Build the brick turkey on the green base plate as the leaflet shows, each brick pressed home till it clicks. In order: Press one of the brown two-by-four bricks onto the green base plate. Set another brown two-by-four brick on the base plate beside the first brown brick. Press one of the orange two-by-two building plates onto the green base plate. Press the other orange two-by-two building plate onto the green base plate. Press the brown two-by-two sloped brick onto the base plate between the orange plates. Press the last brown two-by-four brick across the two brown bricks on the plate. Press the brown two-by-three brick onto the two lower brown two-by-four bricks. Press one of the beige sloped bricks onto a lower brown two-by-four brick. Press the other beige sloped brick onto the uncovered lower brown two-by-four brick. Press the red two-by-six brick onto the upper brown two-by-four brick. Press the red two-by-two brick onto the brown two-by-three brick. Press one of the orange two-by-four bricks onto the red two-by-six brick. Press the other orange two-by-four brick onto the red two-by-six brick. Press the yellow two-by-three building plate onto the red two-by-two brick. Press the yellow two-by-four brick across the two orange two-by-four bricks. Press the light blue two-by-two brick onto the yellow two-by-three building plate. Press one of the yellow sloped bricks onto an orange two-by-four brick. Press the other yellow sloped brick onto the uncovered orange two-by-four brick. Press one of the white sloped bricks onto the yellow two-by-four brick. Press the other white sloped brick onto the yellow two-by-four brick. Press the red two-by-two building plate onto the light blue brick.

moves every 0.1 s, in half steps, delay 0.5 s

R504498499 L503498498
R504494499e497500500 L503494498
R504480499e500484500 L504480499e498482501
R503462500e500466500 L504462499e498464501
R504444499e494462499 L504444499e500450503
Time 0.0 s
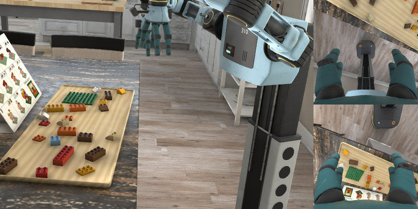C520 R496600673500600500539500408112t519434631i519566631m481566631r481434631e536561736 L504577582500600500461500592112t519566631i519434631m481434631r481566631e563535535

R504434499e487476495 L504434499e499444506
R504434499e487476495 L503434498e498444504
R503440500e493460497 L502440499e500444503
R503450500e504434502 L502450499e498446501
R503464500e512424504 L503464498e499454498
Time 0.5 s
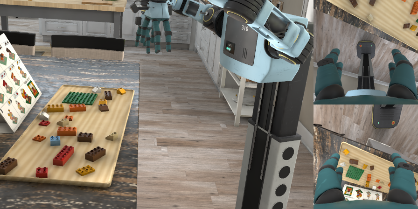C520 R496596673500600500539500408112t519434631i519566631m481566631r481434631e536559736 L504573582500600500461500592112t519566631i519434631m481434631r481566631e563532535

Re510448503 Le499474498
hold
R504496499 L504496499
hold
hold
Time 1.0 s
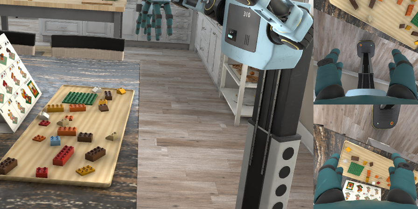C520 R496583673500600500539500408112t519434631i519566631m481566631r481434631e535550736 L504560582500600500461500592112t519566631i519434631m481434631r481566631e563520535

hold
hold
B501500497
B502501491
B503502482
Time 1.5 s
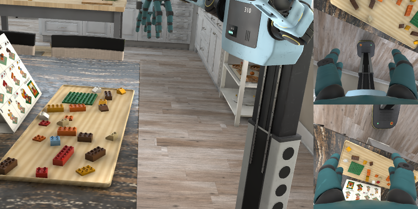C520 R496582673500600500539500408112t519434631i519566631m481566631r481434631e536544736 L504559582500600500461500592112t519566631i519434631m481434631r481566631e563516535

L502500499 B504502473
B506503465
B508504458
B509504451
B510505445
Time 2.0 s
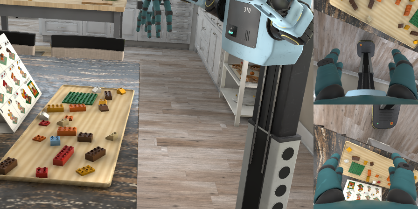C520 R497582675500600500537500407112t519434631i519566631m481566631r481434631e537544737 L503558584500600500463500593112t519566631i519434631m481434631r481566631e561516535

B511505438
B512506432
B513506428
B514506424
B515506420
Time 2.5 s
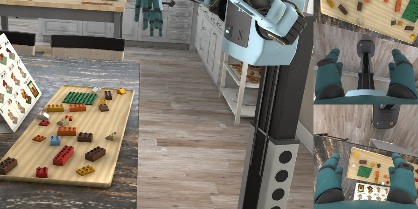C520 R502582687500600500523500403112t519434631i519566631m481566631r481434631e550544742 L494559597500600500477500597112t519566631i519434631m481434631r481566631e547516539

B515507417
B515507416
B515507415
B516507414
B516507415
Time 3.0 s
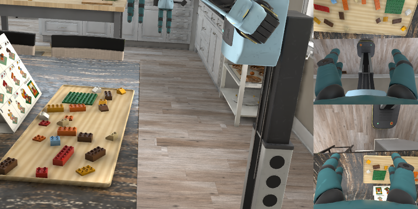C520 R515582707500600500497500400112t519434631i519566631m481566631r481434631e575544748 L485559621500600500503500600112t519566631i519434631m481434631r481566631e522516552

B515507417
B514506419
B514506422
B514506426
B513506430
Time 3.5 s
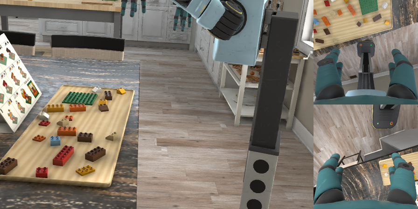C520 R538582726500600500467500406112t519434631i519566631m481566631r481434631e607544746 L482559653500600500533500594112t519566631i519434631m481434631r481566631e496516576

B512506436
B510505442
B509504448
B508504455
B507504463
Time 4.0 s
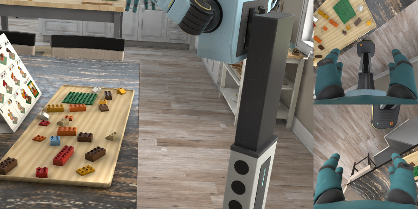C520 R563582736500600500441500419112t519434631i519566631m481566631r481434631e635544735 L489559682500600500559500581112t519566631i519434631m481434631r481566631e479516604

B505503471
B504502479
B502501487
hold
hold
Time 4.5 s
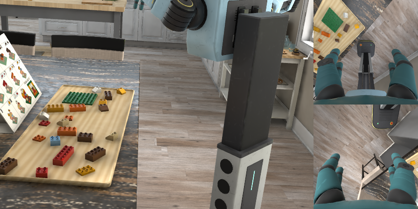C520 R580582738500600500427500432112t519434631i519566631m481566631r481434631e652544723 L498559700500600500573500568112t519566631i519434631m481434631r481566631e473516627

hold
hold
hold
L490510492500504500500t500493500i500507500m500507500r500493500
L480522485500508500500t500488500i500512500m500512500r500488500
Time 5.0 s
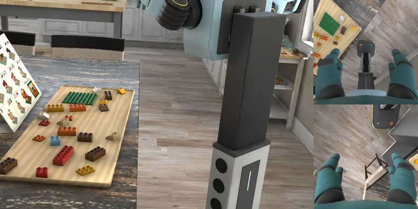C520 R585582738500600500423500436112t519434631i519566631m481566631r481434631e657544718 L501559705500600500577500564112t519566631i519434631m481434631r481566631e472516634

L458546475500514500500t500488500i500512500m500512500r500488500
L436568464500522500500t500489500i500511500m500511500r500489500
L411592453500530500500t500489500i500511500m500511500r500489500
L394608443500536500500t500489500i500511500m500511500r500489500
L384616440500540500500t500489500i500511500m500511500r500489500
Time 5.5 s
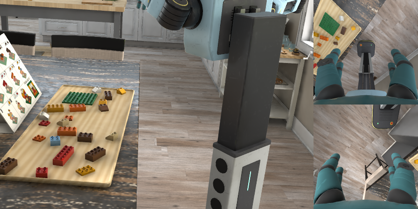C520 R585582738500600500423500436112t519434631i519566631m481566631r481434631e657544718 L500559704500600500578500563109t519562631i519437631m481437631r481563631e472517634

L383620438500540500500t500489500i500511500m500511500r500489500
L387620440500540500500t500489500i500511500m500511500r500489500e457558428
L394620443500538500500t500490500i500511500m500511500r500489500
L412618452500532500500t500495500i500505500m500505500r500495500
L434618461500524500500t500497500i500505500m500505500r500495500
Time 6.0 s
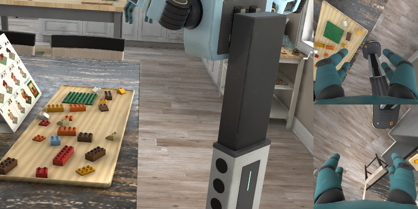C520 R585582738500600500423500436112t519434631i519566631m481566631r481434631e657544718 L484576697500600500588500547074t519544631i519454631m481454631r481546631e461525625

L458618475t500497499i500504499m500504499r500496499
L478620486501506502500t500491498i500513497m500513497r500487497
L493620493t500497499i500505499m500505499r500495499
L500616497t500502500i500499500m500499500r500500501
L502608499501500502500i500496501m500496501r500504501e504540524
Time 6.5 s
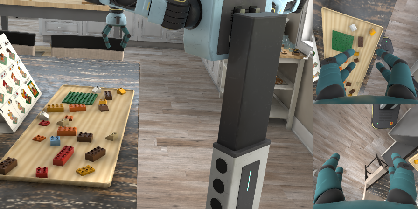C520 R585582738500600500423500436112t519434631i519566631m481566631r481434631e657544718 L462602686501600500598499521047t519531631i519467632m481467632r481533631e452537611

L502594499t500503501e507534527
L502572499
L503548498
L503526498
hold
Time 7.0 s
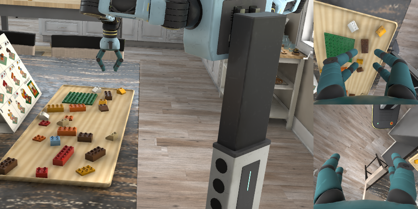C520 R585582738500600500423500436112t519434631i519566631m481566631r481434631e657544718 L457627684501600500599499517038t519527630i519473630m481473630r481526631e450548610

hold
hold
hold
hold
L500498497
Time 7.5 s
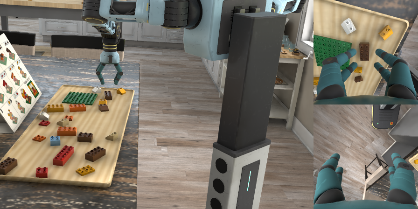C520 R585582738500600500423500436112t519434631i519566631m481566631r481434631e657544718 L458640684500600500599500517041t519529631i519472631m481472631r481529631e451554613

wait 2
L498502487500498500500
L496508476
L496520476
L497534485500498500500
L500542493
L500544497
L500544497
L500542497
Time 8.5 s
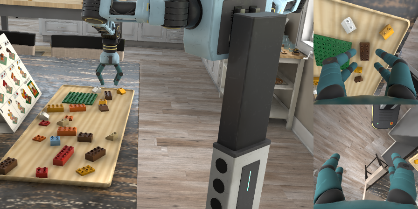C520 R585582738500600500423500436112t519434631i519566631m481566631r481434631e657544718 L457640682500600500598500518041t519529631i519472631m481472631r481529631e451554612

L500534497
L500520497
L500510497
hold
hold
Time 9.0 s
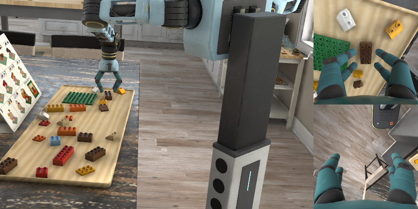C520 R585582738500600500423500436112t519434631i519566631m481566631r481434631e657544718 L457649681500600500598500518041t519529631i519472631m481472631r481529631e451558613

Lt500494500i500506500m500506500r500494500
Lt500497499i500504499m500504499r500496499
Lt500487497i500519495m500519495r500480495
Lt500495500i500504500m500504500r500495500
Lt500500501i500499501m500498501r500502501
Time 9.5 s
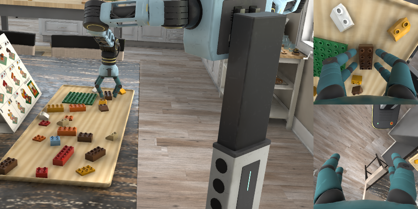C520 R585582738500600500423500436112t519434631i519566631m481566631r481434631e657544718 L457653681500600500598500518041t519529631i519472631m481472631r481529631e452560614

Lt500491497i500515495m500516495r500484495
Lt500479491i500533484m500534484r500467484
Lt500471485i500542473m500543473r500458473
Lt500473486i500541474m500541474r500459474
Lt500474487m500541474
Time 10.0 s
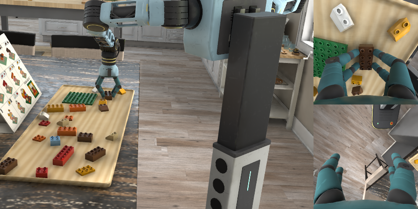C520 R585582738500600500423500436112t519434631i519566631m481566631r481434631e657544718 L457653681500600500598500518029t519523631i519478630m481477630r481522631e452560614

Lr500460475
hold
hold
L498488497500498500500
L495476496500492500500
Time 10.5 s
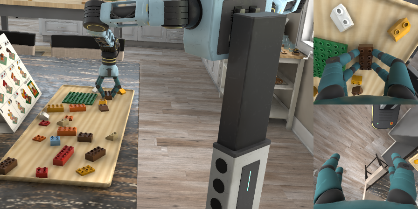C520 R585582738500600500423500436112t519434631i519566631m481566631r481434631e657544718 L457653681500600500598500518025t519520629i519479630m481479630r481520630e452560614

L484458494500480500500
L473448492500466500500
L456450489498448501500
L442464487498432501500
L432480487498420501500
L426492486498412501500
L425498484498410501500
L425498484498410501500e502500506
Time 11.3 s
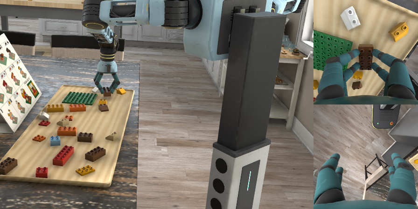C520 R585582738500600500423500436112t519434631i519566631m481566631r481434631e657544718 L455648680500600500596500528025t519520629i519479630m481479630r481520630e451558612

Re498504501 L428498485500412500500
L431500485500418500500
L441508485498428501500
L453514489498444501500
L470520492500462503500
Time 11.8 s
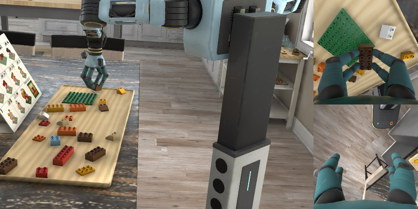C520 R585582738500600500423500436112t519434631i519566631m481566631r481434631e657544718 L441643678500600499566501575025t519520629i519479630m481479630r481520630e450557609

L482520495501478502500
hold
L498506497
hold
hold
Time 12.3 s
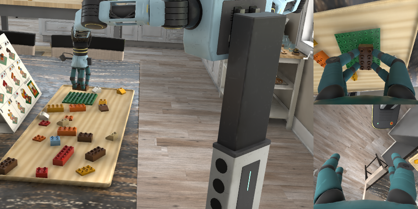C520 R585582738500600500423500436112t519434631i519566631m481566631r481434631e657544718 L427645676502600498515502599025t519520629i519479630m481479630r481520630e451558611

L502504499
L502510499498498501500
L502512499
L500510497
L500508497t500475489m500542473
L503506498
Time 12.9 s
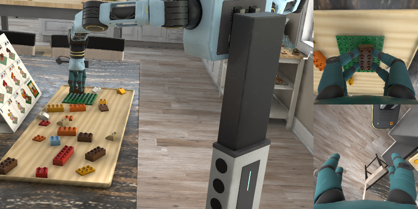C520 R585582738500600500423500436112t519434631i519566631m481566631r481434631e657544718 L424647675501600498505501600025t519520629i519479630m481479630r481520630e451560612

L503504498
hold
hold
hold
L500500497502502499500
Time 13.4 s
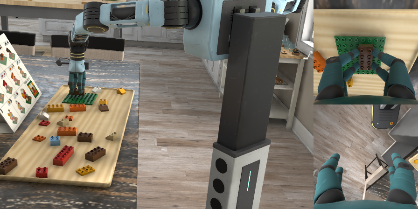C520 R585582738500600500423500436112t519434631i519566631m481566631r481434631e657544718 L424649675501600498504502600025t519520629i519480630m481479630r481520630e452561613

L500502497
hold
L500502497
L502502499
L502504499
L502506499
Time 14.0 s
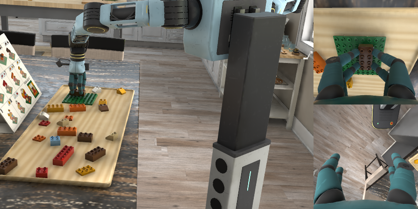C520 R585582738500600500423500436112t519434631i519566631m481566631r481434631e657544718 L425650675501600498505502600025t519520629i519480630m481479630r481520630e452561613

L500510497
L500512497
L500516497
L500520497
L500524497
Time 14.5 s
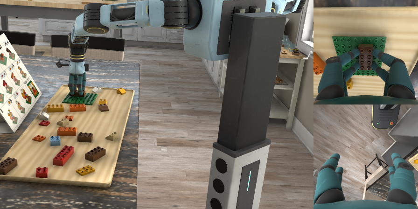C520 R585582738500600500423500436112t519434631i519566631m481566631r481434631e657544718 L425651675501600498505502600025t519520629i519480630m481479630r481520630e452562613

L500528497500500500500t500474487i500540475m500541475
L500528497
L502526496
hold
hold
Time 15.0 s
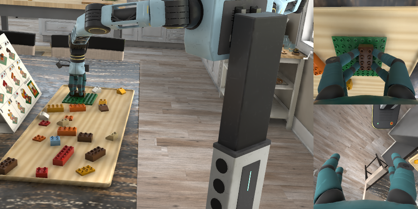C520 R586582738500600500423500436112t519434631i519566631m481566631r481434631e657544718 L425652675501600499505501600024t519520629i519480630m481479630r481520630e452563614

L500510497
L500498497t500480492i500532484m500533484r500468484
L500496497t500493498i500512496m500512496r500488496
L500496497t500501500i500499500m500499500r500501500
L502496496t500503500i500497500m500497500r500503500
hold
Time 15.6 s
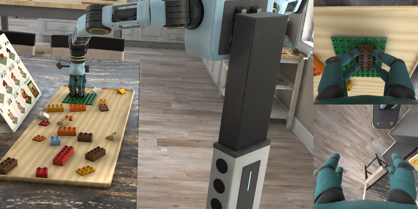C520 R586582738500600500423500436112t519434631i519566631m481566631r481434631e657544718 L425652675501600499505501600024t519520629i519480630m481479630r481520630e453563614

hold
L500496497
L499488496
L499476491502496499500t500506500i500494500m500494500r500506500
L497460475500488497500t500519502i500481501m500481501r500519501
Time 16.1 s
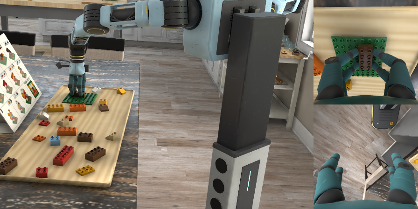C520 R585582738500600500423500436112t519434631i519566631m481566631r481434631e657544718 L425652676501600498505502600029t519523629i519477630m481477631r481522630e452563613

L495448455500476497500t500520502i500480501m500480501r500521501
L488454420500460493500t500515501m500484500
L483468392501446492500i500492500e487472404
L477486367504432488500i500496500e494478387
Re497504502 L476496351504424485500t500501500
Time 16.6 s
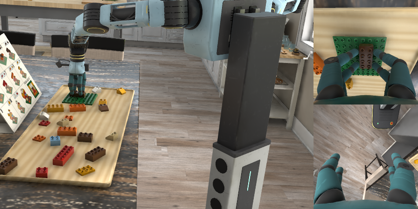C520 R585582738500600500423500436112t519434631i519566631m481566631r481434631e657544718 L424650675501600499505501600033t519525629i519475630m481475630r481524630e452562612

L475500342507420485500r500501500
L474500337507418485500
L477500338508416487500
L477500338509416489500
L478500340509418491500
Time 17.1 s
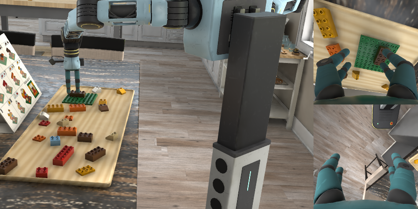C520 R585582738500600500423500436112t519434631i519566631m481566631r481434631e657543718 L422642659505600501475500597073t519545631i519456631m481455631r481544631e449555595

L475500339510418493500
L476500341510418493500
L476500341513418494500
L477500342513418498500
L478500340513420501500e562496439
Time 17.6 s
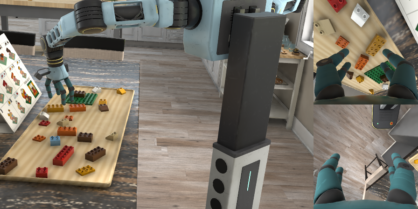C520 R585582738500600500423500436112t519434631i519566631m481566631r481434631e657543718 L416642626511599512425500566074t519545631i519455631m481455631r481545631e454554567

L479500341513418501500e560500446
L479500341512418504500e555504454
Re497504502 L480502343512418504500
L479500344512418506500
L479500344510418508500
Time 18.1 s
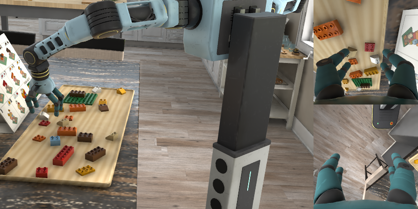C520 R585582738500600500423500436112t519434631i519566631m481566631r481434631e657544718 L410642593504597526401501512074t519545631i519455631m481455631r481545631e467552548

L479500344509418509500
L479500344507418510500
L479500348505420511500
L481504365504428512500
L484510384502438510500
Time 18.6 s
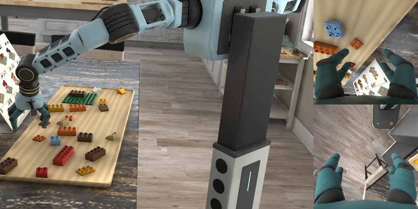C520 R585582738500600500423500436112t519434631i519566631m481566631r481434631e657544718 L404643560485593532411501454074t519545631i519455631m481455631r481545631e478553538

L489516415501454509500
L491518443499470506500
L495514472500484503500
hold
hold
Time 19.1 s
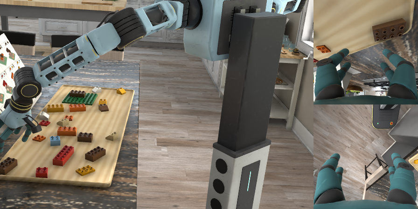C520 R585582738500600500423500436112t519434631i519566631m481566631r481434631e657543718 L398643528462590522452501412074t519545631i519455631m481455631r481545631e482555536

hold
hold
hold
hold
L501500502
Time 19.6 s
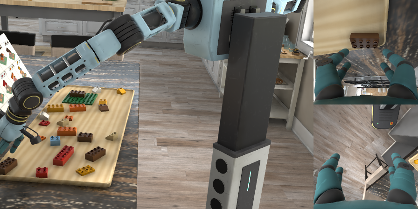C520 R585581738500600500423500436112t519434631i519566631m481566631r481434631e657543718 L396646516455588514473501404074t519545631i519455631m481455631r481545631e481560537

hold
hold
L503498500
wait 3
L510502500498500501500
L517508503
L517518503497498500500
L511524502
L506522501
L500514500
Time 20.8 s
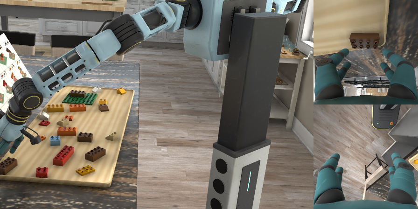C520 R585582738500600500423500436112t519434631i519566631m481566631r481434631e657543718 L396646516455588514473501404074t519545631i519455631m481455631r481545631e481560537

L500506500
hold
hold
Lt500494500i500506500m500506500r500494500
Lt500488500i500512500m500512500r500488500
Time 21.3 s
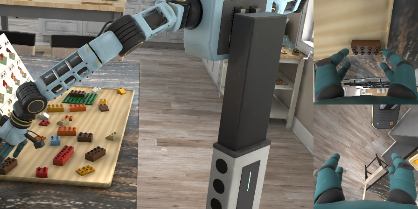C520 R585582738500600500423500436112t519434631i519566631m481566631r481434631e657543718 L398650516455588512474500404074t519545631i519455631m481455631r481545631e482561537

hold
Lt500492499i500513499m500513499r500487499
Lt500482496i500530493m500528493r500472493
Lt500470492i500546483m500542484r500459484
Lt500473493i500543485m500532487r500468487
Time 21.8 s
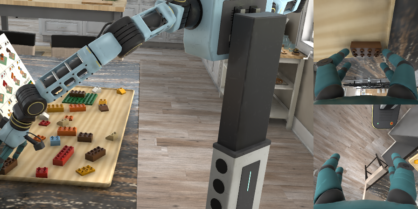C520 R585582738500600500423500436112t519434631i519566631m481566631r481434631e657543718 L398651516455589512474500404069t519542631i519457631m481457631r481543631e481561537

Lt500480496i500534491m500508498r500492498
Lt500487498i500524495m500489505r500511505
Lt500492499i500517497m500483506r500517506
Lt500495500i500512499m500481506r500519506
Lt500497500i500508499m500483504r500517504
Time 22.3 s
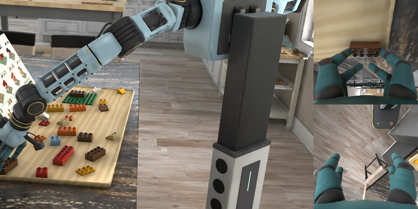C520 R585582738500600500423500436112t519434631i519566631m481566631r481434631e657543718 L398651516455589512474500404057t519535631i519462631m481493624r481507624e481561537

Lt500498500i500505500m500487502r500513502
L503492500t500490499i500516498m500503499r500497499
L501482502t500478495i500533491m500523492r500477492e511496492
L504466512501504502500t500467490i500548481m500538482r500462482e517476486
L508446529501508502500m500531485r500469485e524456478
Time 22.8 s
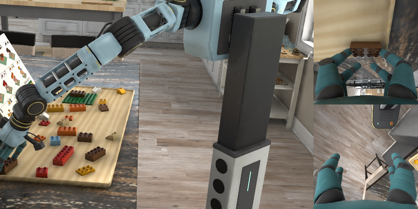C520 R585582738500600500423500436112t519434631i519566631m481566631r481434631e657543718 L398651516455589512474500404059t519537631i519462631m481478629r481522629e481561537

L513440557500516500500t500463487i500553475m500522487r500478487
L516446586500522500500t500463488m500516491r500483491
L520464615500530500500
L522480636501536502500
L524492649501538502500
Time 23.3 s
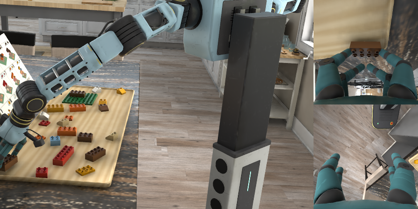C520 R585582738500600500423500436112t519434631i519566631m481566631r481434631e657544718 L398648517455588513473500404057t519535630i519463631m481495623r481506623e483560536

L525498654502540499500e492474506
L528498654502540499500e482480510
L528498654502540499500e478484513
L526498655502540499500e473488517
L526500655502540499500
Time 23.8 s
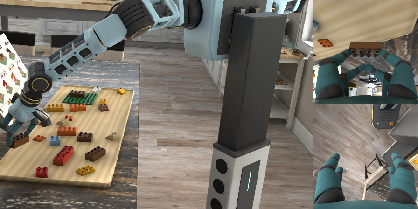C520 R585582738500600500423500436112t519434631i519566631m481566631r481434631e657543718 L402639538458588520455499410056t519535630i519463631m481495623r481505624e487547533

L526500655502540499500
L528500654502540499500
L528498654502540499500
L526498653502540499500
L526498653500540500500
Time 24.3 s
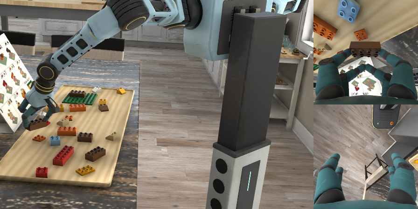C520 R585582738500600500423500436112t519434631i519566631m481566631r481434631e657543718 L407639570465589531432499427056t519535630i519463631m481495623r481505624e484542535

L526498653500540500500
L526500653501540502500
L526498653503540500500
L526498653503538500500
L526498653500538500500
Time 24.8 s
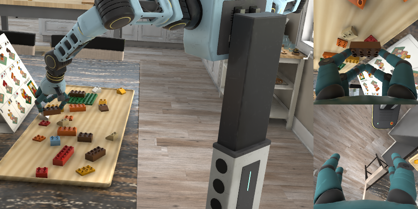C520 R585582738500600500423500436112t519434631i519566631m481566631r481434631e657544718 L413639603476589540414500449056t519535630i519463631m481495623r481505624e474543542

L527498650500538500500
L526498648500538500500e453544597
L524500635501534502500e460536596
L520504615501530502500e468526591
L515516585501522502500e480526573
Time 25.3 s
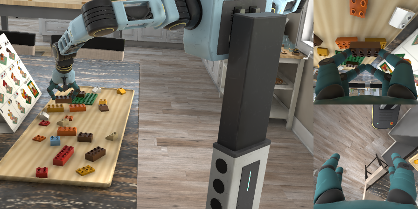C520 R585582738500600500423500436112t519434631i519566631m481566631r481434631e657544718 L419640635489589545403500476056t519535630i519463631m481495623r481505624e462552553

L511532554500514500500
L507540527
L505536511
L502524503501502502500
L502512499
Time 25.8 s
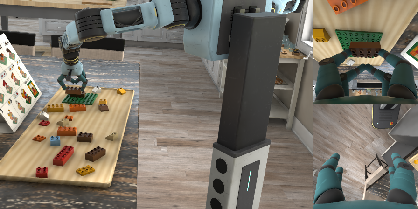C520 R585582738500600500423500436112t519434631i519566631m481566631r481434631e657543718 L424640664500589546400500501056t519535630i519462631m481495623r481505624e453561573

hold
hold
hold
hold
hold
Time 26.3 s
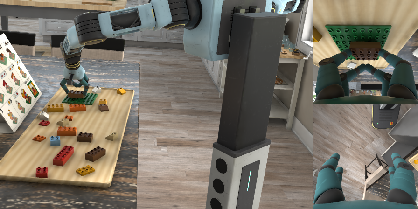C520 R585582738500600500423500436112t519434631i519566631m481566631r481434631e657543718 L425647670503589546400500506056t519535630i519463631m481495623r481505624e452565581

L500498497
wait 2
L499500498
L498500501500498497500
L498502504
L498502504
L500502503
hold
L502502499
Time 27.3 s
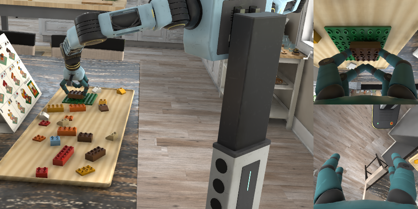C520 R585582738500600500423500436112t519434631i519566631m481566631r481434631e657544718 L424648670503589546400500507056t519535630i519462631m481495623r481505624e452566581

L502504499
L502506499
L500508500
L501510502
L501514502
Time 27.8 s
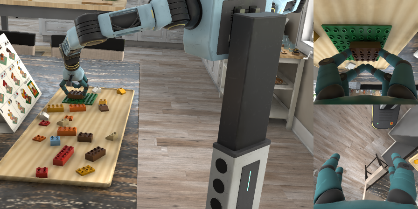C520 R585582738500600500423500436112t519434631i519566631m481566631r481434631e657544718 L424648671503589546400501506056t519535630i519463631m481495623r481505624e452566582

L501518504
L501520504
L501524504
L501526504
hold
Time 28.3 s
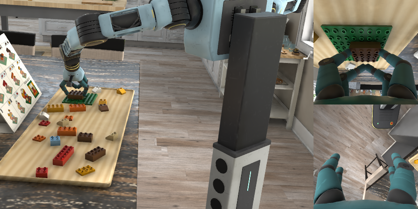C520 R586582738500600500423500436112t519434631i519566631m481566631r481434631e657544718 L424649671503589546400501506056t519535630i519462631m481495623r481505624e452567583

hold
hold
L500508497
L501494494
L501488494
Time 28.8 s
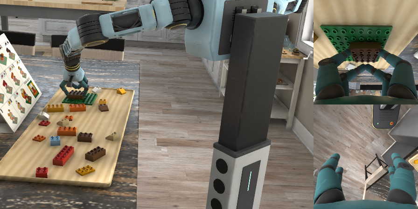C520 R586582737500600500423500436112t519434631i519566631m481566631r481434631e657544718 L424649671503589546400500505056t518535630i519462631m481495623r481505624e452567584

L502488496
L502488496
hold
hold
hold
hold
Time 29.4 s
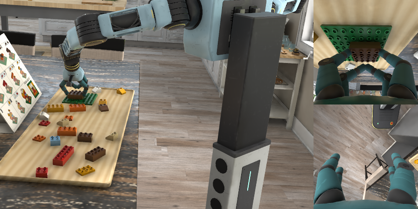C520 R585582738500600500423500436112t519434631i519566631m481566631r481434631e657544718 L424649671503589546400501506056t519535630i519462631m481495623r481505624e452567583

hold
hold
L502500499
L503502500500502500500
L501504502
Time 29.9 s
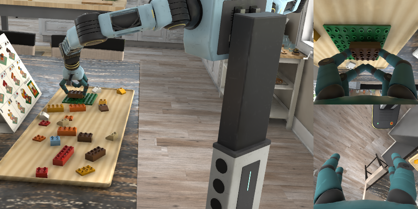C520 R585582738500600500423500436112t519434631i519566631m481566631r481434631e657544718 L424647670503589546400501506056t519535630i519462631m481495623r481505624e452566582

L501506502
L501504502
L503504500498500501500
L502502499
L502504499
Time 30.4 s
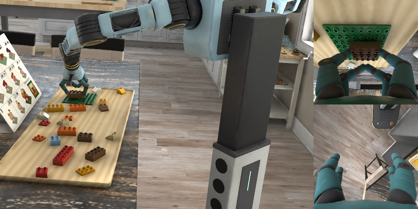C520 R585581738500600500423500436112t519434631i519566631m481566631r481434631e657543718 L424648670504589546400501506056t519535630i519462631m481495623r481505624e452566582

L502506499
L501508502
L501512502
L502514503
L502518503
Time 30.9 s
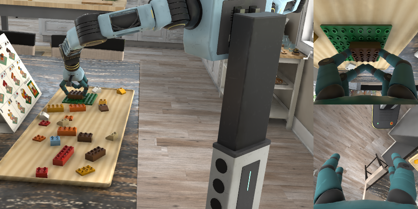C520 R585582738500600500423500436112t519434631i519566631m481566631r481434631e657543718 L424649671503589545400501507056t519535630i519462631m481495623r481505624e452567583

L502520503
L502524503
L502526503
hold
hold
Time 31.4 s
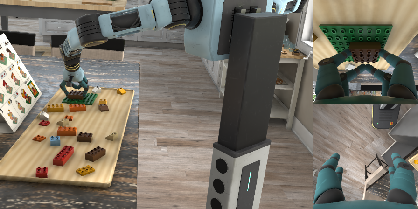C520 R586582738500600500423500436112t519434631i519566631m481566631r481434631e657544718 L424649671503589545400500506056t519535630i519462631m481495623r481505624e452567584

hold
L502510499
L500500497t500472493i500543486m500513493r500487493
L500498497t500490499i500516498m500505498r500496498
Lt500501500i500499500m500499500r500501500
Lt500503500i500497500m500497500r500503500
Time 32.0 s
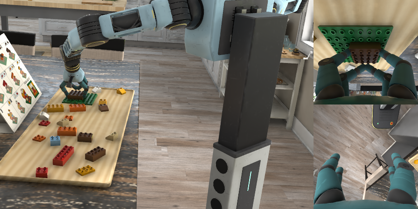C520 R586582737500600500423500436112t519434631i519566631m481566631r481434631e657544718 L424650671503589545400500506056t519535630i519462631m481495623r481505624e452568585

Lt500505500i500496500m500495500r500504500
Lt500514501i500488500m500472506r500529506
Lt500513501m500469507r500531507
Lt500505500i500495500m500472505r500529505
Lt500497500i500503500m500483502r500517501
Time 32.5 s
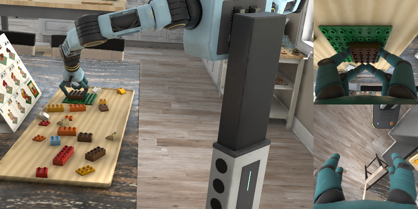C520 R585582738500600500423500436112t519434631i519566631m481566631r481434631e657544718 L424650671503589545400501507060t519536630i519460631m481493624r481507624e452567584

Lt500495500i500507500r500509500
L503498498m500495500
L503492498r500503500
L502482499
L502466499
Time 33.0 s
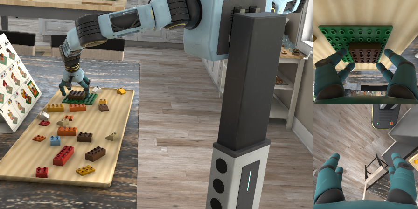C520 R585582738500600500423500436112t519434631i519566631m481566631r481434631e657544718 L424650671503589545400500507082t519548631i519450631m481463631r481537631e452567584

L502456499
L500456497
L500466497
hold
L502490499
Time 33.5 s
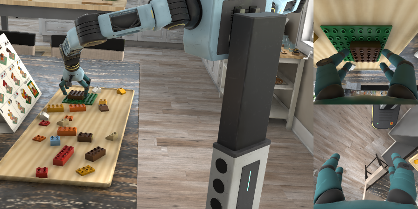C520 R585582738500600500423500436112t519434631i519566631m481566631r481434631e657543718 L424648671503589545400500507072t519544631i519456631m481457631r481543631e452567583

L502496499
hold
hold
hold
Lt500503501i500497501m500496501r500504501
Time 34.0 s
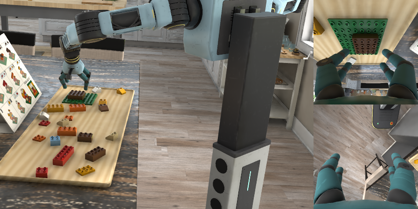C520 R585582738500600500423500436112t519434631i519566631m481566631r481434631e657544718 L424641671503589545400500507072t519544631i519456631m481457631r481543631e451564581

Lt500510501i500490501m500489501r500511501
Lt500516501i500482501m500482501r500518501
Lt500516500i500481500m500481500r500518500
Lt500513499i500486499r500513499
Lm500493499r500507499
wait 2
L501500492t500494500i500506500m500506500r500494500
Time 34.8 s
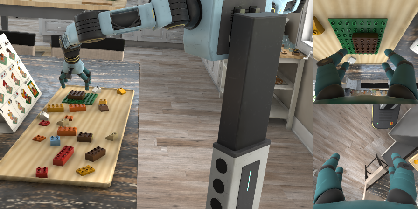C520 R585582738500600500423500436112t519434631i519566631m481566631r481434631e657544718 L424641671503589545400500507090t519553632i519448632m481447632r481553632e451564581

L502500482497500500500t500488500i500512500m500512500r500488500
L504498463490498500500t500488500
L505498445486496500500t500489499i500510499m500510499r500489499
L507498427481496501500t500489499i500510499m500510499r500489499
L507498412477494502500t500489495i500510499m500511498r500489497
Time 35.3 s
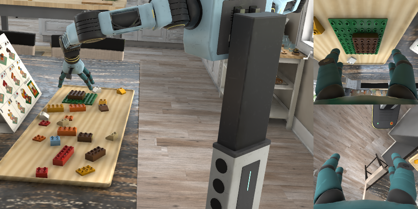C520 R585582738500600500423500436112t519434631i519566631m481566631r481434631e657544718 L424641671503589545400500507112t519566631i519434632m481434631r481566631e451564581

L505498403474494501500t500487488i500511493m500512492r500488490
L508498399473494500500t500483483i500513487m500514486r500484485
L506500398473494500500t500486485i500517483m500516483r500484484
L506500398473494500500t500495494i500514485m500513486r500488487
L506506398472494498500t500497496i500505494m500505494r500495494
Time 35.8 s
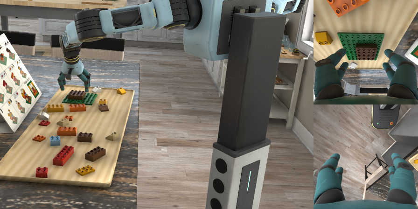C520 R585582738500600500423500436112t519434631i519566631m481566631r481434631e657543718 L424641661502593538400500504081t519548631i519450631m481450631r481549631e452562576

L508514399472494498500i500504495m500503496r500497497
L509528405473494500500t500497499i500502500m500502500r500498500
L506540415476494500500t500494497i500510495m500510495r500490496
L506546432482496498500t500498499i500502499m500503499r500498499
L504546451486498498500t500496498i500506497m500506497r500494497
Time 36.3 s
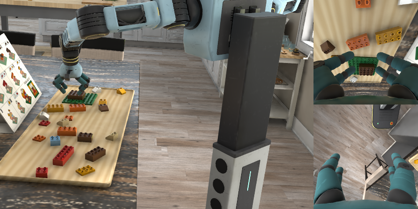C520 R585582738500600500423500436112t519434631i519566631m481566631r481434631e657544718 L425641640500598520400500500042t519529613i519471614m481471614r481528613e455558566

L504538471492498499500t500503501i500496500m500496501r500505501
L502526486
L503514493
hold
Lr500501500
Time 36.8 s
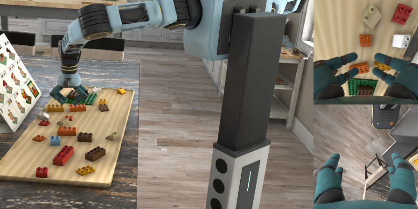C520 R585582738500600500423500436112t519434631i519566631m481566631r481434631e657544718 L426648622500600503400500496031t519524610i519477611m481477611r481523610e458556561

hold
hold
L501502502500502503500
L501508502
L503516500
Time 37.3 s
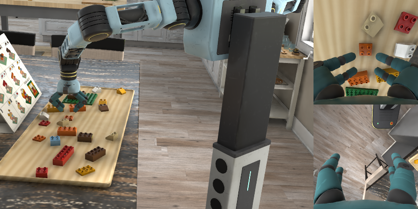C520 R585582738500600500423500436112t519434631i519566631m481566631r481434631e657544718 L426653619501600500400501495037t519527611i519473611m481474611r481527611e457557561

L502522499
L502528499
L502528499
L502522499
L502514499
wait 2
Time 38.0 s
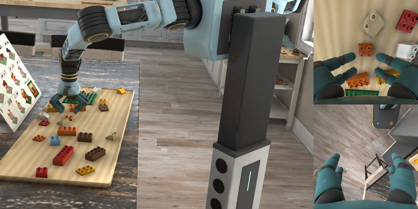C520 R585582738500600500423500436112t519434631i519566631m481566631r481434631e657544718 L426655619500600500400500496037t519527611i519473611m481473611r481527611e457558562

L502500499
Lt500497498i500503498m500502498r500497498
hold
Li500503498m500502498r500497498
Lt500496499i500504499m500503499r500497499
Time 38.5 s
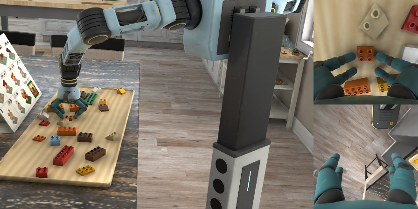C520 R585582738500600500423500436112t519434631i519566631m481566631r481434631e657544718 L426660619500600500400500496037t519527611i519473611m481473611r481527611e456560564

Lt500495500i500505500m500504500r500496500
Lt500495500i500505500m500505500r500495500
Lt500495500i500505500m500505500r500495500
Lt500495500i500505500m500505500r500495500
Lt500501500i500499500m500505500r500495500
Lt500501500i500499500m500505500r500495500
Lm500505500r500495500
Lm500505500r500495500
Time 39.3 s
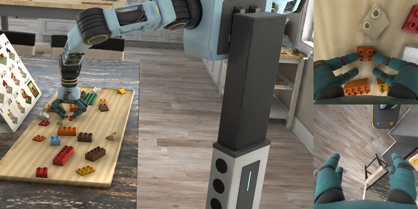C520 R585582738500600500423500436112t519434631i519566631m481566631r481434631e657544718 L426660619500600500400500496024t519520609i519480609m481478610r481521609e456560564

Lm500505500r500495500
Lm500505500r500495500
Lm500505500r500495500
Lm500505500r500495500
Lm500501500r500499500
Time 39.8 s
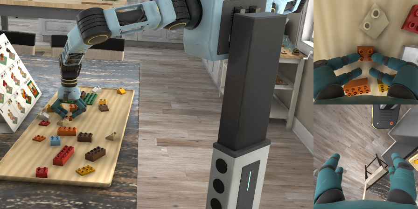C520 R585582738500600500423500436112t519434631i519566631m481566631r481434631e657544718 L426660619499600500400499496021t519518609i519481609m481485609r481514609e456560564

Lt500493496i500510494m500508493r500492493
Lt500488492i500518488m500515486r500485486
Lt500484488i500522482m500519480r500481480
Lm500517483r500483483
hold
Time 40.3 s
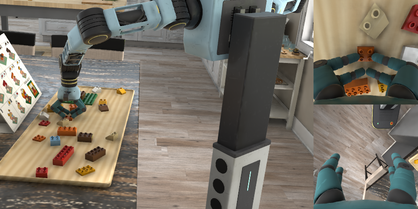C520 R585582738500600500423500436112t519434631i519566631m481566631r481434631e657544718 L426660619499600500400499496021t519518609i519481609m481492609r481507609e456560564

hold
Li500522481
L503498498
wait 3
L502488503500504500500
L504474509500508500500
L507454524500520500500
L513440542500534500500
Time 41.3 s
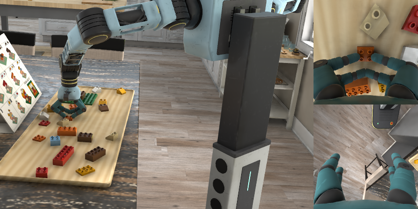C520 R585582738500600500423500436112t519434631i519566631m481566631r481434631e657544718 L427660619500600500400500496020t519517609i519481609m481495607r481504607e456560564

L518442568500554500500e487494524
L525456588499570498500e479504547
L531476603499582498500e474512564
L531490610499588498500
L533496614500592500500
L532498615500592500500
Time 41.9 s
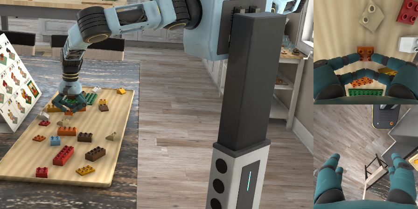C520 R585582738500600500423500436112t519434631i519566631m481566631r481434631e657544718 L427653623499600500400499506020t519517609i519481609m481495607r481504607e457559563

L533498614501592502500
L532498612501592502500
L533498609503592500500
L532498605502588499500
L528504593500576500500
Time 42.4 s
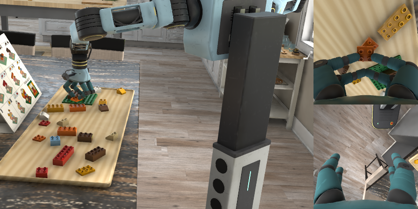C520 R585582738500600500423500436112t519434631i519566631m481566631r481434631e657543718 L433648643500600499420501559020t519517609i519481609m481495607r481504607e452561576

L523512574501562502500
L516526550501542502500
L510538528503526500500
L504540512
L502532503
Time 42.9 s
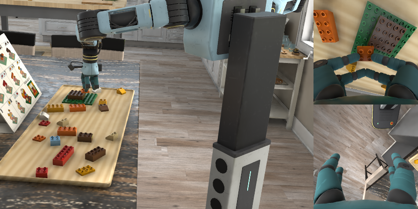C520 R585582738500600500423500436112t519434631i519566631m481566631r481434631e657543718 L440648667500600499474501597020t519517609i519481609m481495607r481504607e450566596

L502518499
L500508497501500502500
hold
hold
hold
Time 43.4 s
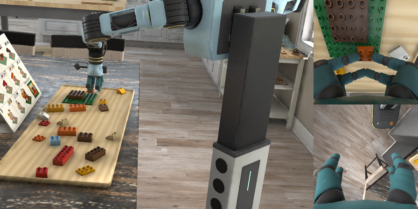C520 R585582738500600500423500436112t519434631i519566631m481566631r481434631e657543718 L443654678500600499505501600020t519517609i519481609m481495607r481504607e453570608

L499500498
L496500498499500498500
L494500499
L493500500497502500500
L494502499
hold
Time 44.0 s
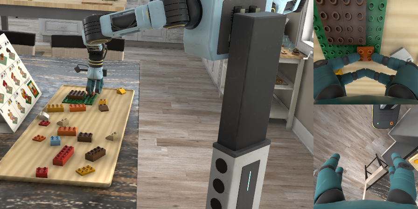C520 R585582738500600500423500436112t519434631i519566631m481566631r481434631e657543718 L443656679499600500506500600020t519517609i519481609m481495607r481504607e453571608

L500504497t500485489i500523479
L500504497t500489492i500519485m500513488r500487488
L500508497t500496498i500507496m500505497r500495497
L500510497t500499500i500501500m500501500r500499500
L500514497i500501500m500501500r500499500
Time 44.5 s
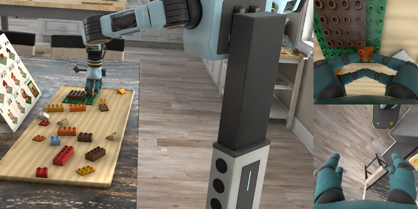C520 R585582738500600500423500436112t519434631i519566631m481566631r481434631e657543718 L442656679500600499506501600020t519517609i519481609m481495607r481504607e454571610

L500518497i500501500m500501499r500499499
L500522497i500501500
L499524496t500500501i500501501
L499524496
Li500501501m500501499r500499499
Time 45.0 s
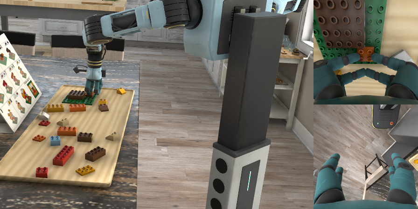C520 R586582738500600500423500436112t519434631i519566631m481566631r481434631e657543718 L442657679499600499506501600020t519517608i519481609m481494608r481505608e454571610

Lt500499501i500503500m500504498r500497498
Li500504500r500496498
Lt500499500m500505497r500496497
Lt500498500i500505499r500495497
L499514496i500506499m500505496
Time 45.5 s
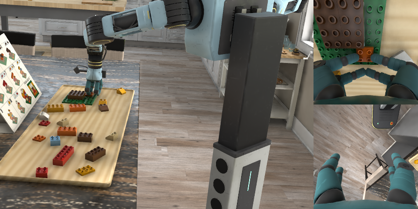C520 R586582738500600500423500436112t519434631i519566631m481566631r481434631e657543718 L442658679498600499506501600020t519516607i519480607m481493608r481506608e454572611

L500500497t500497500m500506496r500494496
L500492497t500497499i500507498m500506495
L500488497t500496499i500508497m500507495r500493495
Lt500497499i500506497m500505496r500495496e497488502
hold
Lt500496498i500507497m500507496r500494496
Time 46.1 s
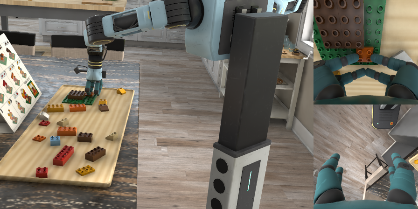C520 R586582738500600500423500436112t519434631i519566631m481566631r481434631e657543718 L442658679498600499506501600020t519516607i519480606m481494608r481506608e454572611

Lt500495497i500508496m500507495r500493495
hold
Lt500494497i500509495m500508494r500492494
Lt500494496i500510494m500509493r500491493
L500498497
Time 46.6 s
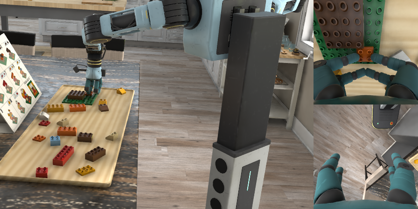C520 R585582738500600500423500436112t519434631i519566631m481566631r481434631e657543718 L442656679499600499506501600020t519517608i519481608m481494608r481505608e453570610

L500500497t500493496i500512493m500510492r500490493
L499502496502498503500
L499504496t500492495i500513492m500511491r500489492
hold
L500504497t500491494i500514490m500512490r500488490
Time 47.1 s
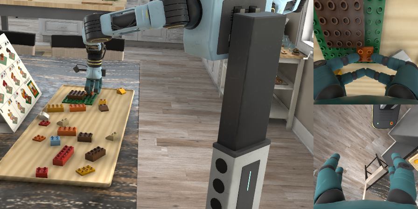C520 R585582738500600500423500436112t519434631i519566631m481566631r481434631e657543718 L442656679500600498506502600020t519517608i519480608m481494608r481505608e453570610

L500504497
L500506497t500495497i500508495m500507495r500494495
L500508497t500500501i500500501m500499500r500501500
L500512497t500499500i500501500m500501500r500499500
L500516497t500499500i500501500m500501500r500499500
L500520497t500499500
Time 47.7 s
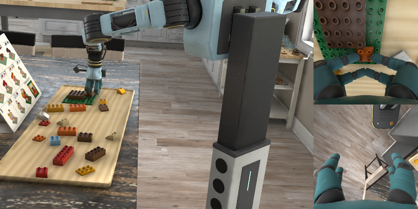C520 R585582738500600500423500436112t519434631i519566631m481566631r481434631e657543718 L442657679498600499506501600020t519517608i519480608m481494608r481505608e453570610

L500522497t500500501i500501500
L500520497
Lt500500501i500501501
hold
Li500502503
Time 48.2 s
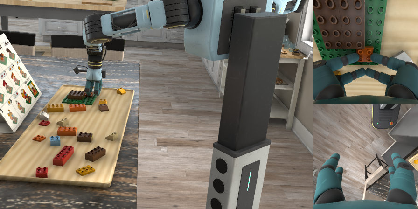C520 R586582738500600500423500436112t519434631i519566631m481566631r481434631e657543718 L442658679498600500506500600020t519516608i519480608m481493609r481506609e454571610

Lt500501502
hold
Li500503504
L500508497t500501503
L500498497t500508503i500496505m500494499r500506499
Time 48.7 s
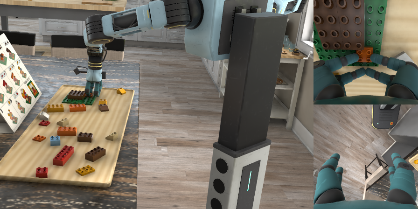C520 R586582738500600500423500436112t519434631i519566631m481566631r481434631e657543718 L441659679497600500505500600020t519516607i519479607m481493610r481506609e454571611

Lt500512504i500492507m500483499r500517499
Lt500513504i500490507r500517500
L500502497t500509502i500490506m500488500
Lt500506502i500491504
Lt500498498i500490504
L503504493502500499500t500497498i500490504
Li500490504
L501504494i500490503
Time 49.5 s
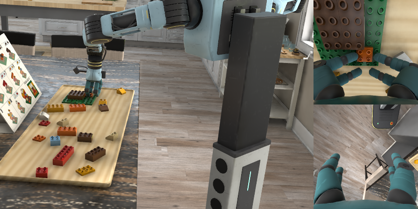C520 R585582738500600500423500436112t519434631i519566631m481566631r481434631e657543718 L441658679498600500506500600031t519524610i519477612m481481609r481518609e454571610

hold
hold
L500494493
L499482488t500503502i500485506m500497502r500503502
L494462475500502497500i500485507
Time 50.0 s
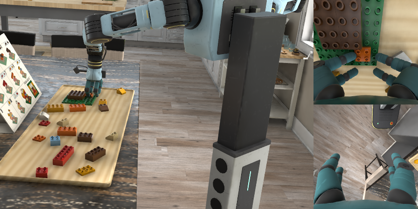C520 R585582738500600500423500436112t519434631i519566631m481566631r481434631e657543718 L442658679498600500506500600035t519525610i519474613m481476609r481524609e454571610

L492448457i500486505m500497502
L484450428500506497500i500500499
L482464401499508496500i500510493
L474480376500510493500i500512491
L470492360499510491500
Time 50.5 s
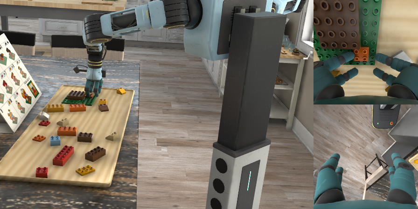C520 R585582738500600500423500436112t519434631i519566631m481566631r481434631e657543718 L442657679498600500506500600040t519525610i519469615m481476609r481524609e453570610

L468498349499510491500
L470500345499510491500
L470500345499510491500
L470500345497512492500
L468500347497512492500
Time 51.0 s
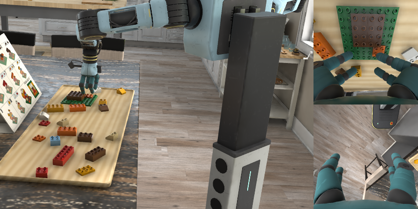C520 R585582738500600500423500436112t519434631i519566631m481566631r481434631e657543718 L438648664500600500510500599042t519527611i519469615m481473611r481527611e450565593

L469500348497512492500
L469500348497510492500
L469500348497510492500
L469500348497510492500
L470500350497512492500
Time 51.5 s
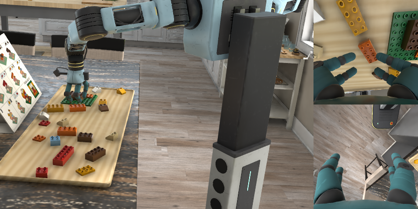C520 R585582738500600500423500436112t519434631i519566631m481566631r481434631e657543718 L431648633506600500518499598038t519527611i519473611m481473611r481527611e454559569

L470500350497512492500
L471500354498510494500
L474504369498510494500
L478510388498508497500
L484516418498506497500
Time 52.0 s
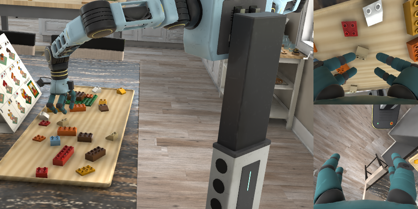C520 R585582738500600500423500436112t519434631i519566631m481566631r481434631e657543718 L424648601511599498526499597038t519527611i519473611m481473611r481527611e462553554

L489518446497504500500
L497514471
L500506486
hold
hold
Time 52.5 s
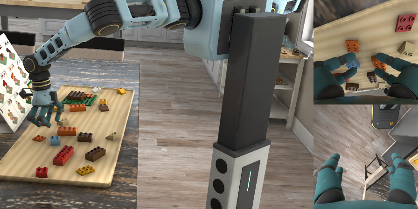C520 R585582738500600500423500436112t519434631i519566631m481566631r481434631e657543718 L418649572516599496533499594038t519527611i519473611m481473611r481527611e466550549

L502498499500500500500
hold
hold
hold
hold
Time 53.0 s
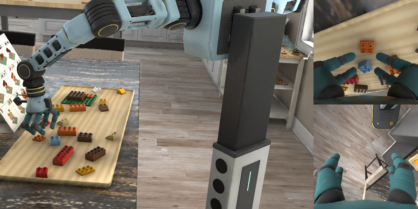C520 R585582738500600500423500436112t519434631i519566631m481566631r481434631e657543718 L416652565516598494534500594038t519527611i519473611m481473611r481527611e465551550

hold
L503500500
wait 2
L504502502
L503508505500502500500
L503516505
L501524502
L502528499
L502528499
L503522498
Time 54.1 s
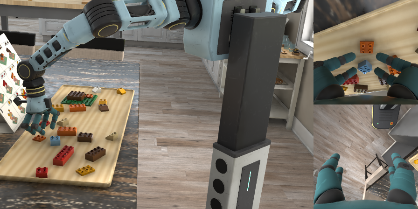C520 R585582738500600500423500436112t519434631i519566631m481566631r481434631e657543718 L416652565517598494534500594038t519527611i519473611m481473611r481527611e465551550

L503514500
L503508500
hold
L502500499
Lt500497498i500503498m500503498r500497498
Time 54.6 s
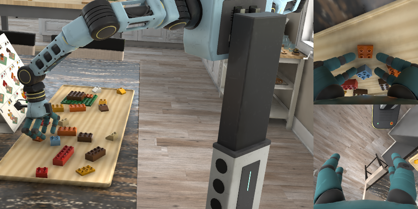C520 R585582738500600500423500436112t519434631i519566631m481566631r481434631e657543718 L416657565517598494535500594038t519527611i519473611m481473611r481527611e463553553

hold
Li500503498
Lt500497499i500504499m500503499r500497499
Lt500496500i500505500m500504500r500495500
Lt500495500i500505500m500505500r500495500
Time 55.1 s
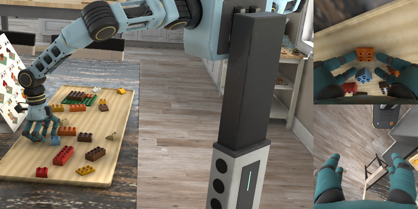C520 R585582738500600500423500436112t519434631i519566631m481566631r481434631e657543718 L416659566517598494535500594038t519527611i519473611m481473611r481527611e462554554

Lt500495500i500505500m500505500r500495500
Lt500499500i500501500m500505500r500495500
Lt500501500i500499500m500505500r500495500
Lm500505500r500495500
Lm500505500r500495500
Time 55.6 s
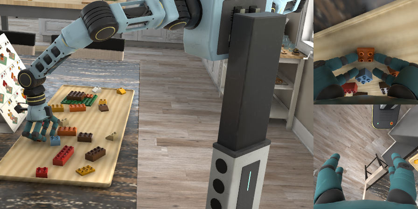C520 R585582738500600500423500436112t519434631i519566631m481566631r481434631e657543718 L416659566517598494535500594027t519522609i519479609m481478609r481521609e462554554

Lm500505500r500495500
Lm500505500r500495500
Lm500505500r500495500
Lm500505500r500495500
Lm500505500r500495500
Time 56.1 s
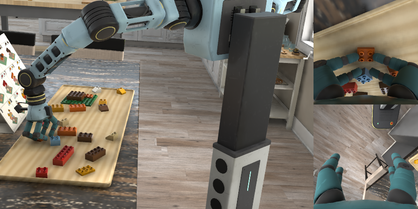C520 R585582738500600500423500436112t519434631i519566631m481566631r481434631e657543718 L416659566517598494535500594025t519521609i519479609m481485609r481514609e462554554

Lt500497498i500504497m500503497r500497497
Lt500496498i500505497m500503497r500497497
Li500505498m500503497
hold
Lt500498499i500504499m500503498r500497498
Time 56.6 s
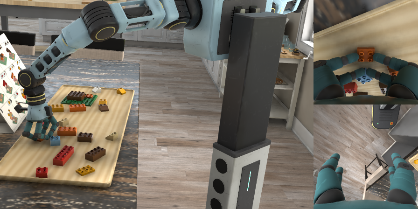C520 R585582738500600500423500436112t519434631i519566631m481566631r481434631e657543718 L416659566517598494535500594026t519521610i519479609m481492609r481508609e462554554

Lt500497499i500505498m500504497r500496497
L502498499m500505497r500495497
Lt500496498i500506497
Li500507497m500506496r500494496
Lt500495497i500508496
Lm500507495r500493495
Lt500494497i500509495
Li500510494m500508494r500492494
Lt500493496
Li500511494m500509494
L504492502
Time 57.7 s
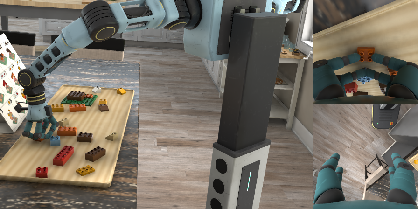C520 R585582738500600500423500436112t519434631i519566631m481566631r481434631e657543718 L416659566517598494535500594020t519518608i519482608m481494608r481505608e462554554

L505482507
L509462523498498501500
L516438547500496500500
L525426578500494500500e520480476
Re500506503 L533428609500492500500t500491494i500514490m500511491r500489491e511488488
L537446633500490500500t500490493i500516488m500512489r500487489e496502505
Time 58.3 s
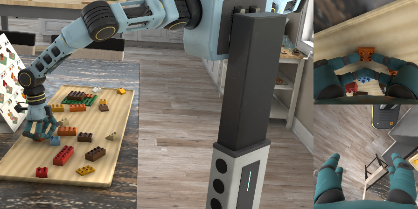C520 R585582738500600500423500436112t519434631i519566631m481566631r481434631e657543718 L416659566517598494535500594020t519518608i519482608m481495608r481505608e462554553

L540468648500488500500m500513489e480512524
L541486652500488500500t500489493i500517487m500513488
L542496654500488500500m500514488r500486488
L544500653499488498500i500518486
L543500655502486499500t500488492i500518485m500515487r500486487
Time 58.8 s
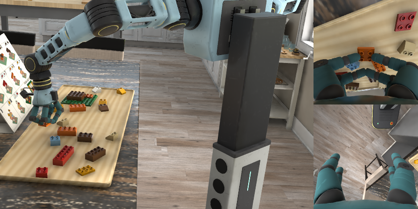C520 R585582738500600500423500436112t519434631i519566631m481566631r481434631e657545718 L419648577516599494533500595020t519518608i519482609m481495608r481505608e466550549

L545498654502486499500i500519485m500515486r500485487
L543498655503488500500i500519484r500485486e459526592
L542498651500488500500t500487491i500520483m500516485r500484485
L540500648500488500500
L538504634501490502500
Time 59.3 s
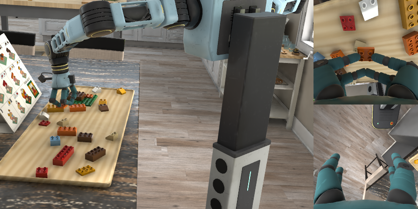C520 R585582738500600500423500436112t519434631i519566631m481566631r481434631e657544718 L428644609516599495524501597020t519518608i519482609m481495608r481505607e460554557

L533512614501492502500t500486490i500521481m500517483r500483483
L526518582501494502500
L517522552i500522480m500518482
L510518525
L504512509503498500500i500521482m500517484r500484485
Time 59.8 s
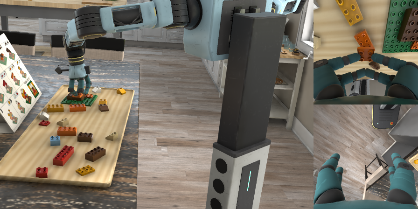C520 R585582738500600500423500436112t519434631i519566631m481566631r481434631e657544718 L437644641517598496515502599020t519518608i519482609m481495608r481504607e452560577

Lt500489493i500517486m500513488r500487488
Lt500492496i500513490m500510492r500491492
Lt500493497i500512492m500508494r500492494
hold
Li500512491
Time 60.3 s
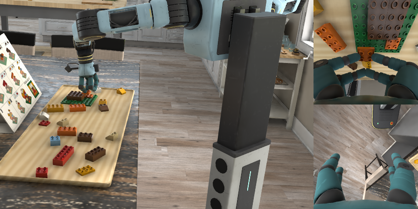C520 R585582738500600500423500436112t519434631i519566631m481566631r481434631e657544718 L442647659517598496511502599020t519518608i519482609m481495608r481504607e450565591

hold
L499498496
hold
hold
hold
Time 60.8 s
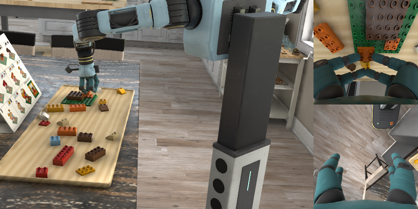C520 R585582738500600500423500436112t519434631i519566631m481566631r481434631e657544718 L442648659517599497510501599020t519518609i519482609m481495608r481505608e450565592

L500504497504500502500
L499512496507500503500
L499520496508500501500
L500524497
L500526497t500492495i500511493
L502526499
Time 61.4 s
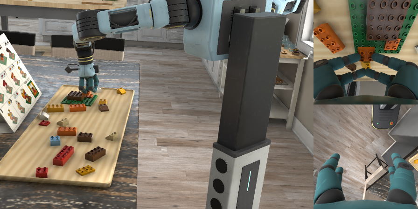C520 R585582738500600500423500436112t519434631i519566631m481566631r481434631e657544718 L441648659517599497510501599020t519519609i519483608m481495608r481505608e450565591

L502520499
L502514499
hold
hold
hold
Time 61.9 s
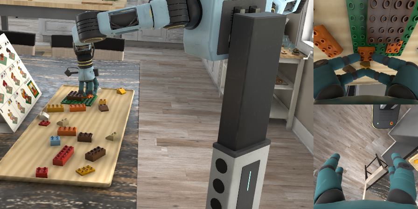C520 R585582738500600500423500436112t519434631i519566631m481566631r481434631e657544718 L441652658516599501510497599020t519519610i519483608m481495608r481505608e451566590

hold
L497500500
L496500501
L494502499
L494502499
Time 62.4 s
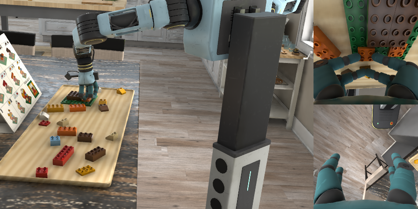C520 R585582738500600500423500436112t519434631i519566631m481566631r481434631e657544718 L441655658516599501510497599020t519519609i519483608m481495608r481505608e451567591

hold
L499500498501502502500
L502502499
L502504499t500494496i500508495m500507495r500493495
L502508499500500500500t500498499i500503499m500502499r500498499
L502510499t500499500i500501500m500501500r500499500
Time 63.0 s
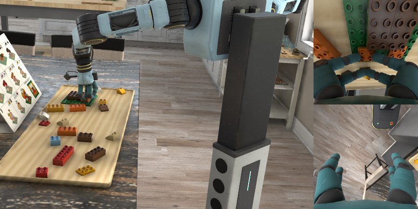C520 R585582738500600500423500436112t519434631i519566631m481566631r481434631e657544718 L440656659516599501510497599020t519519609i519483608m481495608r481505608e451568592

L502512499t500500501i500501500m500501500r500499500
L502516499t500500501m500501499r500499499
L502518499i500501500
L502520499
Lt500500501
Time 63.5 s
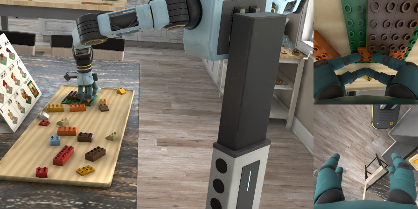C520 R585582738500600500423500436112t519434631i519566631m481566631r481434631e657544718 L440656659516599501511497599020t519519609i519482608m481494609r481506609e451568592

hold
Li500502501
Lt500501502
Li500503502
hold
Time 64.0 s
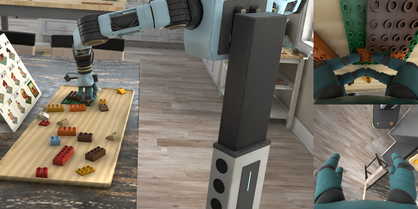C520 R586582738500600500423500436112t519434631i519566631m481566631r481434631e657544718 L440658659515599502511496599020t519518608i519481607m481493609r481506609e451569593

L500510497t500501503
L500502497t500501503i500503502
L499498498t500510504i500494504m500486500r500514500
Lt500512503i500492504m500484500r500516500
Lt500512502i500491504
Lt500508501i500491503
Li500492502
Lt500499499i500499500
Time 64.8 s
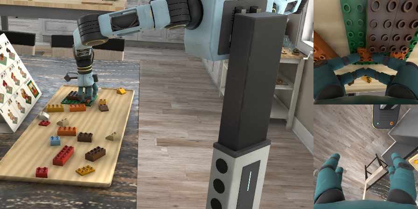C520 R586582738500600500423500436112t519434631i519566631m481566631r481434631e657545718 L440657659515599502511497599020t518518609i519482608m481493609r481507609e451569592

Lt500497498i500500499
Li500501499
Lt500499500i500501500m500501500r500499500
Lt500497499i500505498m500505497r500495498
Lt500495497i500509496m500509495r500491495
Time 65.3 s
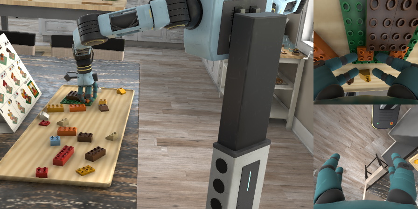C520 R586582738500600500423500436112t519434631i519566631m481566631r481434631e657544718 L440657659515599501511497599034t518527611i519476610m481478609r481522609e451569593

Li500507496m500507496r500493496
L502494499t500500501i500496502m500496502r500504502
L503486498t500502502
L505472494498506501500t500507504i500488505m500489505r500511505
L512460489500514503500i500492503
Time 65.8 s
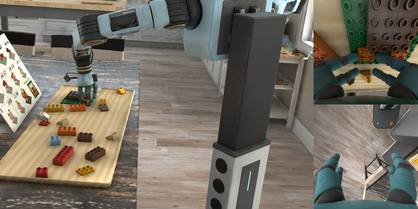C520 R585582738500600500423500436112t519434631i519566631m481566631r481434631e657544718 L440657659516599501511497599027t518523609i519480608m481480608r481520608e451569592

L521460481499528506500i500495502r500505502
L531470468500542507500t500501500
L542484458501558509500
L551494447502570510500
L556498444502578510500
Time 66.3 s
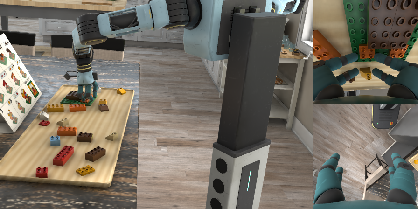C520 R585582738500600500423500436112t519434631i519566631m481566631r481434631e657544718 L440655659515599501512497599033t518525610i519476610m481477610r481523610e451568592

L558500440504580512500
L554502445504576509500e508482455
L549506451506566508500
L538510464505552507500
L528514473502536503500
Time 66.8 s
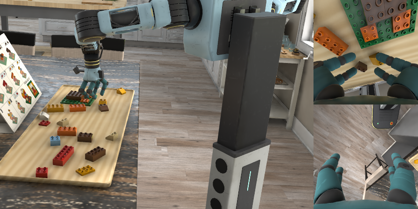C520 R585582738500600500423500436112t519434631i519566631m481566631r481434631e657544718 L447650651508600498548498588037t518527611i519473611m481473611r481527611e451564584

L516514484501522502500
hold
L504504495
hold
hold
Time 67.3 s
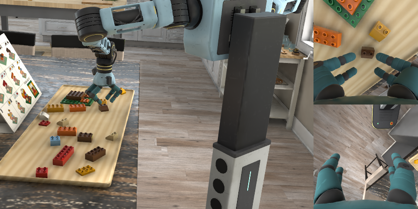C520 R585582738500600500423500436112t519434631i519566631m481566631r481434631e657544718 L457651641500600500584501555037t518527611i519473611m481473611r481527611e453561574

hold
L502504499502500499500
L502508499
L502514499
L502518499
L500518497
L502514499
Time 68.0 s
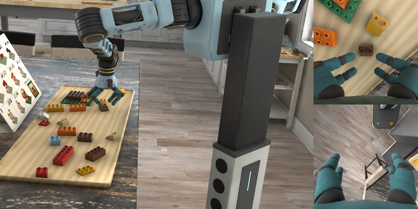C520 R585582738500600500423500436112t519434631i519566631m481566631r481434631e657544718 L459653640499600500587501549037t518527611i519473611m481473611r481527611e453561573

hold
hold
L500500497
Lt500497498i500503498m500503498r500497498
hold
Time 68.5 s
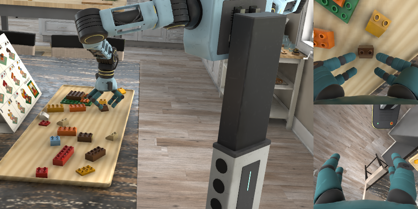C520 R585582738500600500423500436112t519434631i519566631m481566631r481434631e657544718 L459656640500600500587500549037t518527611i519473611m481473611r481527611e453562574

Lt500497498i500503498m500503498
Lt500496499i500504499m500504499r500497499
Lt500495500i500505500m500505500r500495500
Lt500495500i500505500m500505500r500495500
Lt500495500i500505500m500505500r500495500
Lt500497500i500505500m500505500r500495500
Lt500501500i500499500m500505500r500495500
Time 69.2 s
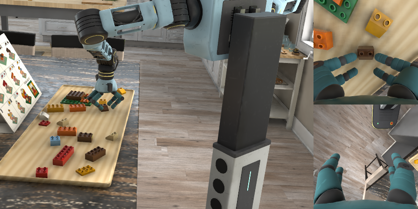C520 R585582738500600500423500436112t519434631i519566631m481566631r481434631e657544718 L459657640500600500587500549032t518524609i519476609m481476609r481524609e453563574

Li500499500m500505500r500495500
Lm500505500r500495500
Lm500505500r500495500
Lm500505500r500495500
Lm500505500r500495500
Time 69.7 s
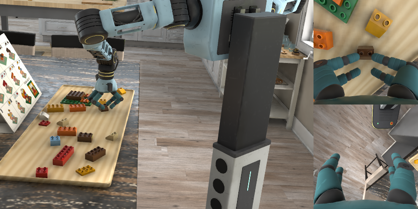C520 R585582738500600500423500436112t519434631i519566631m481566631r481434631e657544718 L459656640500600500587500549020t518518609i519481609m481482609r481518609e453562574

Lm500505500r500495500
Lm500505500r500495500
Lt500497498i500505498m500503497r500496497
Lt500490494i500514491m500511490r500489490
Lt500487491i500519486m500516484r500484484
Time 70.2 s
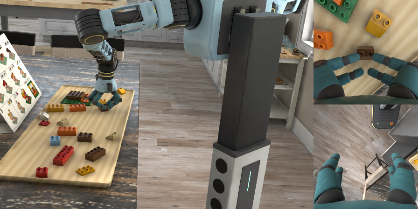C520 R585582738500600500423500436112t519434631i519566631m481566631r481434631e657544718 L459657640500600500587500549022t518520609i519481609m481489609r481511609e453562574

Lt500487491i500519486
hold
Li500520485r500485486
Lt500486490i500520484m500515486r500484485
Li500521483m500515485r500484484
hold
L502498499t500485489i500521482m500516484r500483483
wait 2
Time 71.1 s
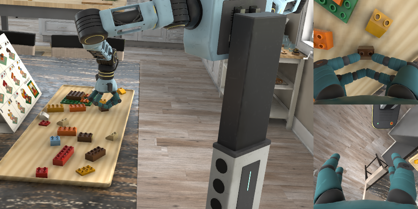C520 R585582738500600500423500436112t519434631i519566631m481566631r481434631e657544718 L459657640500600500587500549020t519518608i519482608m481495607r481505607e453562574

L498488501500496500500
L495474506500490500500
L487452519500476500500
L476438536500462500500
L463444558500442500500
L452460575500426500500
L445478585500414500500
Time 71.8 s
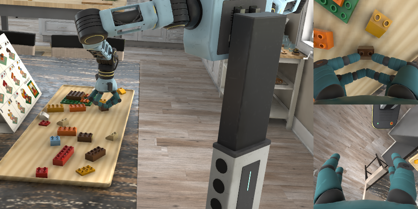C520 R585582738500600500423500436112t519434631i519566631m481566631r481434631e657544718 L459656640500600500587500550020t519518608i519482608m481495607r481505607e453562574

L443490586500410500500
L449500580501418502500
L457506567500430503500
L468520549500450503500e500512559
L479534529501466502500
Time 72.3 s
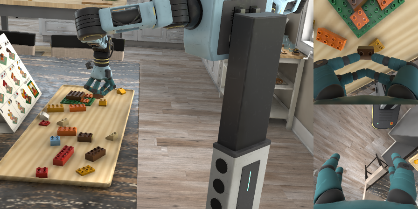C520 R585582738500600500423500436112t519434631i519566631m481566631r481434631e657544718 L452646650500600500563500578020t519518608i519482609m481495607r481505607e451561578

L489538512501482502500
L495532503i500522481
L499520498
hold
hold
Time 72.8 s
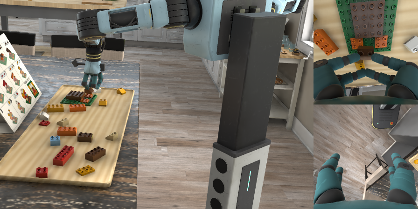C520 R585582738500600500423500436112t519434631i519566631m481566631r481434631e657544718 L442647665501600499516501599020t519518608i519482609m481495607r481505607e450565593

hold
L500502500
L497504502498500501500
L493504505
L492504503497500502500
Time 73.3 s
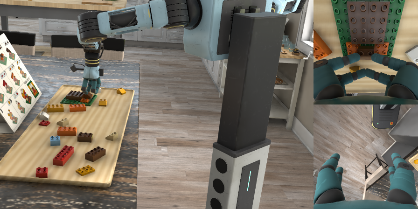C520 R585582738500600500423500436112t519434631i519566631m481566631r481434631e657544718 L441652667500600499511501599020t519518608i519482609m481495607r481505607e451567597

L494504502
hold
L500502500
L500504497t500487491i500521482m500515486r500485485
L500508497t500490494i500517487m500512490r500488490
L500510497t500492496i500514490m500509493r500491493
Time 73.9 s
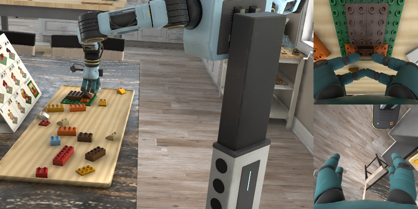C520 R585582738500600500423500436112t519434631i519566631m481566631r481434631e657544718 L440653667500600498511502599020t519518608i519482609m481495607r481505607e451568599

L502512499t500494497i500512492m500507495r500493494
L500516497t500495498i500510494m500506496r500494496
L500520497i500509495m500505497r500495496
L500522497t500496499i500508496m500504497
Li500508496r500496496
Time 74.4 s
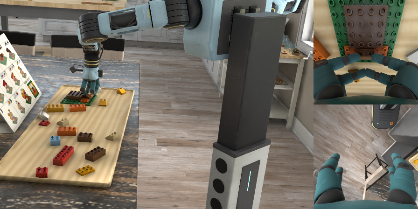C520 R585582738500600500423500436112t519434631i519566631m481566631r481434631e657544718 L440654668499600498511502599020t519518608i519482609m481495607r481505607e451568599

Lt500497499i500507497m500504497r500496497
Li500508497
Lt500496499r500495496
Li500509497m500505496r500494496
hold
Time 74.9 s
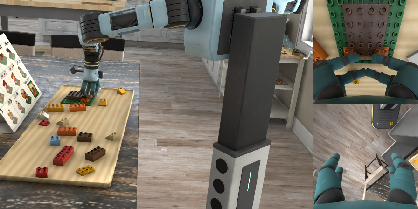C520 R586582738500600500423500436112t519434631i519566631m481566631r481434631e657544718 L440655668498600498510502599020t519518607i519481608m481495608r481506608e451569600

Lm500506496
L502518496
L502520496
L502522496
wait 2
L500510497
L500498497t500497499i500507498m500504497r500495497
L500496497t500499500i500502499m500501499r500498499
Lt500501500i500499500m500499500r500501500
Lt500503500i500497500m500497500r500503500
Lt500505501i500495501m500495500r500505500
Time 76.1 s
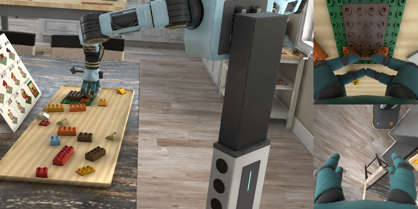C520 R586582738500600500423500436112t519434631i519566631m481566631r481434631e657544718 L440655668497600499510502599020t519517607i519481607m481495608r481506608e451569600

Lt500505501i500495501m500485500r500515500
Lt500502501i500498501m500486501
Li500500501
L502498499t500500501r500505500
L502490499
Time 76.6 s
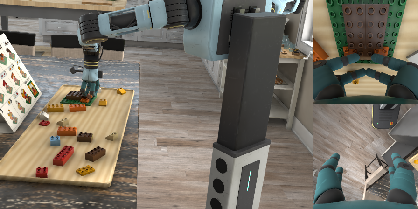C520 R585582738500600500423500436112t519434631i519566631m481566631r481434631e657544718 L439655668499600498511502599022t519518607i519480608m481493608r481507609e451569600

L502480499m500499500
L500464497m500499500
L500454497
L502454499
L500464497
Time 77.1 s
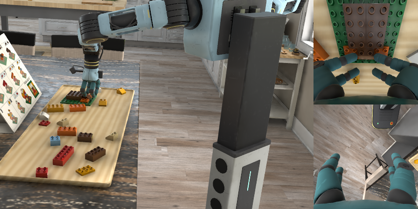C520 R585582738500600500423500436112t519434631i519566631m481566631r481434631e657544718 L440655668499600498511502599029t519522608i519477609m481479609r481522609e451568600

L502478499
hold
hold
hold
hold
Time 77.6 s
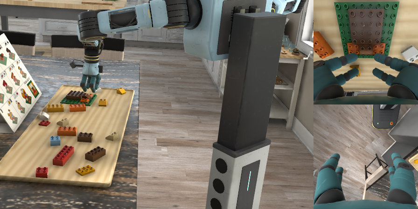C520 R585582738500600500423500436112t519434631i519566631m481566631r481434631e657544718 L440648668499600498511502599029t519523609i519477609m481477609r481522609e450566598

Lt500505507i500495507m500495507r500505507
Lt500518518i500482518m500482518r500519518
Lt500532521i500466521m500466521r500534521
Lt500535515i500466516m500466516r500534516
Li500472507m500472507r500528507
Lt500513500i500485501
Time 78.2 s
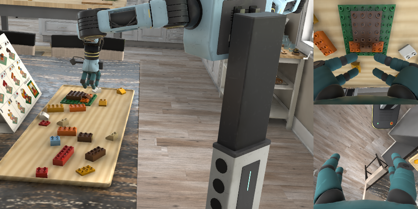C520 R585582738500600500423500436112t519434631i519566631m481566631r481434631e657544718 L440645668499600498511502599029t519523609i519477609m481477609r481523609e450565597

Lt500505499
hold
L499498496t500495500i500505500m500505500r500494500
L502494486500496500500t500488500i500511500m500512500r500488500
L505490472500494500500t500488500i500511500
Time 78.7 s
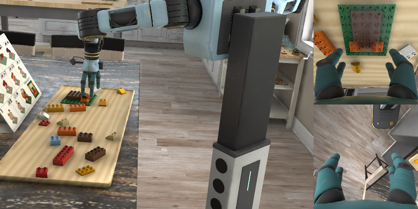C520 R585582738500600500423500436112t519434631i519566631m481566631r481434631e657544718 L440646668499600498511502599108t519563632i519438632m481438632r481562632e450565597

L511492446500486500500t500489499i500510499m500510499r500490499
L516496418500480500500t500489499i500510499m500509499r500490499
L521498387502472499500t500488500i500510500m500510500r500489500
L525500365502466499500t500487500i500511500m500511500r500488500
L528500351502462499500t500487500i500512500m500511500r500488500
L530500344499460498500t500488500i500511500m500511500r500489500
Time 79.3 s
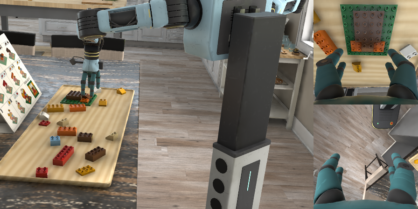C520 R585582738500600500423500436112t519434631i519566631m481566631r481434631e657544718 L440645666499600498509502600096t519555631i519443632m481444632r481556632e450564595

L530500344499460498500t500495500i500511500m500511500r500488500
L532500343499460498500t500496500i500506500m500510500r500495500
L532500343499460498500i500505500m500505500r500495500
L532500343499460498500t500499500i500501500m500501500r500499500e585444394
L532500343499460498500t500494499i500510498m500508498r500490498
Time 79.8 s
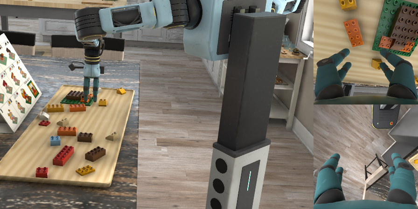C520 R585582738500600500423500436112t519434631i519566631m481566631r481434631e657544718 L444644644499600499489501599063t519537631i519458631m481458631r481541631e453560574

L532500343500460500500t500499500i500503500m500502500r500497500
L532500343502460499500t500495499i500509498m500509498r500491498
L532500343500460500500t500502501i500499501m500499501r500502501e604440446
Re501500502 L530500344499460498500m500498500e602448458
L531498346499462498500r500504501
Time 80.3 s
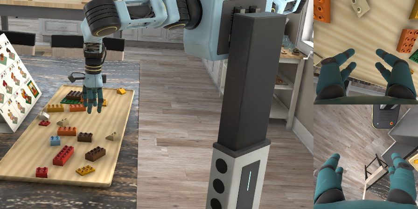C520 R585582738500600500423500436112t519434631i519566631m481566631r481434631e657544718 L450644611499600499461500592046t519530631i519468631m481468631r481532631e466550548

L530498347500462500500t500501500i500498500m500498500
L531500349500462500500
L527506364500466500500e549464497
L523512383500470500500e516470506
L516516415498478501500e492474510
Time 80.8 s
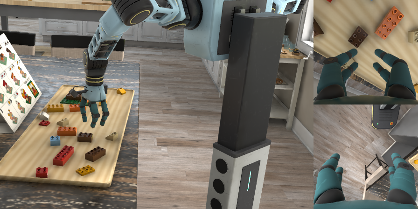C520 R585582738500600500423500436112t519434631i519566631m481566631r481434631e657545718 L456645579500600500436500577039t519528631i519473631m481473631r481527631e488537534

L510518441498486501500e486486508
L505514469498492501500
hold
hold
hold
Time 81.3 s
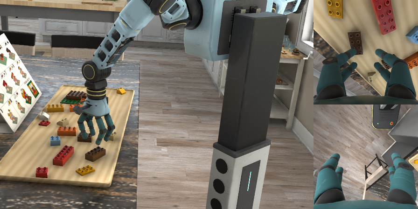C520 R586582738500600500423500436112t519434631i519566631m481566631r481434631e657544718 L461646549500600501418499558041t519529631i519471631m481471631r481529631e502528531

hold
hold
hold
hold
L498500501
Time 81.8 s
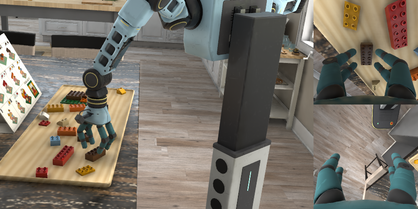C520 R585582738500600500423500436112t519434631i519566631m481566631r481434631e657544718 L462648541499600500415499552041t519529631i519471631m481471631r481529631e500527532

hold
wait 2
L501504502
L501510504499502498500
L501520504
L500528503
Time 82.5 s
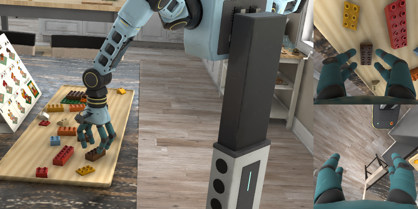C520 R585582738500600500423500436112t519434631i519566631m481566631r481434631e657544718 L462648542499600500415499552041t519529631i519471631m481471631r481529631e500527532

L500526500
L502520499
hold
hold
hold
Lt500494500i500506500m500506500r500494500
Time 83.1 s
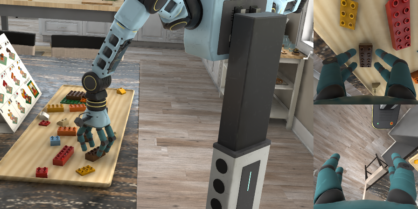C520 R585582738500600500423500436112t519434631i519566631m481566631r481434631e657544718 L462652542500600500415500553041t519529631i519471631m481471631r481529631e497529532

Lt500497499i500504499m500504499r500495499
L500500500t500487496i500520494m500519494r500480494
Lt500495500i500505500m500504500r500495500
Lt500500501i500499501m500497501r500502501
Lt500491498i500515496m500515496r500484495
Lt500479491i500533484m500533484r500467483
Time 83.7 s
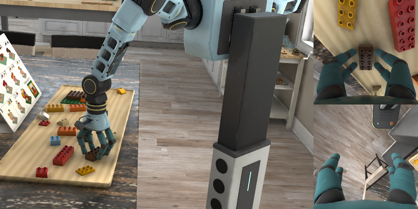C520 R586582738500600500423500436112t519434631i519566631m481566631r481434631e657544718 L462654542500600500415500553040t519528631i519472631m481472631r481528631e495530533

Lt500472485i500542473m500543474r500457473
Lt500473486i500541474r500459474
Lt500474487
hold
hold
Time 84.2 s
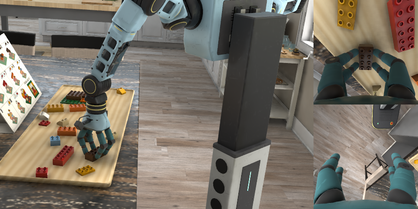C520 R585582738500600500423500436112t519434631i519566631m481566631r481434631e657544718 L462653542500600500415500553028t519522631i519478631m481477630r481522631e495530533

L499488506
L496474512500498500500
L490452534500496500500
L483438559502494499500e520472503
L470440589502490499500e503482505
L461452615502488499500e480500507
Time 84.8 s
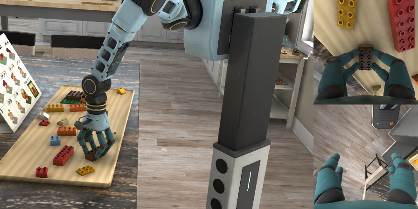C520 R585582738500600500423500436112t519434631i519566631m481566631r481434631e657544718 L462654542500600500415500553025t519520629i519479630m481479630r481520630e495530533

L453472635500486500500e449522511
L450486645500484500500e430540515
L448496649500484500500e416554523
L448498652502484499500e410564529
L449500650502484499500
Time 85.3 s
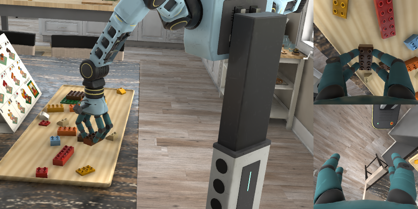C520 R586582738500600500423500436112t519434631i519566631m481566631r481434631e657544718 L459643553501600500413501549025t519520629i519479630m481479630r481520630e498526533

L449498650501484502500
L451498649501484502500
L451498649501484502500
L451498649500484500500
L452498651500484500500
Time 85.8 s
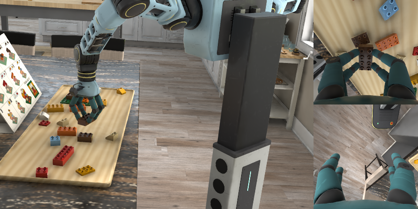C520 R585582738500600500423500436112t519434631i519566631m481566631r481434631e657544718 L448641583502600499408502539024t519520629i519479630m481479630r481520630e484534537

L451498649501484502500
L451498649501484502500
L452498648501484502500t500475488i500541473r500460475e452556624
L454498647501486502500e461546632
L453496645501486502500e473536636
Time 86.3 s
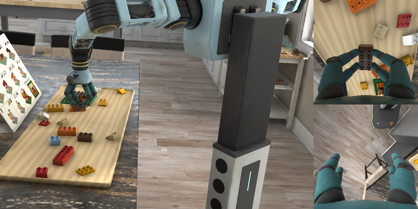C520 R585582738500600500423500436112t519434631i519566631m481566631r481434631e657544718 L437641615502600499404502528024t519520629i519479630m481479630r481520630e464549551

L454498637501486502500
L461506618501488502500
L468516593502490503500
L479522561
L487522534502496503500
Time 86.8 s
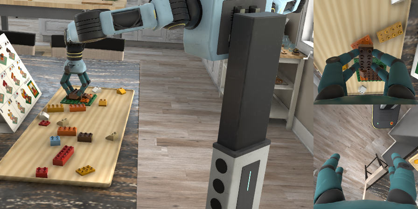C520 R585582738500600500423500436112t519434631i519566631m481566631r481434631e657544718 L427641647503600499401503517024t519520629i519480630m481479630r481520630e452563576

L494516512
hold
hold
hold
hold
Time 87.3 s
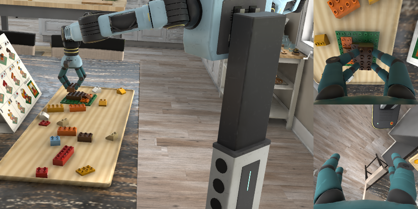C520 R585582738500600500423500436112t519434631i519566631m481566631r481434631e657543718 L420643669503600500400503509024t519520629i519480630m481479630r481520630e451568601

hold
hold
L501498494
hold
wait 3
L502500499
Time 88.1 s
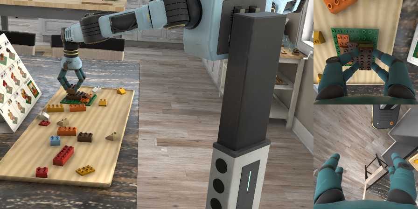C520 R585582738500600500423500436112t519434631i519566631m481566631r481434631e657543718 L419645670502600500400502508024t519520629i519480630m481479630r481520630e452569604

L500502500498500501500
L500504500
L500506500
hold
L502504499
L502502499
L502504499
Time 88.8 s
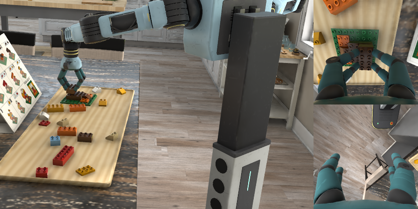C520 R585582738500600500423500436112t519434631i519566631m481566631r481434631e657543718 L419645670502600500400502508024t519520629i519480630m481479630r481520630e452570603

L502506499
L502510496t500476489m500541473
L502512496
L500516497499500498500
L500520497
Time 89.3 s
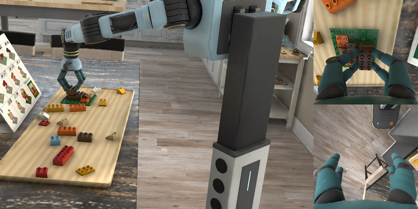C520 R585582738500600500423500436112t519434631i519566631m481566631r481434631e657543718 L419646670502600500400502508024t519520629i519480630m481479630r481520630e452570604

L500524497
L500528497t500474488i500540476m500540476
L500528497
hold
hold
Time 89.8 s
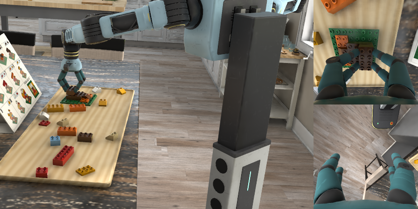C520 R586582738500600500423500436112t519434631i519566631m481566631r481434631e657543718 L419647670502600500400502508024t519521629i519480630m481479630r481520630e452570605

hold
L500510497
L500498497t500480492i500532484m500532484r500468483
L500496497t500493498i500512496m500512496r500488496
L500496497t500501500i500499500m500499500r500501500
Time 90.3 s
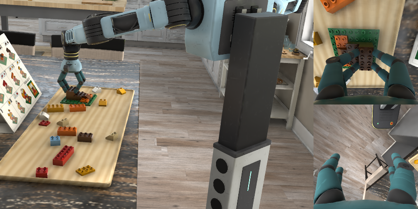C520 R586582738500600500423500436112t519434631i519566631m481566631r481434631e657544718 L419648670502600500400502508024t519521629i519480630m481479630r481520630e453571606

Lt500503500i500498500m500498500r500503500
hold
hold
L503496498
L502488496
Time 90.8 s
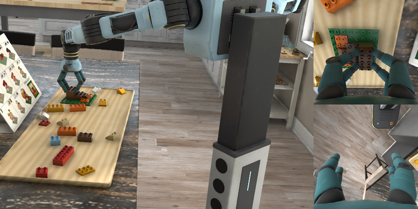C520 R585582738500600500423500436112t519434631i519566631m481566631r481434631e657544718 L419647670502600499400502508026t519521629i519479630m481478630r481520630e453571605

L503478493500502500500t500502500i500498500m500498500r500502500
L508466480500508500500
L516462460500516500500i500496500m500497500r500504500
L525470428500530500500t500502501i500496500m500497500
L536482401500542500500t500502502m500497501r500503501
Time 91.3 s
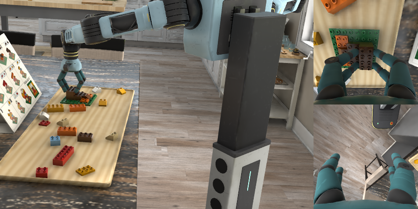C520 R585582738500600500423500436112t519434631i519566631m481566631r481434631e657543718 L419647670502600499400502508031t519524629i519477630m481476630r481523630e452570605

L544494379500552500500t500503502r500502501
L550498362499560498500t500502501i500498501m500498501
L554500354500562497500r500501500
L556500351500564497500
L556500351500566497500
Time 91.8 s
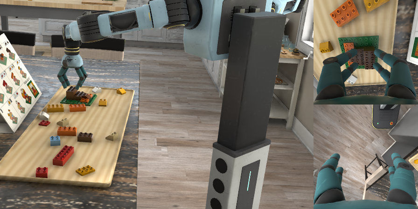C520 R585582738500600500423500436112t519434631i519566631m481566631r481434631e657543718 L422641663501600499402502519037t519527630i519473630m481473630r481527630e451567597

L556500351499566498500
L556498351499566498500
L556498351499564498500
L556498351499564498500e584428411
L556500351499564498500
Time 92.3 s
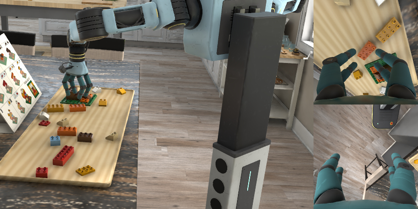C520 R585582738500600500423500436112t519434631i519566631m481566631r481434631e657543718 L432640634500600499419500559042t519529631i519471631m481471631r481529631e454560569

L555504352500564497500
L555510356500564497500
L549522371502556499500
L542534390500548500500e546464482
L530536418500536500500
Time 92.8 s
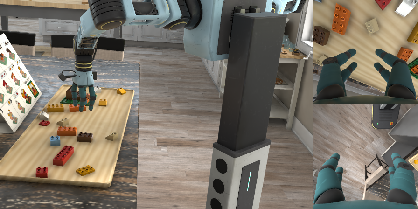C520 R585582738500600500423500436112t519434631i519566631m481566631r481434631e657544718 L443640603499600499455501589042t519529631i519471631m481471631r481529631e468545547

L520530445499524498500
L511518470499512498500
L505508487
hold
hold
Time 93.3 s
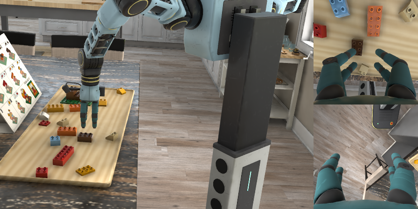C520 R586582738500600500423500436112t519434631i519566631m481566631r481434631e657544718 L453644576500600500495500600042t519529631i519471631m481471631r481529631e484532537

hold
hold
hold
L501500502
hold
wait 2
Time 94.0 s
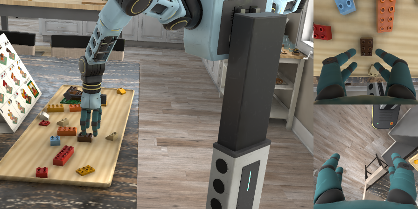C520 R585582738500600500423500436112t519434631i519566631m481566631r481434631e657544718 L455647570500600500503500600042t519529631i519471631m481471631r481529631e485531536

hold
L500504500501502502500
L500510500
L500524500
L500534500500502500500
L500532500
L500522497
hold
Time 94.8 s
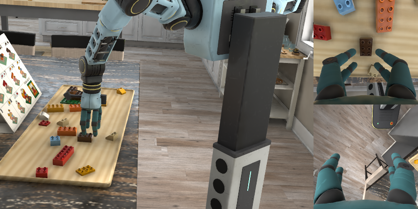C520 R585582738500600500423500436112t519434631i519566631m481566631r481434631e657544718 L454648571500600500503500600042t519529631i519471631m481471631r481529631e485532537

L502504499
hold
Lt500494500i500506500m500506500r500494500
Lt500496499i500505499m500505499r500495499
Lt500486496i500521494m500521494r500480495
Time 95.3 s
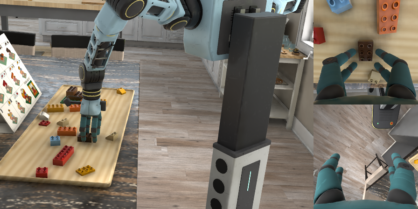C520 R585582738500600500423500436112t519434631i519566631m481566631r481434631e657544718 L454653571500600500504500600042t519529631i519471631m481471631r481529631e481535538

Lt500495500i500505500m500505500r500496500
Lt500502501i500498501m500503501r500497501
Lt500495499i500509498m500504499r500496499
Lt500483493i500528488m500523489r500477490
Lt500472487i500541476m500536477r500464478
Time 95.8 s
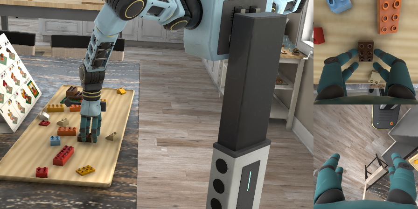C520 R585582738500600500423500436112t519434631i519566631m481566631r481434631e657544718 L454654571500600500504500600034t519525631i519475631m481475631r481525630e481535538

Li500539477m500529481r500470481
Lt500475489i500538479m500521488r500479487
Lt500477490i500536481m500518490r500482489
Lt500478492i500534483m500516491r500483491
Lt500479492i500532484m500515491r500484491
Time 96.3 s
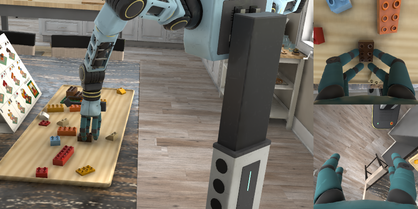C520 R585582738500600500423500436112t519434631i519566631m481566631r481434631e657544718 L454654571500600500504500600026t519521630i519479630m481494626r481507626e481535538

Lt500480493i500531485m500514492r500485492
Lt500482493i500530486m500512493r500487493
L501492502t500474488i500539477m500522485r500477485
L500482507t500471486i500543473m500525482r500474481
L496460525i500544472m500526481r500473480
L492436547t500471486
L485424579500502500500e509496496
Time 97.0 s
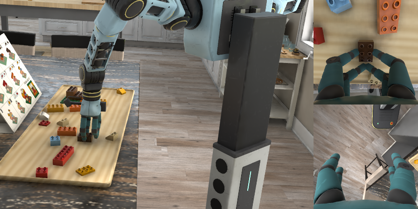C520 R585582738500600500423500436112t519434631i519566631m481566631r481434631e657544718 L454654571500600500504500600025t519521630i519479630m481495625r481506626e481535538

L479426613e487516502
L473444636500502500500
L469466651498502501500
L468484657498504501500
L468494659
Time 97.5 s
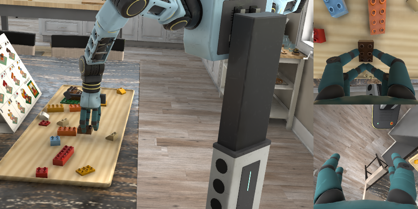C520 R585582738500600500423500436112t519434631i519566631m481566631r481434631e657544718 L453646576500600500504500600024t519520630i519480630m481496625r481505626e483533537

L469496658
L469498658501502502500
L469498658501504502500
L471498657
L471498657501504502500e449560633
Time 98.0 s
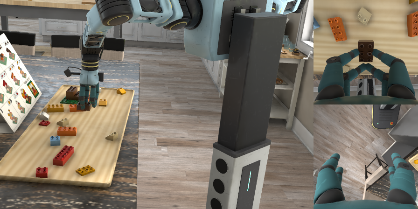C520 R585582738500600500423500436112t519434631i519566631m481566631r481434631e657544718 L448638605500600499506501600024t519520630i519480630m481496625r481505626e473541543

L472498654
L473500643500504503500
L477504624
L482516593
L488532560
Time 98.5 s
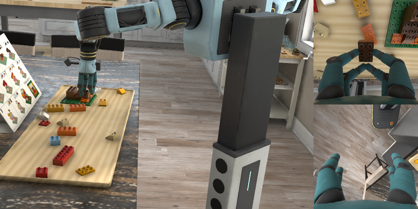C520 R585582738500600500423500436112t519434631i519566631m481566631r481434631e657544718 L441637638500600498508502600024t519520630i519480630m481496625r481505626e456558565

L492542530
L495540511
L497528500
hold
hold
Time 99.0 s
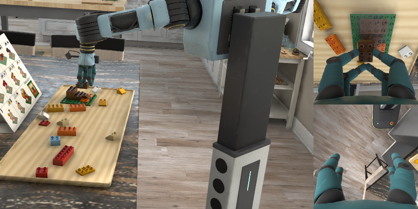C520 R585582738500600500423500436112t519434631i519566631m481566631r481434631e657544718 L436639666500600497510503599024t519520630i519480630m481496625r481505626e451567592

hold
hold
hold
hold
hold
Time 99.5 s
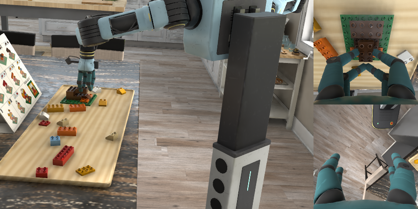C520 R585582738500600500423500436112t519434631i519566631m481566631r481434631e657544718 L435645668499600498510502599024t519520630i519480630m481496625r481505626e452571597

hold
L499500498
L496502498
L494502499
L494502499
L497502500
hold
L502502499
L500504497
L500506497
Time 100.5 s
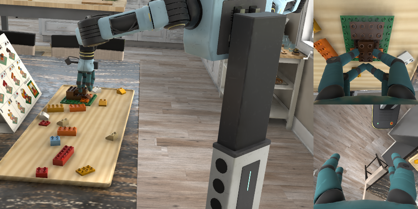C520 R585582738500600500423500436112t519434631i519566631m481566631r481434631e657544718 L434646668499600498510502599024t519520630i519480630m481496625r481505626e452571597

L500508497
L500510497
L500514497
L500516497
L500518497
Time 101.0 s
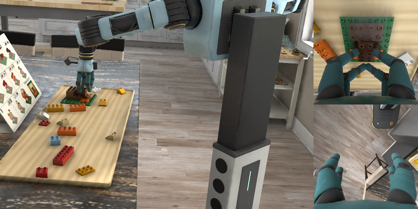C520 R585582738500600500423500436112t519434631i519566631m481566631r481434631e657544718 L434646668499600498510502599024t519520630i519480630m481496625r481505626e452571597

L500522497
L499522498
L500520497
hold
hold
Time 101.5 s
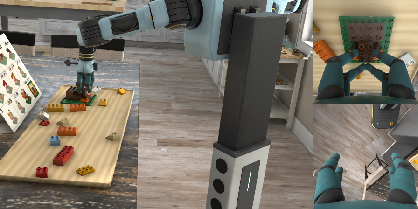C520 R586582738500600500423500436112t519434631i519566631m481566631r481434631e657544718 L434647668498600498510502599024t519520630i519480630m481496625r481505626e452571598

hold
L500508497
L500498497t500477490i500535481m500520486r500479486
L500496497t500492498i500513496m500507496r500492496
Lt500501500i500499500m500499500r500501500
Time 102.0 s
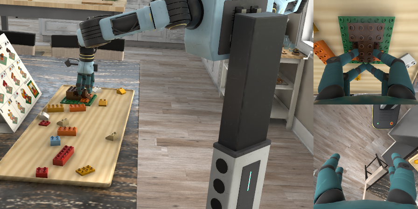C520 R586582738500600500423500436112t519434631i519566631m481566631r481434631e657544718 L434648668497600498510502599024t519520629i519480630m481496625r481505626e452572598

Lt500503500i500497500m500497500r500503500
Lt500505500i500496500m500496500r500505500
Lt500507501i500495500m500486503r500513503
Lt500507501m500484504r500515504
Lt500501501i500498500m500485504r500514504
L500498497m500490502r500509502
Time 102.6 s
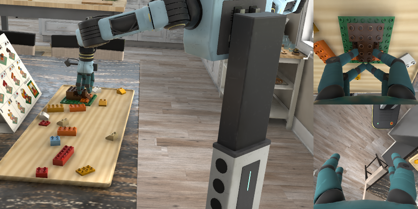C520 R585582738500600500423500436112t519434631i519566631m481566631r481434631e657544718 L434648669499600498510502599027t518521630i519478631m481494626r481506626e452572598

L500488497m500494501r500506501
L503476493500498500500t500501500i500498500m500494501r500505500
L506460484502488499500t500502500m500496501
L513452469500474500500r500503500
L519460447500454500500
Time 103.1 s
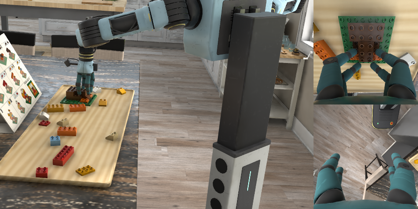C520 R585582738500600500423500436112t519434631i519566631m481566631r481434631e657544718 L434648668499600498510502599040t518529631i519473631m481479629r481521630e452571598

L525476428500436500500
L530490411500422497500
L534496403500412497500
L537500396499408498500
L539500395499406498500
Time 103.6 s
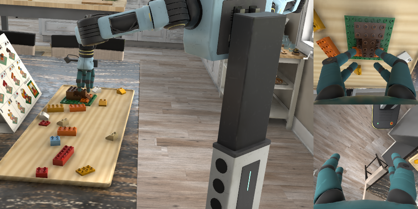C520 R585582738500600500423500436112t519434631i519566631m481566631r481434631e657544718 L435642666499600498504502600041t518528631i519471631m481472631r481528630e451569594

L537500393499404498500
L539500395499404498500
L539500395499404498500
L540500394500404500500
L539500392500404500500
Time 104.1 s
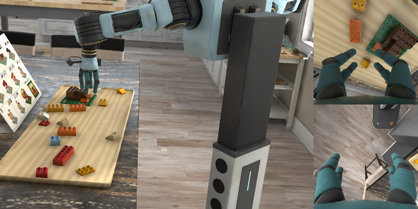C520 R585582738500600500423500436112t519434631i519566631m481566631r481434631e657544718 L441639649500600499452501588042t518529631i519471631m481472631r481529630e453565576

L539500392500404500500
L539500395499406498500e556438437
Re500502500 L539500395499406498500e560438443
L540500396499406498500e565442447
L539502395500406500500e570442453
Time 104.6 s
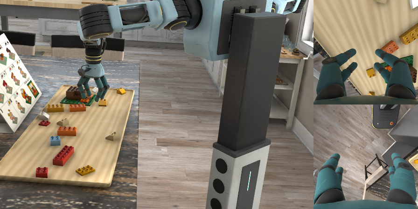C520 R585582738500600500423500436112t519434631i519566631m481566631r481434631e657544718 L448639627500600500407500537042t518529631i519471631m481472631r481529630e460555558

L540506396500406500500
L538514398500408500500
L535528407499416498500
L530542420499428498500
L522542441499448498500
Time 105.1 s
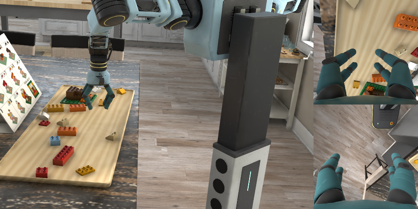C520 R585582738500600500423500436112t519434631i519566631m481566631r481434631e657544718 L456639605500600500405500468042t518529631i519471631m481472631r481529630e472541544

L514534461498466501500
L508518480498482501500
L506508491
hold
L502500499
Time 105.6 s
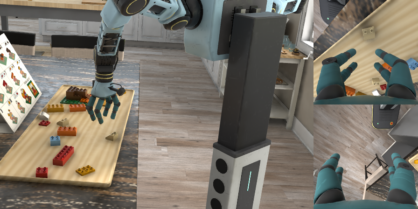C520 R586582738500600500423500436112t519434631i519566631m481566631r481434631e657544718 L463643585500600501443501418042t518529631i519471631m481472631r481529630e483532538

hold
hold
hold
hold
L500500500
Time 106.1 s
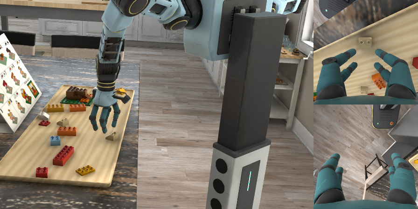C520 R585582738500600500423500436112t519434631i519566631m481566631r481434631e657544718 L465648580500600500457500410042t518529631i519471631m481472631r481529630e484532537

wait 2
L501504502500498500500
L501508502
L501518502
L500524500
L502530499
L502530499
L502524499
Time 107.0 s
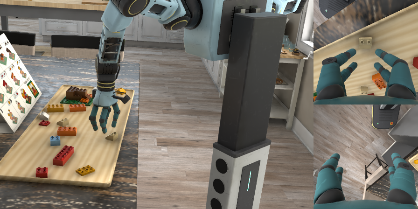C520 R585582738500600500423500436112t519434631i519566631m481566631r481434631e657544718 L465648580500600500457500410042t518529631i519471631m481472631r481529630e483532537

L502516499
hold
hold
hold
Lt500494500i500505500m500506500r500495500
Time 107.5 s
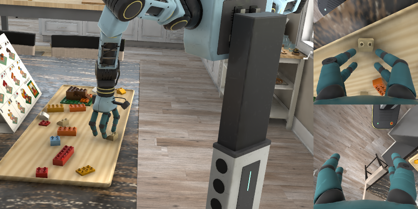C520 R585582738500600500423500436112t519434631i519566631m481566631r481434631e657544718 L465654581500600500457500410042t518529631i519471631m481472631r481529630e480536539

Lt500498500i500504500m500504500r500497500
Lt500488497i500519495m500519495r500481495
Lt500477491i500535485m500535484r500466485
Lt500470486i500543475m500543474r500457475
Lm500531480r500470481
Lt500471486i500541475m500523485r500477485
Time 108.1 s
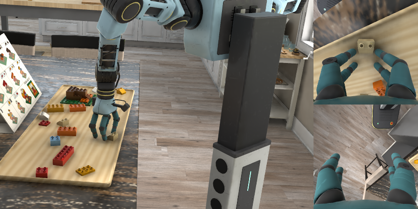C520 R585582738500600500423500436112t519434631i519566631m481566631r481434631e657544718 L465655581500600500457500410037t518526631i519473631m481473631r481527630e479537539

Lt500472487i500540476m500522486r500478486
Lt500473488i500539477r500479487
Lt500474489i500538479m500520487r500479488
Lt500475490i500537480m500519488r500480489
Lt500476490i500536481m500518489r500481489
Lt500477491i500535482m500517490r500483490
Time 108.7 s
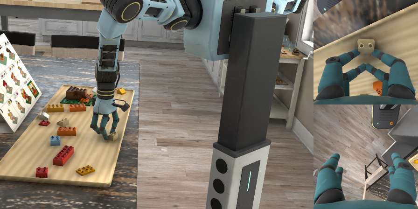C520 R585582738500600500423500436112t519434631i519566631m481566631r481434631e657544718 L465655580500600500457500410025t518521629i519480630m481496625r481505624e479537539

Lt500479492i500533484m500516491r500485491
Lt500480493i500532485m500514492r500486492
Lt500481493i500531486r500487493
Li500530486m500512493r500488493
Lt500482494i500528487m500511494r500489494
Lt500483494i500527488r500490495
Lm500510495r500491495
Lt500484494i500526489m500509495
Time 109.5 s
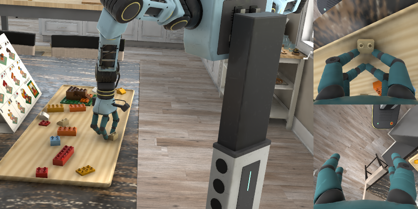C520 R585582738500600500423500436112t519434631i519566631m481566631r481434631e657544718 L465655581500600500457500410025t518520630i519479630m481495626r481505625e479537539

Lt500484495r500492496
L503494500502502499500t500476490i500536480m500519488r500482488
L501484502502504499500t500472487i500542474m500524483r500476483
L497464507500514500500t500470485i500544472m500526481r500474481
L493440515500526500500
L488426525500544500500e530466491
L483426534500562500500e523474494
L477442543500578500500
L473464548500586500500
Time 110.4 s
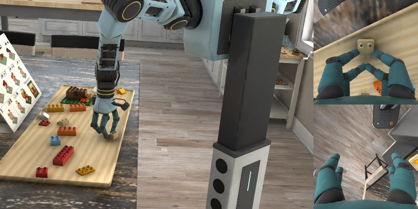C520 R585582738500600500423500436112t519434631i519566631m481566631r481434631e657544718 L465654581500600500456501410025t518520630i519479630m481495626r481505625e479537539

L472482551502592499500
L471494552502592499500
L471498552500592500500
L474498553500592500500
L474498553501592502500
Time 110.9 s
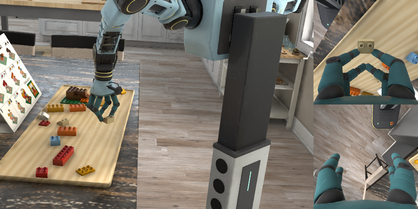C520 R586582738500600500423500436112t519434631i519566631m481566631r481434631e657544718 L462640587500600500425500434024t518520630i519479630m481495626r481505625e484531538

L475498552501592502500
L472500551501592502500
L474500550500592500500
L472500551500592500500
L472498551501592502500
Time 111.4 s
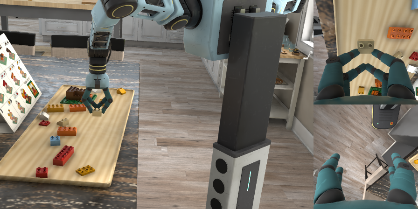C520 R585582738500600500423500436112t519434631i519566631m481566631r481434631e657544718 L455639598501600499400501495024t518520630i519479630m481495626r481505625e476535542

L472498551501592502500
L474498550501592502500
L474498550501592502500
L474498553501592502500
L474498553501592502500
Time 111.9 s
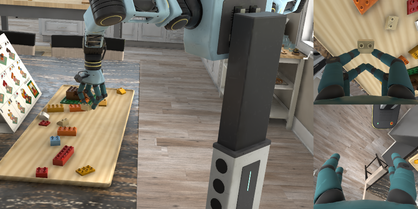C520 R585582738500600500423500436112t519434631i519566631m481566631r481434631e657544718 L450639609501600499419501559024t518520630i519479630m481495626r481505625e468542547

L474498553501592502500
L474500550501592502500
L474500550501594502500
L474500550501594502500
L474498550501592502500
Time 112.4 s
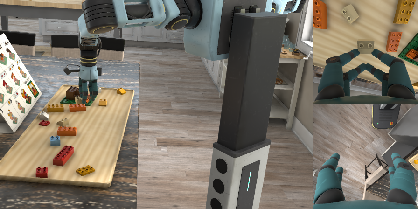C520 R585582738500600500423500436112t519434631i519566631m481566631r481434631e657544718 L444639621500600500474500596024t518520630i519479630m481495626r481505625e462550553

L472498551501592502500e481524543
L474498550501592502500
L472498551501592502500
L474498550501592502500
L474498550503592500500
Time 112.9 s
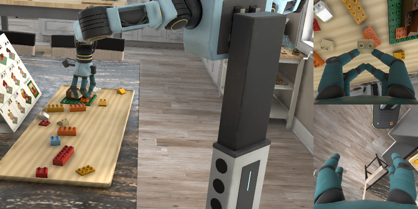C520 R585582738500600500423500436112t519434631i519566631m481566631r481434631e657543718 L438639632499600500540500592024t518520630i519479630m481495626r481505625e458558561

L474498550503590500500
L477502543501582502500
L480506538501570502500
L485520528501552502500
L491534519501534502500
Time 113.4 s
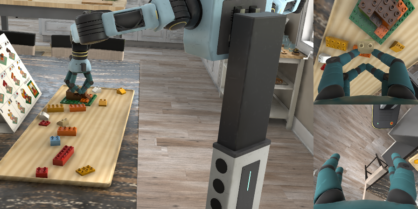C520 R585582738500600500423500436112t519434631i519566631m481566631r481434631e657544718 L432639643499600501588500547024t518520630i519479630m481495626r481505625e454563571

L496540508501518502500
L500536503
L502524499
hold
hold
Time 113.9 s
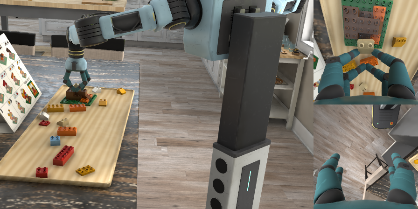C520 R585582738500600500423500436112t519434631i519566631m481566631r481434631e657544718 L427641652500600502600500496024t518520630i519479630m481495626r481505625e452567580

L500500497
hold
hold
hold
L500500500
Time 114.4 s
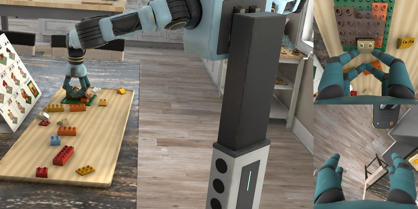C520 R585582738500600500423500436112t519434631i519566631m481566631r481434631e657544718 L427647653500600502600500491024t518520630i519479630m481495626r481505625e453570582

L500502503503502500500
L496502505
L496502505
L498502504
hold
L502502499
L500504497
L500506497
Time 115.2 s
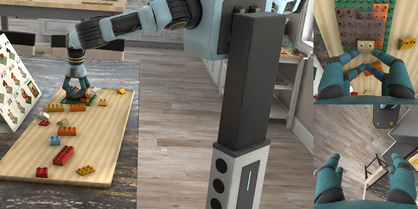C520 R585582738500600500423500436112t519434631i519566631m481566631r481434631e657544718 L426647653500600503600501490024t518520630i519479630m481495626r481505625e453570583

L502508499
L502508499
L502510499
Lt500471486i500544471
hold
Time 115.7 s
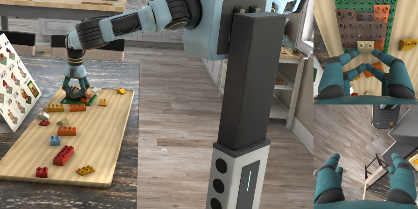C520 R585582738500600500423500436112t519434631i519566631m481566631r481434631e657544718 L426648654500600503599501490024t518520630i519479630m481495626r481505625e453570583

hold
hold
L502500499
L502498499t500477491i500536481m500520487r500480487
Lt500492498i500513496m500507497r500493497
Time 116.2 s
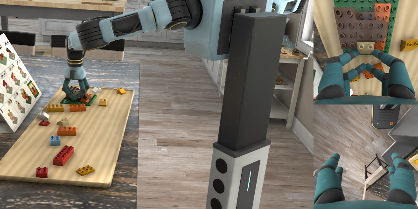C520 R585582738500600500423500436112t519434631i519566631m481566631r481434631e657544718 L426649653500600504599501490024t518520630i519479630m481495626r481505625e453571584

Lt500501500i500499500m500499500r500501500
Lt500503500i500497500m500497500r500503500
Lt500505500i500495500m500495500r500505500
Lt500507500i500494500m500486503r500513503
Lm500484504r500515504
Lt500501501i500499501m500486504r500514504
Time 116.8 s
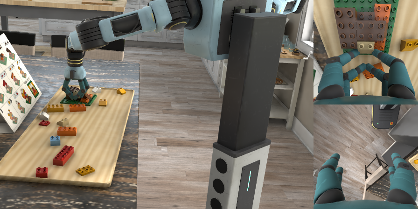C520 R585582738500600500423500436112t519434631i519566631m481566631r481434631e657544718 L426649654500600504599501490026t518521630i519479630m481495626r481506626e453571583

L502496499m500491503r500510503
L502480499i500501500m500494501
L502462499
L502458503m500498500r500502500
L501464509m500500501r500499500
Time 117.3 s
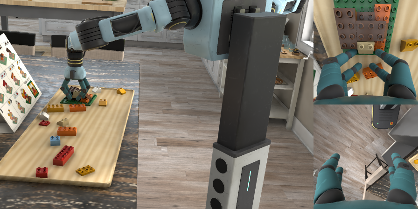C520 R585582738500600500423500436112t519434631i519566631m481566631r481434631e657544718 L426649654500600503599501490040t518529630i519472631m481481629r481519629e453571584

L502478520t500495499i500508499m500508499r500492499
L504490527t500497500i500503500m500502500r500498500
L503496522t500492498i500511498m500511497r500489497
Lt500500501i500499500m500499500r500502500
Li500498501
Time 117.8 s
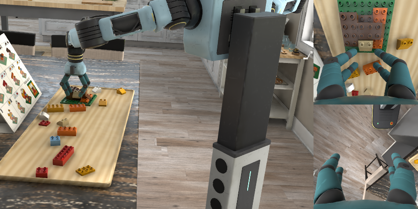C520 R585582738500600500423500436112t519434631i519566631m481566631r481434631e657544718 L426644654499600503599501490038t518527631i519473631m481474631r481526631e452569583

Lt500497501i500502501m500502501r500498501
Lt500495500i500503501m500503501r500497501
Lt500494499i500504500
Lt500494500i500505500m500504500r500496500
Lt500495500i500505500m500505500r500495500
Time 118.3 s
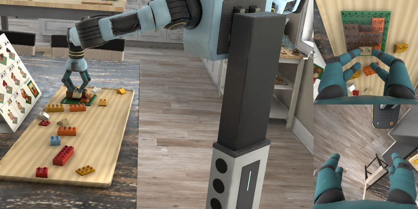C520 R585582738500600500423500436112t519434631i519566631m481566631r481434631e657544718 L426642658500600503599501490026t518522631i519479630m481480630r481520630e452570586

Lt500495500i500505500m500505500r500495500
Lt500495500i500505500m500505500r500495500
Li500505500m500505500r500495500
Lt500498499i500504499m500504499r500496499
Lt500491496i500514494m500514494r500486494
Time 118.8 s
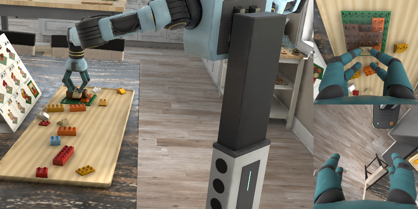C520 R585582738500600500423500436112t519434631i519566631m481566631r481434631e657544718 L426642658500600503599501490017t518516631i519483631m481483631r481517631e452570586

Lt500497499i500504499m500504499r500496499
L502502499t500493497i500511495m500510495r500490495
L502504499t500494498i500509496m500509496r500491496
L502508499t500503502i500497502m500497502r500503502
L502510499
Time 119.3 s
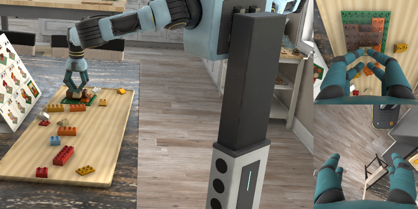C520 R585582738500600500423500436112t519434631i519566631m481566631r481434631e657544718 L426642658500600503599501490004t518510631i519489631m481490631r481510631e452570586

L502512499
L500514497
Lt500503501i500498501
Lt500504501
Li500497501
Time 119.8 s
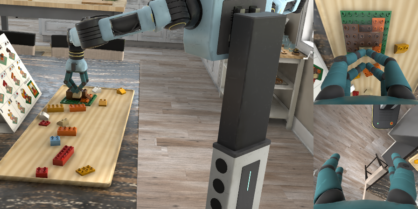C520 R585582738500600500423500436112t519434631i519566631m481566631r481434631e657544718 L426643658500600503599501490000t518507630i519493630m481493630r481507630e452570586

Lt500505502i500497502
L502512496i500496502
Lt500505502
L502508496t500506503i500495503
L502500496
L502492496t500509503i500492503m500498500r500502500
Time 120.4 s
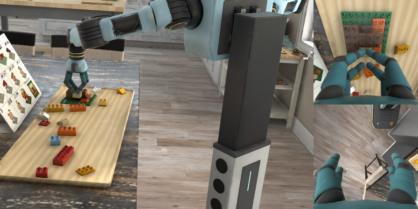C520 R586582738500600500423500436112t519434631i519566631m481566631r481434631e657544718 L426643659499600504600501490000t518508630i519493630m481491631r481509631e452570586

L500486497i500491502
L500480497
L500472497t500498499i500499500
L503466493500492500500t500507499i500492499m500488500r500512500
L502462489498480501500t500513499i500486499m500482500r500518500
L500466483497464500500t500513499i500487499
L499478474497446500500t500508499
L498490465496428498500
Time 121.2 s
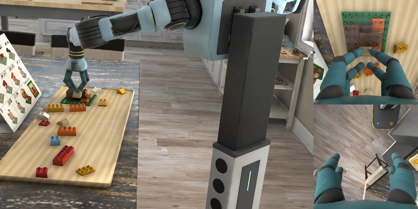C520 R585582738500600500423500436112t519434631i519566631m481566631r481434631e657544718 L426642658500600503599501490015t518516633i519485633m481489631r481511631e452569586

L498496460494416499500
L497498458493410497500
L498500455495406496500
L498500455495406496500
L496500456495406496500
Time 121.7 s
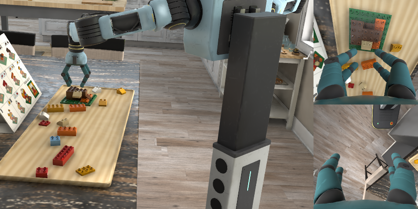C520 R585582738500600500423500436112t519434631i519566631m481566631r481434631e657544718 L426635656499600502600501508040t518528631i519472632m481473631r481527631e452567583

L498500455497406495500
L496498456497406495500
L497498453499404496500
L497500453499404496500
L497500453499406496500
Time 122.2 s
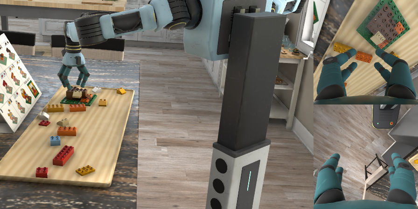C520 R585582738500600500423500436112t519434631i519566631m481566631r481434631e657544718 L425635647501600499575500566042t518529631i519471631m481471631r481529631e452566578

L498498455500406493500
L498498455501406494500
L498498455501406494500
L498500455501406494500
L498500455504406495500
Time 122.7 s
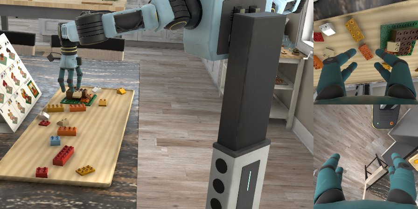C520 R585582738500600500423500436112t519434631i519566631m481566631r481434631e657544718 L424635638505600499515500599042t518529631i519471631m481471631r481529631e454563571

L498498455504404495500
L497498453505404497500
L499498454505406497500
L499500454505406497500
L499500454506406498500
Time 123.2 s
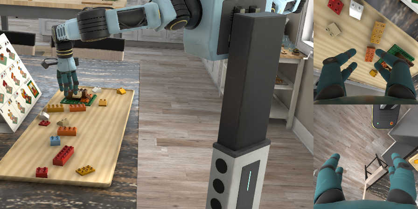C520 R585582738500600500423500436112t519434631i519566631m481566631r481434631e657544718 L424635629508600505448500586042t518529631i519471631m481471631r481529631e457559563

L499498454504406499500
L498498455504406499500e526470467
L501500456504406499500
L499508457506406501500
L501522456504406502500
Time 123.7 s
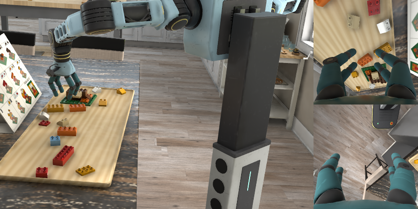C520 R585582738500600500423500436112t519434631i519566631m481566631r481434631e657544718 L423635620504599513405500533042t518529631i519471631m481471631r481529631e461551555

L500540458504410502500
L499554464504420502500
L499556471502438503500
L501546480502456503500
L502530486501474502500
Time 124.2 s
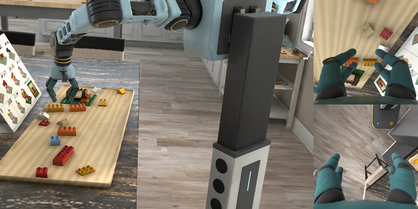C520 R585582738500600500423500436112t519434631i519566631m481566631r481434631e657544718 L422635611494598517406500465042t518529631i519471631m481471631r481529631e466544549

L503514493501486502500
hold
hold
hold
L502498499
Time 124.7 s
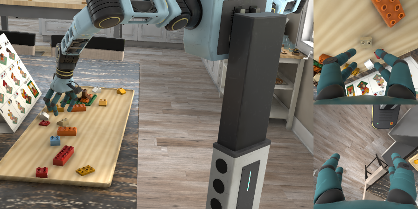C520 R585582738500600500423500436112t519434631i519566631m481566631r481434631e657544718 L421645604484598513438500422042t518529631i519471631m481471631r481529631e466544549

hold
L503502498
L503508498
L503522498
L503532498497500500500
L502530499
L503520500
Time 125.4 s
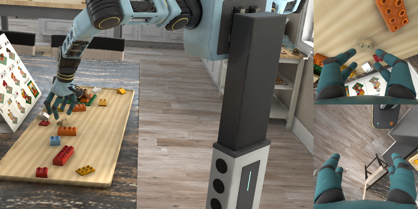C520 R585582738500600500423500436112t519434631i519566631m481566631r481434631e657544718 L421647603483598512443500418042t518529631i519471631m481471631r481529631e466545549

hold
hold
hold
Lt500494500i500506500m500506500r500494500
Lt500489500m500510500r500490500
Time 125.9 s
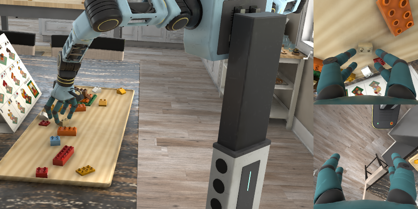C520 R585582738500600500423500436112t519434631i519566631m481566631r481434631e657544718 L421652603483598511443500418042t518529631i519471631m481471631r481529631e465547550

Lt500495500m500505500r500495500
Lt500495500i500506500m500505500r500495500
Lt500496499i500508498m500506498r500494498
Lt500485495i500522492m500521492r500479492
Lt500477490i500534483m500532484r500468484
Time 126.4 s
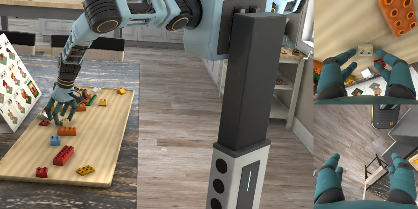C520 R585582738500600500423500436112t519434631i519566631m481566631r481434631e657544718 L421653603483598511443500418040t518528631i519472631m481472631r481528631e464548551

Lt500477490
Lt500479492i500532486m500514493r500486493
Lt500483494i500528489m500510496r500490496
Lt500485495i500525491m500507498r500493498
Lt500487496i500522492m500504499r500496499
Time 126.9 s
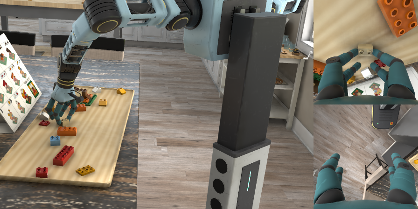C520 R585582738500600500423500436112t519434631i519566631m481566631r481434631e657544718 L421653603483598511443500418027t518521631i519478631m481484629r481516629e464548551

Lt500488497i500520493m500502499r500498499
L502496499501502502500t500491498i500516495m500499500r500501500
L502488499503506500500t500492498i500514496m500497501r500503501
L502486499502516499500t500493498i500511497m500496502r500504502
L503488500502530499500t500494499i500510498m500495502r500505502
L503494500502544499500i500509498
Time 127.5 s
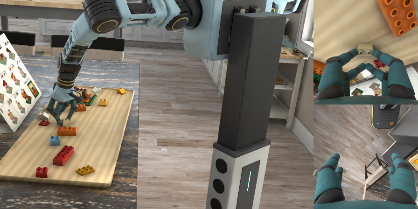C520 R585582738500600500423500436112t519434631i519566631m481566631r481434631e657544718 L421653603483598511443500418026t518520630i519478631m481494627r481506627e464548551

L504496502502554499500t500495499m500496501r500504501
L504498502502552499500i500508498m500497501r500503501
L503500500502542499500t500496499i500507498m500496501r500504501
L503506500500528500500
L503512500
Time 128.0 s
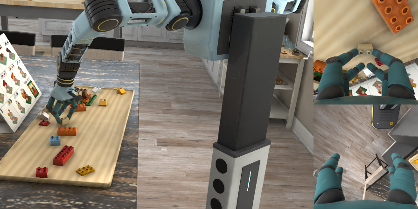C520 R585582738500600500423500436112t519434631i519566631m481566631r481434631e657544718 L422651603485598514434500425027t518520631i519477632m481489629r481511629e465547550

L502512499500506500500t500495498i500509497m500501499r500499499
Lt500494498i500511497m500503499r500497499
Lt500493498i500512497m500505499r500495499
Lt500491497i500515495m500507498r500493498
Lt500490497i500517495m500507498r500493498
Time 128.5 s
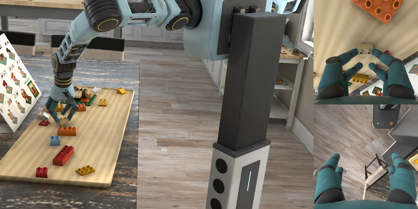C520 R585582738500600500423500436112t519434631i519566631m481566631r481434631e657544718 L422651604491598518414502449027t518520631i519477632m481485630r481515630e465547550

Lt500491497i500515495m500504498r500496498
Lt500494498i500511497m500500499r500500499
Lt500498499i500504499m500498500r500502500
Lt500501500i500499500m500497501r500503501
Lt500503500i500497500m500495501r500505501
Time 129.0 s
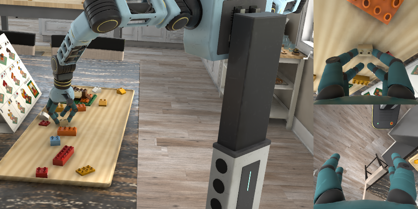C520 R585582738500600500423500436112t519434631i519566631m481566631r481434631e657544718 L422653604491598519413502450027t518520631i519477631m481490628r481510628e464548551

Lt500505500i500495500m500493501r500507501
Lt500510500i500491499m500485502r500515502
Lt500506500i500494500m500485503r500515503
Li500499499m500488502r500512502
Li500502500m500493501r500507501
Lm500496501r500504501
hold
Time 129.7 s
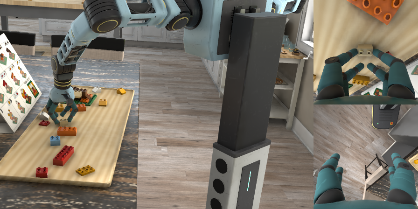C520 R585582738500600500423500436112t519434631i519566631m481566631r481434631e657544718 L422653604491598519414502450033t518523631i519474632m481488628r481512628e464548551

L503488500499500498500
L501476502496500498500
L497470510485500493500
L493470517475500488500
L491480521474500487500
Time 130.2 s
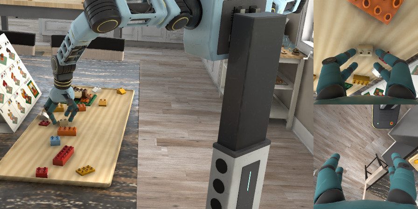C520 R585582738500600500423500436112t519434631i519566631m481566631r481434631e657544718 L422653604491598519414502450042t518529631i519471631m481472631r481528631e464548551

L491490519475500488500
L495498511
L499500506490500497500
hold
hold
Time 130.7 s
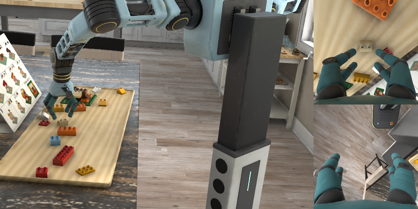C520 R585582738500600500423500436112t519434631i519566631m481566631r481434631e657544718 L421648605495599510414501450042t518529631i519471631m481471631r481529631e464548551

hold
hold
L500504500
L499508498
L500516497
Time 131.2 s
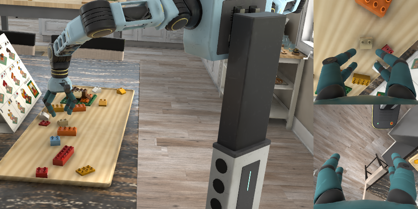C520 R585582738500600500423500436112t519434631i519566631m481566631r481434631e657544718 L420648607500600500414500450042t518529631i519471631m481471631r481529631e461553555

L500524497
L502530499
L502530499500500500500
L502524499
L503516498
L503508498500500500500
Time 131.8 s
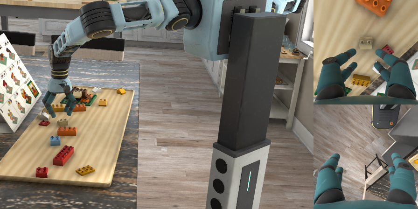C520 R585582738500600500423500436112t519434631i519566631m481566631r481434631e657544718 L420649607500600500414500450042t518529631i519471631m481471631r481529631e461554556

hold
hold
Lt500489500i500510500m500505500r500490500
hold
Lt500495500i500505500m500505500r500494500
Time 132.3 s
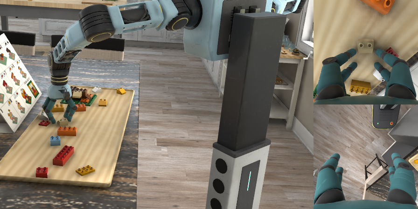C520 R585582738500600500423500436112t519434631i519566631m481566631r481434631e657544718 L420655607500600500414500450042t518529631i519471631m481471631r481529631e460557558

Lm500505500r500494500
Lm500505500
Lt500498499i500502499m500501499r500498499
Lt500487496i500519493m500517494r500481493
Lt500477491i500534484m500530485r500467484
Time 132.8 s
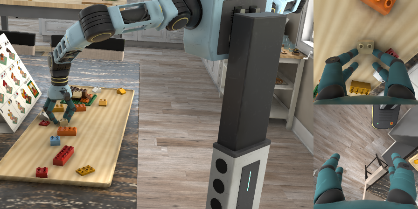C520 R585582738500600500423500436112t519434631i519566631m481566631r481434631e657544718 L420655607500600500414500450028t518521631i519477631m481475631r481523632e460557558

Lt500473487i500540477m500535479r500463478
Lt500476489i500537481m500521488r500479487
Lt500479491i500533484m500514492r500486492
Lt500482493i500530487m500511495r500489494
Lt500483494i500528488m500509496r500491495
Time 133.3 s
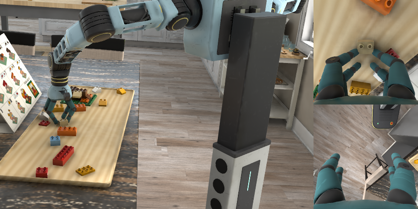C520 R585582738500600500423500436112t519434631i519566631m481566631r481434631e657544718 L420655607500600500414500450026t518521631i519478631m481485629r481514629e460557558

Lt500484495i500527490m500508497r500492497
L501498502t500482494i500530487m500511495r500489495
L502488503500502500500t500473487i500542476m500523485r500477485
L504476512500504500500t500470484i500545471m500526481r500474480
L505452531500508500500t500469484i500546471m500527481r500474480
L507432556500512500500i500546470r500474480
L510424588502520499500
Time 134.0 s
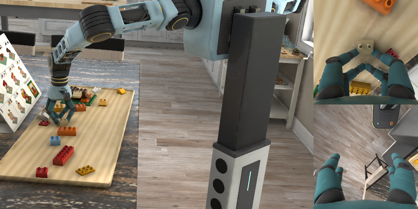C520 R585582738500600500423500436112t519434631i519566631m481566631r481434631e657544718 L420655607500600500414500450025t518520630i519478631m481493626r481505626e460557558

L516430613500526497500
L519450635500532497500e469542568
L520470647499534498500e466548590
L518486651500534500500
L518494651500534500500
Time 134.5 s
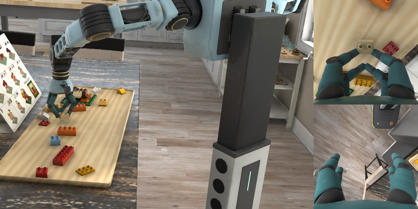C520 R585582738500600500423500436112t519434631i519566631m481566631r481434631e657544718 L421649612500600500412500453024t518519630i519479631m481494626r481504626e460556558

L521496652500536500500
L522498650500536500500
L522498646500534500500
L520500640502532499500
L516504621503528500500
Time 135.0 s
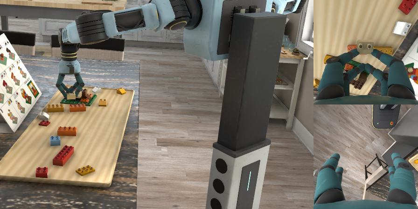C520 R585582738500600500423500436112t519434631i519566631m481566631r481434631e657544718 L424639639502600500404501473024t518519630i519479631m481494626r481504626e454564572

L515512597501524502500
L512528565501516502500
L506540537
L503540515501504502500
L501532504
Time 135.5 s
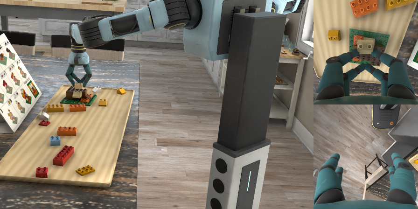C520 R585582738500600500423500436112t519434631i519566631m481566631r481434631e657544718 L428639671503600498400503498024t518519630i519479631m481494626r481504626e452572600

L499520498
hold
hold
hold
L502498496
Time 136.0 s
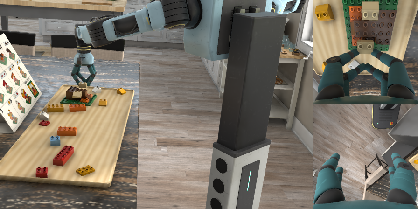C520 R585582738500600500423500436112t519434631i519566631m481566631r481434631e657544718 L430644685503600498401503510024t518519630i519479631m481494626r481504626e457574616

hold
hold
hold
hold
L498500497
L497500495
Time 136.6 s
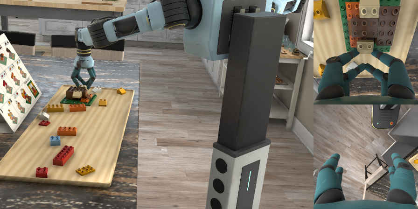C520 R585582738500600500423500436112t519434631i519566631m481566631r481434631e657544718 L430647685502600498401503510024t518519630i519479631m481494626r481504626e457575617

L494502495
L493502493502498499500
L494502492
L494500492
L497500495
L498502497
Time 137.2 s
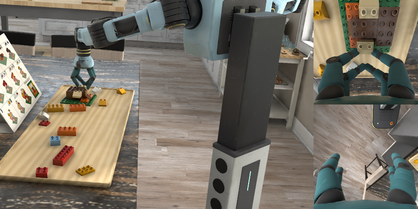C520 R585582738500600500423500436112t519434631i519566631m481566631r481434631e657544718 L430647685502600498401503510024t518519630i519479631m481494626r481504626e457575617

L500502497
L500504497
L500506497
L500508497
L502508496
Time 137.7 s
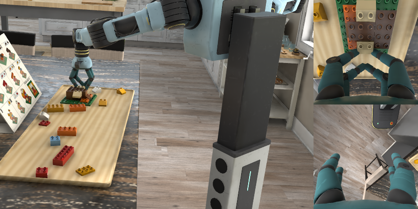C520 R585582738500600500423500436112t519434631i519566631m481566631r481434631e657544718 L428647684503600499400503509024t518519630i519479631m481494626r481504626e457575616

L502508496
hold
L500506497
hold
Lt500470485i500546469
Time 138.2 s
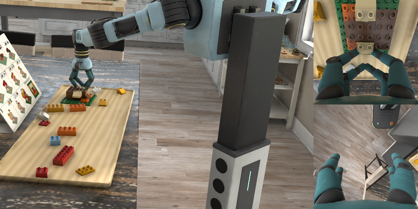C520 R585582738500600500423500436112t519434631i519566631m481566631r481434631e657544718 L428649684503600499400503509024t518519630i519479631m481494626r481504626e457576617

hold
hold
L500500497
Lt500477490i500537480m500521486r500480486
L500498497t500492497i500514495m500508496r500493496
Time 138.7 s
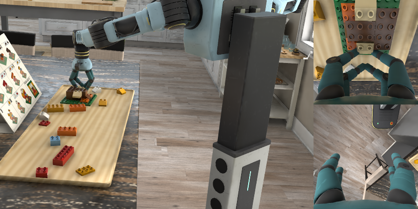C520 R585582738500600500423500436112t519434631i519566631m481566631r481434631e657544718 L428649684503600499400503509024t518519630i519479631m481494626r481504626e458576617

Lt500501500i500499500m500499500r500501500
Lt500503500i500497500m500497500r500503500
Lt500505500i500495500m500495500r500504500
Lt500508501i500494500m500487503r500515503
Lm500485504r500517504
Lt500502501i500499500m500486504r500516504
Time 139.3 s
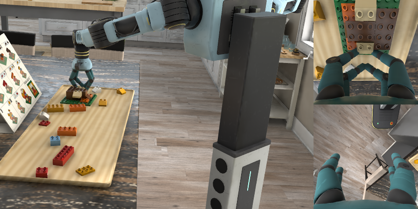C520 R585582738500600500423500436112t519434631i519566631m481566631r481434631e657544718 L428649684503600499400503509026t518520630i519478631m481493626r481505626e458576617

L500496497i500501500
L500480497m500495501r500506501
L502464496
L501458492i500501500
L502466486t500499500
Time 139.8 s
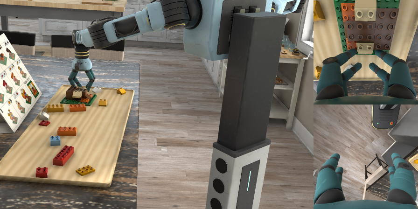C520 R585582738500600500423500436112t519434631i519566631m481566631r481434631e657544718 L428649684503600499400503509041t518528631i519471631m481480629r481519629e458576617

L500478476t500494499i500508499m500508499r500492499
L499490471t500497500i500503500m500502501r500498501
L499496474t500492498i500511497m500511498r500490498
L500500486500500500500t500501500i500499500m500498500r500501500
Lr500502500
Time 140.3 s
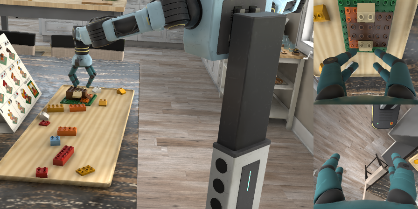C520 R585582738500600500423500436112t519434631i519566631m481566631r481434631e657544718 L428644684503600499400503509038t518527631i519472631m481474631r481526631e456574615

Lt500497501i500502501m500503501r500498501
Lt500496501i500503501m500503501r500497501
Lt500495500
L502498496t500495500i500504500m500505500r500496500
Lt500494500i500505500m500505500r500495500
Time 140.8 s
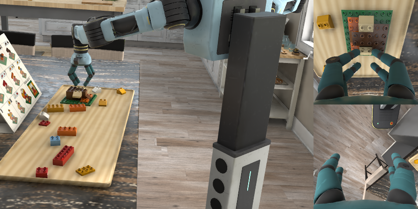C520 R585582738500600500423500436112t519434631i519566631m481566631r481434631e657544718 L428642680503600499400503509026t518522630i519479630m481480630r481520630e454573610

Li500505500m500505500r500495500
Lt500495500i500505500m500505500r500495500
Lt500496500i500505500m500505500r500495500
Li500505500r500495500
Lt500496499i500504499m500505499r500496499
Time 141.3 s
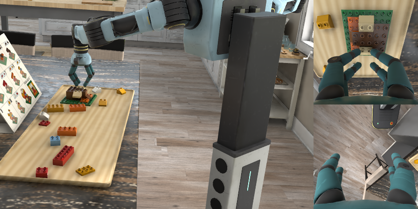C520 R585582738500600500423500436112t519434631i519566631m481566631r481434631e657544718 L428642680503600499400503509019t518517631i519482631m481483631r481518631e454573610

Lt500492496i500511495m500512495r500489495
L500502497t501500500i500501500m500501500r500499500
L499504498t500502501m500498501
L500508497
L502510499
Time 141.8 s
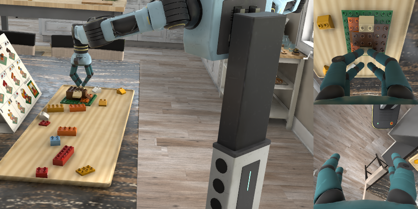C520 R585582738500600500423500436112t519434631i519566631m481566631r481434631e657544718 L428642680503600499400503509005t518510631i519489631m481490631r481511631e454573610

L502514499t500502501
L502516499
Lt500503501
Li500499501
L500514500t500504502
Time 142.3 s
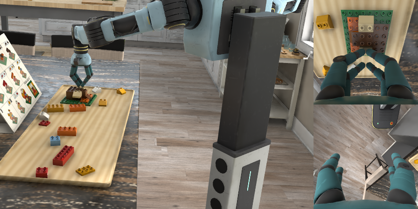C520 R585582738500600500423500436112t519434631i519566631m481566631r481434631e657544718 L428643680503600499400503509001t519508630i519491630m481491631r481509631e455574610

hold
L499514498
Li500498501
L499510498t499505502
L499500498t499505503i500498502
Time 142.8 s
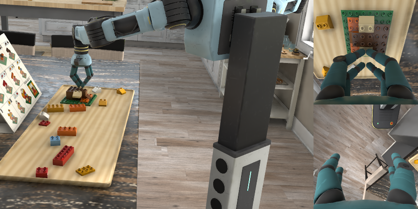C520 R586582738500600500423500436112t519434631i519566631m481566631r481434631e657544718 L428643680502600498400502509000t519508630i519491630m481491631r481509631e455574611

L499492498t499508503i500495502m500497500r500503500
L499486498t499508503i500494502
L500480497t500507502i500497500
L503474493t500500499i500500499m500499500
L505466482t501507498i500491499m500489500r500511500
L504462468t500514498i500484499m500482500r500517500
L506466442t500513499m500484500
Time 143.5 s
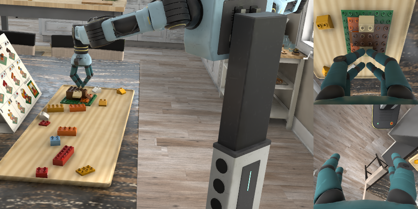C520 R586582738500600500423500436112t519434631i519566631m481566631r481434631e657544718 L428643680502600498400502509004t518510631i519490632m481491631r481509631e455574611

L507478412500502500500r500510500
L509490384
L511496363
L512498350500502500500
L513500344
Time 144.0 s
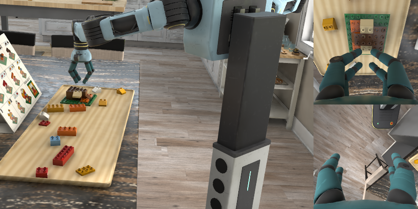C520 R585582738500600500423500436112t519434631i519566631m481566631r481434631e657544718 L428637678502600499400502509024t518521631i519481631m481481631r481519631e453572607

L515500343499504498500
L515500343
L515500343499504498500
L515500343
L515500343
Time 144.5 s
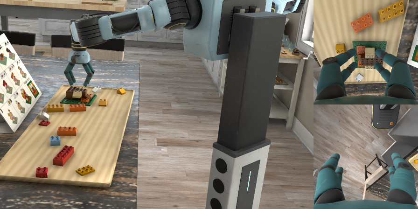C520 R585582738500600500423500436112t519434631i519566631m481566631r481434631e657544718 L430635655501600500401501510041t518529631i519471631m481471631r481529631e452567583

L513500342500502500500
L515500343e572422432
L515498343500504500500
L516498345
L515500343
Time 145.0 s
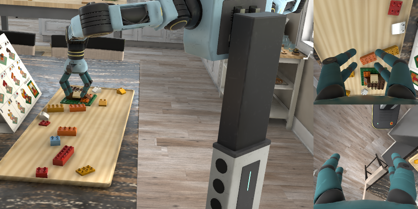C520 R585582738500600500423500436112t519434631i519566631m481566631r481434631e657544718 L432635623501600500401501513041t518529631i519471631m481471631r481529631e460553557

L513502344500502500500
L513504344e562464474
L514514346500502500500e554478477
L515530348498502501500e539498480
L514546356498504501500e523514484
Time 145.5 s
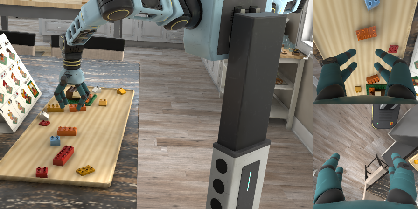C520 R585582738500600500423500436112t519434631i519566631m481566631r481434631e657544718 L435635590501600500401500515041t518529631i519471631m481471631r481529631e475536542

L514558373e508528487
L510556400
L507546429
L503528459
hold
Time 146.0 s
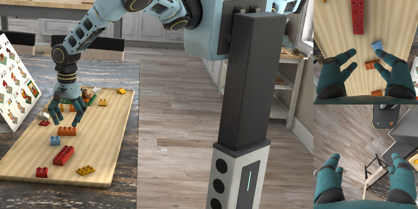C520 R585582738500600500423500436112t519434631i519566631m481566631r481434631e657544718 L437638557501600501401500516041t518529631i519471631m481471631r481529631e487529536

L501504494
hold
hold
hold
L502502499
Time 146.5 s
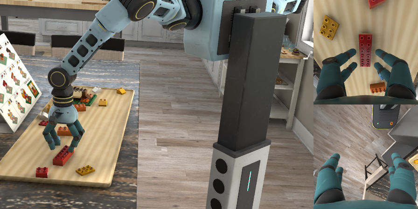C520 R585581738500600500423500436112t519434631i519566631m481566631r481434631e657545718 L438648537501600501402500517041t518529631i519471631m481471631r481529631e488535534

L502508499498502501500
L502518499
L503526500
L502526499
L502518499
L502508499
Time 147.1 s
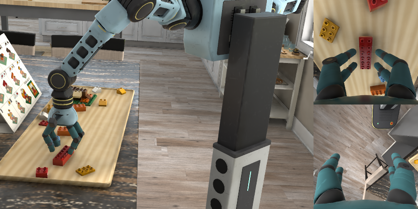C520 R585582738500600500423500436112t519434631i519566631m481566631r481434631e657545718 L438649536500600500402500517041t518529631i519471631m481471631r481529631e487535534

L501502502
hold
Lt500494500i500506500m500506500r500494500
Lt500497499i500504499m500504499r500496499
Lt500487497i500519495m500520495r500481495
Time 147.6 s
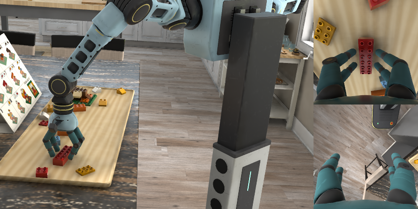C520 R585582738500600500423500436112t519434631i519566631m481566631r481434631e657544718 L438653536500600500402500518041t518529631i519471631m481471631r481529631e485537535

Lt500496500i500504500m500505500r500495500
Lt500500501i500499501m500500501r500502501
Lt500491497i500515495m500516495r500484495
Lt500479491i500533484m500533484r500467484
Lt500471485i500542474m500542473r500457473
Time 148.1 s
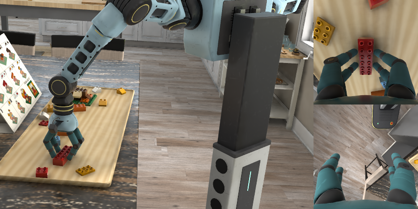C520 R585582738500600500423500436112t519434631i519566631m481566631r481434631e657545718 L438654536500600500402500518034t518525631i519475631m481475631r481525631e485538535

Lt500473487r500459474
Lm500541474
Lr500460475
hold
hold
L501488504
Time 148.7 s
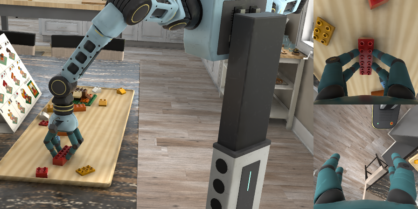C520 R585582738500600500423500436112t519434631i519566631m481566631r481434631e657545718 L438654536500600500402500518025t518521629i519479630m481479630r481520630e485538535

L499474513
L495448535
L494428561500498500500
L488420594e515460504
L483426622502496499500e501470509
L480446641e480490514
L476468651e458510520
L475488657502498499500e444530522
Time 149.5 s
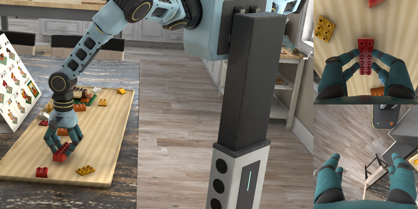C520 R585582738500600500423500436112t519434631i519566631m481566631r481434631e657545718 L438650538500600500402500518025t518520629i519479630m481479630r481520630e486535535

L477496658502496499500
L477498658
L478498657
L478498657500498500500
L478500657500496500500
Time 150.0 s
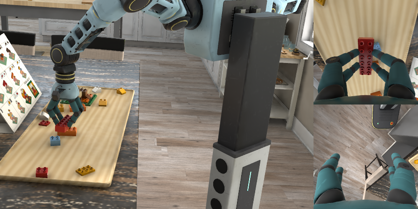C520 R586582738500600500423500436112t519434631i519566631m481566631r481434631e657544718 L435637563500600499401500516025t518520629i519479630m481479630r481520630e485530538

L477500655
L477498655503496500500
L479498654
L480498656
L480498656501498502500
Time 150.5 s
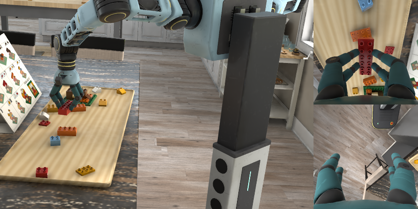C520 R585582738500600500423500436112t519434631i519566631m481566631r481434631e657543718 L429636596501600499401501514025t518520629i519479630m481479630r481520630e470541546

L479498654501496502500
L479498651e473548639
L482500645
L482506625501498502500
L487514600
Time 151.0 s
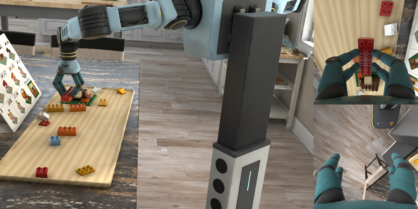C520 R585582738500600500423500436112t519434631i519566631m481566631r481434631e657543718 L424636629502600500401502512025t518520629i519479630m481479630r481520630e456559564

L492520565
L495522535
L496516512t500475488m500541473
hold
L499502498
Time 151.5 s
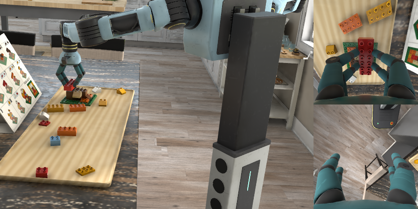C520 R585582738500600500423500436112t519434631i519566631m481566631r481434631e657543718 L420637661502600500401502510025t518520629i519479630m481479630r481520630e451569592

hold
hold
L502500499500500503500
L503504498
hold
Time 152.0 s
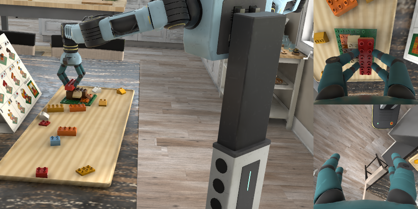C520 R585582738500600500423500436112t519434631i519566631m481566631r481434631e657543718 L419640670502600500400502509025t518520629i519480630m481479630r481520630e453572602

L503504498
hold
L502504499
L500506497
L500510497
L502512496
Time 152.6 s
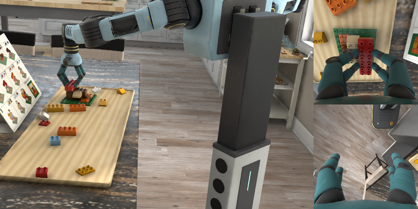C520 R585582738500600500423500436112t519434631i519566631m481566631r481434631e657543718 L419641670501600500400501509025t518520629i519480630m481479630r481520630e453572602

L500516497
L500522497
L500524497
L500528497t500474487i500540475m500541474
L500532497
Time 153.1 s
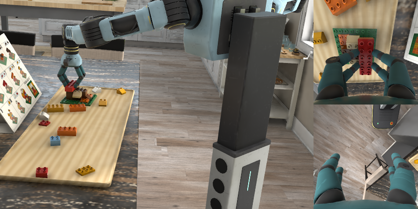C520 R585582738500600500423500436112t519434631i519566631m481566631r481434631e657543718 L419641670500600500400500509025t518520629i519480630m481480630r481520630e453572603

hold
L500532497
hold
L500524497
hold
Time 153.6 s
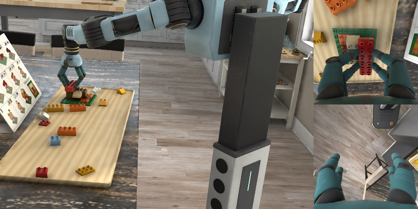C520 R586582738500600500423500436112t519434631i519566631m481566631r481434631e657544718 L419642670500600501400500509024t518521629i519480630m481480630r481520630e453572603

hold
L500510497
L500498497t500480492i500532484m500532483r500468483
L500496497t500493498i500512496m500512496r500488496
L500496497t500501500i500499500m500499500r500501500
Lt500502500i500498500m500498500r500502500
hold
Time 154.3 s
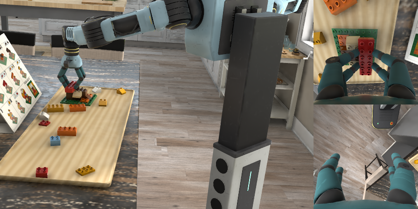C520 R586582738500600500423500436112t519434631i519566631m481566631r481434631e657544718 L419643670500600501400500509024t518521629i519480629m481480630r481520630e453573603

hold
L502496499
L502486499
L502472499
L502446499
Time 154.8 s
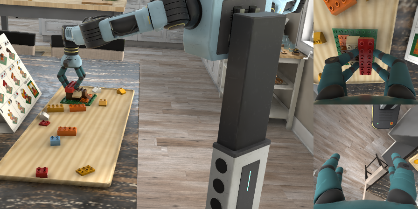C520 R585582738500600500423500436112t519434631i519566631m481566631r481434631e657544718 L419642670501600500400501509029t518523629i519478630m481477630r481523630e453572603

L502424499i500499500m500498500r500502500
L502410499t500502502i500497501m500497501r500503501
L502408496t500503502
L503422498i500497501m500497501r500503501
L502444499
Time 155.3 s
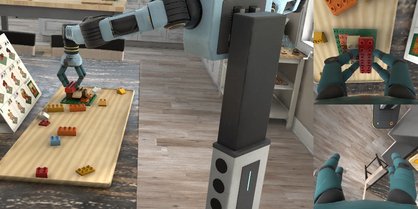C520 R585582738500600500423500436112t519434631i519566631m481566631r481434631e657543718 L419641670501600500400501509030t518523629i519477630m481477630r481523630e453572602

L502468499t501501500
Li500499500
hold
hold
L500500497
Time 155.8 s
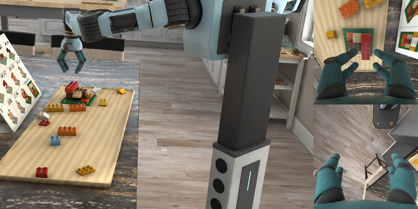C520 R585582738500600500423500436112t519434631i519566631m481566631r481434631e657543718 L419624670500600500400500509035t518526631i519475631m481474631r481526631e451566600

hold
L499500496
L493504483500504500500
L482508461499510498500
L468516430498520497500e497490458
L454522396498530497500e496484439
L442526362497538495500e501478418
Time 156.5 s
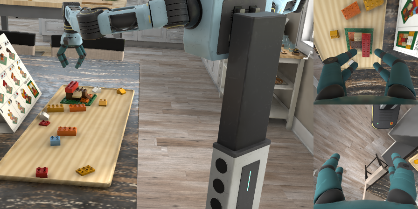C520 R585582738500600500423500436112t519434631i519566631m481566631r481434631e657543718 L419620670500600500400500509037t519527631i519473631m481473631r481527631e450565600

L437528327495546493500e507476405
L440528296495552493500e517472388
L446526267497556492500e527466378
L461520242500560490500e541462371
L478514225503562490500
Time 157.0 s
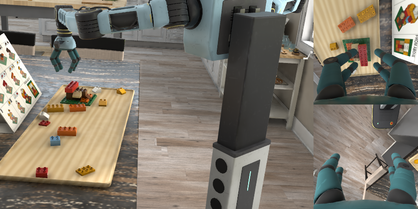C520 R585582738500600500423500436112t519434631i519566631m481566631r481434631e657544718 L413623658502600498402502522037t519527631i519473631m481473631r481527631e450563593

L500506214504562492500
L525496211507562495500e584444375
Re498504501 L548488217508560497500e598446385
L570482231510556500500
L589478252510552503500
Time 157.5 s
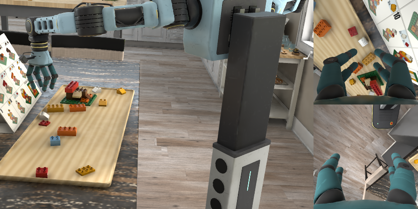C520 R585582738500600500423500436112t519434631i519566631m481566631r481434631e657543718 L401629612507600495418508557037t519527631i519473631m481473631r481527631e454557569

L601474275506546505500
L605472304505542507500
L601472334503536508500
L592476367501530509500e583468471
L576480400500522507500e565474481
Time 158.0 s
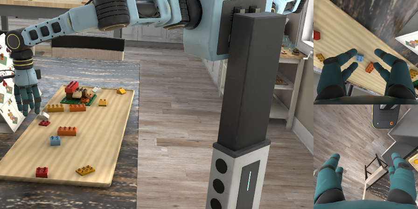C520 R585581738500600500423500436112t519434631i519566631m481566631r481434631e657544718 L408628553507600498450505587037t519527631i519473631m481473631r481527631e472546543

L557484431499516506500e544480489
L535490459
hold
hold
hold
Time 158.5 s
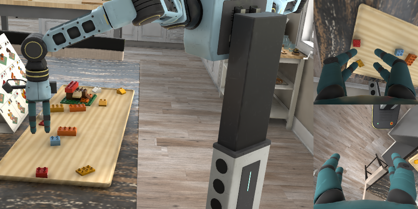C520 R585582738500600500423500436112t519434631i519566631m481566631r481434631e657544718 L428623515501600500476500597037t519527631i519473631m481473631r481527631e494538531

hold
hold
hold
hold
hold
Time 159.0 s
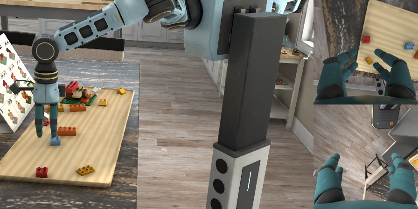C520 R585582738500600500423500436112t519434631i519566631m481566631r481434631e657544718 L433621508500600500481500598037t519527631i519473631m481473631r481527631e500535530

L501498502
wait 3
L501508502500502500500t500502500i500498500m500498500r500502500
L502520503
L501540502
L503560500
L502580499
L503594500
L501594502
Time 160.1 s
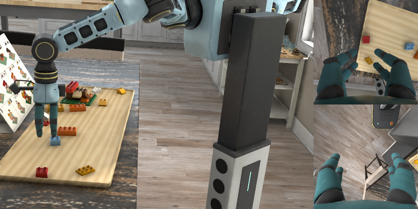C520 R585582738500600500423500436112t519434631i519566631m481566631r481434631e657544718 L433621508500600500481500598038t519527631i519473631m481473631r481527631e500535530

L501584502
L500562500
L502540499
L503520500
L503508500
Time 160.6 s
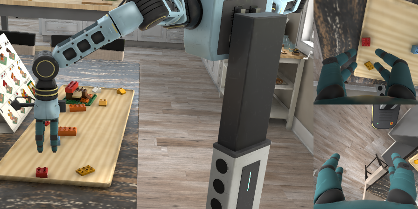C520 R585582738500600500423500436112t519434631i519566631m481566631r481434631e657544718 L433635509500600500481500598041t519529631i519471631m481471631r481529631e496541530

hold
hold
hold
L501502502
L502508503
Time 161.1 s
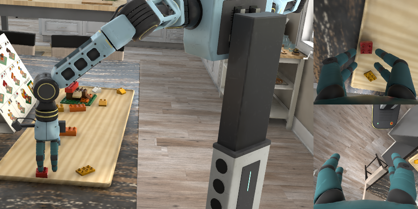C520 R585581738500600500423500436112t519434631i519566631m481566631r481434631e657544718 L433648509500600500481500598041t519529631i519471631m481471631r481529631e491548531

L502520503
L501528502
L501526502
L501518502
hold
hold
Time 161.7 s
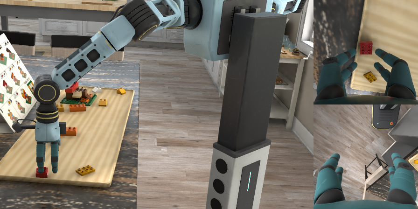C520 R585582738500600500423500436112t519434631i519566631m481566631r481434631e657544718 L433649509500600500481500598041t519529631i519471631m481471631r481529631e491548531

hold
Lt500494500i500506500m500505500r500494500
Lt500490500i500510500r500490500
Lt500495500i500505500m500505500r500495500
Lt500495500i500505500m500505500r500495500
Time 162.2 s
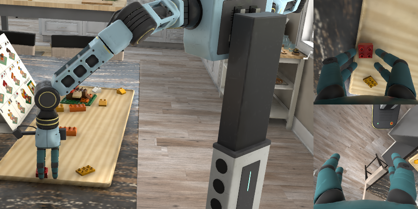C520 R585582738500600500423500436112t519434631i519566631m481566631r481434631e657544718 L433653509500600500482500598041t519529631i519471631m481471631r481529631e489551532

Lt500501500i500499500m500505500r500497500
Lt500495499i500508498m500508498r500492498
Lt500484494i500525490m500523490r500477490
Lt500474488i500538480m500534481r500466480
L500500500t500476489i500536481m500528484r500472484
Lt500478491i500534484m500515492r500485492
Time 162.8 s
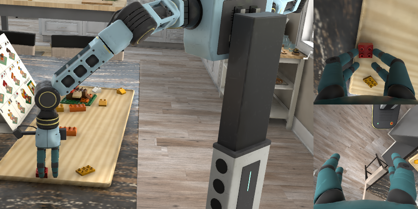C520 R585582738500600500423500436112t519434631i519566631m481566631r481434631e657544718 L433653509500600500482500598029t519522631i519477631m481477631r481521631e489551532

Lt500481493i500531486m500512494r500488494
Lt500483494i500528488m500510496r500490496
Lt499484495i500526490m500508497r500492497
Lt499485495i500525490m500507497r500493497
Lt500486496i500523492m500505498r500495498
L503494500t500479491i500533484m500515491r500485491
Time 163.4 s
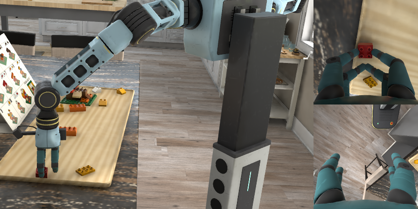C520 R585582738500600500423500436112t519434631i519566631m481566631r481434631e657544718 L433653509500600500482500598025t519520630i519478631m481494626r481505625e489551532

L502482503t500470485i500544472m500526481r500474481
L503460515i500545471m500527480r500474480e517472493
L501436533499502498500t500470484i500546470m500527480r500474480e526454492
L502422562499504498500
L502420594500506500500
L501436624500508500500
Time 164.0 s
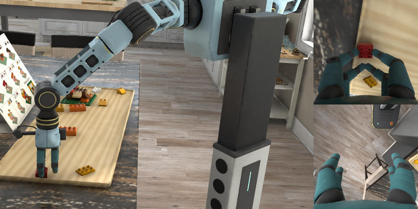C520 R585582738500600500423500436112t519434631i519566631m481566631r481434631e657544718 L433653509500600500482500598025t519520630i519478631m481493626r481505626e489551532

L502458645502508499500e503454508
L503480657502508499500e488470511
L503492661502508499500e478482513
L502498663502508499500e463494516
L503500661502508499500
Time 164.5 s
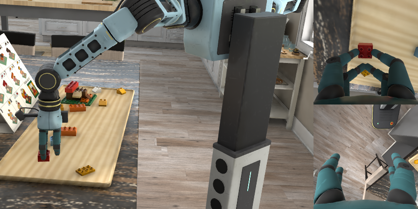C520 R585582737500600500423500436112t519434631i519566631m481566631r481434631e657544718 L434641518500600499483501599024t518519630i519478631m481494626r481504626e494541531

L503500661502508499500
L505500660503508500500
L505500660502510499500
L504500659503510500500
L504500659500508500500
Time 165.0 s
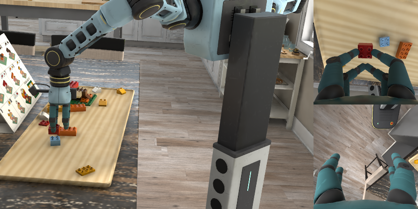C520 R585582738500600500423500436112t519434631i519566631m481566631r481434631e657544718 L434636549500600499489501599024t518519630i519478631m481494626r481504626e492533533

L504500659501508502500
L504500659501508502500
L504500659501508502500
L502500660501508502500
L504500659500508500500
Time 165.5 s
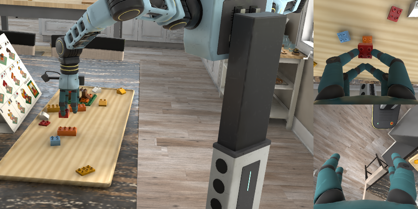C520 R585582738500600500423500436112t519434631i519566631m481566631r481434631e657544718 L435636583500600499495501600024t518519630i519478631m481494626r481504626e479537539

L504498659502508499500
L504498659501508502500t500471486i499546470e447560620
L505498657501508502500e456548629
L505498653501508502500
L504504639501508502500
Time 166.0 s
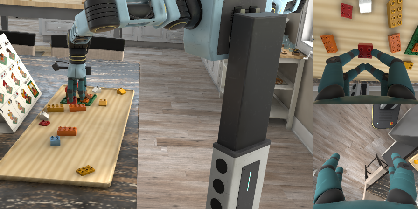C520 R585582738500600500423500436112t519434631i519566631m481566631r481434631e657544718 L435636617500600498501502600024t518519630i519478631m481494626r481504626e462550553

L504512617501508502500
L504520583
L502522552
L502518523
L500512507i499546470
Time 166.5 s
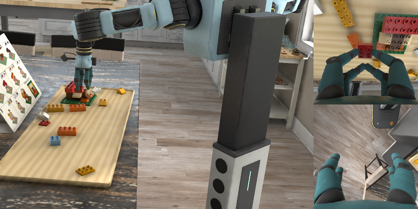C520 R585582738500600500423500436112t519434631i519566631m481566631r481434631e657544718 L436636650501600498507502600024t518519630i519478631m481494626r481504626e452563579

Li499546470
Li499546470
Li499546470
Li499546470
Li499546470
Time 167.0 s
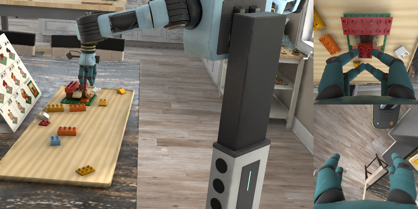C520 R585582738500600500423500436112t519434631i519566631m481566631r481434631e657544718 L437640668500600498510502599024t518519630i519478631m481494626r481504626e451568596

Li498546470
Li498546470
L501498494i498546470
Li498546469
Li498546469
Li498546469
Li498546469
Li498546469
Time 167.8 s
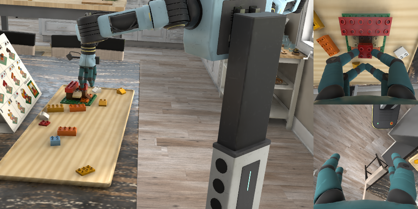C520 R585582738500600500423500436112t519434631i519566631m481566631r481434631e657544718 L436640669500600499510501599024t518519630i519478631m481494626r481504626e451568596

Li498546469
L500500500500500503500i498546469
L498502501496498505500i498546469
Li498546469
L498502501498498504500i498546469
L500502500i498546469
L500504500i498546469
L502508499i498546469
L500510497i498546469
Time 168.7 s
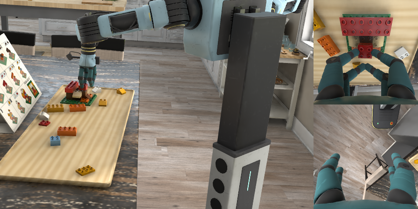C520 R585582738500600500423500436112t519434631i519566631m481566631r481434631e657544718 L436640668499600498510502599024t518519630i519478631m481494626r481504626e451568596

L500512497i498546469
L500516497i498546469
L500520497i498546469
L500522497i498546469
L500518497i498546469
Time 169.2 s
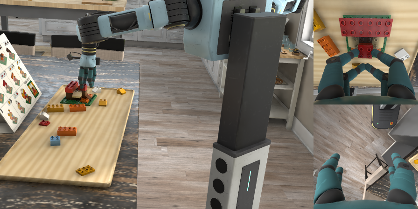C520 R585582738500600500423500436112t519434631i519566631m481566631r481434631e657544718 L436641669497600497509503600024t518519630i519478631m481494626r481504626e451569597

Lt500470485i500545471
hold
hold
L500508497
L500500497t500477490i500537481m500521486r500480486
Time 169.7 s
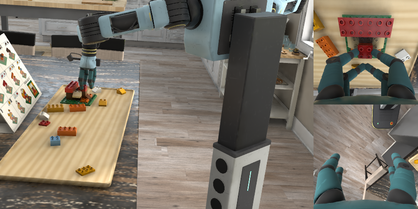C520 R586582738500600500423500436112t519434631i519566631m481566631r481434631e657544718 L436642669496600497509503600024t518519630i519478631m481494626r481504626e451569597

L500498497t500492497i500514496m500508496r500493496
Lt500501500i500499500m500499500r500501500
Lt500503500i500497500m500497500r500503500
Lt500505500i500496500m500495500r500504500
Lt500508501i500494500m500487503r500515503
Lm500485504r500517504
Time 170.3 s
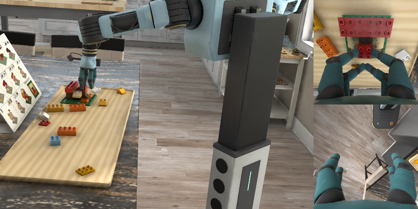C520 R586582738500600500423500436112t519434631i519566631m481566631r481434631e657544718 L436642669496600497509503600024t518519630i519478631m481494626r481504626e451569598

Lt500503501i500499500m500486504r500516504
L500498497i500502500
L500490497m500495501r500506501
L500478493t500501500i500499500m500495501r500505501
L499468478i500499500
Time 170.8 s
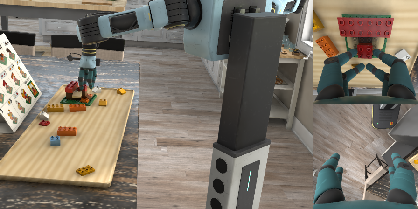C520 R585582738500600500423500436112t519434631i519566631m481566631r481434631e657544718 L436642669497600497509503600035t518524630i519473631m481488627r481510627e451569597

L498462460500498500500t500502500
L498470431502496499500
L497482405500494497500r500501500
L494494377500494497500
L493498361500492497500
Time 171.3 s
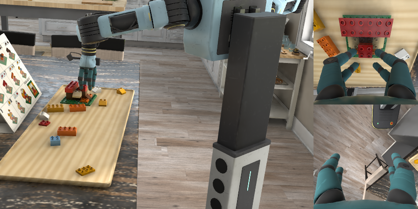C520 R585582738500600500423500436112t519434631i519566631m481566631r481434631e657544718 L436641669497600497509503600039t518527631i519472631m481474631r481526631e451569597

L493500351500492497500
L494500348502492499500
L492500346502492499500
L494500345500492497500
L492502346500492497500
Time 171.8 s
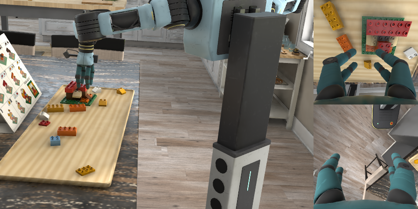C520 R585582738500600500423500436112t519434631i519566631m481566631r481434631e657544718 L435636654497600498506502600042t518529631i519471631m481472631r481529631e451564582

L494506348500492497500
L495520350500492497500
L494534353502492499500e553460450
L495550367500492500500
L495556389500492500500
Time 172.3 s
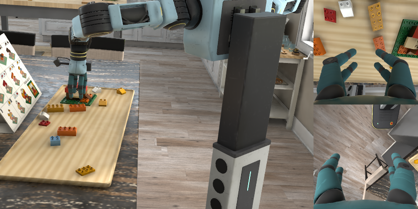C520 R585582738500600500423500436112t519434631i519566631m481566631r481434631e657544718 L433636623498600499501501600042t518529631i519471631m481472631r481529631e460553557

L497548419
L498534445
L501518470
hold
hold
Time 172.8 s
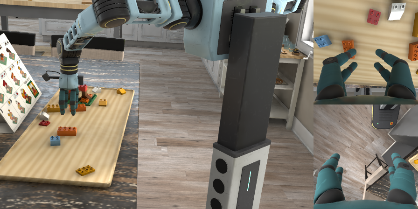C520 R585582738500600500423500436112t519434631i519566631m481566631r481434631e657544718 L431641592500600500495500600042t518529631i519471631m481472631r481529631e472543544

hold
hold
hold
hold
L501500502
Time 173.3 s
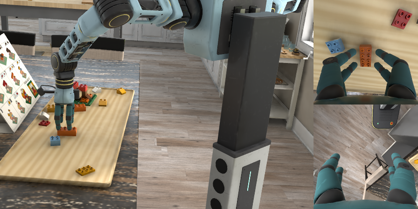C520 R585582738500600500423500436112t519434631i519566631m481566631r481434631e657543718 L430648581500600500492500600042t518529631i519471631m481472631r481529631e473542543

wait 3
L506502498
L508508497500498500500
L508518497
L504528499
L502526499
L502518499
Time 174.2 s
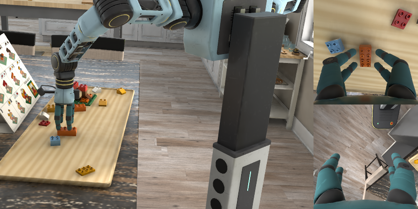C520 R585582738500600500423500436112t519434631i519566631m481566631r481434631e657543718 L430648581500600500493500600042t518529631i519471631m481472631r481529631e473542543

hold
hold
hold
L502500499t500494500i500506500m500506500r500494500
Lt500489500i500511500r500489500
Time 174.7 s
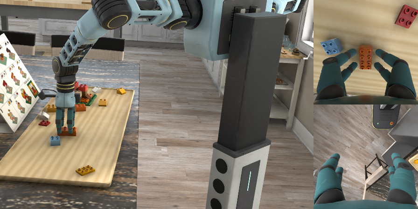C520 R585582738500600500423500436112t519434631i519566631m481566631r481434631e657543718 L431652581500600500492500600042t518529631i519471631m481472631r481529631e471544544

Li500505500
Lt500495500i500506500m500506500r500495500
Lt500499499i500503499m500503499
Lt500489496i500521492m500520493r500483493
Lt500479491i500535483m500533484r500468484
Lt500474488i500540478m500538479r500462478
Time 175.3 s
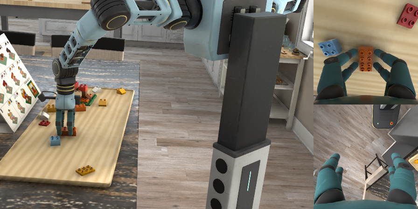C520 R585582738500600500423500436112t519434631i519566631m481566631r481434631e657543718 L431654581500600500492500600032t518524631i519476631m481475631r481525631e471544544

Lr500462478
Li500539478m500538479
hold
Li500539477
hold
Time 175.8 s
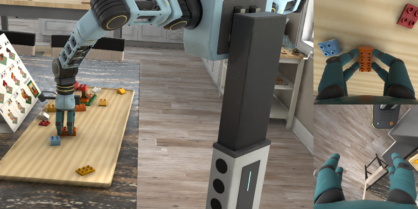C520 R585582738500600500423500436112t519434631i519566631m481566631r481434631e657544718 L431654581500600500492500600025t518520630i519479631m481479631r481520631e471544544

hold
L501486504500498500500
L500472514500494500500
L499444537500484500500
L496424564500474500500
L490408597500460500500
L487406624500448500500
L483424644500440500500
L482446655500434500500
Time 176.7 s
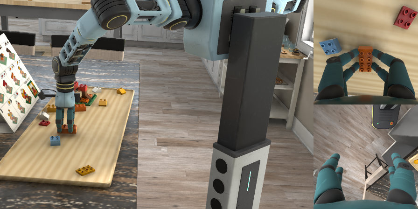C520 R585582738500600500423500436112t519434631i519566631m481566631r481434631e657544718 L431651582500600500490500599025t518520630i519479631m481479631r481520631e471544544

L481470660502432499500
L481486660502432499500
L482494659501434502500
L484496658501434502500e444552622
L485496660501434502500e454546633
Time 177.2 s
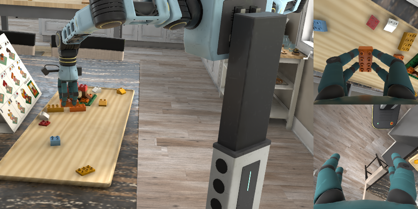C520 R585582738500600500423500436112t519434631i519566631m481566631r481434631e657544718 L428634605500600500458500591025t518520630i519479631m481479631r481520631e468545546

L484496658501434502500
L484498655501436502500
L484500648501438502500
L488508628500446503500
L489514603501456504500
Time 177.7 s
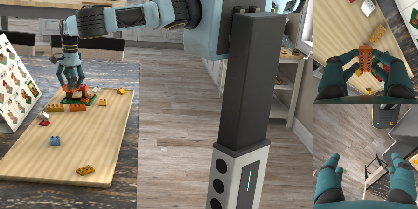C520 R585582738500600500423500436112t519434631i519566631m481566631r481434631e657543718 L424631639501600500420501560025t518520630i519479631m481479631r481520631e455558567

L494520568501470504500
L496522539502482503500
hold
hold
hold
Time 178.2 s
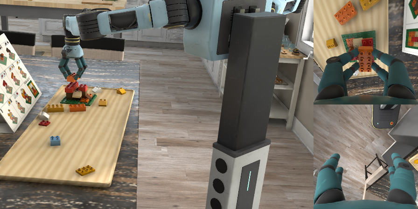C520 R585582738500600500423500436112t519434631i519566631m481566631r481434631e657544718 L421632670501600500402501520025t518520630i519479631m481479631r481520631e450565597

hold
hold
L502500499
hold
L500504497
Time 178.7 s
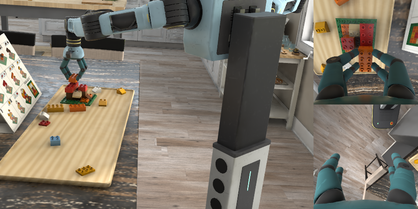C520 R585582738500600500423500436112t519434631i519566631m481566631r481434631e657544718 L420635677500600500400500509025t518520630i519479631m481479631r481520631e452567608

L498506497499500498500
L498506497
L499504498
L500504497
L500504497
L502506496
L500510497
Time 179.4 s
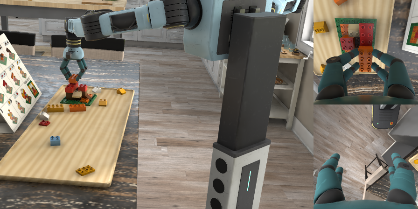C520 R585582738500600500423500436112t519434631i519566631m481566631r481434631e657544718 L420636677500600500400500509025t518520630i519479631m481479631r481520631e452568608

L500512497
L500516497
L500520497i500540477m500539478r500462477
L500524497
L500526497
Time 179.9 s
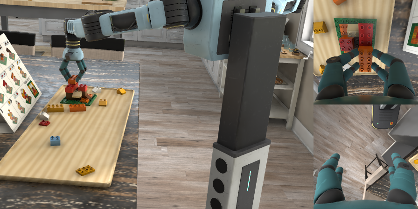C520 R585582738500600500423500436112t519434631i519566631m481566631r481434631e657544718 L420637677500600500400500509025t518520630i519479631m481479631r481520631e452568609

L500526497t500474488i500540476m500540477r500461477
L500526497
hold
hold
Lt501473487i500541475m500540476r500460476
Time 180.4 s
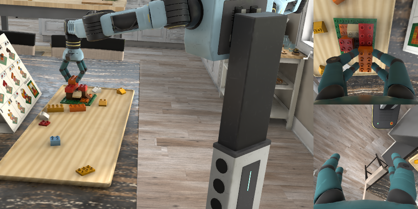C520 R586582738500600500423500436112t519434631i519566631m481566631r481434631e657544718 L420638677500600500400500509025t518520630i519479631m481479631r481520630e453569610

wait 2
L500510497t500473487r500460475
L500500497t500479491i500533483m500532484r500468483
L500496497t500492498i500512496m500512496r500488496
Lt500501500i500499500m500499500r500501500
Lt500503500i500497500m500497500r500503500
L503498498t500504500i500497500m500497500r500504500
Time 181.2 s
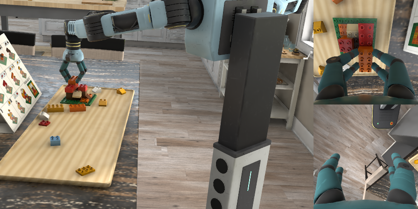C520 R586582738500600500423500436112t519434631i519566631m481566631r481434631e657544718 L420638677500600500400500509024t519520630i519479631m481479630r481520630e453569610

hold
hold
Lt500502500i500499500m500499500r500503500
L500498497i500499500m500499500
L502488496t500502501i500499500
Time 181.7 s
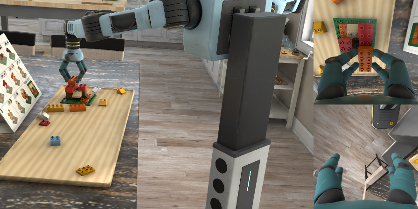C520 R585582738500600500423500436112t519434631i519566631m481566631r481434631e657544718 L419638677500600500400500509030t519522630i519476631m481476631r481522631e453569609

L503478493500504500500t500503501i500497500m500497500r500503500
L507466483500514500500
L510462466500526500500t500502500
L517470444500546500500
L522486423500562500500t500501500
L529502406500578500500
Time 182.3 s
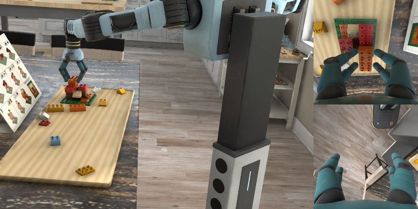C520 R585582738500600500423500436112t519434631i519566631m481566631r481434631e657544718 L420637677500600500400500509036t519526631i519474631m481474631r481526631e453568609

L534516395499588498500
L537536389499592498500
L535556390500592497500
L532570399500584497500
L528572414499572498500
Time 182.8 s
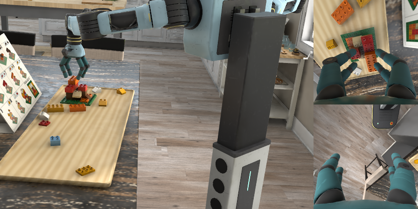C520 R585582738500600500423500436112t519434631i519566631m481566631r481434631e657544718 L422631668499600500407499536041t519529631i519472631m481471631r481528631e450565599

L521560436500554500500
L516542457500536500500
L509522474500520500500
hold
L501502494
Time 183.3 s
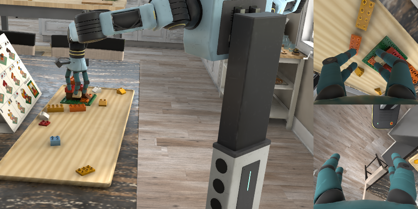C520 R585582738500600500423500436112t519434631i519566631m481566631r481434631e657544718 L429641646500600500447500585041t519529631i519471631m481471631r481528631e452563577

hold
hold
hold
L502502499
L503508500
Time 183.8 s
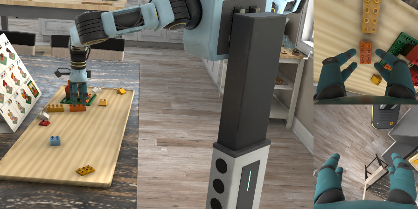C520 R585582738500600500423500436112t519434631i519566631m481566631r481434631e657544718 L431648639500600500467500594041t519529631i519471631m481471631r481528631e454563571

L503520500499502498500
L502530499
L502528499
L502520499
hold
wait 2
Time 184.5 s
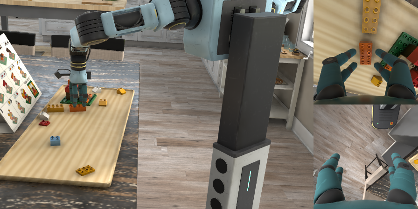C520 R585582738500600500423500436112t519434631i519566631m481566631r481434631e657544718 L431649639500600500467500594041t519529631i519471631m481471631r481528631e454564572

Lt500494500i500506500m500505500r500495500
Lt500497500i500504500m500504500r500496500
Lt500487497i500519495m500519495r500481495
Lt500495500i500505500m500504500r500496500
Lt500499501i500500501m500500501r500502501
Lt500490497i500516495m500516495r500484495
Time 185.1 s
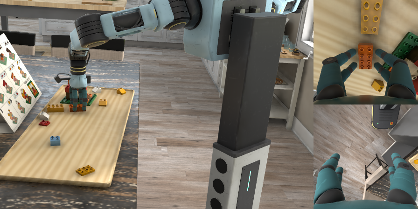C520 R585582738500600500423500436112t519434631i519566631m481566631r481434631e657544718 L432654639500600499467501595041t519529631i519471631m481471631r481528631e454566574

Lt500478490i500534483m500534484r500467484
Lt500470484i500543472m500543473r500457473
Lt500472486i500542473r500459474
hold
Lr500460475
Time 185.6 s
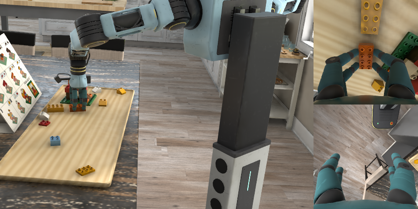C520 R585582738500600500423500436112t519434631i519566631m481566631r481434631e657544718 L432654639500600499467501595029t519523631i519477631m481477631r481523631e454566574

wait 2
L500488500501496502500
L498472504500490500500
L492446513500478500500
L486422525502464499500
L478406538502444499500
L471400550499428498500e487482531
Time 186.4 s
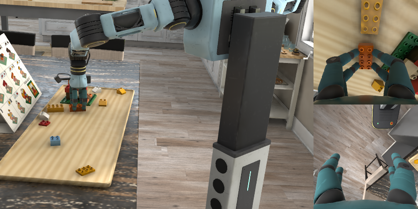C520 R585582738500600500423500436112t519434631i519566631m481566631r481434631e657544718 L432654639500600499467501595025t519520630i519479631m481479630r481520630e454566573

L467410557499416498500
L465428561499410498500
L465454561499410498500
L465476559500412497500
L470494551500424500500
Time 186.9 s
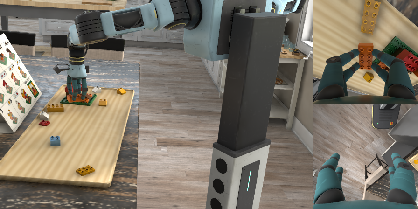C520 R585582738500600500423500436112t519434631i519566631m481566631r481434631e657544718 L429642642500600500450500587024t519520630i519479631m481479630r481520630e453563573

L475506542500438500500
L483522529501456502500
L491534516501474502500
L497536507501486502500
L500530500
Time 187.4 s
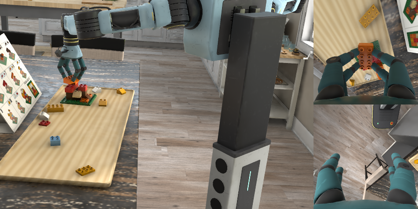C520 R585582738500600500423500436112t519434631i519566631m481566631r481434631e657544718 L422629655502600500408502540024t519520630i519479631m481479630r481520630e450562585

hold
L500508497t500474488
hold
hold
hold
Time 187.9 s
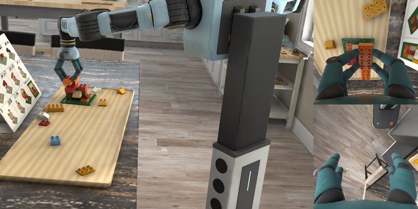C520 R585582738500600500423500436112t519434631i519566631m481566631r481434631e657544718 L418633662502600501400502509024t519520630i519479631m481479630r481520630e450565593

L503500500
L503502505499502498500
L505502507
L505502507
L503502505
hold
L502502499
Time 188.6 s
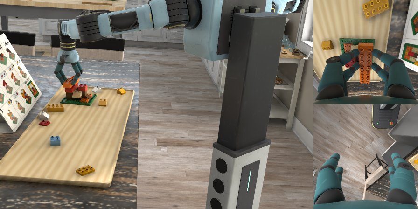C520 R585582738500600500423500436112t519434631i519566631m481566631r481434631e657544718 L418635662502600501400502508024t519520630i519479631m481479630r481520630e450566593

L500504497
L500508497
L502510499
L503512498
L502516499
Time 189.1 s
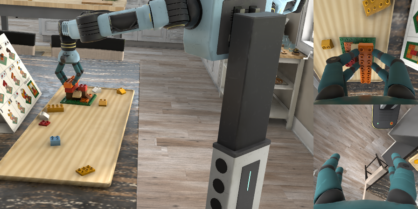C520 R585582738500600500423500436112t519434631i519566631m481566631r481434631e657544718 L418636663503600501400503509024t519520630i519479631m481479630r481520630e451567595

L502518499
L502522499
L502526499
L502528499t500473487i500541474
hold
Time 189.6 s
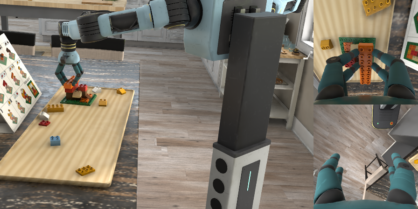C520 R585582738500600500423500436112t519434631i519566631m481566631r481434631e657544718 L418637663503600501400502509024t519520630i519480630m481479630r481520630e451567595

hold
hold
hold
L502510499
L502498499t500479491i500533483m500533483r500468483
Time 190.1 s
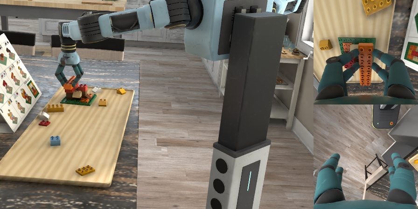C520 R586582738500600500423500436112t519434631i519566631m481566631r481434631e657544718 L418638663502600501400502509024t519520630i519480630m481480630r481520630e451568596

L502496499t500493498i500512496m500512496r500488496
Lt500501500i500499500m500499500r500501500
Lt500503500i500497500m500497500r500503500
Lt500503500r500503500
hold
L502496496m500499500
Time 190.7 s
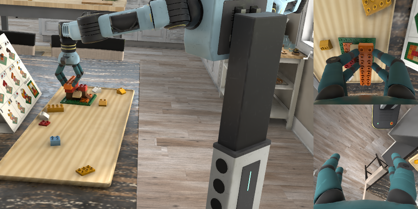C520 R586582738500600500423500436112t519434631i519566631m481566631r481434631e657544718 L418638663503600501400503509025t519520630i519479630m481479630r481520630e451568596

L500486497
L500474497
L502466499i500498500m500499500
L502464499t500501500m500498500r500502500
L502474499t500502501i500497501r500502501
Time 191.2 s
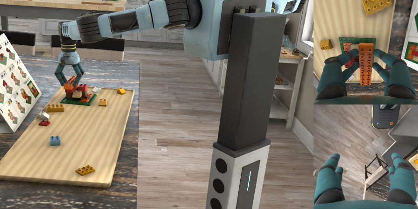C520 R585582738500600500423500436112t519434631i519566631m481566631r481434631e657544718 L419638663503600501400503509032t519524630i519476631m481476630r481524630e451567595

Lr500502501
Lt500502501m500499501
hold
Lr500501500
hold
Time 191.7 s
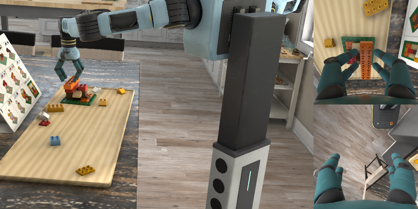C520 R585582738500600500423500436112t519434631i519566631m481566631r481434631e657544718 L418632663503600501400503509034t519525630i519475631m481475630r481525630e450566594

hold
hold
L502500496
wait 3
Lm500499500
Lt500506501i500494501m500494501r500506501
Lt500518503i500482503m500481503r500518503
Lt500529502i500469501m500469501r500531502
Lt500529499i500467498m500467498r500533499
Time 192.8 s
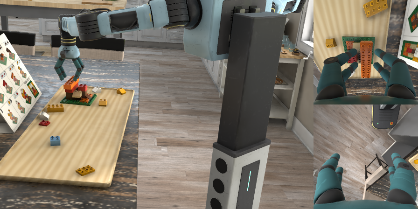C520 R585582738500600500423500436112t519434631i519566631m481566631r481434631e657544718 L419631663503600501400503509038t519527631i519473631m481473631r481527631e450565594

Lt500523497i500475497m500476497r500524497
hold
Li500494499
hold
L502498496t500494500i500506500m500506500r500494500
L505498487500502500500t500488500i500512500m500512500r500488500
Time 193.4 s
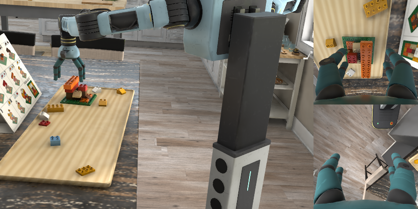C520 R585582738500600500423500436112t519434631i519566631m481566631r481434631e657544718 L418631663503600501400503509098t519557633i519443633m481443633r481557633e450565594

L509498471500504500500t500488500r500488500
L519500443500508500500t500489500i500510500m500511500r500489500
L526500416500512500500t500489500i500510500m500511500r500489500
L535500383500516500500t500489495i500511499m500511497r500489495
L542498361500518500500t500489490i500510495m500511492r500489491
L548498346500520500500t500483483i500510489m500513486r500485485
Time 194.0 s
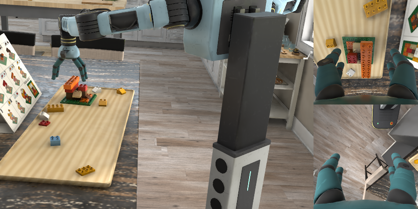C520 R585582738500600500423500436112t519434631i519566631m481566631r481434631e657544718 L419631662503600501400503510105t519560631i519439632m481440632r481560631e450565593

L551500342499522498500t500486485i500517482m500515483r500485484
L551500342499522498500t500490489i500515484m500513486r500488487
L551500342499524498500m500505494r500495494
L549498341499522498500i500504495m500503496r500497497e584430400
L549498341499522498500t500499500i500501500m500502499r500498499e595428409
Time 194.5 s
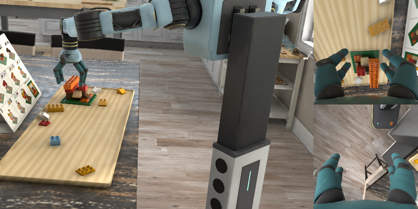C520 R585582738500600500423500436112t519434631i519566631m481566631r481434631e657544718 L424631645502600501402501518071t519542627i519455631m481457629r481543628e452561575

L549498341499522498500t500496498i500505498m500507497r500494497
L551500342499522498500t501500500i500501499m500501499r500500499
L551498342499522498500t500501500i500500499
L551498342500522500500e606440460
L551500342500522500500e606450467
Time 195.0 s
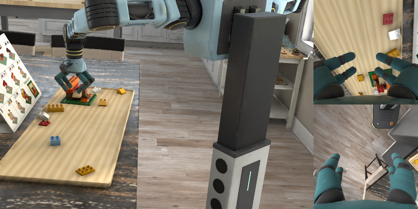C520 R585582738500600500423500436112t519434631i519566631m481566631r481434631e657544718 L433631612501600500406501534038t518527611i519472612m481472613r481528613e466547549

L549502343500522500500e602460475
L549514343498522501500e586474484
L549530343498522501500e571490487
L549556343500524500500e539502490
L547576347500522500500e500506497
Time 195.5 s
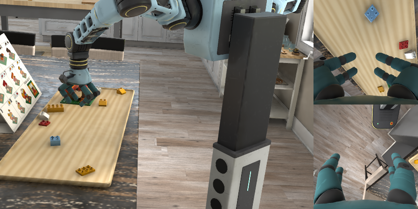C520 R585582738500600500423500436112t519434631i519566631m481566631r481434631e657544718 L443631578501600500413501549036t519526611i519474611m481474611r481526611e488532535

L543584360498520501500e485522496
L536582377497518502500e489540491
L527564410496514501500e496546488
L519544440497510500500
L510524469
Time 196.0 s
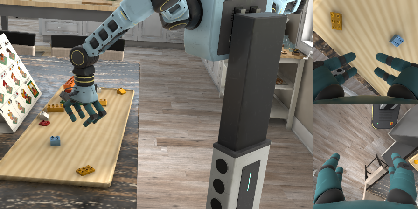C520 R586582738500600500423500436112t519434631i519566631m481566631r481434631e657544718 L453636546500600501422500562037t518527611i519473611m481474611r481527611e505527531

hold
hold
L500500500498500501500
hold
hold
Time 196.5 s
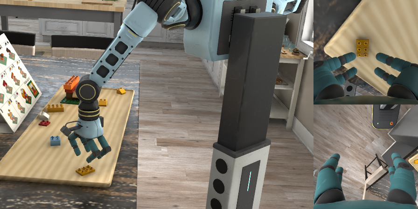C520 R585581738500600500423500436112t519434631i519566631m481566631r481434631e657544718 L460651522500600501430500571037t518527611i519473611m481474611r481527611e504535529

hold
hold
hold
L498498504
hold
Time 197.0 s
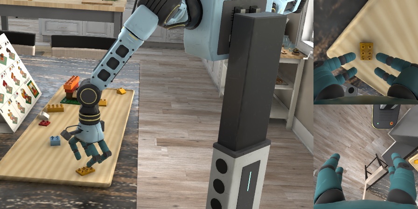C520 R585582738500600500423500436112t519434631i519566631m481566631r481434631e657544718 L460653520500600500430500572037t518527611i519473611m481474611r481527611e504536529

hold
L500500500
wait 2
L500504500
L500508500
L500518500
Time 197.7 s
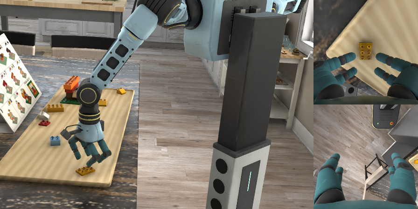C520 R585582738500600500423500436112t519434631i519566631m481566631r481434631e657544718 L460653520500600500430500572037t518527611i519473611m481474611r481527611e504536529

L500524500
L502530499
L502530499
L502524499
L500516500
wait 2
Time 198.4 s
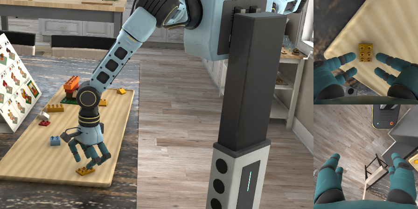C520 R586582738500600500423500436112t519434631i519566631m481566631r481434631e657544718 L460655520500600500430500572037t518527611i519473611m481474611r481527611e503538529

hold
Lt500497498i500502498m500502498r500497498
hold
Lt500497498i500502498m500503498r500497498
Lt500496499i500503499m500503499r500496499
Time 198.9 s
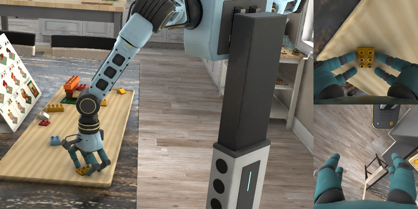C520 R585582738500600500423500436112t519434631i519566631m481566631r481434631e657544718 L460660520500600500430500572037t518527611i519473611m481474611r481527611e501541529

Lt500495500i500504500m500504500r500495500
Lt500495500i500504500m500505500r500495500
Lt500495500i500505500m500505500r500495500
Lt500495500i500506500m500505500r500495500
Lt500501500i500501500m500505500r500495500
Lm500505500r500495500
Lt500502500m500505500r500495500
L500502500i500499500m500505500r500495500
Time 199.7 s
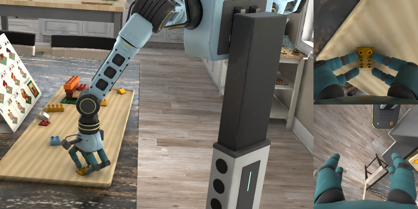C520 R585582738500600500423500436112t519434631i519566631m481566631r481434631e657544718 L460660520500600500430500572024t518519609i519478610m481479609r481520609e500541529

Lm500505500r500495500
Lm500505500r500495500
Lm500505500r500495500
Lm500505500r500495500
Lt500497498i500504498m500503497r500497497
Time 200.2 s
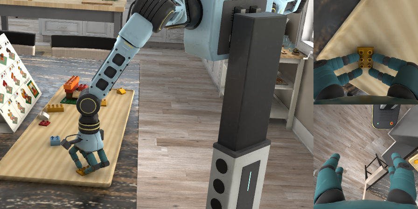C520 R586582738500600500423500436112t519434631i519566631m481566631r481434631e657544718 L460660520500600500430500572022t518519609i519481609m481486609r481513609e500541529

Lm500503497
Lt500497499i500505498m500503497r500497497
Lt500497499
Li500505498m500503498
Li500506497m500504497r500496497
Lt500496498i500507497m500505497
L500500500
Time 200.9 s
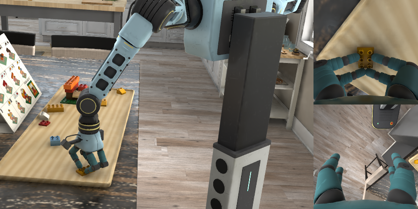C520 R586582738500600500423500436112t519434631i519566631m481566631r481434631e657544718 L460660520500600500430500572020t518518608i519481608m481493608r481506608e500541529

Lt500495498i500508496m500506496r500495497
Lt500495497i500509495r500494496
hold
Lt500494496i500510494m500507495r500493495
hold
Lt500493496i500512493m500508494r500492494
hold
L500492503t500492495i500513492m500509493r500491493
L499482508500502500500
L497460524500504500500t500491494i500514491m500510492r500490492
L494434548500508500500e513446508
L489414581500514500500t500490494i500515490m500511491r500489491e510432515
L482404613502520499500i500516489m500512490e511424519
L478414635502524499500t500490493i500517488r500488490e494436523
L474434650502526499500e477456523
L473460656502526499500t500489493i500518486m500513489r500487489e459480519
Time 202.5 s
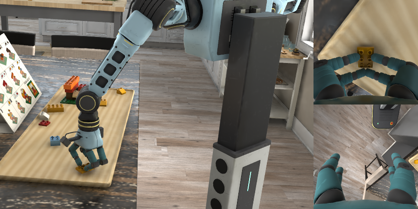C520 R585582738500600500423500436112t519434631i519566631m481566631r481434631e657544718 L460657521500600500431500572020t518517608i519482609m481495608r481505607e501538529

L473480660502526499500e443504516
L475494659503526500500t500489492i500519485m500514487r500486488e432524514
L475498659503528500500e424538517
L474500658501528502500t500488492i500520484r500486487e416552523
L474500658501528502500t500488491i500520483m500515486e412562528
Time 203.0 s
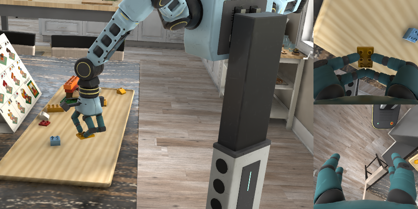C520 R586582738500600500423500436112t519434631i519566631m481566631r481434631e657544718 L456640544500600499441500581020t519517608i519481609m481495607r481505607e501524533

L474498658501526502500t500487491i500521482m500515485r500485486
L474498658503526500500
L474498658503526500500t500487490i500522481m500516484r500484485
L477498658503526500500
L477498658501526502500t500486490i500523480m500517483r500484484
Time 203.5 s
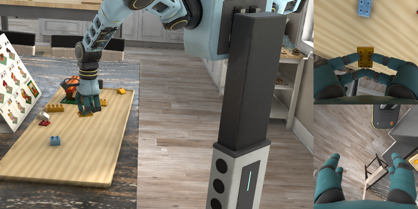C520 R585582738500600500423500436112t519434631i519566631m481566631r481434631e657544718 L451637577500600500458501591020t519517608i519481609m481495607r481504607e487529537

L475498657501526502500
L475498657501528502500
L475498657501528502500
L477498655501526502500
L476498651501526502500e468556635
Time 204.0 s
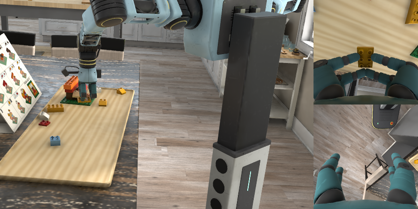C520 R585582738500600500423500436112t519434631i519566631m481566631r481434631e657543718 L445637611500600500477500597020t519517608i519481609m481495607r481504607e467545548

L481504636502524503500e479542627
L483512615502520503500e489528610
L487518582502514503500
L491522550502510503500
L494520523
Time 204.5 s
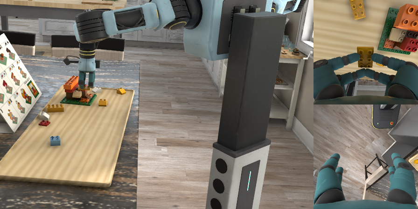C520 R585582738500600500423500436112t519434631i519566631m481566631r481434631e657543718 L439637644500600500496500600020t519517608i519481609m481495607r481504607e454563572

hold
hold
hold
Li500523479
hold
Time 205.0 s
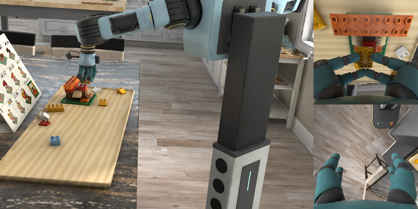C520 R585582738500600500423500436112t519434631i519566631m481566631r481434631e657543718 L436640668500600500509500600020t519517608i519481609m481495607r481504607e451570594

hold
hold
L502500496
hold
L502498496
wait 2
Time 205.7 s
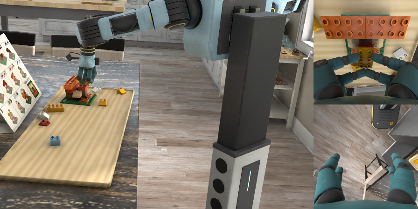C520 R585582738500600500423500436112t519434631i519566631m481566631r481434631e657543718 L436641669499600501510499599020t519517608i519481609m481495607r481504607e452570595

hold
L499502498496500498500
L500504500493498497500
L500506500
hold
L500504500498500501500
L500504497t500489493i500519485m500514488r500487488
L500508497t500496498i500507496m500505496r500495496
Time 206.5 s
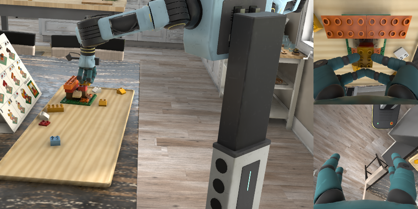C520 R585582738500600500423500436112t519434631i519566631m481566631r481434631e657543718 L436641669500600500510500599020t519517608i519481609m481495607r481504607e452570595

L500510497t500499500i500501500m500501500r500499500
L500514497m500501500r500499500
L500516497m500501499
L500520497i500501500
L500520497
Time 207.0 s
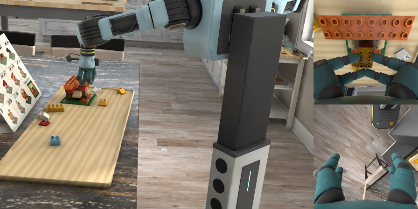C520 R585582738500600500423500436112t519434631i519566631m481566631r481434631e657543718 L436643669500600497510503599020t519517608i519481609m481495607r481504607e452571597

L502518496
Lt500500501
Li500502502
Lt500501502i500500501m500501500r500500501
Lt500500501i500502500m500503499r500498499
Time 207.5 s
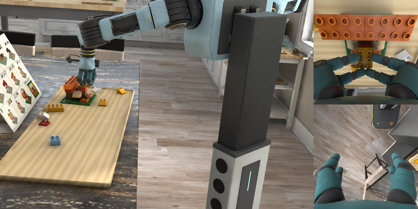C520 R586582738500600500423500436112t519434631i519566631m481566631r481434631e657543718 L436644669499600497510503599020t519517608i519481608m481493609r481506608e452572598

Lt500499500i500503499m500504497r500496497
L501510494m500504497
L500502497r500497498
L500498497i500502500m500502499r500498499
Lt500500499i500500499m500500501r500500501
Lt500502500i500498500m500498500r500502500
Lt500505500i500496501m500495500r500505500
L502498496t500506502i500495503m500487500r500513500
Lt500503501i500497501m500486500r500515500
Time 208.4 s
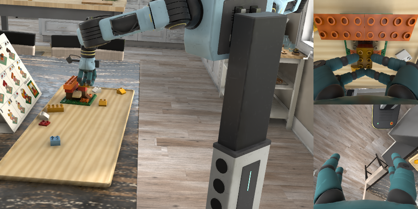C520 R586582738500600500423500436112t519434631i519566631m481566631r481434631e657544718 L436644669499600498510503599020t519517607i519480607m481493608r481506608e452572598

Lt500502501i500501500
Li500501500r500507500
L500494497t500501501
L500484497
L502464499
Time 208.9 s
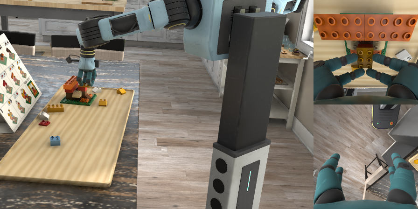C520 R585582738500600500423500436112t519434631i519566631m481566631r481434631e657543718 L436644669500600497510503599027t519521607i519477608m481488609r481510609e452572597

L500442500
L499434498
L500442497
L500462497
hold
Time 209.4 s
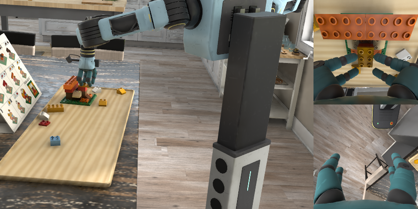C520 R585582738500600500423500436112t519434631i519566631m481566631r481434631e657543718 L436643669500600497510503599030t519523609i519477609m481478609r481522609e452571597

hold
L502498499
hold
hold
hold
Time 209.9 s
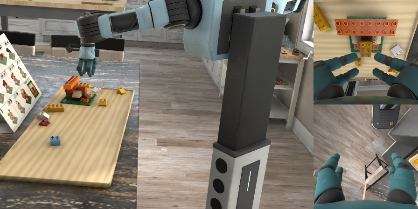C520 R585582738500600500423500436112t519434631i519566631m481566631r481434631e657543718 L436632669500600498510502599030t519523609i519477609m481477609r481523609e451567595

hold
Lt500505507i500495507m500495507r500505507
Lt500517517i500482518m500481518r500519518
Lt500531521i500467522m500466522r500534522
Lt500535515i500466516m500466516r500534516
Lt500524506i500472506m500472506r500528506
Lt500513500
Lt500505499
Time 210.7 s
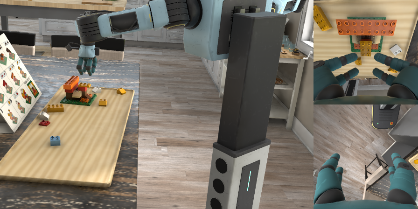C520 R585582738500600500423500436112t519434631i519566631m481566631r481434631e657543718 L436631669500600497510503599032t519524611i519476610m481477610r481523610e451567596

hold
L500498497t500495500i500507500m500506500r500493500
L500490497t500488500i500513500m500512500r500487500
L500480497t500488500m500512500
L499464496t500489500i500511500m500511500r500488500
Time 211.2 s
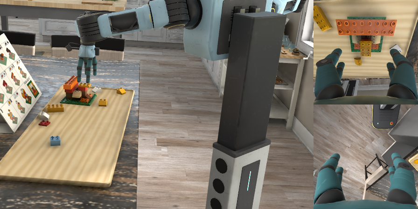C520 R585582738500600500423500436112t519434631i519566631m481566631r481434631e657543718 L436631669500600497510503599111t519563631i519436631m481436631r481564631e451567596

L495454489500498500500t500489500i500512500m500511500r500488500
L486454476500494500500t500488500i500512500m500511500r500488500
L474464460500488500500t500489500i500512500m500511500r500488500
L460478440502482499500t500489500i500512500m500511500r500488500
L449488424502476499500t500488500i500512500m500511500r500488500
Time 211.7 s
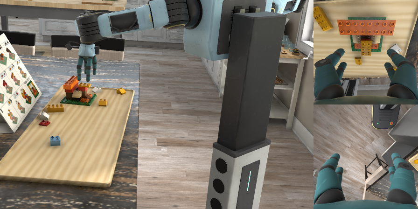C520 R585582738500600500423500436112t519434631i519566631m481566631r481434631e657543718 L436629669500600497510503599092t519554631i519446631m481445631r481554631e451567595

L440500410502474499500t500494500i500511500m500511500r500490500
L435510404503472500500t500495500i500505500m500505500r500495500
L432524403501472502500t500497500i500504500m500505500r500496500
L433538405501472502500t500497499i500504499m500504499r500496499
L442556414500474500500t500491498i500514497m500514497r500486497
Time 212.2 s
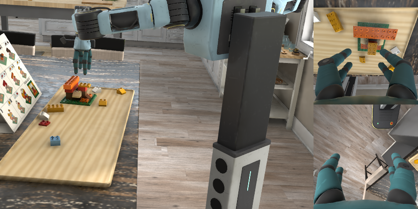C520 R585582738500600500423500436112t519434631i519566631m481566631r481434631e657543718 L431622662500600498502502600059t519537631i519462631m481460631r481538631e450564590

L450568425501478502500t500497499i500504499m500504499r500496499
L464576445501484502500t500501501i500498501m500500501r500502501
L475578461501488502500t500504501
L489574478i500495501m500497501
L498564490r500502500
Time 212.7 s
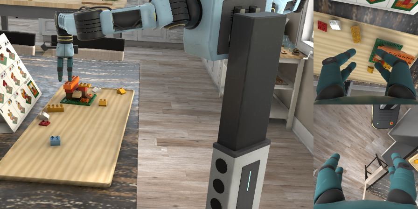C520 R585582738500600500423500436112t519434631i519566631m481566631r481434631e657543718 L416626643500600499482501598042t519529631i519471631m481469631r481529631e452561577

L500548497
L502532499
L502516499
hold
hold
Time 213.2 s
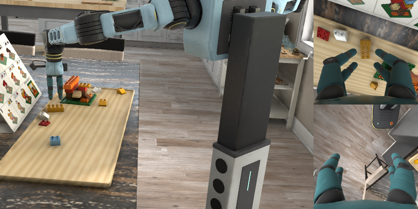C520 R585582738500600500423500436112t519434631i519566631m481566631r481434631e657543718 L410642633501600500472500596041t519529631i519472631m481472631r481528631e453564574

hold
hold
hold
L503498500
hold
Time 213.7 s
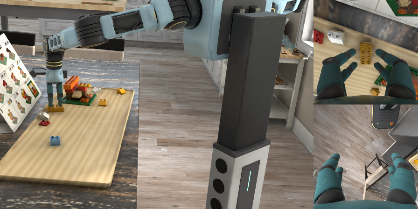C520 R585582738500600500423500436112t519434631i519566631m481566631r481434631e657543718 L410648633500600500472500596042t519529631i519471631m481471631r481529631e453566576

hold
L503502500
L503508500
L502522499498500501500
L502530499
L503528498
L503520498
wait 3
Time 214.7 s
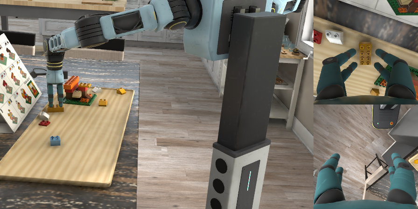C520 R585582738500600500423500436112t519434631i519566631m481566631r481434631e657543718 L410649634500600500472500596042t519529631i519471631m481471631r481529631e453567576

Lt500494500i500506500m500506500r500494500
Lt500497499i500505499m500505499r500496499
Lt500487497i500520494m500520494r500480495
Lt500496500i500505500m500505500r500495500
Lt500500501i500500501m500499501r500502501
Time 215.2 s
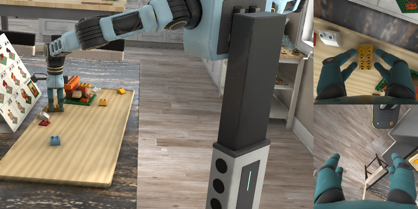C520 R585582738500600500423500436112t519434631i519566631m481566631r481434631e657543718 L410653634500600499472500596042t519529631i519471631m481471631r481529631e453569578

Lt500491498i500515496m500516495r500484495
Lt500479491i500533484m500534483r500467484
Lt500471485i500542473m500543472r500457473
Li500541474m500541474r500458474
Lt500474487
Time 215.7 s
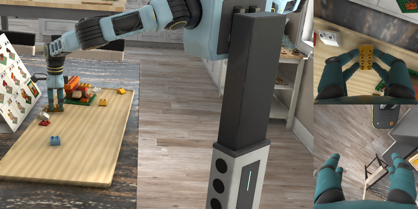C520 R585582738500600500423500436112t519434631i519566631m481566631r481434631e657543718 L410653634500600499472501596029t519523630i519478630m481478631r481523631e453569578

hold
hold
L502488499
L501474502
L503448508501492502500
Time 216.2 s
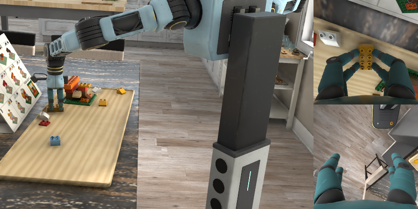C520 R585582738500600500423500436112t519434631i519566631m481566631r481434631e657543718 L410653634500600499472501596025t519521629i519480630m481480630r481521630e453569578

L505426518500482500500
L511406536500466500500
L516400555502450499500
L520404574499432498500
L522416587499420498500e486490554
L525440595499414498500
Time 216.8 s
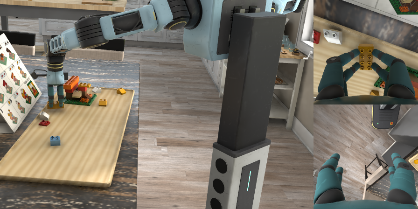C520 R585582738500600500423500436112t519434631i519566631m481566631r481434631e657543718 L410648634499600500470500595025t519521629i519480630m481480630r481521630e453567577

L525464598500412500500
L525484595502412499500
L523494589502416499500
L520506574502428499500
L517516559500444500500
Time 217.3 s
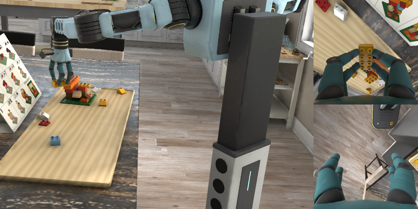C520 R585582738500600500423500436112t519434631i519566631m481566631r481434631e657543718 L413629648500600500433500574024t519521629i519480630m481480630r481520630e451564581

L512522538500462500500
L508522521500478500500
hold
hold
hold
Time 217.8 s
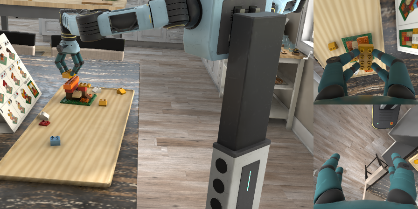C520 R585582738500600500423500436112t519434631i519566631m481566631r481434631e657543718 L418627667501600500403501524024t519521629i519480630m481480630r481520630e450566596

hold
hold
L502500499
hold
hold
L500500497
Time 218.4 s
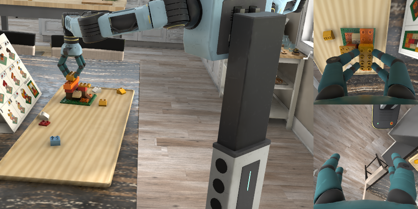C520 R585582738500600500423500436112t519434631i519566631m481566631r481434631e657543718 L419630671501600500401501511024t519521629i519480630m481480630r481520630e451568601

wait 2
L500502497500498500500
L499502496
L499504496
L499502496500498500500t500475488i500541473m500541473
L500504497
L502504499
L502506499
L502510499
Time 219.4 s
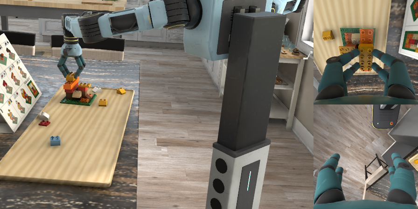C520 R585582738500600500423500436112t519434631i519566631m481566631r481434631e657543718 L419631671501600500401501510024t519521629i519480630m481480630r481520630e451568601

L502514499
L502516499
L500520497
L500524497
L500528497t500474488i500540475m500541475r500459475
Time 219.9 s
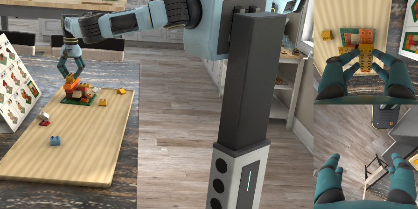C520 R585582738500600500423500436112t519434631i519566631m481566631r481434631e657543718 L419632670501600500400501509025t519521629i519480630m481480630r481521630e451568602

L500530497
hold
hold
hold
L500510497
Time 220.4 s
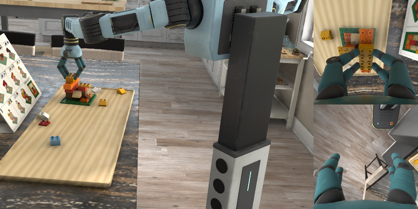C520 R586582738500600500423500436112t519434631i519566631m481566631r481434631e657543718 L419632670501600501400501509024t519521629i519480630m481480630r481521630e452569602

L500498497t500479491i500532483m500533483r500467483
L500496497t500493498i500512496m500512496r500488496
Lt500501500i500499500m500499500r500501500
Lt500503500i500497500m500497500r500503500
hold
hold
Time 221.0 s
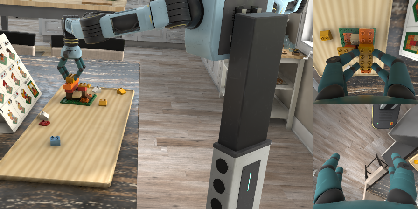C520 R586582738500600500423500436112t519434631i519566631m481566631r481434631e657544718 L419633670501600501400501509024t519521629i519480630m481480630r481521630e452569602

L503496498
L502488496
L503478493t500502500i500498500m500498500r500502500
L503466476500498500500
L505462458500496500500i500497500m500497500r500503500
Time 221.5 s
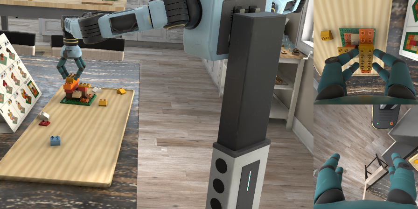C520 R585582738500600500423500436112t519434631i519566631m481566631r481434631e657543718 L419633670501600500400501509031t519524629i519477630m481477630r481524630e451569602

L506470425500492500500t500502501i500496500m500497500r500503500
L506484398500490500500t500502501m500497500
L509494369500486500500i500497501r500502501
L510500354500484500500t500501501m500498501
L511500345499484498500t500501501
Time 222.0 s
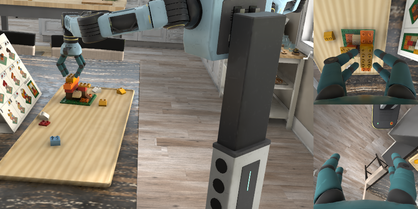C520 R585582738500600500423500436112t519434631i519566631m481566631r481434631e657543718 L419629669501600500400501509034t519526629i519475630m481475630r481526630e451567600

L513500342499484498500
L513500342499484498500
L513500342499482498500
L512502343499482498500
L511506341499482498500
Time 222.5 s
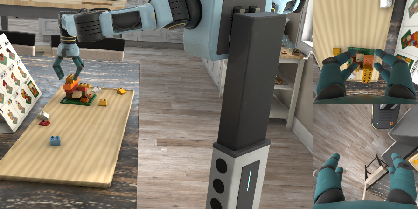C520 R585582738500600500423500436112t519434631i519566631m481566631r481434631e657543718 L420626645500600501400500500041t519528631i519471631m481472631r481529631e452563578

L511520341499484498500e567438431
L512536343500484500500e563452444
L513560344498484501500e550464460
L512578347498484501500
L512584360498484501500
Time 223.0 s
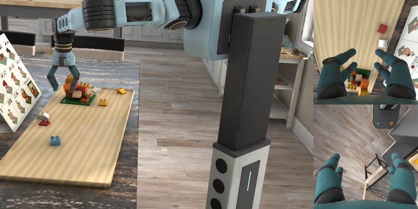C520 R585582738500600500423500436112t519434631i519566631m481566631r481434631e657543718 L422627613500600501401500488042t519529631i519471631m481471631r481529631e462549554

L509578381498486501500
L507558412498490501500
L506540442
L504520468
hold
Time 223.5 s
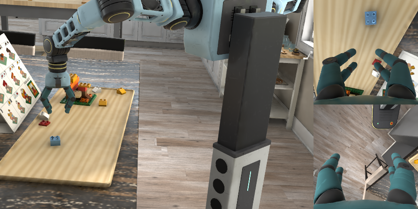C520 R585582738500600500423500436112t519434631i519566631m481566631r481434631e657543718 L424638580500600501403500476042t519529631i519471631m481471631r481529631e474539542

hold
hold
hold
hold
L501504502
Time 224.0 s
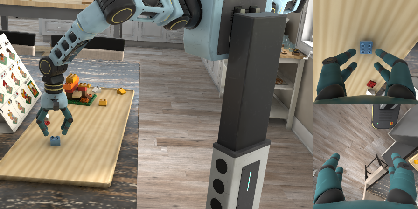C520 R585582738500600500423500436112t519434631i519566631m481566631r481434631e657543718 L425648565500600500404500471042t519529631i519471631m481471631r481529631e474539542

L500510503
L500522503
L500530500
L502528499
L502520499
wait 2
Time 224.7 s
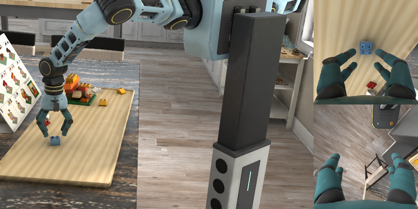C520 R585582738500600500423500436112t519434631i519566631m481566631r481434631e657543718 L425649565500600500404500471042t519529631i519471631m481471631r481529631e474540542

hold
Lt500495500i500506500m500506500r500494500
Li500511500r500490500
Lt500495500i500505500m500506500r500495500
Lt500495500i500505500m500506500r500495500
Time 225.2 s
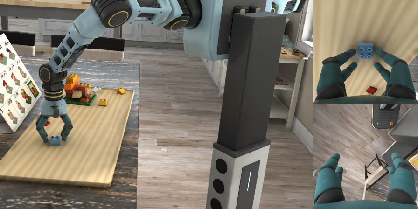C520 R585582738500600500423500436112t519434631i519566631m481566631r481434631e657543718 L425654565500600500404500471042t519529631i519471631m481471631r481529631e472542544

Lt500497500i500501500m500505500r500497500
Lt500489496i500519493m500517494r500482494
Lt500479491i500534483m500531484r500468484
Lt500476489i500538479m500532481r500467481
Lt500480492i500533484m500517490r500482490
Lt500483493i500529486m500511494r500489494
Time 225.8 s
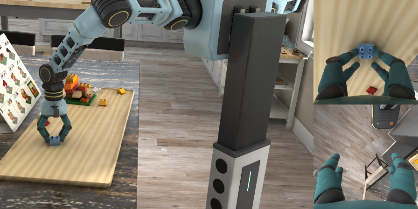C520 R585582738500600500423500436112t519434631i519566631m481566631r481434631e657543718 L425654565500600500404500471029t519523631i519477631m481478631r481521631e471542544

Lt500485495i500527488m500508496r500492496
Lt500487495i500525489m500506497r500493496
Li500524490m500506497r500494497
Lt500488496i500523491m500505498r500495498
Lt500487496r500494497
L502494503500502500500t500479491i500535482m500517490r500483490
L503482508500504500500t500472487i500543473m500525482r500475482
L505462521500512500500i500543472m500525482
L508438543500524500500t500470486i500545471m500527481r500474481
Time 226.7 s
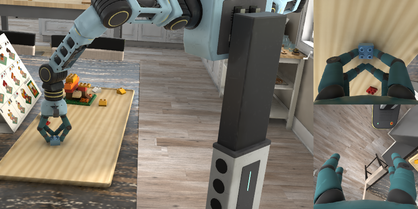C520 R585582738500600500423500436112t519434631i519566631m481566631r481434631e657543718 L425654565500600500404500471026t519521630i519479631m481493626r481505626e472542544

L510418574500540500500i500545470
L512406604500556500500e515490490
Re498506501 L514410627499570498500e497502502
L514422642499578498500e479518515
L517446649500582497500e461534528
L518470654500584497500
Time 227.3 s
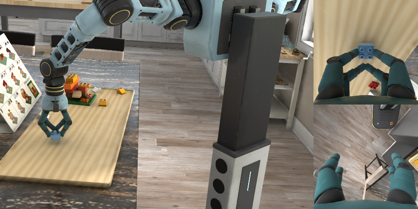C520 R585582738500600500423500436112t519434631i519566631m481566631r481434631e657543718 L425649569500600500403500477025t519521630i519480631m481494626r481504626e473540543

L516486655502584499500
L516496652500584500500
L516498652500584500500
L518498651500584500500
L519498653502582499500
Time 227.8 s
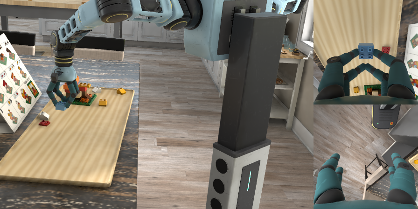C520 R585582738500600500423500436112t519434631i519566631m481566631r481434631e657544718 L428632594500600499403500525024t519521630i519480631m481495626r481504626e472540544

L518500651500582500500
L517500649500582500500
L518500644501580502500
L516504631501570502500
L514512607501558502500e491522602
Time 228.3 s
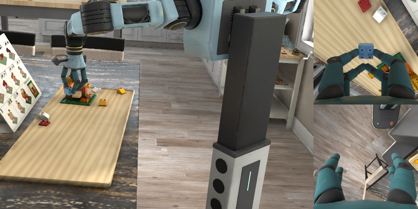C520 R585582738500600500423500436112t519434631i519566631m481566631r481434631e657544718 L431630626500600498435502576024t519521630i519480631m481495626r481504626e459554559

L510520576501542502500
L505522545501528502500
L503518522
L502512506503506500500
hold
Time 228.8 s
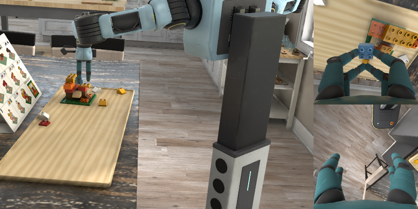C520 R585582738500600500423500436112t519434631i519566631m481566631r481434631e657544718 L435630658500600498488502599024t519521630i519480631m481495626r481504626e451567584

hold
hold
hold
hold
L500498497
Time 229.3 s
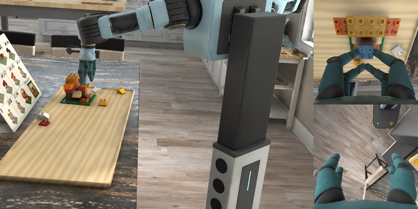C520 R585582738500600500423500436112t519434631i519566631m481566631r481434631e657544718 L436634669499600498509502600024t519521630i519480631m481495626r481504626e451569595

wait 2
L499500496
hold
L499502496
L500502497
L500504497
L502504499
L502506499
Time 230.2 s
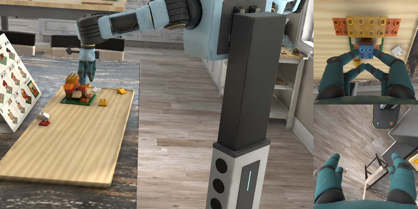C520 R585582738500600500423500436112t519434631i519566631m481566631r481434631e657544718 L436635668499600499509502600024t519521630i519480631m481495626r481504626e451569595

L502510499
L500512497
L500516497
L500520497
L500524497
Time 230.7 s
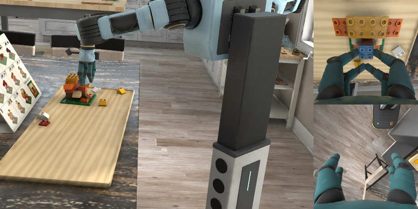C520 R585582738500600500423500436112t519434631i519566631m481566631r481434631e657544718 L436635668499600498509502600024t519521630i519480631m481495626r481504626e451569595

L500524497
hold
hold
hold
L500506497
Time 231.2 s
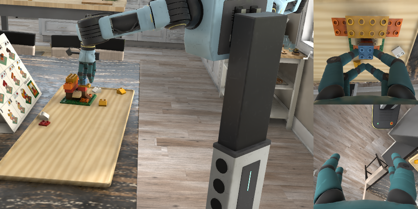C520 R586582738500600500423500436112t519434631i519566631m481566631r481434631e657544718 L436636668498600499509501600024t519520630i519480631m481495626r481504626e451569595

L500492497
L500488497
L502488499
hold
hold
hold
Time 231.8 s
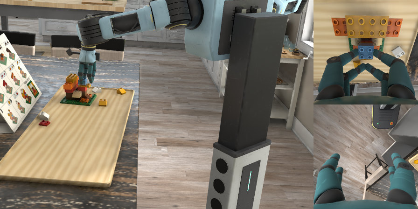C520 R586582738500600500423500436112t519434631i519566631m481566631r481434631e657544718 L436636668498600499509501600024t519520630i519480631m481495626r481504626e451570595

hold
hold
hold
hold
L502502499
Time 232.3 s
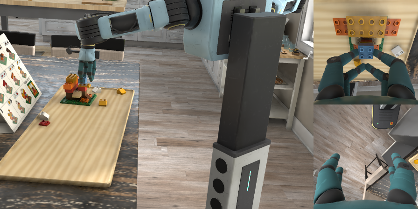C520 R585581738500600500423500436112t519434631i519566631m481566631r481434631e657544718 L436634668499600499509501600024t519520630i519480631m481495626r481504626e451569595

L502504499
L502506499
hold
L500504497
L500504497
L500508497
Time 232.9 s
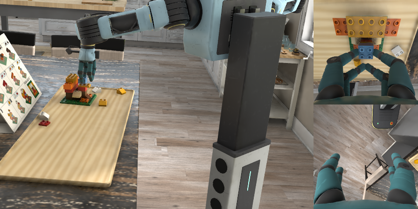C520 R585582738500600500423500436112t519434631i519566631m481566631r481434631e657544718 L436634669499600498509502600024t519520630i519480631m481495626r481504626e451569595

L500510497
L500514497
L500516497
L499520498500502500500
L499520498
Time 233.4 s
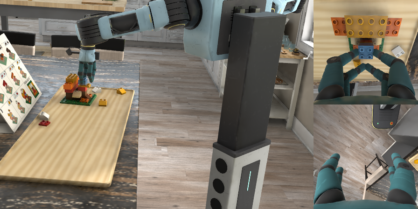C520 R585582738500600500423500436112t519434631i519566631m481566631r481434631e657544718 L436636669499600498509502600024t519520630i519480631m481495626r481504626e451569595

hold
L500518497
L500518497500500497500
hold
hold
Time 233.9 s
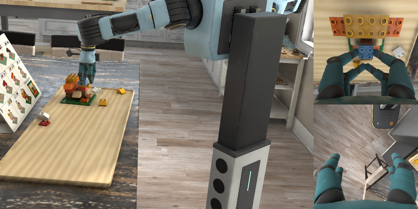C520 R586582738500600500423500436112t519434631i519566631m481566631r481434631e657544718 L436637669499600499509501600024t519520630i519480631m481495626r481504626e451570595

hold
L500508497
L500498497t500477490i500536480m500521486r500479486
Lt500492497i500513495m500507496r500493496
L500498497t500501500i500499500m500499500r500501500
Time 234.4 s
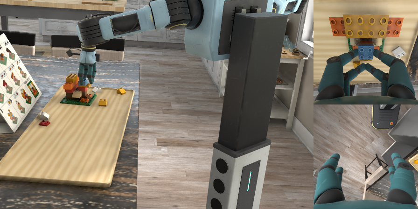C520 R586582738500600500423500436112t519434631i519566631m481566631r481434631e657544718 L436637669497600499510501600024t519520630i519480631m481495626r481504626e451570595

Lt500503500i500497500m500497500r500503500
Lt500505500i500496500m500496500r500505500
Lt500507501i500495500m500487503r500514503
Lt500507501m500485504r500516504
Lt500501501i500498500m500486504r500515504
Lm500490502r500510502
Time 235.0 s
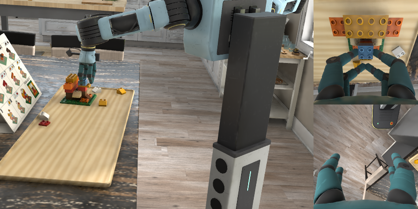C520 R585582738500600500423500436112t519434631i519566631m481566631r481434631e657544718 L436637669499600499510501600027t519521630i519478631m481493626r481505626e451570595

L502490499m500494501r500506501
L503478500t500501500i500498500m500495501r500505501
L509462506499504498500m500496501r500504501
L522454514499508496500
L543462531500516493500
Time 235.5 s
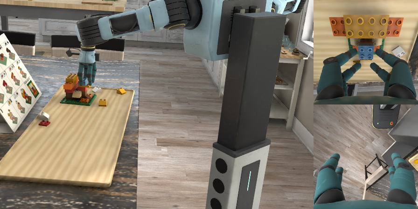C520 R585582738500600500423500436112t519434631i519566631m481566631r481434631e657544718 L436637669499600499510501600040t519529631i519473631m481479630r481521629e451570595

L565478547499522488500
L588502566497532485500
L604522579496538483500
L613546587495542482500
L614564586495542482500
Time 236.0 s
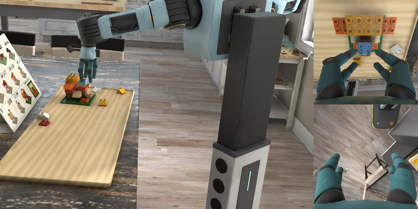C520 R585582738500600500423500436112t519434631i519566631m481566631r481434631e657544718 L437632670500600499512501599041t519529631i519471631m481472631r481528631e451568595

L606574577496538483500
L591572563496532488500
L567556546499522491500
L542538529498514494500
L522522514500508497500
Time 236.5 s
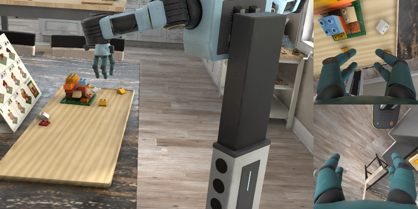C520 R585582738500600500423500436112t519434631i519566631m481566631r481434631e657544718 L455633683509599495534501594041t519529631i519471631m481471631r481529631e454572609

hold
hold
hold
hold
L499502496t500498500i500504499m500504499r500496499
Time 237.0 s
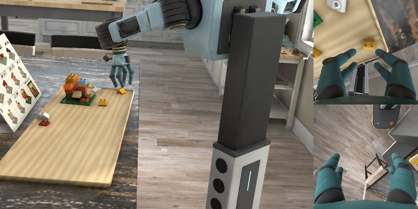C520 R585582738500600500423500436112t519434631i519566631m481566631r481434631e657544718 L473646696517598488553501585041t519529631i519471631m481471631r481529631e463578627

L498508497502500499500t500494499i500510498m500510498r500490498
L498522497t500498499i500504499m500504499r500496499
L498532497t500500501i500498501m500498501r500502501
L499528496t500502501m500495501r500505501
L499520496
hold
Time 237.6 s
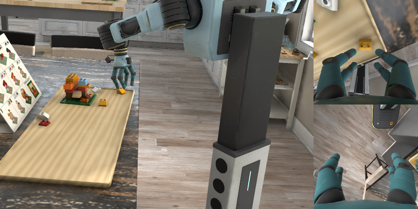C520 R585582738500600500423500436112t519434631i519566631m481566631r481434631e657544718 L474647697517598488555501584041t519529631i519472631m481472631r481528631e464578628

hold
hold
Lt500495500i500505500m500505500r500495500
hold
Lt500495500i500505500m500505500
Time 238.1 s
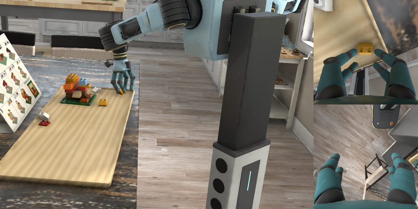C520 R585582738500600500423500436112t519434631i519566631m481566631r481434631e657544718 L474652697518598489555500584037t519527631i519473631m481473631r481527631e466580629

Lt500495500i500505500m500505500r500495500
Lt500499500i500502500m500501500r500499500
Lt500488496i500519493m500517494r500483494
Lt500479490i500533484m500530485r500470485
Lt500476488i500537480m500533482r500468482
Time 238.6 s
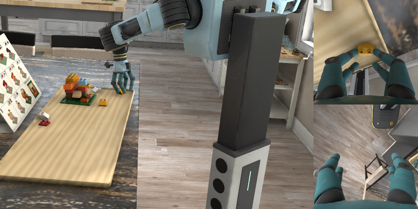C520 R585582738500600500423500436112t519434631i519566631m481566631r481434631e657544718 L474653697517598489555500584030t519523631i519476631m481476631r481524631e466580628

Lt500479491i500532484m500518490r500483490
Lt500483494i500529487m500510496r500491496
Lt500485495i500527488m500508497r500493497
Lt500486495i500525489m500506497r500494497
Lt500486495i500524490m500505497r500495497
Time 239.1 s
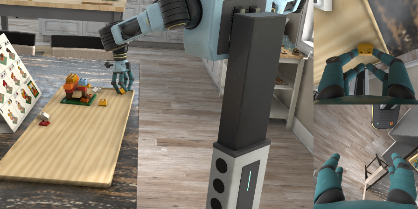C520 R585582738500600500423500436112t519434631i519566631m481566631r481434631e657544718 L474653697517598489555500584025t519520630i519478631m481494625r481506625e466580628

L499492498500498500500t500479491i500534482m500515491r500485491
L495480496500494500500t500472486i500543473m500524483r500476484
L487458495500484500500m500524483r500476484
L473430490500470500500t500470485i500545471m500525482r500474482
L455408488500452500500
L438392485500434500500
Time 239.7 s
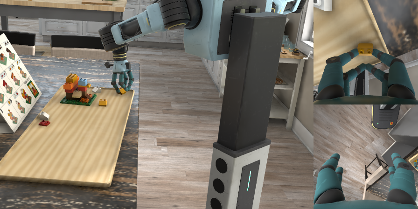C520 R585582738500600500423500436112t519434631i519566631m481566631r481434631e657544718 L474653697517598489555500584025t519520630i519478631m481494626r481506625e466580628

L426392481499418498500
L419398479499410498500
L415418479499406498500
L415442479497406500500
L415468479497404500500
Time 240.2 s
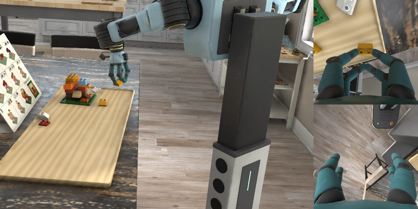C520 R585582738500600500423500436112t519434631i519566631m481566631r481434631e657544718 L468641696519598493537500593024t519519630i519479631m481495625r481505625e462577625

L415486479499404498500
L415496479499404498500
L415498479499406498500
L417500480498406501500
L417500480498406501500
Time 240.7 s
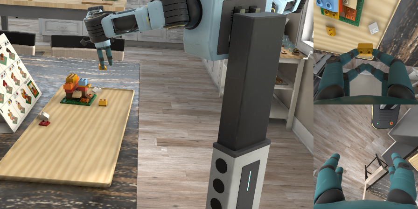C520 R585582738500600500423500436112t519434631i519566631m481566631r481434631e657544718 L451623693520598505472500596024t519519630i519479631m481495625r481505625e455570615

L426502481500414500500
L435506484500426500500
L452518487500444500500
L469532490500462500500
L484540494501478502500
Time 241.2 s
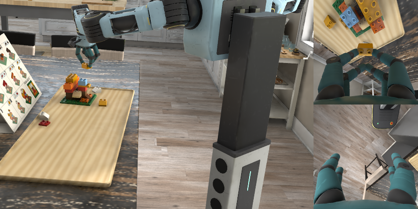C520 R585582738500600500423500436112t519434631i519566631m481566631r481434631e657544718 L433622690513598516417502556024t519519630i519479631m481495625r481505625e453569609

L493536497
L498526497
hold
hold
hold
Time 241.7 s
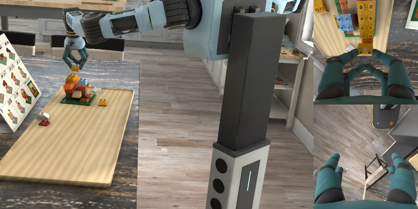C520 R585582738500600500423500436112t519434631i519566631m481566631r481434631e657544718 L421626687506598520401503513024t519519630i519479631m481495625r481505625e452569607

hold
L502500496
L501502494
L500502490499498498500
L500502490t500471486i500545470
hold
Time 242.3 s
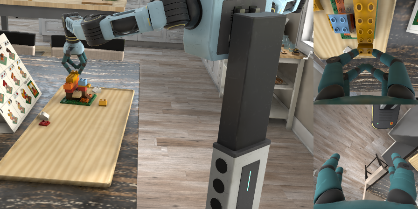C520 R585582738500600500423500436112t519434631i519566631m481566631r481434631e657544718 L420630687504598521401502511024t519519630i519479631m481495625r481505625e453571607

L499502496
L500502497
L500504497
L502506499
L502510499
L502512499
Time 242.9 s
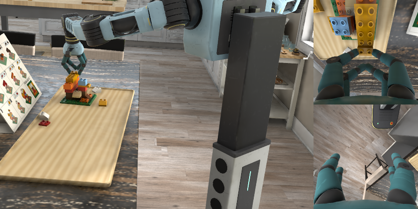C520 R585582738500600500423500436112t519434631i519566631m481566631r481434631e657544718 L420631686505598520401503510024t519519630i519479631m481495625r481505625e453571607

L502516499
L502518499
L502522499
hold
hold
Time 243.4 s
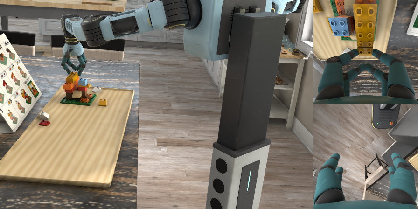C520 R585582738500600500423500436112t519434631i519566631m481566631r481434631e657544718 L420632686505598521401503510024t519519630i519479631m481495625r481505625e453571607

L502516499
hold
hold
L502506499t500470485i500544472
L500500497t500476489i500536481m500520487r500480487
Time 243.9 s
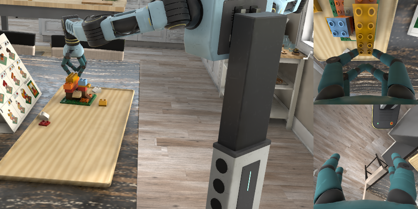C520 R586582738500600500423500436112t519434631i519566631m481566631r481434631e657544718 L420633686504598520401502510024t519519630i519479631m481495625r481505625e453572608

L500498497t500492498i500513496m500507497r500493497
Lt500501500i500499500m500499500r500501500
Lt500503500i500497500m500497500r500503500
Lt500505500i500496500m500496500r500505500
Lt500508501i500495500m500487503r500514503
Lm500485504r500516504
Lt500502501i500499500m500485504r500514504
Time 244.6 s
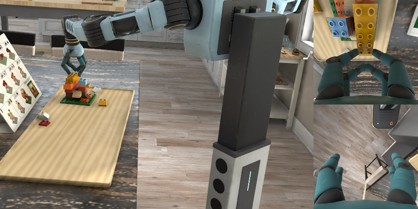C520 R585582738500600500423500436112t519434631i519566631m481566631r481434631e657544718 L420632686505598520401503510025t519519630i519478631m481495626r481505625e453572608

L502498496r500509503
L502488496m500494502r500506502
L502478496500504500500t500502500i500499500m500495501r500505501
L505466494500512500500t500502500r500504500
L510462490500526500500m500497500r500503500
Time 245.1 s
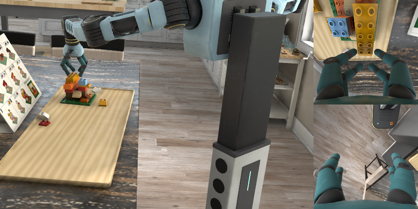C520 R585582738500600500423500436112t519434631i519566631m481566631r481434631e657544718 L420632686505598520401503510039t519528631i519472631m481484628r481517628e453572607

L517470483498544501500
L526482477497560502500
L531492471494576502500
L536498468494586502500
L536500465495592503500
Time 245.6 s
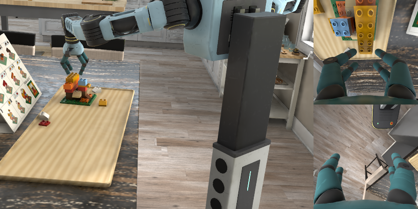C520 R585582738500600500423500436112t519434631i519566631m481566631r481434631e657544718 L420630686505598520401503512040t519528631i519472631m481473631r481527631e453571606

L538500464495592503500
L538498464496592505500
L538498464496592505500
L538498464498594504500
L539498465498594504500
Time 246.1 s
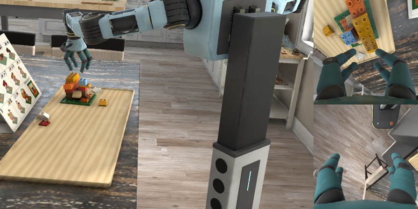C520 R585582738500600500423500436112t519434631i519566631m481566631r481434631e657544718 L425626681511598514415502553041t519529631i519471631m481471631r481529631e452569604

L539500465499592506500
L538500464501592504500
L538500464502592506500
L538498464503594505500
L540500462503592505500
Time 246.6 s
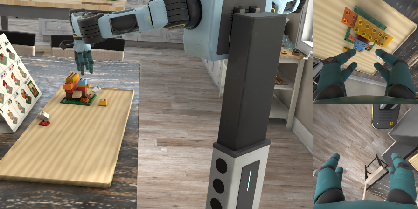C520 R585582738500600500423500436112t519434631i519566631m481566631r481434631e657544718 L433626674513599503467501595041t519529631i519471631m481471631r481529631e451568599

L540506462502592503500
L538520464504592502500
L538538464504592502500
L537562462506592501500
L538578464506590501500
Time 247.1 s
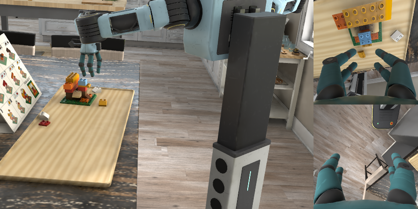C520 R585582738500600500423500436112t519434631i519566631m481566631r481434631e657544718 L441626666507600496535501594041t519529631i519471631m481471631r481529631e451567593

L535584466506582501500
L530580469506570501500
L521562478504552499500
L516542484503534498500
L509522491502518499500
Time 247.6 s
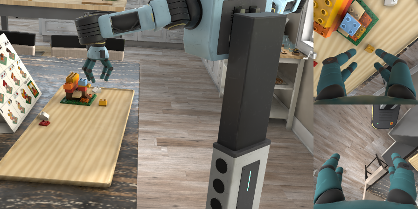C520 R585582738500600500423500436112t519434631i519566631m481566631r481434631e657544718 L449631659501600496586501551041t519529631i519471631m481471631r481529631e451567585

hold
hold
hold
hold
L498502497
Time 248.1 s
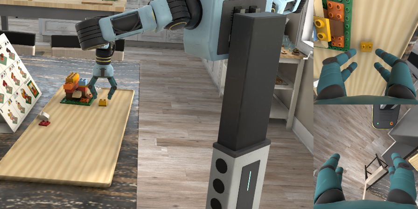C520 R585582738500600500423500436112t519434631i519566631m481566631r481434631e657544718 L454646654500600499600500506041t519529631i519471631m481471631r481529631e453570581

L498508497501498502500
L498522497
L499534498
L499532498
L500520497
L502508499
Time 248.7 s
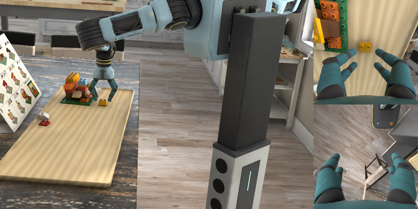C520 R585582738500600500423500436112t519434631i519566631m481566631r481434631e657544718 L455648653500600500600500503041t519529631i519471631m481471631r481529631e453570580

hold
hold
L500500497t500494500i500506500m500506500r500494500
Lt500497499i500505499m500505499r500495499
Lt500487496i500520494m500520494r500480494
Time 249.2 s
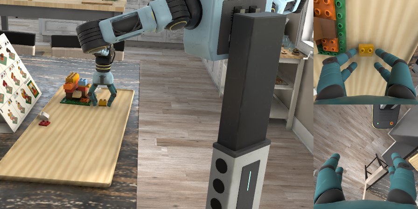C520 R585582738500600500423500436112t519434631i519566631m481566631r481434631e657544718 L454653653500600500600500503041t519529631i519471631m481471631r481529631e454572581

Lt500495500i500505500m500505500r500495500
Lt500502501i500498501m500503501r500498501
Lt500497500i500507499m500503500r500498500
Lt500484494i500526489m500522490r500478491
Lt500473487i500540477m500536478r500464478
Lt500472487i500539476m500532479r500467479
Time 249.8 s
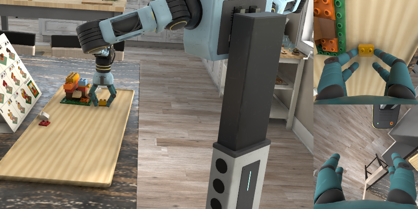C520 R585582738500600500423500436112t519434631i519566631m481566631r481434631e657544718 L454654653500600500600500503030t519524630i519478630m481478630r481522630e454572581

Lt500473488i500538478m500523486r500477485
Lt500476490i500536480m500520488r500480488
Lt500478491i500534482m500518490r500482490
Lt500479492i500532484m500516491r500483491
Lt500480493i500531486m500515492r500484492
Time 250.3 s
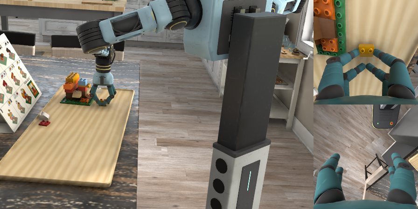C520 R585582738500600500423500436112t519434631i519566631m481566631r481434631e657544718 L454654653500600500600500503025t519522630i519480630m481495625r481506625e454572581

Lt500481493i500530486m500514492r500486492
L497492500t500473489i500540477m500523484r500476484
L492480499500502500500t500471487i500543473m500526481r500473481
L474456498t500470486i500544472m500527480r500473480
L449430497500506500500
L417406497500508500500
L384392496500512500500
L367390495500514500500t500471486i500544471r500473479
L364394495501514502500
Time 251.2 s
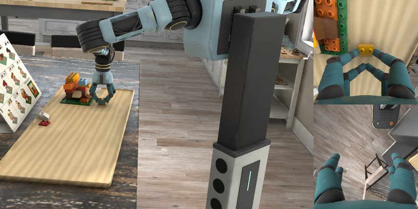C520 R585582738500600500423500436112t519434631i519566631m481566631r481434631e657544718 L453652653500600500600500503025t519521630i519480630m481495626r481505626e453572581

L383416497501512502500
L410448497500508503500
L444490497
L472524498500502503500
L489542498
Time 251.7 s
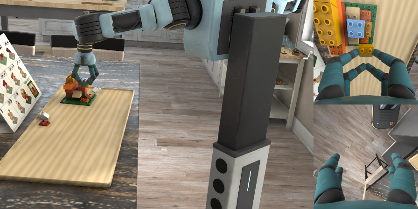C520 R585582738500600500423500436112t519434631i519566631m481566631r481434631e657544718 L432632653500600500600500496024t519521630i519480630m481495626r481505626e452565579

L499542498
L502530499
Le499500506
hold
hold
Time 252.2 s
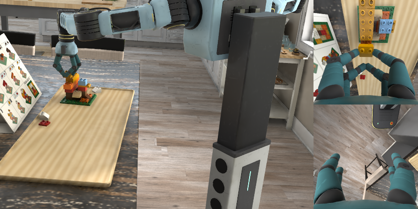C520 R585582738500600500423500436112t519434631i519566631m481566631r481434631e657544718 L417626653499600500600501491024t519521630i519480630m481495626r481505626e451563584

hold
hold
L503500500
L504500502
L505500504501502502500
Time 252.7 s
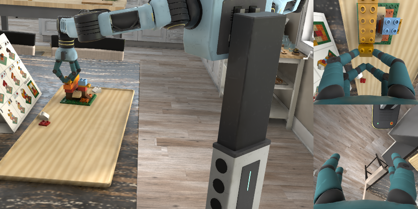C520 R585582738500600500423500436112t519434631i519566631m481566631r481434631e657543718 L417631653499600500600501491024t519521630i519480630m481495626r481505626e451564585

L505500504
hold
L503500500
L502502499
L502504499
L502508499
L502510499
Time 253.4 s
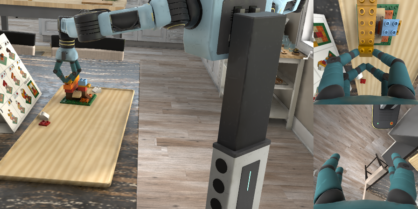C520 R585582738500600500423500436112t519434631i519566631m481566631r481434631e657543718 L417631654498600501599502490024t519521630i519480630m481495626r481505626e451564585

L502512499
L502514499
L502518499
L500520497
L500518497
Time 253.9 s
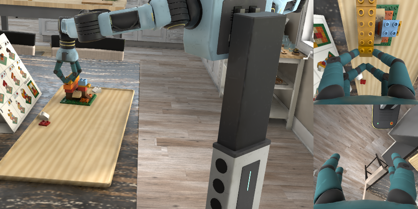C520 R585582738500600500423500436112t519434631i519566631m481566631r481434631e657543718 L417632654498600501599502490024t519521630i519480630m481495626r481505626e451564585

hold
hold
L502516499497500500500
hold
hold
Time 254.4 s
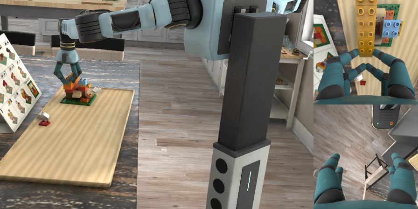C520 R586582738500600500423500436112t519434631i519566631m481566631r481434631e657543718 L417633654497600501599503490024t519520630i519480630m481495626r481505626e451565585

hold
L500506497
L500498497t500477491i500535482m500521486r500479486
Lt500492498i500513496m500508496r500492496
L502498499t500501500i500499500m500499500r500501500
Lt500503500i500497500m500497500r500503500
Lt500504500i500495500m500495500r500504500
Lt500507501i500494500m500486503r500514503
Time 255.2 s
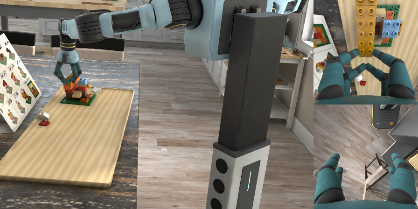C520 R586582738500600500423500436112t519434631i519566631m481566631r481434631e657544718 L417633654497600502599503490024t519520630i519480630m481495626r481505626e451565585

Lm500484504r500516503
Lt500501500i500498500m500485503r500515503
L500498497t500499500m500490502
L500488497500498500500r500506501
L501476494500496500500t500501500i500499500m500495501r500505501
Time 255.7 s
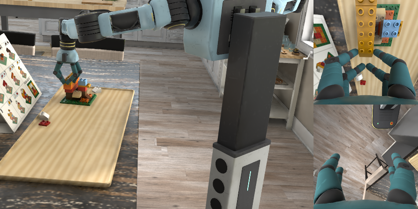C520 R585582738500600500423500436112t519434631i519566631m481566631r481434631e657543718 L417633654497600501599503490033t519525630i519476631m481491626r481509627e451565585

L500466486500486500500
L497462475500472500500
L491472460500452500500
L488484445499434498500r500501500
L487494433500418497500
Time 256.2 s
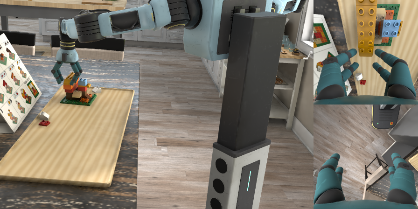C520 R585582738500600500423500436112t519434631i519566631m481566631r481434631e657543718 L417632654498600501600503491039t519527631i519472631m481474631r481526630e451565585

L486498424500410497500
L485500420500406500500
L484502418499404498500
L485514420500404500500
L485530420502402499500
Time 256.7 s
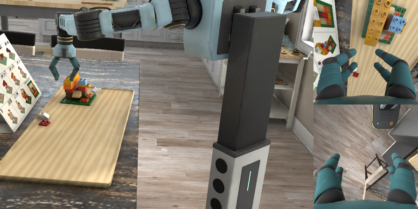C520 R585582738500600500423500436112t519434631i519566631m481566631r481434631e657543718 L416627647498600500598502520041t519529631i519472631m481472631r481528631e451562580

L486554422502404499500
L485572423502406499500
L487582429500414500500
L488580438500426500500
L494564453500444500500
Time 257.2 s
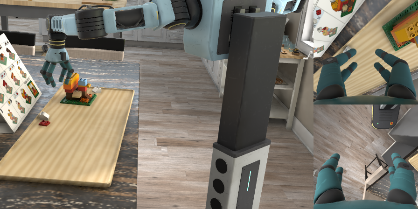C520 R585582738500600500423500436112t519434631i519566631m481566631r481434631e657543718 L412628631499600499562501578041t519529631i519472631m481472631r481529631e454559569

L497544468500462500500
L500524483
hold
L500502497
hold
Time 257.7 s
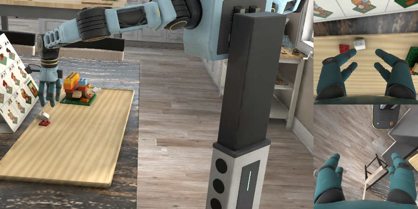C520 R585582738500600500423500436112t519434631i519566631m481566631r481434631e657543718 L409643616501600500504500600041t519529631i519472631m481471631r481529631e457559564

hold
hold
hold
hold
L503498500
hold
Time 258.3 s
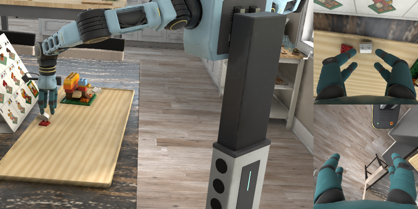C520 R585582738500600500423500436112t519434631i519566631m481566631r481434631e657543718 L408648613501600500492500600041t519529631i519472631m481471631r481529631e457560564

hold
L506502501501498502500
L506508501
L506522498
L504532499498498501500
L502530499
L503520500
L502508499
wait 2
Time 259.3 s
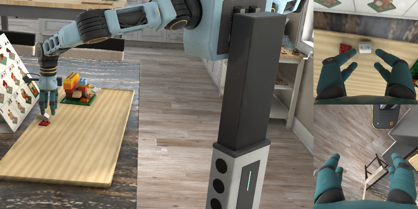C520 R585582738500600500423500436112t519434631i519566631m481566631r481434631e657543718 L409649613500600500491500600041t519529631i519472631m481471631r481529631e457560564

Lt500490500i500510500m500510500r500490500
Lt500493499i500511498m500511498r500489498
Lt500497500i500503500m500504500r500496500
Lm500504500r500496500
Lt500489497i500515495m500514495r500486495
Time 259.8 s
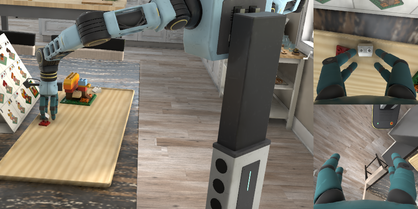C520 R585582738500600500423500436112t519434631i519566631m481566631r481434631e657543718 L409654613500600500490500600041t519529631i519472631m481471631r481529631e456562565

Lt500477491i500533485m500531485r500469485
Lt500470485i500543473m500539474r500461474
Lt500473487i500541475m500527482r500473482
Lt500474489i500539478m500521487r500479487
Lt500476490i500538480m500519489r500481489
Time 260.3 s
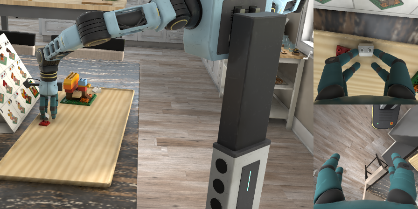C520 R585582738500600500423500436112t519434631i519566631m481566631r481434631e657543718 L409654613500600500490500600031t519524631i519477631m481480631r481521631e456562565

Lt500477491i500536481m500518490r500482490
Lt500479492i500534483m500516491r500484491
Lt500480493i500533485m500515492r500485492
Lt500481493i500531486m500513493r500487493
Lt500479492i500534483m500516491r500484491
L503488505500498500500t500472487i500542474m500525483r500476483
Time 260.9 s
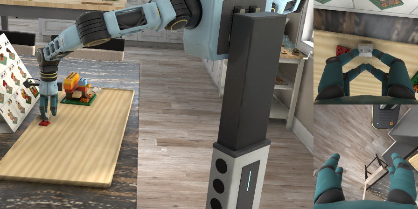C520 R585582738500600500423500436112t519434631i519566631m481566631r481434631e657543718 L409654613500600500490500600025t519520629i519479630m481495625r481505625e456562565

L505472514500492500500t500471486i500544472m500526481r500474482
L507446534500478500500t500470485i500544471m500526481r500474481
L511422558500464500500
L516402592500444500500
L521394617500430500500e477498550
L525394636499418498500
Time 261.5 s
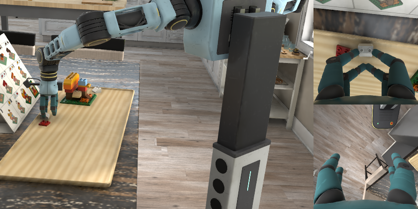C520 R585582738500600500423500436112t519434631i519566631m481566631r481434631e657543718 L409653614500600500490500599025t519520630i519479631m481495626r481505626e456562565

L526400648499410498500
L526420653497408500500
L525444651497408500500
L527468647497410500500
L527486640500414500500
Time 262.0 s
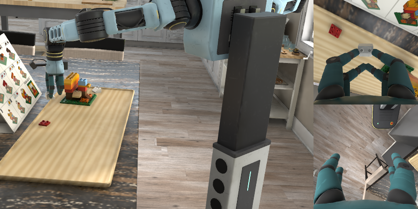C520 R585582738500600500423500436112t519434631i519566631m481566631r481434631e657544718 L412635630499600500456500590024t519520630i519479631m481495626r481505626e455561568

L523504620500426500500
L518516595500440500500
L512522562501460502500
L507522534501476502500
L505516514
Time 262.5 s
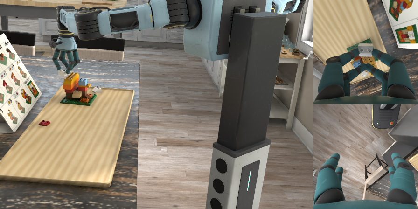C520 R585582738500600500423500436112t519434631i519566631m481566631r481434631e657544718 L417622662501600498410502544024t519520630i519479631m481495626r481505626e450563591

hold
hold
hold
hold
hold
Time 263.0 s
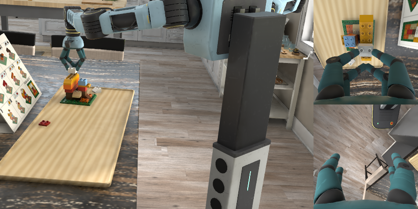C520 R585582738500600500423500436112t519434631i519566631m481566631r481434631e657543718 L420625678502600498401502510024t519520630i519479631m481495626r481505626e452566610

hold
L499500496
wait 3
L499500498
L499502498
hold
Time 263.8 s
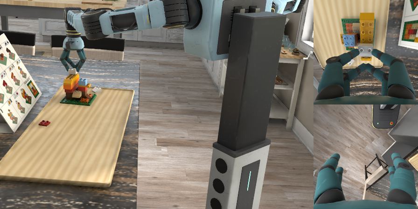C520 R585582738500600500423500436112t519434631i519566631m481566631r481434631e657543718 L420626679502600499400502510024t519520630i519479631m481495626r481505626e452566610

L502502499
L502504499
L502504499
L500508497
L500510497
L500512497
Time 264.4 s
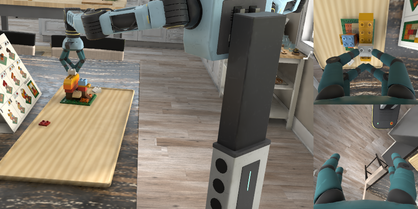C520 R585582738500600500423500436112t519434631i519566631m481566631r481434631e657543718 L419626679502600499400502509024t519520630i519479631m481495626r481505626e452567610

L500516497
L500518497
L500520497
Lt500471486
hold
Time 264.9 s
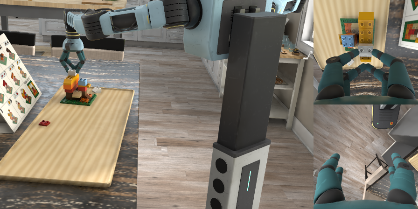C520 R585582738500600500423500436112t519434631i519566631m481566631r481434631e657543718 L420627679502600499400502510024t519520630i519479631m481495626r481505626e453567611

hold
hold
L500506497
L500498497t500477490i500535482m500521487r500479487
L500496497t500492497i500513496m500507496r500493496
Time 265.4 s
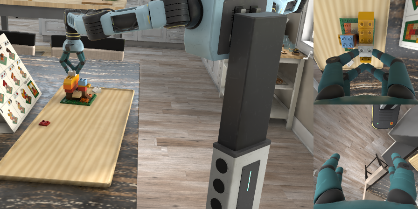C520 R586582738500600500423500436112t519434631i519566631m481566631r481434631e657544718 L420628679501600498400501510024t519520630i519479630m481495626r481505626e453567612

Lt500501500i500499500m500499500r500501500
L502498496500500500500t500503500i500497500m500497500r500503500
Lt500505500i500496499m500496500r500505500
Lt500507501i500494500m500486503r500513503
Lt500507501i500496500m500484504r500515504
Lt500502501i500499501m500485504r500514504
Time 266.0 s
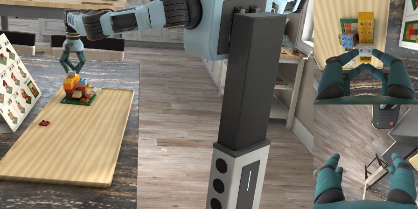C520 R585582738500600500423500436112t519434631i519566631m481566631r481434631e657544718 L419628679502600498400502510026t519520630i519478631m481495626r481506626e453567611

L500498497m500490502r500510502
L500488497m500494501r500506501
L502478499500504500500t500501500i500498500m500495501r500505501
L503468500500514500500i500498500r500504501
L507468503500526500500
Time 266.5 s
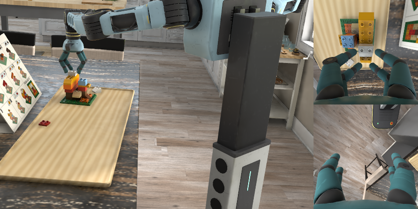C520 R585582738500600500423500436112t519434631i519566631m481566631r481434631e657543718 L420628679502600498400502510040t519529631i519472631m481481629r481519629e453567611

L511478505500546500500m500498500
L513488508502564499500
L514496510502580499500
L515498511502588499500
L518500512500592500500
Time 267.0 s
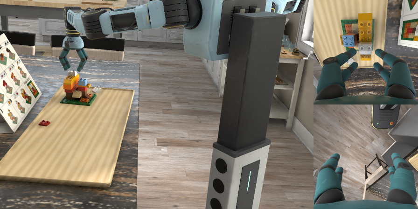C520 R585582738500600500423500436112t519434631i519566631m481566631r481434631e657543718 L420625679501600498401502514041t519529631i519471631m481472631r481528631e452566611

L518500512500594500500
L518498512500596500500
L518498512502596499500
L518498512502596499500
L518500512502596499500
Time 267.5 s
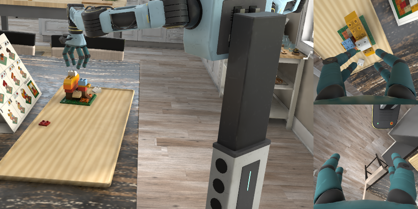C520 R585582738500600500423500436112t519434631i519566631m481566631r481434631e657543718 L422623681501600498420502560042t519529631i519471631m481471631r481529631e452565612

L515498511502596499500
L515500511502596499500
L515500511502594499500
L518500512500594500500
L518498512500596500500
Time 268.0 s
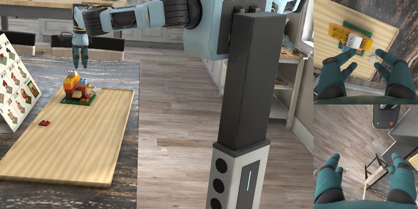C520 R585582738500600500423500436112t519434631i519566631m481566631r481434631e657543718 L426623684499600498478502598042t519529631i519471631m481471631r481529631e453564613

L518498512502596499500
L516498513502596499500
L515498511502596499500
L515498511502596499500
L517500510500596500500
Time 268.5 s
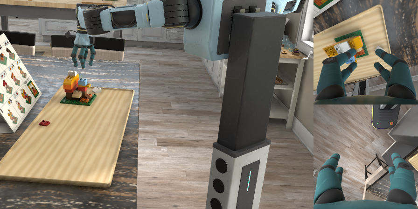C520 R585582738500600500423500436112t519434631i519566631m481566631r481434631e657543718 L429623687499600499546502589042t519529631i519471631m481471631r481529631e453564614

L518504512499596498500
L518512512499594498500
L516528513499594498500
L515548511502596499500
L515572511502596499500
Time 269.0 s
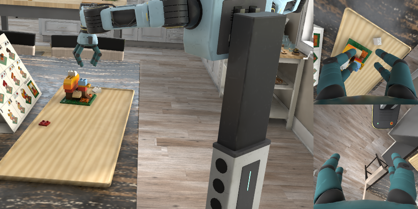C520 R585582738500600500423500436112t519434631i519566631m481566631r481434631e657543718 L432623690499600500593501537042t519529631i519471631m481471631r481529631e453563616

L517590510500594500500
L516594509500584500500
L513586508500572500500
L510566503500554500500
L506544501500536500500
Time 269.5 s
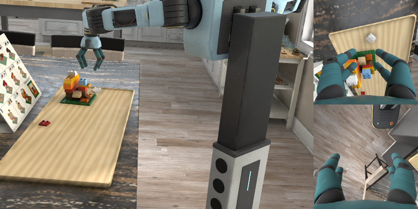C520 R585582738500600500423500436112t519434631i519566631m481566631r481434631e657543718 L436628693500600500595500469042t519529631i519471631m481471631r481529631e454564619

L504524499501520502500
hold
hold
hold
L499504496502500499500
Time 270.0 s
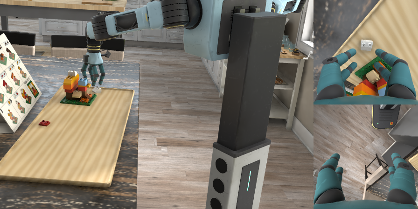C520 R585582738500600500423500436112t519434631i519566631m481566631r481434631e657543718 L439646696500600499565499424042t519529631i519471631m481471631r481529631e459571624

L499508496
L499522496
L499532496
L500530497
L500518497500502500500
L500508497
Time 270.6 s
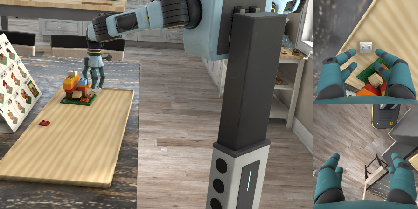C520 R585582738500600500423500436112t519434631i519566631m481566631r481434631e657543718 L439648696499600500561500420042t519529631i519471631m481471631r481529631e460572625

hold
hold
Lt500494500i500506500m500506500r500495500
Lt500490500i500510500m500511500
Lt500495500i500505500m500507500r500495500
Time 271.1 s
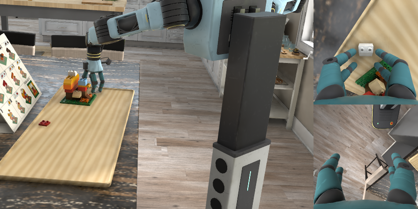C520 R585582738500600500423500436112t519434631i519566631m481566631r481434631e657543718 L439653696500600500560500420042t519529631i519471631m481471631r481529631e461574626

Lt500495500i500505500m500505500r500495500
Lt500501500i500500499m500503500r500495500
Lt500495499i500509498m500507498r500492498
Lt500484494i500526490m500523490r500477491
Lt500474488i500538480m500535480r500466481
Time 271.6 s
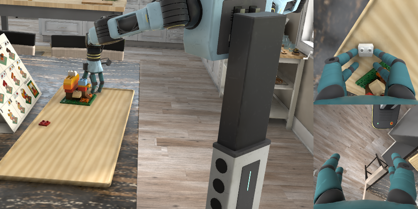C520 R585582738500600500423500436112t519434631i519566631m481566631r481434631e657543718 L439654696500600500560500420030t519522631i519477631m481477631r481525631e461574626

Lt500476489i500536481m500528484r500472484
Lt500478491i500533484m500515492r500485492
Lt500481494i500530487m500511495r500489495
Lt500483494i500527488m500509496r500491496
Lt500485495i500525490m500507497r500493497
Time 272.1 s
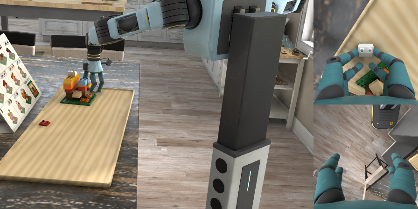C520 R585582738500600500423500436112t519434631i519566631m481566631r481434631e657543718 L439654696500600500560500420026t519521631i519479631m481492627r481510627e461574626

Lt500486496i500522492m500504498r500495498
Lt500488496i500520493m500502499r500497499
L500492497t500481493i500530487m500512494r500487494
L500480497t500471486i500543474m500524483r500475483
L499458496502498499500t500469484i500545471m500527480r500473480
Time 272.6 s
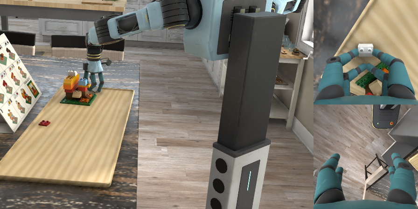C520 R585582738500600500423500436112t519434631i519566631m481566631r481434631e657543718 L439654696500600500560500420026t519520631i519478631m481495626r481507627e461574626

L499432491500496500500t500469484i500546470m500527480r500472480
L491408480500488500500
L481394462500476500500
L464388435500458500500
L450388408499440498500
L437398386499426498500
L430416373499418498500
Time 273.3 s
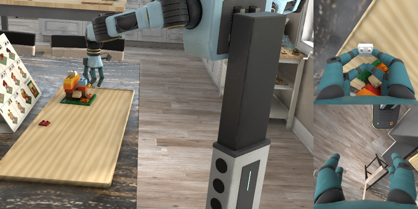C520 R585582738500600500423500436112t519434631i519566631m481566631r481434631e657543718 L438646695500600500561500421024t519519630i519479631m481496626r481506626e459572624

L433444376499420498500
L441474392499428498500
L455506419499444498500
L470530447499464498500
L484540470499480498500
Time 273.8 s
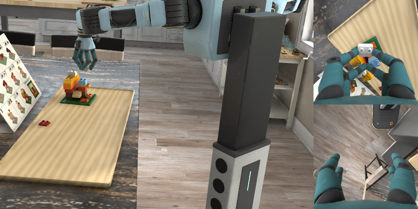C520 R585582738500600500423500436112t519434631i519566631m481566631r481434631e657543718 L429624680499600501585501448024t519519630i519479631m481496626r481506626e451563608

L494536485
L500524493
L502512496
hold
hold
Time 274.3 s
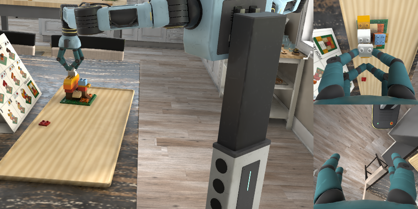C520 R585582738500600500423500436112t519434631i519566631m481566631r481434631e657544718 L419622662500600501599500488024t519519630i519479631m481496626r481506626e449560591

L500500497
hold
L502500499
L501500502500500503500
L503500505501500504500
L505500507501500504500
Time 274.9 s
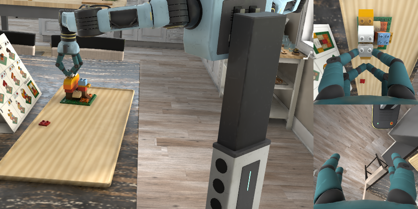C520 R585582738500600500423500436112t519434631i519566631m481566631r481434631e657543718 L418626660500600501600500490024t519519630i519479631m481496626r481506626e450561591

L505502507501500504500
hold
L503502500
L502502499
L502504499
L500508497
L500510497
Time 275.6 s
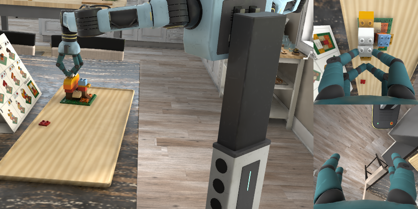C520 R585582738500600500423500436112t519434631i519566631m481566631r481434631e657544718 L418627662498600501600502491024t519519630i519479631m481496626r481506626e450562591

L500512497
L500516497
L500520497
L499520498
L500518497
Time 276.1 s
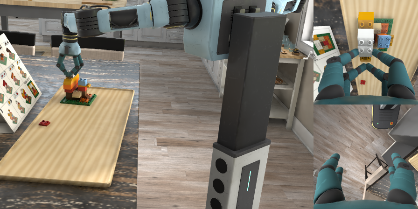C520 R585582738500600500423500436112t519434631i519566631m481566631r481434631e657544718 L418628662498600501600503490024t519519630i519479631m481496626r481506626e450562592

hold
hold
hold
L499508498
L500500497t500476490i500537480m500521486r500478486
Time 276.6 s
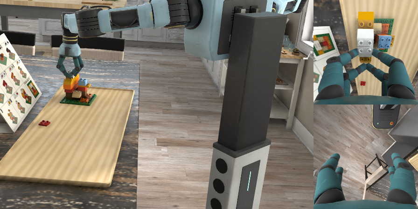C520 R586582738500600500423500436112t519434631i519566631m481566631r481434631e657544718 L418629662497600502599503490024t519519630i519479631m481496626r481506626e450562592

L500498497t500492497i500514496m500508496r500492496
Lt500501500i500499500m500499500r500501500
L500500497t500503500i500497500m500497500r500503500
Lt500504500i500495500m500495500r500504500
Lt500507500i500493500m500485503r500513502
Lt500508501i500496500m500483504r500515503
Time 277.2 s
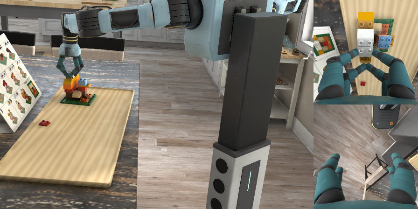C520 R586582738500600500423500436112t519434631i519566631m481566631r481434631e657544718 L418629662497600502599503490024t519519630i519478631m481496626r481506627e450563592

Lt500502501i500499500m500484504r500514503
L502496499r500509502
L502486499t500498500m500494501
L502472499m500497501r500503501
L502462499
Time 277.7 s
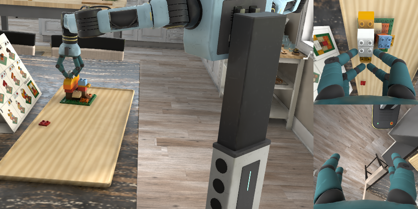C520 R585582738500600500423500436112t519434631i519566631m481566631r481434631e657544718 L418629662497600501600503490035t518525630i519474631m481490627r481512627e450562592

L502462499
L500472497m500499500
hold
hold
L502498499
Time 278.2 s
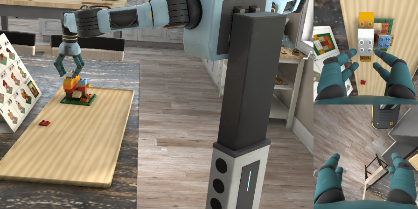C520 R585582738500600500423500436112t519434631i519566631m481566631r481434631e657544718 L418627662497600501600503490039t518527631i519472631m481474631r481526631e450562591

hold
hold
hold
Lr500501500
Lt500506502i500495502m500494502r500506502
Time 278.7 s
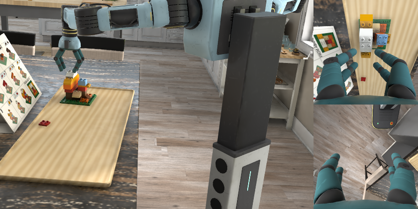C520 R585582738500600500423500436112t519434631i519566631m481566631r481434631e657544718 L418622662497600501600503490038t518527631i519472631m481473631r481527631e449560591

Lt500518503i500482503m500482503r500519503
Lt500529502i500470501m500469502r500531502
Lt500529499i500467498m500467498r500533498
Lt500523497i500476497m500476497r500524497
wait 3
L500500490500494500500t500494500i500505500m500505500r500495500
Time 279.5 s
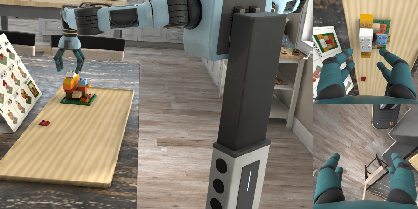C520 R585582738500600500423500436112t519434631i519566631m481566631r481434631e657544718 L418622662497600501600503490069t518543634i519458634m481458634r481542634e449560591

L499500478500488500500t500488500i500511500m500511500r500489500
L497498458500474500500t500489500m500511500r500489500
L497498436500462500500t500490499i500510499m500510499r500490499
L495498416499446498500t500489499i500510499m500510499r500490499
L493502400499436498500t500489496i500510499m500511498r500489498
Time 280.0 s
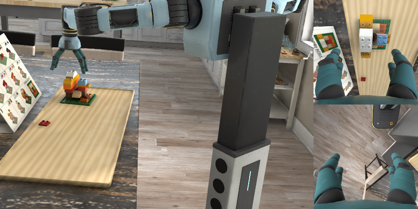C520 R585582738500600500423500436112t519434631i519566631m481566631r481434631e657544718 L418622662497600501600503490112t518566631i519435632m481435631r481565631e449560591

L492510391499430498500t500488489i500511493m500512492r500488492
L492522388499428498500t500483483i500513487m500514486r500486486
L491540386500428497500t500485485i500517483m500516483r500484483
L493556385500428497500t500492491i500514485m500513486r500487486
L493570385500428500500t500496496i500505494m500505494r500495494
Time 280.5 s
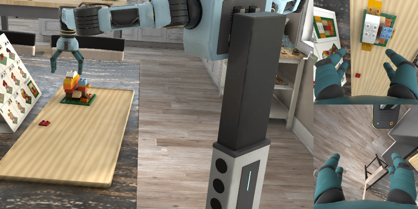C520 R585582738500600500423500436112t519434631i519566631m481566631r481434631e657543718 L417622653497600500599503511085t518550631i519449631m481449631r481551631e450559583

L491578386500428500500t500499498i500504495m500503496r500497496
L492582388500428500500t500498499i500502499m500503499r500497499
L492584388500430500500t500495498i500510496m500509496r500491496
L495578399500436500500t500498499i500502499m500503499r500498499
L494568411501444502500t500496498i500506497m500506497r500494497
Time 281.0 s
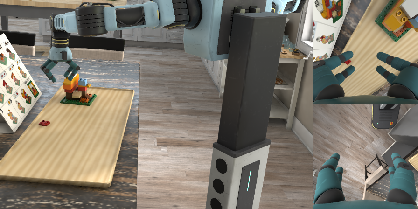C520 R585582738500600500423500436112t519434631i519566631m481566631r481434631e657544718 L415628630499600500581501559043t519528613i519469616m481470615r481530615e455556566

L496550435501458502500t500503501i500496500m500496501r500504501
L498534455501472502500
L500518476
L502508489500494500500r500502500
Lm500499500
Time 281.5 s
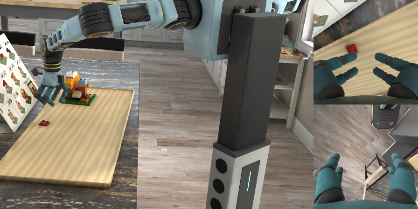C520 R585582738500600500423500436112t519434631i519566631m481566631r481434631e657544718 L413645607500600499541501591031t519524611i519477611m481477611r481523611e459555558

hold
hold
hold
hold
L502498503
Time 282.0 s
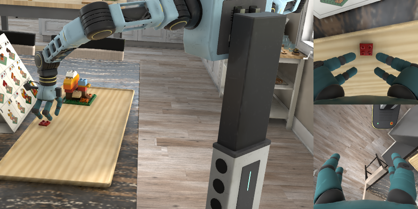C520 R585582738500600500423500436112t519434631i519566631m481566631r481434631e657544718 L412653598500600500521500598037t519527611i519473611m481474612r481527612e460555556

hold
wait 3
L503502498
L503508498
L503516498
L503524500
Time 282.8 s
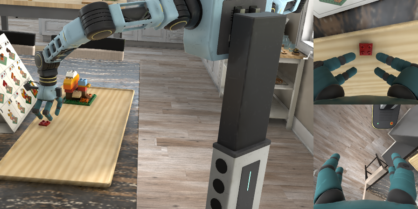C520 R585582738500600500423500436112t519434631i519566631m481566631r481434631e657544718 L412653598500600500521500598038t519527611i519473611m481473612r481527611e460555556

L503530500
L502530499
L502524499
L502514499
L502506499
hold
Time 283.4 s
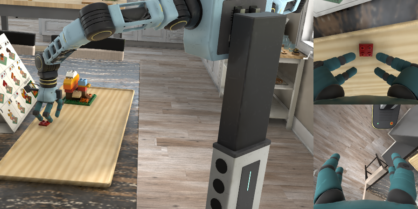C520 R585582738500600500423500436112t519434631i519566631m481566631r481434631e657544718 L412655598500600500521500598038t519527611i519473611m481473612r481527611e460556557

hold
Lt500497498i500503498m500502498r500497498
hold
Li500503498m500503498
Lt500497499i500504499m500503499r500497499
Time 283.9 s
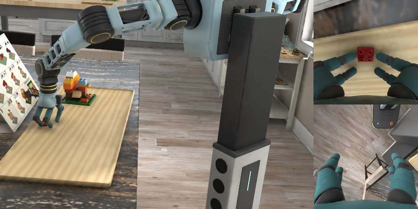C520 R585582738500600500423500436112t519434631i519566631m481566631r481434631e657544718 L412660598500600500521500598038t519527611i519473611m481473612r481527611e459558559

Lt500496499i500505499m500504499r500495499
Lt500495500i500505500m500504500r500495500
Lt500495500i500505500m500505500r500495500
Lt500495500i500505500m500505500r500495500
Lt500500499i500501500m500505500r500495500
Lt500501500i500499500m500505500r500495500
Lm500505500r500495500
Lm500505500r500495500
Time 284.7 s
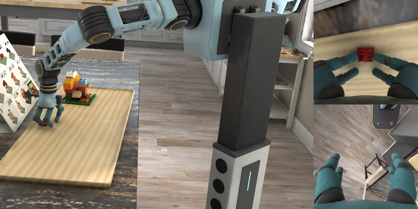C520 R585582738500600500423500436112t519434631i519566631m481566631r481434631e657544718 L412660598500600500521500598025t519521609i519479609m481478609r481521609e459558559

Lm500505500r500495500
Lm500505500r500495500
Lm500505500r500495500
Lm500505500r500495500
Lm500505500r500496500
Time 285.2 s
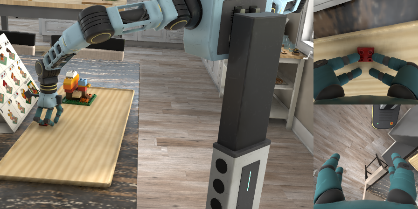C520 R585582738500600500423500436112t519434631i519566631m481566631r481434631e657544718 L412660598500600500521500598021t519519609i519481609m481485609r481514609e459558559

Lt500496498i500505498m500504497r500496497
Lt500490494i500514491m500512489r500489490
Lt500485489i500521483m500518481r500482481
Lt500485488i500522481m500518481r500482481
hold
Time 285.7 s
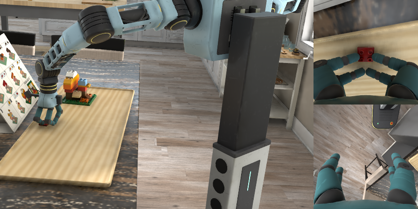C520 R585582738500600500423500436112t519434631i519566631m481566631r481434631e657544718 L412660598500600500521500598022t519519609i519481609m481492609r481507609e459558559

Lm500517483r500483483
hold
hold
L502498499
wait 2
L504488502
L507474510
L512448531500498500500
L520428552
L529410583500496500500
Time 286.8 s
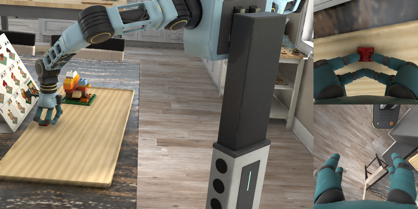C520 R585582738500600500423500436112t519434631i519566631m481566631r481434631e657544718 L412660598500600500521500598020t519518608i519482609m481495607r481504607e459558559

L536402604498494501500
L541398625500494500500
L544402635500494500500
L544420640500494500500t500486491i500523479e466516563
L546442642500494500500e463522580
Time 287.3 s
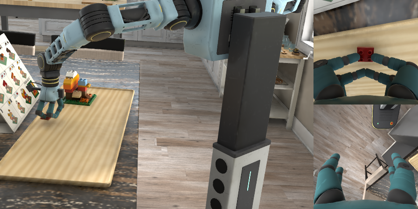C520 R585582738500600500423500436112t519434631i519566631m481566631r481434631e657544718 L414653602500600500520500598020t519517608i519481609m481495607r481504607e460556557

L546466642500494500500e462524595
L546484642500494500500e465528607
L545496637500494500500
L542506627500494500500
L537518606500494500500
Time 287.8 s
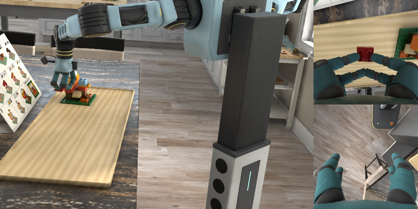C520 R585582738500600500423500436112t519434631i519566631m481566631r481434631e657544718 L422633627499600500516500599020t519517607i519481609m481495607r481504607e457556562

L530528584
L521530554
L512526531
L505516511
L502508503
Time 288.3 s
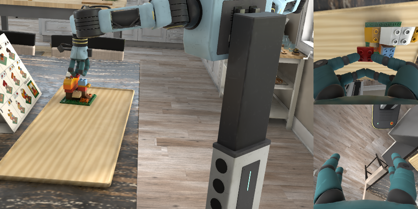C520 R585582738500600500423500436112t519434631i519566631m481566631r481434631e657544718 L431629656500600499512501599020t519517608i519481609m481495607r481504607e450561584

hold
hold
hold
hold
hold
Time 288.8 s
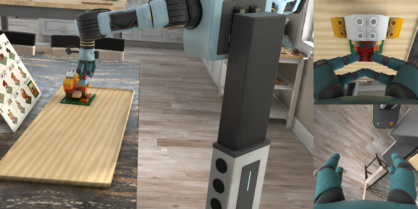C520 R585582738500600500423500436112t519434631i519566631m481566631r481434631e657544718 L435635669500600498510502599020t519517608i519481609m481495607r481504607e450565595

L499498496i500523478
hold
hold
L500500497
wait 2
L502500499497498502500
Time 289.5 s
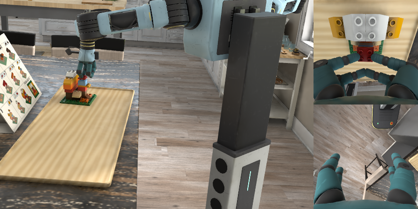C520 R585582738500600500423500436112t519434631i519566631m481566631r481434631e657544718 L435635669499600499510501599020t519517608i519481609m481495607r481504607e450566595

L504502499494498502500
hold
L502504499
L502504499498500501500
L500506497t500489494i500519484m500514488r500487488
L500506497t500496498i500507495m500505496r500495496
L500510497t500499500i500501500m500501500r500499500
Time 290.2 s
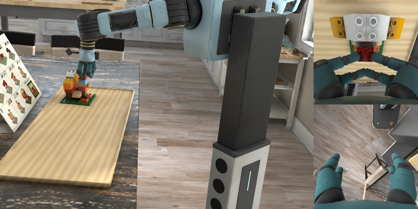C520 R585582738500600500423500436112t519434631i519566631m481566631r481434631e657544718 L435636669499600497509503600020t519517608i519481609m481495607r481504607e450566596

L500514497t500499500i500500501m500501500r500499500
L500516497
L500520497i500501500
L500522497
hold
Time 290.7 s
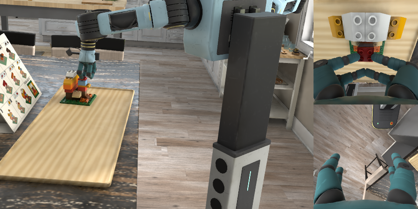C520 R585582738500600500423500436112t519434631i519566631m481566631r481434631e657544718 L435636669498600496509504599020t519518608i519481609m481494608r481505607e450566597

hold
hold
Li500503502m500501498r500499498
Lt500501502
hold
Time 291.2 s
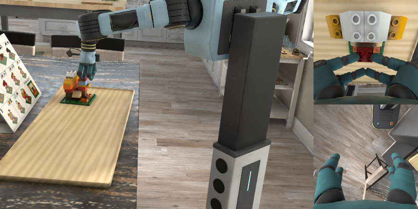C520 R586582738500600500423500436112t519434631i519566631m481566631r481434631e657544718 L435638669497600496509504600020t519517607i519480608m481493609r481506609e451567598

L499512496i500500501m500501500r500500501
L500504497t500499501i500503499m500503498r500498499
L500500497t500500501i500502499m500502499r500499499
Lt500503502i500500501m500495500r500506500
Lt500506502i500498501m500487501r500514501
Lt500507502i500497501m500484501r500516501
hold
Li500497501
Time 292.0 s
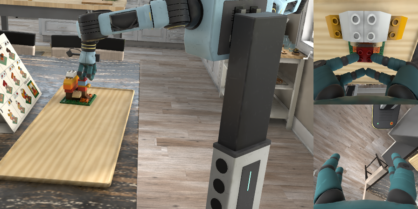C520 R586582738500600500423500436112t519434631i519566631m481566631r481434631e657545718 L435638669497600496509504599020t519516607i519480608m481493608r481506608e451567598

Li500497501
Li500498501
L500492497i500500501
L502482499i500501500
L502462499
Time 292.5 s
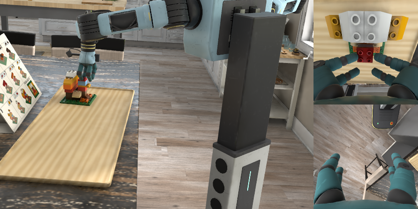C520 R585582738500600500423500436112t519434631i519566631m481566631r481434631e657544718 L435638669498600496509505599029t519523609i519478609m481478609r481521609e451567598

L502438499
L503416493
L501402484
L504402463t500510507i500490507m500490507r500511507
L505408441t500512510i500485511m500485511r500515511
L508424411t500511509
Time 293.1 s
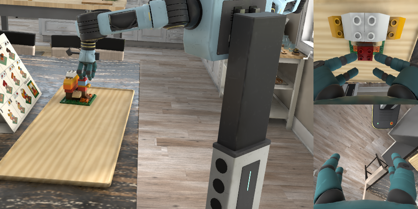C520 R585582738500600500423500436112t519434631i519566631m481566631r481434631e657544718 L435635669498600496509504599030t519523609i519477610m481477609r481523609e450566597

L510446385t500507505m500492505
L510472375
L509494381
L508510404
L506518432
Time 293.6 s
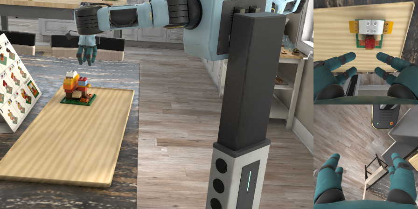C520 R585582738500600500423500436112t519434631i519566631m481566631r481434631e657544718 L436617664498600496509504600044t519531615i519470615m481470615r481530615e449559590

L506516459
L503510480
hold
hold
hold
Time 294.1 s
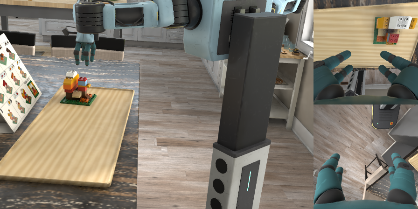C520 R585581738500600500423500436112t519434631i519566631m481566631r481434631e657544718 L437611642497600497509504600059t519538620i519462620m481462620r481538620e454554568

hold
hold
hold
hold
hold
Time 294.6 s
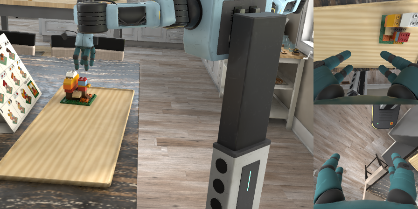C520 R585582738500600500423500436112t519434631i519566631m481566631r481434631e657544718 L438613637498600496509504599059t519538620i519462620m481462620r481538620e456553564

hold
hold
hold
hold
hold
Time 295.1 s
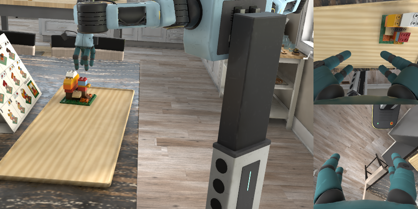C520 R585582738500600500423500436112t519434631i519566631m481566631r481434631e657544718 L438613637498600496509505599059t519538620i519462620m481462620r481538620e456553564

hold
hold
hold
hold
hold
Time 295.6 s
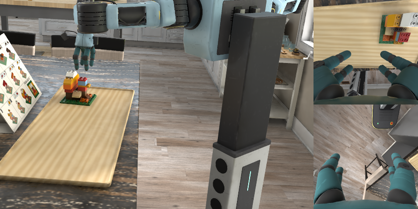C520 R585582738500600500423500436112t519434631i519566631m481566631r481434631e657544718 L438613637498600496509505599059t519538620i519462620m481462620r481538620e456553564

done
